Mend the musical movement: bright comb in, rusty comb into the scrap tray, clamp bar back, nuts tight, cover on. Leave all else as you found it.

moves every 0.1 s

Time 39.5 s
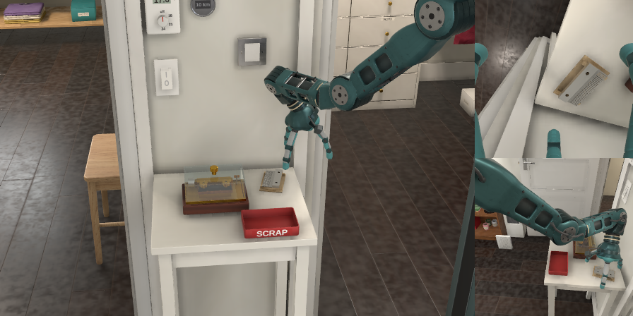C529 R543733683500600500400500509148t500416653i573542653m427542653e568663635

hold
R493498494500493500500t500506500i495497500m505497500
R484495484500482500500t500512500i490494500m510494500
R473491473500471500500t500511500i490494500m510494500
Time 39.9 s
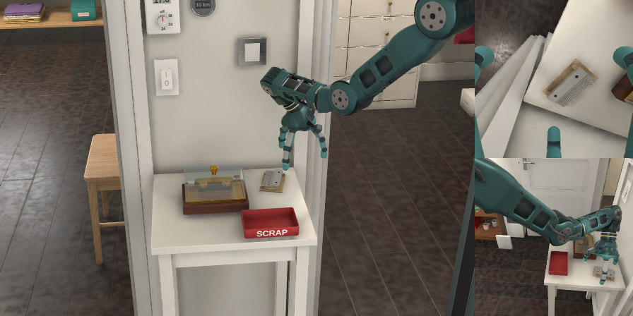C529 R539731679500600500400500493134t500425653i565538653m435538653e567664632

R465489465500463500500t500509500i491495500m509495500
R461487461500458500500t500506500i491495500m509495500
R461487461500457500500t500505500i491495500m509495500
R461487462500456500500t500505500i491495500m509495500
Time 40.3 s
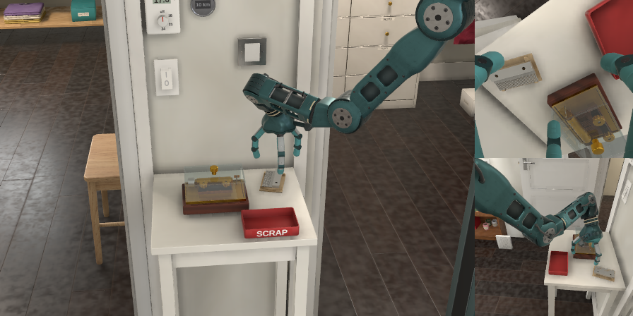C529 R525727665500600500417500444114t500433653i556532653m444532653e565670619

R461488462500457500500t500507500i491495500m509495500
R465489466500462500500t500508500i491495500m509495500
R472491472500469501500t500508500i490494500m510494500
R482494482500480501500t500508500i490494500m510494500
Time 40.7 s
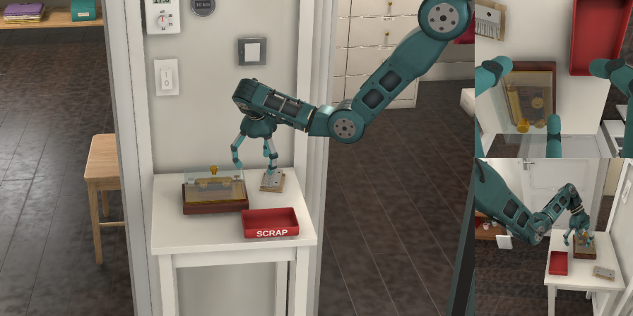C529 R509722650500600501462501408088t500443653i543525653m457525653e563672610

Rt500508500i490494500m510494500
R498500499499498500500t500508500i489494500m511494500
Rt500509500i489494500m511494500
Rt500512500i489494500m511494500
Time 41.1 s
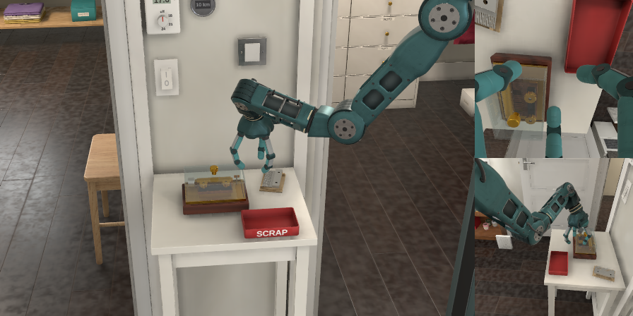C529 R508722649500600500466500406062t500454653i531518653m469518653e563672609

Rt500512500i495497500m505497500
Rt500513499i495497499m505497499 B500500502
Rt500513499 B500500508
Rt500509497i486492495m514492495 B500500518
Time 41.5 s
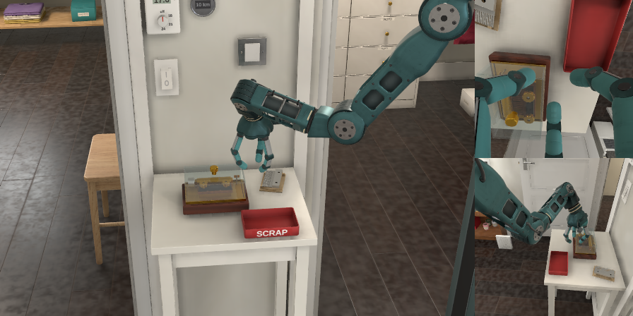C529 R507722647500600500467500406041t500470652i525514652m475514652e563672608

Rt500501500i499499500m501499500 B500500529
R500500499t500500501i500500501m500500501 B500500539
Rt500515496i485492493m515492493 B500500548
R500500498t500500501i502501501m498501501 B500500557
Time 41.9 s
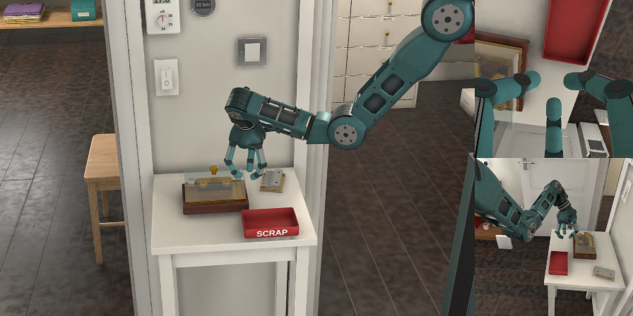C529 R501722633500600500478500402019t500479650i514508649m486508649e561672602

Rt500498501i505503502m495503502 B500500565
B500500571
B500500576
B500500579
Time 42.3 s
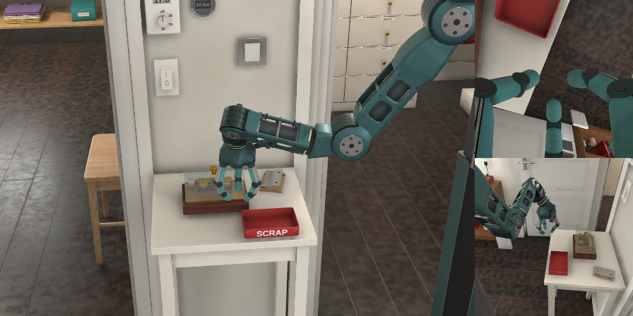C529 R495722606500600500499500400037t500473652i523513653m477513653e560672588

R500499499 B500500583
B500500585
B500500586
R500500500 B500500585
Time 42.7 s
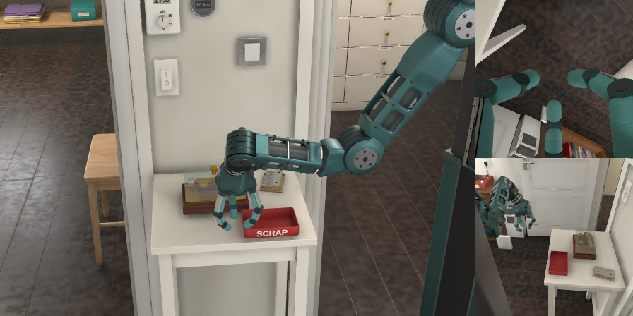C529 R495721574500600500523500403037t500472652i523513653m477513653e563672572

B500500582
B500500578
B500500573
B500500568
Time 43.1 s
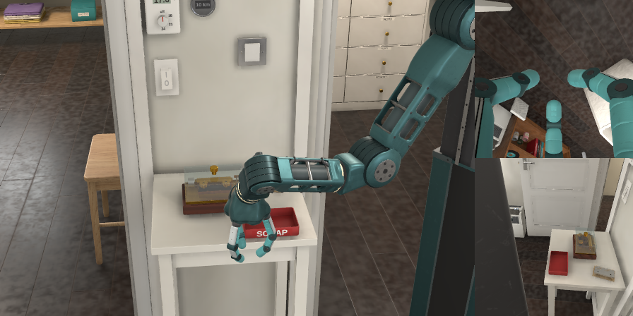C529 R502721545500600500544500410037t500472652i523513653m477513653e568672558

B500500560
R500500501 B500500552
B500500543
B500500534
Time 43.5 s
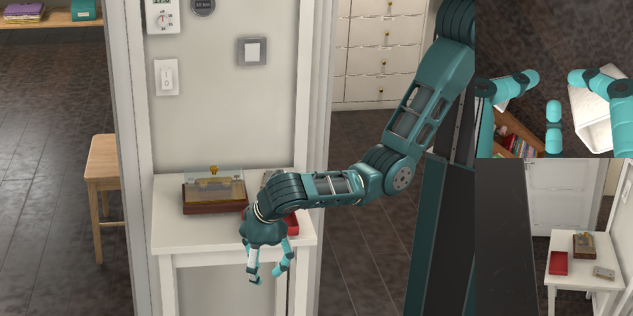C529 R510721528500600500556500417037t500472652i523513653m477513653e574672550

R499500501 B500500524
B500500513
R499500501 B503500502
B512500492
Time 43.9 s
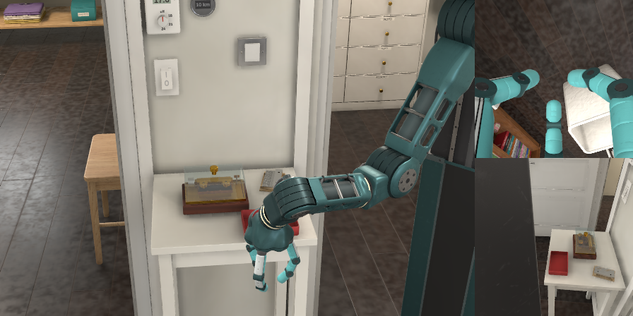C529 R511721524500600500559500419037t500472652i523513653m477513653e576672547

B527500482
B541499472
R496503497 B553498465
B560498460
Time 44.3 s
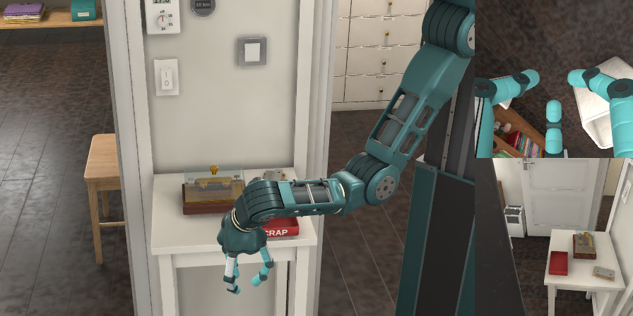C529 R495721521500600500552500415037t500472652i523513653m477513653e563672540

B564498460
B562498460
B555498464
B546498470
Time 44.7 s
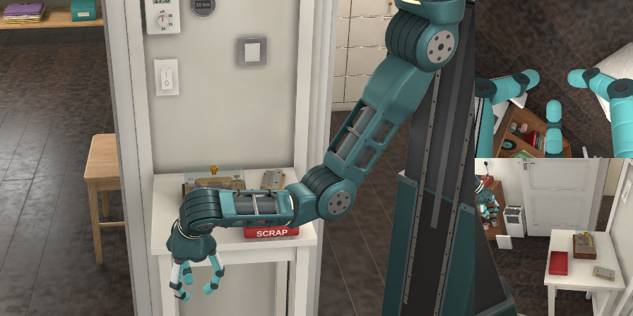C529 R471722517500600500542500409037t500472652i523513653m477513653e541672528

B533499479
B519499489
R503498501 B507500495
B502500492
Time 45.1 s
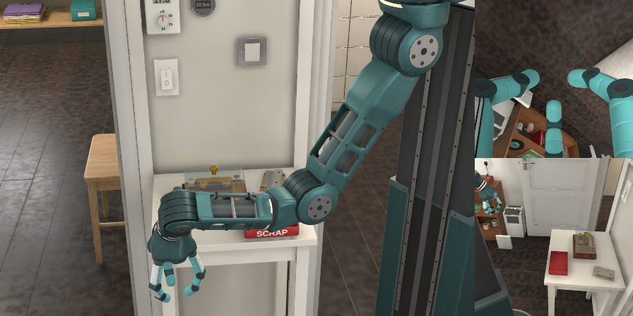C529 R464722516501600500539500408037t500472652i523513653m477513653e532672525

B504500483
B509499472
B513499463
B516499455
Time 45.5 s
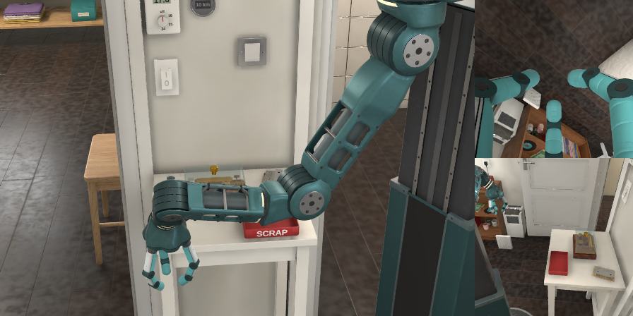C529 R460721524500600500532500405037t500472652i523513653m477513653e527672527

R498501500 B518499448
B521499440
R501499502 B523498434
B525498428
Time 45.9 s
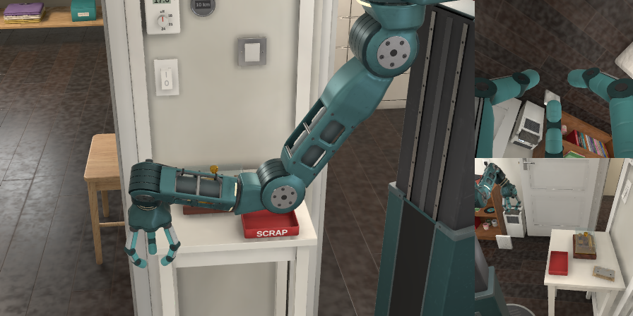C529 R449721542500600500516500401037t500472652i523513653m477513653e517672534

B526498425
R499501500 B528498421
B529498418
R501500501500501500500 B529497415
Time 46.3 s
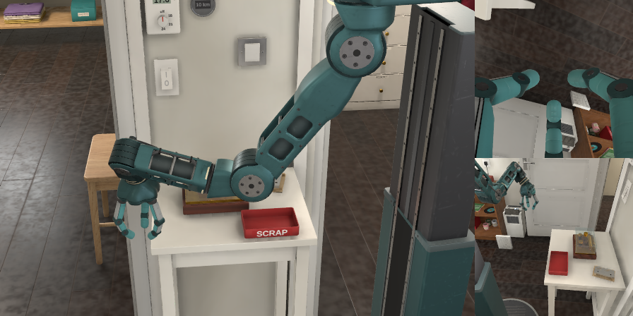C529 R439722572500600500490500400037t500472652i523513653m477513653e504672546

B529497414
B529497415
B529497420
B527497422
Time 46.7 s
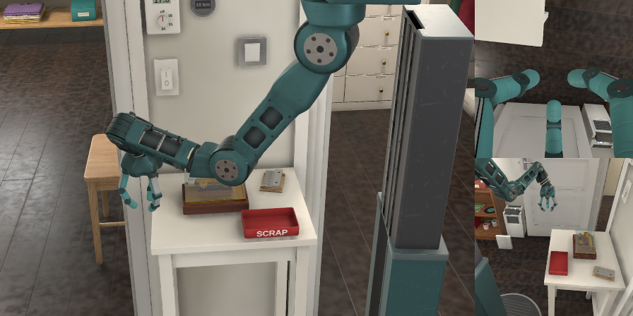C529 R438722603500600500465500406037t500472652i523513653m477513653e494672561

B526498424
B524498429
B523498434
B521498440
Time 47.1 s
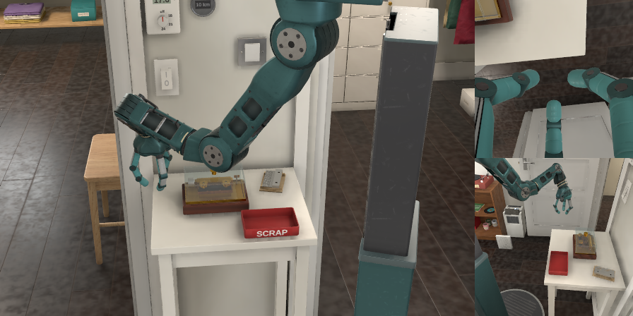C529 R443722628500600500447500415037t500472652i523513653m477513653e489672576

B518498448
R499500499 B515499456
B512499463
B509499472
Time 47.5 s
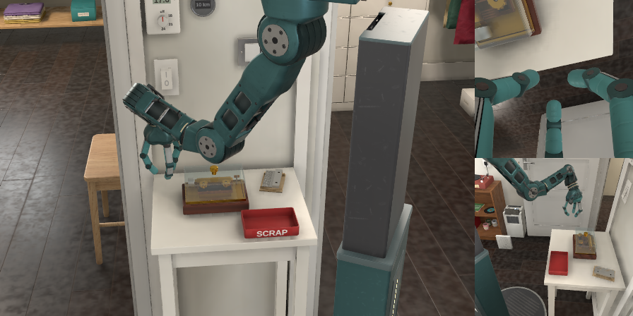C529 R447722642500600500437500422037t500472652i523513653m477513653e486672585

B506499481
B503499490
R500499499501499500500 B500499488
B499499476
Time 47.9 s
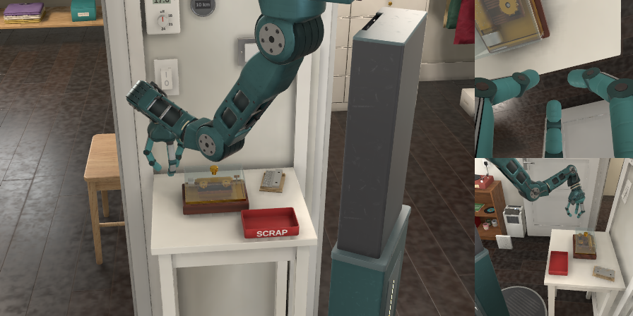C529 R449722645500600500435500424037t500472652i523513653m477513653e486672588

R501500499500500500500 B500499457
R502500501 B501499442
B501499433
B501499432
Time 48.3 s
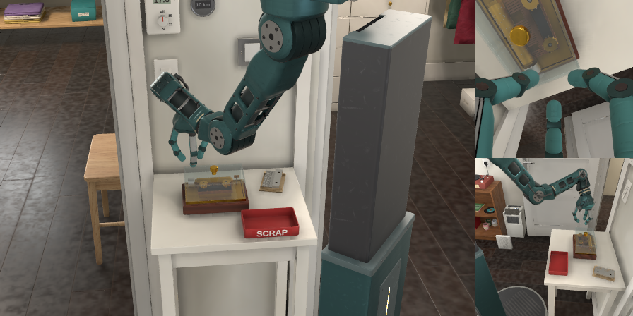C529 R466722659500600500423500436037t500472652i523513653m477513653e493672595

B500499437
B500499447
B500499461
B500499479
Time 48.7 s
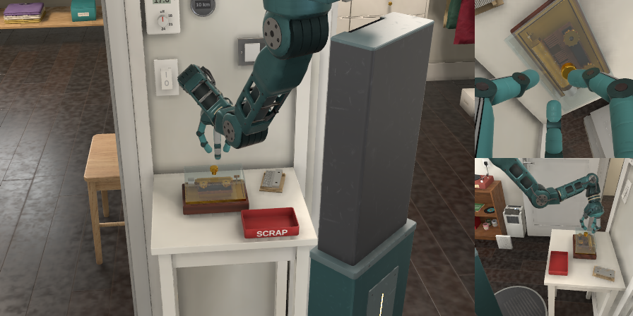C529 R483721668500600500415500447037t500472652i523513653m477513653e500672603

R498500500
hold
hold
R500500499
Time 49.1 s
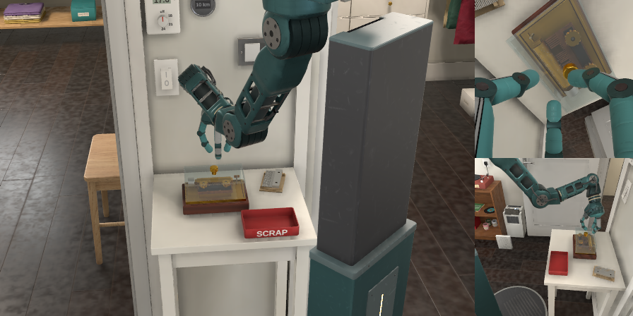C529 R482721668500600500415500447037t500472652i523513653m477513653e501672603

hold
hold
hold
hold
B500500500
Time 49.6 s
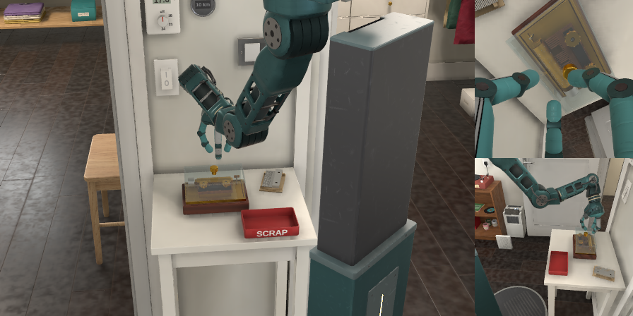C529 R482722668500600500415500447037t500472652i523513653m477513653e501672603

hold
hold
hold
hold
R493500495500498500500
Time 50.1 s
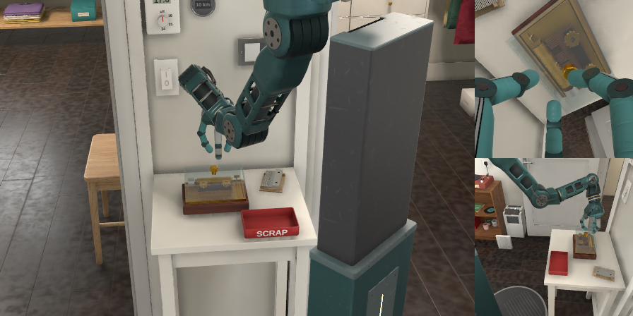C529 R482722668500600500415500447037t500472652i523513653m477513653e501672603

R486500490500496500500
R484500488500495500500
R487500489500496500500
R492500493500497500500
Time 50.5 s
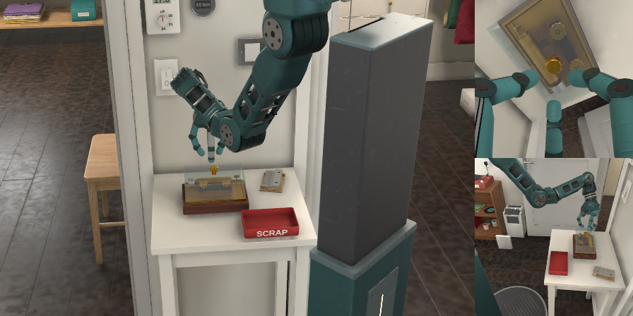C529 R476722664500600500418500442037t500472652i523513653m477513653e499673600

R496500498
R499500500
hold
hold
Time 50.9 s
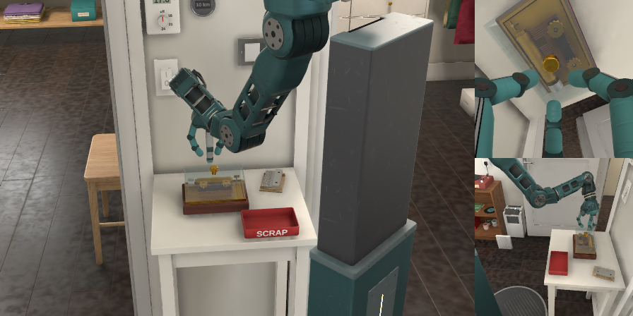C529 R476722663500600500419500441037t500472652i523513653m477513653e499673599

R506504499
R511509499
R510511500
R505512500
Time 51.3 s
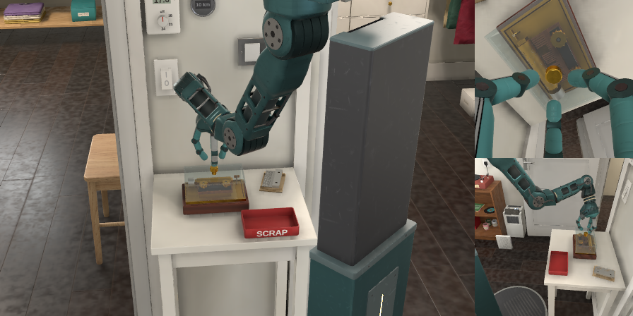C529 R479725663500600500419500442037t500472652i523513653m477513653e501674598

R501515500
R500518500
R499517500
R500513500
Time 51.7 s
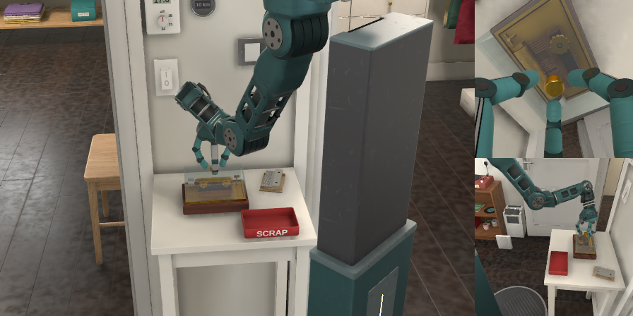C529 R479732663500600500419500442037t500472652i523513653m477513653e501674598

R500507500
hold
hold
Rt500503500i497498500m503498500
Rt500508500i492496500m508496500
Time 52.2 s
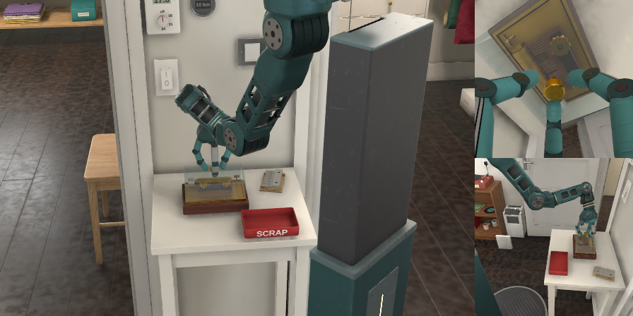C529 R479733663500600500419500441037t500473652i523513653m477513653e501674598

Rt500512500i489494500m511494500
Rt500512500i489494500m511494500
Rt500502499i497498498m503498498
Rt500505496i490494494m509495494
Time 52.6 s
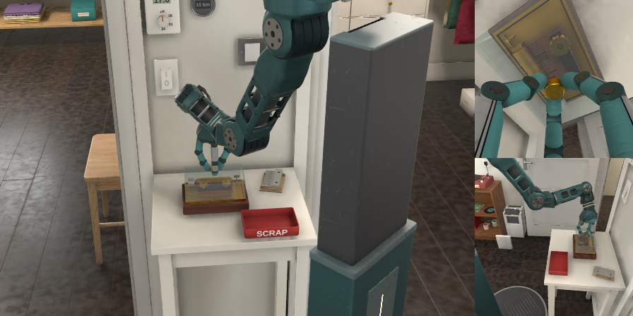C529 R479733663500600500419500441020t500482653i516509654m484509654e501674598

Rt500511492i483490488m517490488
R500500500t500515492i480489487m520489487
Rt500514493i481489488m519489488
hold
hold
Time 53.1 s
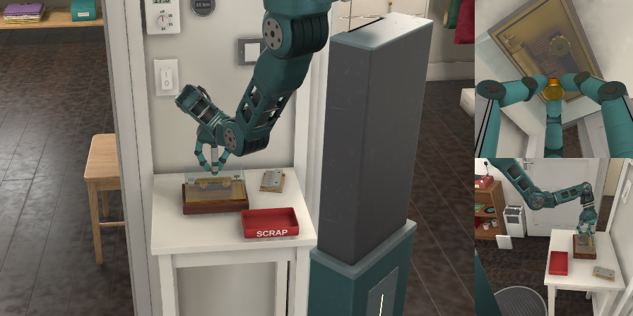C529 R479733663500600500419500441017t500483651i515508652m485508652e501675598

hold
hold
R500498500
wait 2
R500499500
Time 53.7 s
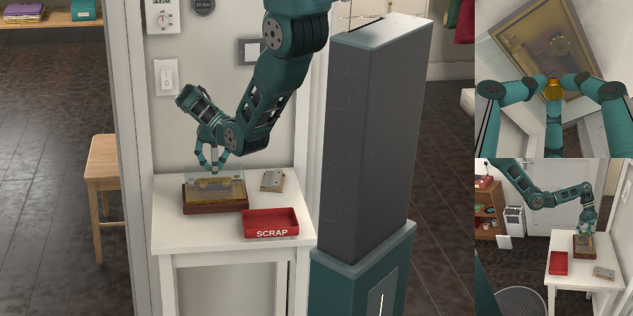C529 R479733663500600500419500441017t500483651i515508652m485508652e501675598

hold
R500497500
R500488500
R500477500
R500466500
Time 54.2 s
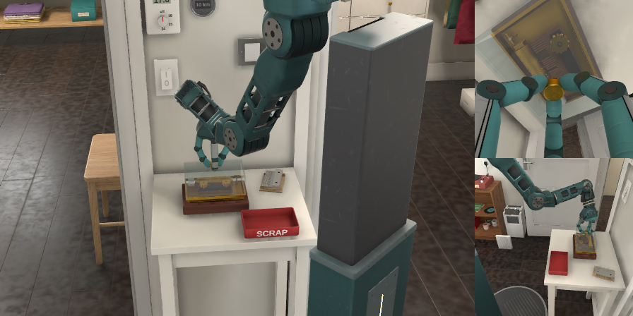C529 R479730663500600500419500442017t500483651i515508652m485508652e501674598

R499462498
R497465487
R495473473
R493483458502498500500
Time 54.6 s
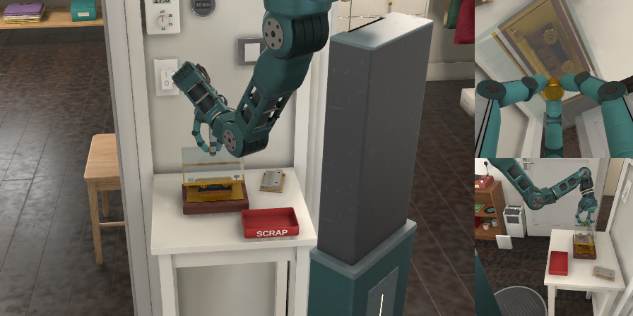C529 R478715658500600500419500441017t500483651i515508652m485508652e501675596

R492492449504496501500
R492506446504496502500
R492519450502497502500
R494534461498501500500
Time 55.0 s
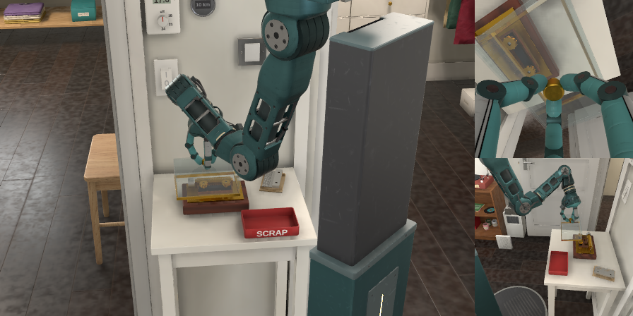C529 R474716637498600506422502438017t500483651i515508652m485508652e507682580

R495544472494505498500
R496548484
R498545491497502499500
R500535496
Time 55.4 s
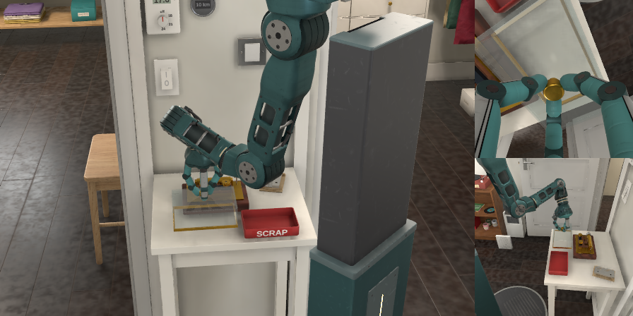C529 R473735629500600500419500441017t500483651i515508652m485508652e509683576

R500524498t500510495i486491492m514491492
R500512500t500503499i495497498m505497498
Rt500499500i501500500m499500500
R500500500t500499500
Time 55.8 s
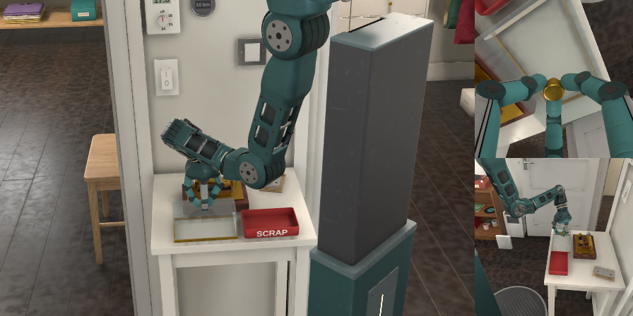C529 R473742628500600500419500441019t500482652i516509652m484509652e509683576

Rt500498500i501501500m499501500
Rt500498500i502501500m498501500
Rt500494500i506504500m494503500
Rt500493500i507504500m493504500
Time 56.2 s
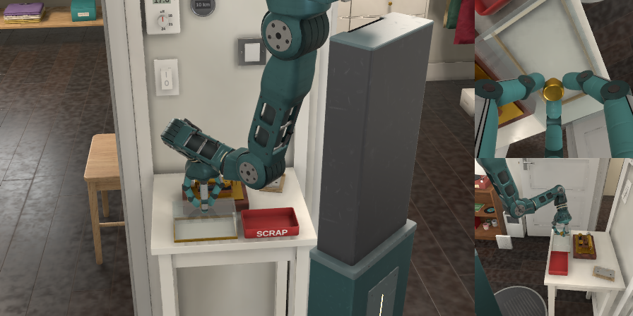C529 R473742628500600500419500441026t500478652i518511652m482511652e509683576

Rt500495501
hold
hold
hold
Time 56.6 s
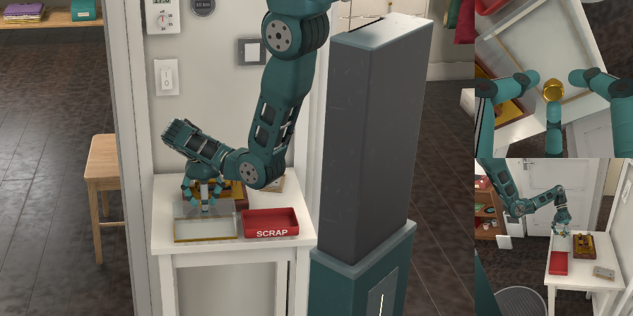C529 R473742628500600500419500441038t500473653i524514652m476514652e509683576

R500488502t500499500
R500477506500502500500t500502500i498499500m502499500
R499475520500509500500t500503499i496498499m503498499
R498481536500517500500t500509497i490494496m510494496
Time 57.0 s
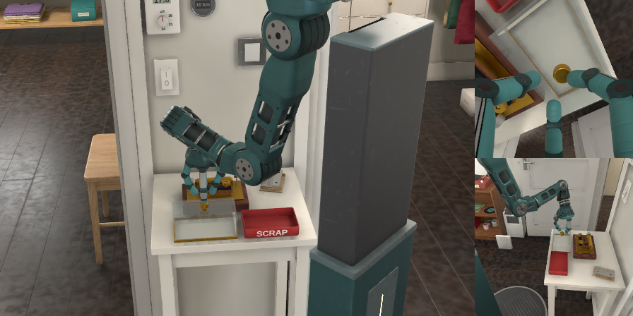C529 R473734634500600500414500448033t500476652i521512652m478512652e507682578

R497489549500522500500t500502500i498499500m502499500
R497496552500523500500t500506498i493496497m507496497
R498500544500520500500t500496501i504502502m496502502
R499501532500515500500t500496501
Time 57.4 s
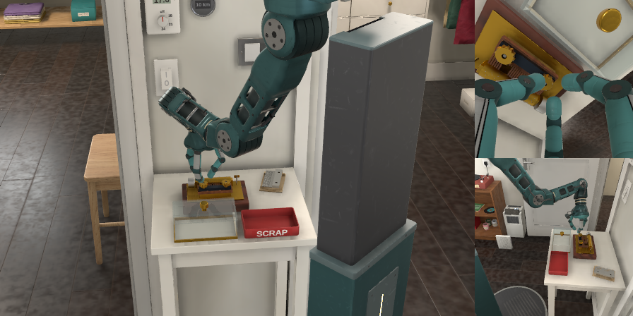C529 R472732653500600500403500476025t500478651i518510651m482510651e497674596

R500501517501508500500
R500500507501503500500
hold
hold
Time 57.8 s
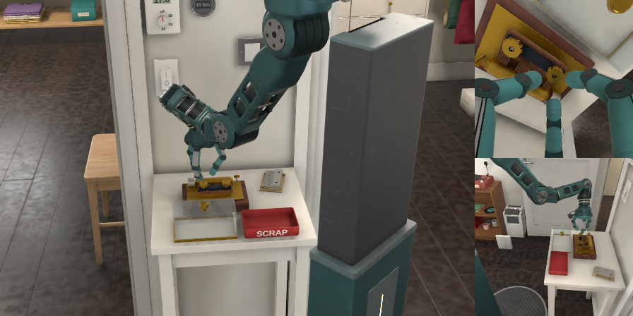C529 R472732656500600500402500481032t500475652i521512652m479512652e495671601

R499500500500500500500
hold
R500502500
R500510499
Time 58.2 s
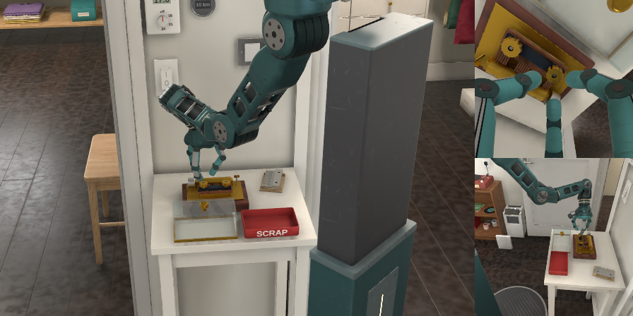C529 R471733656500600500402500481032t500475652i521512652m479512652e495671601

R500518499
R500520500
R500516500
R500509500
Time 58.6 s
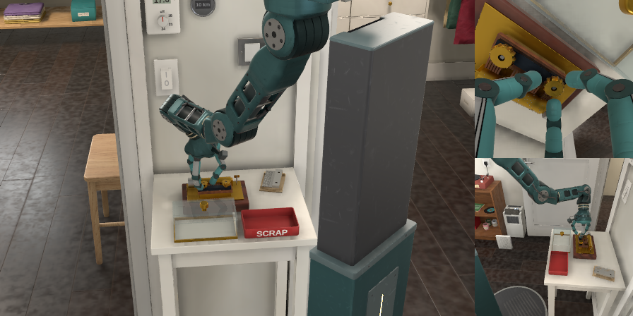C529 R472740656500600500402500481032t500475652i521512652m479512652e494670601

hold
hold
Rt500502500i498499500m502499500
Rt500504500i496498500m504498500
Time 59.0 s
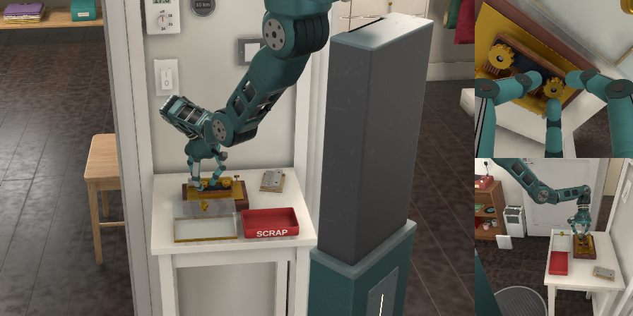C529 R471741656500600500402500481030t500476652i520512652m480512652e494670602

Rt500504500
Rt500504500i496498500m504498500
Rt500504500i496498500m504498500
Rt500502500i499499500m501499500
Rt500502499i496498498m504498498
Rt500505497i492495495m508496496
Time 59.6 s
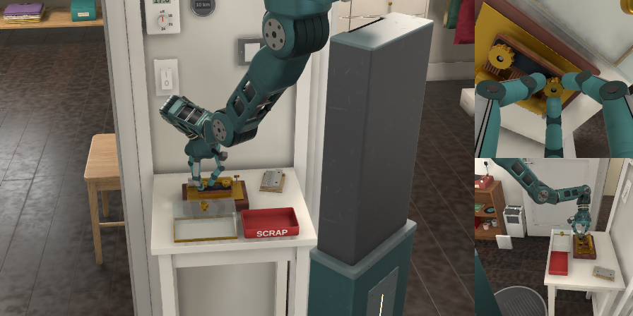C529 R471741656500600500402500481021t500481652i516509652m484509652e494670601

Rt500507497i490494495m509495495
hold
hold
R500500501500476500500t500511495i485491492m514492492
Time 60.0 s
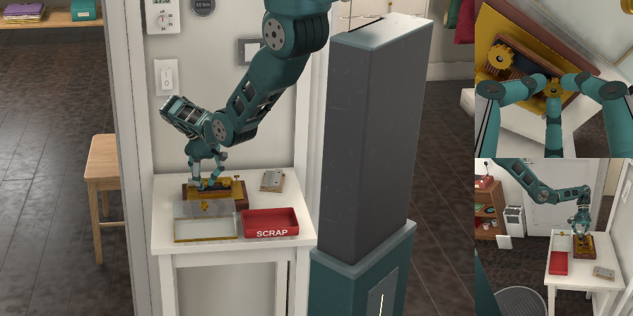C529 R471741656500600500402500481019t500482652i515509652m485509651e494670601

R499500501500452500500t500516492i480488487m520488488
R500499500500440500500t500517491i478488486m520488487
R500499500500438500500t500518490i476486484m522487486
R500499500500438500500t500519489i475485483m523486484
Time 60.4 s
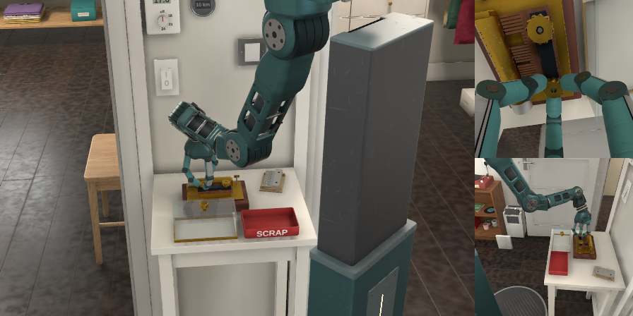C529 R471741656500600499442499418017t500483651i515509651m486508651e502678591

R500499500501439501500
R500499500501443501500
R500499500501446501500t500518490i476486484m522487485
R500499501501462500500t500509496i488493494m511493494
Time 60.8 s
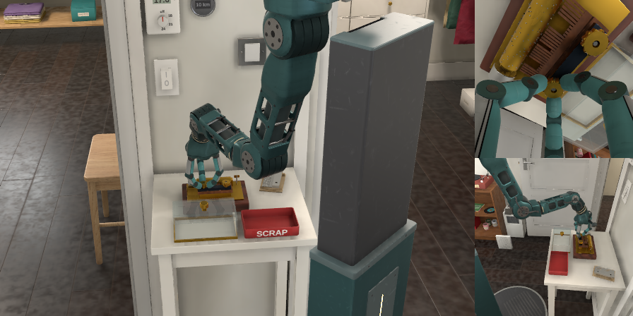C529 R471741656500600500528500404017t500483651i515509651m486508651e511682584

R500499501501483500500t500499500i500500501m501500500
R500499501500509500500i501500500m499500500
R500500500500533500500t500498500i501501500m499500500
R500501500500550500500t500498500i501501499m499500499
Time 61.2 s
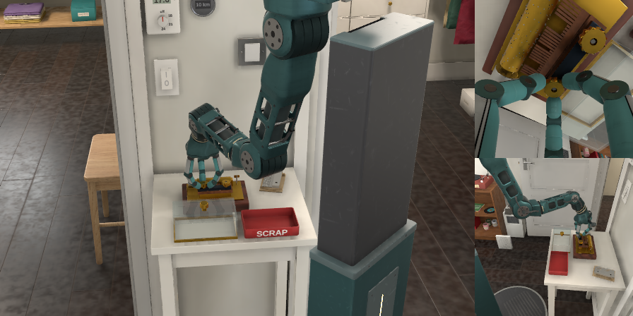C529 R471741656500600500507500400022t500480651i517510652m483510652e511682584

R500501500500558500500
R499500501500561500500
R499499501500561499500t500501500
R499499500500561499500t500502501i497498501m501499501
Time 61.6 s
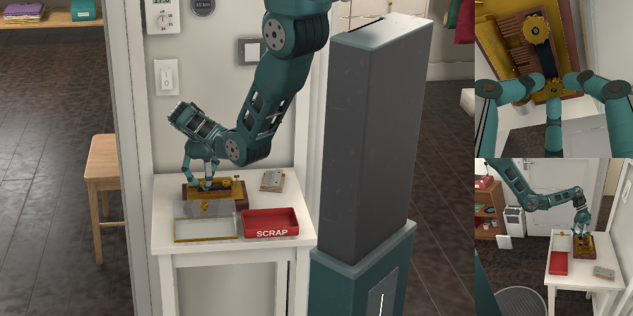C529 R471741656500600500429500430023t500480651i518510652m483510651e502677591

R500500500500561500500t500503501
R500500500500552500500t500498500m502499501
R500499501499528499500t500502500i497498499m501499500
R500500500499499500500t500511495i486492492m511493494
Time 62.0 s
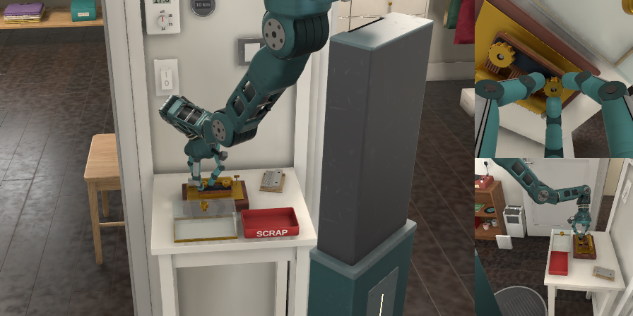C529 R471741656500600500402500479021t500480652i516509653m484509652e494670601

R500500500500469500500t500519491i477487485m521488487
R500500500500449501500i476486485m520488487
R500499500500440500500t500515493i479488487m518490489
R500499500500439500500t500517491i477487485m520488487
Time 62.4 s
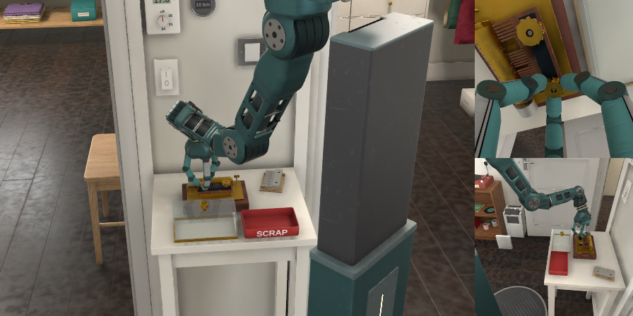C529 R471741656500600499439500421017t500482652i515509652m486508651e501677592

R500499500500439500500t500519490i474485483m523487485
R500499500500440501500t500520489i473485481m524486483
R500499500501443501500
R500499501501449501500t500515492i479488487m518490488
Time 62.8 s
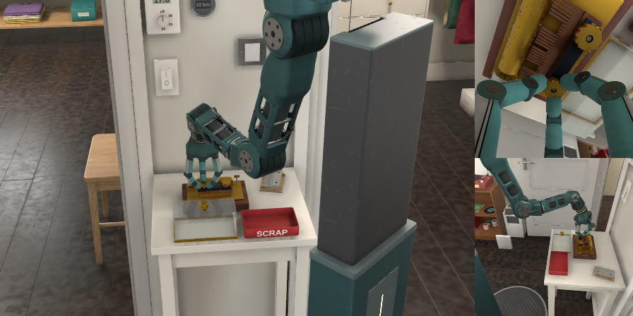C529 R471741656500600499517499402017t500483651i515509652m486508651e510682584

R500499501501469500500t500505498i492496497m507496497
R500499501501492500500t500499500i501500500m499500500
R500500500500520500500t500498500
R500500500500541500500t500498500i501501500m499500500
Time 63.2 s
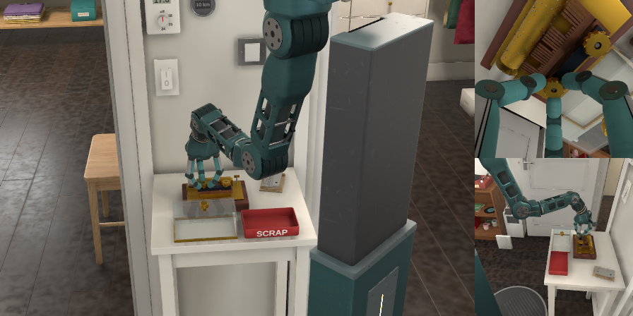C529 R471741656500600500525500403021t500481652i517510653m484509652e511682583

R500500500500553500500t500498499i501501499m499501499
R500500500500558500500t500498500i501501499
R499500500500561500500t500499500
R499500501500562499500t500498501i500500501m499501501
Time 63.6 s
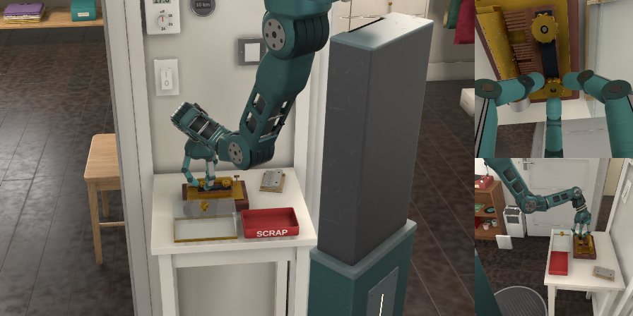C529 R471741656499600500439500421025t500479652i518510652m483510651e504679589

R499500501500561499500t500503501i497498501m501499502
R500500501500560500500i497498500m502499501
R500499500500543500500t500504500m503498500
R501499500t500505497i491495495m507496496
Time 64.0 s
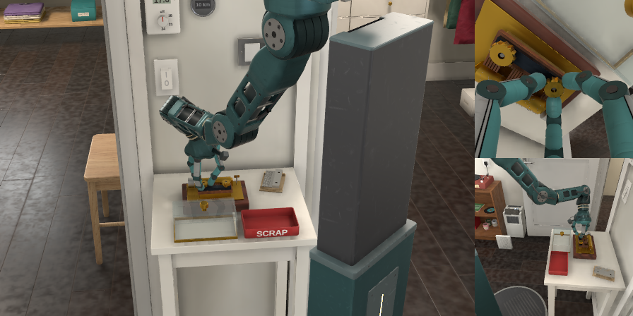C529 R471741656500600501402500479021t500481653i517510653m484509652e495671601

R500500500499486500500t500512493i481489488m516491490
R500500500499459500500t500513493i479488488m517490490
R500499500500443500500
R500499500500439500500t500513494i480488488m517491490
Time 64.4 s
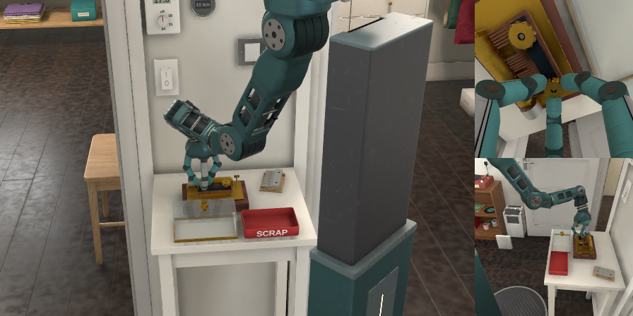C529 R471741656500600499430500429018t500482651i515509652m486508651e499675594

R500499500500439500500t500515492i477487485m519489488
R500499500500439501500t500518491i475485483m522488486
R500499500501441501500t500519490i473485481m523487484
R500499500501444501500
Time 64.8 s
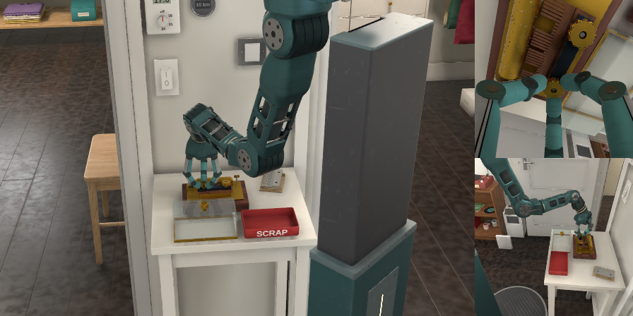C529 R471741656500600499507499400017t500483651i515509652m486508651e509681585

R500499501501456500500
R500499501501476500500
hold
hold
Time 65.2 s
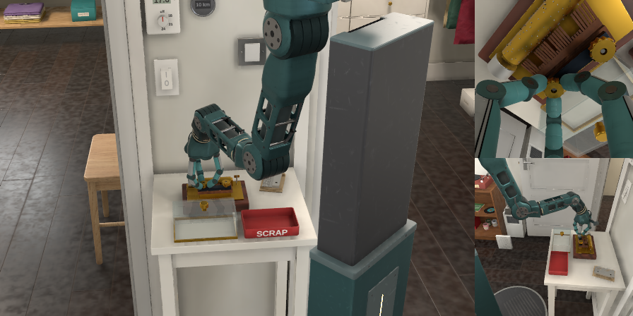C529 R471741656500600500537500407017t500483651i515509652m486508651e512682583

hold
R500499501500501500500t500510495i484491491m514492492
R500499501500506500500t500501500i498499500m501499500
R500499501500523500500t500499500i501500500m499500500
R500500500500541500500t500499500i501501500m499500500
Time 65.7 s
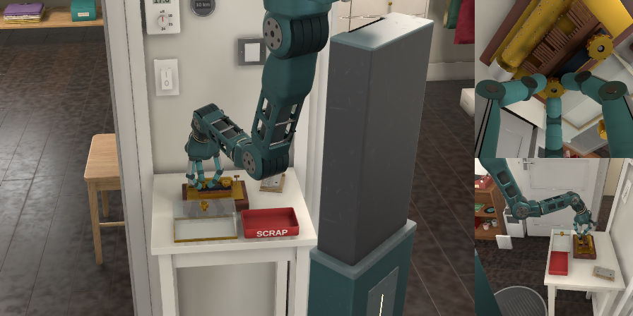C529 R471741656500600500525500403020t500481652i516510653m484509652e511682583

R500500500500553500500t500498499i501501499m499500499
R500500500500558499500
R500500500500561499500
R499500501500562500500t500498501m498501501
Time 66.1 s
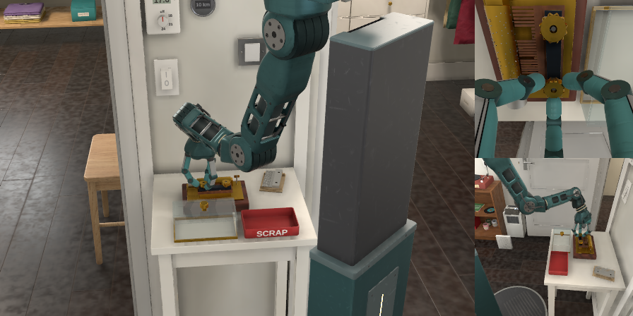C529 R471741656500600500448500415023t500479651i517510652m483510651e503679589

R500500501500562500500t500501502i497499501
R500500501500560500500m498501501
R500499500500543499500t500504501
R500499500499518499500t500501499i497498498m503499499
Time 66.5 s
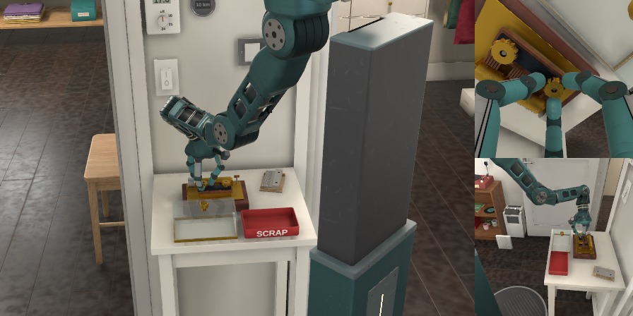C529 R471741656500600501403500477023t500481653i517510654m482511652e495671601

R500500500499486500500t500504497i493496495m507496497
R500500500499459501500t500505497i491495495m508495497
R500500500500443501500t500503499i494497497m504498499
R500499500500439500500i494496497m504498498
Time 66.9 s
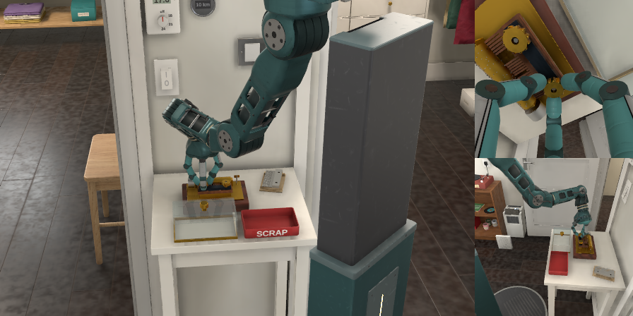C529 R471741656500600499422499437019t500481652i516509652m485509651e499675594

R500499500501439500500t500504498i493496496m505497497
R500500500500439500500t500505497i492495496m506496497
R500500500500441501500t500506497i491494495m507496497
R500500500501444501500
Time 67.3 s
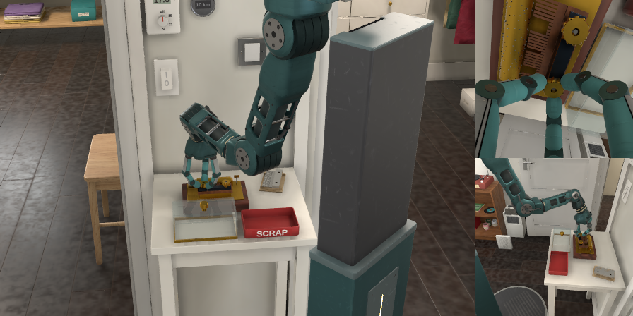C529 R471741656500600499497499400019t500482651i516509652m485509651e509681585

R500499501501456501500t500503499i495497498m504498498
R500499501501478500500t500501500i499500500m500500499
R500500501500504500500t500499500i501500500m499500500
R500500500500529500500t500498500i501501500m499501500
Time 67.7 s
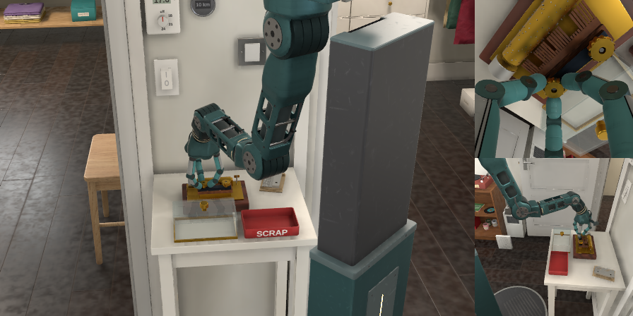C529 R471741656500600500531500405021t500481652i517510652m484509651e512682583

R500500500500546500500t500498500
R500500500500556499500
R499500501500560499500
R499500501500561500500
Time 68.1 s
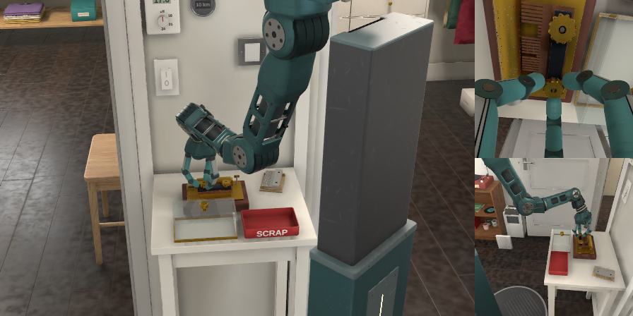C529 R471741656500600499459499409023t500479652i517510652m483510651e505679588

R499500500500561500500t500501501i498499500m500500501
R500500500500561499500t500503501m502499501
R500499500500555499500t500501501i499500500m500500501
R500499500500534500500t500502499i496498498m502499499
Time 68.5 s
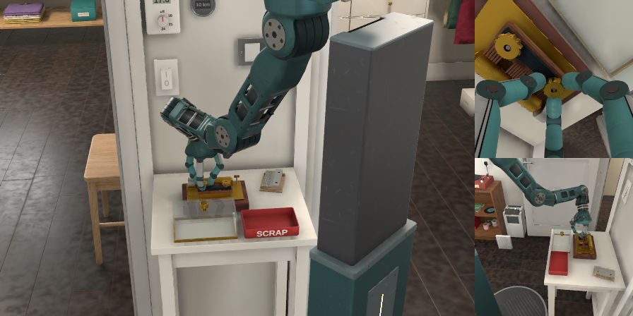C529 R471741656500600501405500469022t500481653i517510653m484509652e495672600

R500500500499506500500t500504497i492495496m506497497
R500500500499474500500t500505497i491495495m507496496
R500500500500452500500t500503498i493496497m504497498
R500500500500441500500
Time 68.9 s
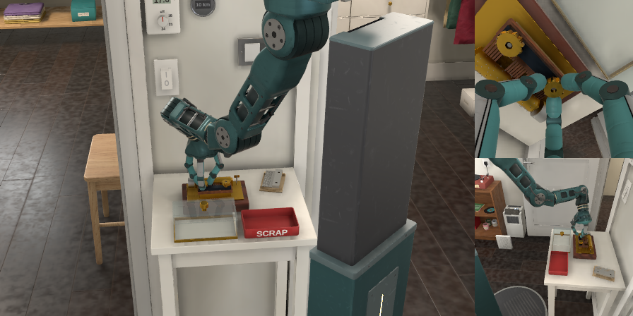C529 R471741656500600500415500448019t500481651i516509652m485509651e498674596

R500499500500439500500t500504499i493496497m504498498
R501500500500439500500t500505498i491495496m505497497
R501500500500440501500t500506497i491494495m506496496
R500500500501442501500
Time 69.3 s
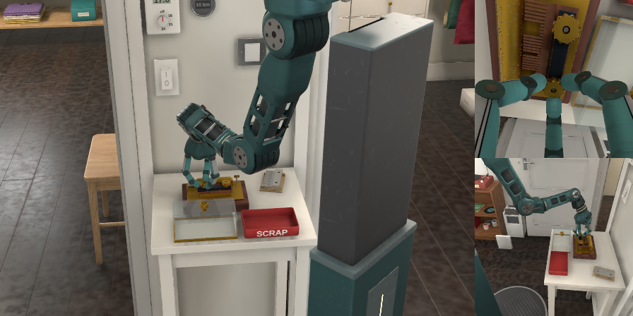C529 R471741656500600499474499403019t500481651i515509652m485509651e508681586

R500499501501446501500
R500499501501464500500t500505498m506496497
R500499502501484500500i491494495
hold
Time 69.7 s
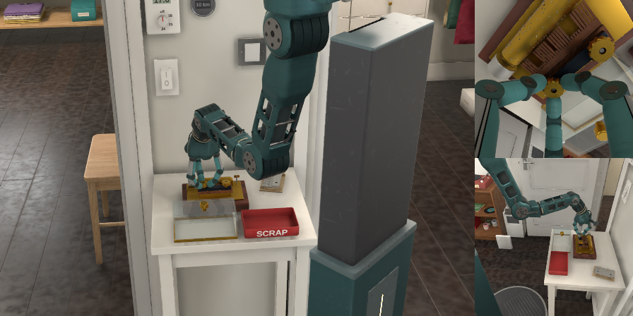C529 R471741656500600500537500407019t500482651i515509652m485509651e512682583

hold
R500499501500502500500t500504498i492495496m506496497
R500499501500506500500t500502499i497498498m502498499
R500499501500523500500t500499500i501500500m499500500
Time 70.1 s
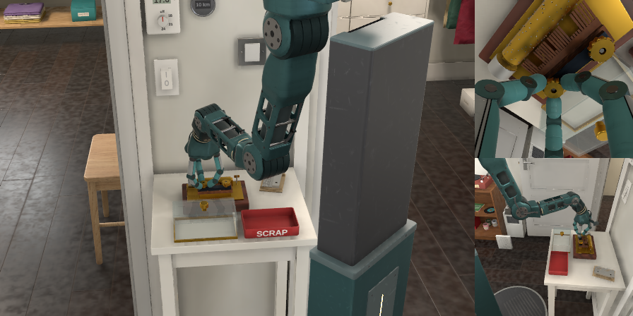C529 R471741656500600500534500406019t500481651i516509652m485509651e512682583

R500500500499541500500t500499500
R499500500500553500500t500499500i501501500m499501500
R499500500500558499500t500499500
R499500500500561499500
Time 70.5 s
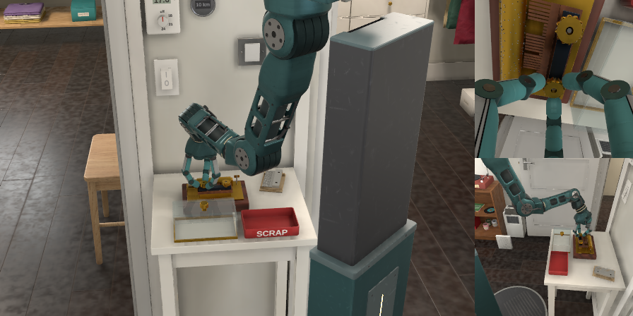C529 R471741656499600500468500405023t500480651i517510652m483510651e506680587

R500500501500562499500t500498501m498501501
R500500501500561499500t500502501i498499500m502499501
R500500500500560500500
R500499500500543500500t500502500i501500500m501500500
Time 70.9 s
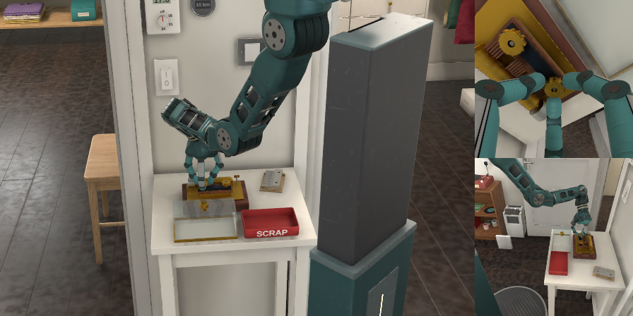C529 R471741656500600501407500464022t500480652i517510652m483510652e496672598

Rt500501499i497498499m502499499
R500500500499486500500t500504497i492495496m506497496
R500500499499459500500t500503498i493496497m504498498
R500500499500444500500t500501499i495497498m501499499
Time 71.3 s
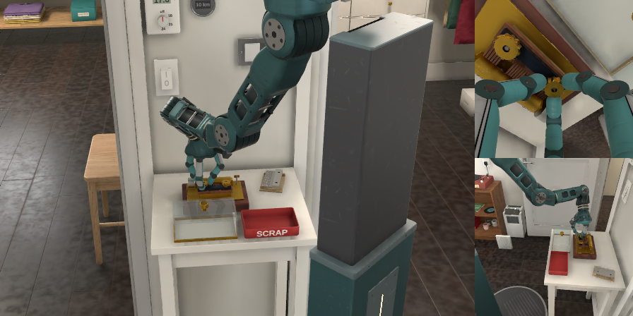C529 R471741656500600500411500455020t500481651i516509652m485508651e497673597

R500500499500439500500t500502499m502499499
R501500500500438500500t500503499i494497497m503498498
R501500500500439500500t500505498i494496497m505497498
R501500501501442500500t500506498i493496496
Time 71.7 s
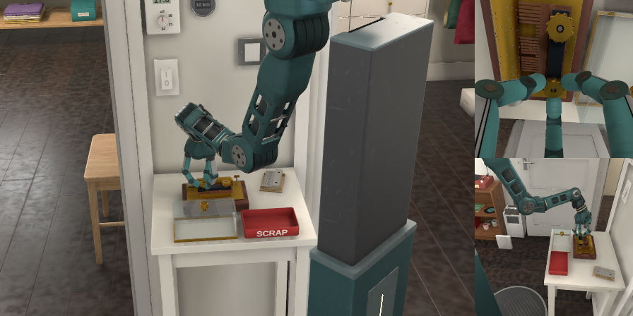C529 R471741656500600499467499406020t500481651i516509652m485509651e507680587

R500500501501445501500i492495496m507496497
R500499501501456501500t500503499i495497498m504498498
Rt500499500i499500500m500500499
R500500501500504500500i501500500m499501500
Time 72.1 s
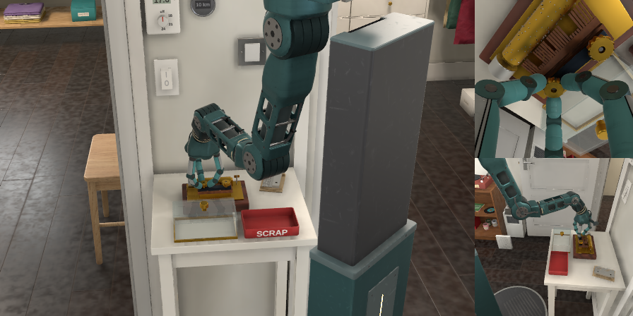C529 R471741656500600500534500406019t500481651i516509652m485509651e512682583

R500500501499529500500t500498500i501501500m499501500
R500500500500546500500
R500501500500555499500
R499500500500559499500
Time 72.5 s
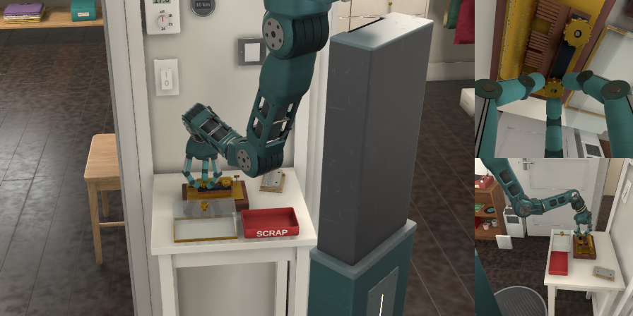C529 R472741656500600500480499402023t500479651i517510652m483510651e508681586

R499500501500561500500
R499500501500561500500t500501501i498499500m500500501
R500500501500562500500t500502501m502499501
R500499500500556499500t500503501i500500501
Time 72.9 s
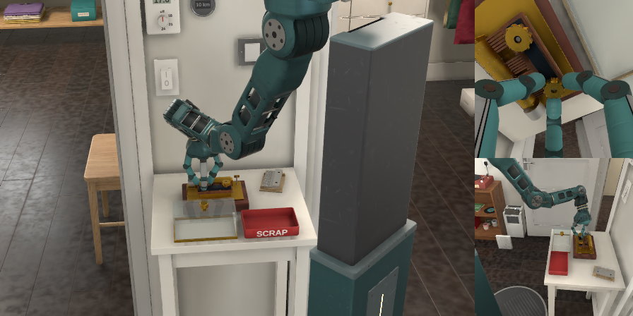C529 R471741656499600500412499452023t500480652i517510652m483510652e497674597

R500499500500533499500t500501499i497499499m501499499
R500499500499506500500t500503498i493496497m505497497
R500500500499474500500t500505497i490495495m507496496
R500500500500452500500
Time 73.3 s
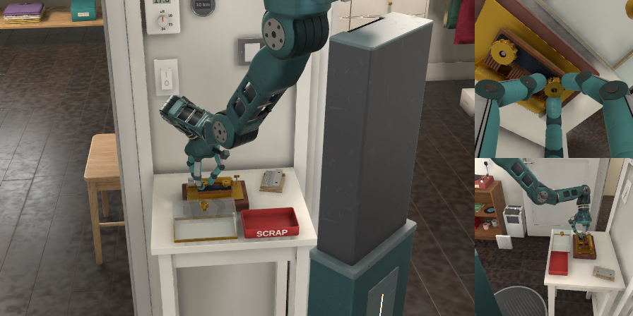C529 R471741656500600500404500474020t500481652i516509652m485509651e495672599

R500500499500441500500t500506498i491495496
R500500499500439501500i490494495m507496497
R500500500500438501500t500507498
R500500500500439501500t500507497i490494495
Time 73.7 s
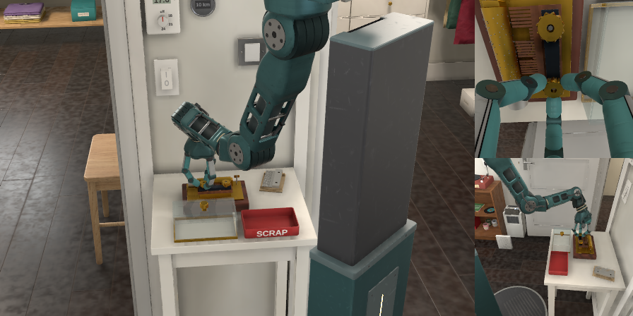C529 R471741656500600499454499411019t500482652i516509652m485508651e505680588

R500500500501443500500
R501500500501447500500
R500500501501464500500
R500500501501484501500
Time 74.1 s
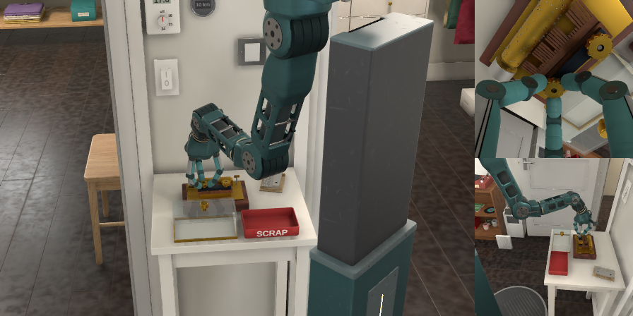C529 R471741656500600500534500406019t500482651i516509652m485509651e512682583

hold
R500499501500500500500
hold
hold
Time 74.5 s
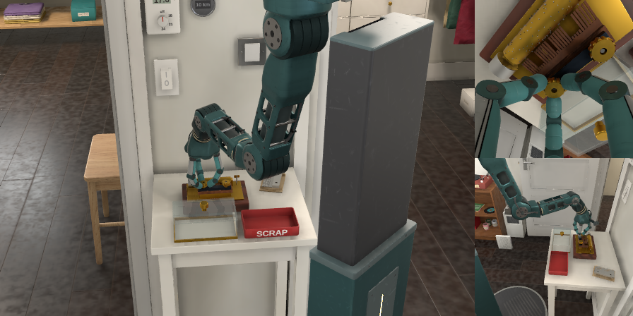C529 R471741656500600500537500407019t500482651i516509652m485509651e512682583

R500500501500501500500t500505498i491495496m507496497
R500500501500505500500t500502499i496498498m503498499
R500500500500523500500t500499500i501500500m499500500
R500500500499541500500t500499500
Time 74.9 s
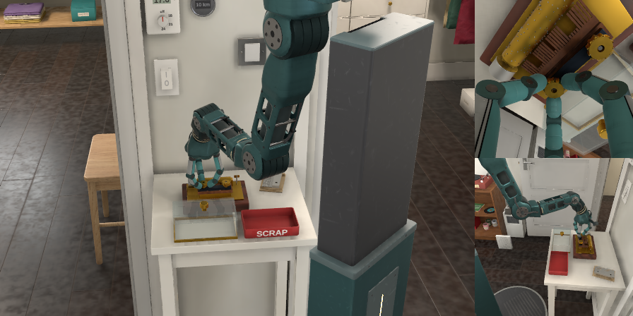C529 R471741656500600500531500405020t500482651i516509652m485509652e511682583

R500500500499553500500t500498500i501501500m499501500
R500500500500558499500i502501500m498501500
R499500500500561499500
R499500501500561499500t500499501i499500500m499500501
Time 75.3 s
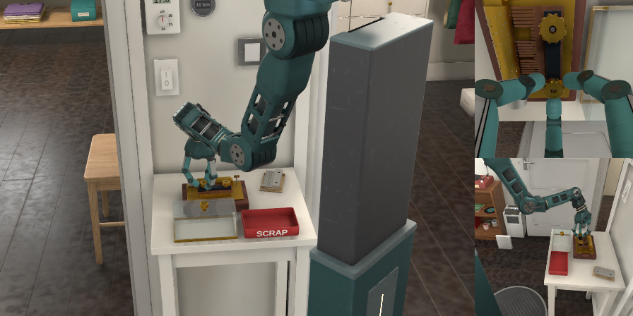C529 R471741656500600499448499415025t500479652i518511652m482510652e503679590

R500500501500561500500i499500500
R500500501500561500500t500502499i495497498m504498498
R500499500500543499500t500501500i500500501m501500500
Ri499500500m501500500
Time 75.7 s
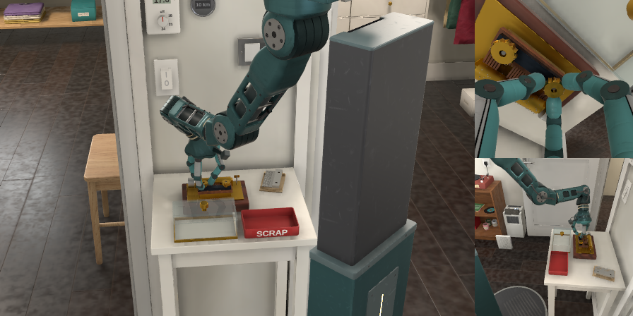C529 R471741656499600500404500473022t500480652i517510652m484509651e495671601

R500500500500486500500t500503499i496497498m504498499
R500500500500459501500t500505498i493496496m506496497
R500500499500443500500t500503499i495497498m504498499
R500500499500439500500t500503499i495497498m503498499
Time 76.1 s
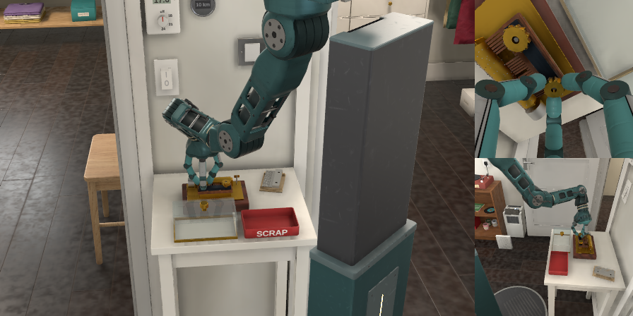C529 R471741656500600500422500437020t500481652i516509652m485509651e499675594

R500500500500438500500t500504498i494496497m505497497
R501500500500439500500t500505498i493496497m506497497
R501500500501441500500t500506498i492495496m507496497
R501500500501444500500t500506497i491495495m508495496
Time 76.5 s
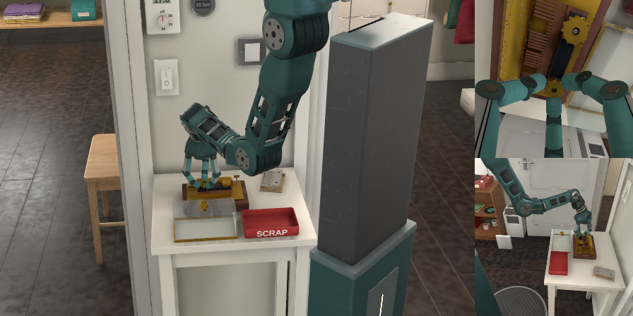C529 R471741656500600499497499400019t500481652i516509652m485508651e509681585

R501499501501457501500t500503499i495497498m504497498
R500499501500478501500t500500499i499500500m501500500
R500500501500504500500t500499500i501501500m499500500
R500500501500529499500t500498500i502501500m499501500
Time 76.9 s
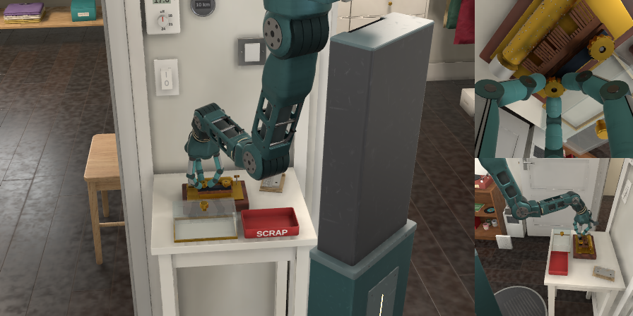C529 R471740656500600500531500405021t500481651i517510652m484509652e512682583

R500500500500546500500t500498500m499501499
R500500500500556500500
R500500501500560500500
R499500501500561499500
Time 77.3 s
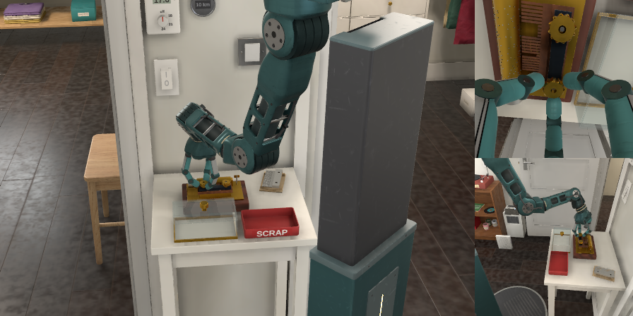C529 R471741656499600500459499409024t500479651i518510652m483510651e505679588

R499500501500561499500t500501501i498499500m500500501
R499500500500561500500t500502501i497498500m497501501
R500500500500555500500t500503501
R501499500500533499500t500500499i499499499m501500500
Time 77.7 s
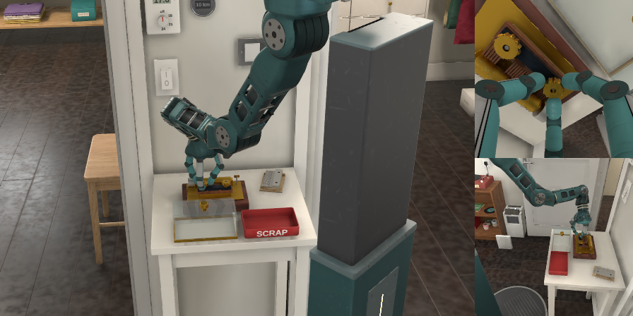C529 R471741656499600500405500470024t500480653i516510652m481511652e495672600

R500499500500506499500t500503498i495497497m506496498
R499500500500474500500t500506497i491495495m510494496
R500500500499451501500t500503499i495497498m504497498
R500499500500441500500t500502499i496498498m501499499
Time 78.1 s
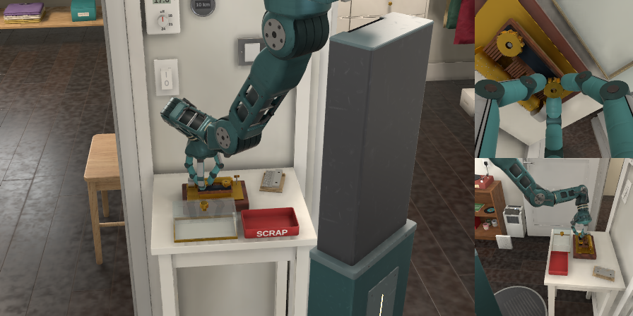C529 R471741656500600499415500447019t500481651i516509651m485509651e498674596

R500500500500439500500t500503499i495497498m502499499
R500500500500439500500i494496497m504498498
R501500500500439501500t500505498i493496497m505497498
R500500500501442501500i492495496m506496497
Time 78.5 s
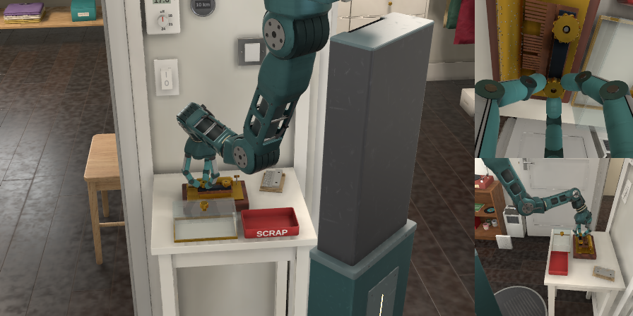C529 R471741656500600499485499401019t500481651i516509652m485509651e508681586

R500500501501447500500t500506497i491494495m507496497
R500499501501464500500
hold
hold
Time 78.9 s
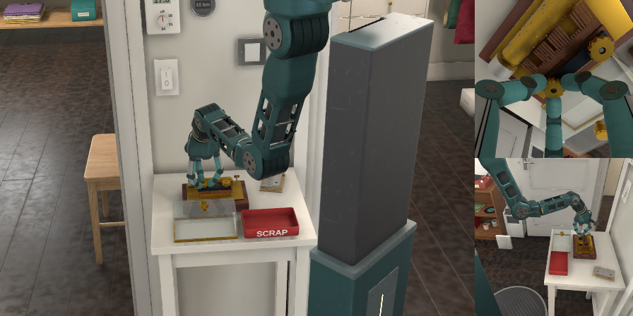C529 R471741656500600500536500407019t500482651i515509651m485509651e512682583

R500499501500500500500t500505498i492495496m506497497
Ri491494496m507496497
hold
Ri493495496m506496497
Rt500502499i497498498m503498499
R500500501500503500500t500499500i501500500m499500500
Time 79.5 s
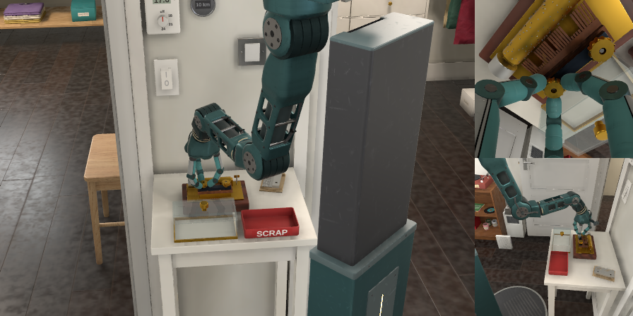C529 R471740656500600500536500407020t500482651i516509652m485509651e512682583

R500500501500519500500
R500500500500538500500t500498500i501501500m499501500
R499501499500551500500
R499501500500557500500m500500499
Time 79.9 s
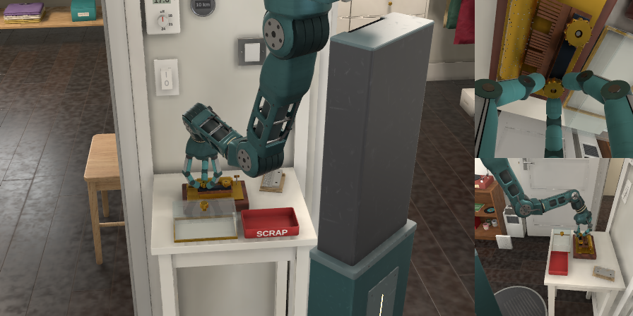C529 R471741656500600500482500402023t500479651i517510652m483510652e509681585

R499500501500560500500
R500499501500561499500i502501500m498501500
R500500500500561499500t500502501i497498500m501499501
R500500500500562500500
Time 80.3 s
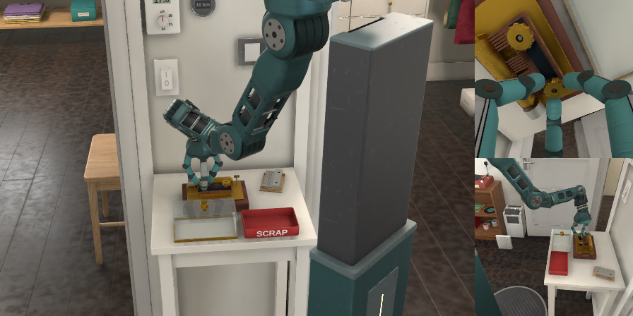C529 R471741656500600500419500441024t500480651i518510652m482510651e499675595

R500500500500548500500t500502501m502499501
Rt500500499i499499499
R500500500499492500500t500503498i494497497m504498498
R499500500499464500500t500506497i491495495m507496495
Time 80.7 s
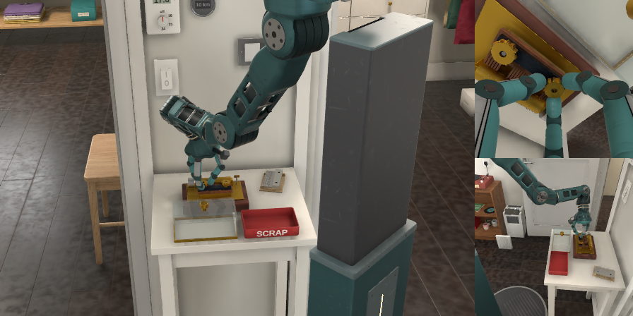C529 R471741656500600500405500467020t500481651i516509652m485509652e495671600

R500500500499446500500t500503499i495497497m503498497
R500499500500439500500t500503499i494497497m503498498
R500499500501439501500t500504499i493496497m504498499
R500499500501439501500t500505498i492495496m505497498
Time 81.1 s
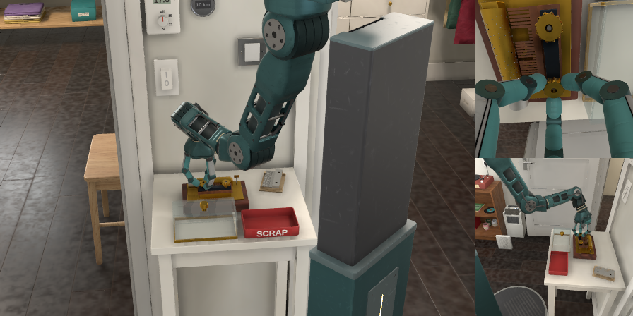C529 R471741656500600499462499407019t500482651i516509652m485509651e504679589

R501500500500441500500t500506497i491495495m506496497
R500500500500443500500t500506497
R500499501501452500500t500504498i494496497m504497498
R500499501501473501500t500501500i499499500m501499500
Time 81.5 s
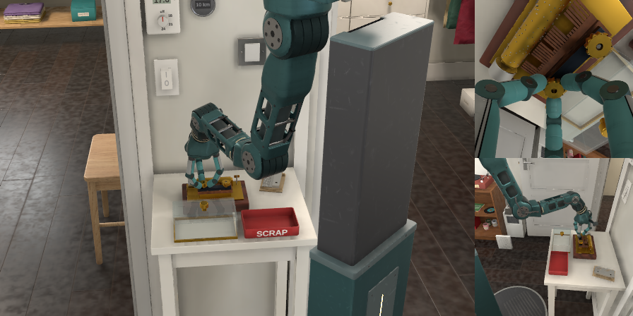C529 R471741656500600499528499404019t500482651i516509651m485509651e511682584

R500499501501498500500t500499500i501500500m499500500
R500500500500525500500t500498500i501501500m499501500
R500501500500544500500t500497500i502501500m499501500
R500501500500555500500
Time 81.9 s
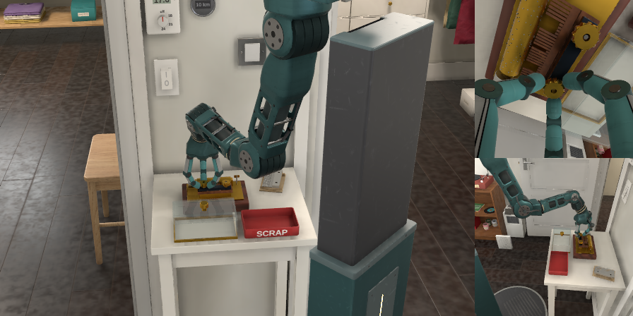C529 R471741656500600500494500400024t500479651i518510652m483510651e510682584

R500500500500559500500t500499500
R499499500500561500500
R499500501500561499500t500500501i499499500m500500501
R499500501500561499500t500502501i497498500m502499501
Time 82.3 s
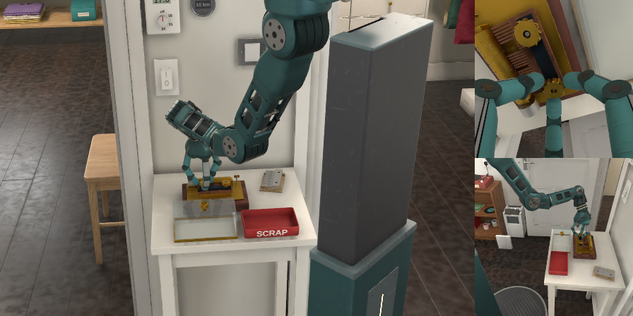C529 R471741656500600500420500440025t500479652i518510652m483510652e500676593

R500500500500558500500t500503501
R500499500500538500500t500499500i499500500m501500500
R500499500499512500500t500503499i496498498m504497498
R500500500499480500500t500506497i491495496m509495496
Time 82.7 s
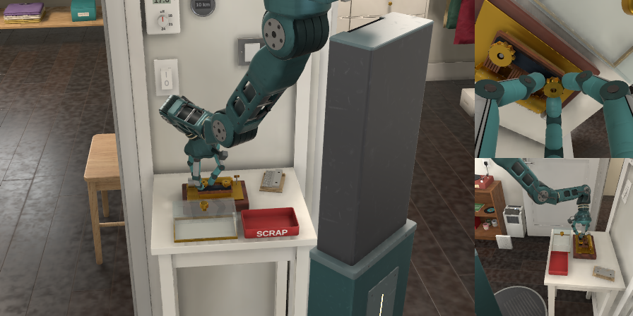C529 R471740656500600500403500476021t500480652i516510652m485509652e494670601

R500500500500455500500t500504498i494497497m505497497
R500500499500442500500t500504498i493496497m505497497
R501499500500439500500i493496496m506497497
R501499500500439500500t500506498i492495496m507496497
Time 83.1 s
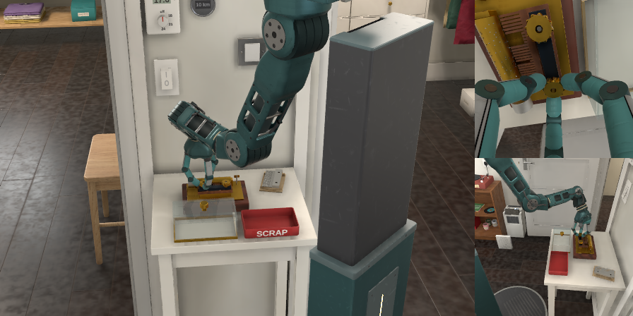C529 R471741656500600499451499413019t500481652i516509652m486508652e502678591

R501500500501439500500i491495495m508495496
R501500500501442501500t500507497i490494495m509495495
R501499500500445501500t500506497
R500499501500460501500
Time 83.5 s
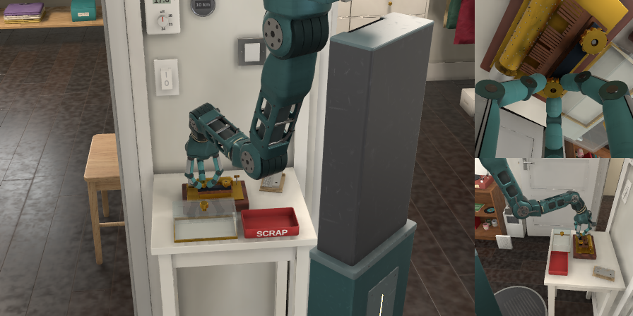C529 R471740656501600500528499404019t500481651i515509652m486508651e511682584

R500499502501480501500
hold
hold
Ri491495496
R500499501499502500500t500503499i496498498m504498498
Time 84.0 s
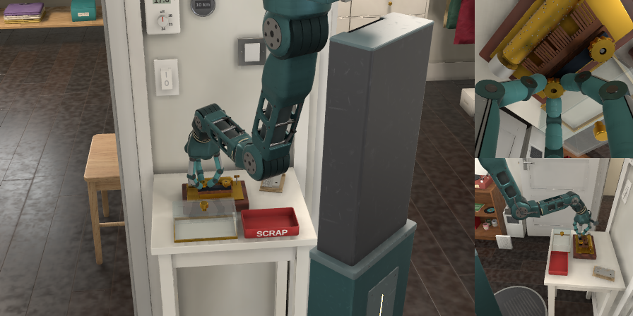C529 R471741656500600501537501407019t500482651i515509652m485508651e512682583

R500499501499506500500t500499500i499500500m499500500
R500500501499523500500i501500500
R500500500500541500500t500498500i501501500m499501500
R499500500500553500500t500498500i502501500
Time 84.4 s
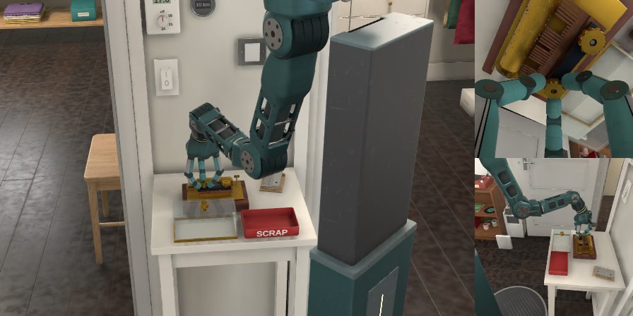C529 R472740656500600500507500400023t500480651i517510652m483510652e510682584

R499500500500558500500
R499500501500561500500
R499500501500561499500t500499501m500500501
R499500501500561499500t500503501i497498500m499500500
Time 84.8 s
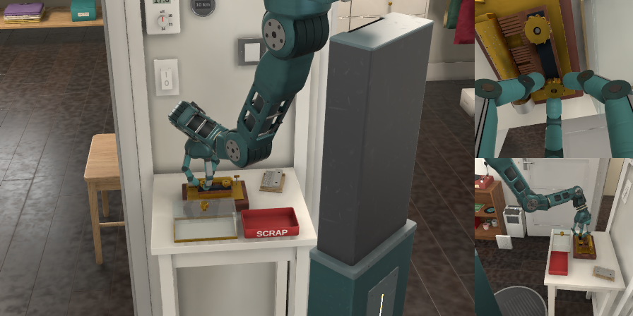C529 R471741656499600500430499428025t500478652i518510652m483510652e501677592

R500500500500560499500
R501499500500543500500t500501500i499500500m501499500
Rt500502498i496498498m506497498
R500500500499486500500t500505497i492495496m510494496
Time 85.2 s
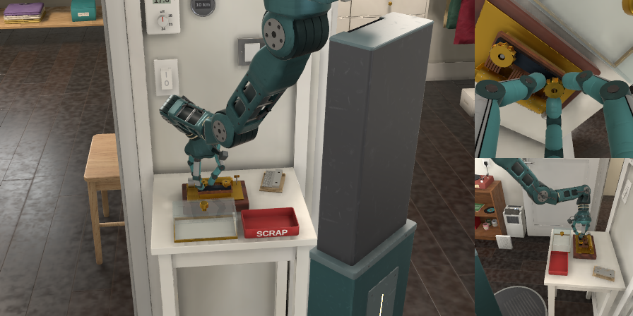C529 R471740656500600501402500480022t500480652i517510653m484509652e494670601

R499500500499459500500t500504498i494496497m507496497
R500500499500443500500
R500499499501439500500i493496496
R501500499500439500500t500505498i492495496m507496497
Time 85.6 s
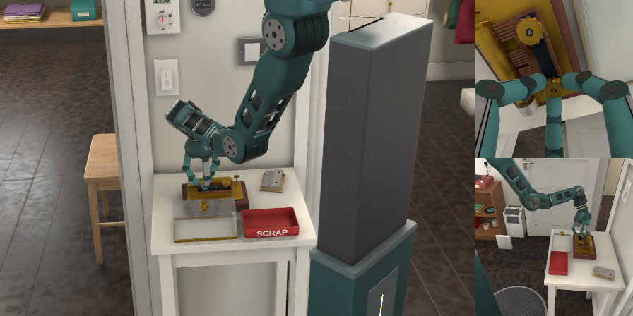C529 R471740656500600500438500421019t500481651i516509652m486508652e502677591

R501500500500440500500t500506498i491495496m508495496
R501500500500441501500t500506497i491494495
R500500500500444501500m509495495
R500499501501457501500t500503499i495497498m505497498
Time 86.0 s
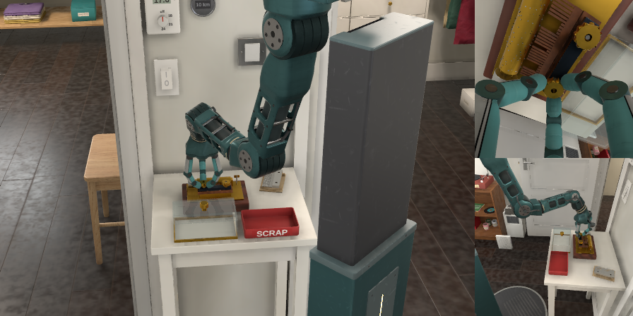C529 R471741656501600499517499401019t500482651i516509652m486508651e510682584

R500499501501478501500t500501500i499500500m501500500
R500500501500504501500t500499500i501500500m499500500
R500500500499529501500t500498500i501501500m499501500
R500500500500547500500t500497500i502501500m499501500
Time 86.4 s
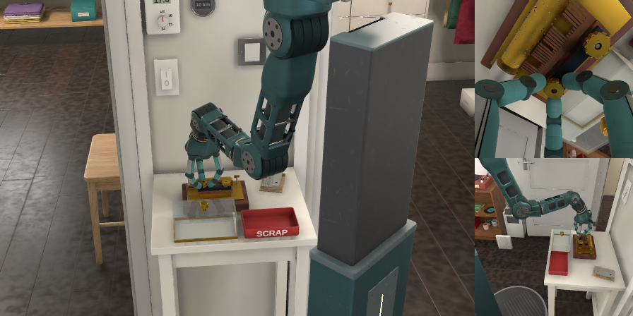C529 R471740656500600500519500402022t500480651i517510652m483510652e511682584

R500500500500556500500
R499500501500559500500t500499500m500500499
R499500501500561500500t500501500
R499500501500562499500t500501501i497498500m502499500
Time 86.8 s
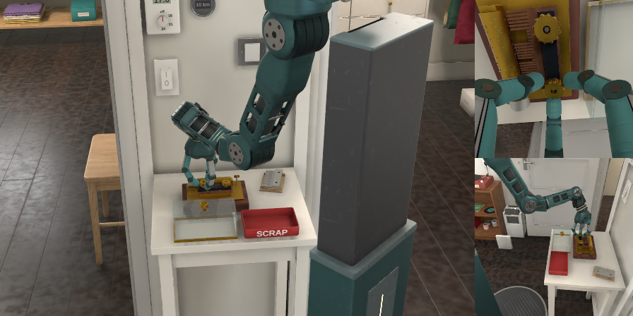C529 R471740656499600500440499420025t500479651i518511652m483510652e502678591

R499500500500561499500t500503501m502499501
R500499500500555499500t500503501
R500499500500534500500t500501499i497498498m502499498
R500500500500506500500t500504497i493496496m506496496
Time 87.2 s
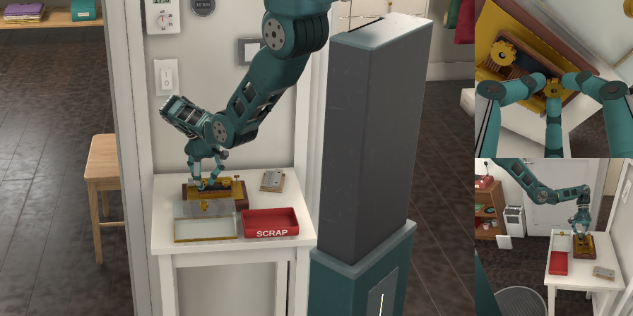C529 R471740656500600500403500476021t500481653i517510653m484509653e494670601

R500500500500474500500t500507496i489494494m510495494
R500499500500451500500i490494495m508495496
R500499500500441500500
R500499500500439500500
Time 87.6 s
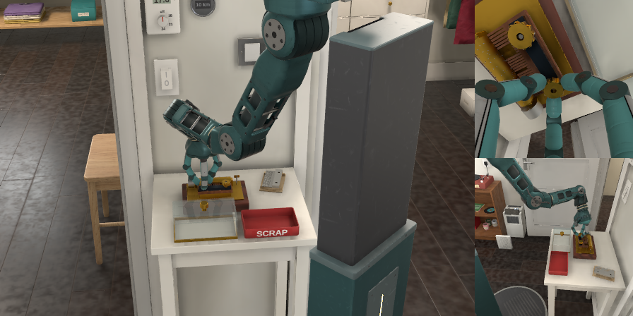C529 R471741656500600500428500430019t500481651i516509652m485508651e500676593

R501499500500439500500
R501499500500440500500
R500499500501442501500
R500499501501447501500
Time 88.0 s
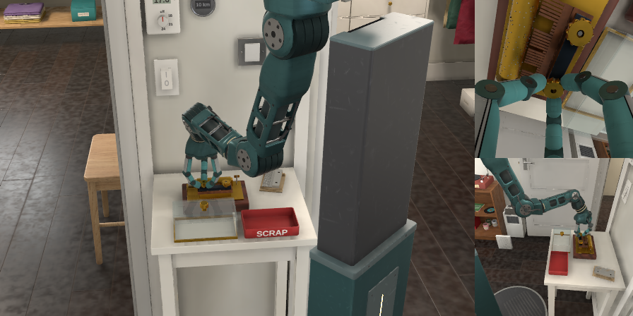C529 R471741656501600499495499400019t500481651i515509652m485508651e510681584

R500499501501464501500
R500499501501484500500
hold
hold
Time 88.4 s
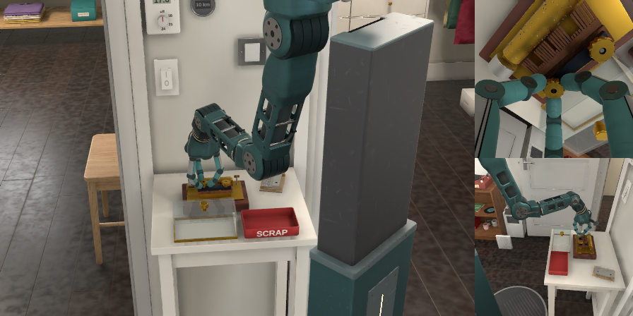C529 R471740656500600500537500407019t500482651i516509652m485509651e512682583

R500499501500501500500t500504498i492495496m507496497
R500499501500506500500t500502499i497498498m503499499
R500499501499523500500t500499500i501500500m499500500
R500500501499541500500t500499500
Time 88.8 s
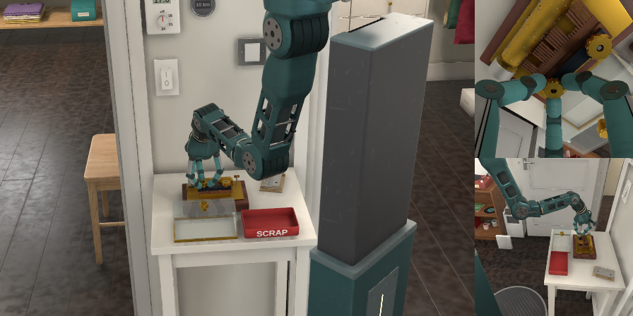C529 R471740656500600500525500403021t500481651i516509652m484509652e511682583

R500500500500553500500t500498500i501501500m499501500
R500500500500558499500
R499500500500560499500
R499500501500562499500t500499501
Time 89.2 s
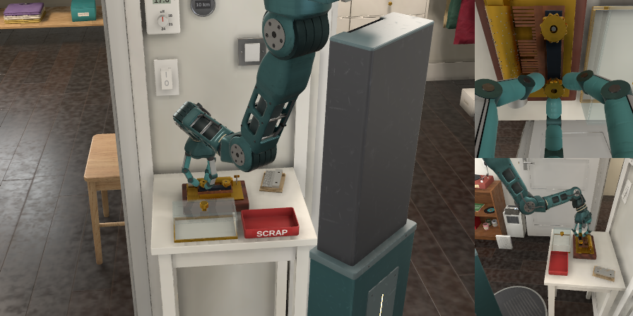C529 R471740656499600500448499415024t500479651i518510652m483510652e503679589

R500500500500562499500t500503501i497499500m499500500
R500500500500561500500
R500500500500543500500t500501500i499499500m501499500
Rt500503498i495497498m506497498
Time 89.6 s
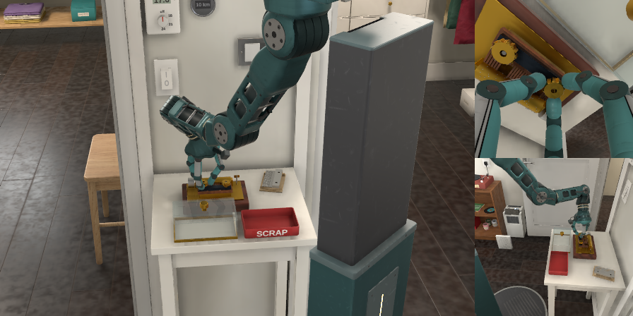C529 R471740656500600501403500477022t500481653i517510652m483510652e495671601

R500500500499486500500t500506497i491495495m510494496
R499500500499458500500t500506497i490494495m509495496
R500500500500443500500t500503499i493496497m505497498
R500499499500439500500i493496497
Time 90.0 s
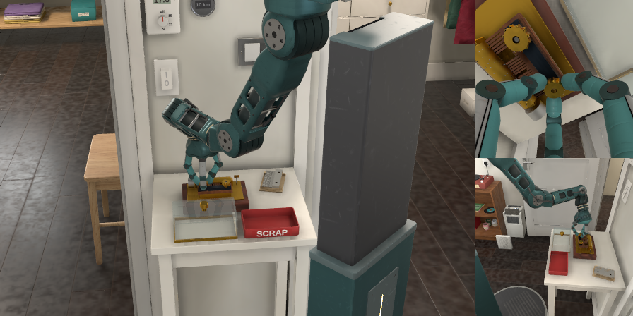C529 R471740656500600499422500437019t500482652i516509652m485508651e499675594

R500499499500439500500t500504498i492495496m506496497
R501500500500439501500t500506497i491495495m508496496
R501500500501441501500t500507497
R500500500501444501500
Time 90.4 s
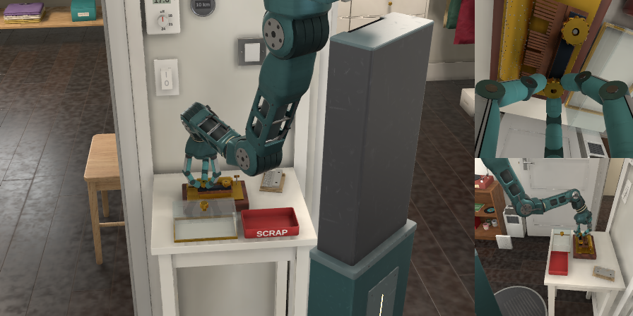C529 R471740656500600499487499401019t500482651i516509652m485508651e509681585

R500499501501457500500t500503499i495497498m505497498
R500499501501478500500t500501500i499500500m501500500
R500500501500504500500t500499500i501500500m499500500
R500500501500529500500t500498500i501501500m499501500
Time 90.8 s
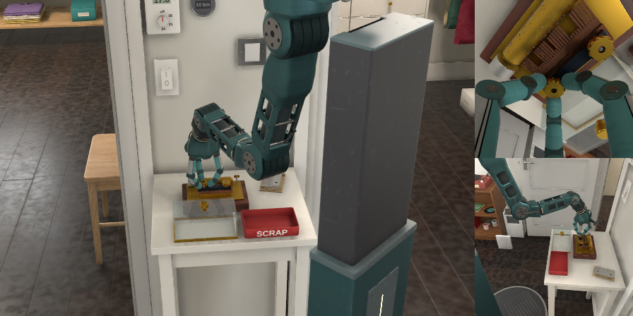C529 R471740656500600500531500405021t500481652i517510652m484509652e512682583

R500500500500546500500t500497500i502501500m498501500
R500500500500556500500
R500500500500560500500t500499500
R499500501500562499500i501501500m498501500
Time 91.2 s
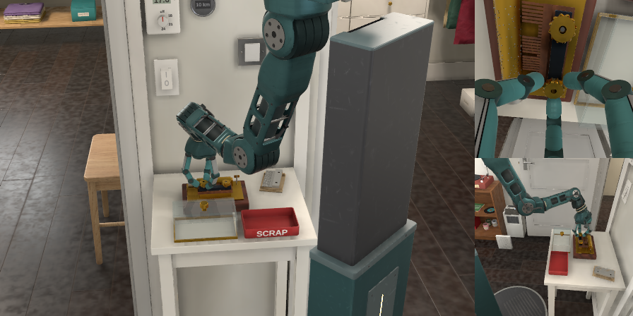C529 R471740656499600500470500405025t500478652i518511652m483510652e505680588

R499500501500561499500t500502500i497498500m502499500
R499500501500561500500t500504500m503498500
R500500500500555500500
R500499500500533499500t500501500i497498499m502499499
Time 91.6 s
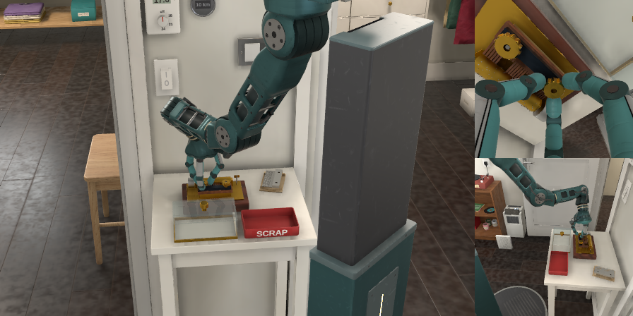C529 R471740656500600501405500470021t500481652i517510653m484509652e495672599

R500499500499506499500t500503498i493496496m505497497
R500500500499474500500t500507497i489494494m509495495
R500500500500451501500t500507497i489494494m509495495
R500499499500441501500
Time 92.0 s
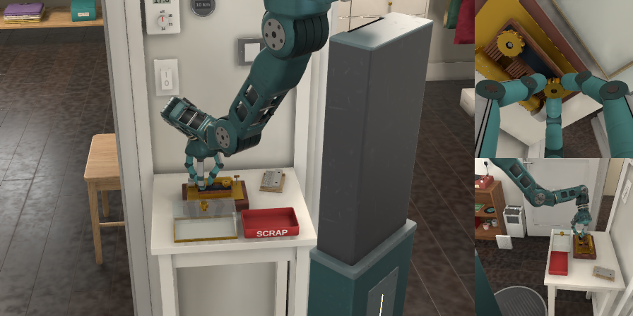C529 R471741656500600499415500448019t500482651i516509652m486508651e498674596

R500499499500439500500
R500499500500439500500m508496496
R501499500501439500500
R501499500501442501500
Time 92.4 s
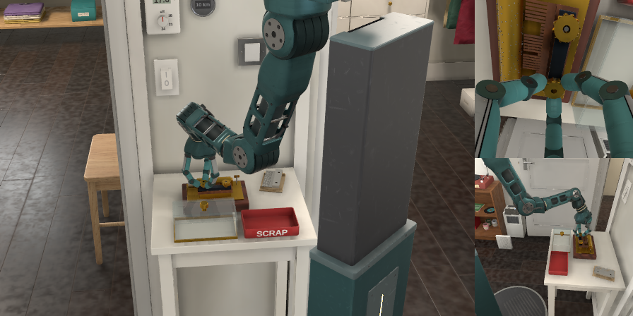C529 R471740656501600499474499403019t500482652i516509652m485508651e508681586

R501499500501447501500
R500499501501464501500
R500499501500484501500
hold
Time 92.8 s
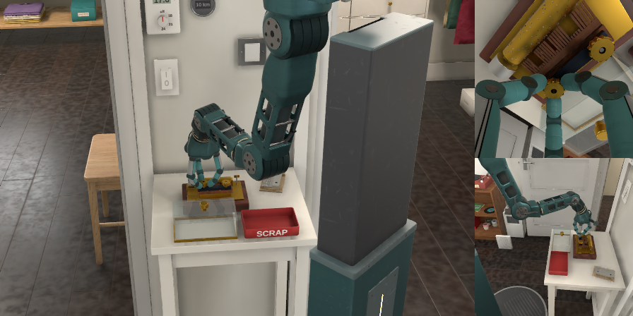C529 R471740656500600500537500407019t500482652i516509652m485508651e512682583

Rt500505498i492495496m506497497
Rt500504498i493496497
R500499501500501500500t500502499i497498499m503499499
R500499501500503500500t500499500i500500499m500500499
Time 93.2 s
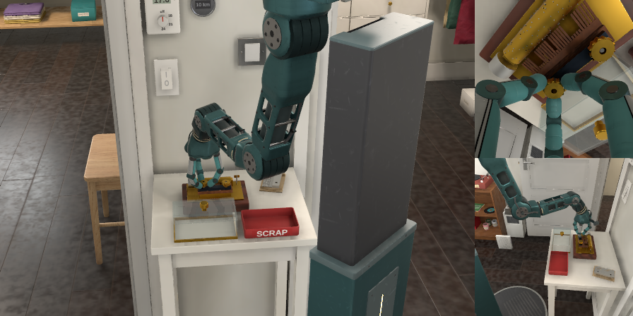C529 R471740656500600500536500407019t500482651i516509652m485509651e512682583

R500500500500519500500i501500500m499500500
R500500500500538500500t500498500i501501500m499501500
R499500500500551500500t500498500i502501500
R499500500500557500500
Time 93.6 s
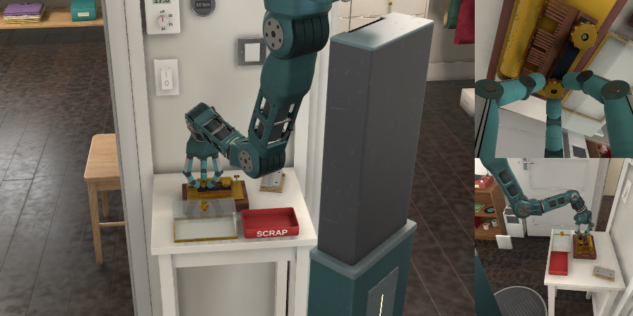C529 R471740656500600500492500400024t500480652i518510652m483510652e509681585

R499500500500560500500m499500500
R500500500500561499500t500499500i501501500m499501500
R500500501500561499500t500503501i497498501m502499501
R500500501500561500500
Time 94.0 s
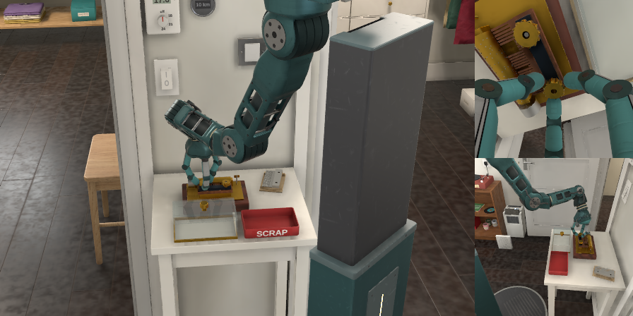C529 R471740656500600500426500432026t500479652i519511652m482510652e499675595

R500499500500548500500t500504500
R500499500499524500500i496497497m504498498
R500500500499493500500t500506497i491495495m508496496
R500500500500463500500
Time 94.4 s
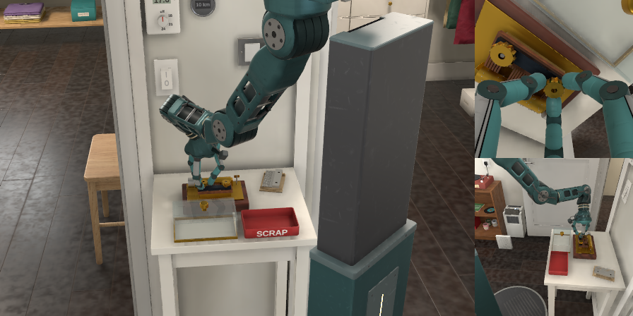C529 R471740656500600500403500474020t500481652i517510652m485509652e495671601

R500500499500445500500m506497497
R500499499500439500500
R500499500500439500500t500506497i491495495m507496496
R500500500500439501500t500507497i490494495m508495496
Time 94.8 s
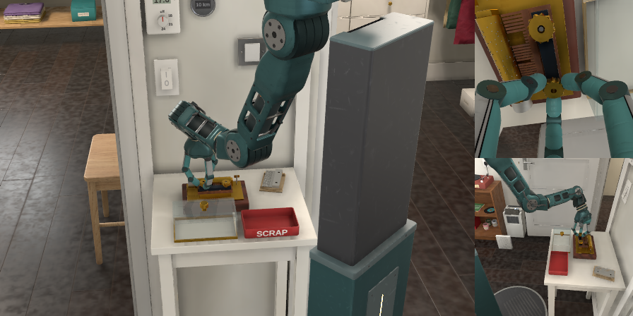C529 R471740656500600499452499412019t500482652i516509652m485509652e504679589

R500500500501441501500
R501499500501444501500t500507497
R500499501501452500500t500505498i493496497m506497497
R500499501501473500500t500501499i499499499m501499499
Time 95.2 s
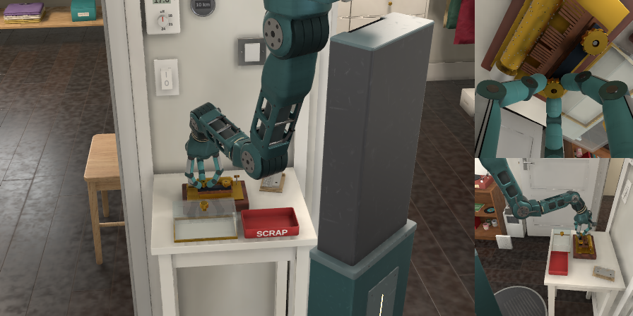C529 R471740656500600500528500404019t500482652i516509652m485509652e511682583

R500499501501498500500t500499500i501500500m499500500
R500500500500525500500t500498500i501501500m499501500
R500501500499544500500t500498500i502501500m499501500
R500501500500555500500t500497500i502501500m498501500
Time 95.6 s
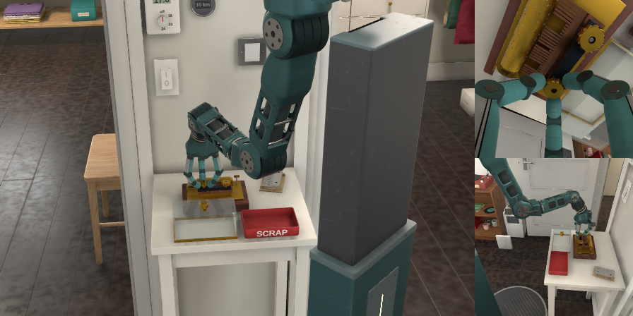C529 R471740656500600500504500400023t500480652i518510652m483510652e510682584

R500500500500559500500t500498500
R499500500500560500500
R499499501500561500500t500501500i498499500m501499500
R499499501500561499500t500504500i496498500m503498500
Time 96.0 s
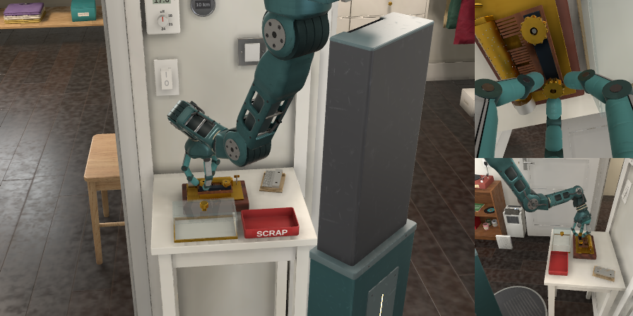C529 R471740656499600500427499431026t500478652i519511652m482510652e500676593

R500500500500558499500
R500500500500538499500t500501500i498499499m501499500
R501499500500513500500t500503499i494497497m505497498
R500500500499480500500t500506497i490494495m509495495
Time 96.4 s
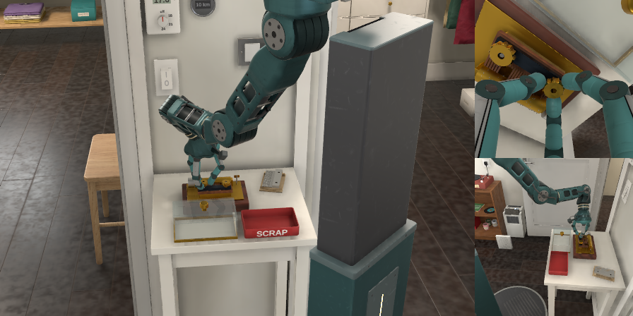C529 R471740656500600501402500479021t500480652i516509652m484509652e494670601

R500500500499455500500t500505498i493496497m506496497
R500500499500441500500t500505498i493496497
R500500500500439501500t500506497i492495496m506496497
R501500500500439500500t500507497i491494495m508495496
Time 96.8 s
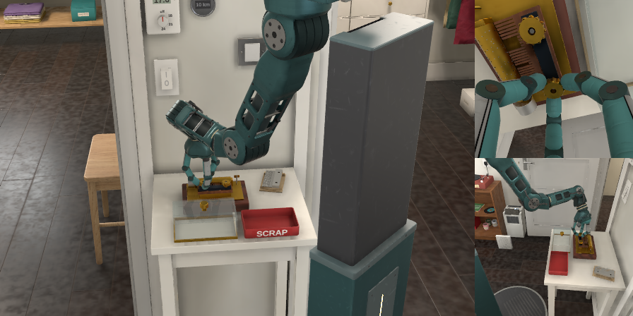C529 R471740656500600499442499419019t500481652i516509652m485508651e502678591

R501500500501440500500
R501500500501442500500
R500500500500445501500
R500498501501460501500
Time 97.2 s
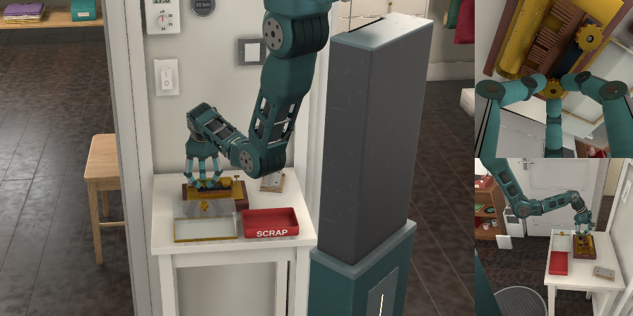C529 R471740656500600499520499402019t500482652i515509652m485508651e511682584

R500495501501480500500
R500495501
hold
hold
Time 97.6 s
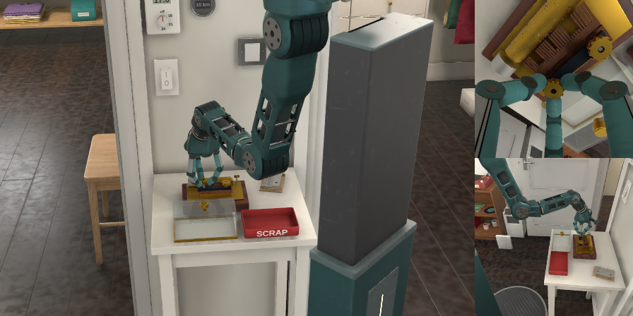C529 R471739656500600500537500407019t500482652i515509652m485508651e512682583

R497492499
R491486498
R477490495
R463500492500499500500
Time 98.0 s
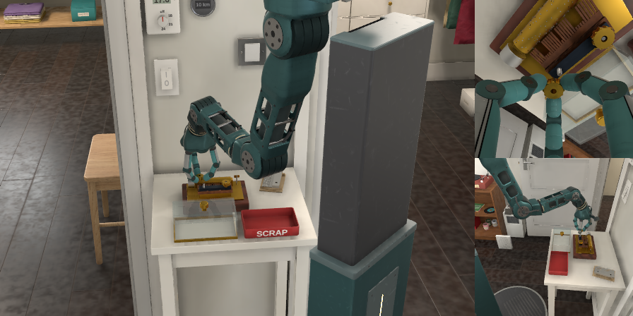C529 R467735655500600500537500407018t500482652i515509652m485508651e510682584

R455510490
R454518490
R457526491
R463531492
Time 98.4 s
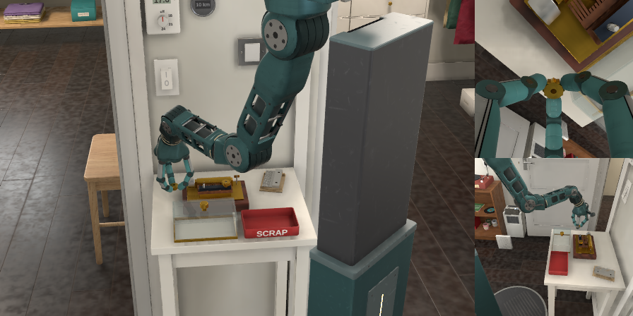C529 R449742651501600500538500407018t500482652i515509652m485508651e501678588

R474535494
R484535496
R493529498
R498521499t500505498i493496497m506496497
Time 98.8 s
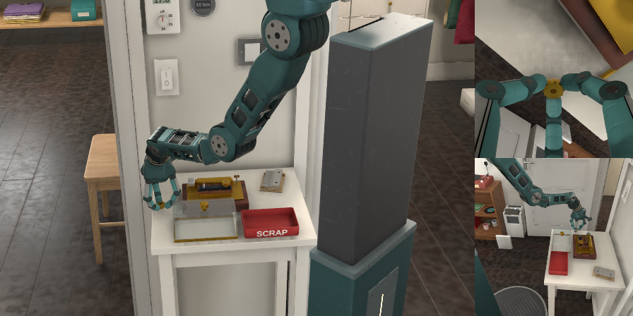C529 R441756649501600500538500407018t500482652i515509652m485508651e493674592

R500511500t500502499i498499499m502499499
Rt500499500i501500500m499500500
Rt500499500i501501500m499501500
Rt500498500i501501500m499501500
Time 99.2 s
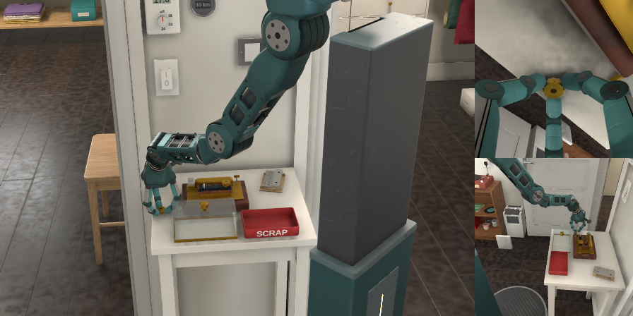C529 R441759649500600500538500407022t500480652i517510652m484509652e491673593

Rt500498500i502501500m498501500
Rt500497500i502501500m497501500
Ri503502500m497502500
Rt500498500m497502500
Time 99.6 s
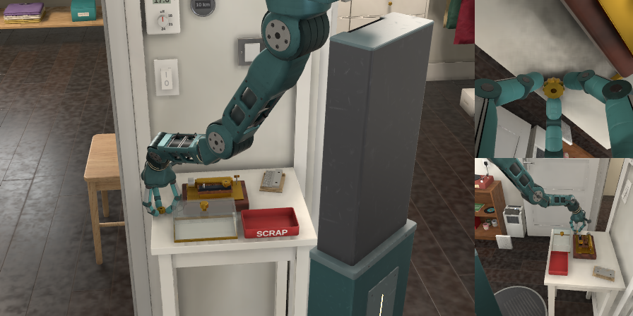C529 R441759649500600500538500407027t500477652i519511652m481511652e491673593

Rt500498500i502501500
hold
Rm499501501
hold
Ri501500500
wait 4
R500501500
hold
hold
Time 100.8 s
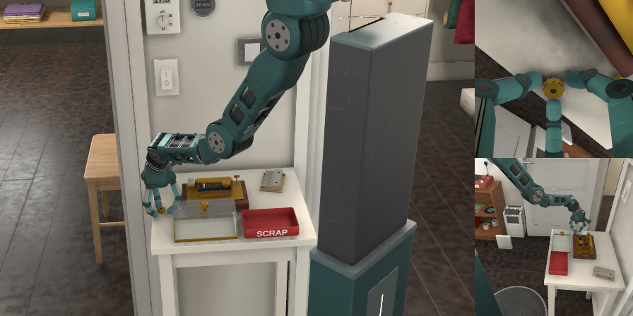C529 R441759649500600500538500407032t500475652i521512652m479512653e491673593

R502485501500503500500
R506469502500508500500
R519461503500521500500
R531463504500535500500
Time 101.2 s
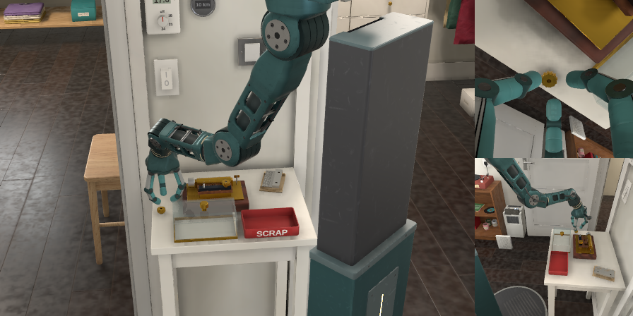C529 R446747650500600500518500402033t500475652i521512652m479512653e496676589

R538469506500544500500
R540477507499547500500
R541484507499548499500
R540487508500548499500
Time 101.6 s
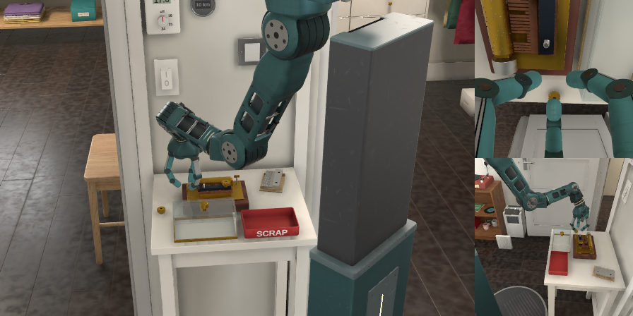C529 R462738653499600500454499411033t500475652i521512652m479512653e499678589

R540489508500548499500
R541490507500548499500
R541492507500548499500
R539494507500546499500
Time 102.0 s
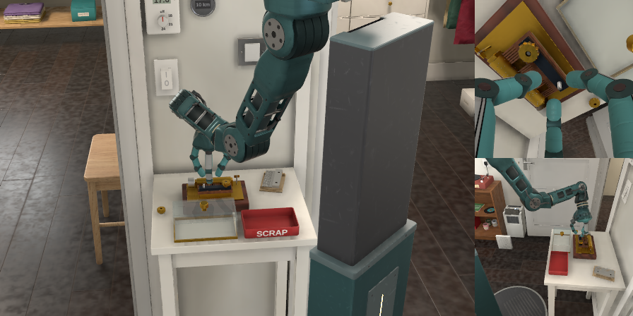C529 R478734656499600501408499460033t500475652i521512652m479512653e501676594

R533496507499538499500
R524498505499529499500
R514498503500517499500
R506499500500507500500
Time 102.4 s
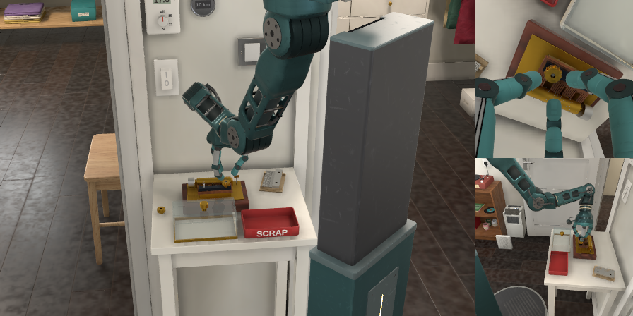C529 R487733658500600501400500494033t500475652i521512652m479512653e503674599

hold
hold
R500500500500500499500
hold
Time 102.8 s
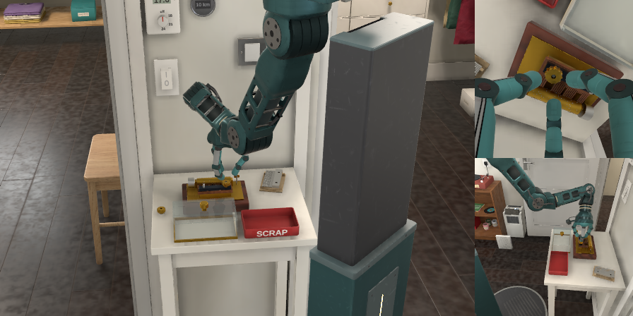C529 R487733657500600500400500495033t500475652i521512652m479512653e503674599

hold
R500510500
R500519500
R500521500
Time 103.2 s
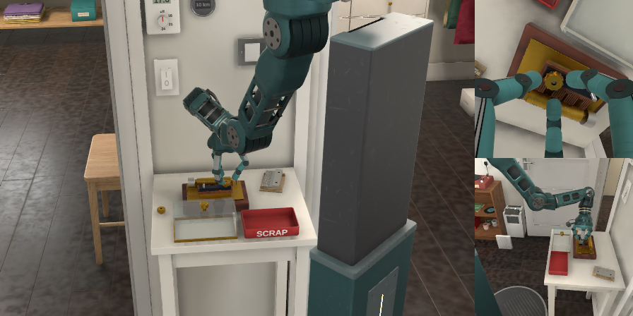C529 R487738657500600500400500495033t500475652i521512652m479512653e503674600

R500515501
R500508500
R500503500
hold
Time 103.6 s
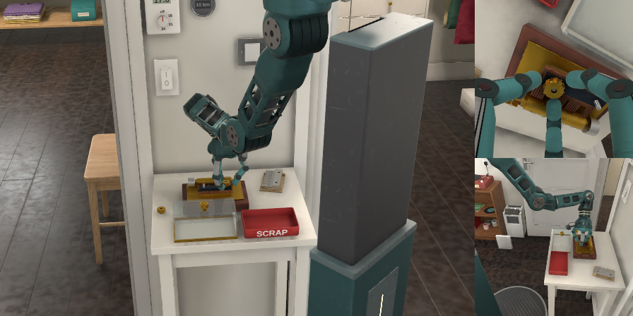C529 R487741657500600500400500495033t500475652i521512652m479512653e503674600

Rt500501501i498499501m503498500
Rt500504501i496498501m505497500
Ri496498500
R500500500499500500500t500506500i495497500m505497500
Rt500502499i497498499m502499499
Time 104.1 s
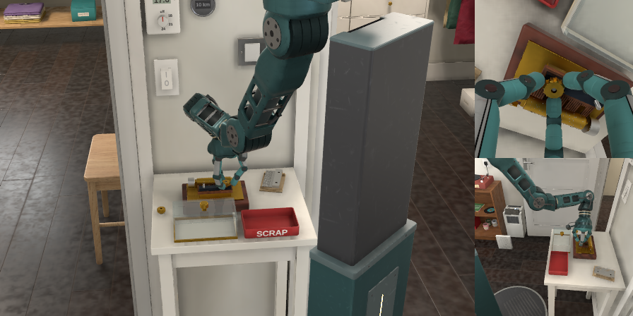C529 R487741657500600500400500495023t500480653i517510653m483510653e503674600

Rt500505498i493496497m507496497
Rt500508496i489494494m511494494
Rt500510496i488493494m512493494
Ri488493494m512493494
hold
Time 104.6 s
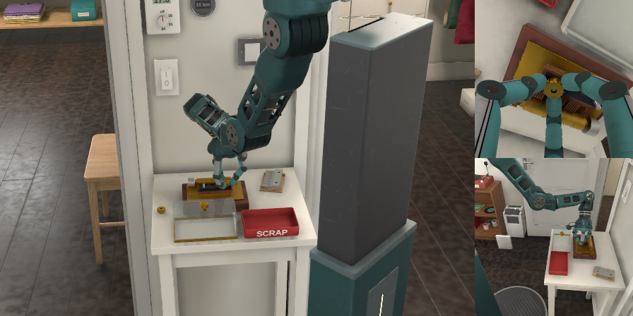C529 R487741658500600500400500495019t500482652i516509652m485509652e503674600

Rt500509496m512493494
hold
Ri487493493m512493493
R500499500500496500500t500512494i484491491m516491491
R500499500500476501500t500519490i476486484m524486484
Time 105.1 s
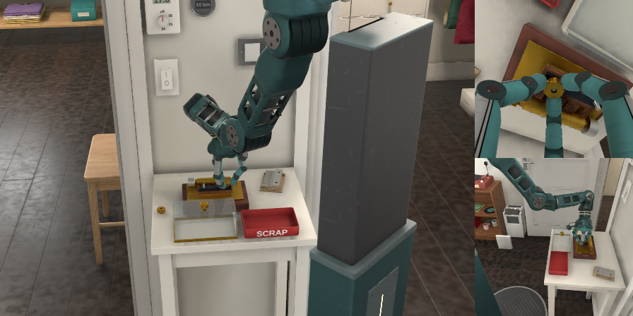C529 R487741658500600499400500493018t500482652i516509652m485508652e503674600

R500500500500453501500t500520489i474485482m525485482
R500499499501441500500t500520489
R500499499501439500500m524486483
R500499499500439500500
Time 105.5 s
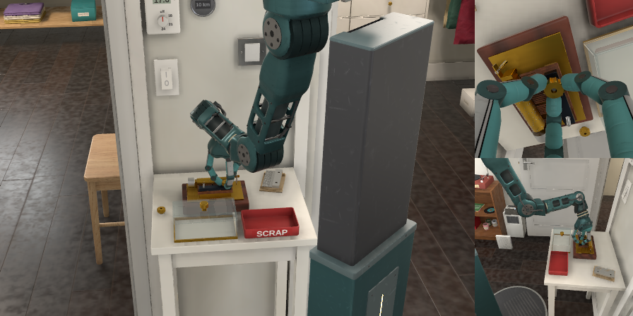C529 R487741657500600499439499420017t500483652i515509652m486508651e509680589

R501499500500439500500i474485482
R501499500501442501500
R501499500501446501500t500519490i475485483m523486484
R501499500501462501500t500509496i487493494m512493494
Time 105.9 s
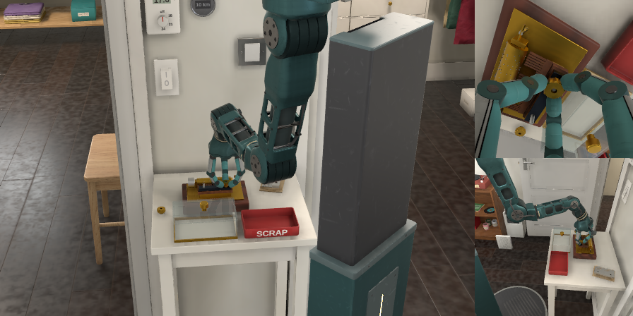C529 R487741657501600500514500401017t500483651i515509652m486508652e516683580

Rt500499500i500500501m501500500
R500499501500510501500i501501500m499500500
R500500500499534500500t500499499i501501499
R499501500499549500500t500498500i502501499m499500499
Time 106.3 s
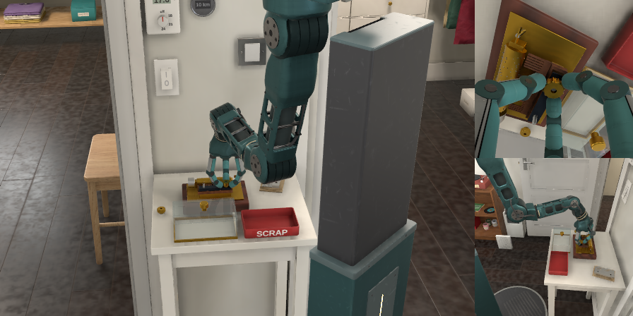C529 R487741657500600500492500400022t500480651i517510652m484509652e516683580

R499501500500557500500t500498500
R500500501500560500500t500498500m499501499
R500499501500561499500t500499500
R499499501500561499500t500503501i497499501m503498501
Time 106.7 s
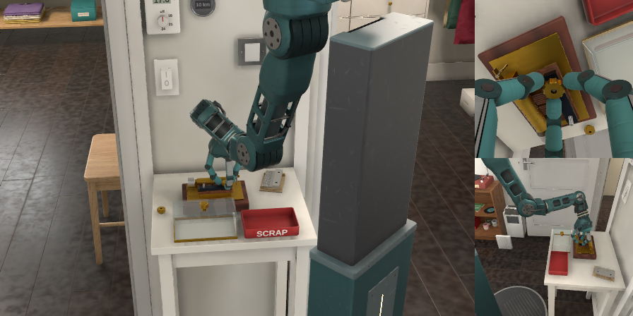C529 R487741657500600500420500441025t500478652i518510652m483510651e509680589

R499500500500561500500t500503501m498501501
R500500500500551500500t500504501i497498501
R501499500499529499500t500503498i497498498m503498498
R500499500499499500500t500510495i486492492m515491493
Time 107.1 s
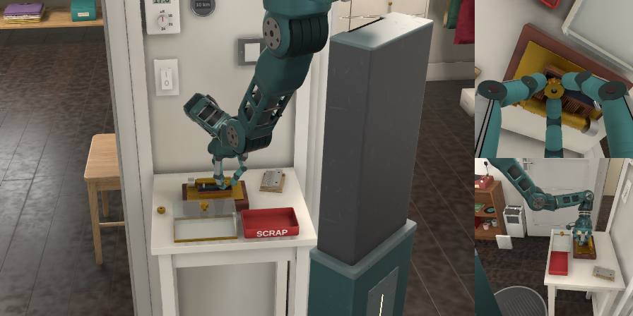C529 R488741657500600500400500493020t500482652i516509653m483510652e503674600

R499500500500469500500t500515492i480488487m521488488
R499500500500448500500m518489490
R500499500500440500500i480488487m518490489
R500499500500439501500t500517491i478487485m521488487
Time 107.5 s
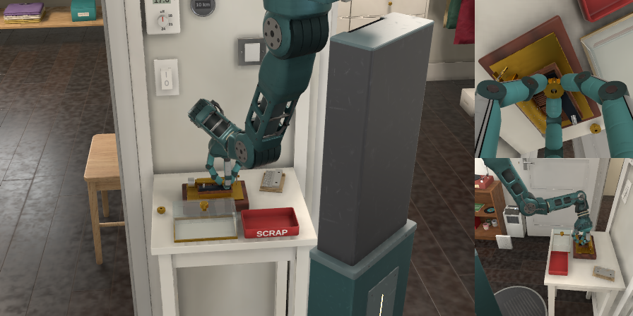C529 R487741657500600499429499430017t500483651i515509652m486508651e508679591

R500499500500439501500t500519490i476486483m523487485
R500499500501440501500t500519489i474485482m525486484
R500499500501443500500
R500499500501449500500t500515493i480488488m519489489
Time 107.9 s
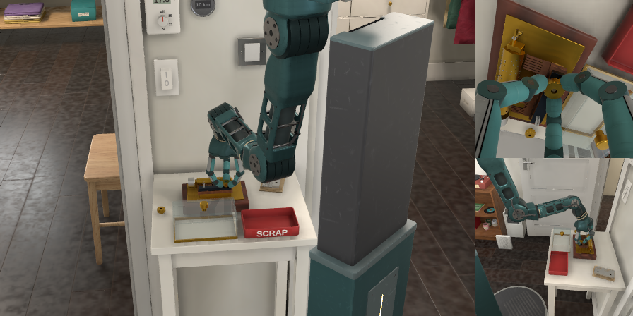C529 R487741657500600499495499400017t500483651i515509652m486508651e516683581

R500499500501469500500t500505498i493496497m507496497
R500499500501492501500t500499500i501500500m499500500
R500500500500520500500t500499500
R500500500499541500500t500498499i501501499m499501499
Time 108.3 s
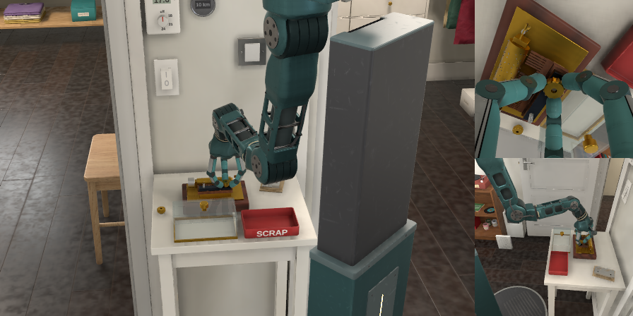C529 R487741657500600500503500400021t500481652i517510652m484509652e517683580

R500500500500553500500t500498499i501501499m499501499
R500500500500559499500
R500500500500561499500t500499500
R499500501500561500500t500498501i501501501m498501501
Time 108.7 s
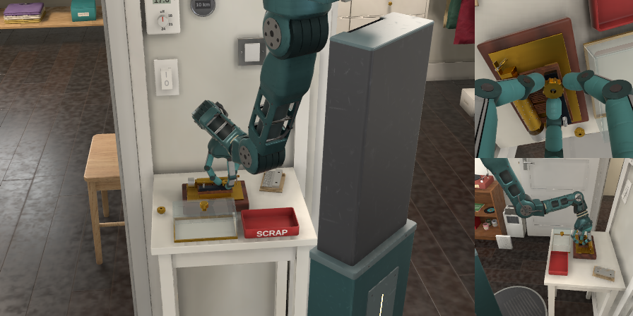C529 R487741657500600500428500431024t500479651i518510651m483510651e510681587

R499500501500560500500t500501501i498499501m502499501
R500499501500560499500t500502501
R501499500499543499500t500503501
Rt500501500i498499499
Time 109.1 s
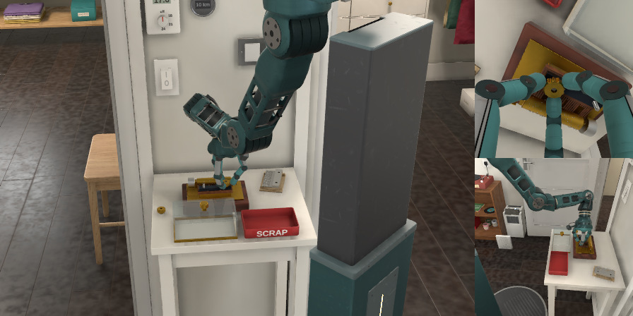C529 R487741657500600500400500493022t500481652i517510653m484509652e503674599

R500500500500486500500t500508496i487493493m512493494
R499500500500459500500t500514492i480488488m519489488
R500500499500443500500m518490489
R500499500500439501500
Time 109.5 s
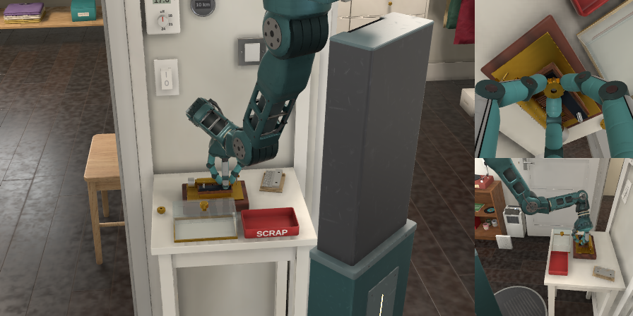C529 R487741657500600499420500440017t500482651i515509651m486508651e506678593

R500499500500439501500t500515493i479487487m520489488
R501499500501439500500t500517491i476486484m522487485
R501499500501441500500t500518490i474485482m524486483
R501499500501444501500m524486484
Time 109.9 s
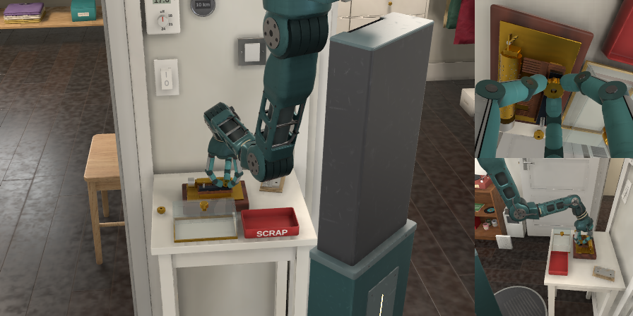C529 R487741657500600499493499400017t500483651i515509651m486508651e515683582

R500499501501456501500
R500499501501477501500
Rt500516492i477486485m521488486
R500499501500499500500i476486484m522487485
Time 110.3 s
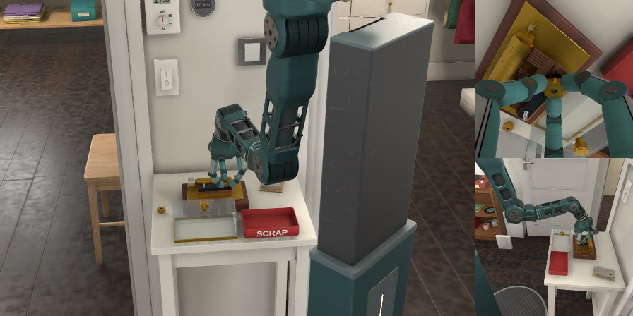C529 R487741657500600500523500403017t500483651i515509651m486508651e517684579

Rt500518491i475485483m524486484
hold
Rt500510495i485491491m514492492
R500499501500502500500t500501499i498499499m501499499
R500499501500512500500t500499500i501500500m499500500
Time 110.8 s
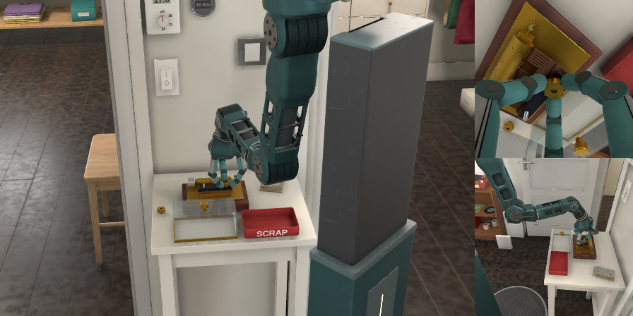C529 R487741657500600500523500403018t500482651i515509652m485509651e517684579

R500500500499531499500t500498500i501501500m499500500
R500500500499547499500t500498500i501501500m499500500
R500500500500555499500
R500500500500559500500m500500499
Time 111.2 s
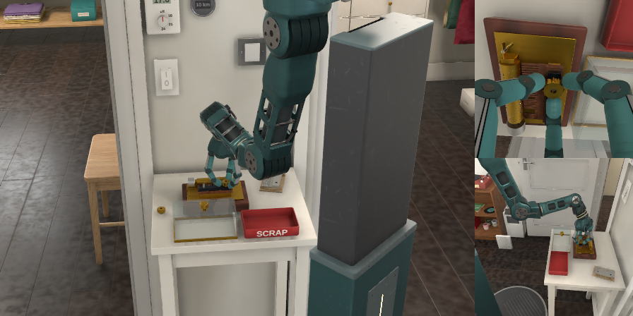C529 R487741657500600499466499406023t500480651i517510652m483510652e513682583

R499500500500561500500t500501500
R499500501500562499500t500500502i498499501m499501501
R499500501500561499500t500502501m498501501
R500500501500555499500t500499500i499499499m500500501
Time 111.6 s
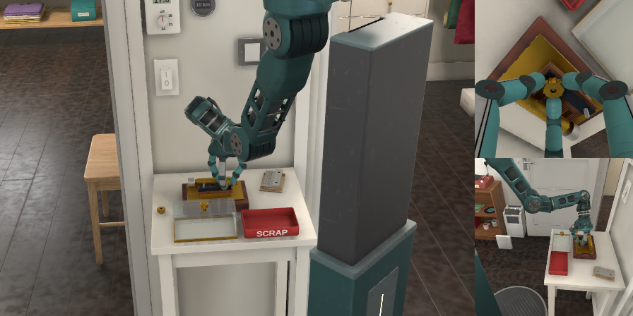C529 R487741657500600500403500475023t500480653i517510653m482510652e505677595

R501499500500533500500t500504498i494497497m506497498
R500499500500506500500t500507497i490494495m510494496
R500500500500474500500t500506498i491495496
R500500500500451500500t500503499i493496497m505497498
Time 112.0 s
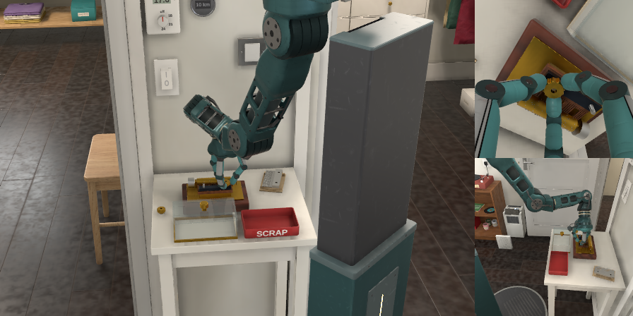C529 R487741658500600500405500470019t500482651i516509652m485509651e504675598

R500500500500441500500
R500500500500439500500t500504498i492495496m506497497
R500500500500439500500t500505497i491495495m507496496
R500500500500440501500t500506498i490494495m508496496
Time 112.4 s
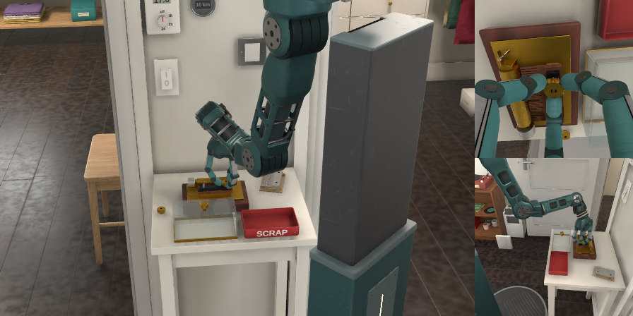C529 R487741657500600499451499413019t500482651i516509652m485509651e512682585

R500500500500442501500t500506498
R501499500501447500500t500505498i492495496m506496497
R500499501501465500500t500502499i497498499m503498499
R500500501501487500500t500499500i501500500m500500499
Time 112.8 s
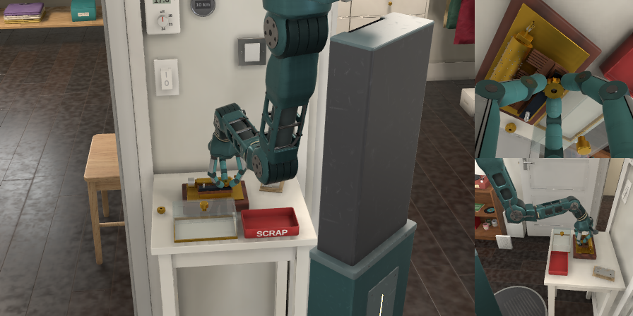C529 R487741657500600500521500402020t500482651i516509652m485509652e517684580

R500500500500515500500t500498500m499500500
R500500500500537500500t500497500i501501500m499501500
R500500500500552500500
R500500500500558500500
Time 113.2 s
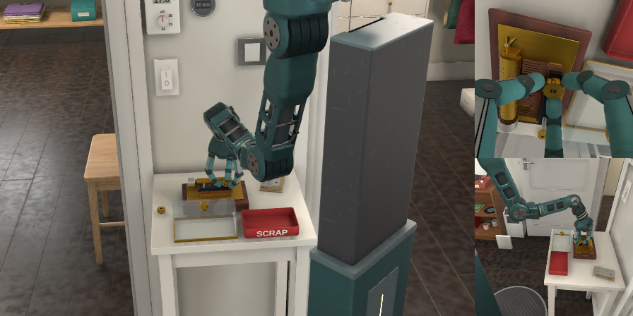C529 R487741657500600500468500405024t500479651i518510652m483510652e514683582

R499500501500560500500t500501500
R499500501500561499500
R500500501500561499500t500502501i497498500m502499501
R500500501500561500500t500503501
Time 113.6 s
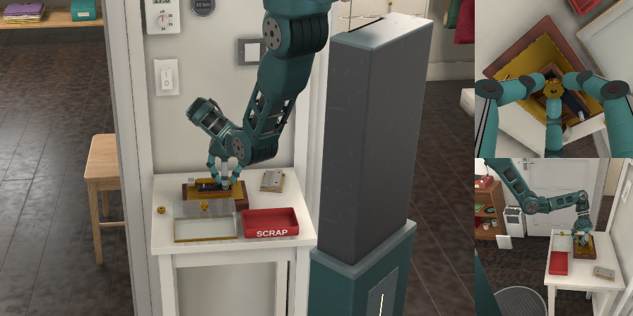C529 R487741657500600500412500453023t500480652i517510653m483510652e506678593

R500499500500548500500t500499501i499500500m501500500
R500499500t500501499i496497498m504498498
R500500500499493500500t500505497i491495495m508495495
R500500500499464500500
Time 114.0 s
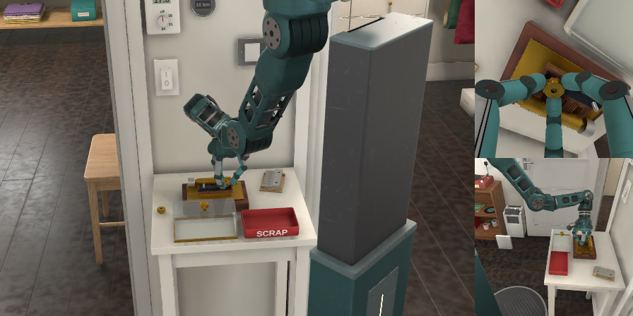C529 R487741658500600500401500488020t500481652i516509652m485509652e503675599

R500500500500446500500t500503498i493496496m505497497
R500499500500439500500t500503498i493496496m505497497
R501499500500438500500t500504498i491495496m506497497
R501499500501439501500t500506498i491495495m507496496
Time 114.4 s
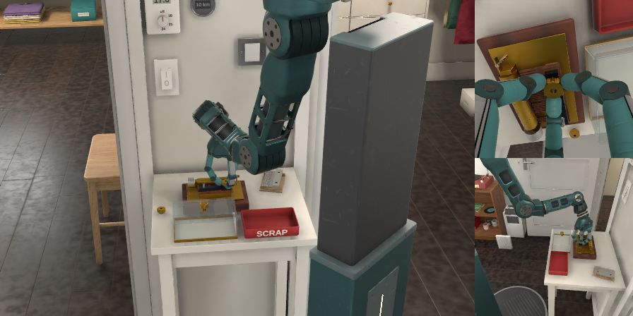C529 R487741657500600499450499413019t500481651i516509652m485508651e510681587

R501499500501441501500i490494495m508496496
R501499500501444501500
R500499501501453500500
R500499502501472500500
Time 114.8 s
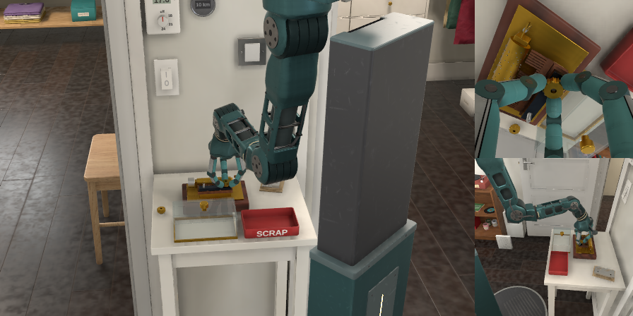C529 R487741657500600500520500402019t500482651i516509652m485508651e517684580

hold
hold
R500499501500501500500t500504498i491495495
R500499501500506500500t500502499i496498498m503498498
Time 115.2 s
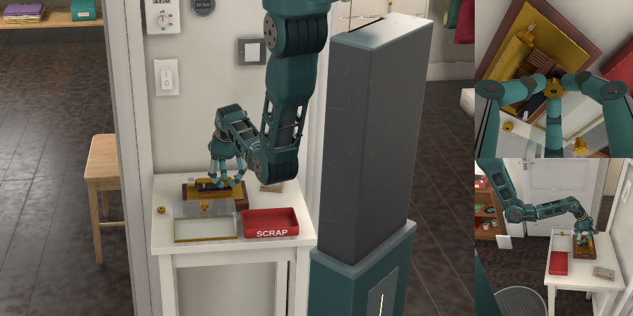C529 R487741657500600500522500403019t500482651i516509652m485509651e517684580

R500499501500523500500t500499500i501500500m499500500
R500500501499541499500
R500500500499553499500t500498500i501501500m499501500
R500500500500559499500
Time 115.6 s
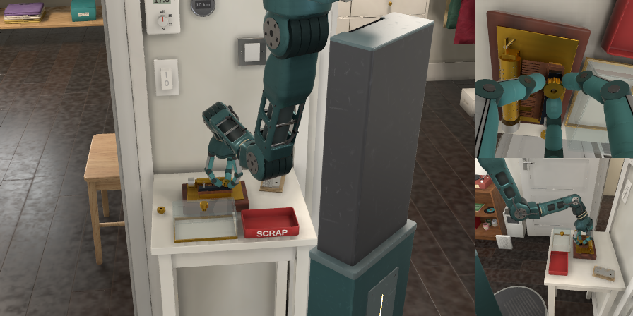C529 R487741657500600499474499403022t500480651i517510652m484509652e514683583

R500500500501561499500
R500500501500561499500t500499501m499500501
R500500501500561500500t500503501i498499500m502499501
R500499501500560500500
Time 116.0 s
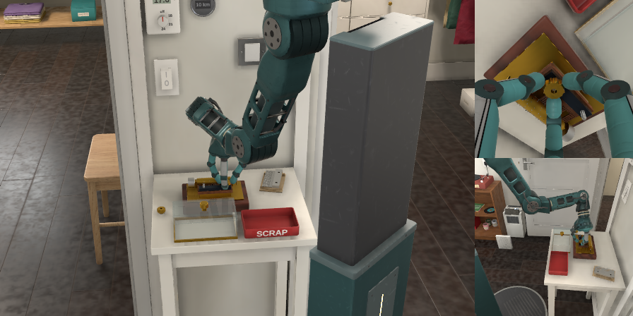C529 R487741657499600500406500467023t500480652i517510652m483510653e506678594

R500499500500543499500t500499500i499500500m501500500
Rt500502499i496497498m504498498
R499500500499486500500t500505497i491495495m508495495
R500500500499459501500t500507497i490494495m509495495
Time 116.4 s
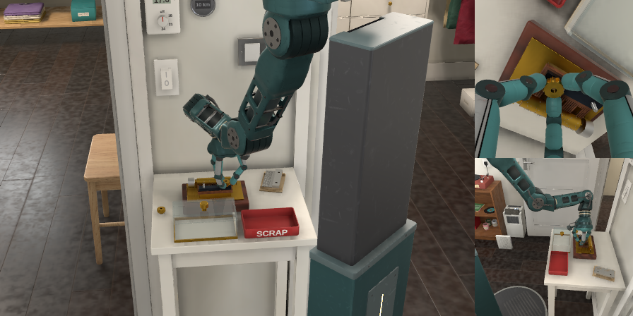C529 R487741658500600500401500486020t500481652i516509652m485509652e503675599

R500500499500443501500t500504498i493496497m505497497
R500500499501439500500
R500500500501439500500t500504498i493496496m506497497
R501500500500439500500t500506498i492495496m507496497
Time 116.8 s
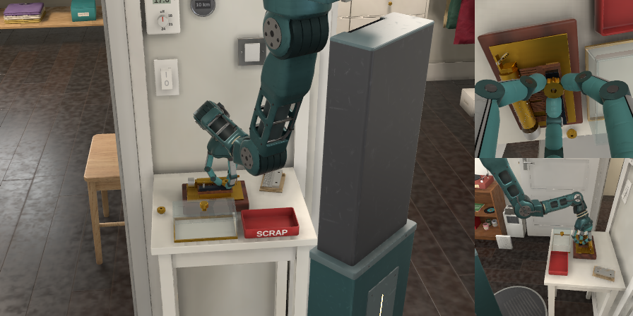C529 R487741657500600499453499412019t500481651i516509652m485508651e511681586

R501500500500441500500t500506497i491494495m508496496
R501500500501445500500
R501499501501457501500t500503499i495497498m504498498
R501499501501478501500t500500501i499500500m501500500
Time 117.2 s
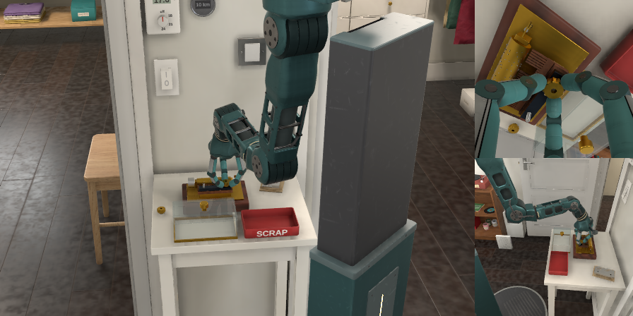C529 R487741657500600500520500402019t500481651i516509652m485509651e517684580

R500500501500503500500t500499500i501500500m499500500
R500500500500529499500t500498500i501501500m499501500
R500500500499547500500t500498500i502501500
R500500500500556500500
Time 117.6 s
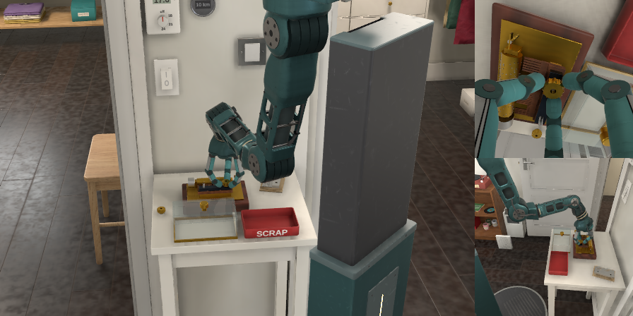C529 R487741657499600499476499403024t500479652i518510652m483510652e515683581

R499500501500559499500t500499500
R499500501500561499500t500500499
R499500501500561500500t500502501i498499501m499501501
R500500501500561500500t500503501i497498501
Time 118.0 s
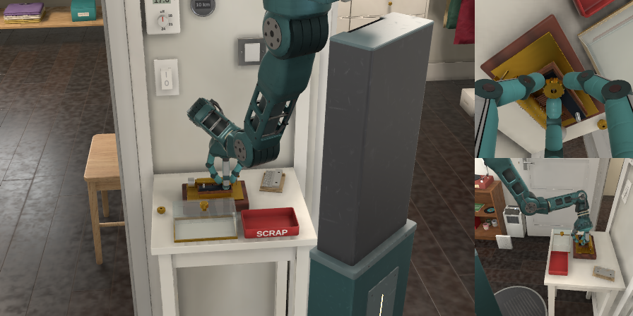C529 R487741657499600500411499455024t500480652i518510653m483510652e507679592

R500500500500555499500t500503501i497498500
R500499500500534499500t500501499i497498498m503498499
R500499500500506500500t500503498i493496496m508496497
R499500500499474501500t500505497i491495495m510494495
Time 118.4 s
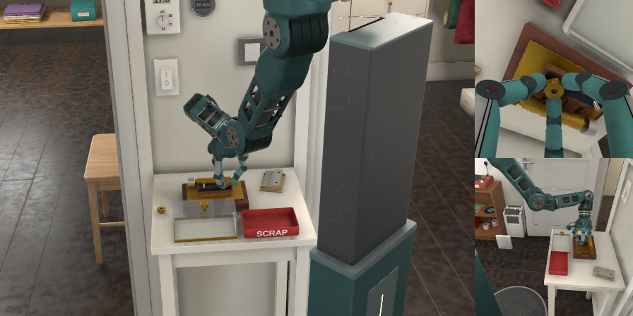C529 R487741658500600500401500488020t500481652i516509652m485509652e503674599

R499500500499451501500t500502499i495497498m504498498
R500499500500440500500t500503498i494497497m503498498
R501499500501439500500t500504498i494496497m504498498
R501500500501439500500t500505498i492495496m506497497
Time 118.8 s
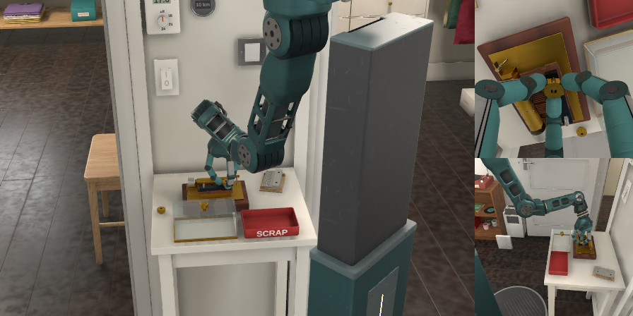C529 R487741657500600499442499418019t500481651i516509652m485509651e509680588

R500500500500440500500t500506497i491494495m507496496
R500499500500443500500i491494495
R501499500501447501500i491494495
R501499501501464501500i491494495
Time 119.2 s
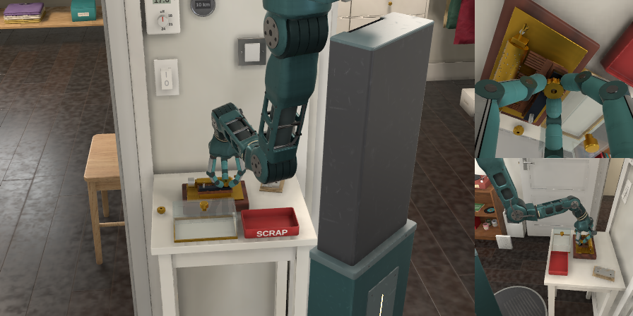C529 R487741657500600499516499401019t500482651i516509652m485509651e516683580

R500499501501484500500i491494495
R500499501i492494495
Rt500505498i492494495m508495496
Ri493495496m506496497
R500499501500501500500t500502500i497498499m503498499
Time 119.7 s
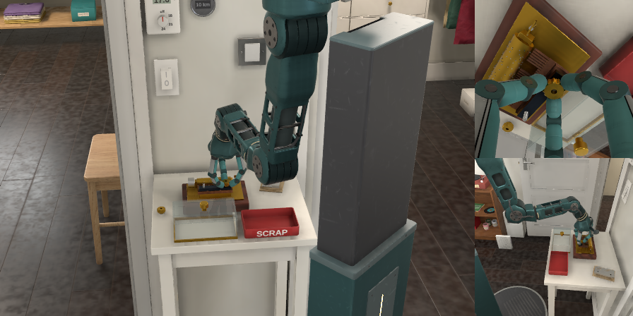C529 R487741657500600500523500403019t500482651i516509652m485509651e517684580

R500499501500503500500t500499500i500500501m499500500
R500499500500519500500i501501500
R500500500499538500500t500498499m499501499
R500501500499551500500
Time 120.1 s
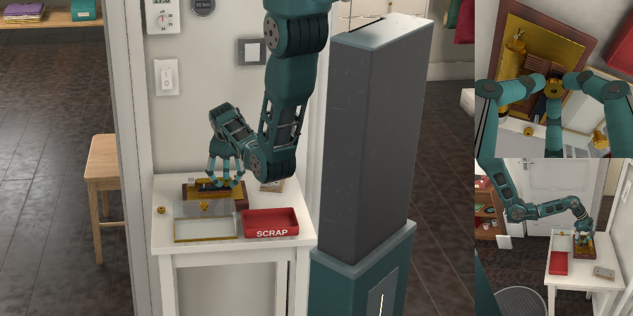C529 R487741657499600499488499401023t500480651i517510652m483510651e516683581

R500501500500557499500t500499500
R499500500500560499500t500501500
R499499501500562499500t500501500i501500500
R500499501500561500500t500501502i498499501m501499502
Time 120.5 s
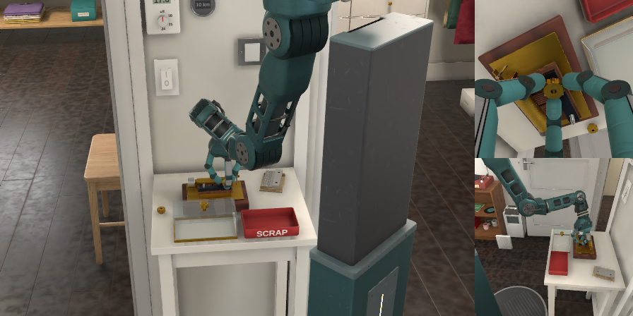C529 R487741657500600500417500444023t500480651i517510652m483510651e508680590

R500500501500561499500t500501502
R500500500500548499500t500502501i501500500m502499501
Rt500501499i497498498m501499499
R500500500499492500500t500504498i492496496m505497497
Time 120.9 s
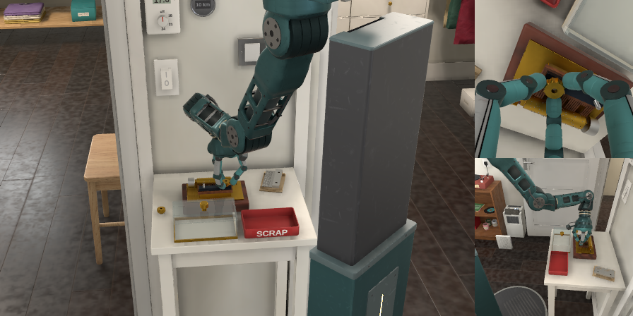C529 R487741658500600500400500493022t500481652i517510652m484509652e503674600

R499500500499464501500t500504497
R500500499500446501500t500504498
R500499499501440500500t500505498i492495497m504497498
R500499500501439500500t500506498i492495496m506497497
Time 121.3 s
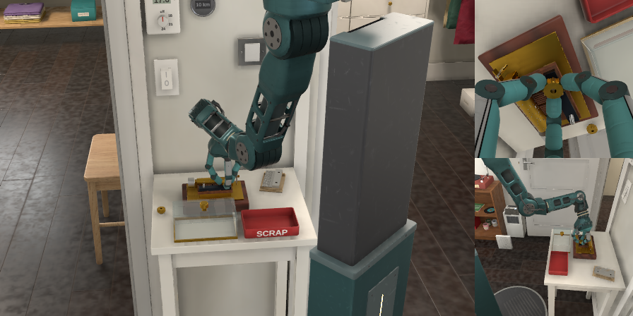C529 R487741657500600500424500435019t500481652i516509652m485509651e508680590

R500500500500439500500t500507498i491495496m507496497
R501500500500441501500t500508497i490494495m508495496
R501500500500444501500
R500499501501452500500t500505498i493496497m505497498
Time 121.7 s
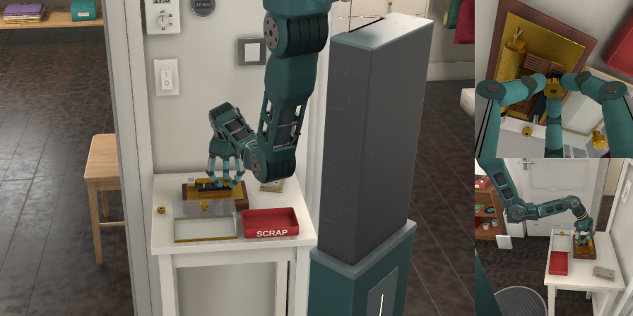C529 R487741657500600499507499400019t500482652i515509652m485508651e516683581

R500499501501473500500t500501499i499499499m501499499
R500500501501498500500t500499500i501500500m499500500
R500500500500525500500t500498500i501501500m499501500
R500500500500544500500t500497500i502501500m499501500
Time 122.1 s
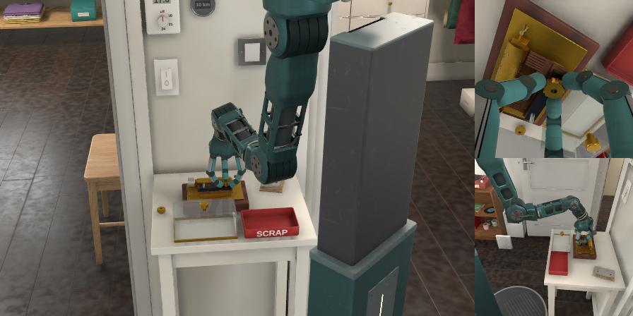C529 R487741657500600500508500400022t500480652i517510653m484509652e517683580

R500501500500555500500
R500500501500559500500
R499500501500561500500i502501500m499501500
R499500501500561499500t500501501i498499500m500500501
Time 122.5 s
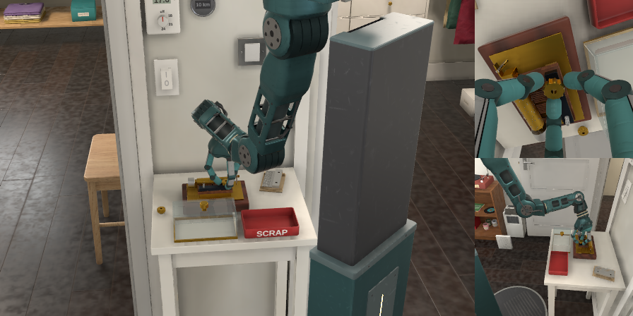C529 R487741657499600500425499434026t500478652i519511652m482510652e510681588

R499500500500561499500t500504501i496498500m502499501
R500499500500558500500
R501499500499538500500t500502499i497498499m503498499
R500499500499512500500t500505497i493496496m507496496
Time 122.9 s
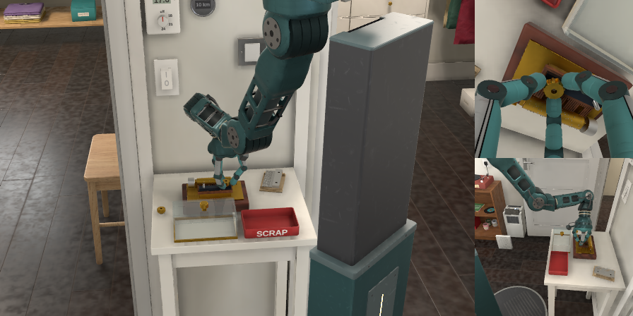C529 R487741657500600500400500493021t500481653i516509653m484509653e503674599

R499500500500480500500t500506497i490494495m509495495
R499500500500455500500t500504498i493496496m507496497
R500499500500442500500m505497497
R500499500500439500500t500505498i493496496
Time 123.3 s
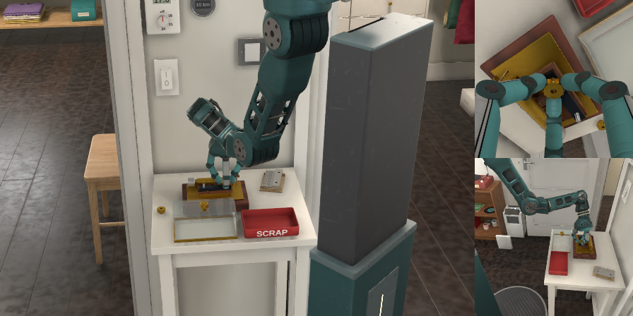C529 R487741657500600499423500436019t500481652i516509652m485509652e507678592

R500500500500439501500i492495496m507496497
R500500500500439501500t500507497i491494495m508496496
R500499500501442501500i490494495m508495496
R501499500501445500500
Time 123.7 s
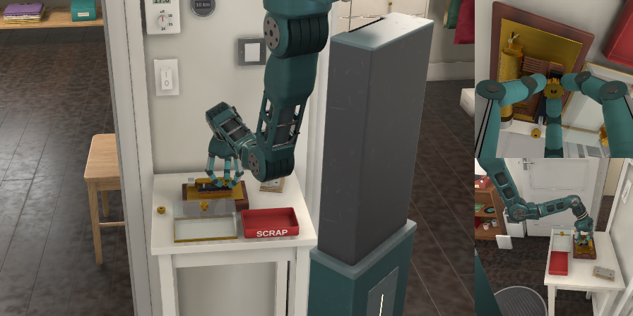C529 R487741657500600499496499400019t500482652i515509652m485509651e515683582

R500499501502460500500
R500499501501480500500
hold
hold
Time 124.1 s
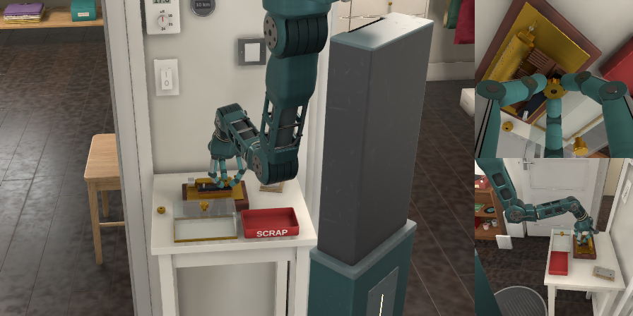C529 R487741657500600500523500403019t500482652i515509652m485509652e517684580

Rt500503499i494496497m505497498
R500499501500501500500t500501499i497498498m502499499
R500499501500506500500t500499500i499500500m501500500
R500500500500523500500i501500500m499500500
R500500500500541500500t500498500i501501500
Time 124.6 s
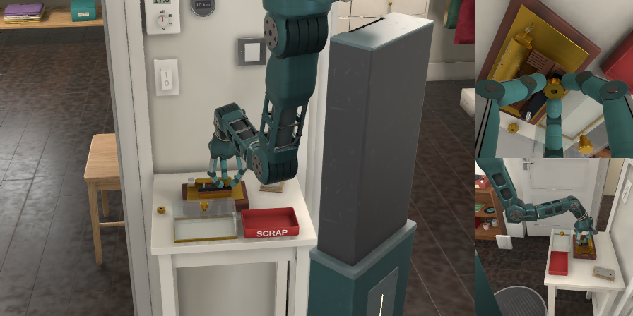C529 R487741657500600500510500401021t500481652i517510652m484510652e517683580

R500501500500553500500t500498500i502501499m499501499
R499500500500558499500t500498500
R499500500500561499500t500499500i501501500m499501500
R499500501500561500500t500500501
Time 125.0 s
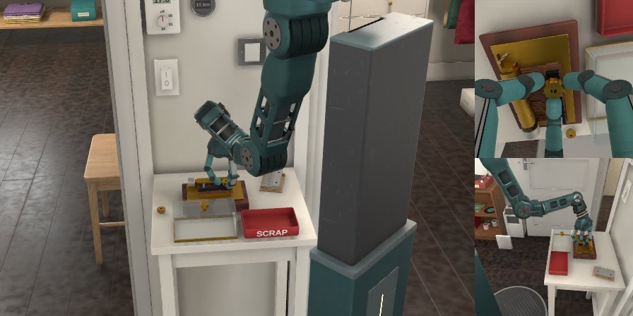C529 R487741657500600500436500423025t500479652i518510652m482510652e510681587

R500500501500561500500t500504501i497498501m503499501
R500499500499560500500
R501499500499543499500t500502500i499499500m501499500
Rt500504497i495497497m504497497
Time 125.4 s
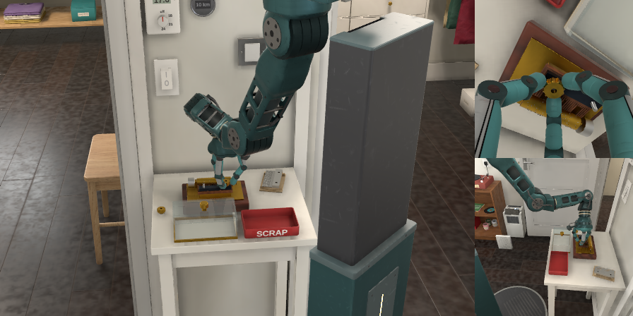C529 R487741658500600500400500491022t500481653i517510653m484509653e503674599

R500500500500486500500t500507496i491495495m509495495
R499500500500459501500t500508496i489494494m510494494
R499499499500443501500t500507497m509495496
R500499499500439500500
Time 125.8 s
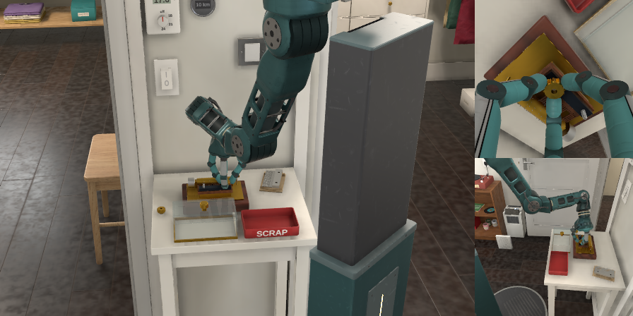C529 R487741658500600499414499449019t500482652i516509652m485508651e507678593

R500499500501439500500
R500500500501439500500
R500499499501441501500
R501499500500444501500
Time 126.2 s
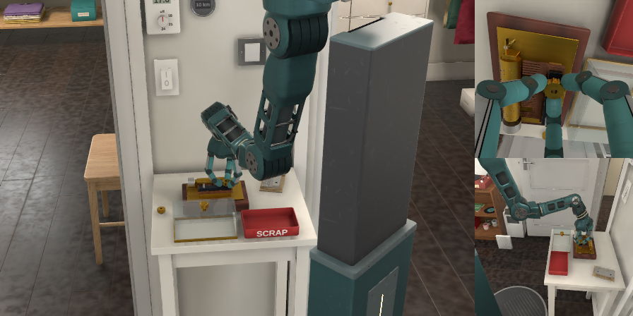C529 R487741657500600499483499401019t500482652i516509652m485508651e515683582

R501499500501456501500t500504499i495497498m505498498
R500499501501477500500t500501500i499500500m501500500
R500500500500504500500t500499500i501500500m499500500
R500500500499530500500t500498500i501501500
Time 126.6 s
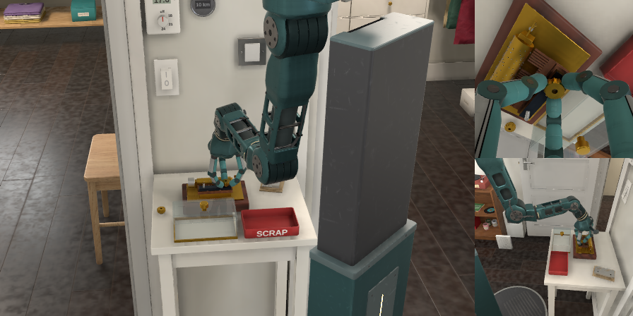C529 R487741658500600500517500402021t500482652i517510652m484509652e517684580

R500500500500547500500t500498499i502501499m499501499
R500500500500555499500t500498499
R500500500500559499500
R499500500500561500500t500499500m499501500
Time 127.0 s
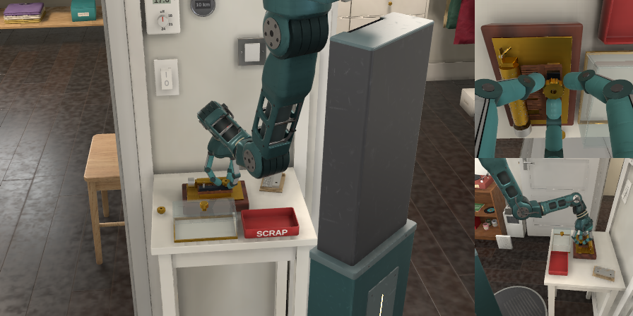C529 R487741657500600499457499410025t500479651i518511651m483510652e511681586

R499500501500561500500t500501501i499499501m501499501
R499500501500561500500t500502501i498499501m502499501
R500500501500556499500t500503501i497499501
R501499500500534499500t500501500i499500500m501500500
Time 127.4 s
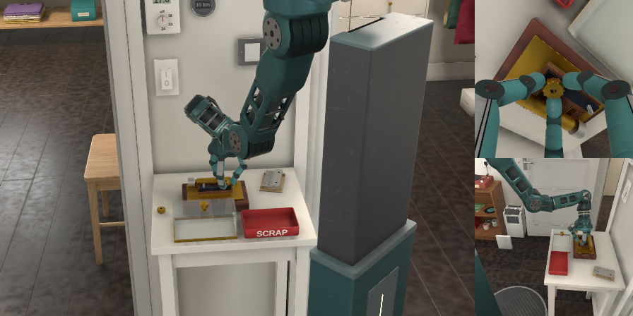C529 R487741658500600500401500484022t500480653i517510652m484509652e504675598

R500499500499506500500t500503499i496498498m504498498
R500500500499474500500t500506497i491495495m508495495
R500500499500451500500t500505497i494496496m507496496
R500500499501441500500i493496497
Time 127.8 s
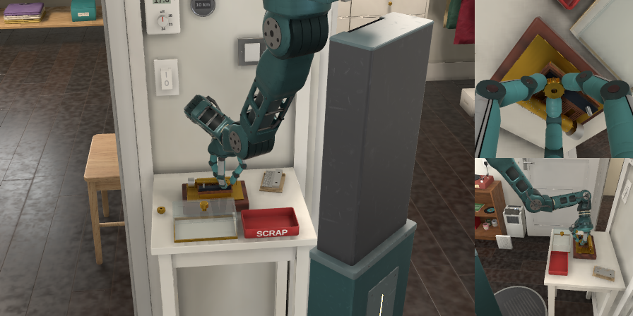C529 R487741658500600499404500470019t500482652i516510652m486508651e505677595

R500499499500439500500t500505497
R501499499500438501500t500506497i492495496m507496496
R501499500500438501500
R501499500501442501500
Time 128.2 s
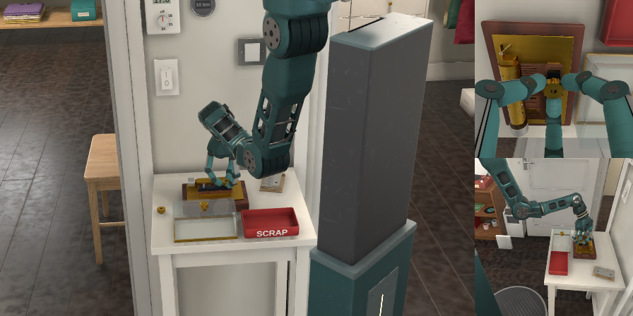C529 R487741657500600498471498404019t500482651i516509651m486508651e513682583

R501499500501447501500
R501499501502464501500
R500499501502484501500
hold
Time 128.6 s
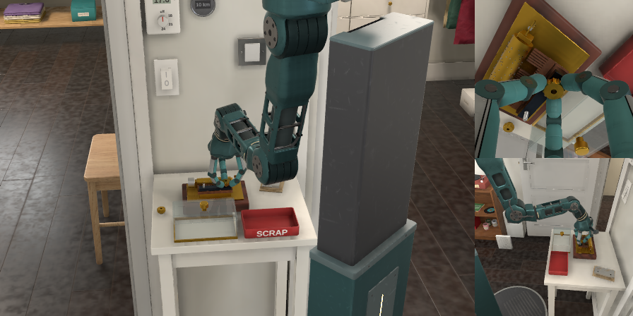C529 R487741657500600500523500403019t500482651i516509651m485508651e517684579

hold
R500499501500501500500t500505498i494496497m506496497
R500499501500505500500t500502499i497498499m503498499
R500499501499522500500t500499500i501500500m499500500
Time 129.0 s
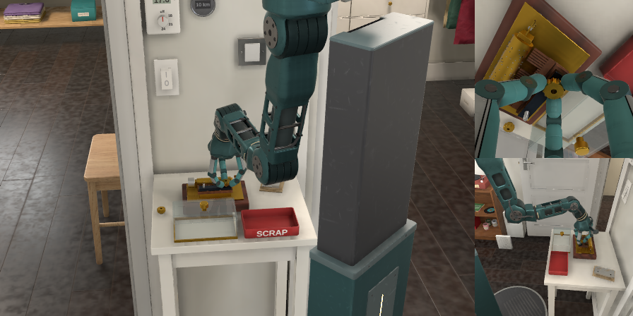C529 R487741657500600500520500402019t500482651i516509651m485509651e517684579

R500499501499541500500
R500500500500553500500t500499500i501501500m499501500
R500500500501558500500t500499500
R500500500500561500500
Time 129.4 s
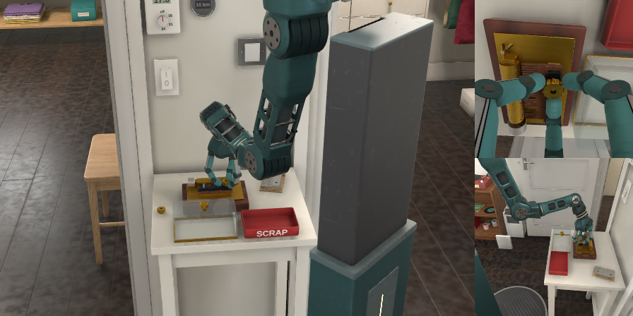C529 R487741657500600499464499407023t500480651i517510652m483510651e512682584

R499500501500561499500t500499501i501500501m498501501
R499500501500561499500t500502501i498499501
R500500501500560500500t500503501
R501499500500543500500t500501500i498499499m502499500
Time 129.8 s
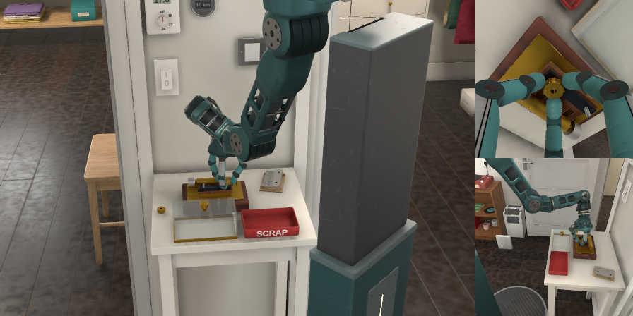C529 R487741657500600500406500467024t500480652i517510653m482510652e504676597

R501499500499518499500t500504498i494497497m507496497
R499500500499486500500t500506497i490494495m510494496
R499500500500459500500t500504498i493496496m507496497
R500499499500443501500m505497498
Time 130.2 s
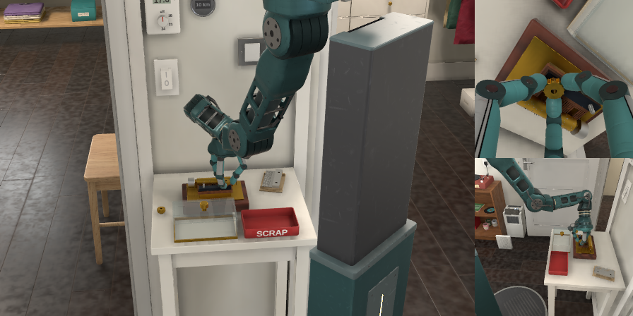C529 R487741658500600500405500468019t500482652i516509652m485508651e505676596

R500499500500439500500t500504498i492495496
R500500500500439500500t500506497i492495496m507496497
R500500500501439500500i491494495m508495496
R500500500501441501500t500506497
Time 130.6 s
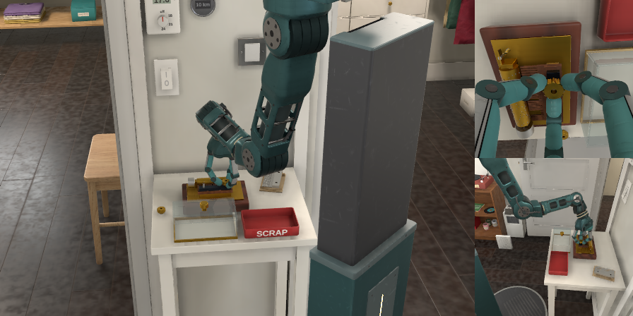C529 R487741657500600499463499407019t500482651i516509652m485508651e513682584

R501499500501444501500i491494495
R501499501501456500500t500503499i495497498m504498498
R500499501501477500500t500501500i499500500m501500500
R500500501500504500500t500499500i501501500m499500500
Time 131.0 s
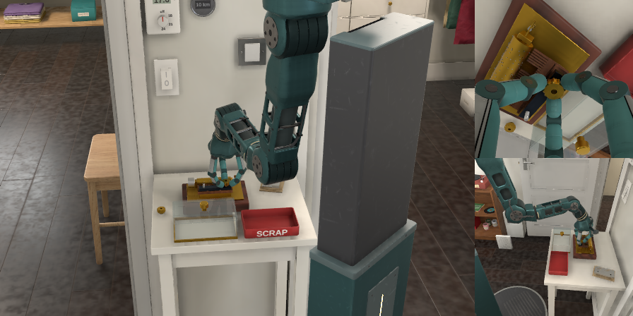C529 R487741657500600500522500402020t500482651i516509652m485509652e517684580

R500500500499530500500t500498500i501501500m499501500
R500500500499547500500t500497500i502501500m499501500
R500500500500556500500t500498500
R500500500500559499500
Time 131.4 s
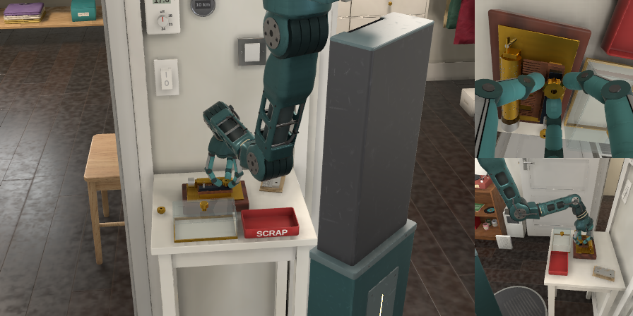C529 R487741657499600499476499403024t500479652i518510652m483510652e513682583

R499500500500561499500m498501500
R499500501500561499500t500501501i497498500m502499500
R499500501500561499500t500503501
R500500501500555499500i497498500
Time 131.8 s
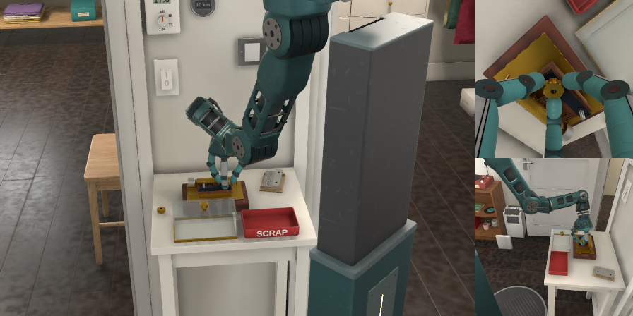C529 R487741657500600500406500465023t500479652i517510652m483510652e505677595

R501499500500533500500t500502499i497498499m503499499
R500499500500506500500t500504498i493496497m506496497
R500500500500475500500t500506497i490494495m509495496
R500500500500452500500t500504498i492495496m507496497
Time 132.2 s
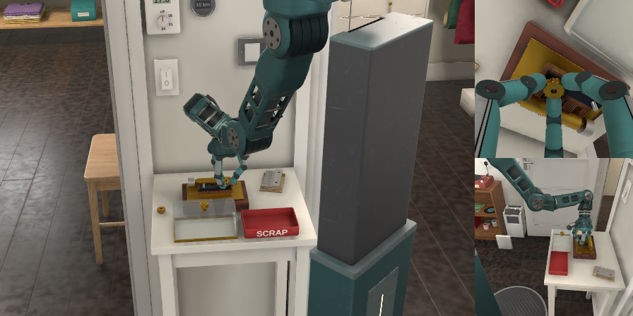C529 R487741658500600500402500479019t500481652i516509653m485508652e504675598

R500500499500441500500t500504498i491495496
R500499500500439500500t500505498i491495495m507496496
R501500500500439500500t500506497i490494494m508495495
R501500500500439501500t500507497m509495495
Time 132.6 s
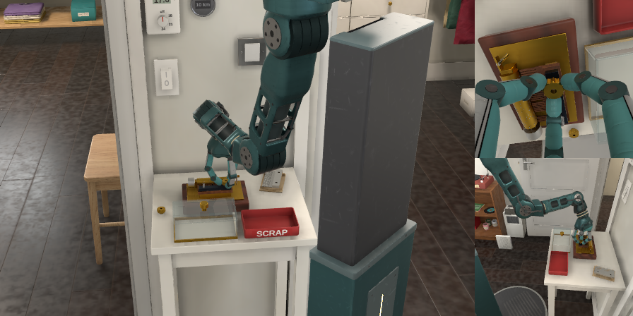C529 R487741657500600499451499413019t500482652i515509652m485508651e512682585

R501499500500442501500
R500499501501447500500i490494495m509495496
R500499501502464500500
R500499501501484500500
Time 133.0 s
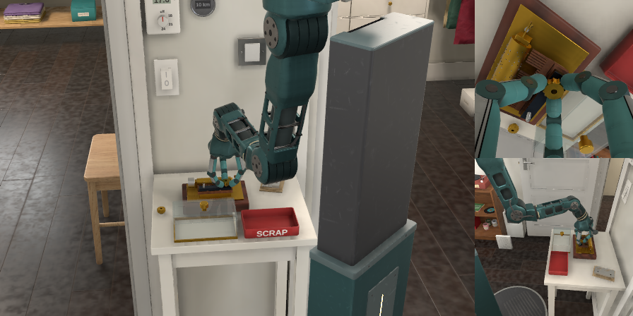C529 R487741657500600500520500402019t500482651i516509652m485508651e517684580

hold
hold
R500499501500501500500t500505498i491495495m508496496
R500499501500505500500t500502499i496498498m503498498
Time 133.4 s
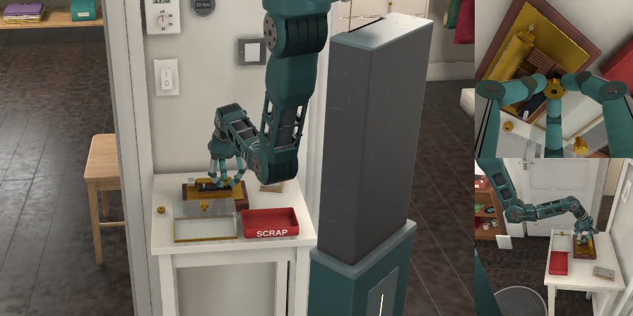C529 R487741657500600500523500403019t500482651i516509652m485509652e517684580

R500499500500523500500t500499500i501500500m499500500
R500500500500541500500t500499500
R500500500500553500500t500498500i501501500m499501500
R500500500500558500500t500498500i502501500m498501500
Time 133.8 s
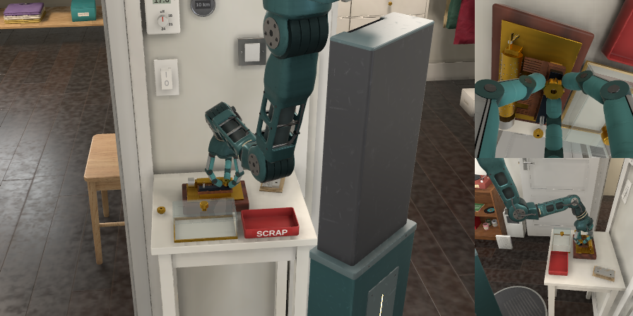C529 R487741657499600500474499403022t500480652i517510652m483510652e514683582

R500500501500561499500
R499500501500562499500t500499501i499500501m500500501
R499500501500561500500t500503501i497498500m503498501
R500500500500560500500
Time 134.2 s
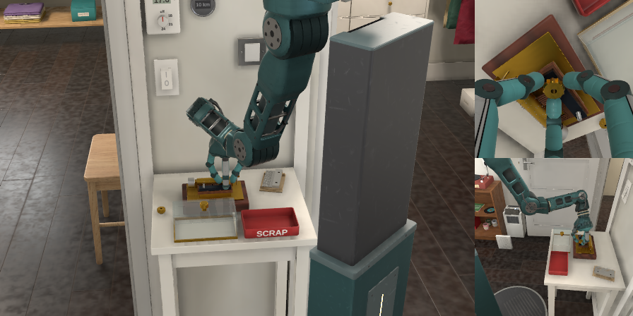C529 R487741658499600500410500457024t500479652i517510653m483510653e506678594

R501499500499543499500t500502499i496498498m503498498
R500499500499518499500t500504497i493496496m506497496
R500500500499486500500t500507496i489494494m510494494
R500500500500459501500i489494495
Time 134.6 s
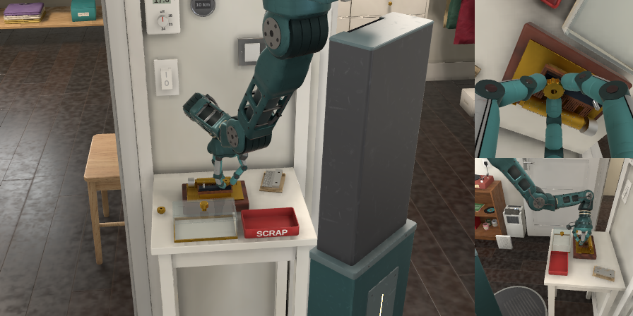C529 R487741658500600500401500486019t500482651i516509652m485509652e503675599

R500499500500443501500
R500499500500439500500
R500499500501439500500
R500500500501439501500
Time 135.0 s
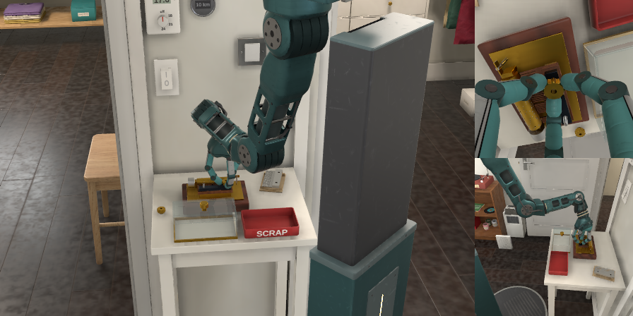C529 R487741657500600499435499424019t500482651i515509652m485508651e511681586

R500500500500441501500
R501499500500444500500
R500499501501457500500t500503499i494497497m505497498
R500499501502478500500t500501500i499500500m501500500
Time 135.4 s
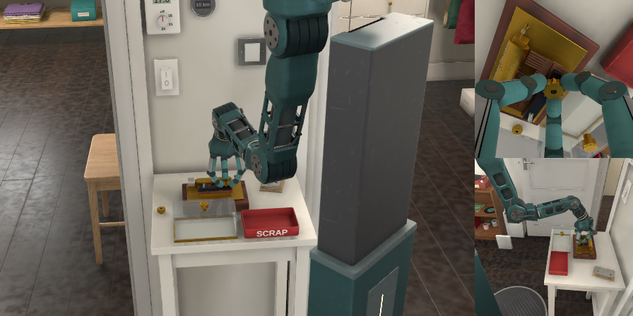C529 R487741657500600499516499401019t500482651i516509652m485509652e517683580

R500500500501504500500t500499500i501500500m499500500
R500500500500529500500t500498500i501501500
R500500500499547500500t500497499i502501499m499501499
R500500500500556500500t500498500
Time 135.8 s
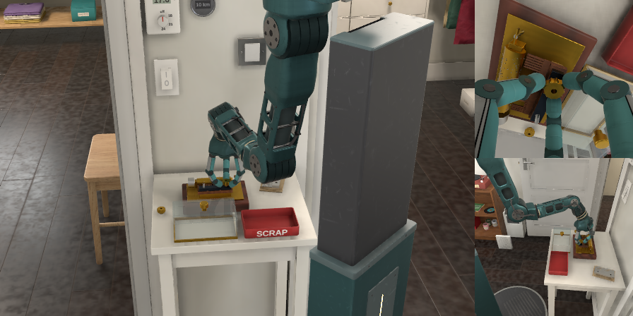C529 R487741657500600499486499401023t500479651i517510652m483510652e515683581

R500500501500560500500t500499500
R499500501500561500500t500501500m499501500
R499500501500561499500t500501501i498499501m501499501
R499500500500560499500t500502501i497498501m502499501
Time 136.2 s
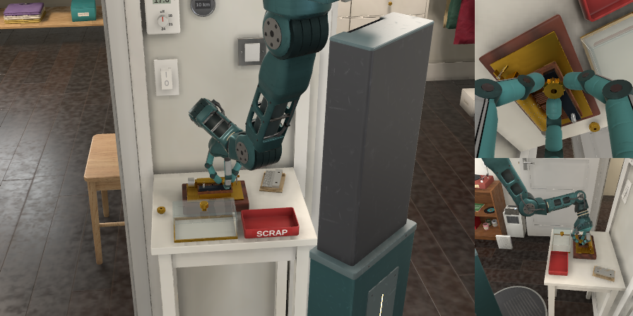C529 R487741657499600500422499437025t500479651i518511652m483510651e507679592

R500500500500555500500t500503501
R501499500499534500500t500501500i498499499m501499499
R501499500499506500500t500504498i494496497m506497497
R500500500500474500500t500507497i489494494m510494495
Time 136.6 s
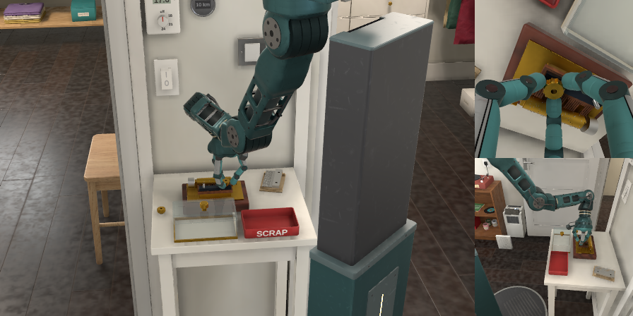C529 R487741658500600500400500492021t500481652i516510653m484509652e503674599

R500500500500451500500t500505498i492495496m507496497
R500499499500441500500
R500499500500439500500t500505498i491495496m507496497
R500500500500439500500t500506497i490494495m508496496
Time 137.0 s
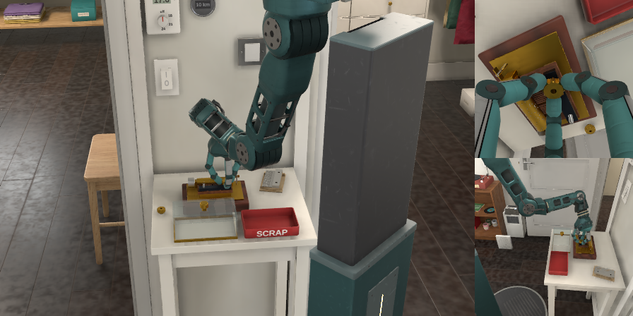C529 R487741657500600499434499425019t500481652i516509652m485508652e509680588

R501500500501440501500t500507497m509495496
R501500500501443501500i489494494m509495495
R501499500501447501500
R500499501501463500500
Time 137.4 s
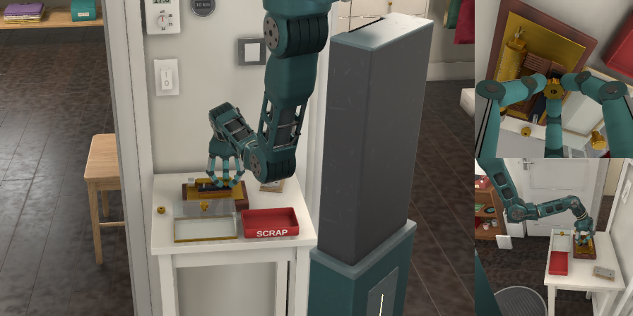C529 R487741657500600499509499400018t500482652i515509652m486508651e517683580

hold
hold
R500499501500500500500
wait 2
R500499501500501500500t500505498i491495496m508496497
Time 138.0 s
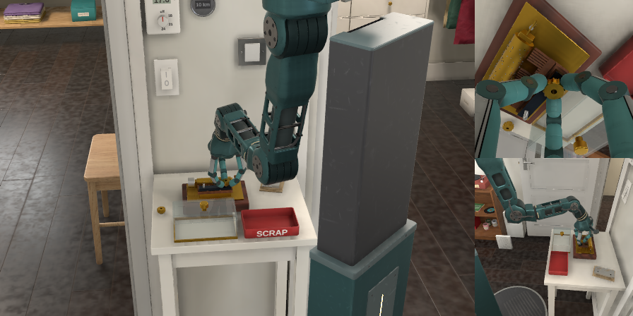C529 R487741657500600500523500403018t500482652i516509652m485508652e517684580

R500499501500505500500t500502499i496498498m503498498
R500500500500522500500t500499500i501500500m499500500
R500500500500541500500t500499500
R500500500500553500500t500498500i501501500m499501500
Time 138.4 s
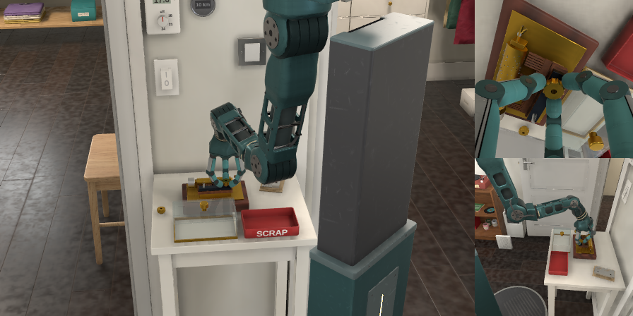C529 R487740657500600500494500400022t500480652i517510652m484509652e516683581

R500500500499559500500t500498500i502501500m498501500
R500500501500561500500
R499500501500562499500i499500500m500500501
R499500500500561499500m500500501
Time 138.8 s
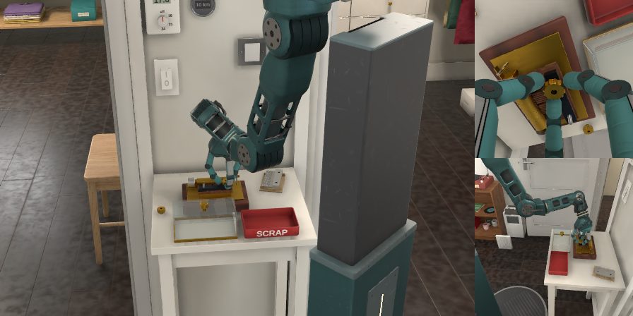C529 R487741657499600500428500431025t500479652i518511652m482510652e508679590

R500499501499560500500t500503499i495497498m504497498
R501499500499543500500t500502501i498499500m503498500
R500499500499518499500t500503501i501500500m502499500
R500500500500486500500t500499500i498499499m501499499
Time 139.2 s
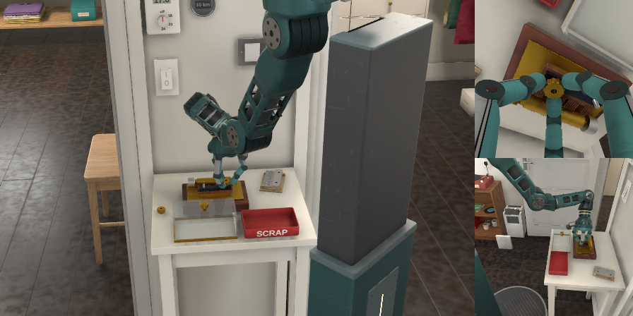C529 R487740657500600500400500494022t500480652i517510652m484509652e503674600

R500501500500459500500t500503498i494496497m506497497
R500501499500443500500t500504497i491495496m507496496
R500500499500439500500t500505498i491495496m507496497
R501500499500439500500t500506498i491495496m508495496
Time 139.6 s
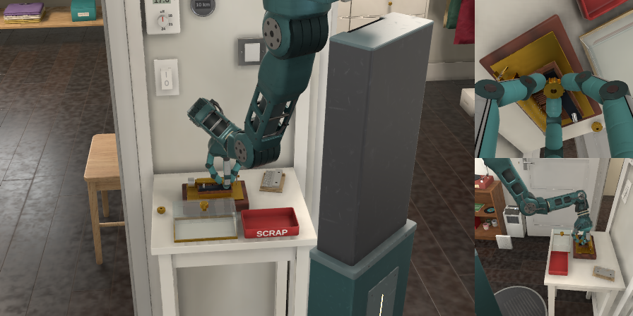C529 R487741657500600499427500431019t500481652i516509652m486508651e508680589

R501500500500439501500t500506497i491494495
R501500500501441501500
R501500500501444501500
R501499501501456501500t500503499i495497498m505497498
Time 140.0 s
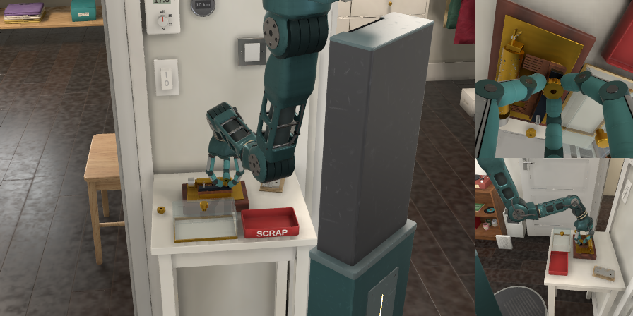C529 R487741657501600499503499400019t500481651i515509651m486508651e516683581

R500499502501478501500t500501500i499500500m501500500
R500500501501504501500t500499500i501501500m499500500
R500500500500530500500t500498500i502501500m499501500
R500500500499547500500t500498500i502501500m499501499
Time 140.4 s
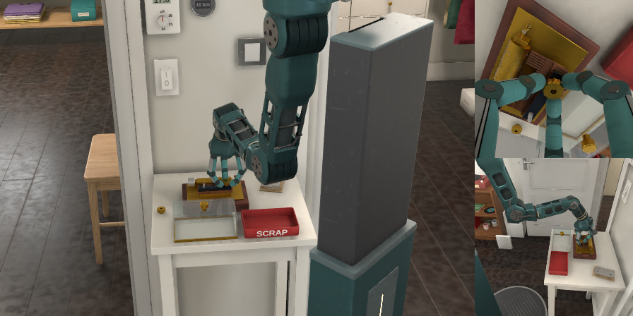C529 R487740657500600500512500401022t500480651i517510652m484509652e516683580

R499500501500555500500
R499500501501559500500
R499500501500561500500
R499500501500562500500t500501501i498499500m501500501
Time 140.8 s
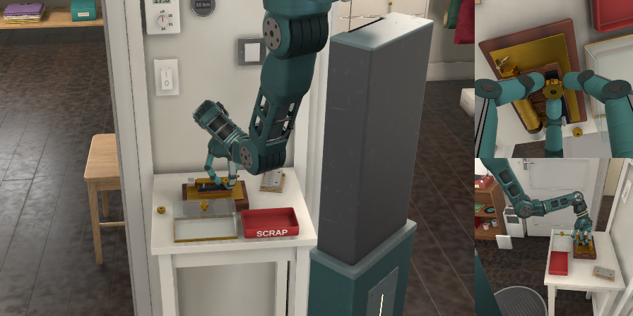C529 R487741657499600500430499429025t500479651i518511652m483510651e509680588

R499499501500561499500t500503501i497498500m502499501
R500499500500555499500
R501499500499533500500t500502499i497498499m502499499
R501500500499506500500t500504498i493496497m506497497
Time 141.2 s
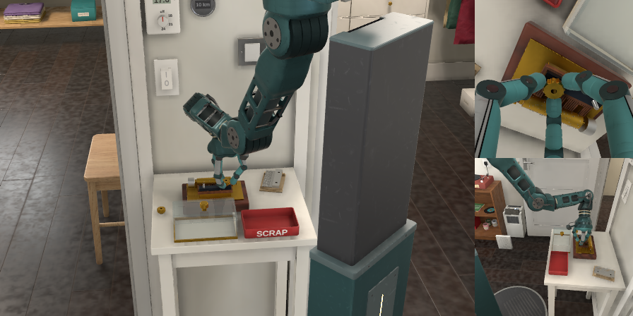C529 R487740658500600500400500493021t500481653i517510653m484509652e503674600

R500500500500474500500t500507496i489494494m510494494
R499500500500451500500t500504498i492496496m506496497
R500500499500441500500
R501499500500439500500t500505498
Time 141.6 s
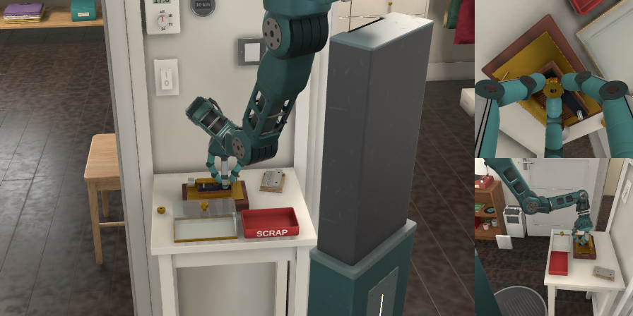C529 R487741657500600499419500442019t500481652i516509652m486508651e507679591

R501500500500438501500t500506497i492495496m506497497
R501500500500440501500t500507497i491495495m508496496
R501500500501442501500i490494495
R500500500501447501500t500504499i494496497m505497498
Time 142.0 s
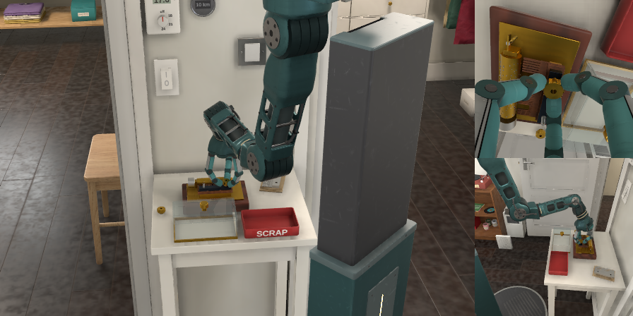C529 R487740657500600499490499400019t500481651i515509651m485509651e515683581

R500498501501463500500t500505498i493495496m506496497
R500495501t500505498i494496497m505497498
R500496501501496500500i493496497
R500497501i492495496m507496496
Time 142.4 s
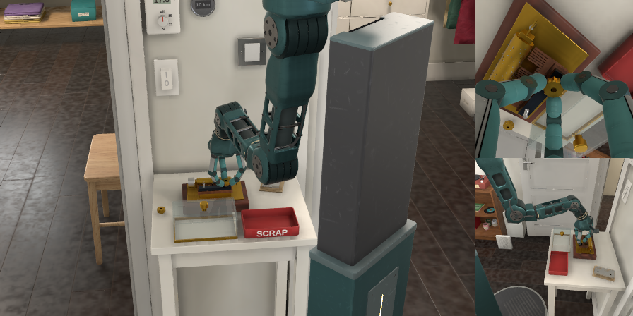C529 R487740657500600500523500403019t500482652i516509652m485509652e517684580

Rt500506497i491494495m509495495
Ri490494495
R500499500t500504499i494496497m505497498
R503494500499502500500i494496497
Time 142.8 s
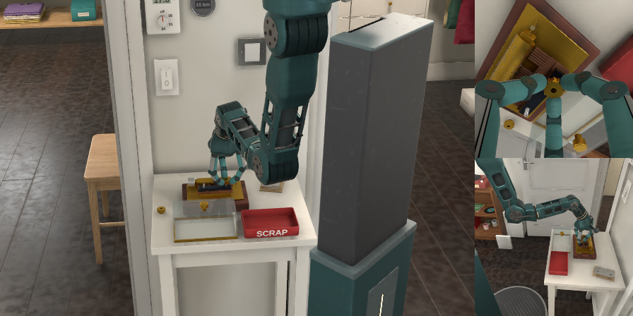C529 R487739657500600501523500403019t500482651i515509652m485509651e517684580

R509488499499504500500
R524489497500509500500t500504498
R539495495500515500500
R549502494500520500500
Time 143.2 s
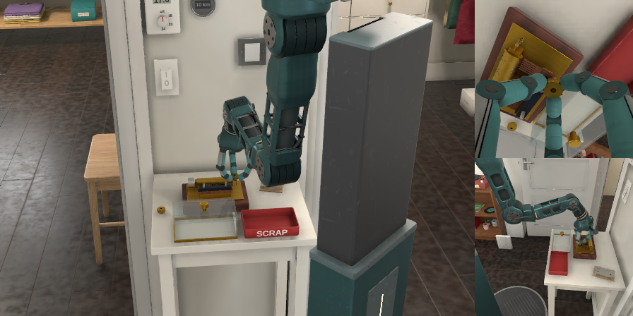C529 R496735657500600500511500401019t500481652i515509652m485509652e520684577

R552507494500521500500i493496497m506496497
R551513494500522500500
R550517494500522499500t500505497i492495496m507495496
R548522495500521499500t500506498i491495496m508495496
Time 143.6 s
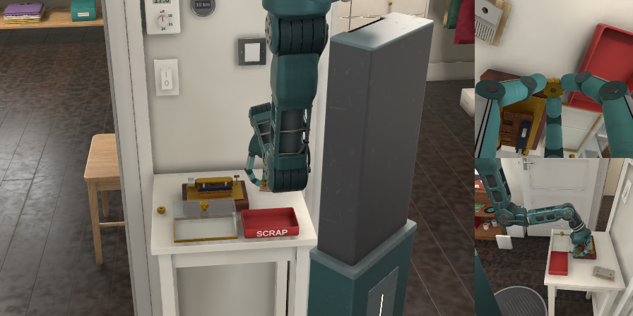C529 R518740654499600500480500402019t500481651i515509652m485509652e523685572

R545526495500520499500t500507497i491494495m509495495
R536531496500516499500m509495496
R524534497500511499500
R513531498500506499500
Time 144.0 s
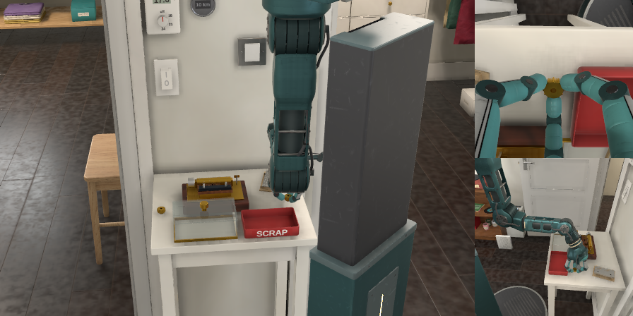C529 R533752653500600500458500409018t500482651i515509651m485509651e525685571

R504524499t500505498i492495496m507495496
R500513500t500502499i497498498m503498498
Rt500499500i501500500m499500500
hold
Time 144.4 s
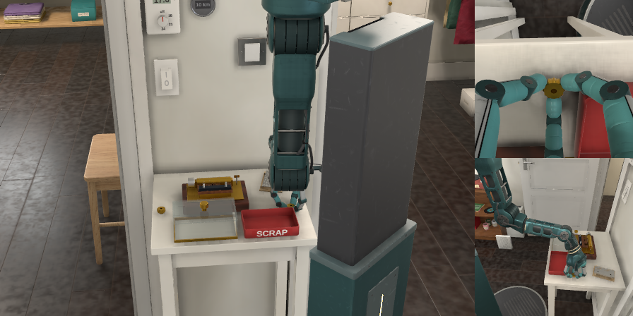C529 R534759652500600500456500410020t500481651i516509651m484509651e525685573

R500501500t500498500i501501500m498501500
Rt500498500i502501500m498501500
Rt500497500i503502500m497502500
hold
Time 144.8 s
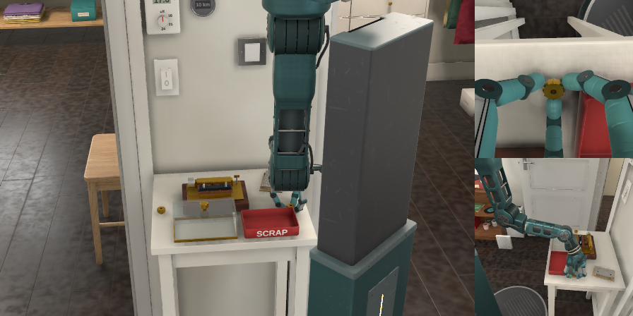C529 R534759652500600500456500410025t500478652i518510651m482510652e525685573

Rt500498500i503502500m497502500
Rt500498501i502501501m498501501
Ri502501501m498501501
hold
hold
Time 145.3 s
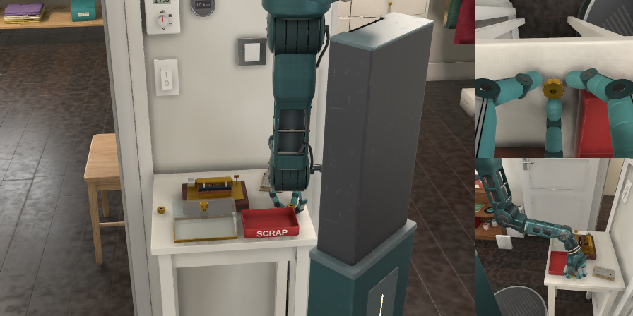C529 R534759652500600500456500410032t500476653i521512652m479512652e525685572

R498487500
R495474501500502500500t500499500i501501500m498501500
R483466502500505500500
R471466503500508500500t500499500
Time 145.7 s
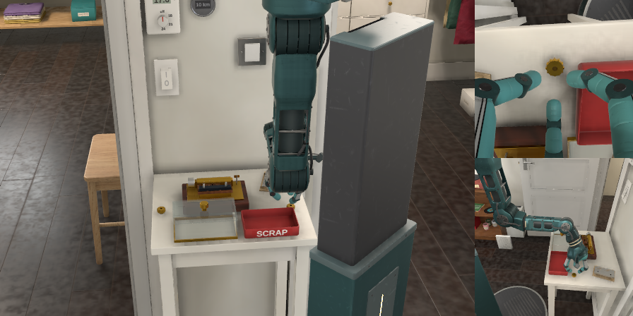C529 R531750653500600500453500412034t500475653i522513652m478513652e524685571

R460469504500510500500
R455475505499511500500
R451480506499512501500
R450484507500513501500
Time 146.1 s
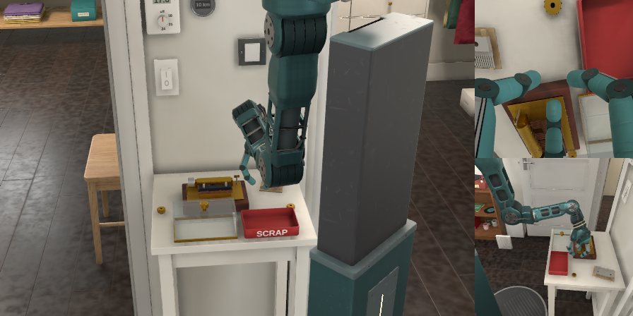C529 R511738655500600500438500421035t500475653i522513652m477513652e521684577

R450487506500514500500
R449490506499514500500
R448493506499514501500
R450497506500513501500
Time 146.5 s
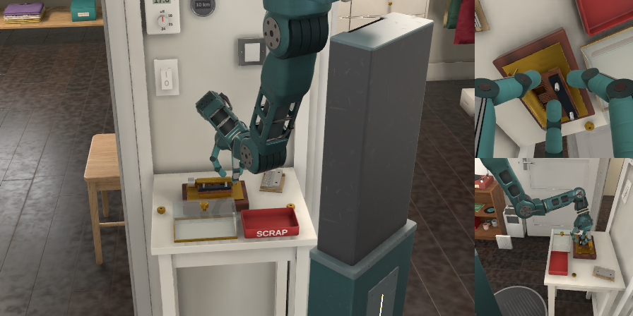C529 R489735657500600500424500435035t500475653i522513652m477513652e511681588

R461502504500510500500
R473506503500507500500
R486505502
R494502501
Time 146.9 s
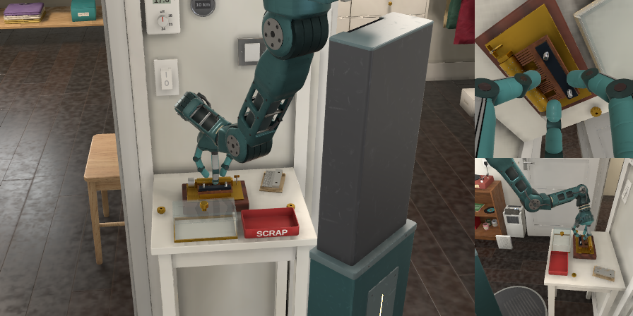C529 R479736658501600500418501442035t500475653i522513652m477513652e503677594

hold
hold
R500510500
R500519500
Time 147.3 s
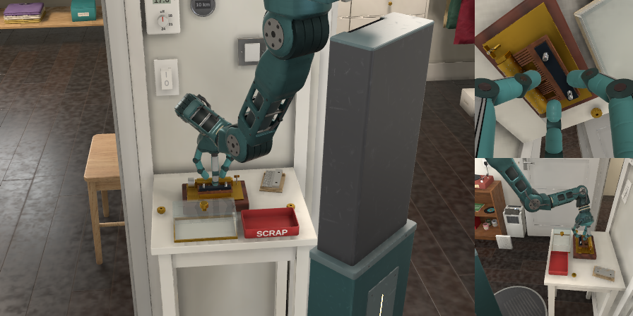C529 R479739658500600500419500442035t500475653i522513652m477513652e503677594

R500521499
R500515500
R500508500
R500503500
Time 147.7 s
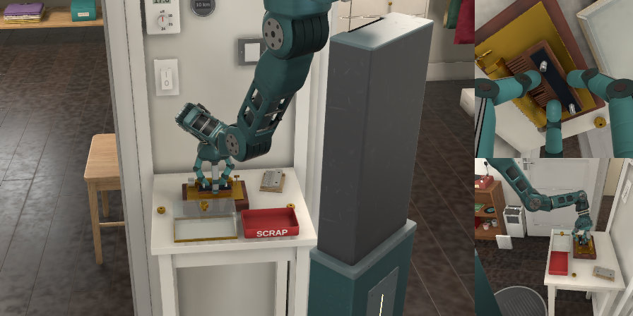C529 R479744658500600500419500442035t500475653i522513652m477513652e502676595

hold
Rt500503500i498499500m502499500
Rt500509500i493496500m507496500
Rt500512500i490494500m510494500
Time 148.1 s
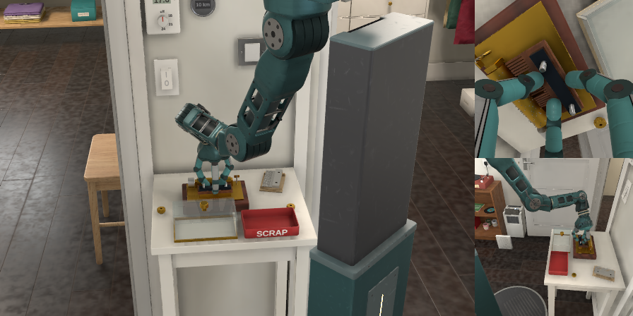C529 R479745658500600500419500442026t500480653i520511653m481511653e502676595

Rt500501499i498499499m501499499
Rt500500497i495497496m502499497
Rt500500498m502499497
Rt500505499i492495497m506497498
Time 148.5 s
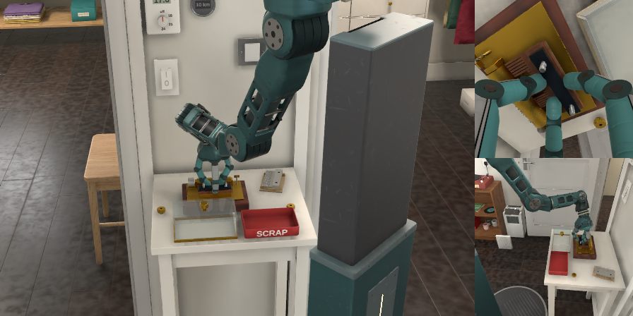C529 R479745658500600500419500442022t500482651i518510651m483510651e502676595

Ri493496498
Rt500503499
Rt500503498i491495496m506496497
hold
R500499500t500504499i490494496m507496497
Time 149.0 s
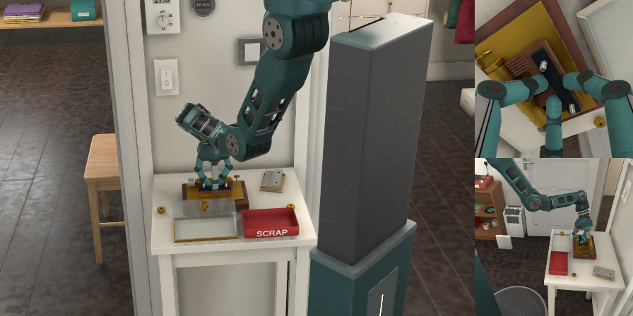C529 R479744658500600500419500442019t500484651i517510651m484509651e502676595

R500494500t500505498m508496496
R500487500t500503499i492495497m506496497
R500481500t500502499m503499499
R502478500500501500500i492495496
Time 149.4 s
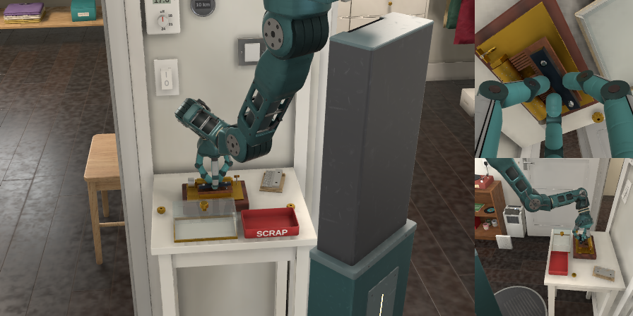C529 R479740658500600500419500442015t500486650i517510652m488507650e503677594

R513481502500503500500m502499499
R527488504499505500500t500502499i495497498m503498498
R539498506499507500500t500495503i506503504m496503503
R530502505500505500500t500499503i502501504m498501504
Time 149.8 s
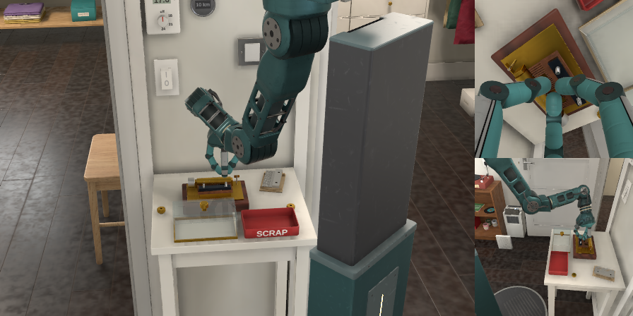C529 R489735660500600500415500447008t500487650i510506649m489506649e507678594

R513502502t500500502m499501503
Rt500502499i498499499m502499499
Rt500501500i499500500m501499500
R495500499500499500500t500496500i504502500m497502500
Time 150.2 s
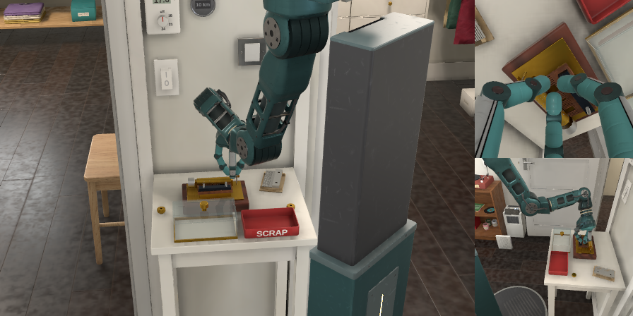C529 R492735660500600500414500449010t500486652i511507652m488507652e508678593

R484501498500497500500t500490501i509505501m491505501
R473503496500495500500t500489500i510506500m490506500
R470503495500495500500
R474502496500495500500
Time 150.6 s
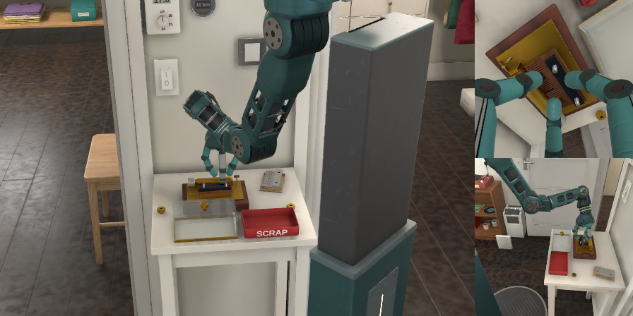C529 R485736659500600500417500445030t500476652i520511652m480512652e504677594

R484501497
R493501499
hold
hold
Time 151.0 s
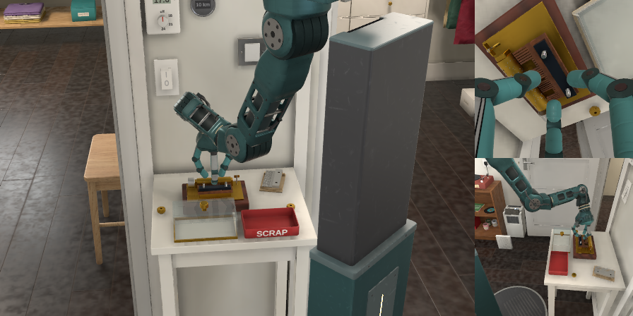C529 R479737658500600500419500442035t500474652i522513652m478513652e502677594

hold
hold
R500510500
R501519500
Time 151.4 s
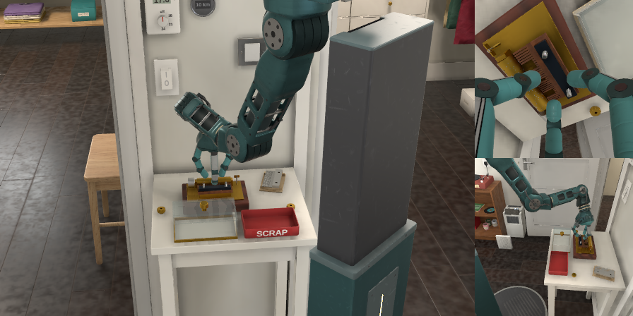C529 R479738658500600500419500442035t500474652i522513652m477513652e502676594

R501520500
R501515500
R500509500
hold
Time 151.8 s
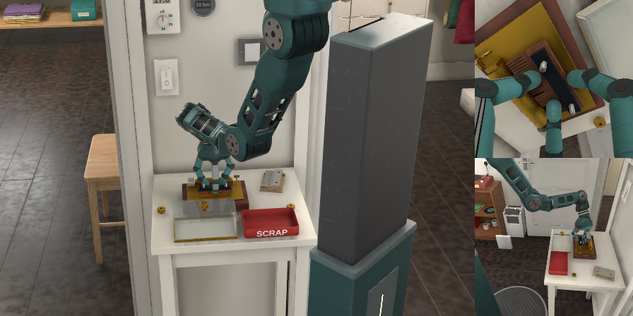C529 R479745658500600500419500442035t500474652i522513652m477513652e502676595

hold
Rt500502500i498499500m502499500
Rt500508500i493496500m507496500
Rt500511500i490494500m510494500
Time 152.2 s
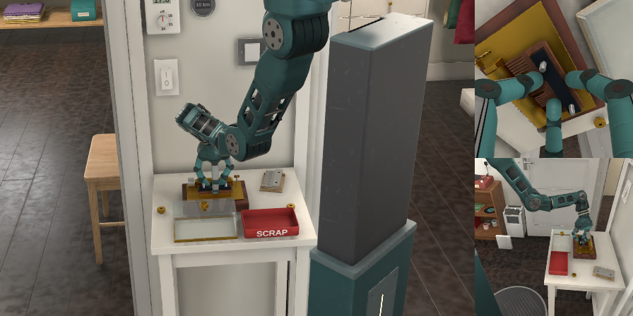C529 R479745658500600500419500442027t500479652i520511653m481511652e502676595

Rt500503500i497498500m503499500
Rt500499499i497498498m502499498
Rt500499498i495497496m503498497
Rt500503498i492496496m506497497
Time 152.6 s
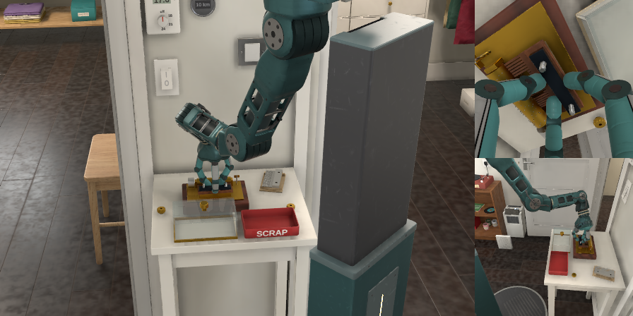C529 R479744658500600500419500442023t500481651i518511652m483510652e502676595

Rt500505499i492495497m507496498
Rt500505499i492495497
Rt500504499i492495497m507496497
Rt500505498i490494496m508495496
Rt500505498i489494495m509495495
R501500500t500505498
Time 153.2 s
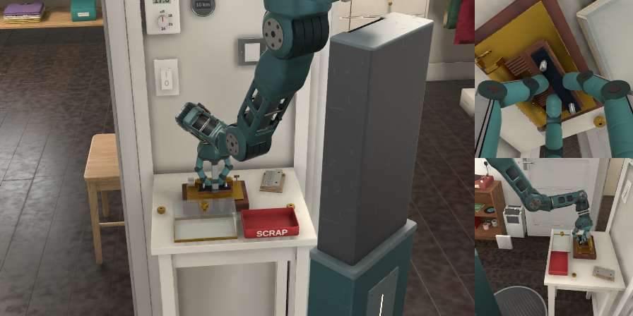C529 R479744658500600500419500442018t500484651i517510652m485509652e502676595

R501499500t500505498
R500497499t500503499i490494496m507496497
R500495499t500504498i489493495m508496496
R500494499i488493494
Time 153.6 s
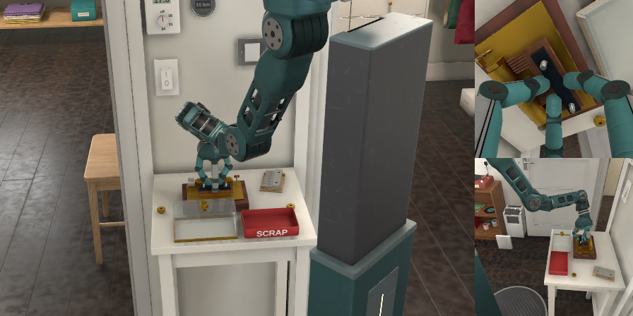C529 R479743658500600500419500442017t500486651i518510653m487507651e502676595

R500494500
R500495500t500501500i491495496m502499499
R500495500
Ri491494496
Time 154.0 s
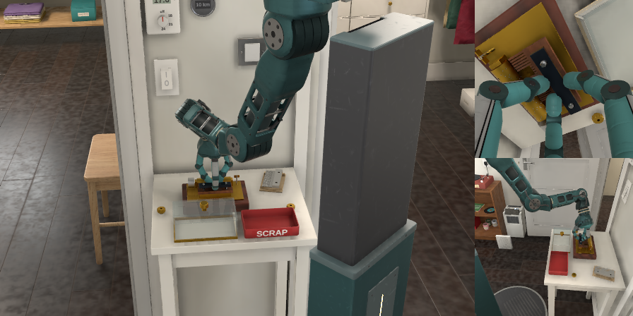C529 R479742658500600500419500442017t500485651i518510653m487507651e503677594

R500498501t500503498i490494495m504498498
Rt500504498i489493494m505497498
R500499500t500504498i487492494m506497497
R500498499
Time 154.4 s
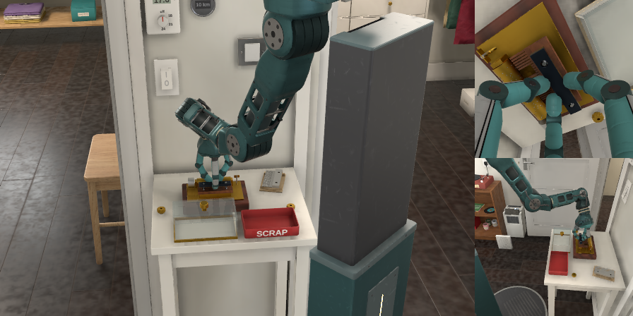C529 R479741658500600500419500442016t500486650i518510653m488507651e503676594

R500490500i488492494
R502481500500501500500i488492494
R513481502500503500500i488492494
R527488504500505500500
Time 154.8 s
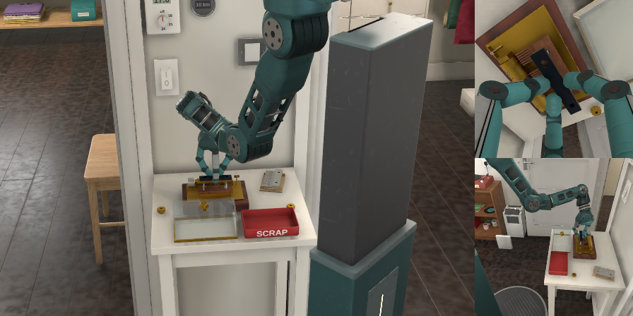C529 R481735659500600500418500443016t500486650i518510653m488507650e504677594

R541497507500507500500
R550505508500508500500i488491494m505498498
R553513508500509499500i488491494
R551519508500509499500i488491494
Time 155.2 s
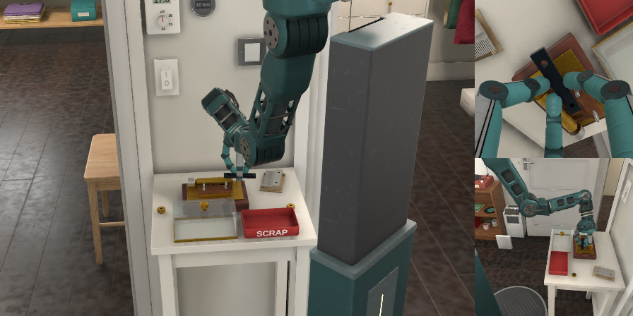C529 R500737662500600500412500453016t500486650i518510653m488507651e511679593

R548524508500509500500i488491493
R544529507500508500500i488491493
R534535505500506499500i488491493
R523537503501504499500i488491493
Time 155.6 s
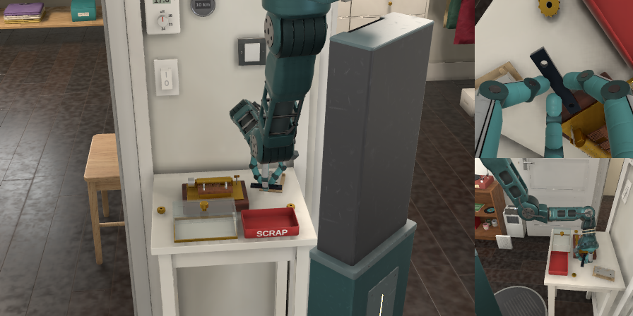C529 R518749665500600499407499463016t500486650i518510653m488507651e517679595

R511531502i488491493
R504523500t500503498i491493495m504498498
R500512500t500501500i497498499m501499500
Rt500499500i501500500m499500500
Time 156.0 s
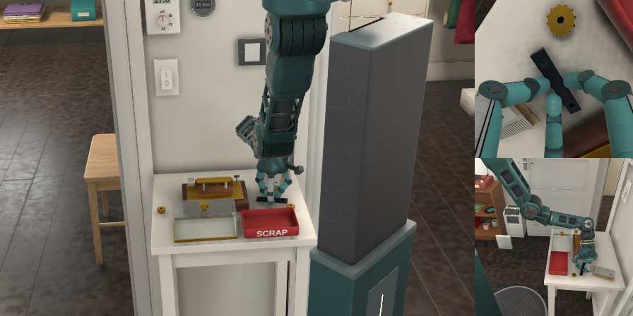C529 R521759665500600500406500465017t500486650i519511652m487507651e517678598

Rt500498500m499501500
Rt500498500i501501500m498501500
Rt500497500i502501500m498501500
Rt500494501i505503500m494503501
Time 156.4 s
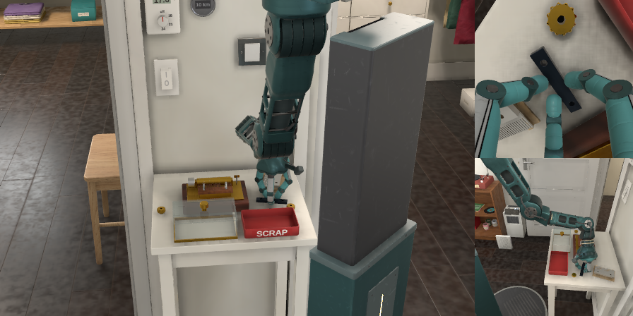C529 R521759665500600500406500465021t500483650i520511652m486508651e517678598

Rt500493501i505503500m494504501
Rt500494501i505503500m494503501
Rt500496501
Rm498501500
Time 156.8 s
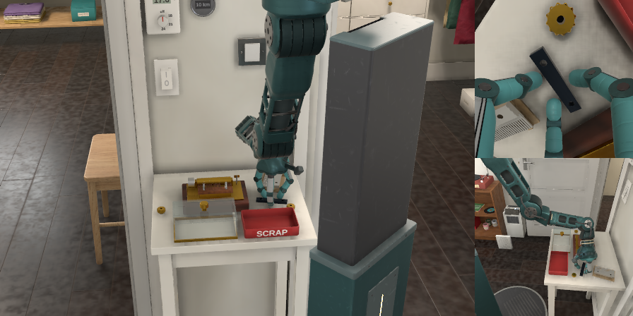C529 R521759665500600500406500465035t500475652i525514652m479512652e517678598

hold
Rm499501500
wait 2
R500487500t500499500i500500501
R500474500i499500500
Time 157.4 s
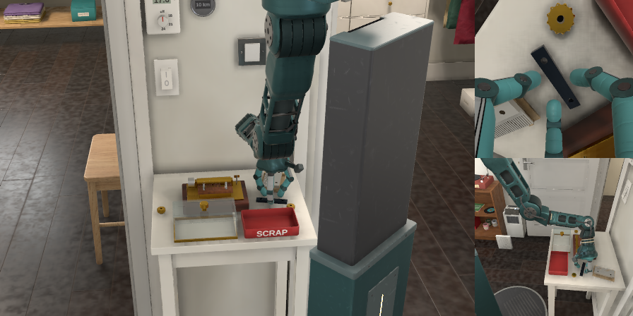C529 R521757665500600500407500465037t500475652i525515652m478513652e517678597

R499469500i497499500
R500473499
R500483500
hold
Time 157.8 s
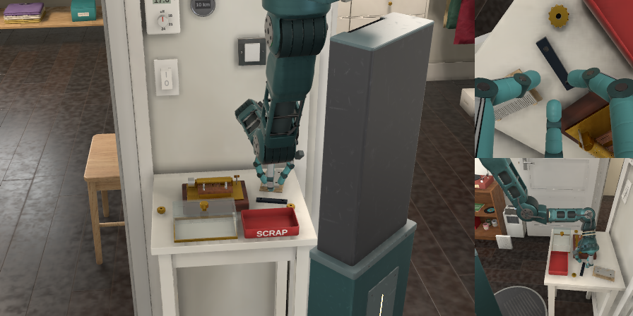C529 R521746665500600501406500465035t500474652i523513652m478513652e518679594

hold
hold
hold
Rt500492503i507504503m493504503
Rt500473506i523513505m476514505
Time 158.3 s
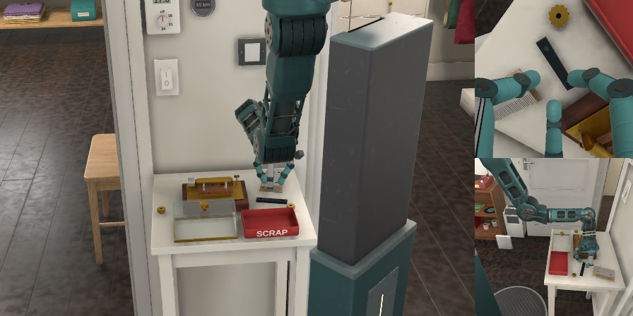C529 R521746665500600500406500465038t500472653i524514653m477514653e518679595

Rt500457504i539523503m460523503
Rt500453497i542524497m458524497
Rt500467494m471517495
hold
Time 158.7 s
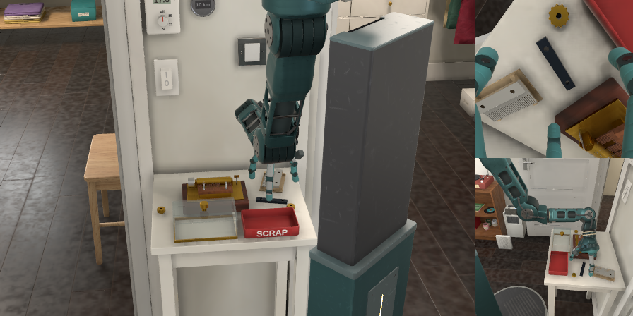C529 R521746665500600500406500465131t500425656i564537656m436537656e518679595

Rt500494498
Ri502501499
Rt500501500
R497493499499499500500t500509500i496498500m504498500
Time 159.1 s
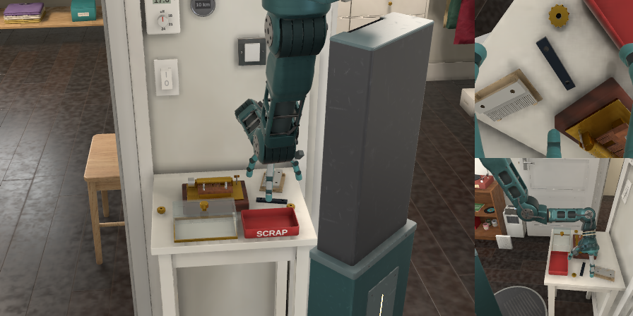C529 R521746665500600500406500465148t500415652i572542653m427542653e518679595

R491479497498498500500t500513500i491495500m509495500
R480470493497496501500t500511500i490494500m510494500
R466468488494494501500t500500501i498499501m502499501
R455472484492492501500t500503502i494497502m505497502
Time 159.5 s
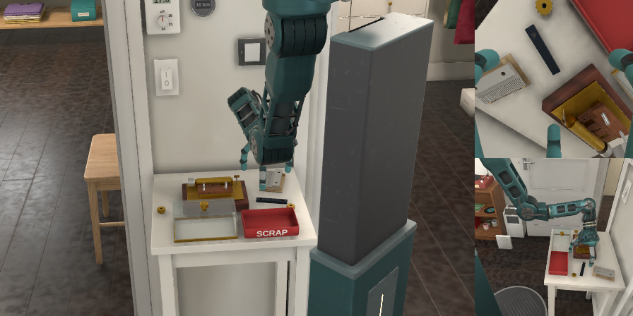C529 R513736662500600496408498460129t500427653i563537653m437537653e516679594

R448477484491491500500t500499499i498499499m502499499
R446484483490491500500t500501499i499499499m501500499
R445490482490490500500t500501498i501501498m500500498
R451496484491491501500t500504500i497498500m502499500
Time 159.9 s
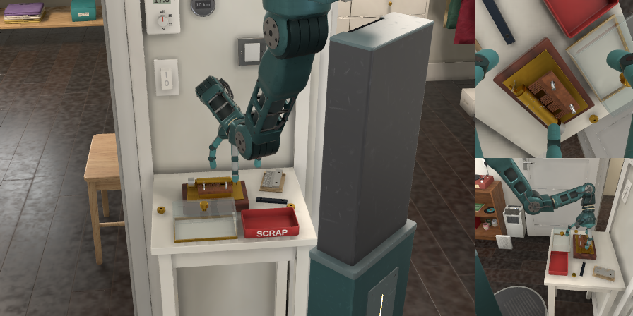C529 R491729654501599483415492449127t500428652i562536653m438536653e506676597

R463503487493493501500t500501500i500500499m500500499
R477506492496496500500i501500500
R489505496498498500500m499501500
hold
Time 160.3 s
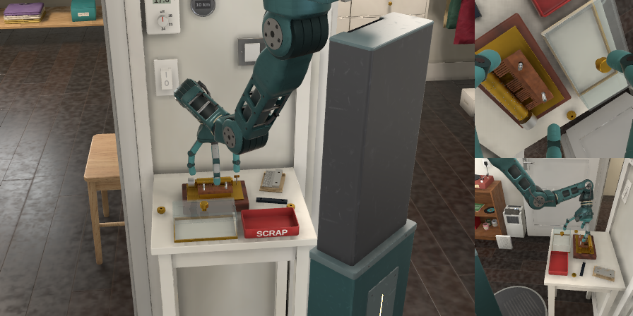C529 R480730650503597476418489443126t500429652i561536652m438536652e500674599

R500501500
hold
R500500500
hold
R500501500
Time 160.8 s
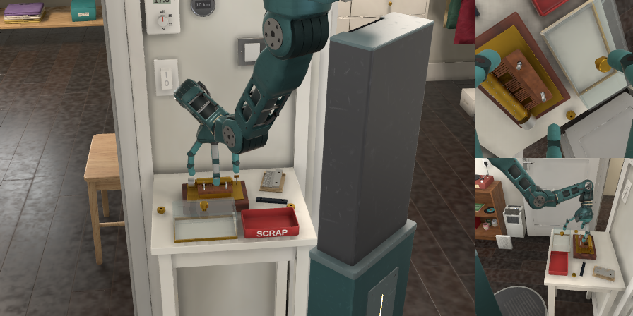C529 R480730650503597476418488443126t500429652i562536653m438536653e500674599

R500505500e500505500
R500507500e500508500
R500506500e500507500
hold
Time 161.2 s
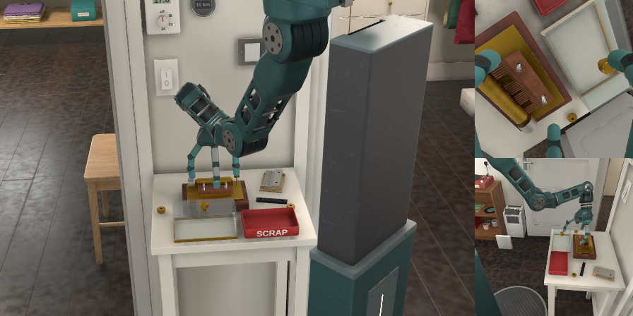C529 R480733650503597476418488443126t500429652i562536653m438536653e500676599

R500500500
hold
hold
R501509500
R501518500
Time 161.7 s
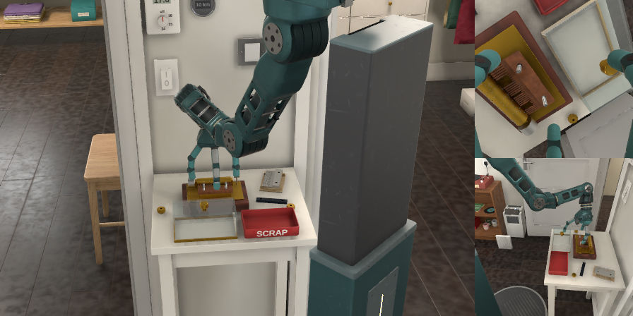C529 R480735650503597476419488443126t500429652i562536653m438536653e500676599

R501522500
R500521500
R500518500
R500514499
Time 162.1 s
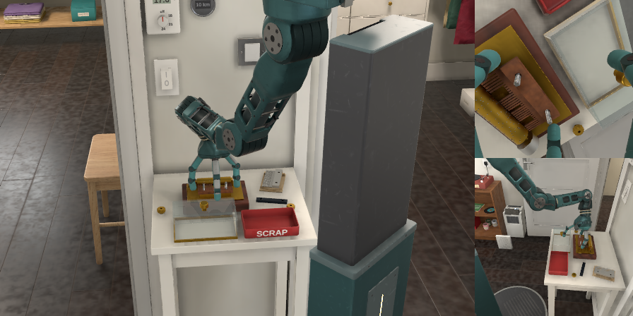C529 R480743650503597476418488443126t500429652i562536653m438536653e500676600

R500508500
hold
hold
Rt500504500i498499500m502499500
Rt500510500i493496500m507496500
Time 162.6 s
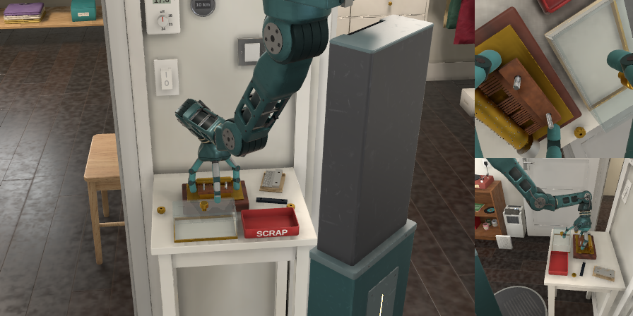C529 R480745650503597476418488443123t500431652i561535652m439535653e500676600

Rt500512500i490494500m510494500
Ri490494500m510494500
Rt500495500i490494500m499501500
Rt500498501i497498501m505497501
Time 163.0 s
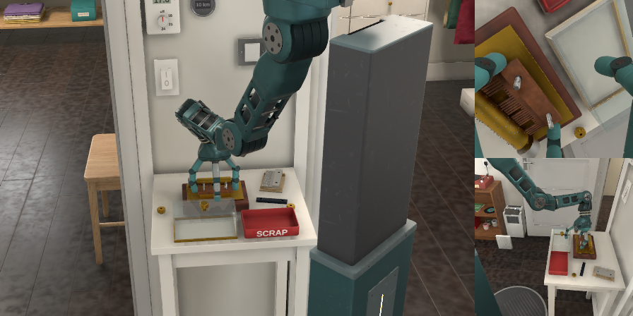C529 R480745650503597476418488443109t500433653i549528652m442533652e500676600

Rt500507501i491495500m514492501
Rt500516501i484491499m523487500
Rt500517500i482490498m524486499
Rt500523498i483490496m528484496
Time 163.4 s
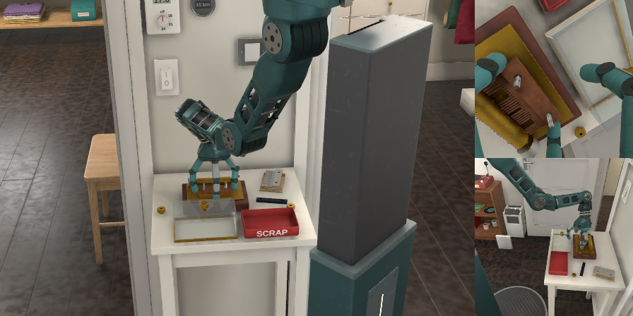C529 R480745651503597476418488443094t500435653i533519652m445532653e500675600

Rm529484496
hold
Ri499499500
R500498499
R500492499
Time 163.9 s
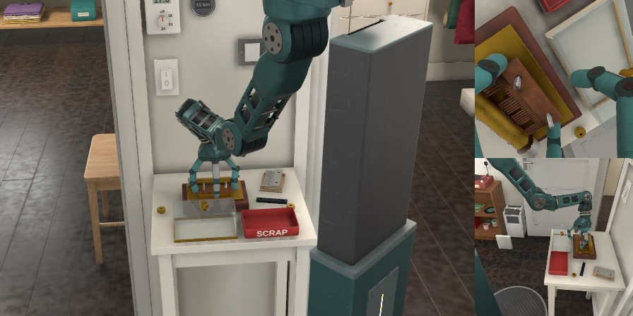C529 R480745651503597476419488443088t500436652i526515649m445532653e500676600

R500485499
R500476499
R501471498500501500500
R509471492500503500500
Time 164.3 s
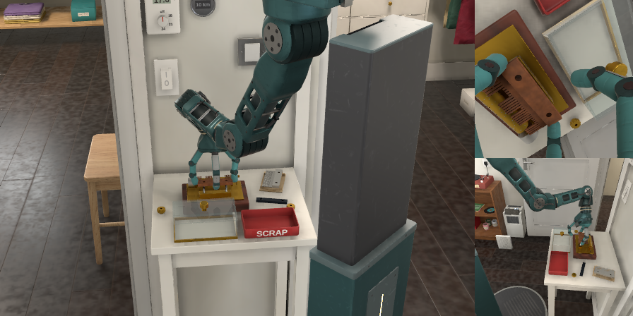C529 R480738650503597476418488443088t500436652i526515649m445532653e501676599

R519477485500505500500
R532490475500507500500
R540503468500509501500
R544513464500510500500
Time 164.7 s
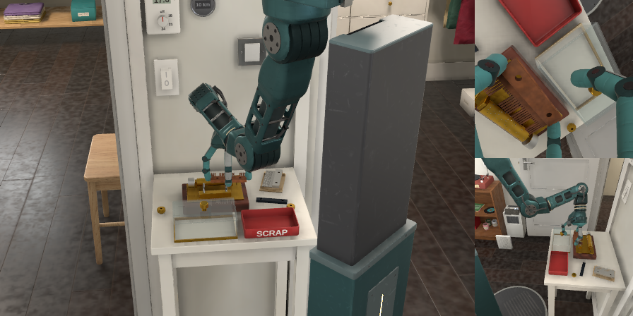C529 R492731641500597476413488452088t500436652i526515649m445532653e509682589

R544517465500510500500
R542520466499510499500
R540521467499510499500
R533518473500508499500
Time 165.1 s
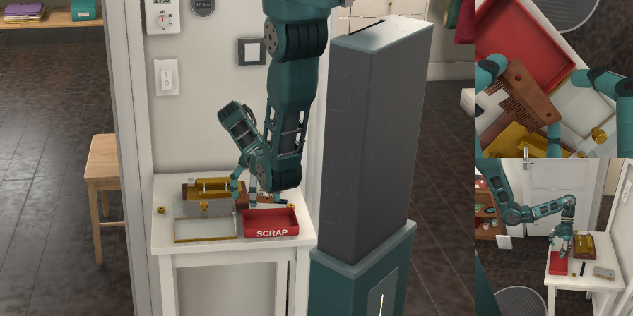C529 R507738628497597476408488463088t500436652i526515649m445532653e520687574

R524513480500506500500
R513507489
R506503495
R502501500500500499500
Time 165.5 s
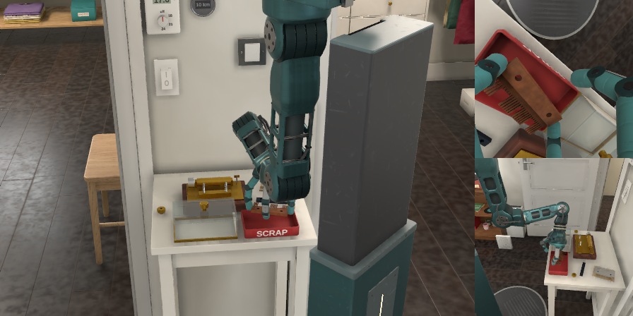C529 R516743621494597476405487470088t500436652i526515649m445532653e523688567

hold
hold
Rm529485496
R500501499501500500500m529485496
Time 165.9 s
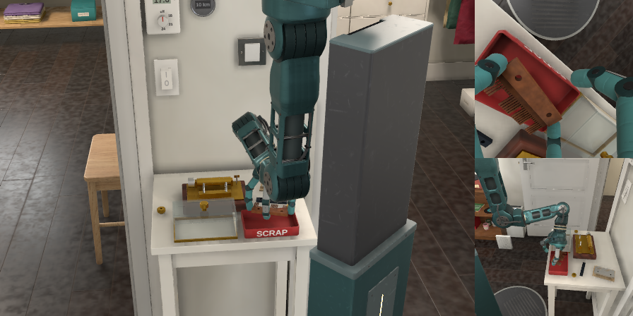C529 R516743621495597476405488470088t500436652i526515649m445532652e523688567

R499509499501501500500m529485497
R497518500m529485497
R498522500m529485497
R499521500m529485497
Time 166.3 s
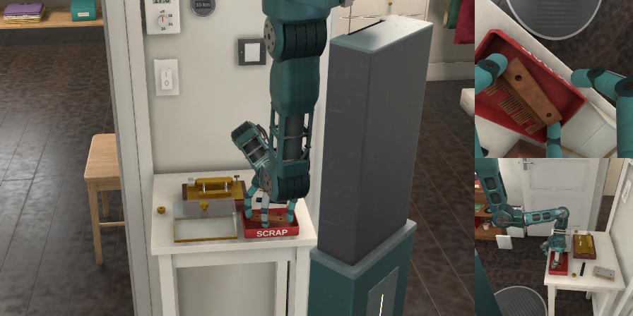C529 R516751621495597476405488471088t500436652i526515649m445532652e523688567

R500518500m529485497
R500514500t500516500m522489499
R500508500t500505500m508496500
Rt500499500i500500501m499500500
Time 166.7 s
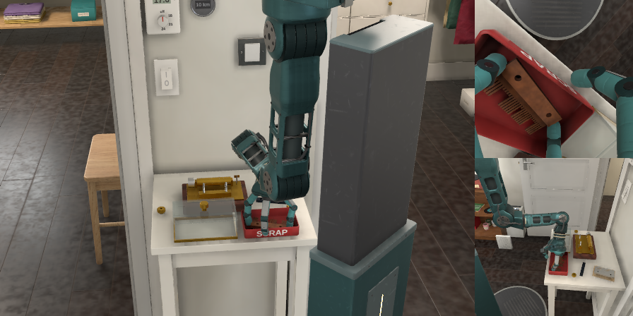C529 R516756621495597477405488471089t500435652i526515649m444532652e523688568

Rt500499500i501501502m499501500
Rt500499500i502501502m499501500
Rt500498500i503502501m498501500
Rt500496500i508505501m496502500
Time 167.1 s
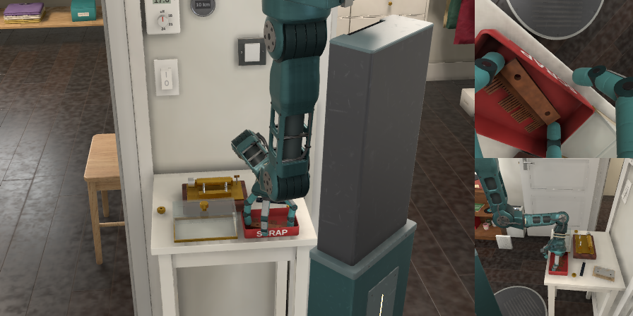C529 R516756621495597477405488471095t500433652i528516651m442533652e523688567

Rt500492500i522512502m490506500
Ri529517502m487507500
Rt500499500i524514500m488507499
Ri514508499
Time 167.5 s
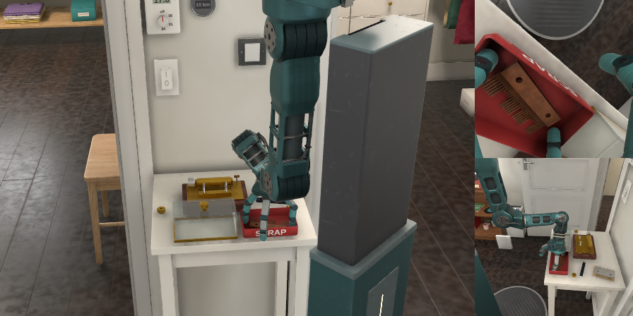C529 R516756621495597477405488471129t500427652i557533654m430540652e523688567

Rt500503501i506504499
hold
Rm498501499
Rm503498500
Rm509495500
Rt500504501i493496501m508495503
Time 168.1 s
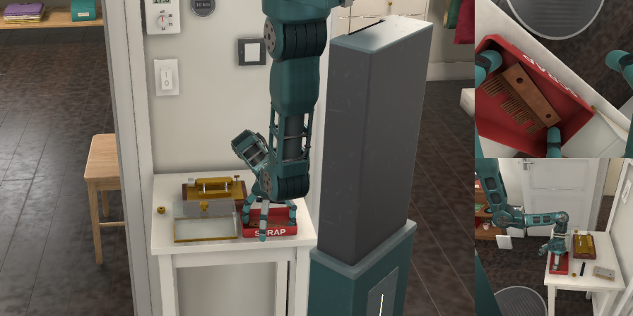C529 R516756621495597477405488471127t500430653i560535653m434538652e523688567

R500499500t500512501i483490501m516491505
R501490500t500519500i476486500m522487504
R501480503500499500500m521488502
R501476516503496502500t500487498i516509498m495503496
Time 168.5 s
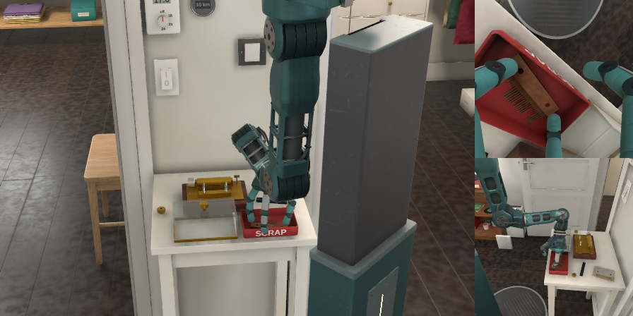C529 R516752621495597477405488471085t500447653i539523654m452527656e523688567

R501481523505495503500t500482499i522513499m486508496
R501490516
hold
hold
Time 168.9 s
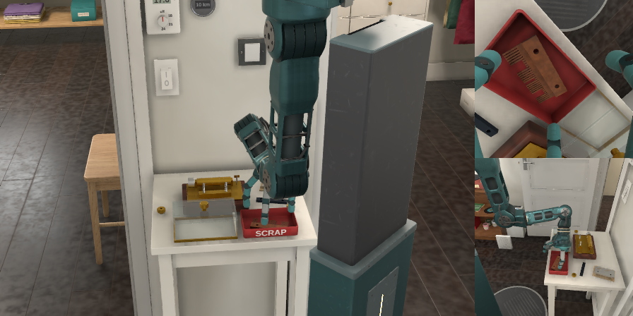C529 R516747628493598481407487466124t500429652i561535653m439535653e523688569

hold
R501499515503497502500i501501500
R502498531507493505500
R503497547510490507500
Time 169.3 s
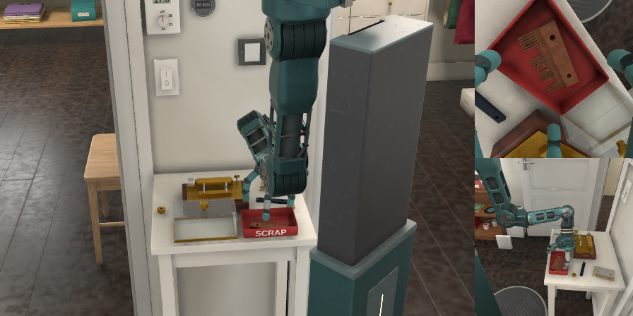C529 R516746636490599487410485459125t500429652i562536653m439535653e522687572

R503497553512488508500
R504496558513488510500
R504496558512488511500
R504496558511487511500
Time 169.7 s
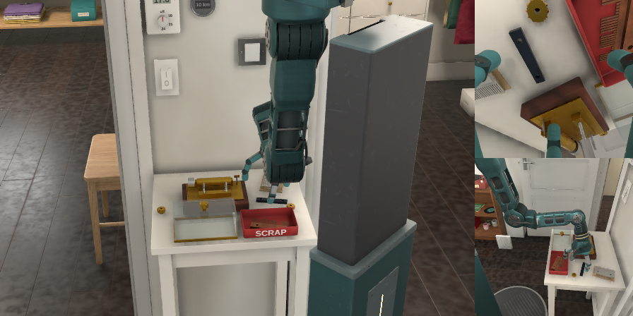C529 R518745660477597500421481441125t500429652i562536653m439535653e523686582

R504496558511487511500
R504497558511488512500
R504497557510488513500
R503497549508490511500
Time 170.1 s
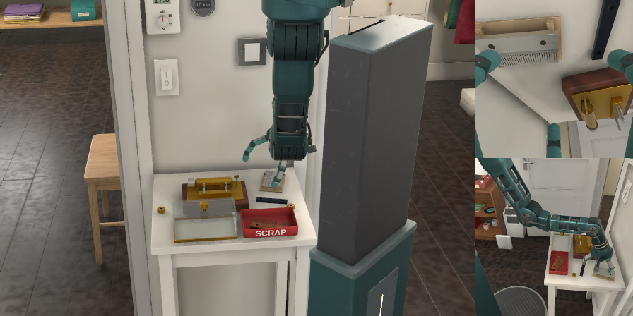C529 R519743684460591507437478426125t500429652i562536653m439535653e526680599

R503497537506492509500
R501499520
hold
R499500500
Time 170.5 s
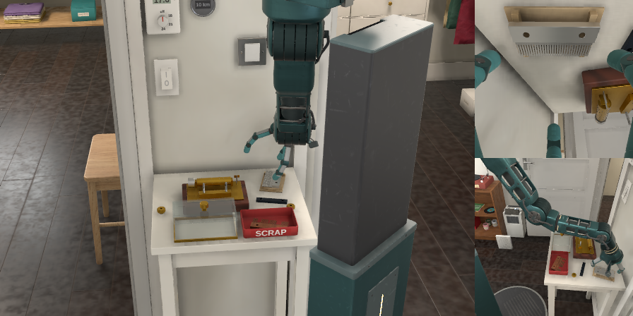C529 R519743691454588508442477422125t500429652i562536653m439535653e529674609

hold
R499502500
R500512500
R500523500
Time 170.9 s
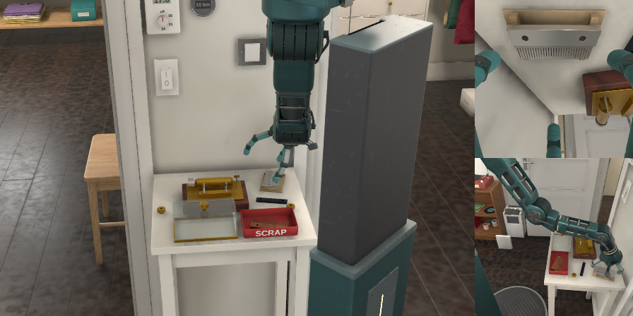C529 R519744691454589508442477422125t500429652i562536653m439535652e529674609

R500525500
R500519500
R500510500
hold
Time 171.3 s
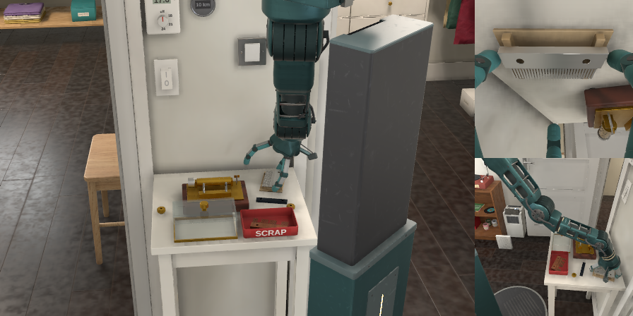C529 R519753691454588508442477422125t500429652i562536653m439535652e529672612

hold
Rt500503500i498499500m502499500
Rt500509500i493496500m507496500
Rt500512500i490494500m510494500
Ri490494500m510494500
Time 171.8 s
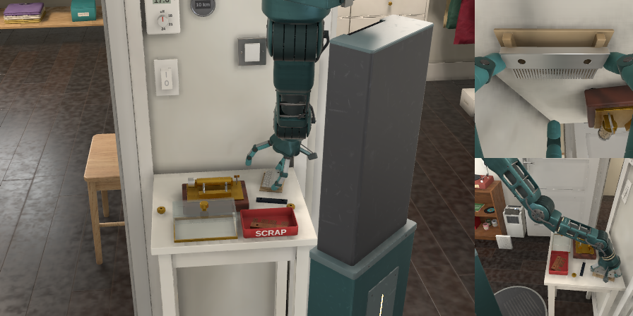C529 R519753691454589508442477422111t500436652i557533652m446531652e529672612

Rt500495500i501501500m510494500
Rt500499501i494497501m503498501
Rt500508501i485492501m509495500
Rt500517500i476486499m516490498
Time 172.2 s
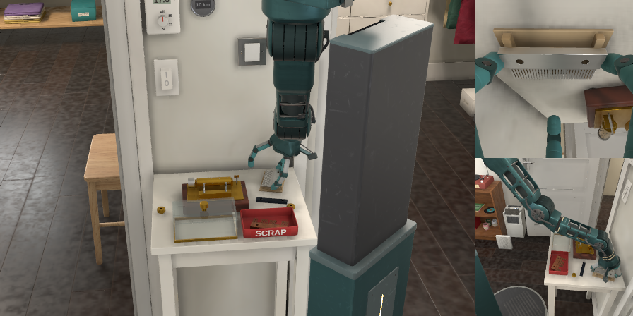C529 R519753691454589508442477422104t500434653i555532653m455526653e529672612

Rt500518500i477487499m517490498
Rt500524498i472484496m517490496
hold
Rt500523499m505497499
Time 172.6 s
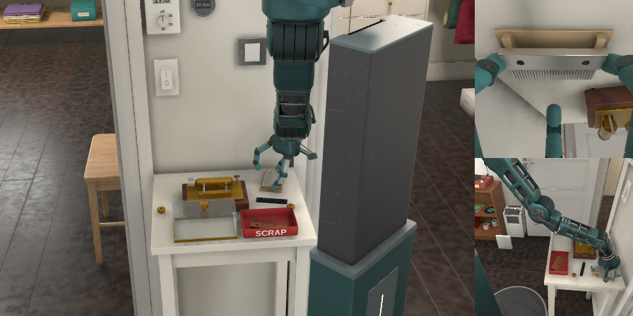C529 R519753691454589508442477422088t500436652i555532653m474515649e529672612

hold
R500497500
R500487500
R499474499500501500500
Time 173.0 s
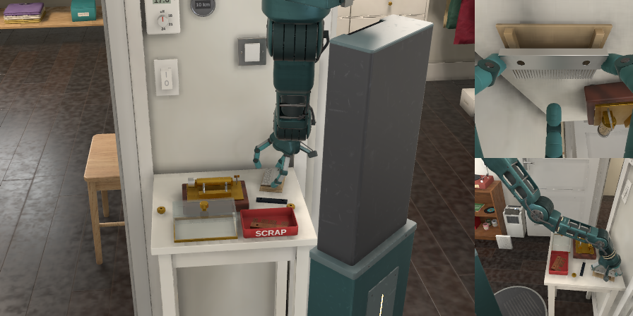C529 R519749692454588508442477422088t500436652i555532653m474515650e529673611

R495461496500504500500
R489454492500509500500
R478458484500519500500
R468467477500529501500
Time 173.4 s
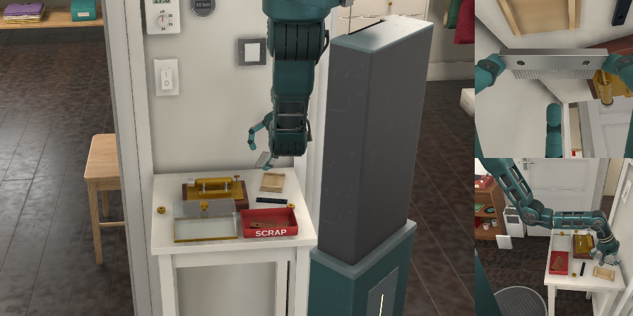C529 R515734688456589515431477431088t500436652i555532653m474515650e526679602

R460479472499536501500
R456486470499539500500
R454494469500540500500
R454499470500541500500
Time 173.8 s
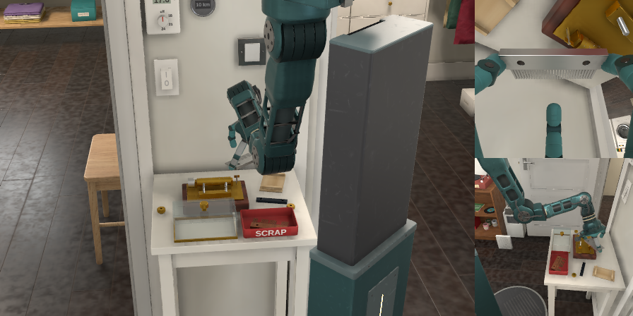C529 R496728675472588538404477482088t500436652i555532653m474515650e517683590

R455505470500541500500
R457509472500539500500
R465513478500530500500
R476514485499521500500
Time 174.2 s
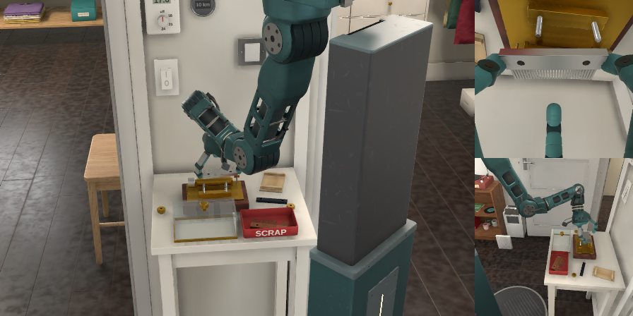C529 R482731666491588547406477526088t500436652i555532653m474515650e507682589

R488510492499511501500
R496504497
hold
R500499500499499500500
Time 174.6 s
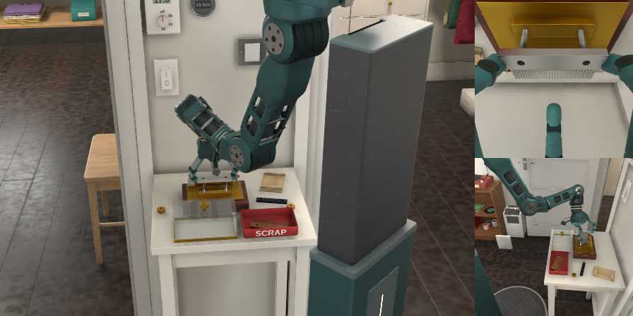C529 R479734664495588547410476536088t500436652i555532653m474515650e504681590

R500499500
hold
hold
R501501499500501500500
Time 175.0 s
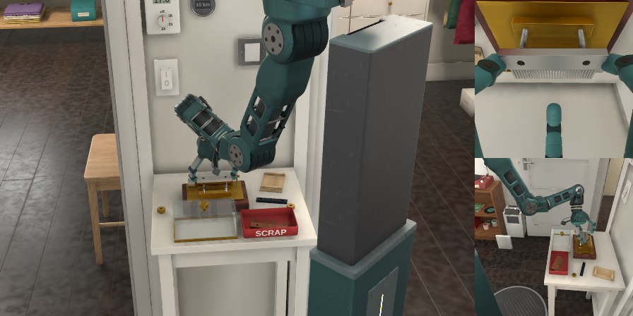C529 R478733664495588547409476535088t500436652i555532653m474515650e504681590

R501503498
R501508498
R500513499
R500515500
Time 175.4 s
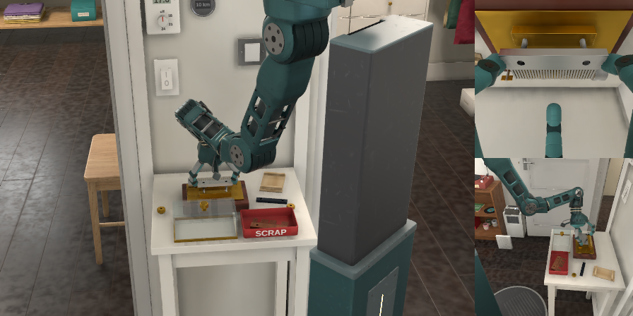C529 R479738664496588547410477536088t500436652i555532653m474515650e505681590

R500515500
R500512500
R500509500
R500505499
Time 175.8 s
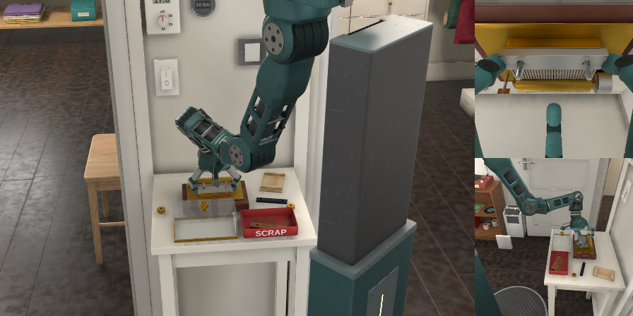C529 R479743664496588547410477536088t500436652i555532653m474515650e504681590

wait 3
R500500500t500517500i478488499
Rt500506500i493496500
Rt500499500i501500500m500500501
Rt500499500m499501502
Rt500498500i501501500m498501501
Rt500498500i501501500m497502501
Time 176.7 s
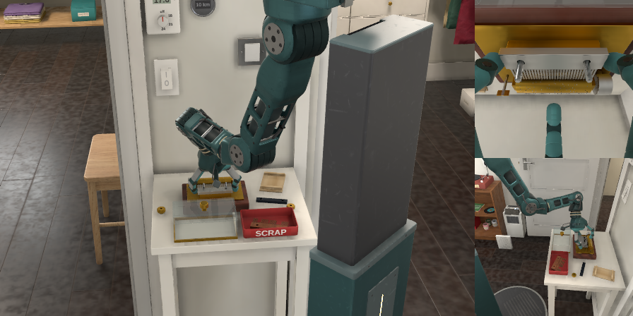C529 R479743664496588547410476536093t500433652i557533652m473516651e504681590

Rt500496500i504502500m492505501
R500500500t500492500i510506500m478513502
Ri510506500m471517502
Rt500498500i505503500m475514500
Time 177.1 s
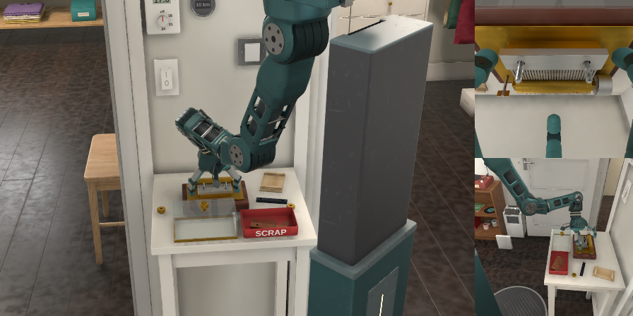C529 R479743664496588547410477536123t500426652i567539652m449529654e504681590

Rt500502500i499500500m485509499
Ri497498500
Ri496498500
Ri497498500
hold
Rm499501500
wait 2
R500499500
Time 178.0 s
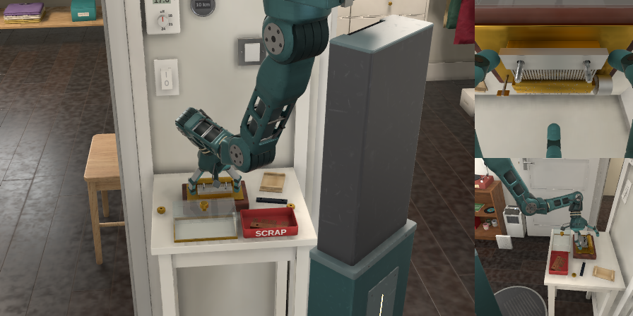C529 R479743664496588547410476536126t500428652i562536652m438536653e504681590

R500495500e500495500
R500492500e500492500
R500494500e500493500
hold
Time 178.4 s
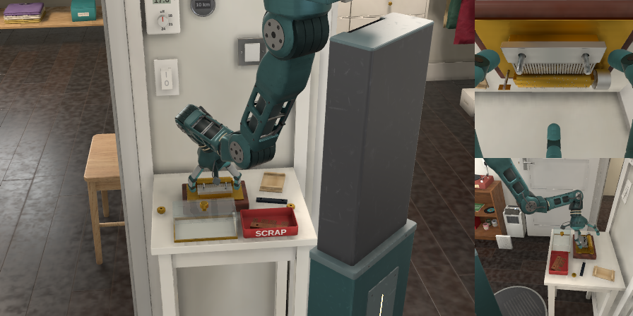C529 R479741664496588547410476536127t500428652i562536652m438536653e504679590

hold
R500493500
R500485500
R501481500
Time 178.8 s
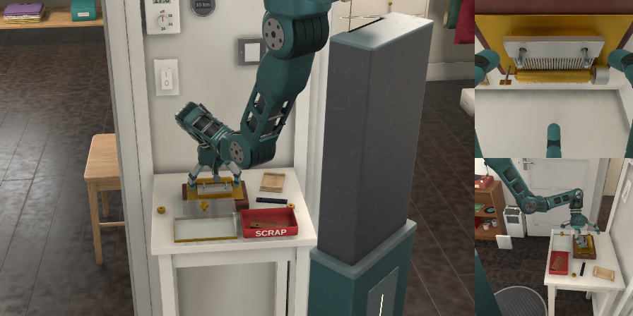C529 R479738664496588547410476536127t500428652i562536652m438536653e505679590

R504482500499498500500t500503500i498499500m501499499
R512487500496494499500t500509500i493496500m506497499
R521494501493489498500t500512501i490494500m510494500
R529500502491485498500t500510500i490494500m511494500
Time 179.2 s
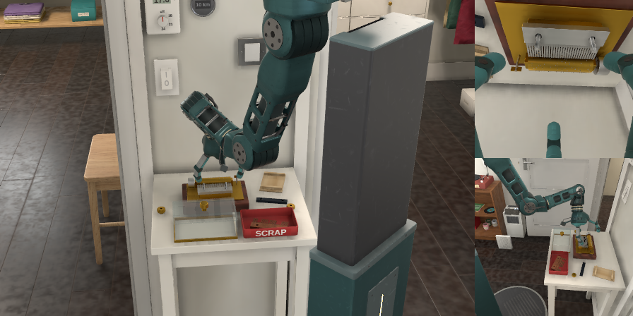C529 R483732664493591542407479530112t500436652i556533652m444533652e507679590

R533504503489483497500t500506500i490494500m511494500
R535507502489482496500t500503500i489494500m510494500
R535509502490481495500t500504500i490494500m511494500
R534511502490481495500t500506500i490494497m511494496
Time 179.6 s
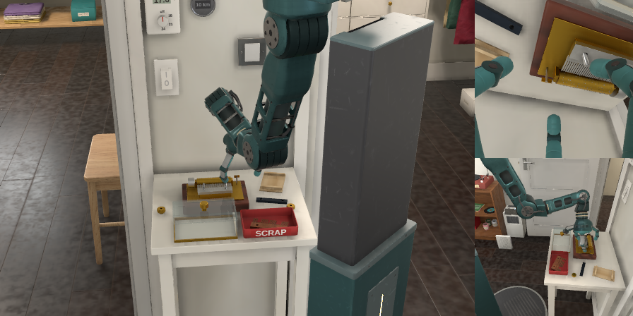C529 R495735664489596527402486511091t500442652i545526652m455526652e513680590

R532513502490482494500t500508500i490494492m510494492
R531515502491483494500t500509500i490494489m510494487
R530517502492484494500t500512495i489494487m510494488
R529519501493485494500t500512491i490494491m510494492
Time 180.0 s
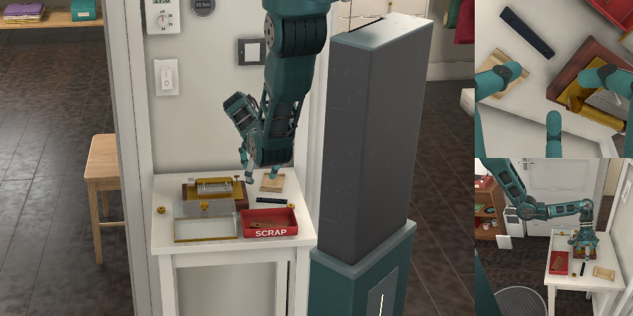C529 R510741665492599509402494484059t500455651i530517641m471517640e516680593

R526522501494486494500t500511488i492496495m503498496
R521525501495488494500t500512489i498499499m503498499
R516525501497491495500t500510493i498499500m502499500
R509521500498495497500t500508496
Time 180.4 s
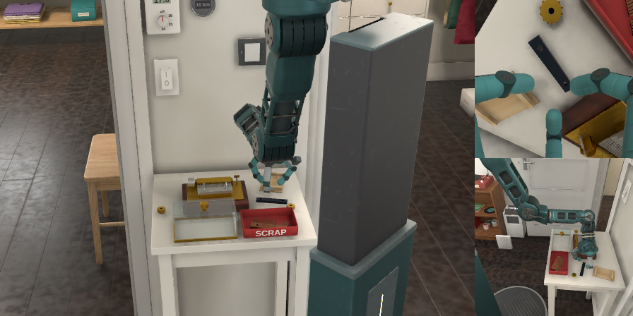C529 R520751665499600501406499467040t500470638i524514637m476514636e517679596

R504515500t500498503i496498498m503498498
R501508500500499500500t500493503i499499500m501499500
R501504500t500499499
Rt500503497
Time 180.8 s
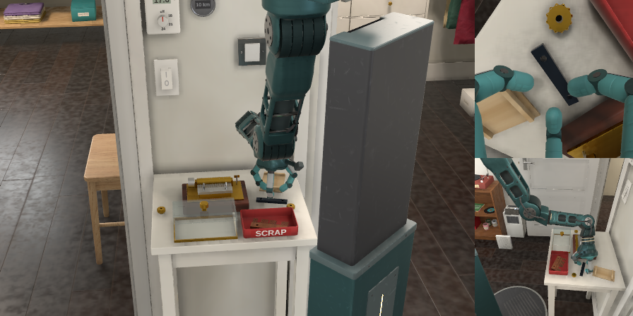C529 R521756665500600500406500465038t500468639i522513636m478513636e517678597

Rt500503497i495497498m505497498
Rt500504499i501500500m499500500
Rm499501500
R500501500
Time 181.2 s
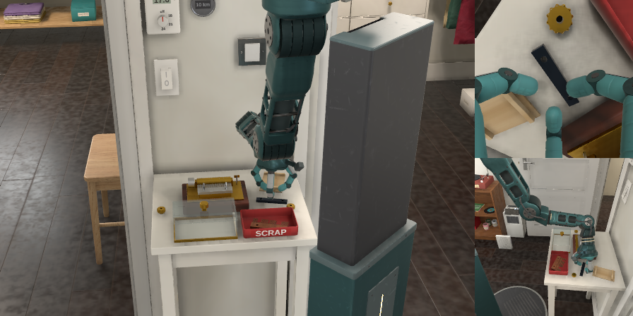C529 R521756665500600500406500465034t500473636i521512636m479512636e518678597

R500509500500499500500
R500518500500498500500
R500520500
R499516501
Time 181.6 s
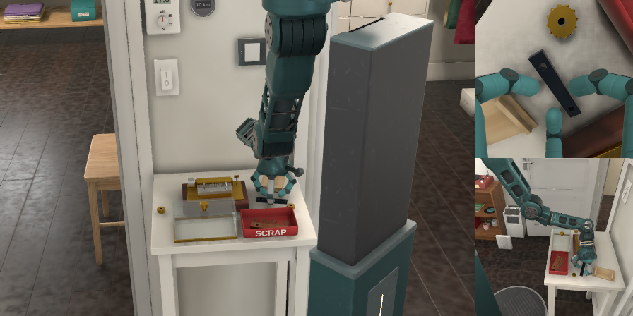C529 R521761665500600499407500463035t500474636i522513636m478513636e517677599

hold
R500502500
R500501499
Rt500505501i496497501m504498501
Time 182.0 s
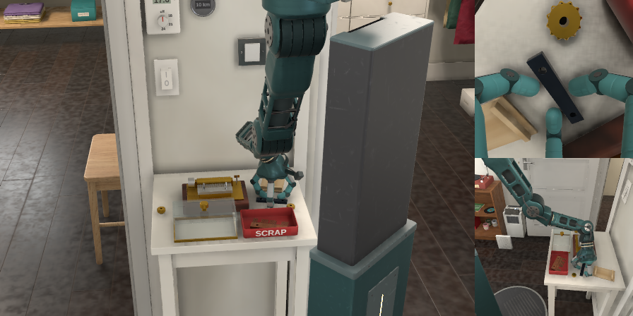C529 R521763665500600500407500463035t500474636i522513636m478513636e517676601

Rt500511501i491495501m509495501
Rt500511500i490494500m510494500
Rt500499499i498499499m501499499
Rt500498498i497498497m501499497
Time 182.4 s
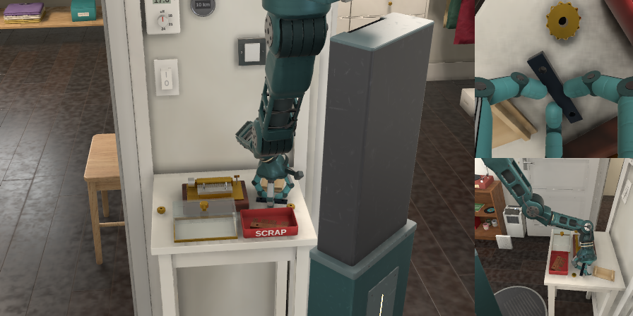C529 R521763665500600500407500463020t500483637i517510637m484509637e517676601

Rt500500497i495497495m503498496
Rm504498496
Rt500504499i493496497m506497497
Rt500504499
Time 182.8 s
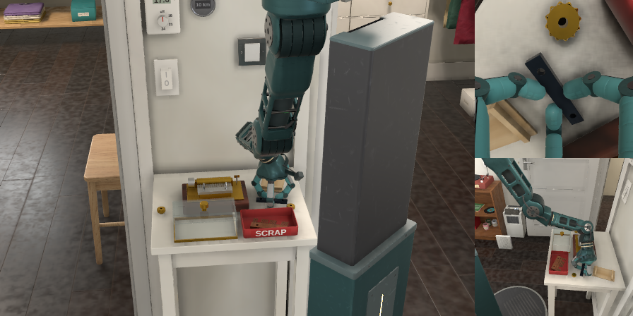C529 R521764665500600500407500463020t500482635i517510635m485509635e517676601

hold
hold
R500487500
R498473500
R491461499501498500500
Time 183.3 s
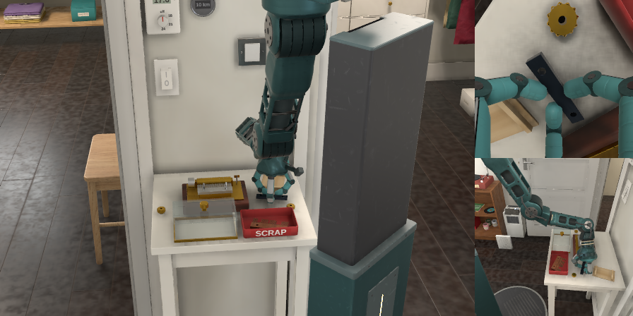C529 R521758665500600500407500463019t500483635i518510636m486508635e517678598

R481457496500497500500
R469461494500495500500
R458470494500493500500
R451481492499492500500
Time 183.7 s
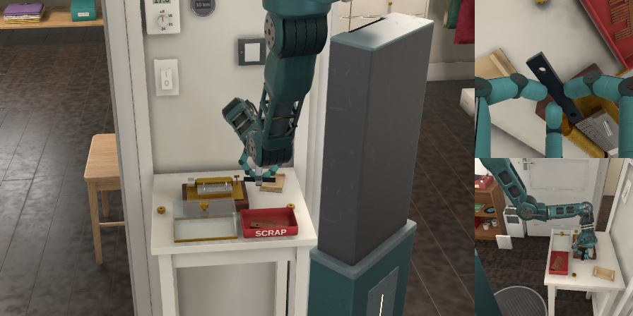C529 R509743663500600501410500457019t500483635i518510636m486508635e514680593

R448489492499492500500
R448495492500492500500
R449499492500492500500
R457502493500493501500
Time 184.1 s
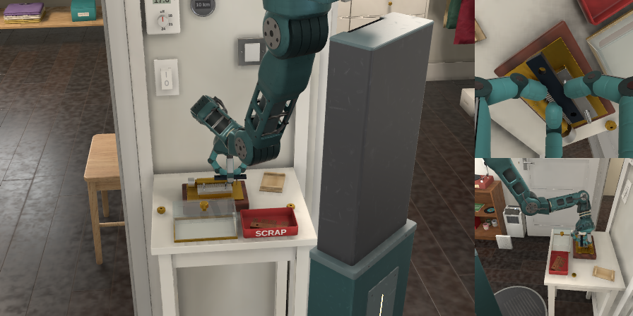C529 R491740660501600501415501448019t500483635i518510636m486508635e506678593

R468503494500495501500
R483502497500497501500
hold
hold
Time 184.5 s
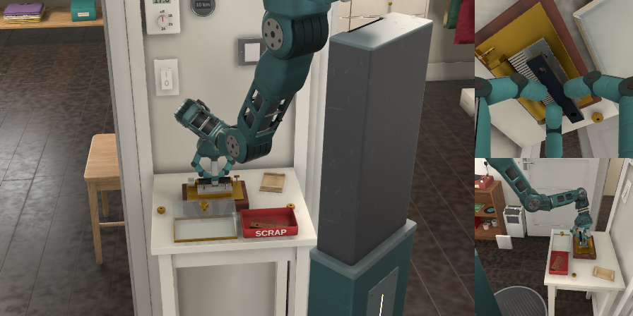C529 R479741658500600500418500442019t500483635i518510636m486508635e503677594

hold
hold
R500500500
hold
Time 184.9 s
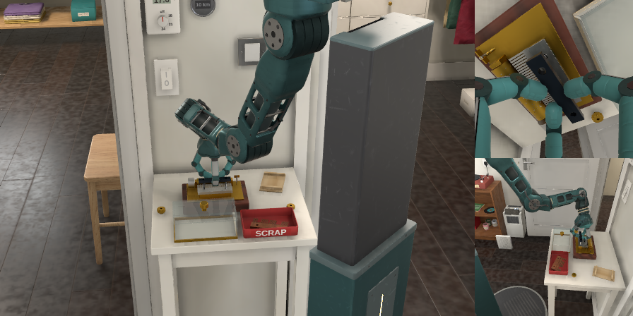C529 R479741658500600500418500443019t500483635i518510636m486508635e503677594

hold
R500501501
R500503501500501500500
R500509501
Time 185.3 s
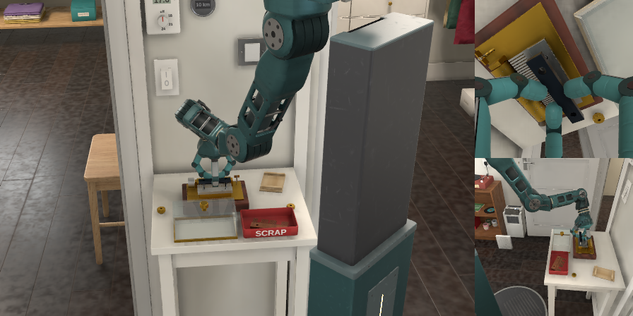C529 R479742658500600500418500443019t500483635i518510636m486508635e503677594

R500514500
R500515500
R500511500
R500506500
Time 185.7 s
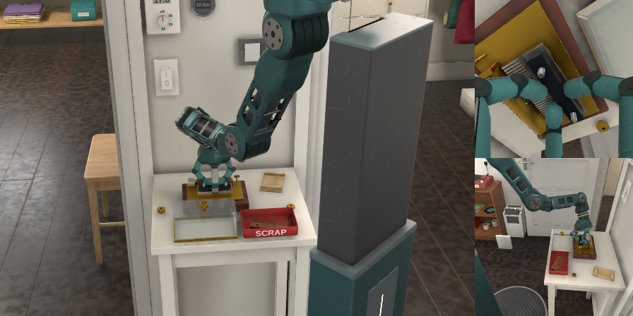C529 R479747658500600500418500443019t500483635i518510636m486508635e502676595

hold
hold
hold
Rt500501499i494496496m503498498
Rt500497500i498499498m498501500
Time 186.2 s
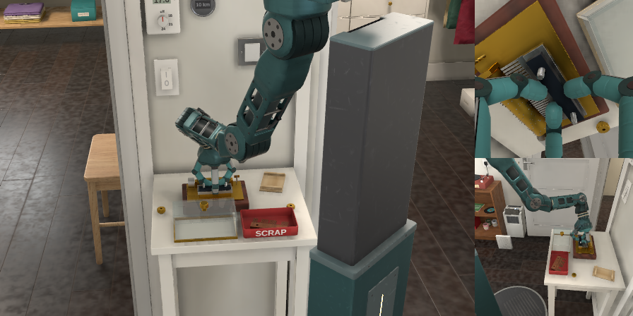C529 R479748658500600500418500443019t500483635i518510636m486508635e502676595

Rt500493501i503502500m494504501
Rt500492502i505503501m492505502
Rt500493502m492504502
Rt500497500m496502500
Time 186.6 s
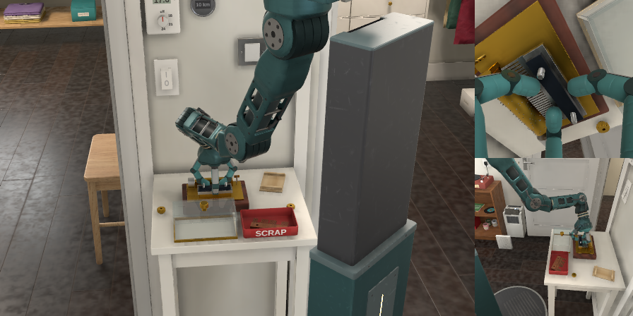C529 R479748658500600500418500443034t500474637i522513637m478513637e502676595

Rt500499500m499501500
hold
R501494500
R502481500
R509474499
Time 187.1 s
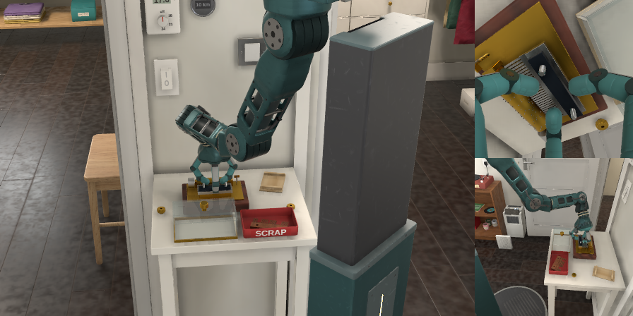C529 R480744658500600500418500443035t500474637i523513637m477513636e502676594

R522475497
R531484496
R532494496
R523501498
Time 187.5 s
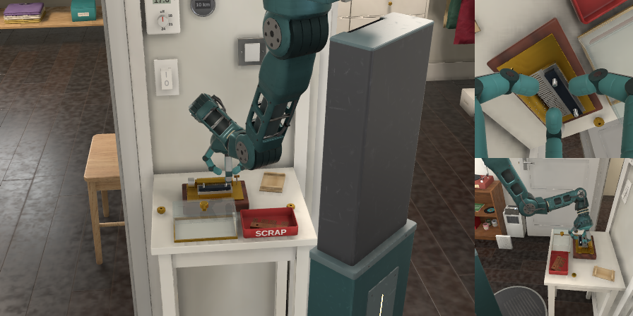C529 R490737657500600501418500443035t500474637i523513637m477513636e509680590

R511502499
hold
hold
hold
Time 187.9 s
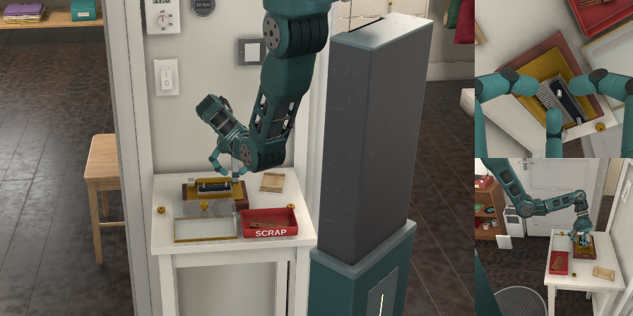C529 R493738657500600500418500443035t500474637i523513637m477513636e510680589

hold
Rt500498502i502501502m498501502
Rt500486511i512507511m488507511
Rt500467517i530518517m470518518
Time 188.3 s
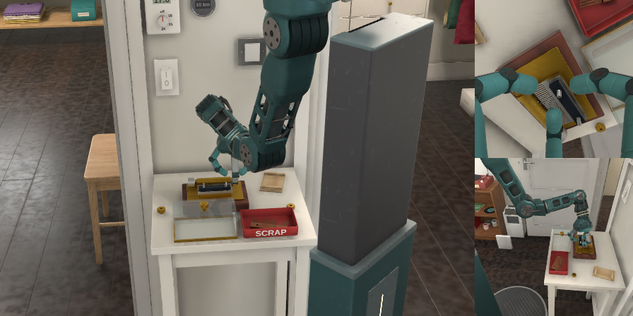C529 R493738657500600500418500443043t500470641i526515641m474515640e510680589

Rt500451513i541524513m459524514
Rt500462505i537521504m463521504
Rt500474498i523513498m477513498
Rt500489498
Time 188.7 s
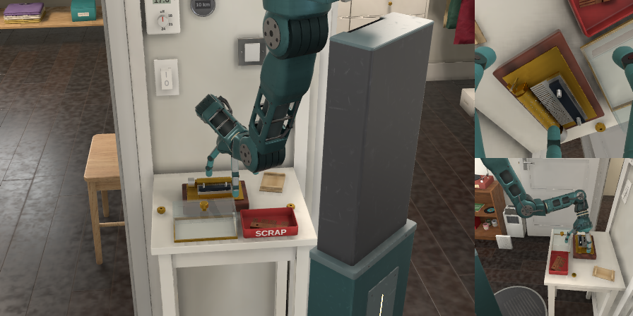C529 R493738657500600500418500443143t500421654i570540653m430540653e510680589

hold
hold
R501496500t500511500i495497500m505497500
R502493500500499500500t500514500i490494500m510494500
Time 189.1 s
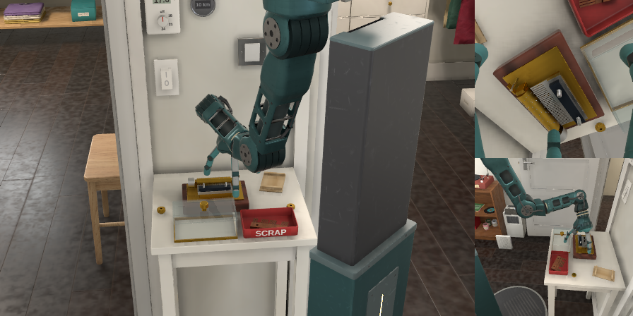C529 R493737657500600500418500443148t500418653i572541652m428541653e510680589

R505491499500498500500i490494500m510494500
R509492498499497499500t500507500i490494500m509495500
R514495498499495500500t500505500i490494500m509495500
R517498499500493500500t500504500i490494500m509495500
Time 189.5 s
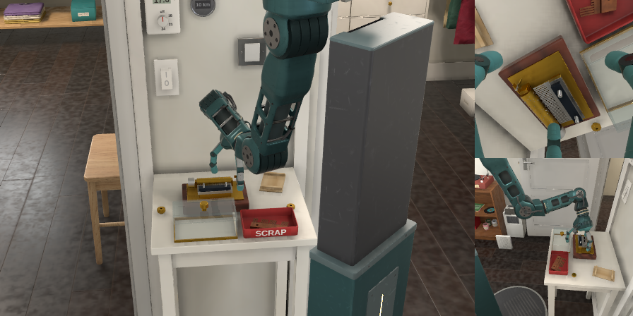C529 R496734656500600500420500441122t500431653i560534653m440535653e512681587

R520501498500492500500t500505500i490494500m509495500
R522504498500492500500t500506500i490494500m509495500
R523507497500492500500t500508500i490494500m509495500
R522508498501492500500t500508500i490494500m510494500
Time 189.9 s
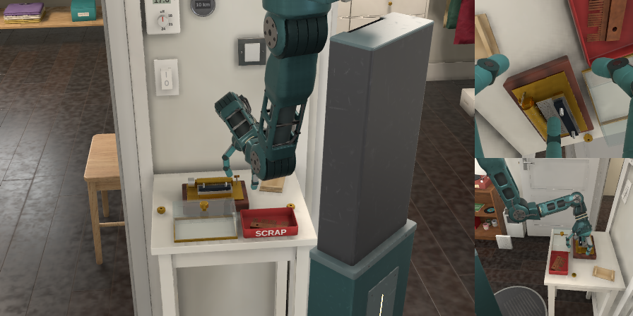C529 R504735656500600500427500432099t500438653i547527653m451529653e517683582

R522509498501491500500t500508500i490494500m510494500
R521509498500491500500t500508500i490494500m510494500
R521510497500492499500t500508500i489494500m510494500
R521510497500492499500t500510500i489494500m511494500
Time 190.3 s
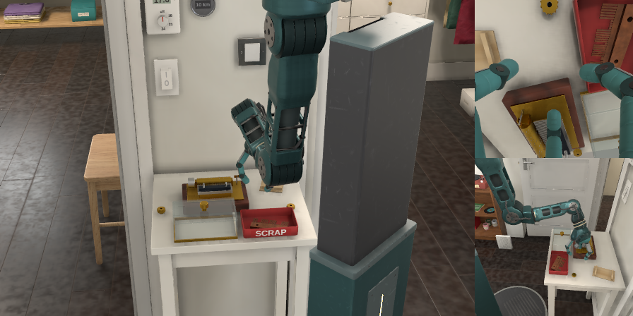C529 R514739654500600500437500422071t500450653i534519653m464521653e521684577

R521511498500492500500t500512500i489494500m511494500
R521511498500492500500t500512500i495497500m511493500
R520511498500492500500t500513500i495497500m505497500
R520511498501493500500t500513500i496498500m505497500
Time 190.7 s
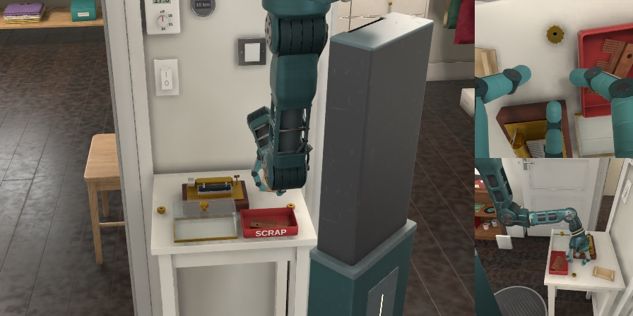C529 R523744654500600499446500416044t500464653i525514653m476514653e523685574

R520512497501493500500t500502499i496498499m504498499
R519512497500493500500t500504498i492495497m509495497
R517510498500493500500t500505500i499500500m501500500
R514508499500495500500t500505499i497499499m503498499
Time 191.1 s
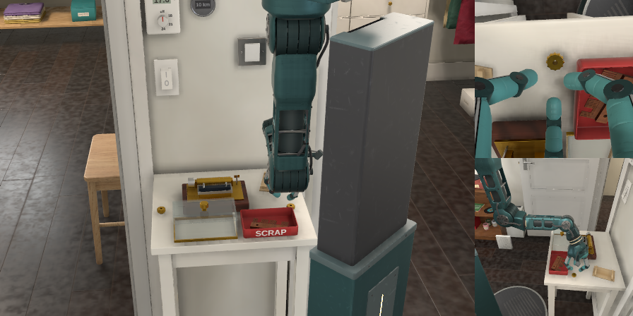C529 R531749653500600500455500411030t500472652i518511651m482511651e524685571

R510506499500496500500t500506499i495497498m505497498
R506504499t500499500i502501500m498501500
R504502499t500500501i504502501m496502501
R502501499500499500500i505503502
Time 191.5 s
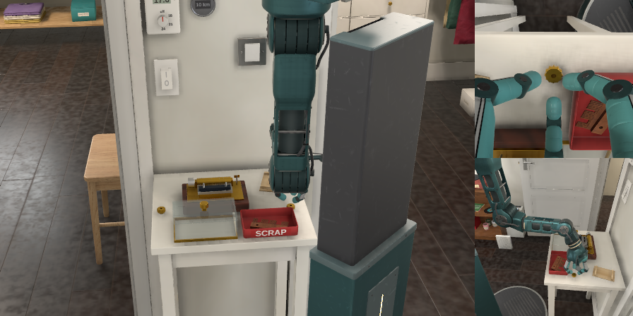C529 R534750652500600500459500409027t500475652i518510651m482510651e525685571

hold
hold
hold
R500510501
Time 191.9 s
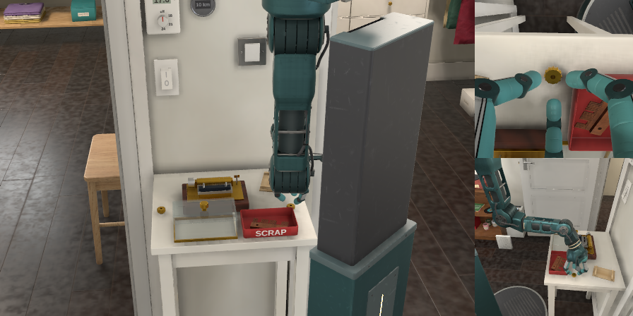C529 R534751652500600500459500409032t500475652i521512652m479512652e525685571

R500519500
R499520500
R499515500
R500508500
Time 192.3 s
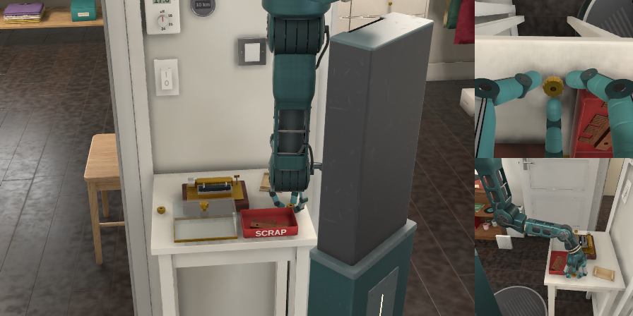C529 R534758652500600500459500409032t500475652i521512652m479512652e525685572

hold
hold
R500500500t500502500i498499500m502499500
Rt500505500i496498500m503498500
Rm504498500
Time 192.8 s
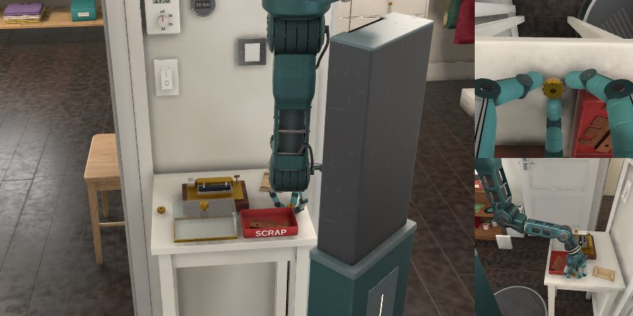C529 R534759652500600500459500409029t500477652i520511652m480511652e525685572

Rt500505500i496498500m504498500
Rt500504500i496498500m504498500
Rt500501500i499499500m501500500
Rt500504498i494497497m505497497
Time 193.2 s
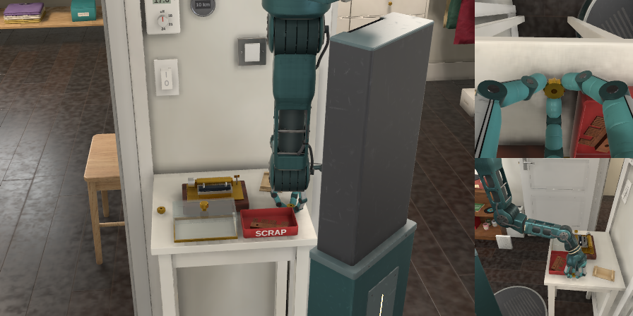C529 R534759652500600500459500409021t500481653i517510653m483510652e525685572

Rt500508496i489494494m510494494
Rt500510495i487492493m513493493
hold
Ri488493494
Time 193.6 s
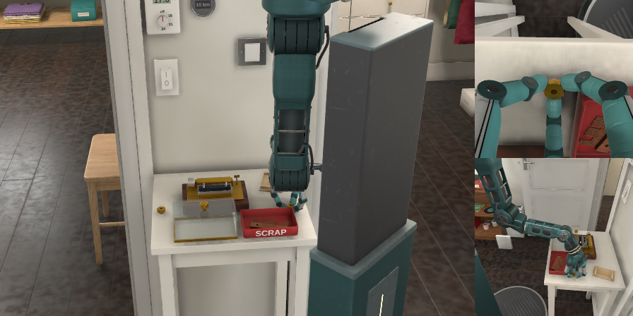C529 R534759652500600500459500409018t500483652i515509652m485509651e525685572

hold
hold
R498487500
R493473501500498500500
R481464502500494500500
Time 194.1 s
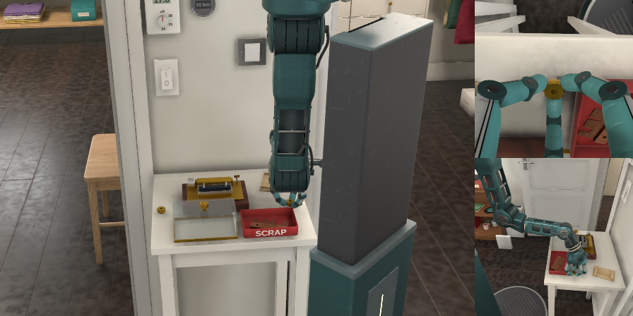C529 R533753653500600500460500408018t500483652i515509652m485509651e525685571

R468464503500491500500
R458468504500488500500
R453474505500486500500
R449479506499485500500
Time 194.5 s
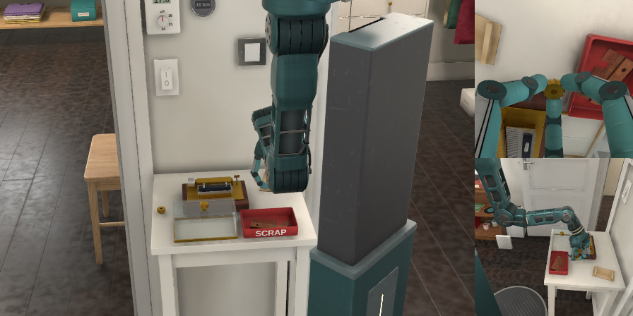C529 R520741654500600500473500404018t500483652i515509652m485509651e523685572

R448484506499485500500
R448489506500484501500
R449494505500485501500
R458501504500488501500
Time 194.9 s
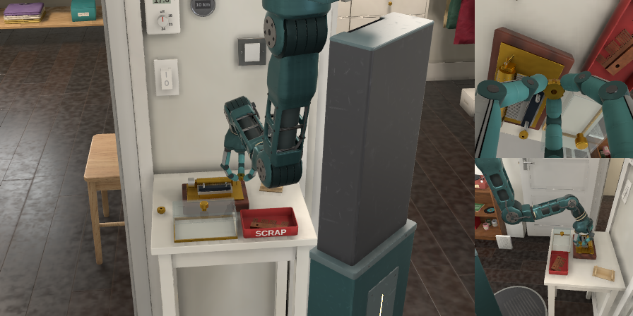C529 R496735656501600500497500400018t500483652i515509652m485509651e519684577

R469506503500491501500
R484506502
R495502501500498500500
hold
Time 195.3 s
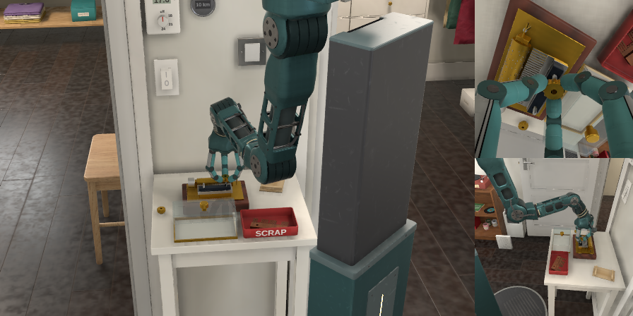C529 R487737657501600500506500400018t500483652i515509652m485509651e516683580

hold
hold
hold
R500504500
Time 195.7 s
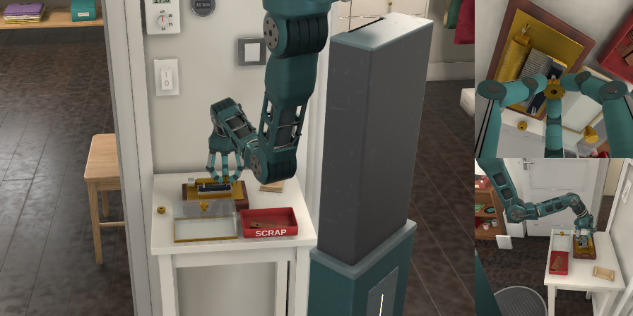C529 R487737657501600500506500400018t500483652i515509652m485509651e516683580

R500509501500500501500
R500510500
R500507500m511493495
R500504500
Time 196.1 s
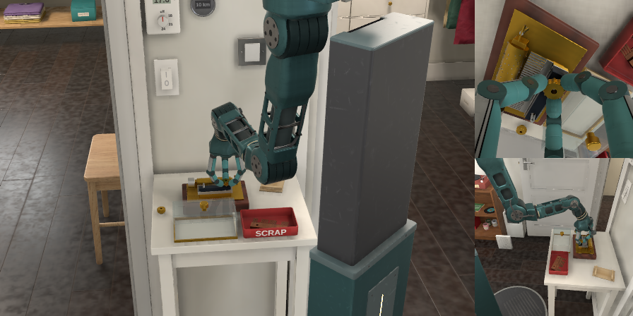C529 R487740657500600500506500400018t500483652i515509652m485509651e517684580

hold
hold
R500501500500522500500
R499501499500543500500t500508496i489493494m509494495
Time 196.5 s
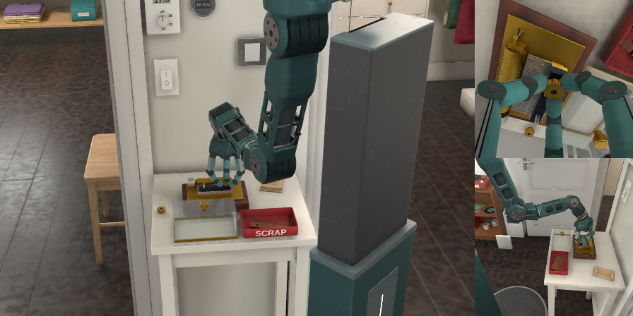C529 R487741657499600500486500401018t500483651i515509652m485509651e516683581

R499501499500555499500t500508497i490494495
R499501500500558500500t500508497m508494496
R499501500500560500500i491494495m508494496
R499500500499560500500i491494495m508494496
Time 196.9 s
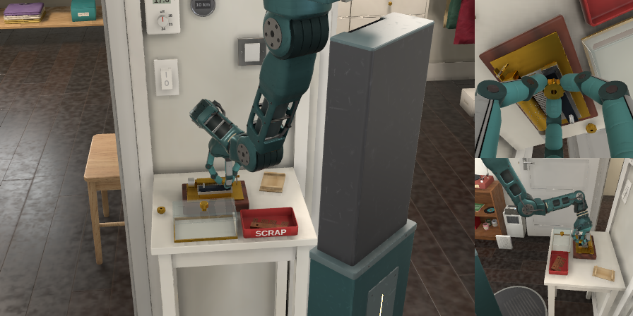C529 R487741657499600501418500442018t500482652i515509651m485509651e509680589

R499500500499561500500
R499501500499559499500t500506497i493495496m507495496
R499500500499540499500t500503499i497498499m503498499
R499500500499515500500t500499500i500500501m499500500
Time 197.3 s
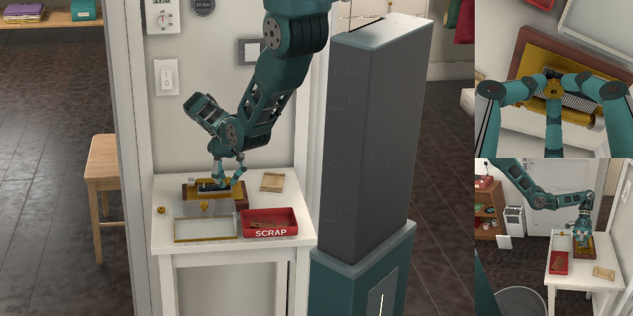C529 R487741657500600501400500506019t500482652i516509652m485509652e502673601

R499501500499484501500t500499500i501500500
R499501500499458500500t500498500i501501500m498501500
R500500499500444500500t500498500i502501499m498501500
R500500499500441500500m498501500
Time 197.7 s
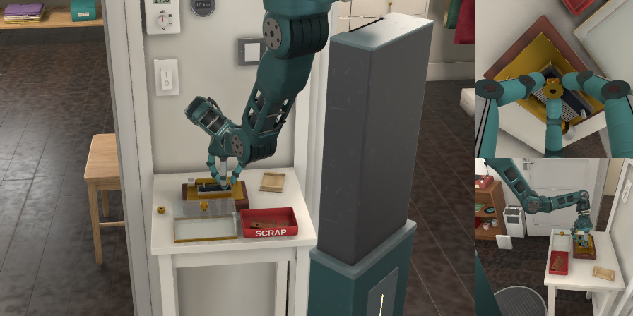C529 R487741657500600500414500449024t500479652i517510652m483510652e505677594

R501500499500441500500
R501500500500441500500t500501500i500500501m500500501
R501500500501442500500t500504500i498499501m503498501
R500500500501444501500t500504500i497498501
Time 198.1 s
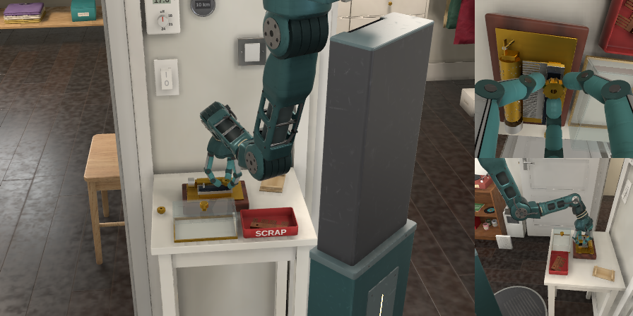C529 R487741657500600500479500402023t500480653i518510652m483510653e513683583

R501500500501460500500t500502499i498499499m502499499
R501500501501483500500t500504498i495497497m505497497
R500500500500513500500t500507497i491495495m509495495
R500500500499538500500t500507497i491495495m509495495
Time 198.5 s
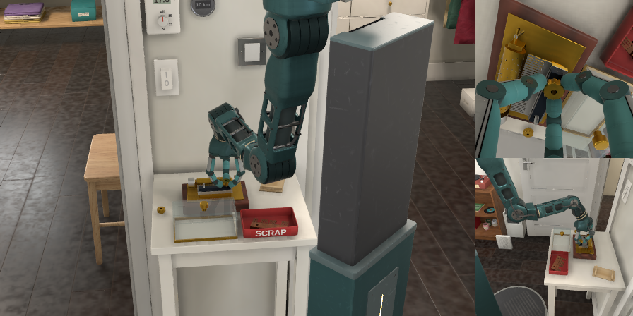C529 R487741657500600500490500401019t500482652i516509651m485509652e516683580

R500500500500553500500t500508496i490495495m510494495
R500500500500558500500t500508497i491495496
R499499500500560500500
R499499500500560499500
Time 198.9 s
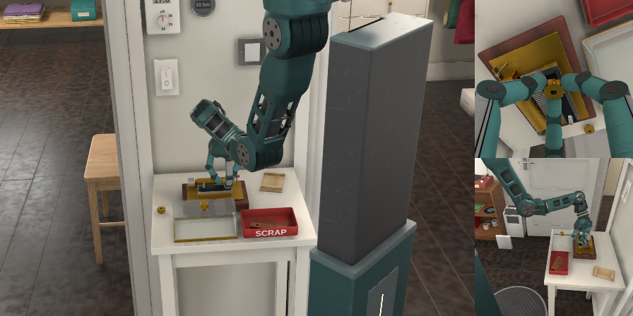C529 R487741657499600500420499440018t500482652i515509651m485508651e509680589

R499499500500559499500
R499499500500558500500m508495496
R500499500500543500500t500504498i496498498m504498498
R500499500499520500500t500500499i501500500m499500500
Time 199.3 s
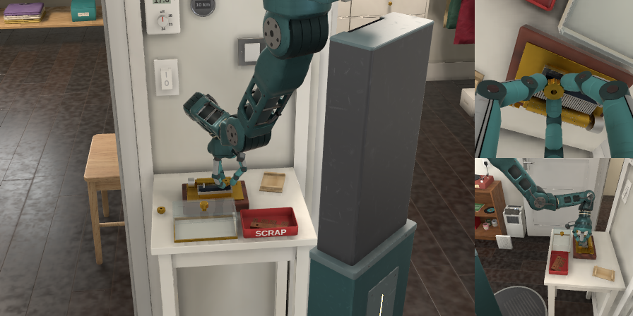C529 R487741657500600501400500505019t500482652i516509652m485509652e502674601

R499499500499490500500t500499500
R499499499500463500500t500498500i501501500m499501500
R500500499500446500500t500498500i502501500m498501500
R500500499500441500500
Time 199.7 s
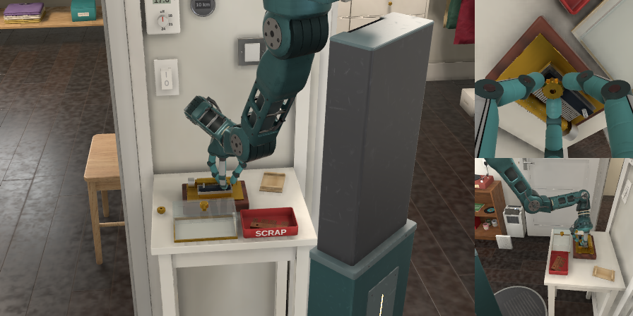C529 R487741657500600500412500453024t500479652i518510652m483510652e505677595

R501500500500441500500t500499500
R501500500500441500500m499500501
R501501500500441501500t500502500i499499500m500500501
R500500499500442501500t500503499i496498499m504498499
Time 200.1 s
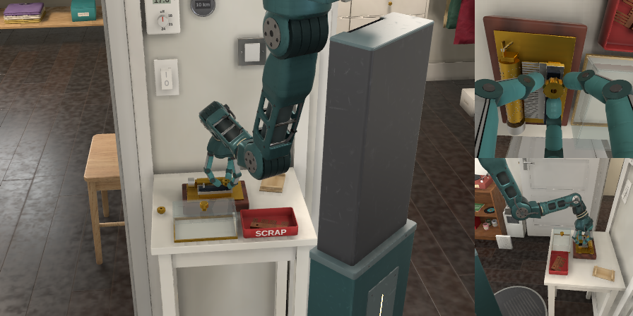C529 R487741657500600499466499406026t500478652i518511652m482510653e513682584

R501500500501456500500t500504500i497498500m503498500
R501500501502479500500t500502499i498499499m504498498
R500500500501507500500t500505498i494497497m506496497
R500500500500534500500m507496496
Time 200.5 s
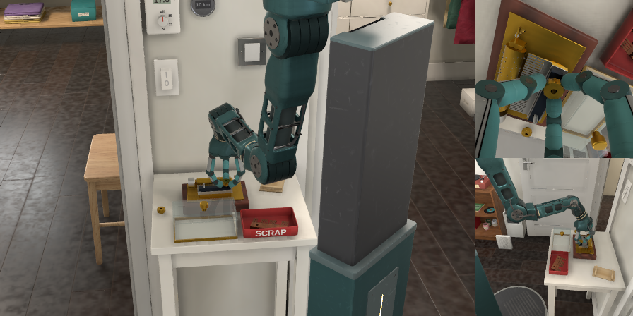C529 R487741657500600500493500400020t500481652i516509651m485509652e516683580

R500500500499551500500t500505498i494496497m507496497
R500500500500557500500
R500500500500559500500t500506498i493496497m508496497
R500500500500559500500t500507497i492495496m509495495
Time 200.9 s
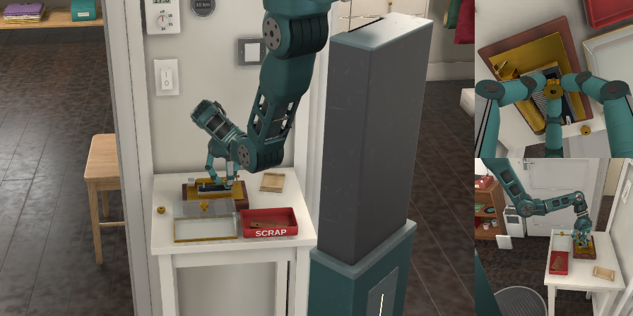C529 R487741657499600500423499436019t500481652i515509651m485508652e509680588

R500500500500559500500
R500500500500560499500
R500499500499549499500
R500499500499527499500
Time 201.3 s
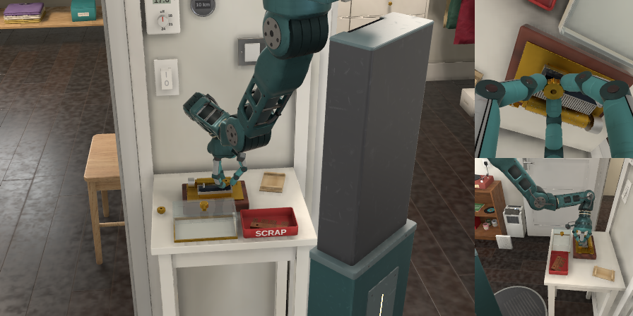C529 R487741657500600500400500505019t500482652i515509651m486508651e502674601

Rt500506498i493496498m508495497
Rt500504498i495497498m506496497
R500499499
hold
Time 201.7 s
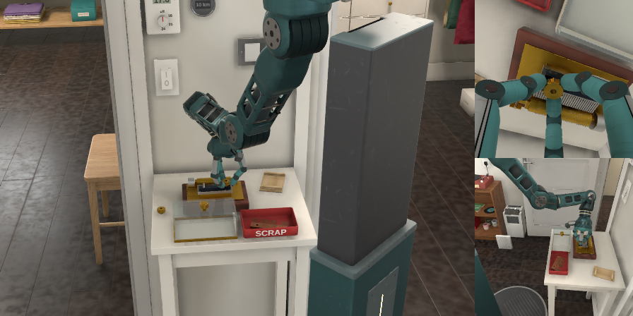C529 R487741657500600500400500508019t500481652i515509651m485509652e502673602

Rt500506498i494496497m508495496
Rt500503499i497498498m504497498
R500500499500499500500t500501500i499500500m501500500
R500500499500488501500t500499500i501500500m499501500
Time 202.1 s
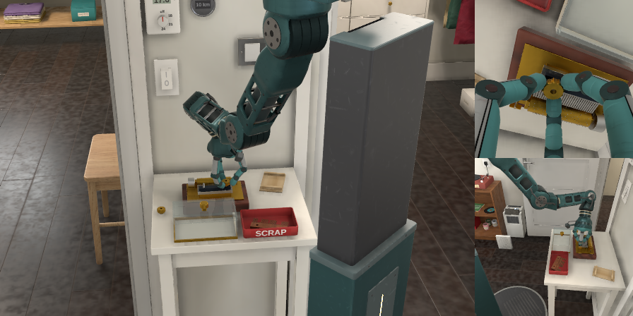C529 R487741657500600500400500506020t500481652i516509652m484509652e502673602

R500500500500466501500t500498500i501501500m499501500
R500500500500448500500t500498500i502501500m498501500
R500500499501442500500
R500500499501441500500
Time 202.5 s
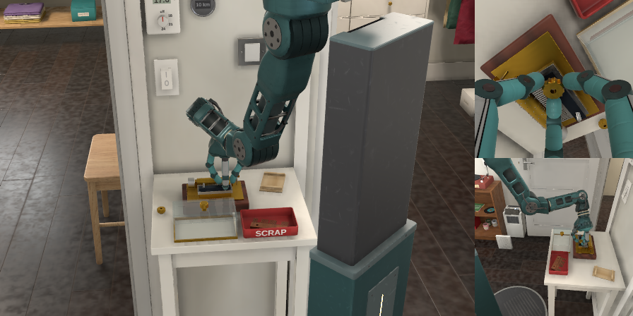C529 R487741657500600500421500439025t500478652i518510652m483510652e507678592

R501500499500441500500i501501500m498501500
R501500500500442500500t500504500i497498500m502499500
R501500500500443500500t500502499i497498499m504498499
R500500501501452500500t500499500i498499500m503498500
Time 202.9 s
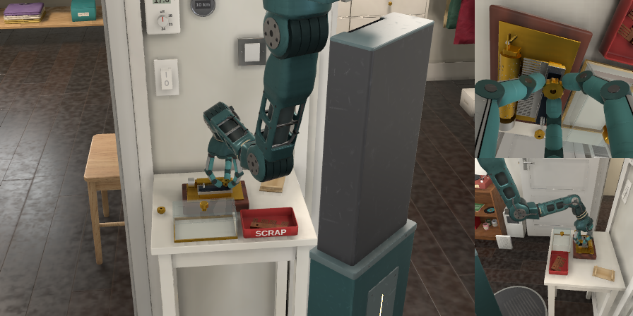C529 R487741657500600499491499400022t500480652i517510652m484509652e514683582

R500499501501474501500t500502499m501499499
R500499500501501501500t500505499i495497498m505497498
R501500500500529500500t500509497i490494495m509495495
R500501500499548499500t500505498i493496497m506497497
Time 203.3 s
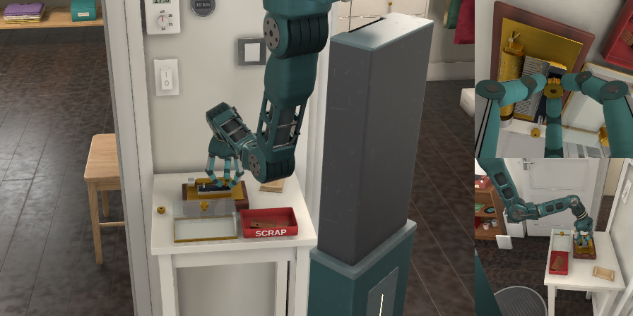C529 R487741657500600500478500402019t500481652i516509652m485508651e515683581

R500501500500557499500t500505498
R500500500500559500500t500506498i493496497m507496497
R500500500500559500500t500507497i492495496m508495496
R500500500500559500500
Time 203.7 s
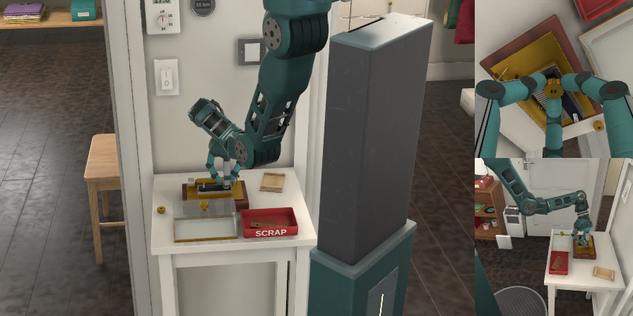C529 R487741657499600500419499442019t500482652i515509652m485508651e508679591

R500500500500559499500
R500500500499552499500t500505498i495497497m505497497
R500500500499530499500t500501500i499499500m501499500
R500500499500503500500t500499500i501500500m499500500
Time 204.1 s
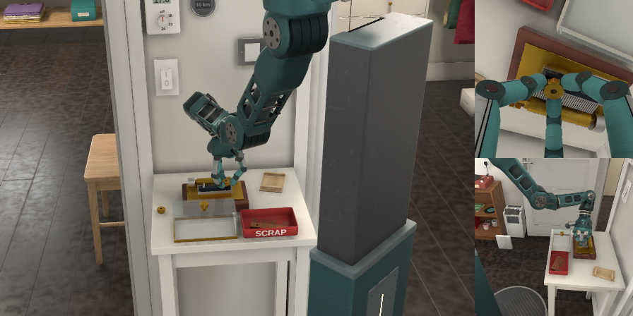C529 R487741657500600500400500505019t500481652i516509652m485509651e502673602

R500500499500472501500t500498500i501501500m499501500
R500500499500451501500t500498500i502501500m498501500
R500500500500442500500t500498500
R500500500501441500500
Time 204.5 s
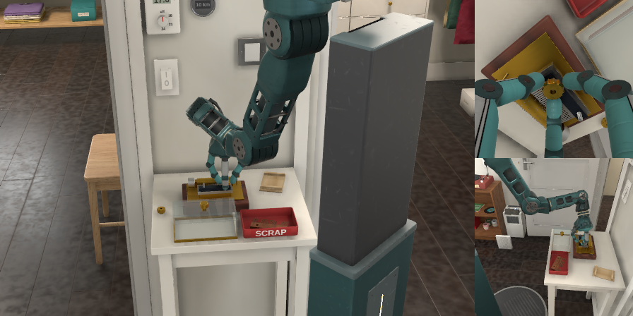C529 R487741657500600499418499442025t500478652i518510652m483510652e506678593

R500500500501441500500i501501500m498501500
R501500500500441500500t500503501i498499501m502499501
R501499500500442500500t500504501i497498501
R501499500501449500500t500502500i499499500m501500500
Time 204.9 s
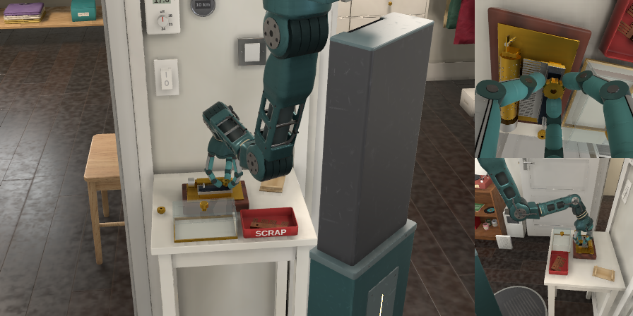C529 R487741657500600499487499401022t500480653i517510653m484509653e514683582

R500500501501470500500t500504498i495497498m504498498
R500500501501495500500t500507497i492495496m508496496
R500500500500524500500t500507497i491495496m509495496
R500500499500545500500t500505498i493496496m507496497
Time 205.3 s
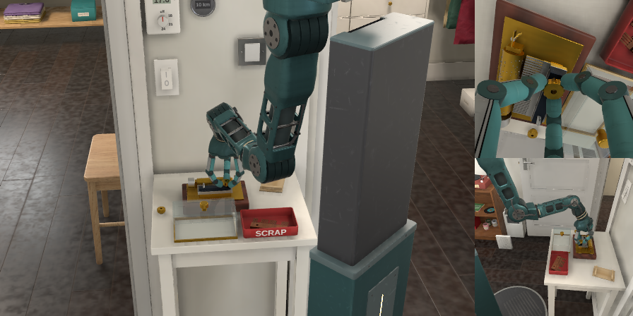C529 R487741657500600500482500402019t500482652i515509652m485509652e515683581

R499500500500556500500
R500500500500558500500i493496496
R500500500500559500500t500506497i492495496m508495496
R499499500500560499500t500507496i491495495m509495495
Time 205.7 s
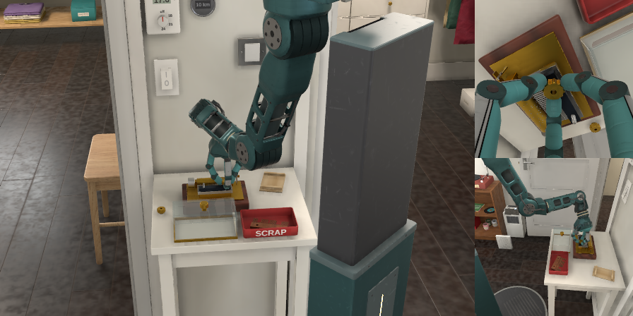C529 R487741657499600500422499438019t500482652i515509652m485509652e508680590

R499499500500560499500
R500499500500555500500t500507497i491495496
R500499500499535500500
R500499500499515500500
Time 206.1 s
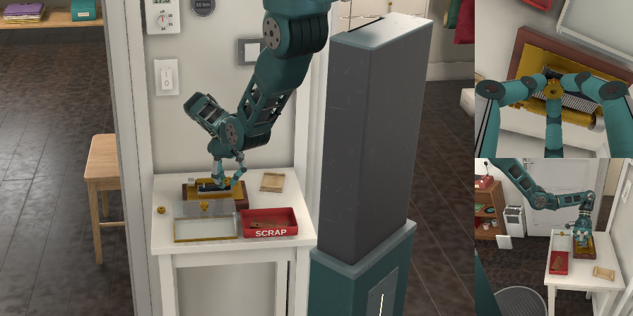C529 R487741657500600500400500507019t500482652i515509652m485508651e502673601

Rt500506498i493496497m507496497
R500499500500500500500t500504498i495497497m505497497
Rt500503499i496498498m504497498
R500499500500498500500t500501499i498499499m502499499
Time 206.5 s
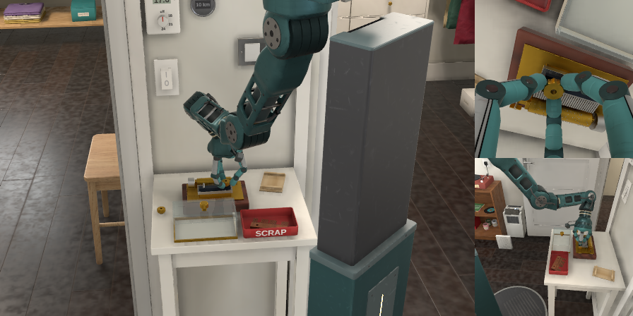C529 R487741657500600500400500508020t500481652i516509652m485509652e502673602

R500499500500494500500t500499500i501500500m500500499
R499500499500475500500m499501500
R499500499500455500500t500498500i501501500m499501500
R500500499500443500500i502501500m498501500
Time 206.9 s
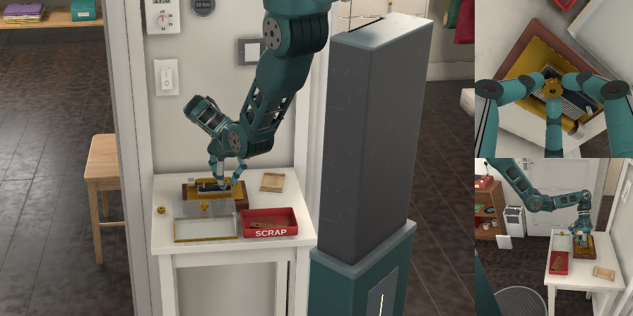C529 R487741657500600499407500465023t500479652i517510652m484509652e504676597

R501499500500441500500
R501500499500441500500
R501501499500442501500t500502500i498499500m501500501
R501501500500442501500t500501500m500500501
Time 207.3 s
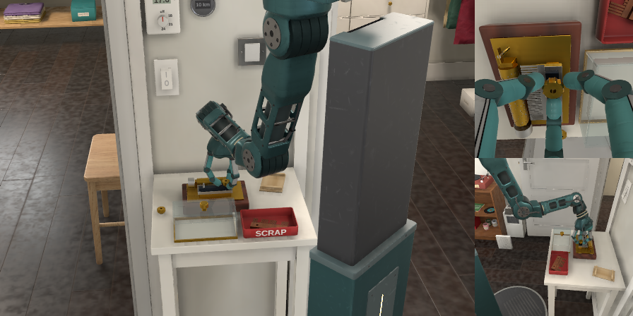C529 R487741657500600499464499407024t500479652i518510652m483510652e512682585

R501500500501446500500t500504498i494497497m505497498
R500499500502465500500t500508497i490494495m509495495
R500500500501489500500t500508497i490494495m510494495
R500500500500518500500t500506498i493496497m506496497
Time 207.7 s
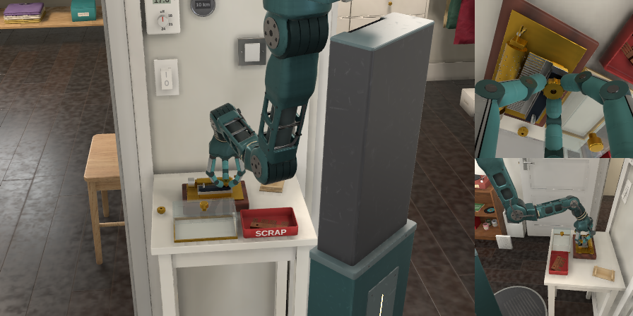C529 R487741657500600500501500400019t500482651i515509651m485509651e516684580

R500500500500542500500i493496497
R500500500500555500500t500504499i495497498m504498499
R500499500500559500500t500505498i494496497m505497498
R499499500500559500500t500506498i493496497m507496497
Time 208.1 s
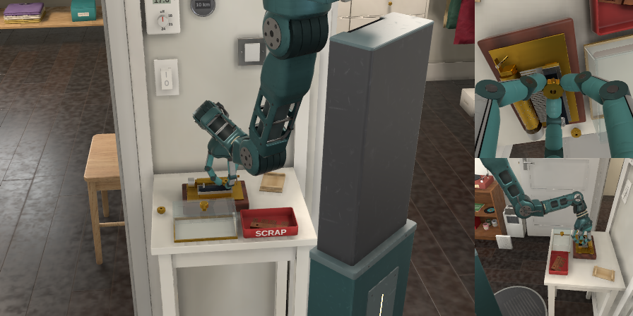C529 R487741657500600500431500427019t500481652i515509651m485509651e511681586

R499500501500559500500t500507497i492495496m508495496
R500500501500559500500
R500499500500557500500t500506497i493496497m506496497
R500499500499540499500t500502499i497498499m503498499
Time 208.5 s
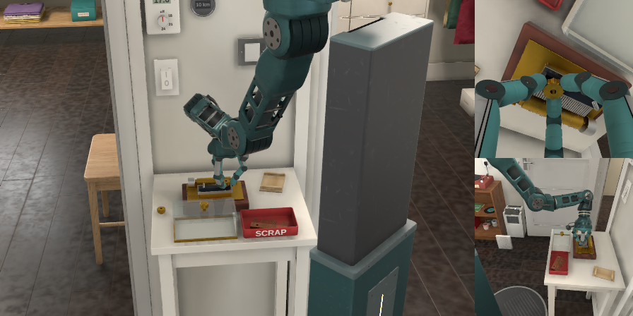C529 R487741657500600501400500500019t500481652i515509651m485509651e503675599

R500499500499515499500t500499500i501500500m499500500
R500500500499483500500t500499500
R500500499500458501500t500498500i501501500m498501500
R500500499500444501500t500498500i501501500
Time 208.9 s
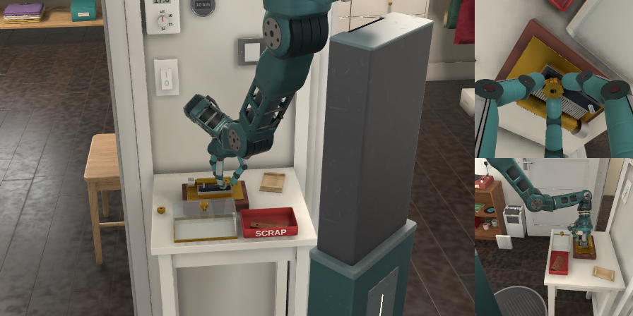C529 R487741657500600500405499469023t500479652i517510652m483510652e504675598

R500500499500441500500
R500500500500441500500m499501500
R500500500501441500500t500500501i500500501m500500501
R501500500501442500500t500504501i497499501m502499501
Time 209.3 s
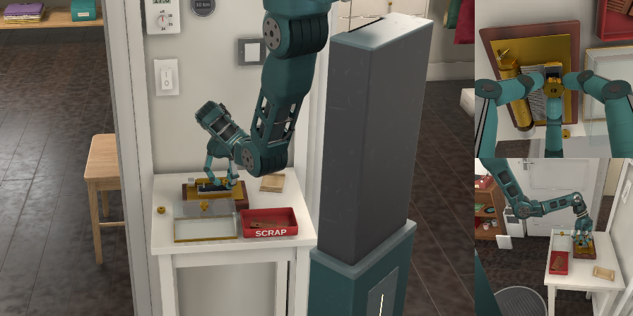C529 R487741657500600499460500408025t500478652i518510652m482510652e511682585

R501500499500443500500
R501499500501461501500t500502499i497498499m502499499
R501500501t500504497i494496496m505497497
R500501500500513500500t500507496i491495495m508495495
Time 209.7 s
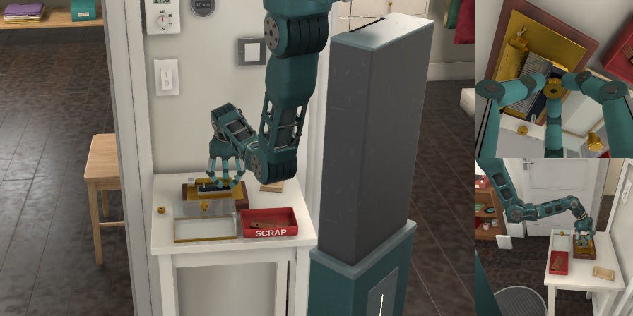C529 R487741657500600500504500400021t500480652i516509652m484509652e516684580

R500501500499538500500t500506498i493496496m507496497
R499500500500553500500t500505498m506497497
R500499500500558499500
R500499500500559499500i493496497m507496497
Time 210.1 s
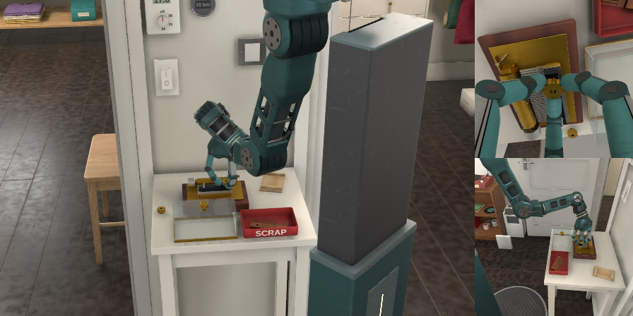C529 R487741657500600500434500425019t500481652i515509652m485509651e511681586

R500500501500559499500t500506497i492495496m508495496
R500500500500559500500t500507497
R500499500500560500500m508495496
R500499500499545500500
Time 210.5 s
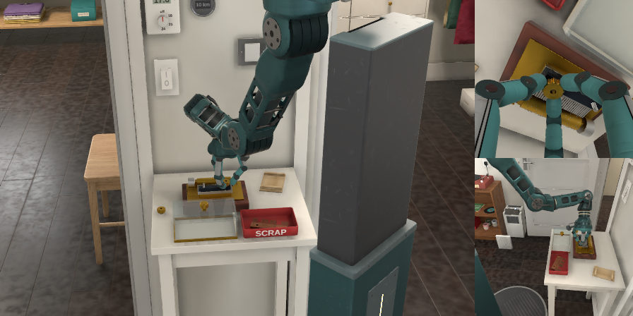C529 R487741657499600501401499488019t500481652i515509652m485509651e503675598

R500499500499522499500m508495496
Rt500505498i493496497m506496497
Rt500504499i495497498m505497498
Ri495497497
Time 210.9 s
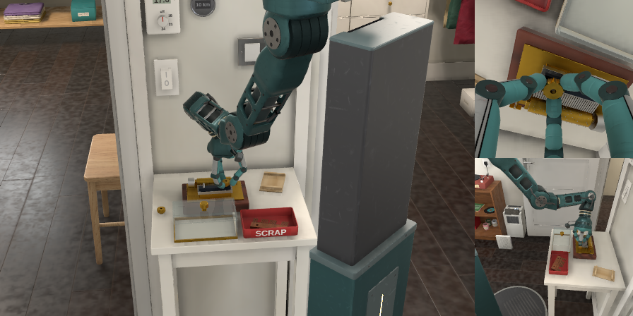C529 R487741657500600500400500508019t500481652i515509652m485509652e502673602

Rt500504498
Rt500503498i496498498m504497498
R500499500500499500500t500501500i499499500m501499500
R500499500500493500500t500499500i501500500m499500500
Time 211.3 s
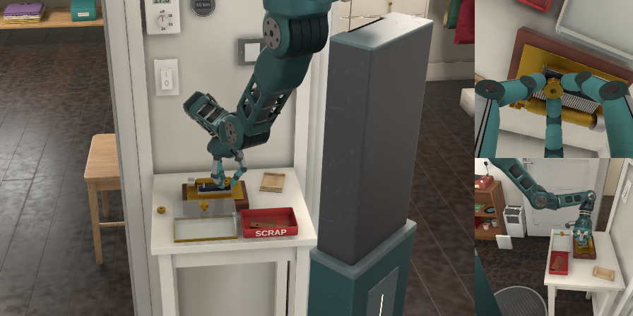C529 R487741657500600500400500506021t500480652i516509652m484509652e502673602

R500500499500473501500t500499500i501501500m499501500
R500500499500453501500t500498500i501501500m498501500
R500500499500443500500t500498500i502501500m498501500
R500500500501441500500
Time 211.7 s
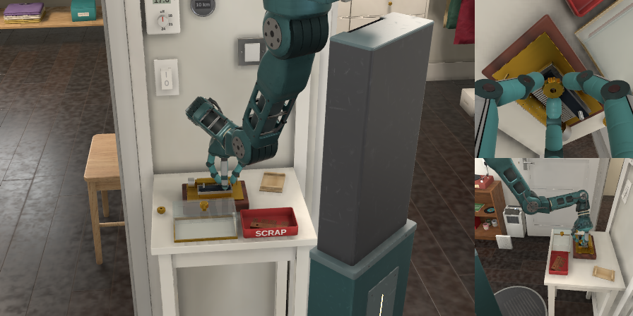C529 R487741657500600499417499444025t500478652i518510652m483510652e506678593

R501500499501441500500i502501500m498501500
R501500499500441500500t500503500i497498500m502499500
R501500500500442500500t500505500m503498500
R500500501501447500500
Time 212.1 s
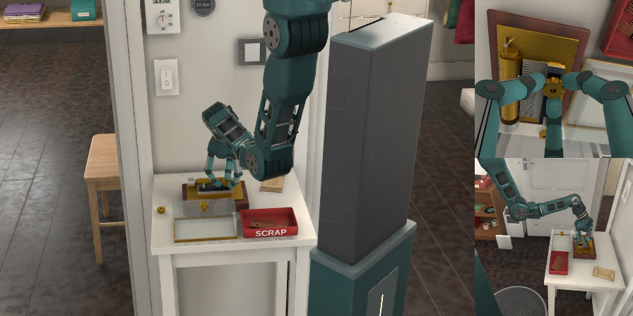C529 R487741657500600499485499401022t500480653i517510653m484509652e514683583

R500500501501467500500t500502499i497498498m503498499
R500500500501492500500t500505497i492496496m506497497
R500500500500521500500t500507496i489494494m509495495
R500500500500543500500t500504498i493496497m505497497
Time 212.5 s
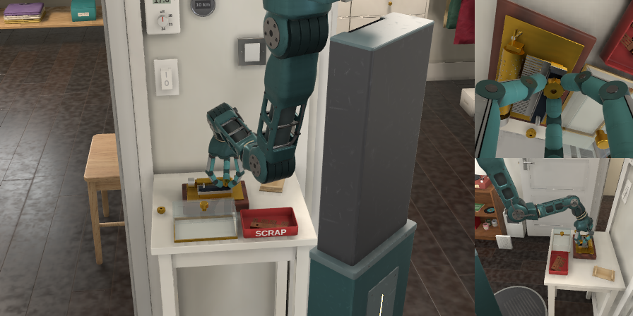C529 R487741657500600500484500401019t500482652i516509652m485509651e516683581

R500500500500556500500i494497497
R500499500500559500500t500504498i493496496m505497497
R500499500500560500500t500506498i492495496m507496497
R499499500500559499500t500506497i491495496m508495496
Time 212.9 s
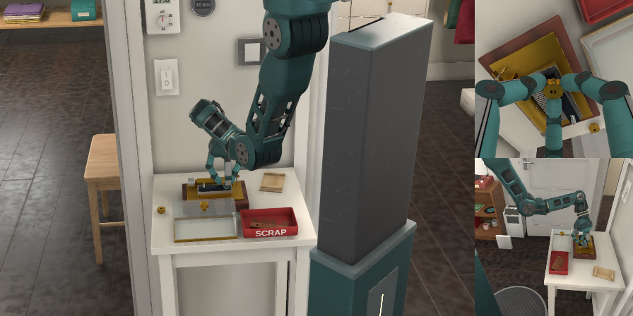C529 R487741657499600500422499437019t500481652i515509651m485509651e508680590

R499499500500559499500
R500499500500556500500t500505498i493496497m507496497
R500499500500537500500t500502499i498499499m502499499
R500499500499512500500t500499500i501500500m499500500
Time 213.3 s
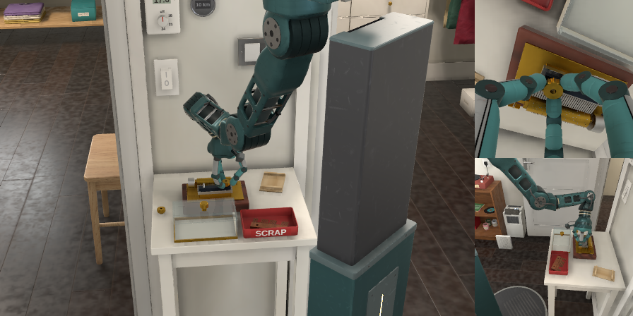C529 R487741657500600501400500504019t500481652i515509652m485509651e502673601

R500499500499481500500i501501500m499501500
R500500500500456500500t500498500i502501500m498501500
R500500499500443500500
R500500499500441500500
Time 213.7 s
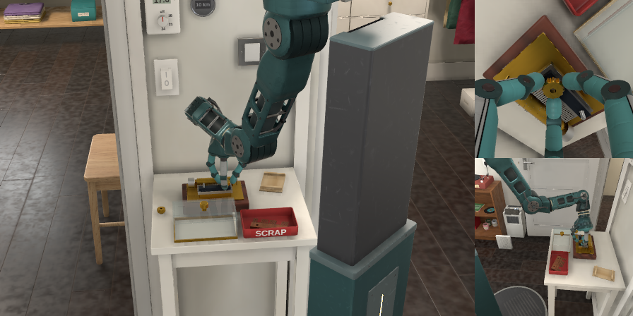C529 R487741657500600499415500448024t500479652i518510652m483510652e506677594

R500500500500441500500i501501500m498501500
R501500500500441500500t500501501i499499501m500500501
R501500500501442501500t500503501i497498501m503499501
R501500499501445501500t500504500i497498500
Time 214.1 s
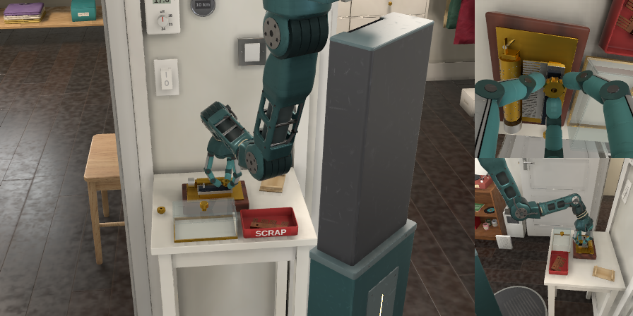C529 R487741657500600499481499402023t500480653i517510653m483510653e514683583

R501500500501462500500t500501499i497498498m502499499
R500500501501486500500t500504498i493496496m505497497
R500500500500516500500t500506497i492495495m507496495
R500500500500540500500t500504498i494496497m505497497
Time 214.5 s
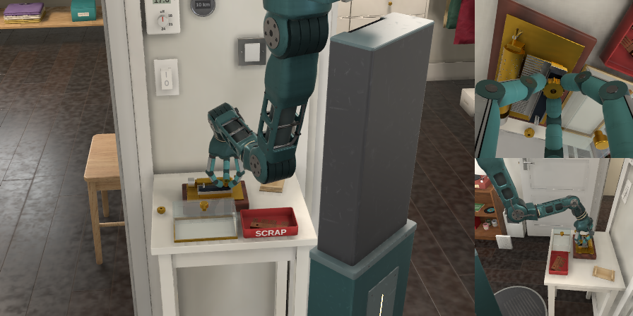C529 R487741657500600500488500401019t500481652i515509652m485509651e516683581

R499500500500553500500t500504498
R499499500500558500500t500505498i493496497m506497497
R500499500500560500500t500506497i492495496
R500499500500560499500m507496496
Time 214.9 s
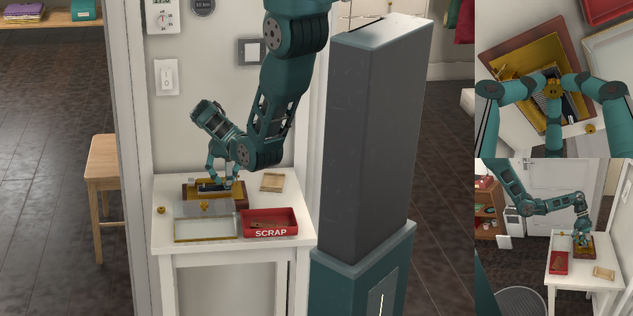C529 R487741657499600500419499442019t500481651i515509652m485509651e509680589

R500499500499560499500
R499499500499558500500m507495496
R500499500500542500500
R500499500500519499500
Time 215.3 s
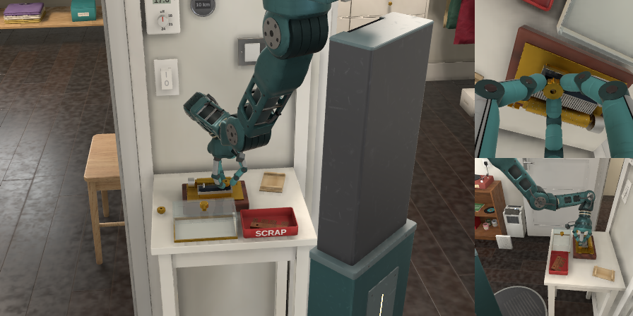C529 R487741657500600500400500503019t500481651i515509652m485509651e502673601

Rt500505498i494496497m505496497
Rt500504499i495497498m504497498
R500499500500500500500t500503499i496497498m504497498
Rm504497498
Rt500502499i497498499m503498499
R500499500500499500500t500501500i499499500m501499500
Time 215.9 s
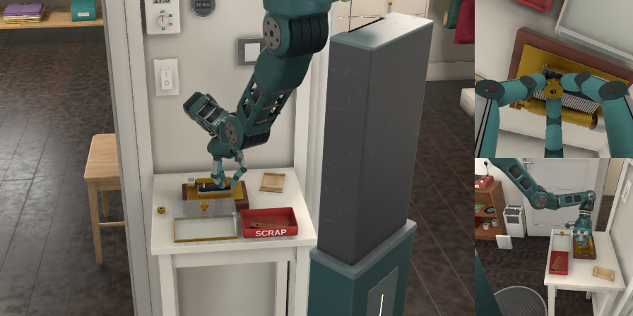C529 R487741657500600500400500508020t500481652i515509652m484509651e502673602

R500499500500491501500t500499500i501500500m499500500
R500500500500471501500t500499500m499501500
R500500500500452500500t500498499i501501499m498501499
R500500499500442500500t500499500m499501500
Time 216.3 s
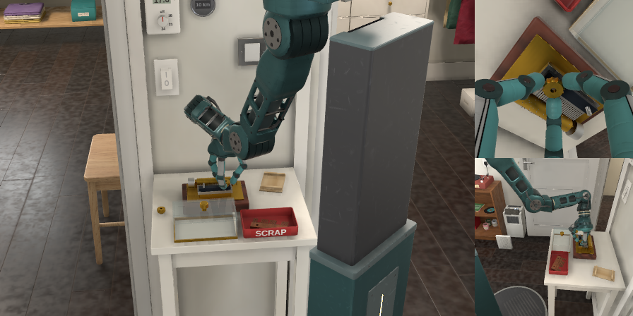C529 R487741657500600500404499471023t500479652i517510652m483510651e504676596

R500500499500441500500t500499500
R501500499500440500500t500501500
R501500500501441500500t500502501i498499501m501499501
R501500500501442500500t500503501m502499501
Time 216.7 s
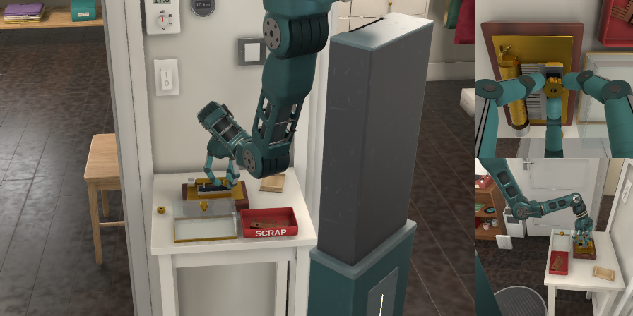C529 R487741657500600499459499409024t500479652i517510652m483510652e512682584

R501500500501449500500t500504501
R500500501501469500500t500502499i497498498m502499499
R500500500500495500500t500504497i493496496m506497497
R500500500500524500500t500505496i491495495m507496495
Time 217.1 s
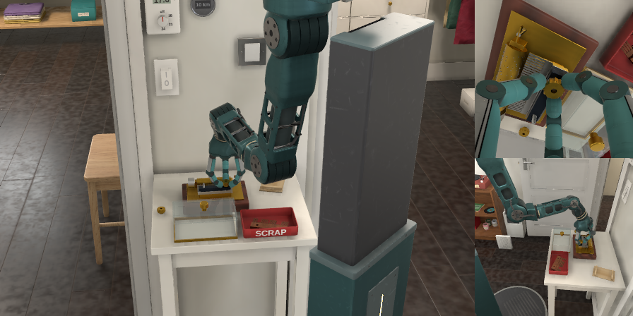C529 R487741657500600500502500400021t500481652i516509652m484509652e516683580

R500500500500545500500t500504498i494497497m505497497
R499500500500556500500
R500499500500558500500t500505498i494496497m506497498
R500499500500559500500t500506497i492496496m507496497
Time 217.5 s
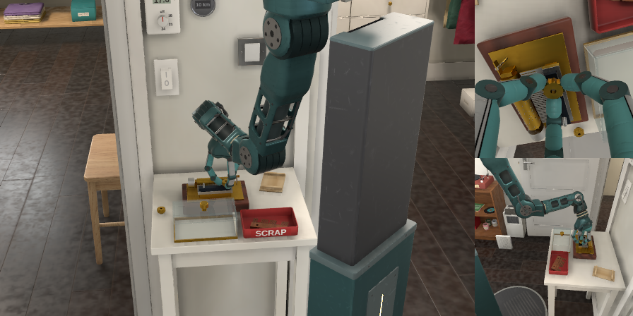C529 R487741657499600500436499423019t500481652i515509652m485509651e510681587

R499499500500560499500
R499499500500560499500
R500499500500555499500t500504498i494497497m506497497
R500499500500534500500t500502499i498499499m502499499
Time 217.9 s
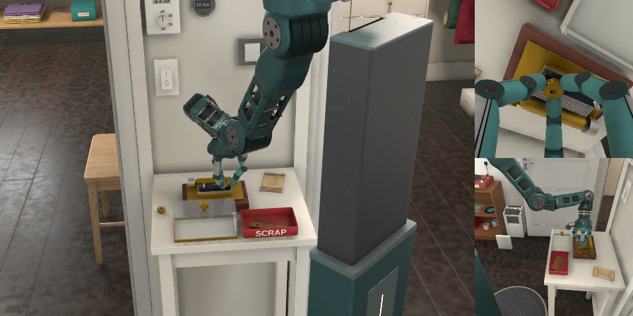C529 R487741657500600501400500495019t500481651i515509651m485509651e503674600

R500499500499509500500t500499500i501500500m499500500
R500499500499478500500t500499500i501501500m499501500
R500499500500454500500t500498500i502501500m498501500
R500500499500443500500t500499500
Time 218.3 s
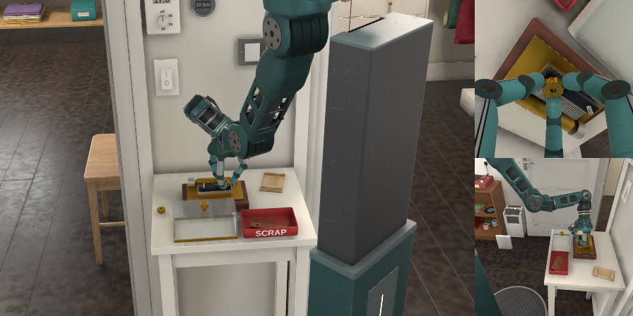C529 R487741657500600500406500465024t500479652i517510652m483510651e504676597

R500500499500441500500
R501500499500441500500i501501500m499501500
R501500500500441501500t500498501i499500501m501500501
R501501500500442501500t500499500i499500500m501500500
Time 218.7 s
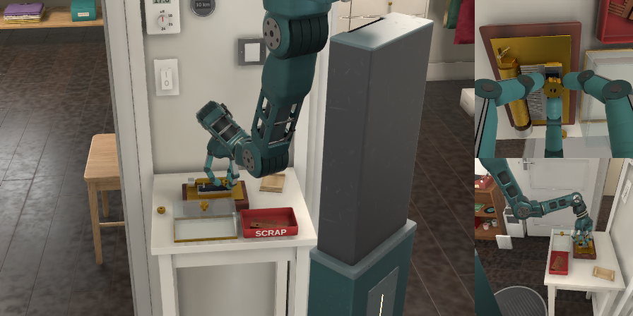C529 R487741657500600499454499411025t500478652i518510652m482510652e512682585

R500500500501445500500t500503499i495497498m505497498
R500500500502464500500t500504500i497498500m502499500
R501500501501489500500t500503501i501501501
R500500500500519500500t500498501i499500500m499501501
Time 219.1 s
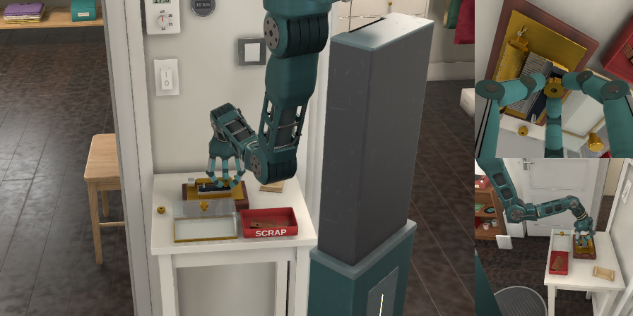C529 R487741657500600500504500400022t500480652i517510652m484509652e516683580

R500501500499542500500t500501499i495497497m504498498
R500501500500555500500t500504497i492496496m507496496
R500500501500558500500t500508497i491495496m509495496
R500499501500559499500t500508497i490494496m510494496
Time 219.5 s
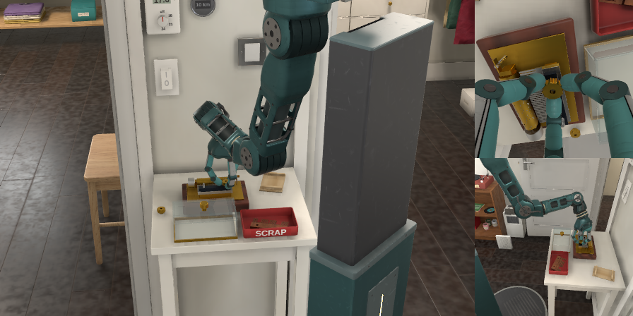C529 R487741657499600500440499420020t500480651i515509651m485509651e511681586

R500499501500560499500
R500499501500559499500m510494495
R500499501500558500500
R501499500500540500500
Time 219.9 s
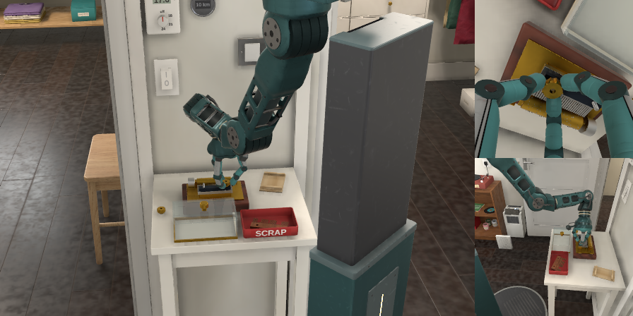C529 R487741657500600500400500500019t500481652i515509652m486508652e503674599

R501499500500518499500
Rt500506498i492495496m508495496
Rt500507497i490494495m509495495
Rt500506498i491495496m508495496
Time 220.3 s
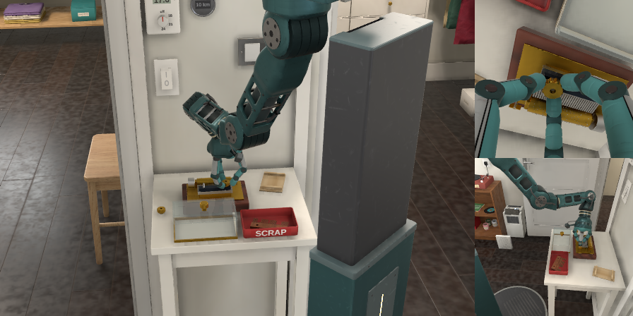C529 R487741657500600500400500508019t500481652i515509652m485509652e502673602

Rt500503499i496498498m504498498
R501499499500497500500t500499500i501500500m500500499
R501499499500479501500t500499500i501501500m499500500
R500500499500458501500t500498500i501501500m499501500
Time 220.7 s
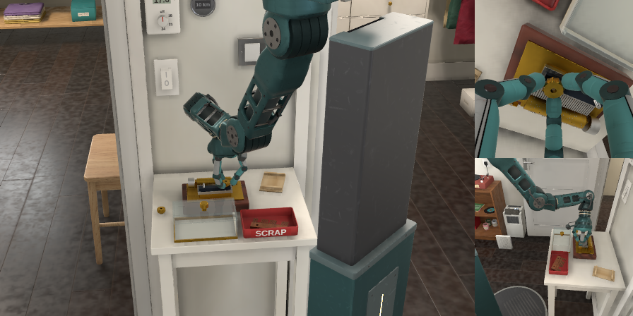C529 R487741657500600500400500497022t500480652i517510652m484509652e503674600

R500500499500444500500t500498500i502501500m498501500
R500500499500441500500
R500500499500441500500
R500500500500441500500t500501500i499499500
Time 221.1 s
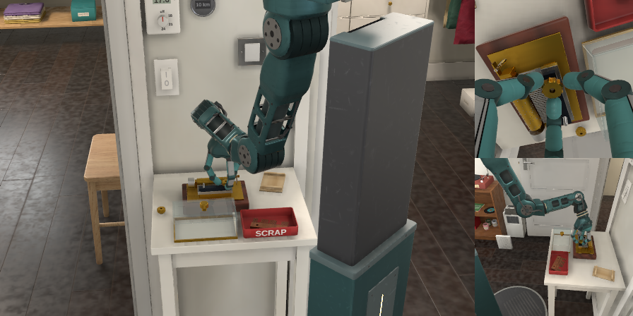C529 R487741657500600499442499418026t500478652i518511652m482510652e510681588

R501500500501442500500t500504500i497498500m503498501
R501500500501444500500t500504500
R501500500501460500500t500501499i498499499m501499499
R500500500501483500500t500504498i494497497m504497497
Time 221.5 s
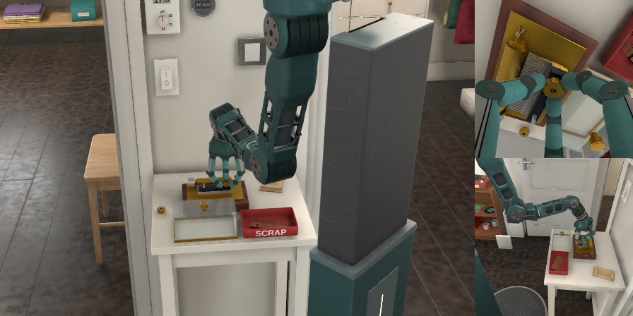C529 R487741657500600500504500400021t500480652i516509652m484509652e516683580

R500500500500513500500t500507497i490494495m508495495
R500500500500538500500t500507497
R500500500500553500500
R500500500500558500500
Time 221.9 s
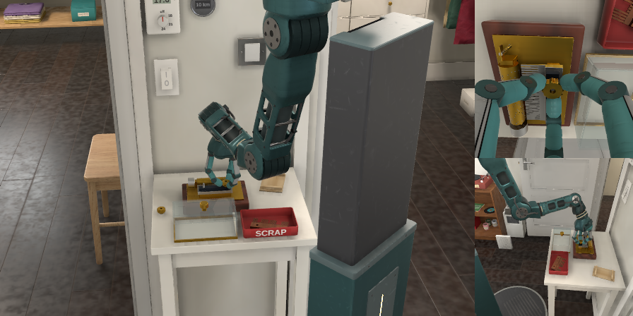C529 R487741657500600500461500408019t500481652i515508652m485509651e513682583

R500500500500559500500
R500499500500560500500
R500499500500559500500
R500500500500559500500i492496496
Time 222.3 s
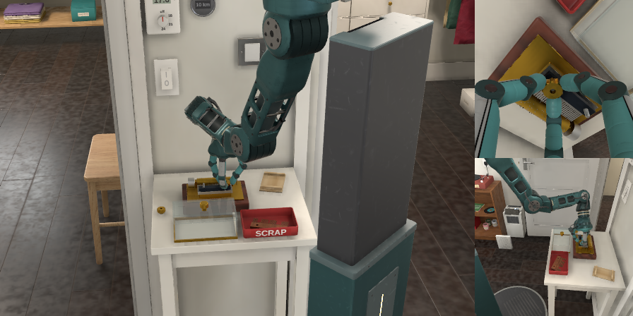C529 R487741657499600501403499477019t500481651i515508652m485509651e505677595

R500499500499544499500t500503499i496498498m503498498
R500499500499520499500t500499500i500500501m499500500
R500499500500490500500i501500500
R500500499500463501500t500498500i501501500m499501500
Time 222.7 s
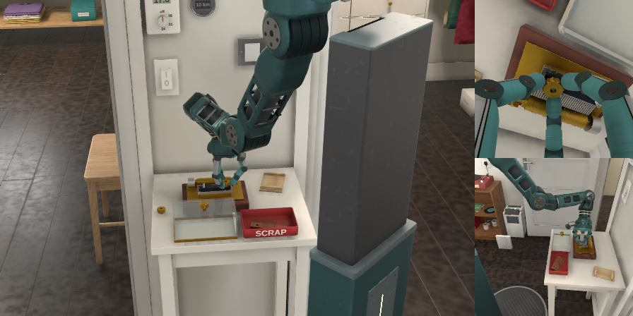C529 R487741657500600500400500493022t500480652i516509652m484509652e503674601

R500500499500446500500t500498500i501501499m498501500
R500500499500441500500
R501500500500441500500
R501500500500440500500t500499501i501501501m499501501
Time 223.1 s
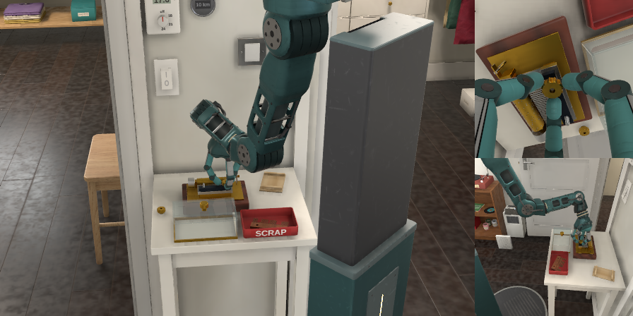C529 R487741657500600499438499421025t500478652i517510652m482510652e509680588

R501500500501441500500t500504501i498499501m502499501
R500500500501443501500m503498501
R501500500501457500500t500501500i499500500m501500500
R501500500501478500500t500504498i495497498m504498498
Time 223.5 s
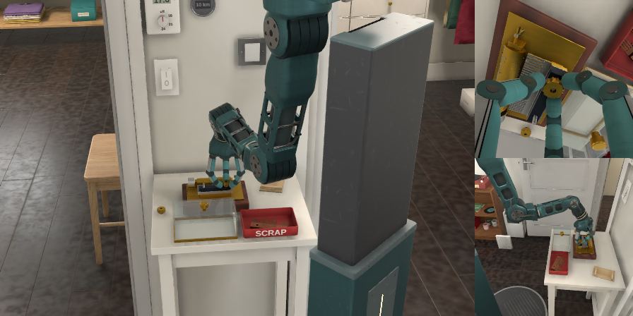C529 R487741657500600500503500400022t500480653i516510653m484510652e516683580

R500500500500507500500t500507496i491495495m508496495
R500500500500534500500t500506497i493496496m506496496
R499500500500551500500t500506498i493496497m507496497
R499500500500557500500t500507498i493496497
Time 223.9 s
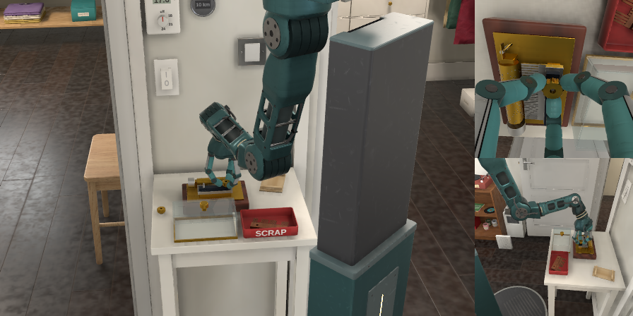C529 R487741657500600500455500411019t500481652i515509652m485509651e513683583

R500499500500559500500t500507497i491495496m508495497
R500499500500559500500t500508496i490494495m509495496
R500500500500559499500
R500500500499559499500m510494495
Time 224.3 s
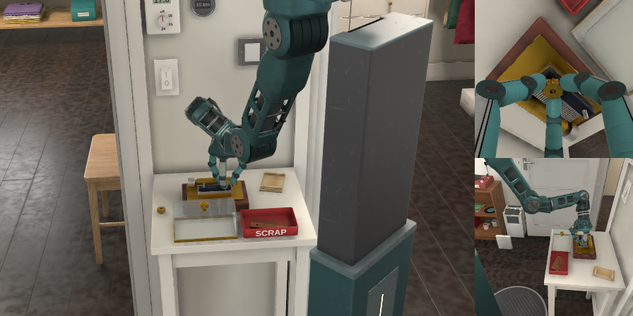C529 R487741657500600500407500464018t500481652i514508652m485509652e505677594

R500499500499549500500t500508497
R501499500500527500500
hold
hold
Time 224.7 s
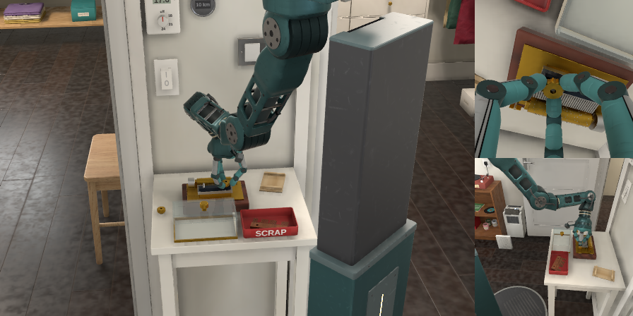C529 R487741657500600500400500508018t500482652i515508652m485509652e502673602

R500499499500499500500t500506497i492495496m508495496
R500499500499494500500t500502499i497498499m503498499
R500500500499475500500t500499500i501500500m499500500
R500500499500454500500t500499500i501501500
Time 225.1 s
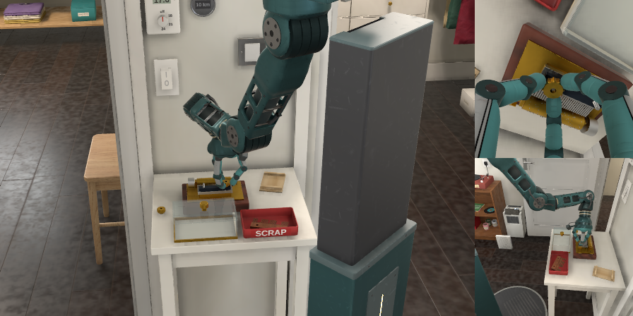C529 R487741657500600499401500485021t500480652i516509652m484509652e503674600

R500500499501443500500t500499500i501501500m498501500
R500499499501441500500t500498500i502501500m498501500
R500500500500441500500m498501500
R501500500500441500500t500503500i498499500m502499500
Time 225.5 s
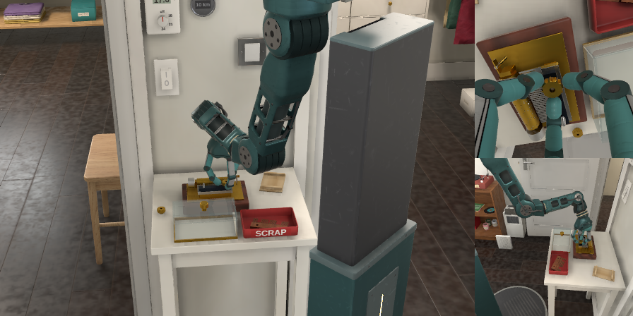C529 R487741657500600499446499416025t500478652i518510652m482510652e510681587

R501500500500442500500t500503499i497498499m503499499
R501500500501446501500t500506498i493496497m507496497
R500500500501465501500t500508496i490494495m510494495
R500500500501489500500i489494495
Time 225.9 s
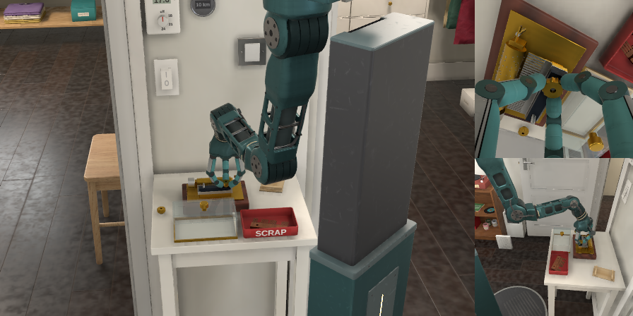C529 R487741657500600500503500400019t500481652i515509652m485509651e516684580

R500500500500518500500t500506498i492495496m507496497
R500500500500542500500t500504498i494496497m505497498
R500500500500555500500
R500500500500559499500t500506498i493496497m506497497
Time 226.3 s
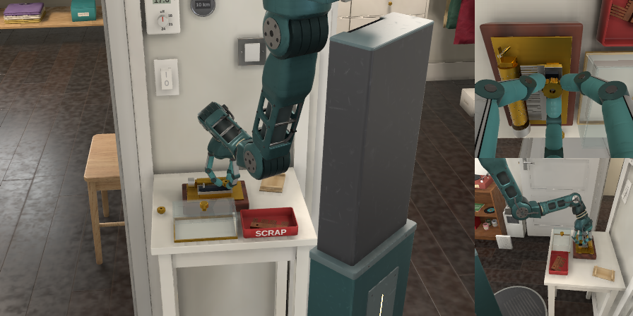C529 R487741657499600500448500415019t500481652i515509652m485509651e513682584

R500499500500559500500t500507497i492495496m507496496
R500499500500559500500i491495495m509495495
R500500500500559500500t500507497m508495496
R500499500499558499500t500506497i493495496m507496496
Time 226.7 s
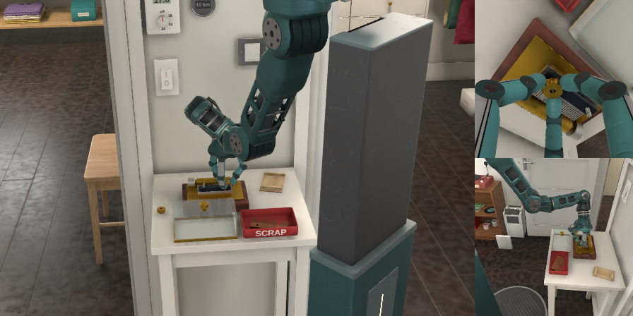C529 R487741657499600501404500471019t500481652i515508651m485509651e505677595

R501499500499540499500t500502499i497498499m503498499
R501499500499515500500t500499500i501500500m499500500
R500499499500483500500
R500500499500458500500t500498500i501501500m498501500
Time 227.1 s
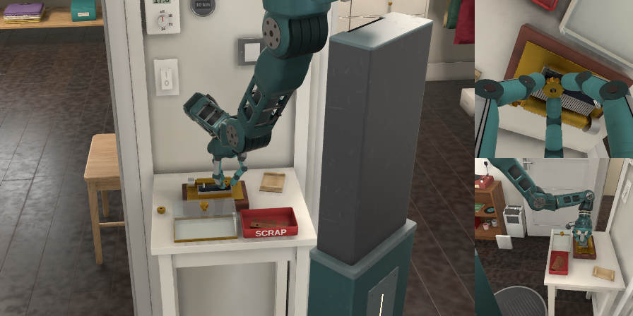C529 R487741657500600500401500489022t500480652i516509652m484509652e503674600

R500500499500444500500t500498500i501501500
R500500499500441500500
R500500500500441500500i502501500
R501500500500441500500t500500501i499500501m500500501
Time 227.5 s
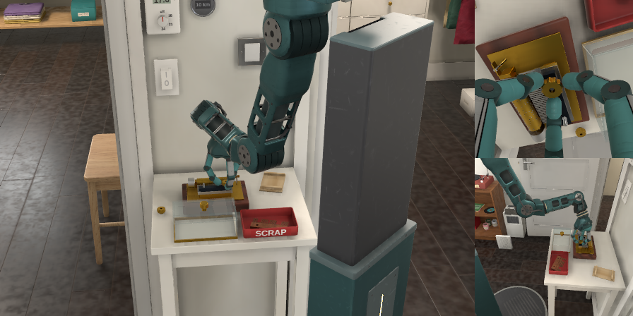C529 R487741657500600499442499418025t500478652i518510652m483510651e509680588

R501500500501442501500t500504501i498499501m502499501
R501500500501444501500
R501499500501460500500t500501500i498499499m501499500
R500500500501484500500t500504497i494496496m505497497
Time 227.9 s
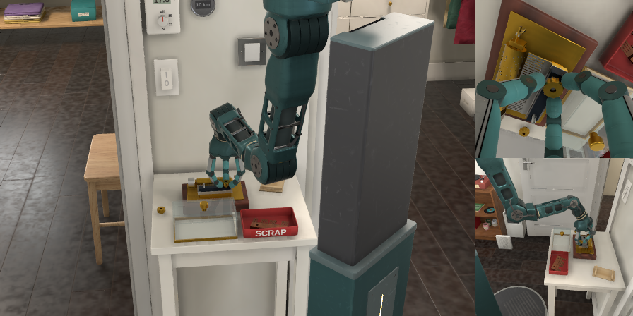C529 R487741657500600500504500400022t500480653i516509653m484509652e516683580

R500501500500513500500t500507496i490494494m509495495
R500501500499538500500t500505498i493496497m506496497
R499500500500553500500
R499500500500558500500t500505498
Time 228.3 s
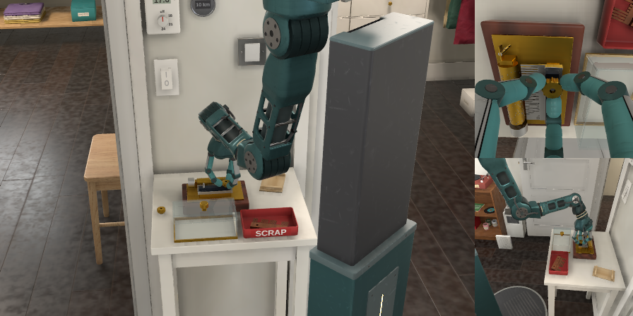C529 R487741657500600500452500412019t500481652i515509652m485509651e513682583

R500500500500559500500t500506497i493496496m507496496
R500499500500560499500t500507497i492495496m508495496
R500499500500560499500i491495496
R500499500500559500500
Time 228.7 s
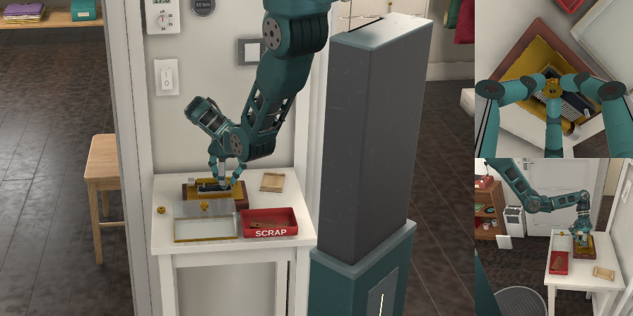C529 R487741657500600500402500478019t500481652i514508652m485509651e505677595

R501499500500544500500m509494496
R501499500499522499500m509494495
Rt500505498i493496496m507495496
Rt500506498i492495496m508495496
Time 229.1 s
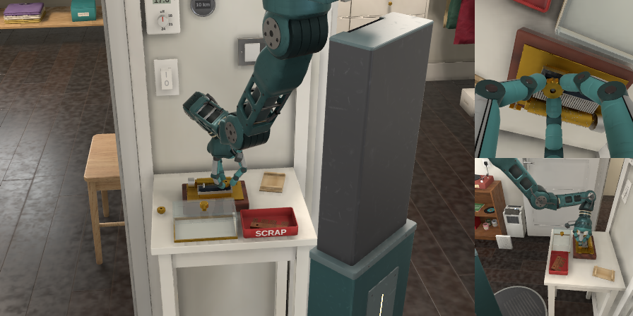C529 R487741657501600500400501508019t500481652i515508652m485509652e502673602

Rt500506497m508494495
Rt500503499i496497498m504497498
R501499500500498501500t500499500i500500501m501500500
R500500500500483501500i501501500m499500500
R500500499500461501500t500498500i501501500m499501500
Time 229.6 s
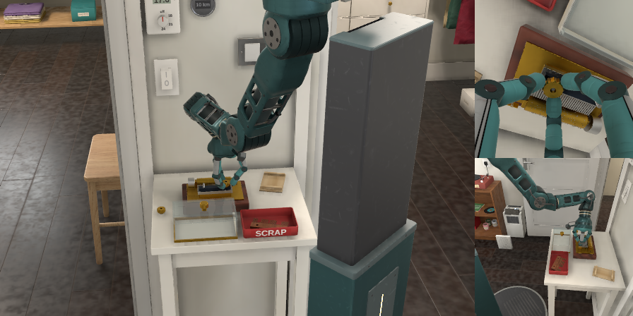C529 R487741657500600499400500492022t500480652i516509653m484509652e503673601

R500500499501446500500t500498500i502501499m498501500
R500500499501441500500
R500500500501441500500i502501500m498501500
R501500500500441500500i500500501m499500500
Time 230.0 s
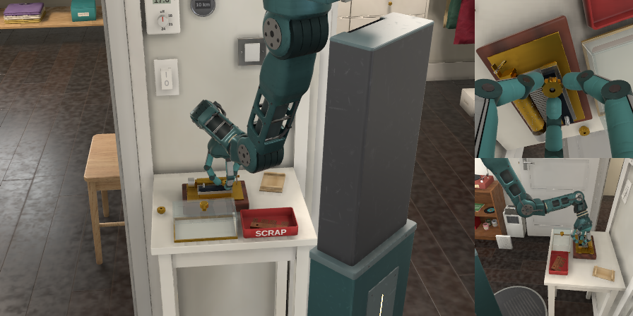C529 R487741657500600500438500421026t500478652i518510652m482511652e509680588

R501500500500442500500t500504500i497498500m503498500
R501500500500442500500i497498500
R501500500501456500500t500499500i499499499m499500500
Rt500502498i496497497m502499498
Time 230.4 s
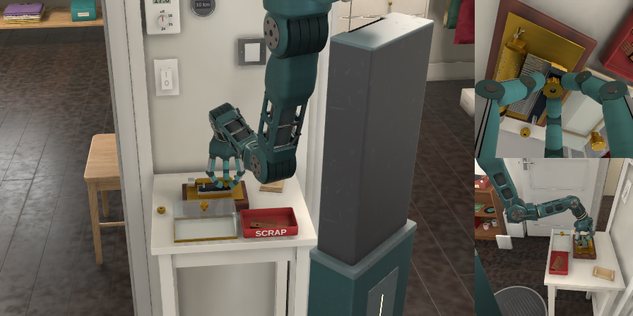C529 R487741657500600500503500400022t500479652i516509652m483510652e516683580

R500500500501507500500t500506497i492495496m507496496
R499500500500533500500t500505498i493496497m506497497
R499500500500550500500i495497498m504498498
R499500500500558500500i494496497m505497498
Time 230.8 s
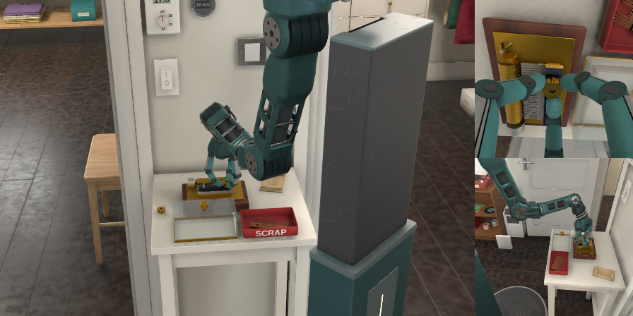C529 R487741657500600500456500410019t500480651i515508651m485509651e513683583

R500499500500560500500t500505498i493496496m506497497
R500499500500560500500t500506498i492495496m507496497
R500499501500560499500i491495496
R500499501499559499500t500506497m508495496
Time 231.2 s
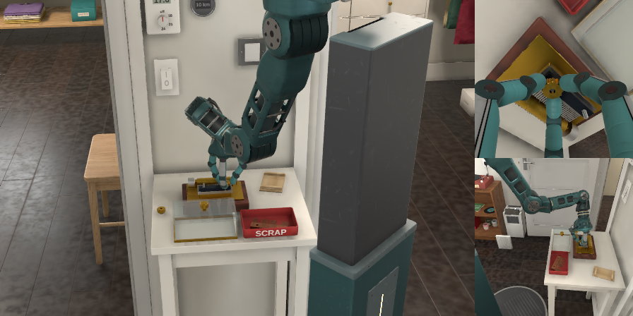C529 R487741657499600500407500464019t500481652i514508651m485509651e505677594

R500499500499548499500t500503499i495497498m504497498
R501499500500525499500t500501500i500500499m501500500
R501499500500496500500t500499500i501500500m499500500
R500500500500467501500t500498500i501501500m499501500
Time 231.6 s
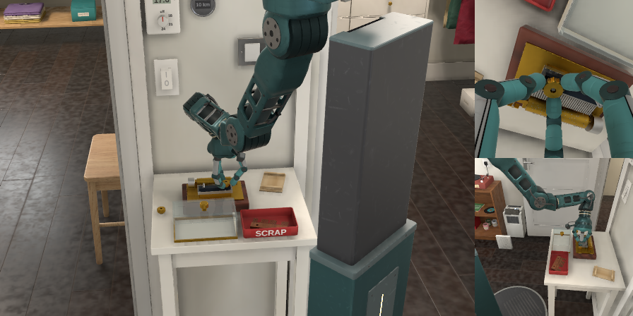C529 R487741657500600500400500496022t500480652i516509652m484510651e502673601

R500500499500448500500
R500500499500441500500
R501500500500441500500
R501500500500441500500i501500500
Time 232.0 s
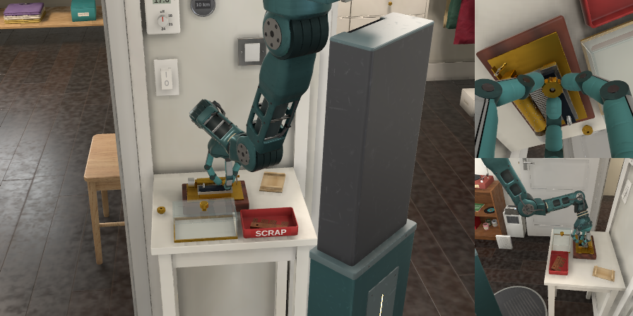C529 R487741657500600499428499431023t500478652i516509652m483510651e509680589

R501500500501441500500t500504501i501501501m502499501
R500500500501443501500
R500500500501452500500t500499500m500500501
R501500500501474500500t500502498i496497498m502499498
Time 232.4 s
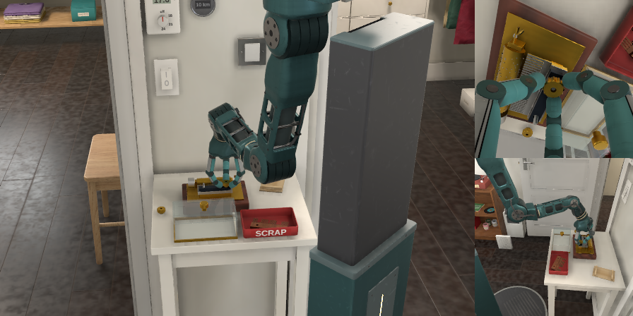C529 R487741657500600500503500400023t500479653i517510653m484509652e516683580

R500500500500501500500t500505497i491495496m506496496
R500500500500529500500t500510496i487493494m511494495
R500500500500548500500i489494495
R500500500500557500500t500508497i491495496m508495496
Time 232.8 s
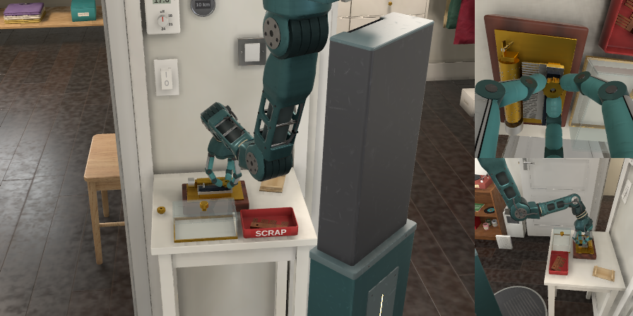C529 R487741657500600500459500409018t500481652i515508652m485509652e514683582

R500500500500559500500i490494495m509495495
R500500500500560499500t500508497m510494495
R500500500500559499500
R500499500500559500500
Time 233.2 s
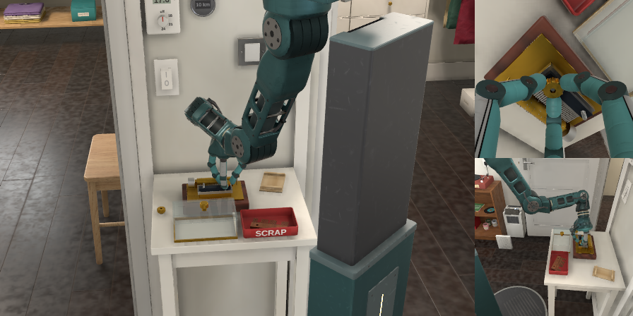C529 R487741657500600501405500469018t500481652i515508652m485509651e506678594

R500499500500552500500t500507497i492495496m508495496
R501499500499532500500
Ri491495496m509494496
Rt500508497i490494495m510494495
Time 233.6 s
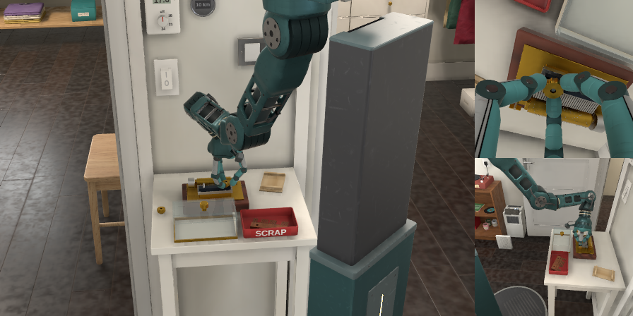C529 R487741657500600500400500507019t500482652i515509652m485509652e502673602

hold
hold
R500500500500499500500t500507497i491495496m509494495
R500500500500495500500t500503499i496498498m504497498
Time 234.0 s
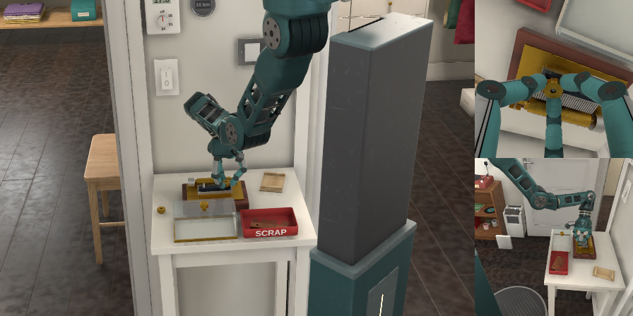C529 R487741657500600500400500506019t500482652i515509652m485509652e502673602

R500500499500476500500t500499500i500500499m499500500
R500500499500455500500t500499500i501500500
R500500499500444500500t500498500i501501500m498501500
R500500500501441500500t500498500i502501500m498501500
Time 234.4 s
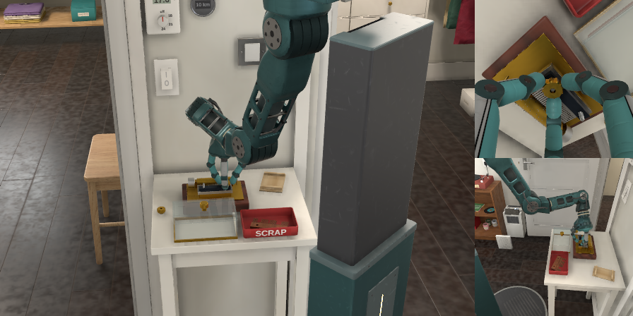C529 R487741657500600499416500446023t500479652i516509652m483510652e506678593

R500500500501441500500i502501500m498501500
R501500499500441500500t500503500i498499500m502499500
R501500500500442500500t500505500m504498500
R500500500500445500500t500502500i497498500
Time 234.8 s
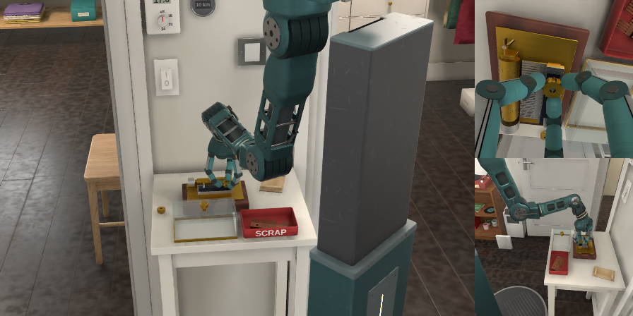C529 R487741657500600499484499401021t500480653i516509652m484509652e514683582

R500500500501465501500t500503499i498499499m502499499
R500500500501489501500t500511495i487493493m511494494
R500500500500519500500t500518490i478487486m520489487
R500500500500542500500t500520489i476486484m523487485
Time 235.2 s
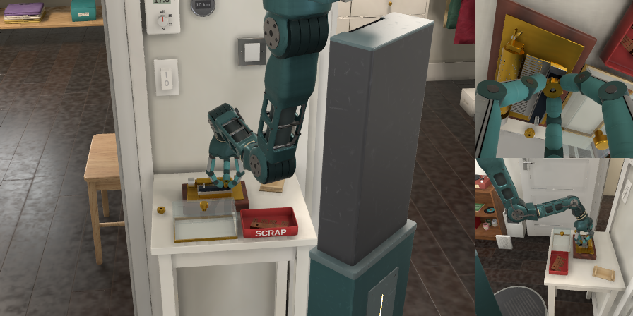C529 R487741657500600500486500401018t500482652i515508651m486508651e516683580

R500499500500555500500
R500499500500559499500m521488486
R500499500500560499500
R500499500500560500500i478487485
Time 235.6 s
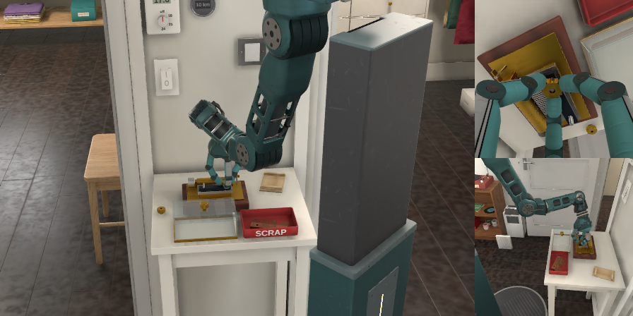C529 R487741657500600500418500443017t500482652i513508651m486508651e508680589

R500499501500560500500
R500499501500558500500t500517492i482489489m519489489
R501499501500540499500t500507497i493496496m509495496
R501499501499515500500t500499500i501500501m501500500
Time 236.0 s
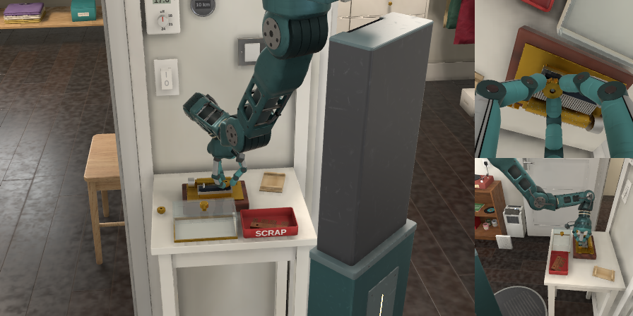C529 R487741657500600501400500505018t500481652i514508651m485509652e503674601

R500500500499484500500i501500500m500500499
R500500500500459500500t500498500i501501500m499501500
R500500499500445500500t500498499i501501499m498501499
R501500499500441500500t500498500
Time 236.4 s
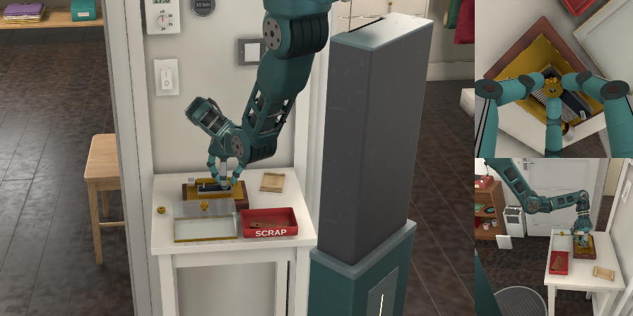C529 R487741657500600500414500449023t500478652i516509651m483510651e506677594

R501500500500441500500
R501500500500441500500t500500501i501501501m499501501
R500500500500442500500t500504501i499499502m501499502
R500500500501444501500t500505500i498499501
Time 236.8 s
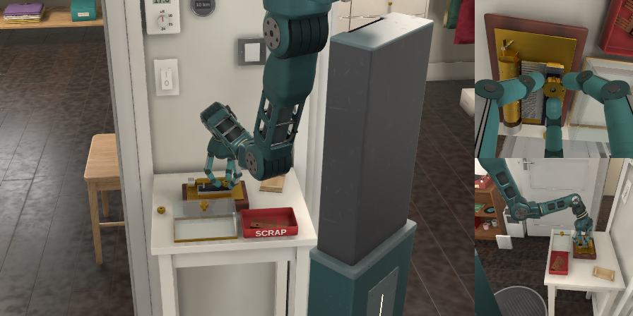C529 R487741657501600499480499402024t500479653i517510653m482510652e514683583

R501500500501461501500t500506500i497498501m503498501
R501500500501484500500t500503499i497498499m502499499
R500500499500513500500t500510495i487493493m511493493
R499501499500538500500t500515492i481489488m518490489
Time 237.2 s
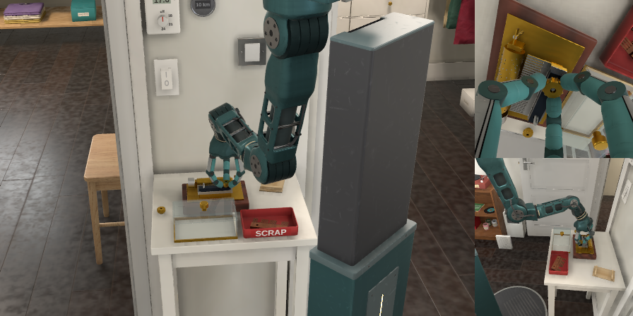C529 R488741657500600500490500401019t500481653i515509652m485509652e516683580

R499500500500553500500
R499499500500559500500t500518491i480489488m518489489
R500499500500560500500t500520489i479488486m520488487
R500499500500560499500t500521489i477487485m521487486
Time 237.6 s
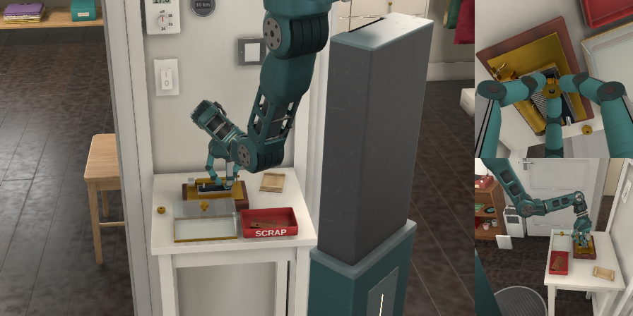C529 R487741657499600500428499431017t500481653i513508651m485509651e509680588

R500499501500561499500i479488486
R500499501499560499500m522487486
R500499502499546499500
R501499501499523499500
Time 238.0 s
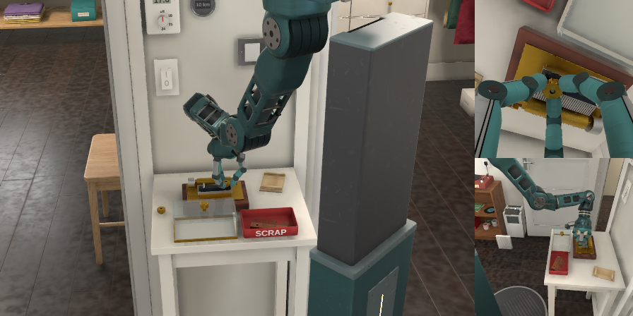C529 R487741657500600500400500505017t500482652i513508651m485509651e502673601

hold
R500499500500501500500
Rt500519490i480488487m521487487
Rt500509496i490494495m511493495
Rt500500499i500500501m501500500
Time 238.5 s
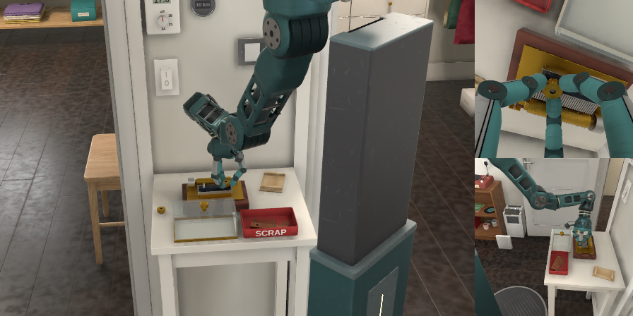C529 R487741657500600500400500507018t500482652i514508651m484509652e502673602

Rt500499500i501500500m499500500
Rt500499500i501501500m499501500
Rt500499500i501501499m499501499
Rt500497499i502501499m498501499
Rt500495500i505503500m495503500
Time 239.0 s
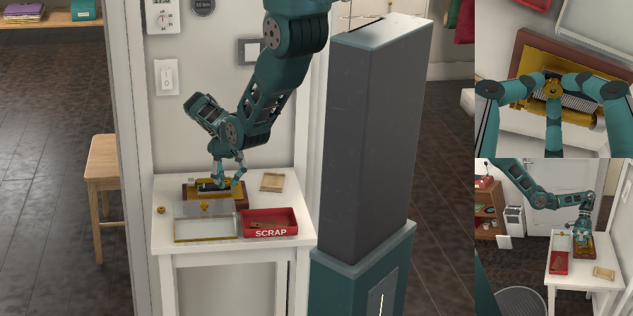C529 R487741657500600500400500507024t500479652i516509652m482510652e502673602

Rt500496500m496502501
Rm498501501
hold
R499493500501498501500
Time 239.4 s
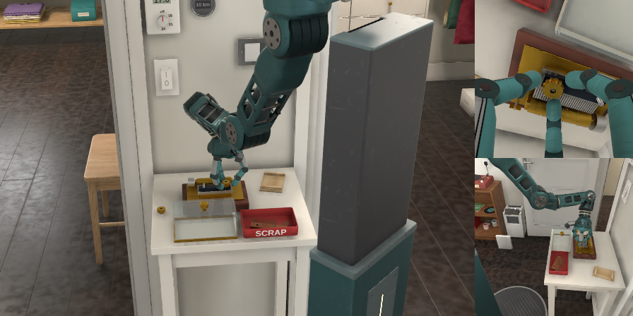C529 R487741657500600500400500507032t500475652i521512652m479512652e502673602

R497482499502494501500
R489478497501485501500
R478482495499475499500
R469489495499466498500
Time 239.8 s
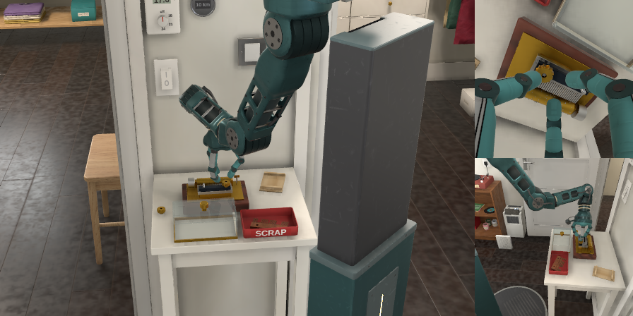C529 R484734656499600501400499493032t500475652i521512652m479512652e502675598

R465496494499461499500
R465502494499459500500
R465505494500458500500
R465507494500457501500
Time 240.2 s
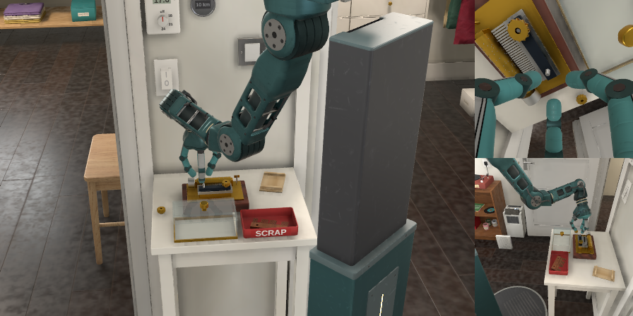C529 R468733654501600500424500435032t500475652i521512652m479512652e498676593

R465509493500458501500
R465512493500458501500
R465515494500458501500
R465519494500458501500
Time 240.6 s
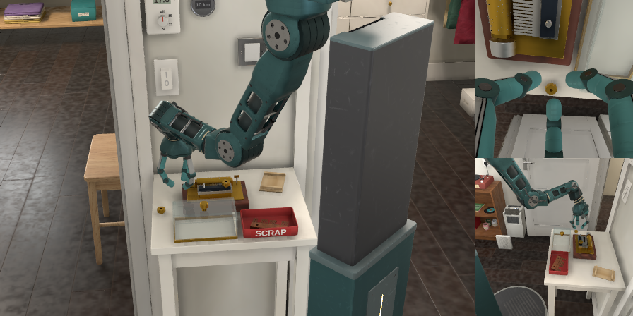C529 R455737651501600499468500405032t500475652i521512652m479512652e497677589

R465524494500458501500
R471526495501466501500
R481525497501478501500
R490519498500488501500
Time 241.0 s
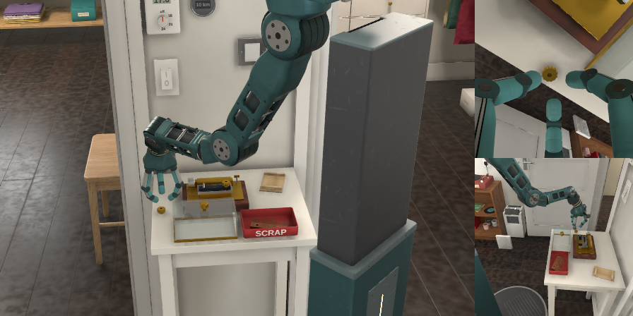C529 R442748649501600500523500403032t500475652i521512652m479512652e494675589

R496510499
R499503500500499501500
hold
hold
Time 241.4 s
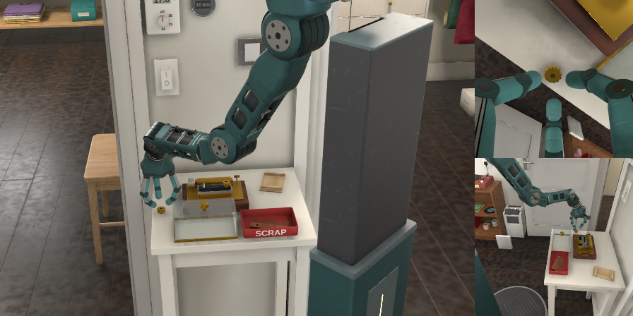C529 R441751649500600500527500404032t500475652i521512652m479512652e493675590

hold
R501502500
R500510501
R500518502
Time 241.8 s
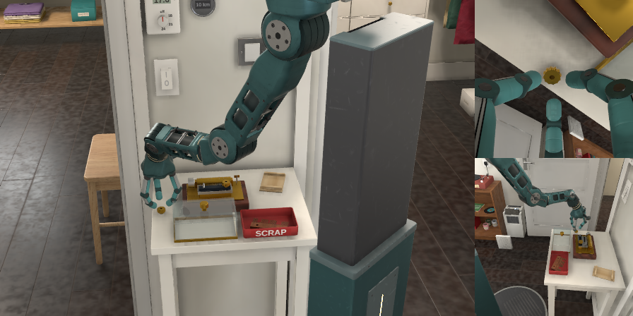C529 R441751649500600500527500404032t500475652i521512652m479512652e493675591

R499519502
R499515501
R500508500500499500500
R500503500
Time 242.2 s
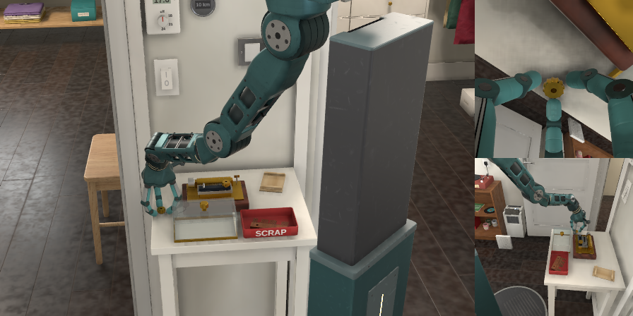C529 R441759650500600500527500404032t500475652i521512652m479512652e490672593

R500500500500500500500
Rt500503500i498499500m502499500
Rt500505500i497498500m504498500
Rt500505500m504497500
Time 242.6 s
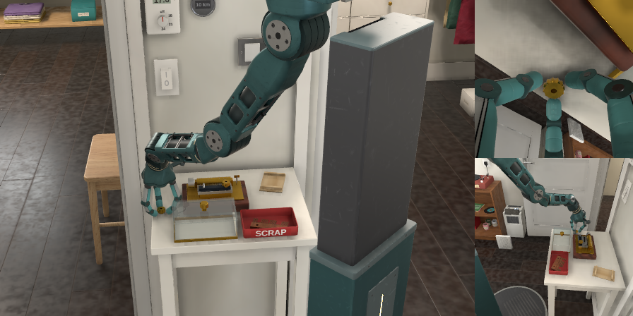C529 R441759650500600500527500404030t500477652i520512652m480512652e490672593

Rt500505500i497498500m504497500
Rt500504500i496498500m504498500
hold
Rt500502499i498499499m504498498
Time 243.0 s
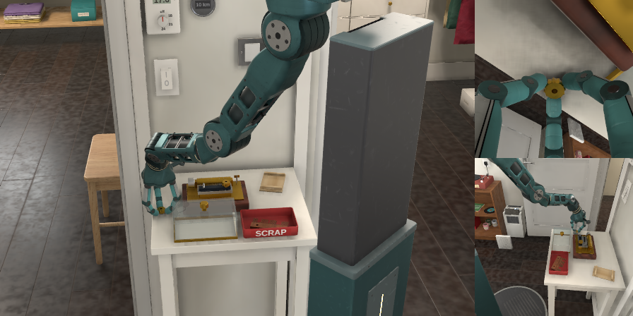C529 R441759650500600500527500404021t500482653i517510653m484509653e490672593

Rt500506497i493496496m509495495
Rt500510495i488493493m513492492
Rt500510495i487493493
hold
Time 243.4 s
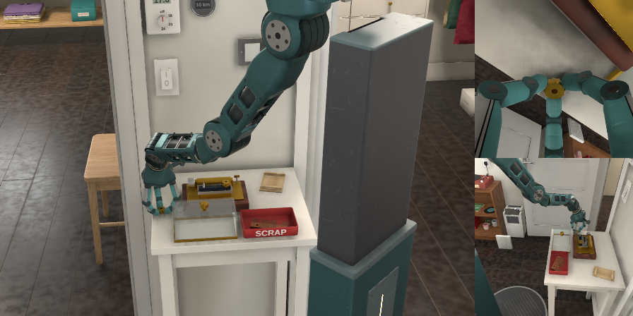C529 R441759650500600500527500404018t500483652i516509651m485508652e490672593

Rm512493494
hold
hold
R501487500
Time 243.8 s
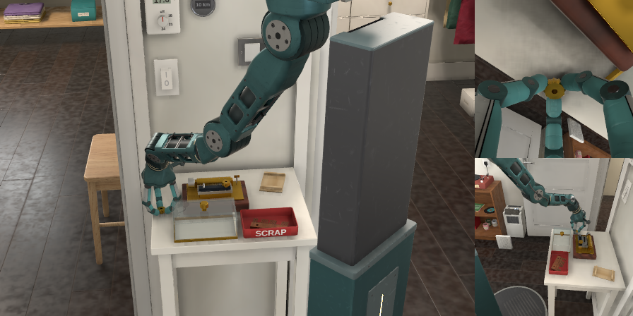C529 R441759649500600500527500404018t500483652i516509651m485508652e490672593

R504474501
R514463503
R525460504500499500500
R536463507
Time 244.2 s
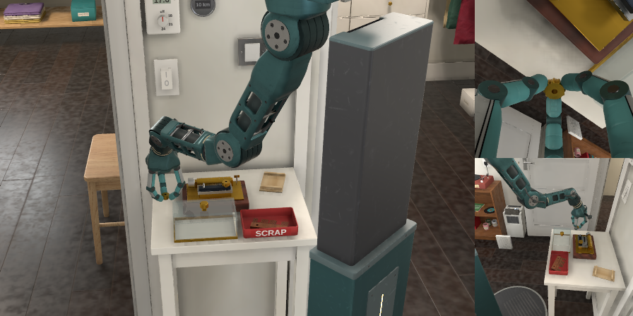C529 R444748650500600500528500404018t500483652i516509651m485508652e498677588

R542470508
R546478510499499499500
R547486510
R539497508
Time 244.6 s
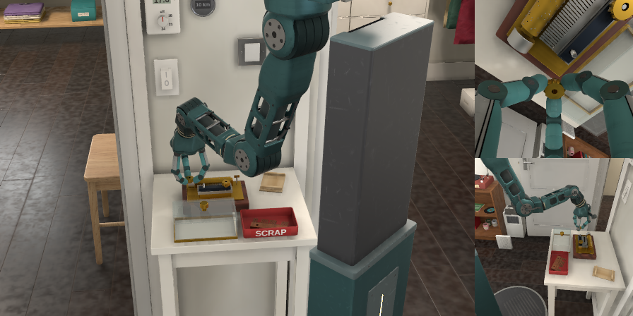C529 R462736654500600500529500404018t500483652i516509651m485508652e508681585

R527505505500500500500
R513505503
hold
hold
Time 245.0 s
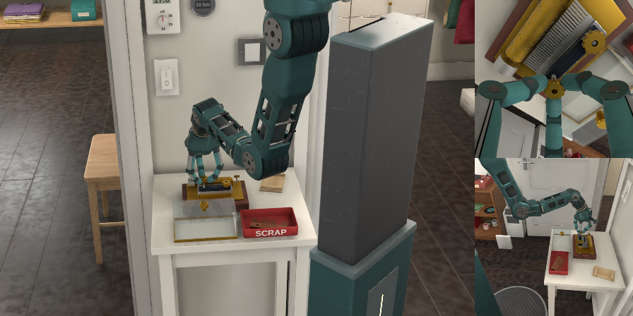C529 R471737656500600500529500404018t500483652i516509651m485508652e512682583

hold
R500500500
R500501500
R501505500
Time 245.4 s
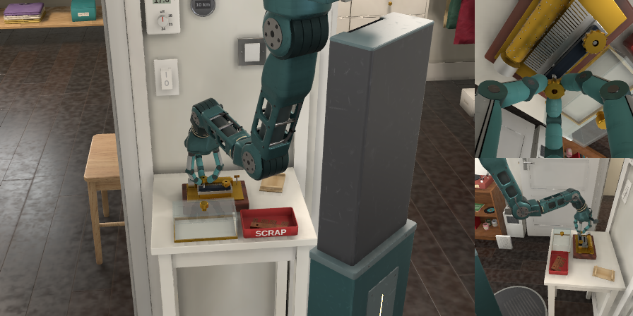C529 R471737656500600500529500404018t500483652i516509651m485508652e512682583

R501508500
R500509500
R500508500
hold
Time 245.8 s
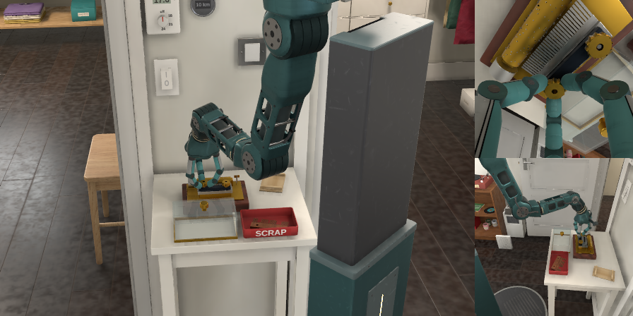C529 R471740656500600500529500404018t500483652i516509651m485508652e512682583

hold
hold
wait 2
R501501500500521500500i489493494m511493494
R501501499500542500500t500508496i490494495m510494495
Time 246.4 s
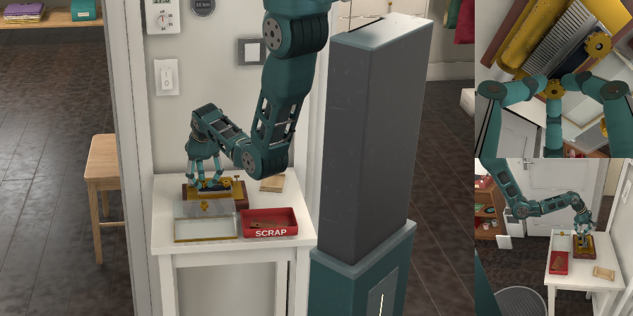C529 R471741656500600500519500402018t500483652i516509651m485509652e511682583

R500501499500553500500i491494495
R500500500500556499500
R500500500500557499500t500508497i492494496
R500500499500556500500
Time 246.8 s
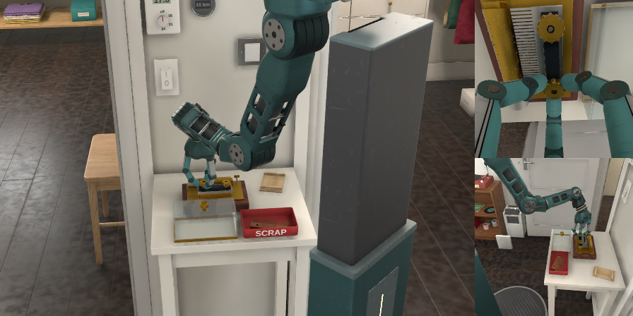C529 R471741656500600500445500416018t500483652i516509651m485509652e503678590

R500500499500556500500
R500501500499556500500
R500500500499556500500
R500500499500553499500t500507497i493495497m507495496
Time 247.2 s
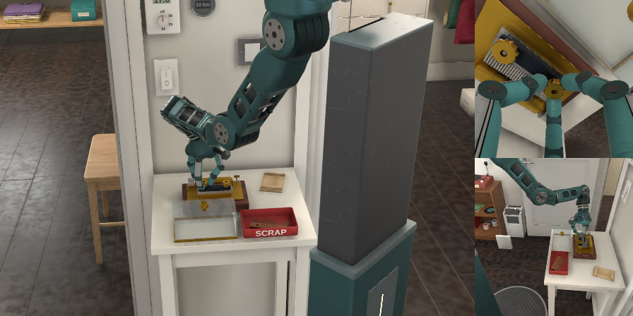C529 R472741656499600500402499481018t500483652i516509651m485509652e494670601

R500500499500535499500t500502499i497498499m503498499
R500500500499511500500t500499500i501500500m499500500
R499500500499481501500t500498500
R499501500500459500500t500498500i502501500m499501500
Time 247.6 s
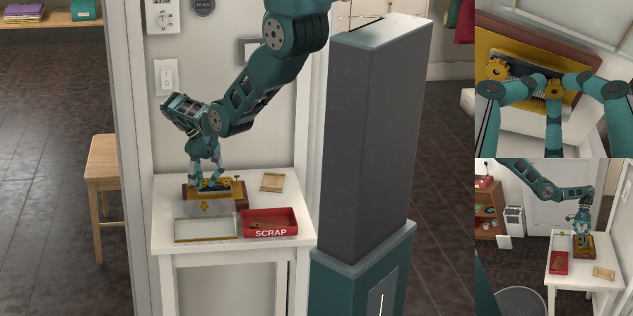C529 R471741656500600499400500501021t500481652i517510652m484509652e493667605

R500500499501447500500t500498500i502501500m498501500
R500500499500444500500t500498500m498501500
R500500500500444500500
R500500500500445500500t500499500m498501500
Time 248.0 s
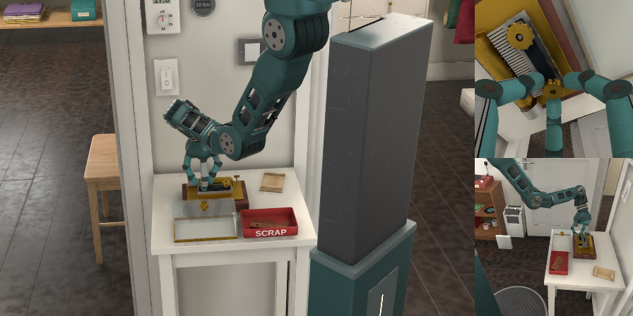C529 R471741656500600499428500431026t500478652i519511652m482510652e500676593

R501500500500445500500t500499500
R501500500501445501500t500502500i500500501m502499500
R501500500501446501500t500505500i497498501m504498500
R501500500501448500500
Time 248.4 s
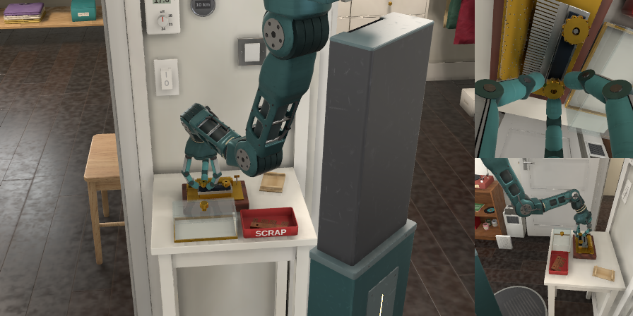C529 R471741656500600499497499400024t500480652i518511653m483510652e509681585

R501500501501465500500t500501499i498499499m501499499
R500500501500487500500t500503498i495497497m504497498
R500500499499515500500t500506497i491495495m509495495
R500500499500537500500i492496496
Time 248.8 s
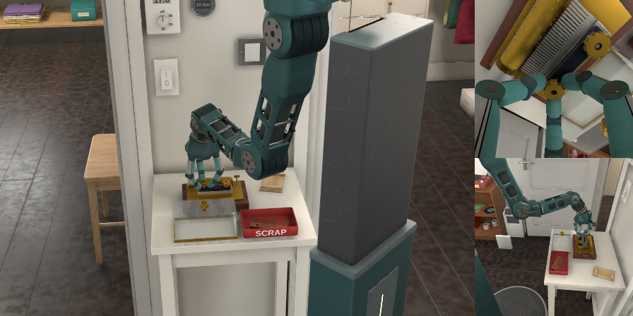C529 R471741656500600499519499402020t500481652i516509652m484509652e511682584

R500500500500550500500
R500499500500554500500t500507497i493496496m508495496
R500499500500556499500
R500500500500556499500
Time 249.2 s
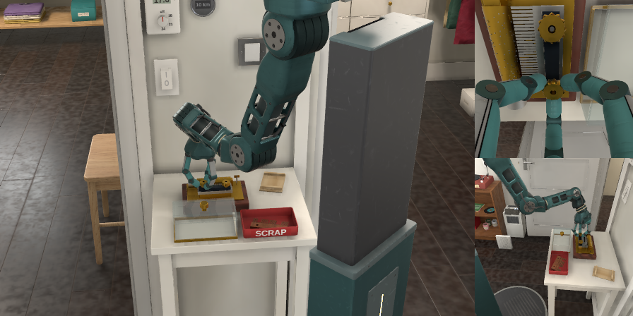C529 R471741656500600499448499415019t500481652i515509651m485509651e503679589

R500499500500555500500
R500499500500556500500
R500499500500555500500
R500499500500555499500t500506497i494496497m507495496
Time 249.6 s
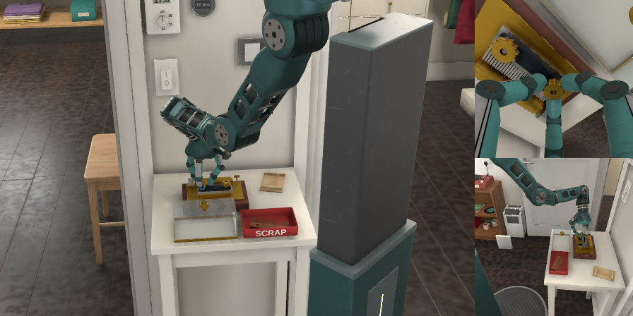C529 R471741656499600500403499477019t500482652i515509651m485509651e495671601

R500499500500539499500t500503499i497498499m503498498
Rt500499500i501500500m499500500
R500499500499487500500t500499500
R500499500499462501500t500498500i501501500m499501500
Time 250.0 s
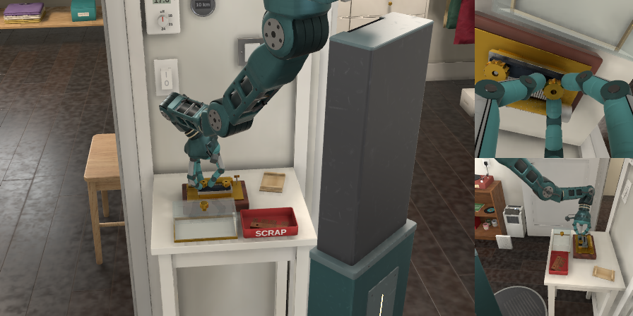C529 R471741656500600500400500504022t500480652i517510652m484509652e492667606

R500500499500448501500m499501500
R500500499501445500500
R501500500501444500500
R501500500500445500500
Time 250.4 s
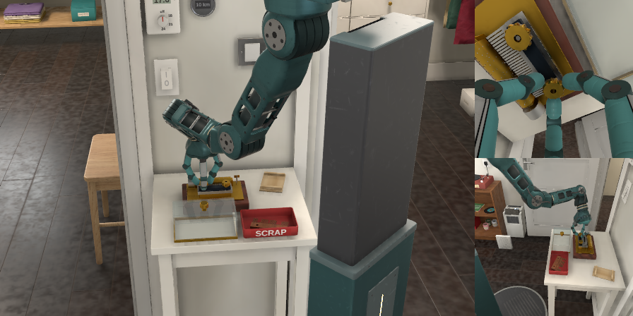C529 R471741656500600500425500434024t500479652i517510652m483510652e500676594

R501501499500445500500
R501500500500445500500t500500501i501501501m499500501
R501500500500446500500
R500500500501447501500t500503499i496498499m504498499
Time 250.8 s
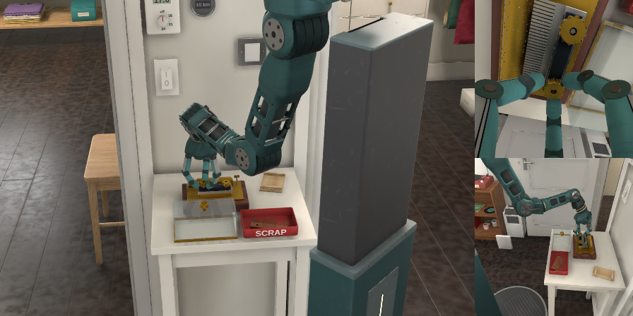C529 R471741656500600499493499400025t500479653i518510652m482510652e508681585

R500500501501460501500t500502500i499499500m501499500
R501500501501481500500t500504498i496498498m504498498
Rt500506498i493496497m507496497
R500500500500499500500m507496497
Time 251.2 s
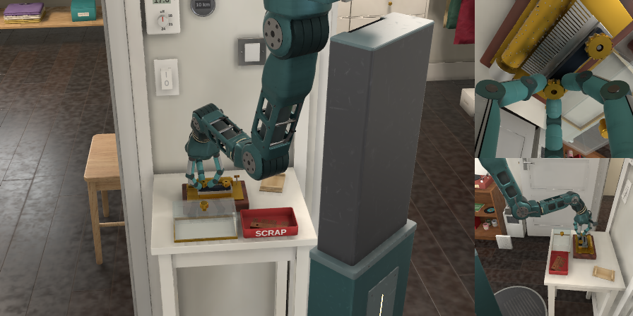C529 R471741656500600500529500404020t500482652i516509651m484509652e512682583

hold
hold
R500500500500501500500
hold
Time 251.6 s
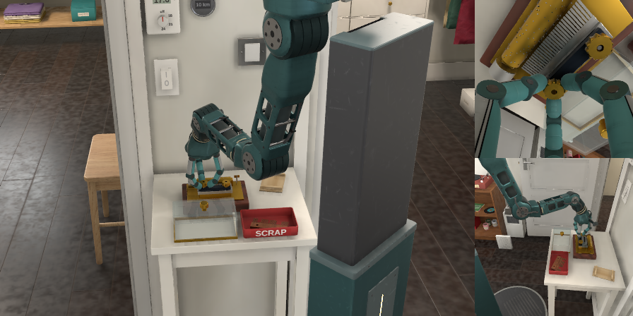C529 R471741656500600500529500404019t500482652i516509652m485509652e512682583

R500500500500505500500
R500500499500522500500
R500500499499541500500
R500500500500552500500
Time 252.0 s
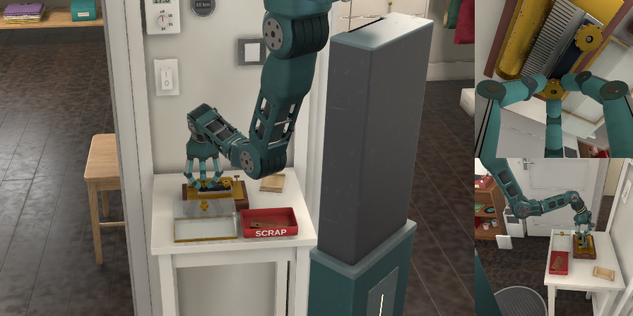C529 R471741656500600500509500400019t500482652i516509652m485509652e510682584

R500500500500555499500t500506497i493496496m507496496
R500500500500555499500t500507497i492495496m509495496
R499500500500555500500m509495495
R499500500500556500500
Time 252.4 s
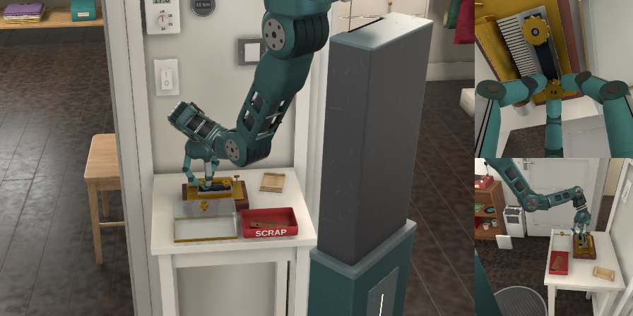C529 R471741656500600500429500429019t500482652i515509651m485509651e501677592

R500500500500555500500
R500499500500555500500
R500499500499553500500t500505498i493496497m507496497
R500499500499535499500t500502499i497498499m503498499
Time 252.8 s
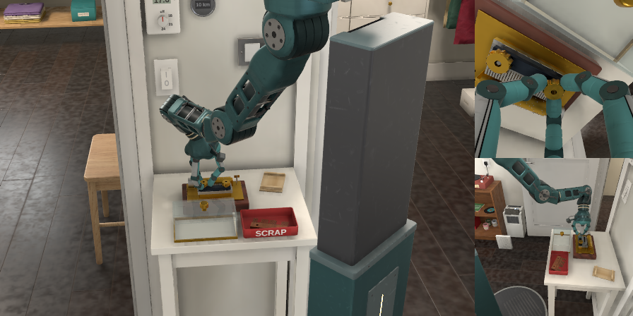C529 R471741656500600500400500499019t500482652i515509651m485509651e493668604

R500499500500511499500t500499500i501500500m499500500
R500500500500481500500
R500500500500459501500t500498500i501501500m499501500
R500500499500447501500t500498500i501501500m498501500
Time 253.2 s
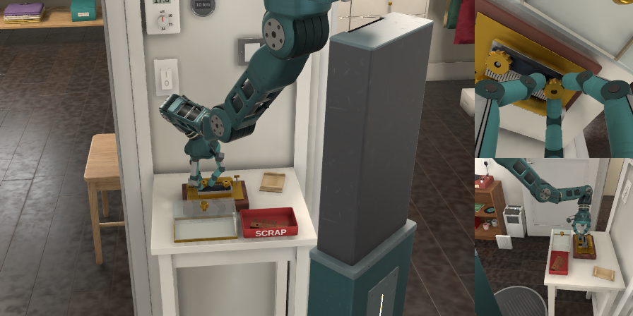C529 R471741656500600500401500483022t500480652i517510652m483510652e494670602

R500500499500445500500
R500500500500444500500
R500500500501445500500t500499500i501501500m499501500
R501500500501445500500t500499500
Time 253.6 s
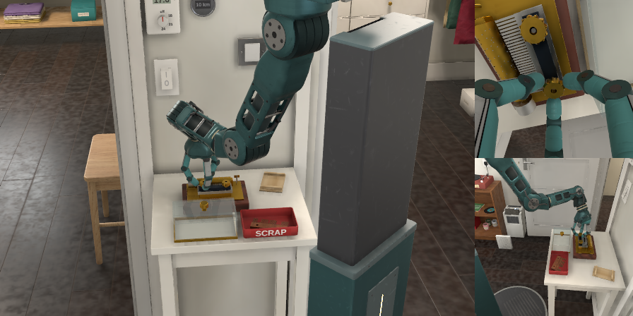C529 R471741656500600499442499418025t500479652i518510652m482510652e502678590

R501500499500445500500t500501501i499500501m500500501
R501500500500445500500t500504501i497498501m503498501
R501500500500448501500
R501500501501465501500t500502499i498499499m502499499
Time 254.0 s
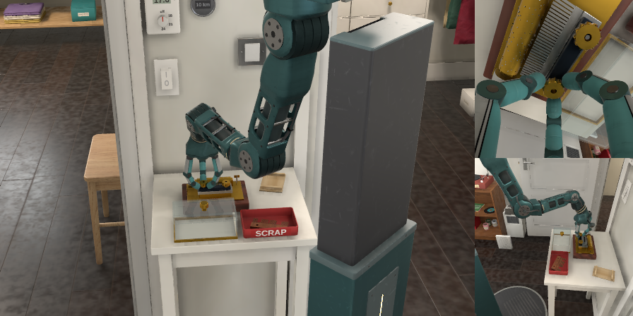C529 R471741656500600499515499401022t500480653i517510653m483510653e511682584

R500500501501487500500t500505497i494497497m505497497
R500500500500515500500t500507496i491495495m508495495
R500500499500537500500t500504498i494496497m507496497
R500500499500551500500t500504498i494496497m506496497
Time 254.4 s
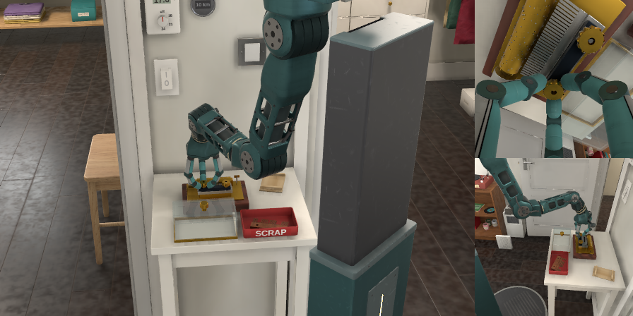C529 R472741656500600500504500400020t500482652i515509652m484509652e510682584

R499499500500555499500t500505497i493496496m507496496
R499500500500555499500t500507497i492495496m508495496
R499499500500555500500i491495495
R500499500500555500500
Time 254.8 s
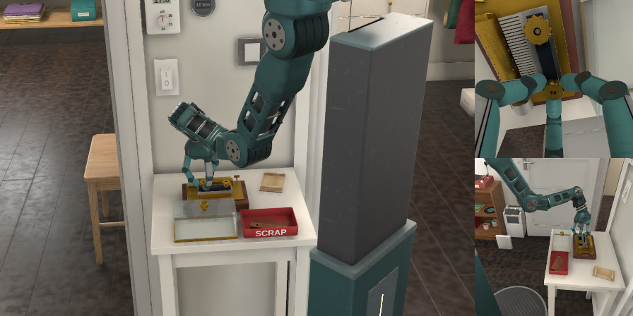C529 R472741656500600500432500427019t500481652i515509652m484509651e501677592

R500499500500555500500m509495496
R499499500500556500500
R499499501500555499500t500506498i493496497m508495496
R500499501500539499500t500503499i497498499m504498499
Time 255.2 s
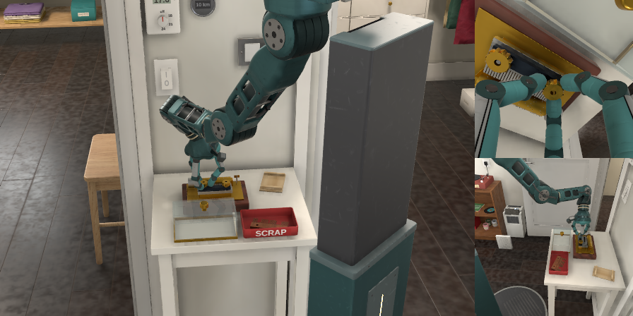C529 R471741656500600500400500497019t500481652i515509651m484509652e493668604

Rt500500499i501500500m499500500
R500499500500487501500t500499500
R500499500499462501500t500498500i501501500m498501500
R500500499500448500500m498501500
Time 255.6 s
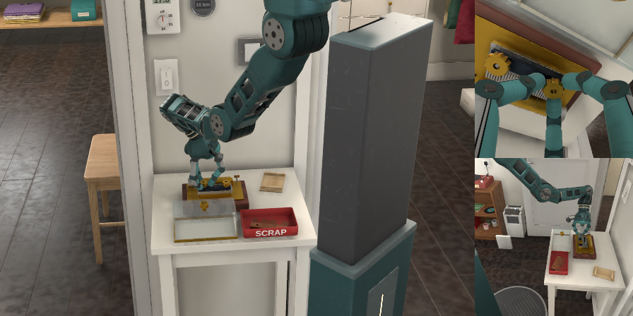C529 R471741656499600500401499487023t500480652i517510652m483510652e494669603

R500500499500445500500
R501501499500445500500
R501500500501445500500
R501500500501445500500t500499500i502501500m499501500
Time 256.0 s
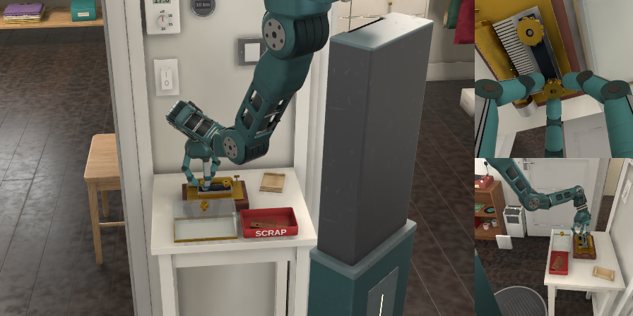C529 R471741656500600499439499421025t500479652i517510652m482511652e502678591

R501500500500444500500t500500501i500500501m500500501
R501500500500445500500t500504500i497498500m503498500
R500500500500447500500t500504500i497498500m504498500
R500500501501461501500t500503499i496498499m503498499
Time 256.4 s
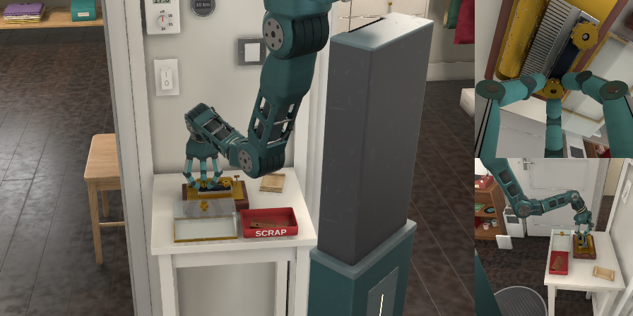C529 R471741656500600499503499400023t500480653i517510653m483510652e510682584

R500500501501481501500t500505497i493496496m506497497
Rt500508496i489493494m510494495
Rt500505498i491495495m508496496
Rt500503498i493496496m506497497
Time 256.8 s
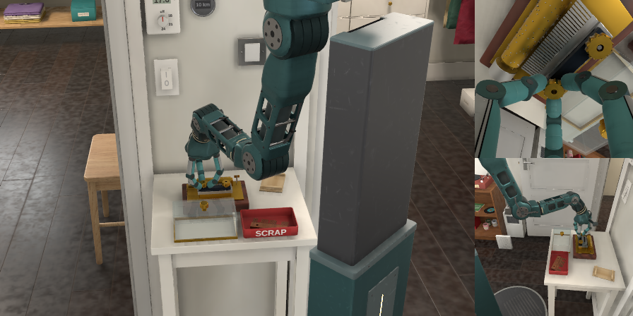C529 R471741656500600500529500404019t500482651i516509652m485509652e512682583

Rt500503499i493496497
R499500500500501500500
R499500500500515500500
R499500500500534500500
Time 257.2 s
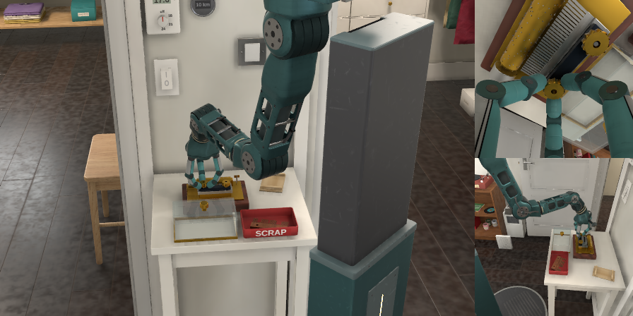C529 R471741656500600500522500402019t500482652i516509652m485509651e511682583

R499500500500548500500
R499500500500554499500t500505498i492495496m507496497
R499500500500556499500t500506497i490495495m508496496
R499500500500556500500t500507497i490494495
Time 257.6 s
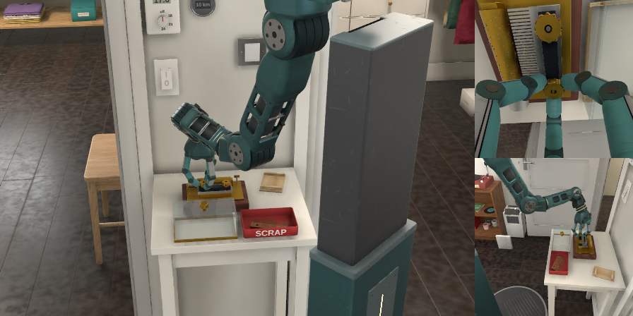C529 R471741656500600500452500412019t500482652i515509652m485509651e504679589

R499499500500556500500
R499499500500557500500
R499499500499556499500
R499499500499556500500
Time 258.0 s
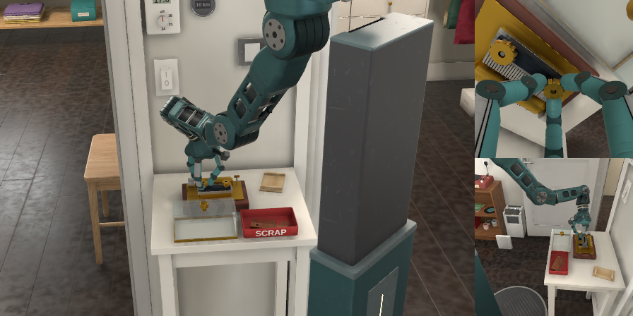C529 R471741656500600501404500473019t500482652i515509652m485509651e495671600

R500499500499543500500t500503499i495497498m504498498
R500499500499522499500t500501500i501500500m501500500
R499499500499494500500t500499500m499500500
R499500500500467500500t500498500i501501500m499501500
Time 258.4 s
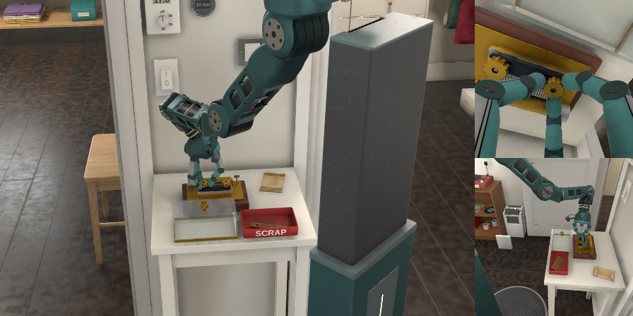C529 R471741656500600500400500500022t500480652i517510652m484509652e492666606

R500500499500450500500t500498500i501501500m498501500
R500500498500445500500t500499499m498501500
R501500499500445500500
R501500500500445500500i501501500
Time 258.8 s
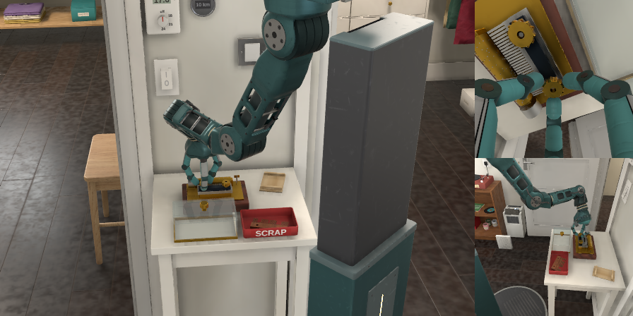C529 R471741656500600500429500430025t500478652i518510652m483510651e499675594

R501500500500445500500
R501501499500445500500m499501500
R501501499500446500500t500503501i497498500m502499501
R501500500501446500500
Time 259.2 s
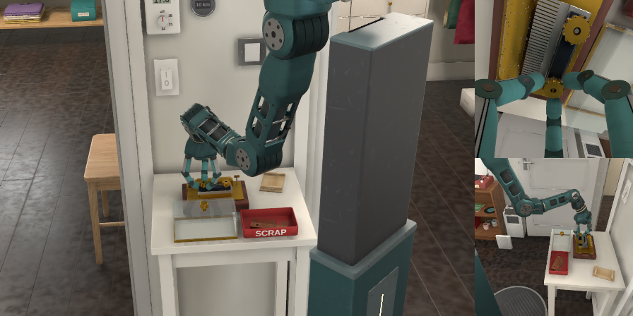C529 R471741656500600499499499400024t500479652i517510653m483510652e508681585

R501499501501457501500t500503501m503498501
R500500501501478501500t500501499i497498498m502499499
R500501500500504500500t500504497i493496496m505497496
R500501500499529500500t500505497i490494495m508496495
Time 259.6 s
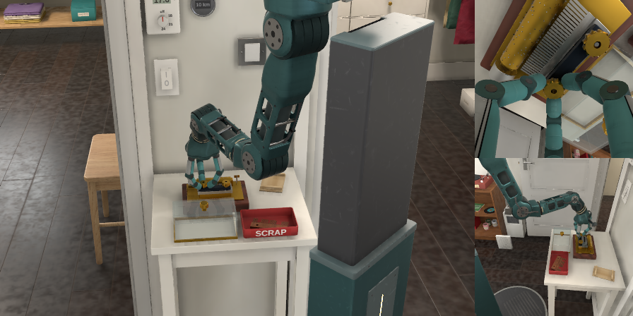C529 R471741656500600500518500402020t500481651i516509652m485509651e511682583

R499500500500546500500t500504498i493496497m505497497
R499499500500553499500i493496497m505497498
R499499500500555499500t500505498i492495496m506496497
R499499500500556499500t500506498i491495496m507496497
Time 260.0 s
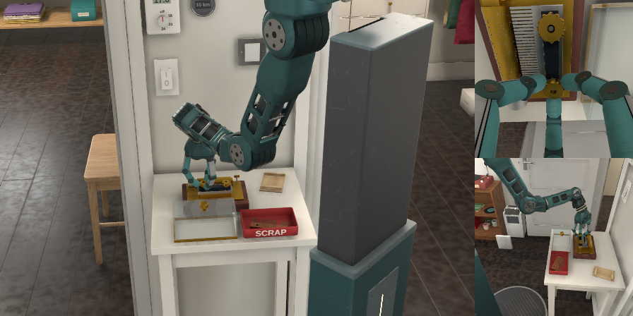C529 R471741656500600500446499416019t500481651i516509652m485509651e504679588

R499499500500556499500i490494495m508495496
R500499500500556499500
R499499500500556500500t500506497i491494495
R499499500500556500500m507495496
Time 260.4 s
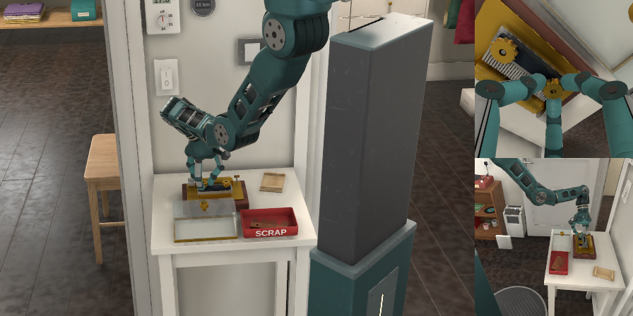C529 R471741656499600501402500479019t500481651i515509652m485509651e495672599

R500499500499547500500t500504498i494497497m504497498
R500499500499526499500t500501500i499500500m501500500
R500499500499499500500t500499500i501500500m499500500
R499499499499472500500t500498500i501501500m499501500
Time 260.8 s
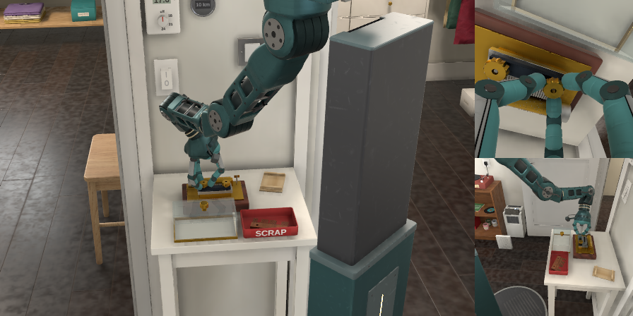C529 R471741656500600500400500502022t500480652i517510652m484509652e492666606

R499500499500453500500t500498500i501501500m498501500
R500500499500446500500
R501500499500445500500
R501500500500445500500
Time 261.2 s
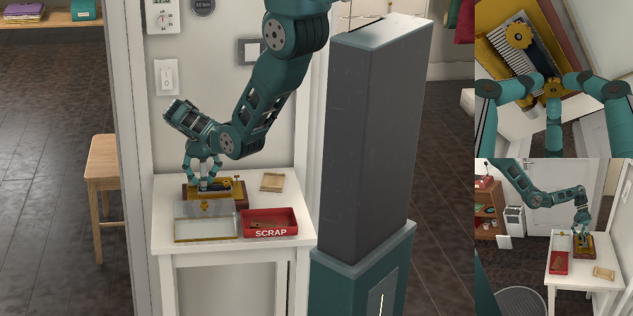C529 R471741656500600500426500433024t500478652i517510652m483510652e498675595

R501501500500445500500i502501500m498501500
R501500500500445500500t500499500
R501500499500445500500t500503501i497498500m503499501
R500500499501446501500m503498501
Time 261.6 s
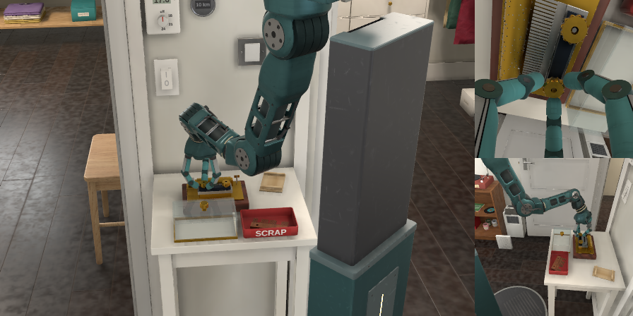C529 R471741656501600499495499400024t500479652i518510652m483510652e508681586

R501500500501453501500t500504500
R501500501501472500500t500502498i497498498m502499498
R500500501t500505497i493496496m506497496
Rt500506497i492495495m507496495
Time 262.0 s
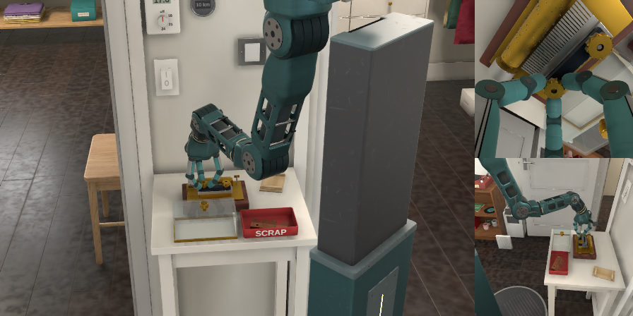C529 R471741656500600500529500404020t500481652i516509652m485509651e512682583

Rt500504498i493496496m506497497
Ri493496497
R500499500500501500500
R500499500500508500500
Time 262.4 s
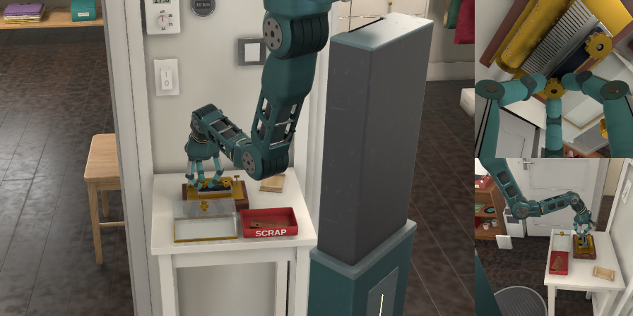C529 R471741656500600500529500404020t500481651i516509652m485509651e512682583

R500500500500526500500
R500500500500543500500
R499500500500553500500
R499499500500555500500t500505498i493496496m506497497
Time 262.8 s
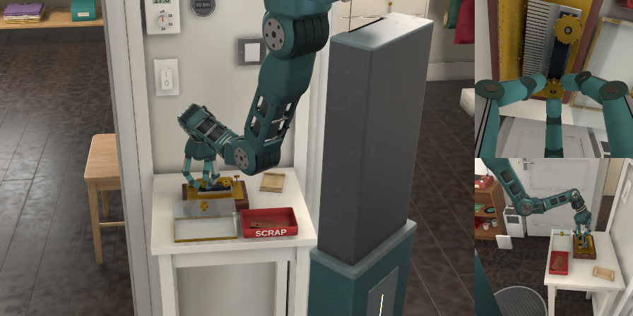C529 R471741656500600500468500405020t500481651i515509652m485509651e507681586

R499499500500556500500t500506498i492496496m507496497
R499500501500556500500t500507497i491495495m508495496
R499499501500556500500
R499499500500555500500
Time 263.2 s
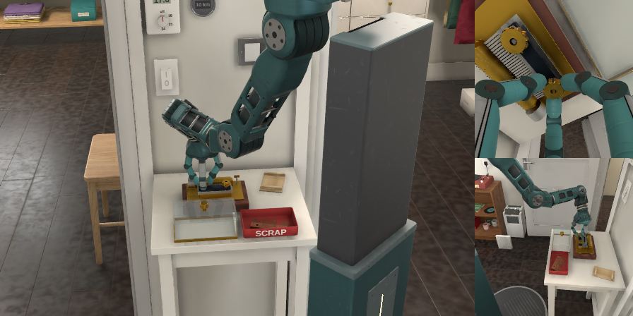C529 R471741656500600501410500457019t500481651i515509651m485509651e498674596

R499499500499555500500
R500499500499550500500t500505498i494497497m505497497
R500499500499531500500t500501499i498499499m502499499
R500499500499506500500t500499500i501500500m499500500
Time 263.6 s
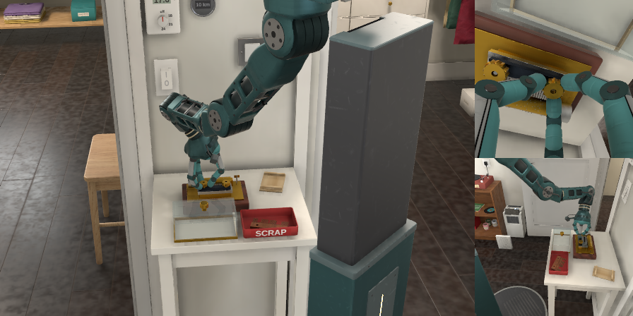C529 R471741656500600500401500511020t500481651i516509651m485509651e492666606

R500499500500477500500t500499500i501501500m499501500
R500500499500456500500t500499500i501501500m498501500
R500500499500446500500
R500500499500445500500
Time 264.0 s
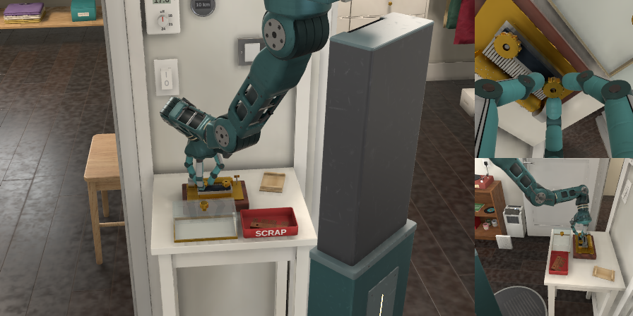C529 R471741656500600500412500452024t500479652i517510652m483510651e496672599

R500500500500444500500
R500501500500444500500
R501500499500445500500
R501500499500445500500t500501501i502501501m501500501
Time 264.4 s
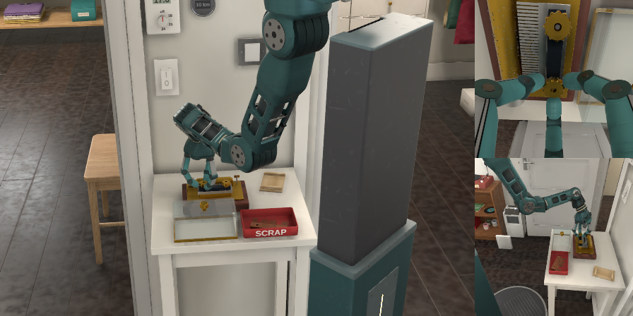C529 R471741656500600499473499404024t500479652i518510652m483510651e505680588

R501500500500446501500t500503501m502499501
R501500501501451501500t500504501
R501500501501469500500t500502499i496498499m502499499
R500500500501492500500t500504497i491495496m506497496
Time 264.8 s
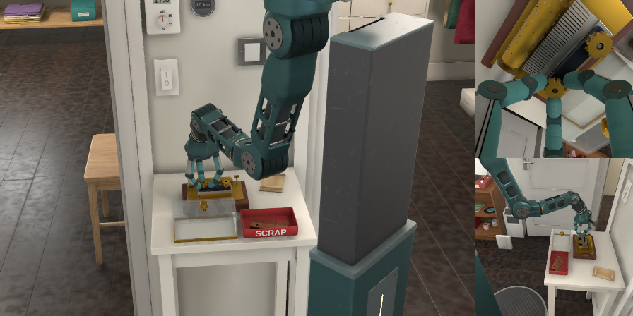C529 R471741656500600500528500404021t500482652i518510652m484509652e511682583

R500501499500520500500t500505497i490494496m507496496
R500500499499541500500t500503498i494496497m505497497
R500500500499552500500
R499500500500555500500t500505498i494496497m506497497
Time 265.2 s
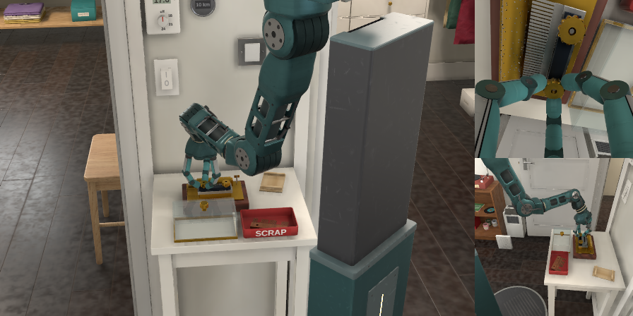C529 R471741656499600499472499404019t500482651i516509651m485509651e508681586

R499499500501556499500i493496497m507496497
R499499500500556499500t500506497i492495496
R499499500500557499500
R499499500500556499500
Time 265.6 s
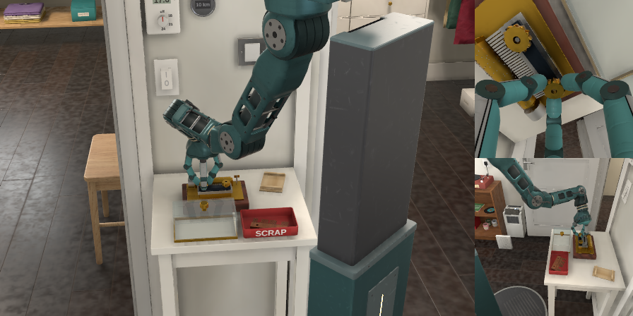C529 R471741656500600500412500453019t500482651i516509651m485509651e498675595

R499499500500556499500t500505498m507495496
R499499500499554500500t500505498i494496497m505496497
R500499500499536500500t500502499i498499499m502499499
R499499499499512499500t500499500i501500500m499500500
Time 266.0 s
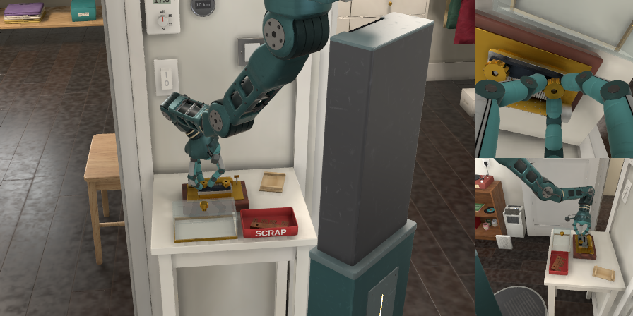C529 R472741656500600500400499509019t500482651i516509651m485509651e492666606

R499499499500482499500i501501500m499501500
R499499499500459500500t500498500i501501500m499501500
R500500499500448500500
R500500500500445500500
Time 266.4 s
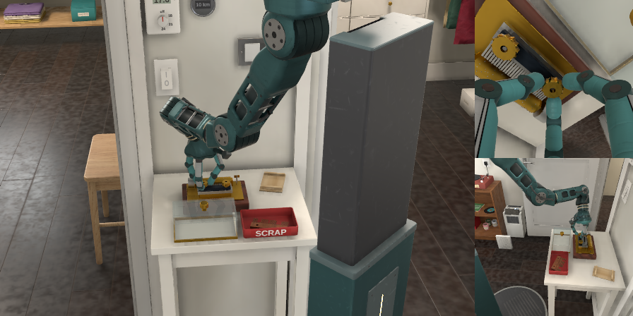C529 R471741656500600500411500455024t500479652i517510651m483510651e495672599

R501500500500445500500t500501499
R501500500500445500500
R501500499500445500500t500501500
R501500499500445500500t500499501i500500501m500500501
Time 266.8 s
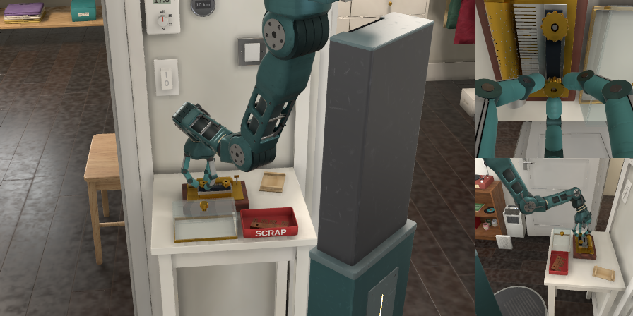C529 R471741656500600499469499405024t500479651i518510652m483510651e505679588

R500500500500446500500t500501501i498499501m502499501
R500500500501448501500t500503501i497498501
R500500501501464501500
R501500501501484500500t500501499i497498498m502499499
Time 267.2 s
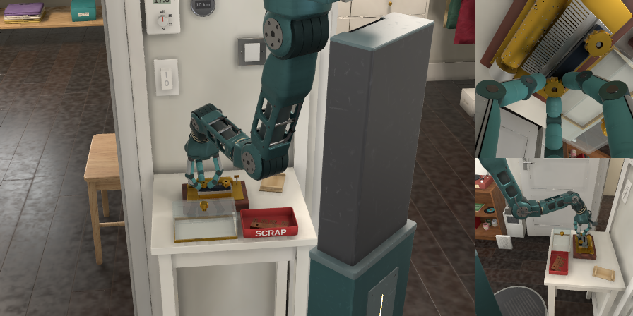C529 R471741656500600500528500404022t500481653i518510654m484509652e511682583

Rt500503497i492495495m506496496
R500500500500500500500t500505497i490494494m509495495
Rt500503499i493496497m506496497
R500499501500501500500i493496497
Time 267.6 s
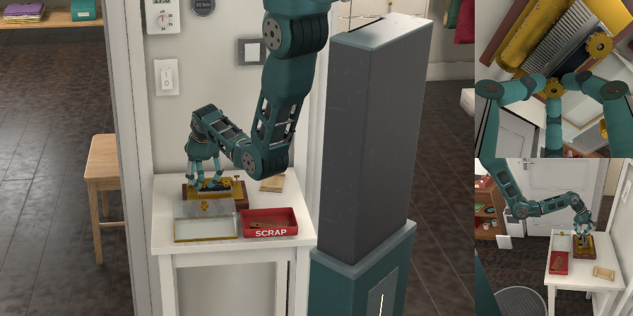C529 R471741656500600500529500404020t500481651i516509652m485509651e512682583

R500499501500503500500t500503499
R500500500500518500500
R500500500500538500500t500504498i491495496m508496496
R500500500500550500500t500503499i493496497m506497497
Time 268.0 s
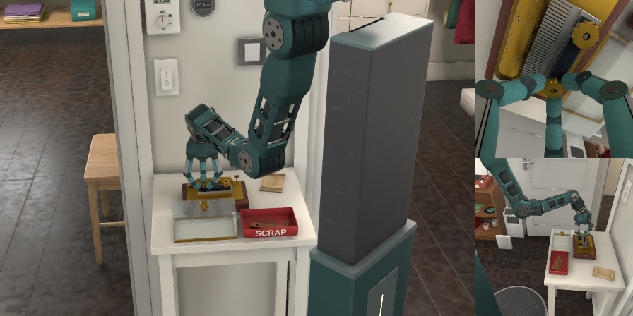C529 R471741656500600500494500400020t500481651i516509652m485509652e510682584

R500500500500554500500t500504498i492496496m507496496
R500500500500555500500t500505498i491495496m508495496
R500500500500556499500t500506497i490495495
R500499500500556499500m509495495
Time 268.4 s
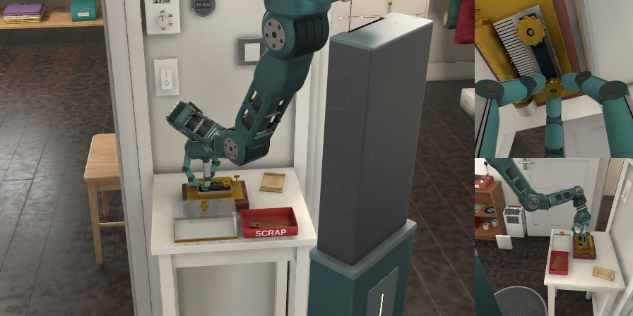C529 R471741656500600500425500434019t500481651i516509652m485509651e501677592

R500499500500555500500
R500499500500555500500
R500499500499555500500i492495496m508495496
R500499500499539500500t500503499i496498498m503498498
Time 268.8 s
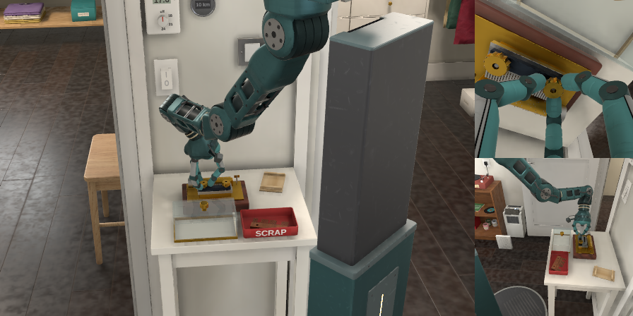C529 R471741656500600500400500496019t500481651i516509652m485508651e493668604

Rt500499500i501500500m499500500
R500499499500487500500
R500499499500463500500t500498500i501501500m499501500
R500500499500449500500
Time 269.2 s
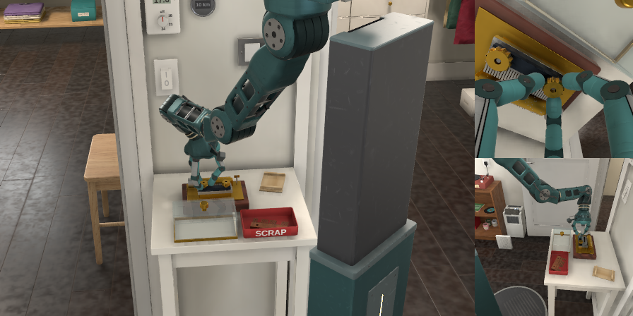C529 R471741656500600499402500478023t500479651i517510652m484509651e493669603

R500500499500445500500
R501500500501444500500
R501500500501444500500i501501500m499501500
R500500500500445500500i502501500m497502500
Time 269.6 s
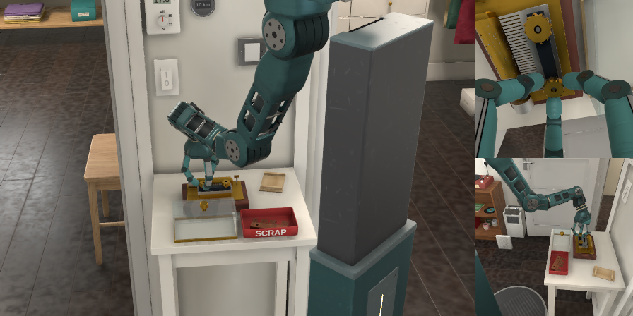C529 R471741656500600500448500415025t500478651i518510652m483510651e502678591

R500500499500445500500t500499501i499500500m499501501
R501500500500446500500t500503501i497498500m502499501
R501501500500447501500
R501500501501461501500t500504500
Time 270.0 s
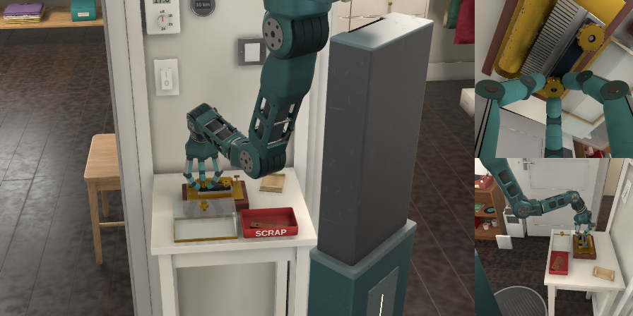C529 R471741656500600499520499402022t500480653i517510653m484509652e510682584

Rt500501499i496498498m503498498
R500500500500509500500t500504497i492495496m506496496
R500500500499533500500t500502498i494497497m505497497
R499500500500549500500i496498498m503498498
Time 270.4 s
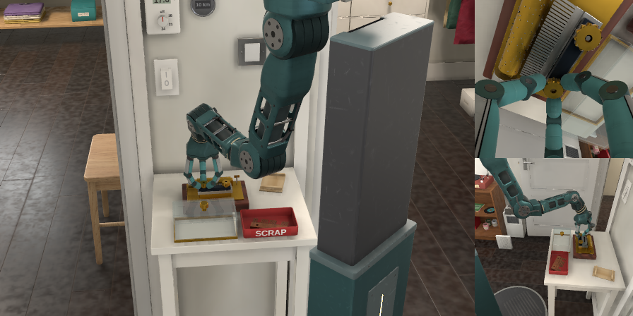C529 R471741656500600499498499400020t500481651i516509652m485509651e510682584

R499500500500554499500t500503499i496497498m504498498
R499500500500555499500i494497497m505497498
R500499500500556499500t500505498i493496496m506497497
R500499500500556499500t500506498i492495496m507496497
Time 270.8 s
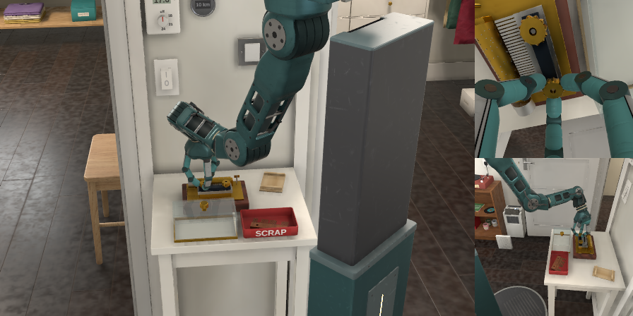C529 R471741656500600500428500431019t500481651i515509651m485509651e501677591

R500499501500556499500m508495496
R499499500500555500500t500506497i492495496
R500499500500555500500m507495496
R500499500500543500500t500503499i496497498m504498498
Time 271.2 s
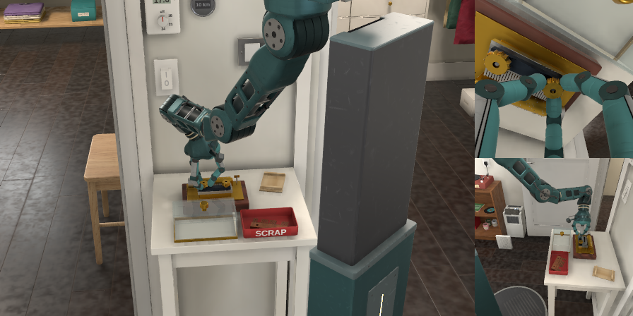C529 R471741656500600500400500493019t500481651i515509651m485508651e493669603

Rt500500501i501500500m500500501
R500499500500493500500t500499500m499500500
R500499500500467500500t500499500i501501500m499501500
R500500499500451500500t500498499i501501499m498501499
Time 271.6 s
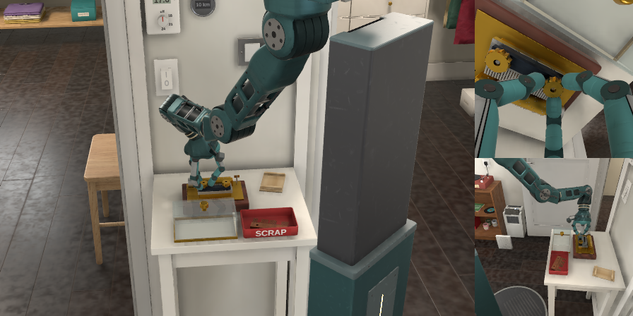C529 R471741656500600500402500481023t500479652i517510652m484509652e493669603

R500500499500445500500i501501500
R500500500500445500500
R501500500500445500500i501501500m499501500
R501501500500445500500t500500501i502501501m498501501
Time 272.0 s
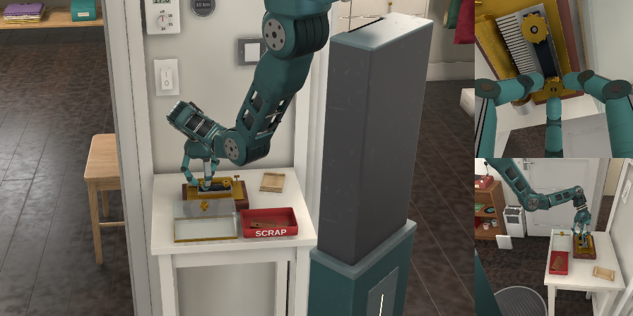C529 R471741656500600499444499417025t500478651i518510652m482510651e501677592

R501500499500445500500
R501500499500445500500t500503501i497498501m502499501
R500500500501446501500t500504501
R500500501501457501500t500504500m503498500
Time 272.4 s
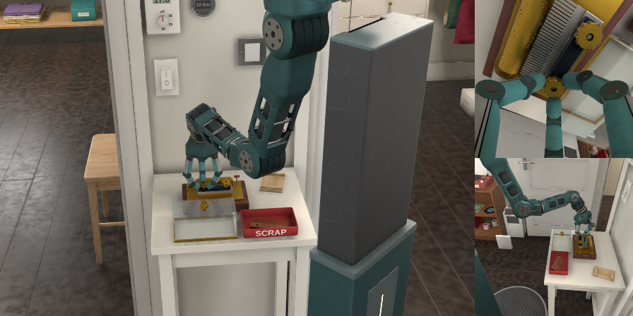C529 R471741656500600499509499400023t500480653i517510653m483510652e510682584

R501500501501477500500t500502499i497498498m502499499
Rt500504497i492495495m506497497
R500500500500499500500
hold
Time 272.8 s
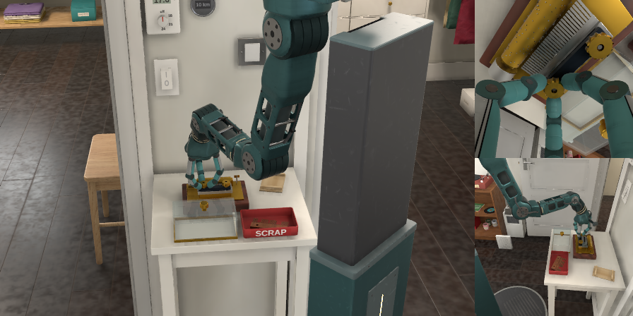C529 R471741656500600500529500404020t500482651i516509652m485509651e512682583

hold
R500500500500501500500
R500500500500505500500
R500500500500522500500
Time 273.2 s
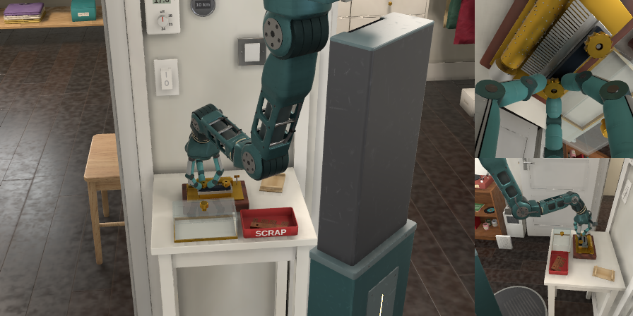C529 R471741656500600500523500403020t500482651i516509652m485509651e512682583

R499500500500541500500i494497497
R499500500500552500500i494497497
R499499500500555500500t500504498i493496497m506497497
R500499500500556500500t500505498i491496496m507497497
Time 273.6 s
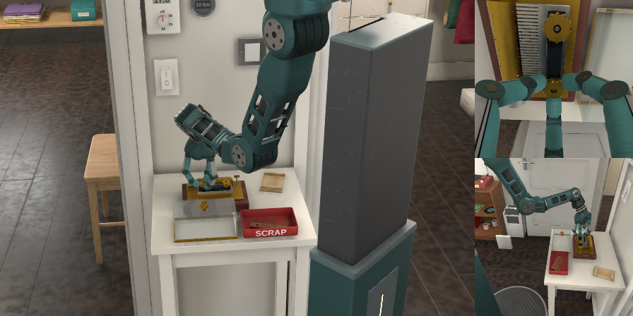C529 R471741656499600500453500412020t500481651i516509652m485509651e505680587

R499499500500556499500t500506498i490495496m508496496
R499499500499555499500
R499499500499555500500
R499499500500556500500
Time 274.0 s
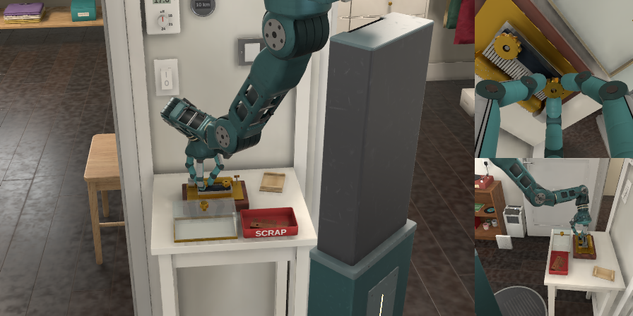C529 R471741656500600500408500461019t500482652i516509652m485509651e496673598

R500499500500554500500t500505498i492496496m506497497
R500499500499535500500t500502499i497499499m502499499
R499499500499511500500t500499500i501500500m499500500
R499499499499482500500i501501500
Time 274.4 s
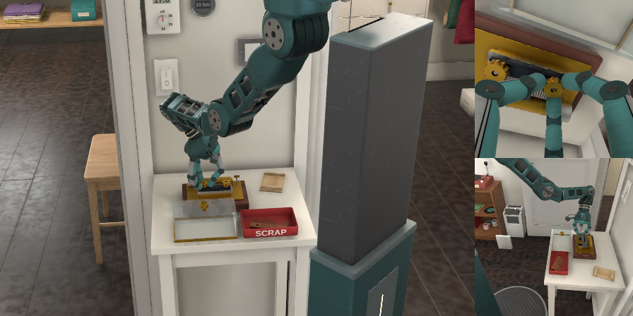C529 R471741656500600500401500511021t500481652i516510652m484509651e492666606

R499500499499459500500t500498500i501501500m498501500
R500500499500447500500i502501500
R500500499500444500500
R501501499500444500500
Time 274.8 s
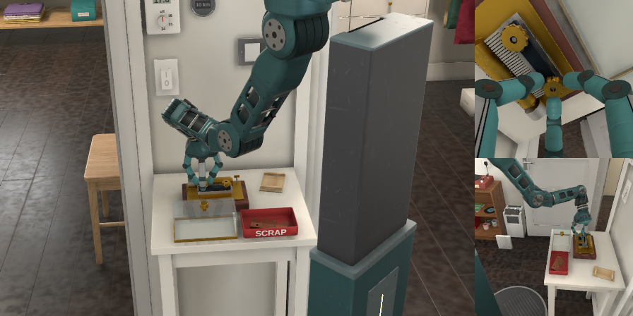C529 R471741656500600500415500447025t500479652i518511652m483510651e497674596

R501501500500445500500
R501500500500445500500
R501500500500445501500t500501500i498499500m500500501
R501500499500445501500t500504500i496498500m502499501
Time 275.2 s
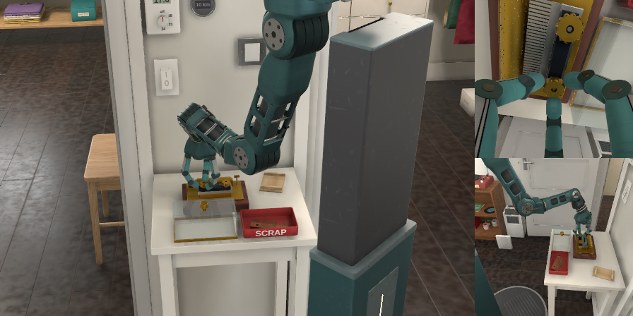C529 R471741656500600499488499401025t500479652i518510652m482510652e507680586

R501500500501448500500
R500500501501465500500t500502499i497498498m502499499
R500500501501488500500t500504498i493496496m506497497
R500500500500515500500t500505497i491495495m508496496
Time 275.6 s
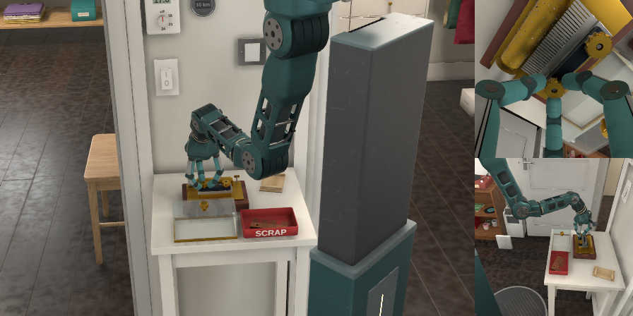C529 R471741656500600500525500403020t500481652i516509652m484509652e511682583

R500500499500537500500t500504498i493496496m506497497
R499500500500550500500i494497497
R499500500500555500500i494496497
R500499500500556500500t500506498i492496497m506496497
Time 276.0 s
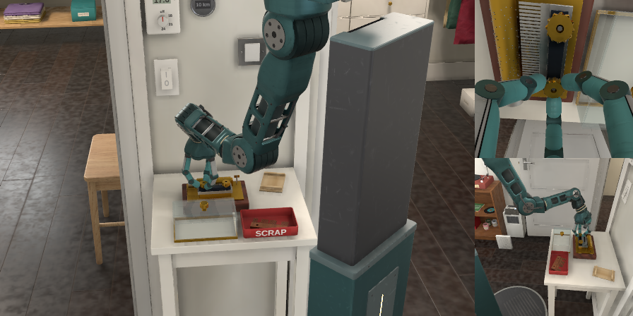C529 R471741656500600500466499406019t500481651i516509651m485509651e506680587

R500499500500556499500t500506497i491495496m507496496
R499500500500556499500t500507497
R499499500500555499500
R499499500500555500500
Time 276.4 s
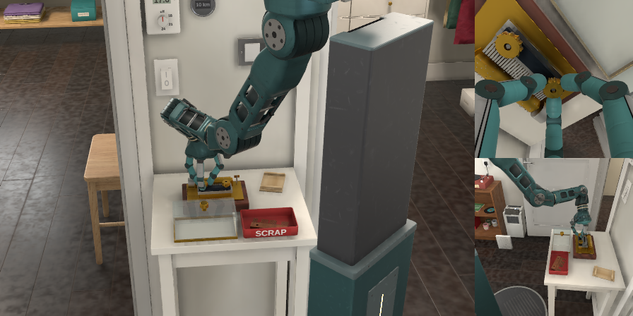C529 R471741656500600500405500467019t500481651i515509651m485509651e496673597

R500499500499555500500t500506498i493496497m506496497
R500499500499539500500t500503499i497498499m503498499
Rt500499500i501500500m501500500
R499499500500487500500m499500500
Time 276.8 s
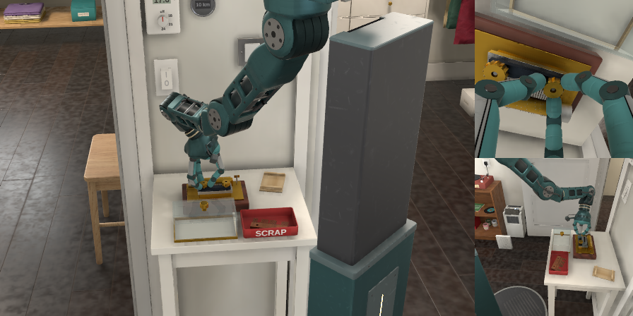C529 R471741656500600500400500510021t500480652i516509652m484509652e492666607

R500500500500462500500t500498500i501501500m499501500
R500500499500448500500
R500500499500445500500
R500500500500445500500
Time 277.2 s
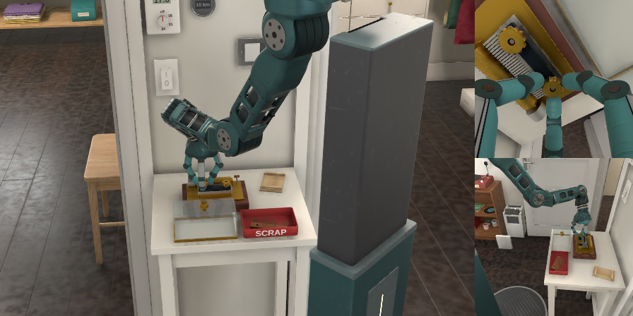C529 R471741656500600499419500442024t500478652i517510652m483510652e497674597

R501500500500445500500
R501500500500445501500t500501499
R501500500500445501500t500500501m499501501
R501500500501445500500t500503501i501500500m502499501
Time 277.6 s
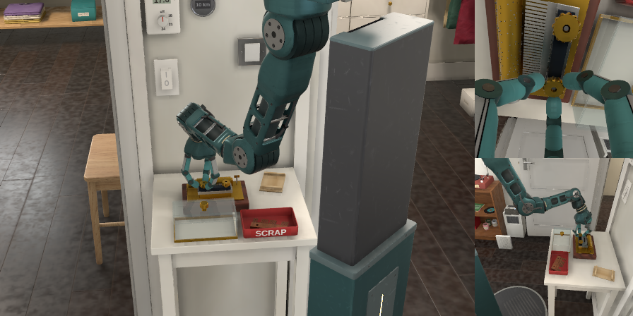C529 R471741656500600499484499401024t500479652i518510652m483510652e506680587

R500500500501446500500
R500500501501460501500t500501499i498499499m502499499
R501500501501481501500t500504498i493496498m505497497
Rt500507497i489493495m509495495
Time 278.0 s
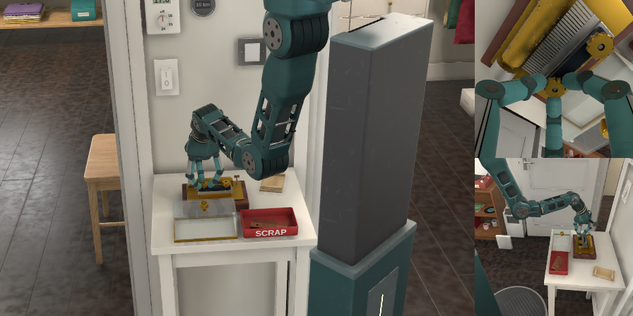C529 R471741656500600500529500404020t500482652i517510652m485509652e512682583

hold
hold
Rm509495496
R500500500500501500500i490494495
R500500500499515499500m509495495
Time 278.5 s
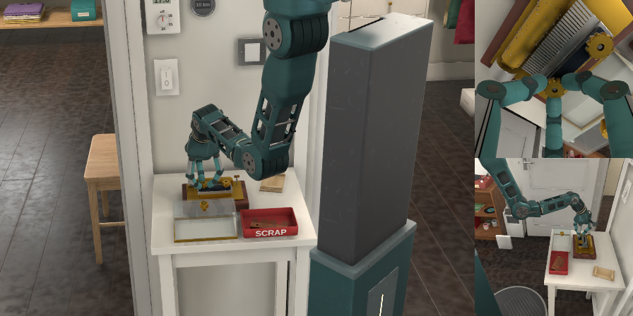C529 R471741656500600500527500404019t500483652i516509652m485509652e512682583

R500500500499534499500t500506497
R500500500500549500500
R500500499500554500500
R499500499500555500500
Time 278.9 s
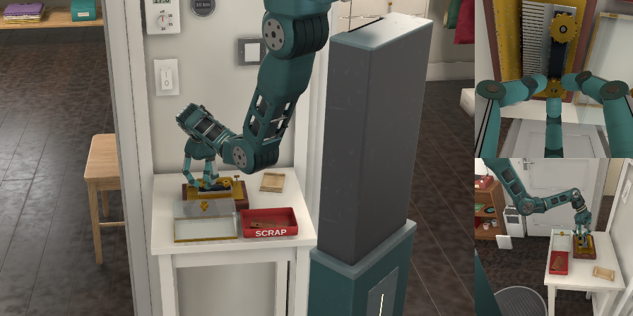C529 R471741656500600500460499408018t500482651i516509652m485508651e506680587

R499500500500556500500
R499500500500556500500
R499500499500555499500
R499500499500555499500
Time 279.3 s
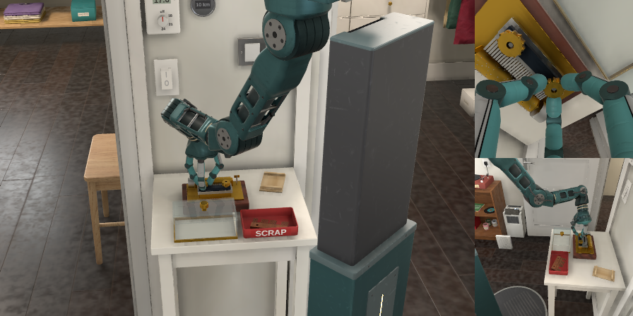C529 R471741656500600501407500464018t500482651i516509651m485508651e497673597

R499500500499555500500
R499499500499543500500t500503499i495497498m505497498
R499499499499521500500t500501500i500500501m500500501
R499500499500493501500t500499500i501500500m499500500
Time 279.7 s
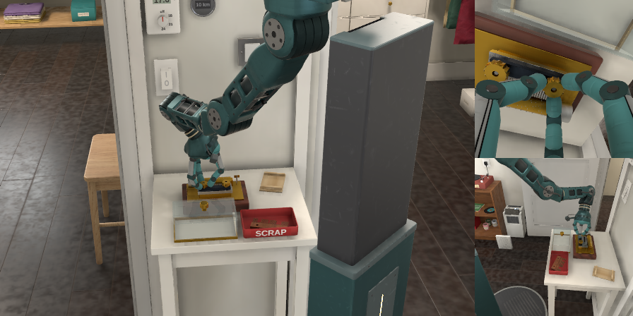C529 R471741656501600500401501510020t500481652i517510652m484509652e491666607

R499500499500467501500t500499500i501501500m499501500
R499500499500451501500t500498499i502501499m498501499
R500500500500445500500
R500500500500444500500
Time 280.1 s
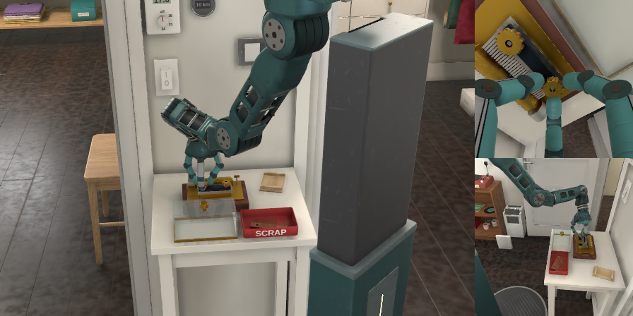C529 R471741656500600499416500445025t500479651i518510651m483510651e497673597

R501500500501444500500
R501500500501445500500
R501500500500445500500
R500500500500445500500t500502501i498499501m502499501
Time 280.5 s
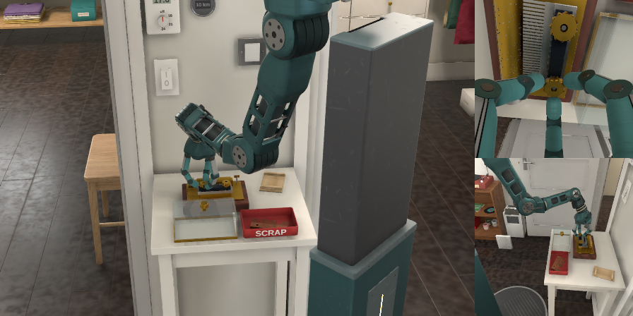C529 R471741656500600499470499404025t500479651i518511651m482510651e506680587

R501501500500446500500
R501500500501458501500t500502501i497498501m502499501
R501500501501478501500t500500499i499499499m501500500
R500500500500504500500t500503498i495497497m505497497
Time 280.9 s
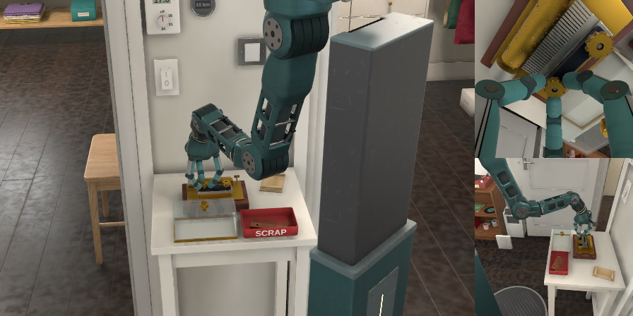C529 R471741656500600500527500404022t500480652i517510653m484509652e512682583

R500501500499529500500t500504498i493496496m506496496
R500500500500546500500
R500500500500553499500t500504498
R499500500500555499500t500505498i493496497m506496497
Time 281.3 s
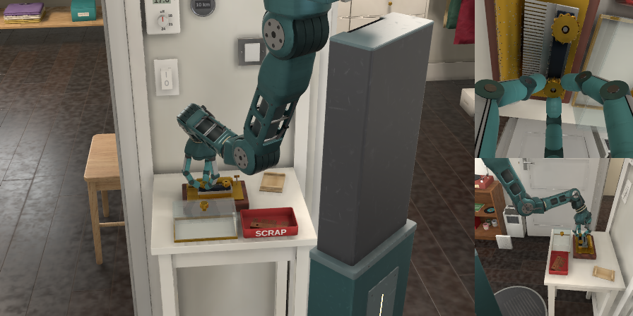C529 R471741656500600499464499407019t500481651i516509651m485509651e507680586

R499499501500556499500t500506498m507496497
R500499500500556500500t500507497i492495496
R500499500500556500500
R499500500500555500500m508495496
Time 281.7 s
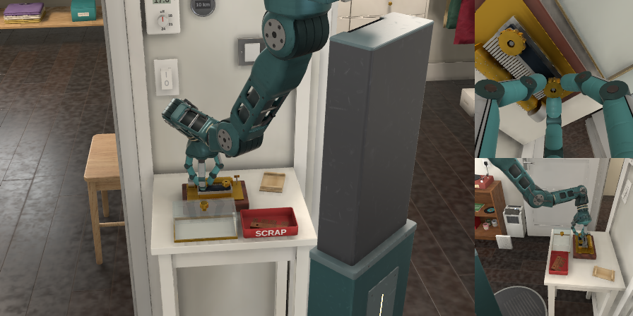C529 R471741656499600500408499460019t500481651i515509651m485509651e497674596

R499499500500555499500i493495496m508495496
R500499500500547499500t500504499i496497498m504497498
R500499500500526500500t500501500i499500500m501500500
R500499500500499500500t500499500i501500500m499500500
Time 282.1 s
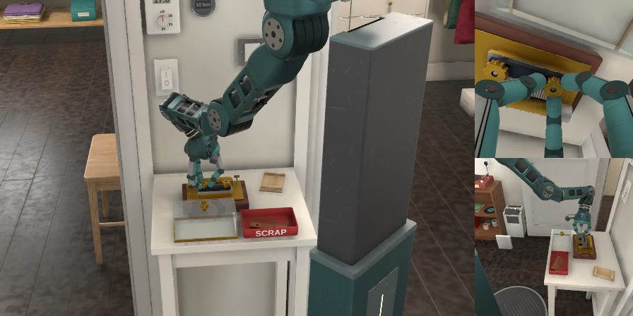C529 R471741656500600500401500511020t500480652i516509652m485509652e492666607

R500500499500471500500t500499500i501501500m498501500
R500500499500453500500t500499500
R500500499500445500500
R500500500500445500500t500500499
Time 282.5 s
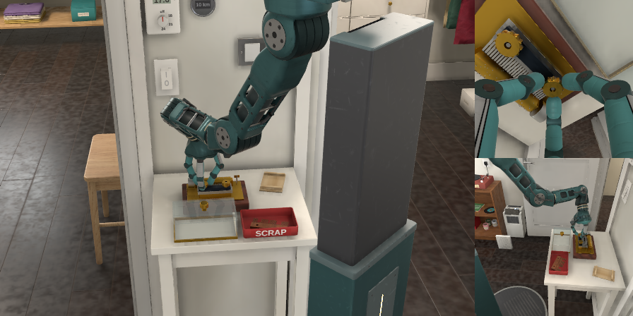C529 R471741656500600500414500448023t500479652i517510652m483510651e496673598

R500500500500445500500
R500500500500445500500
R501500500500445500500
R501500500500445500500t500497501i502501501m502499501
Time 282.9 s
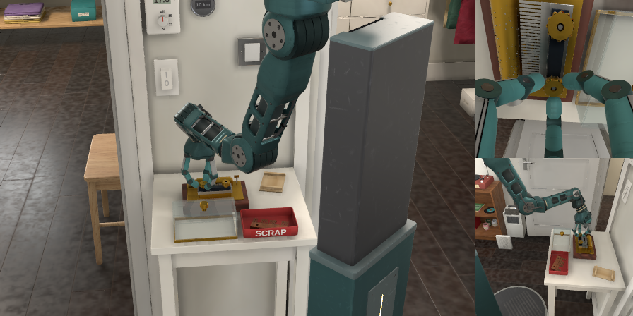C529 R471741656500600499476499403024t500479651i518510652m483510652e505680587

R501500500500446501500
R501500501501453501500m503498501
R501500501501472500500t500502500i496498499m502499499
R500500501501490500500t500506498i492495496m506496496
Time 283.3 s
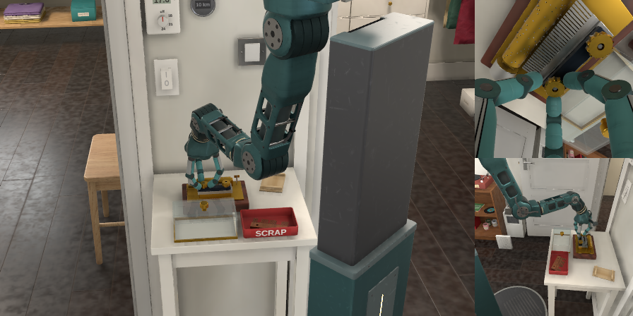C529 R471741656500600500529500404024t500478652i518510652m484509653e511682583

Rt500509497i489493495m510494494
hold
hold
R500500500500501500500t500505498i488493494m511493494
R500500500500505500500t500511494i480489488m519489487
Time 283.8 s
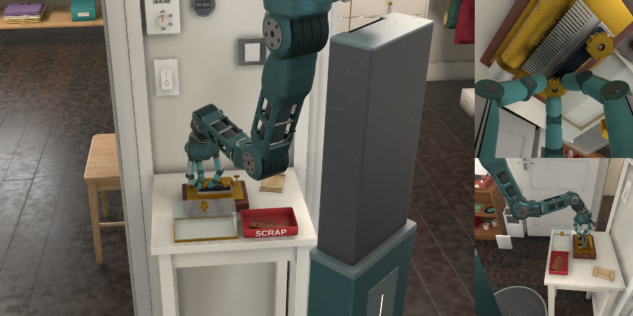C529 R471741656500600500529500404019t500482650i516509652m485508652e512682583

R500500500499522500500t500514493i477487486m522487485
R500500500499541500500i477487486m522487485
R500499500500552500500
R500499500500555499500t500514493
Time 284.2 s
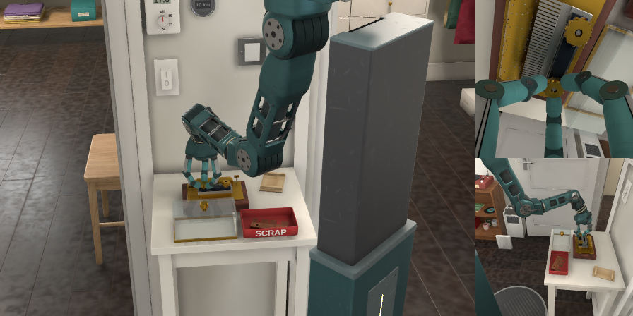C529 R471741656500600499490499400017t500483650i515509651m486508651e508681586

R500499500500555499500i478488486
R499499500500555500500
R500499500501556500500
R500499500500556500500
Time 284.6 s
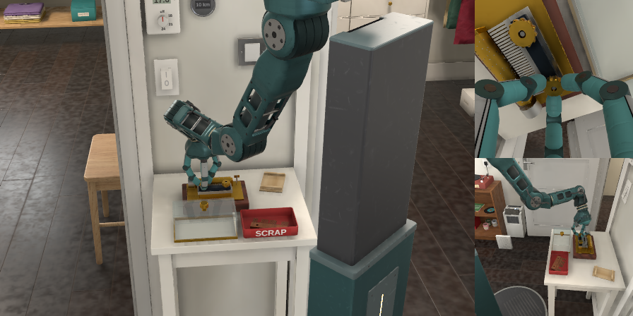C529 R471741656499600500417500444017t500482651i515509651m487507650e498675595

R501500499499556500500m520489487
R501499500499553500500t500513493i482490489m516491490
R502500498499535499500t500506497i493496497m505497497
R502500498499512499500t500501499i501500500m499501500
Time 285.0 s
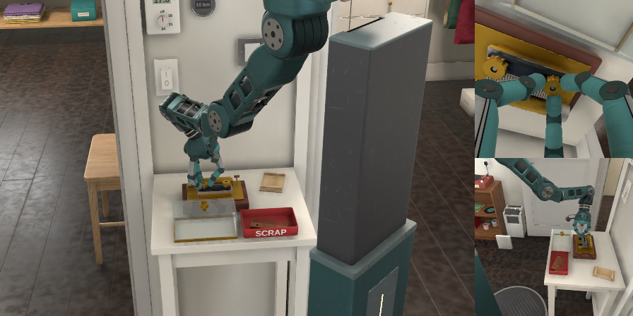C529 R471741656500600500400500509018t500481651i515509651m487508650e492666606

R501500499500483500500t500499500i501501500m499501500
R500500499500460501500i501501500
R500500499500447501500
R500500499500444500500
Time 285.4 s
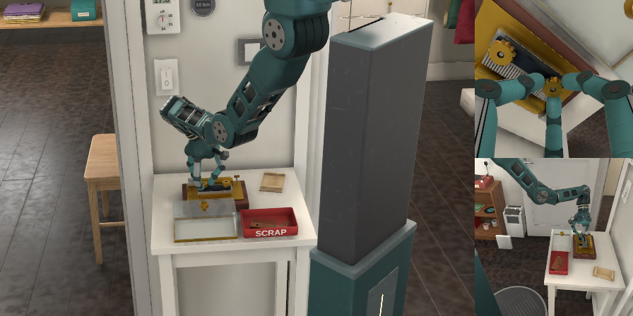C529 R471741656499600499406499465022t500479651i517510651m484509651e496672599

R500500500501444500500
R500500500501444500500
R500500500501444500500
R500500500500444500500t500499501i500500501m498501501
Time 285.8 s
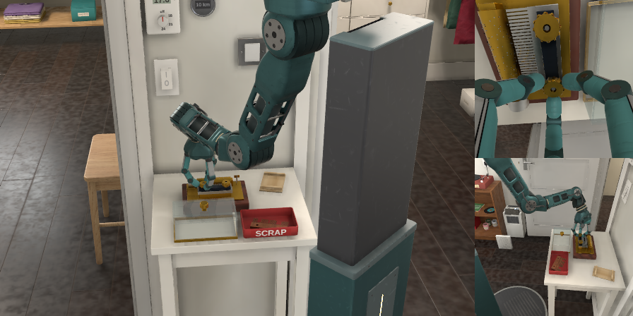C529 R471741656501600499459500409022t500479651i517510651m485509651e505679588

R500500500500446501500t500497501i498499501
R500499501501448501500t500504499i494496497m506497498
R500499501501465501500t500513495i484491491m516490492
R500499502501487501500t500519491i476486484m524486485
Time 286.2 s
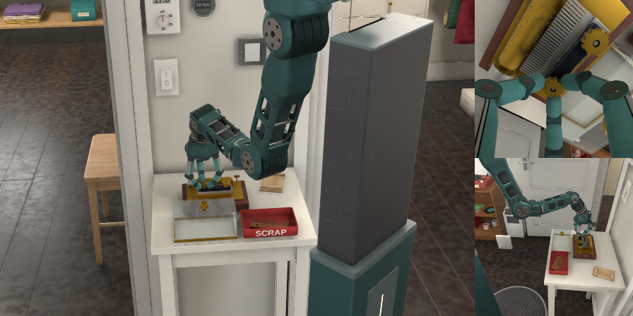C529 R471741655501600500526500403019t500480651i516509651m486508651e511682583

R500499502500515500500i477487485m521488486
R500499501500538500500
R500499502500551500500
R500499502500555500500
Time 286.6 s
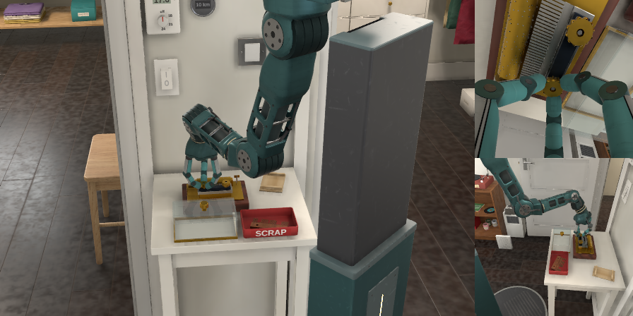C529 R471741655500600499485499401017t500481651i515508651m487508650e508681585

R500499501501556499500
R501499501501557498500
R501499501500557499500
R501499501499556500500
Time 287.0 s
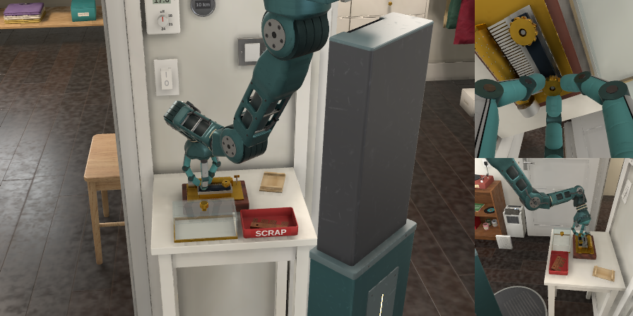C529 R471741656499600500426500433017t500480651i515508651m488507650e499675594

R502500500499556499500i479487486m518490488
R502499500499556499500
R503499499499541499500
hold
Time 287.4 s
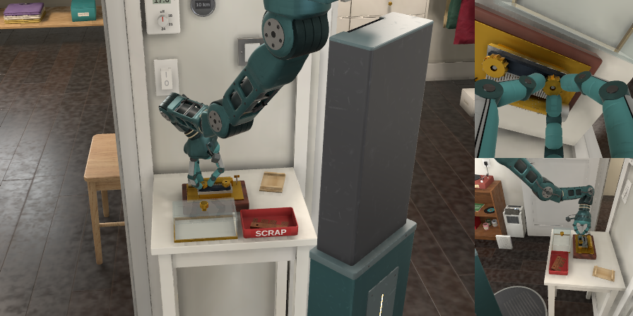C529 R471741656500600500400500509017t500481651i515508651m488507650e492666606

R501499498500505500500
hold
hold
Rt500515492i482488488m518489489
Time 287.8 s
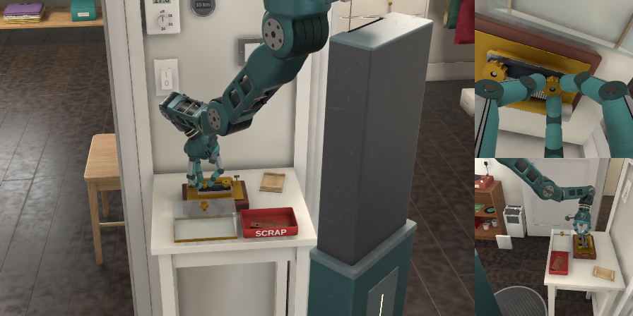C529 R471741656500600500401500513017t500481651i514508651m487508650e492665607

Rt500507497i491494496m509495496
Rt500499500i500500501m500500501
R501500499i501500500m499500500
Rt500498500i501501499m499501499
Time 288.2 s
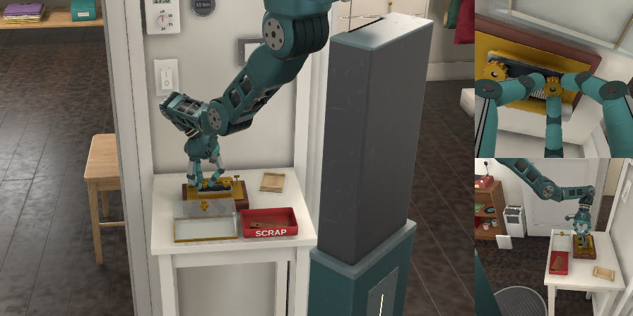C529 R471741656500600500401500513021t500480651i516509652m484509652e492666607

Rt500498500i502501499m499500499
hold
Rt500501500
Rt500501500m500500499
R500494499503496502500
R500485497507492505500
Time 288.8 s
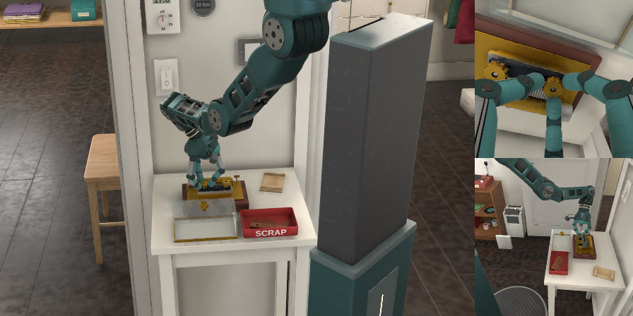C529 R471741656500600500401500513023t500479651i517510651m483510651e493667606

R501479492509488506500t500497500i503502500m497502500
R502478478507478503500t500495501i505503501m494503502
R502481462504468499500i505503501m494503502
R503487452499465495500t500497501
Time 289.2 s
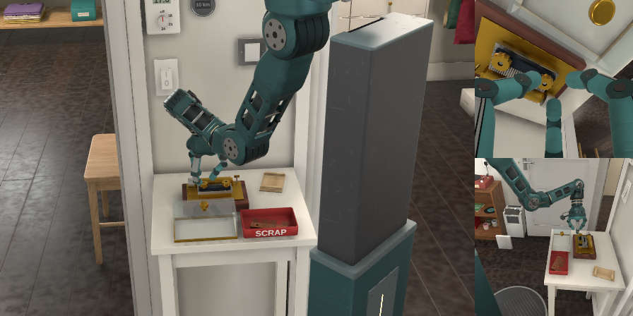C529 R472732648493599509402494481033t500475652i521512652m479512652e502678589

R503493450495467492500i502501501m497501501
R502499458494473493500
R501501470495480496500t500499500
R501501484497488498500
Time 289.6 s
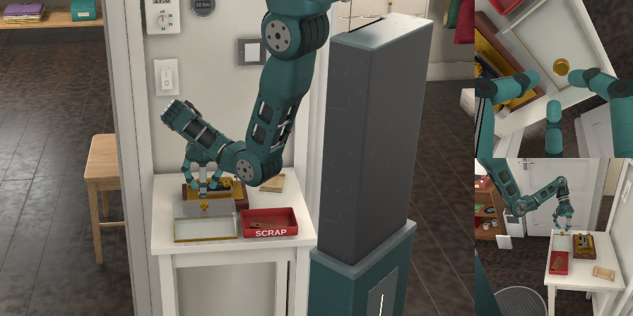C529 R473730630499600501416500445037t500473652i523513653m477513652e508683577

R500501493498495499500
hold
hold
R499500500500500500500
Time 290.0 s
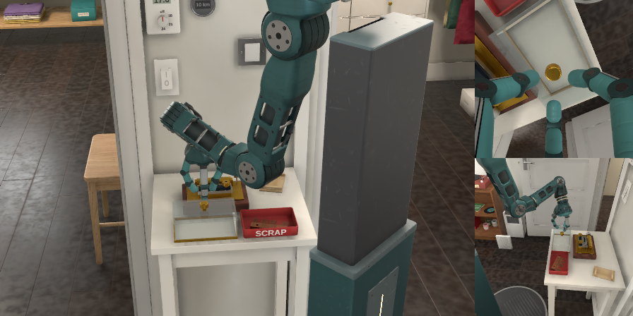C529 R473730628500600500419500441037t500473652i523514653m477513652e509683576

R500500500
R500502500
R500513501
R500525501
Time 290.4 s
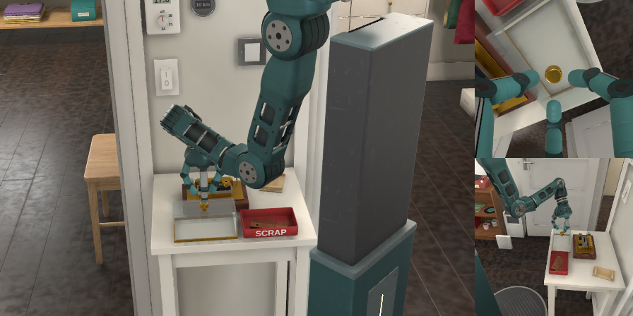C529 R473734628500600500419500441037t500473652i523514653m477513652e509683576

R500528500
R500522500
R500512500
hold
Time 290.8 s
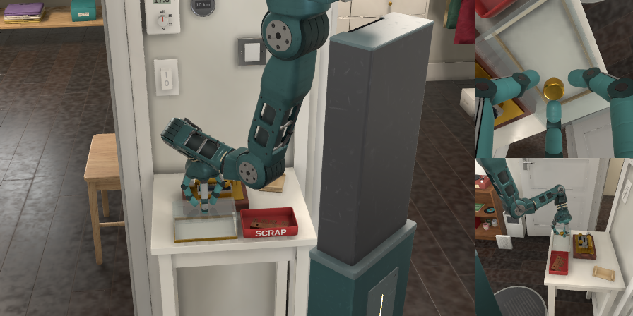C529 R473742628500600500419500441037t500473652i523514653m477513652e509683576

hold
Rt500502500i497499500m502499500
Rt500508500i493496500m507496500
Rt500511500i489494500m510494500
Rt500512500i489494500m511494500
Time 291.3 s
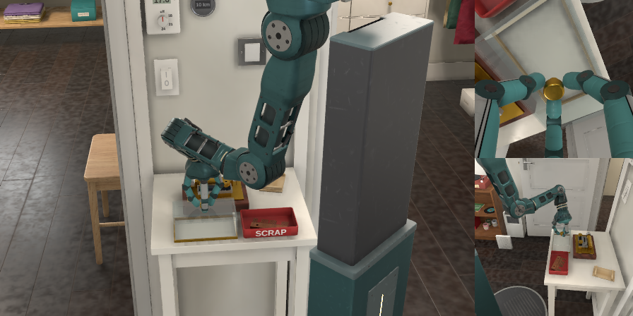C529 R473742628500600500419500441021t500481653i516509653m484510653e509683576

Rt500502500i497498499m502499499
Rt500505497i492495495m508496495
Rt500511493i485491490m515491490
Rt500515492i480489488m520489488
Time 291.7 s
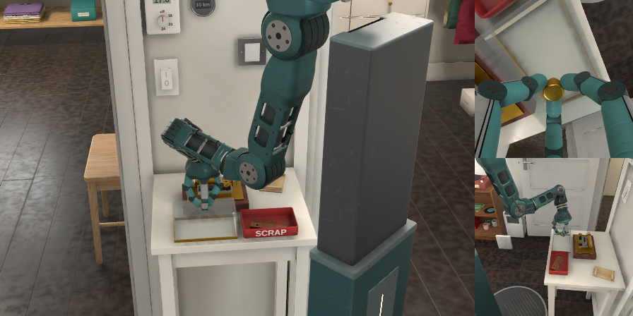C529 R473742628500600500419500441018t500482652i515509652m485509652e509683576

Ri481489488
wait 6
R500486500
R500473501
R501460505502499501500
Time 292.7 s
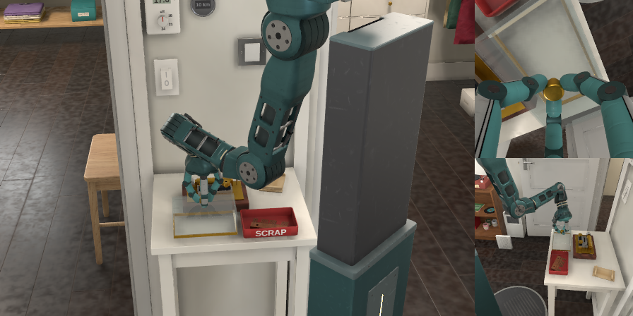C529 R473737629500600500419500441017t500483652i515508652m485509652e509683576

R502454510502498501500
R504455519503497501500
R505461529503497501500
R507473539500500499500
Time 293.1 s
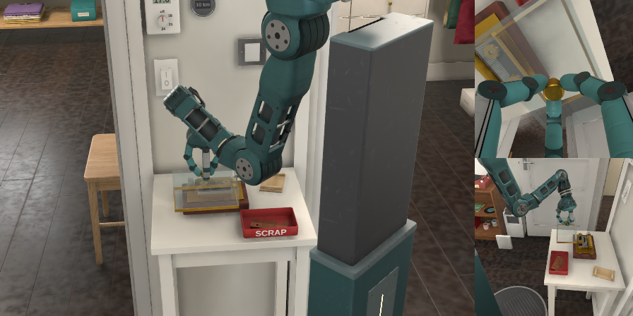C529 R474719636498600504421501438017t500483652i514508652m485509652e507682580

R508483546496504498500
R508496549
R508504548
R507508538
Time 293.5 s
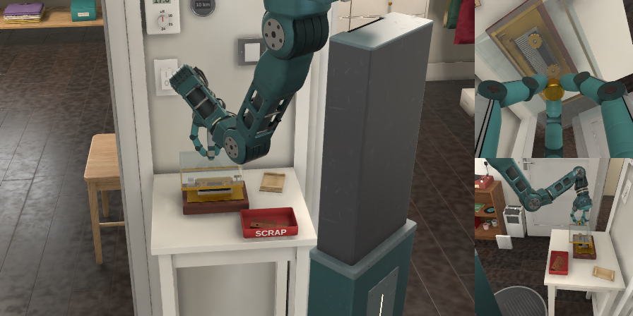C529 R478716656500600499419500441017t500483652i514508652m485509652e501676594

R505507527
R503505513
R501502504
hold
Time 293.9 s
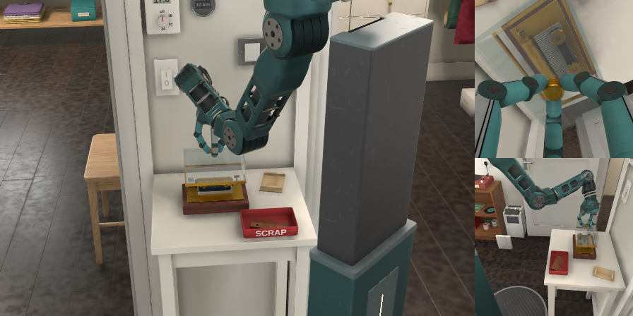C529 R479719663500600500419500441017t500483652i514508652m485509652e501674599

hold
hold
hold
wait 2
R499511499
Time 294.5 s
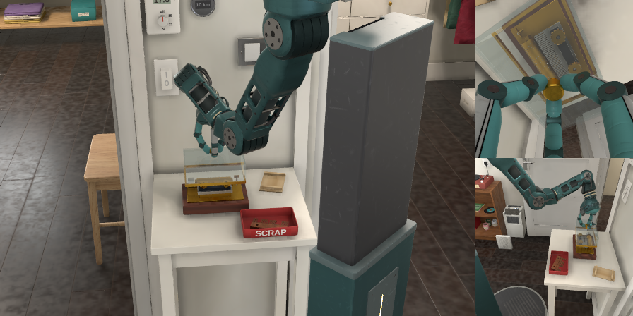C529 R479719663500600500419500441017t500483652i514508652m485509652e501674598

R499522500
R500528500
R500526500
R501523499
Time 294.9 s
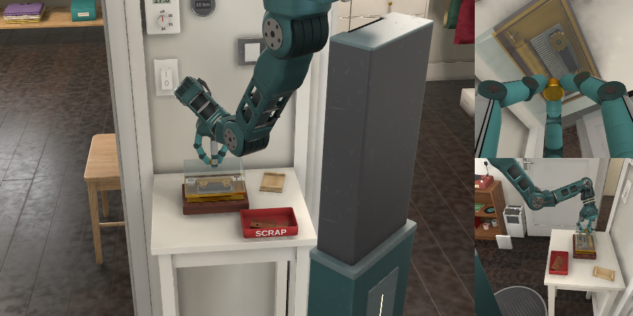C529 R479729663500600500419500441017t500483652i514508652m485509652e501675598

R500517500
R500509500
hold
hold
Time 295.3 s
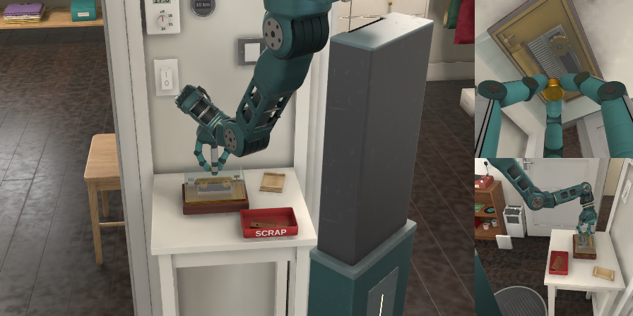C529 R479733663500600500419500441017t500483652i514508652m485509652e501675598

Rt500507496i491494495m509494495
Rt500499500i499500500m501500500
Ri501500500m499500500
Rt500499500i501501500m499501500
Rt500498500i502501500m498501500
Rt500497500i502501500m498501500
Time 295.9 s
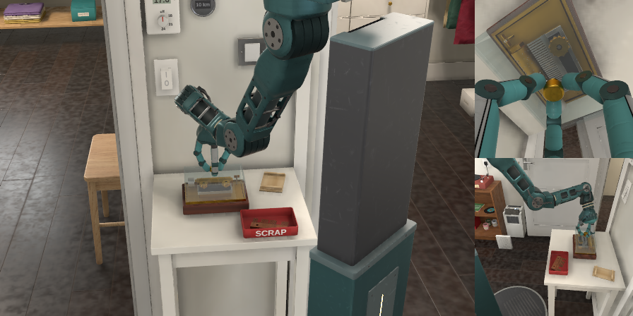C529 R479733663500600500419500441022t500480652i517510652m483510652e501675597

R500501500t500492500i507504500m493504500
Rt500494500
hold
Rm498501500
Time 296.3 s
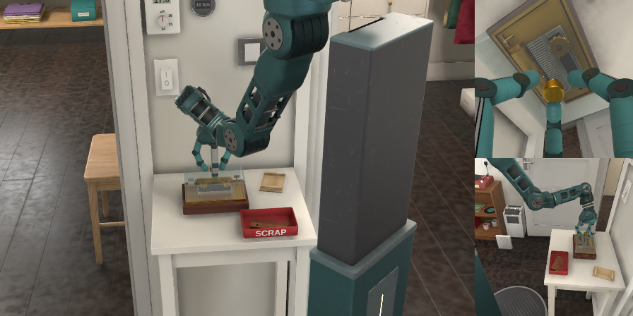C529 R479734663500600500419500441037t500474652i523513652m477514652e501675597

R500495500
R500486500
R500475500
R500466500
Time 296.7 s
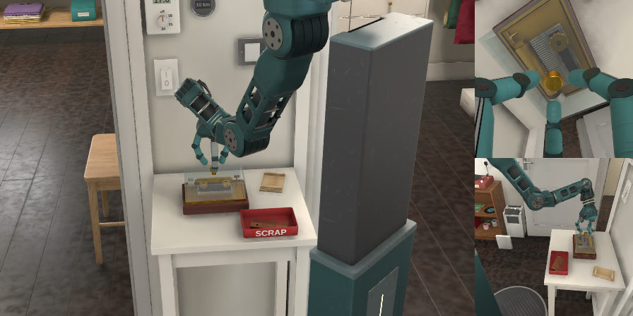C529 R479727663500600500419500441037t500473652i523514652m476514652e501675597

R500465500
R500471500
R500482500
hold
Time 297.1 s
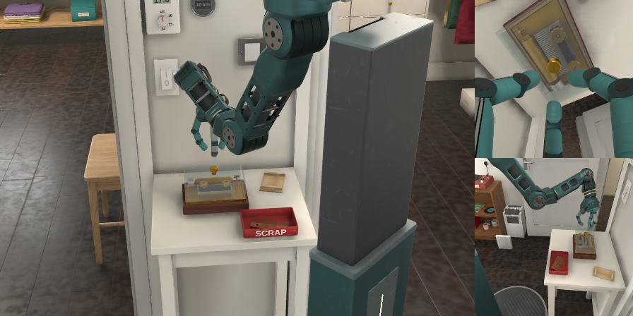C529 R479716663500600500419500441037t500473652i523514652m476514652e501674599

hold
R500500500
hold
hold
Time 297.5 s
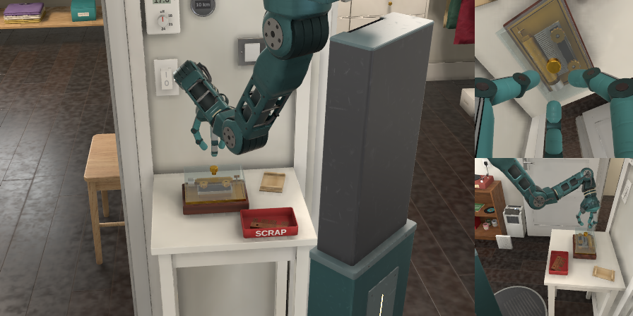C529 R479716663500600500419500441037t500473652i523514652m476514652e500674599

hold
hold
hold
hold
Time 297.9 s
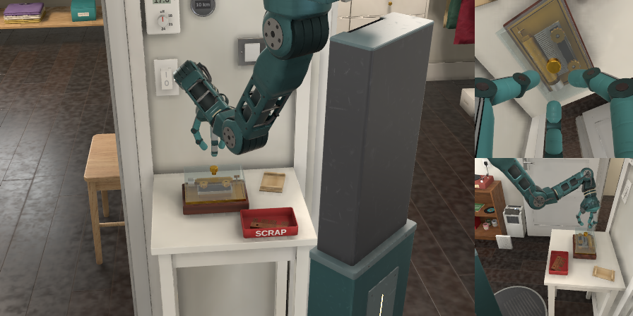C529 R479716663500600500419500441037t500473652i523514652m476514652e500674599

done
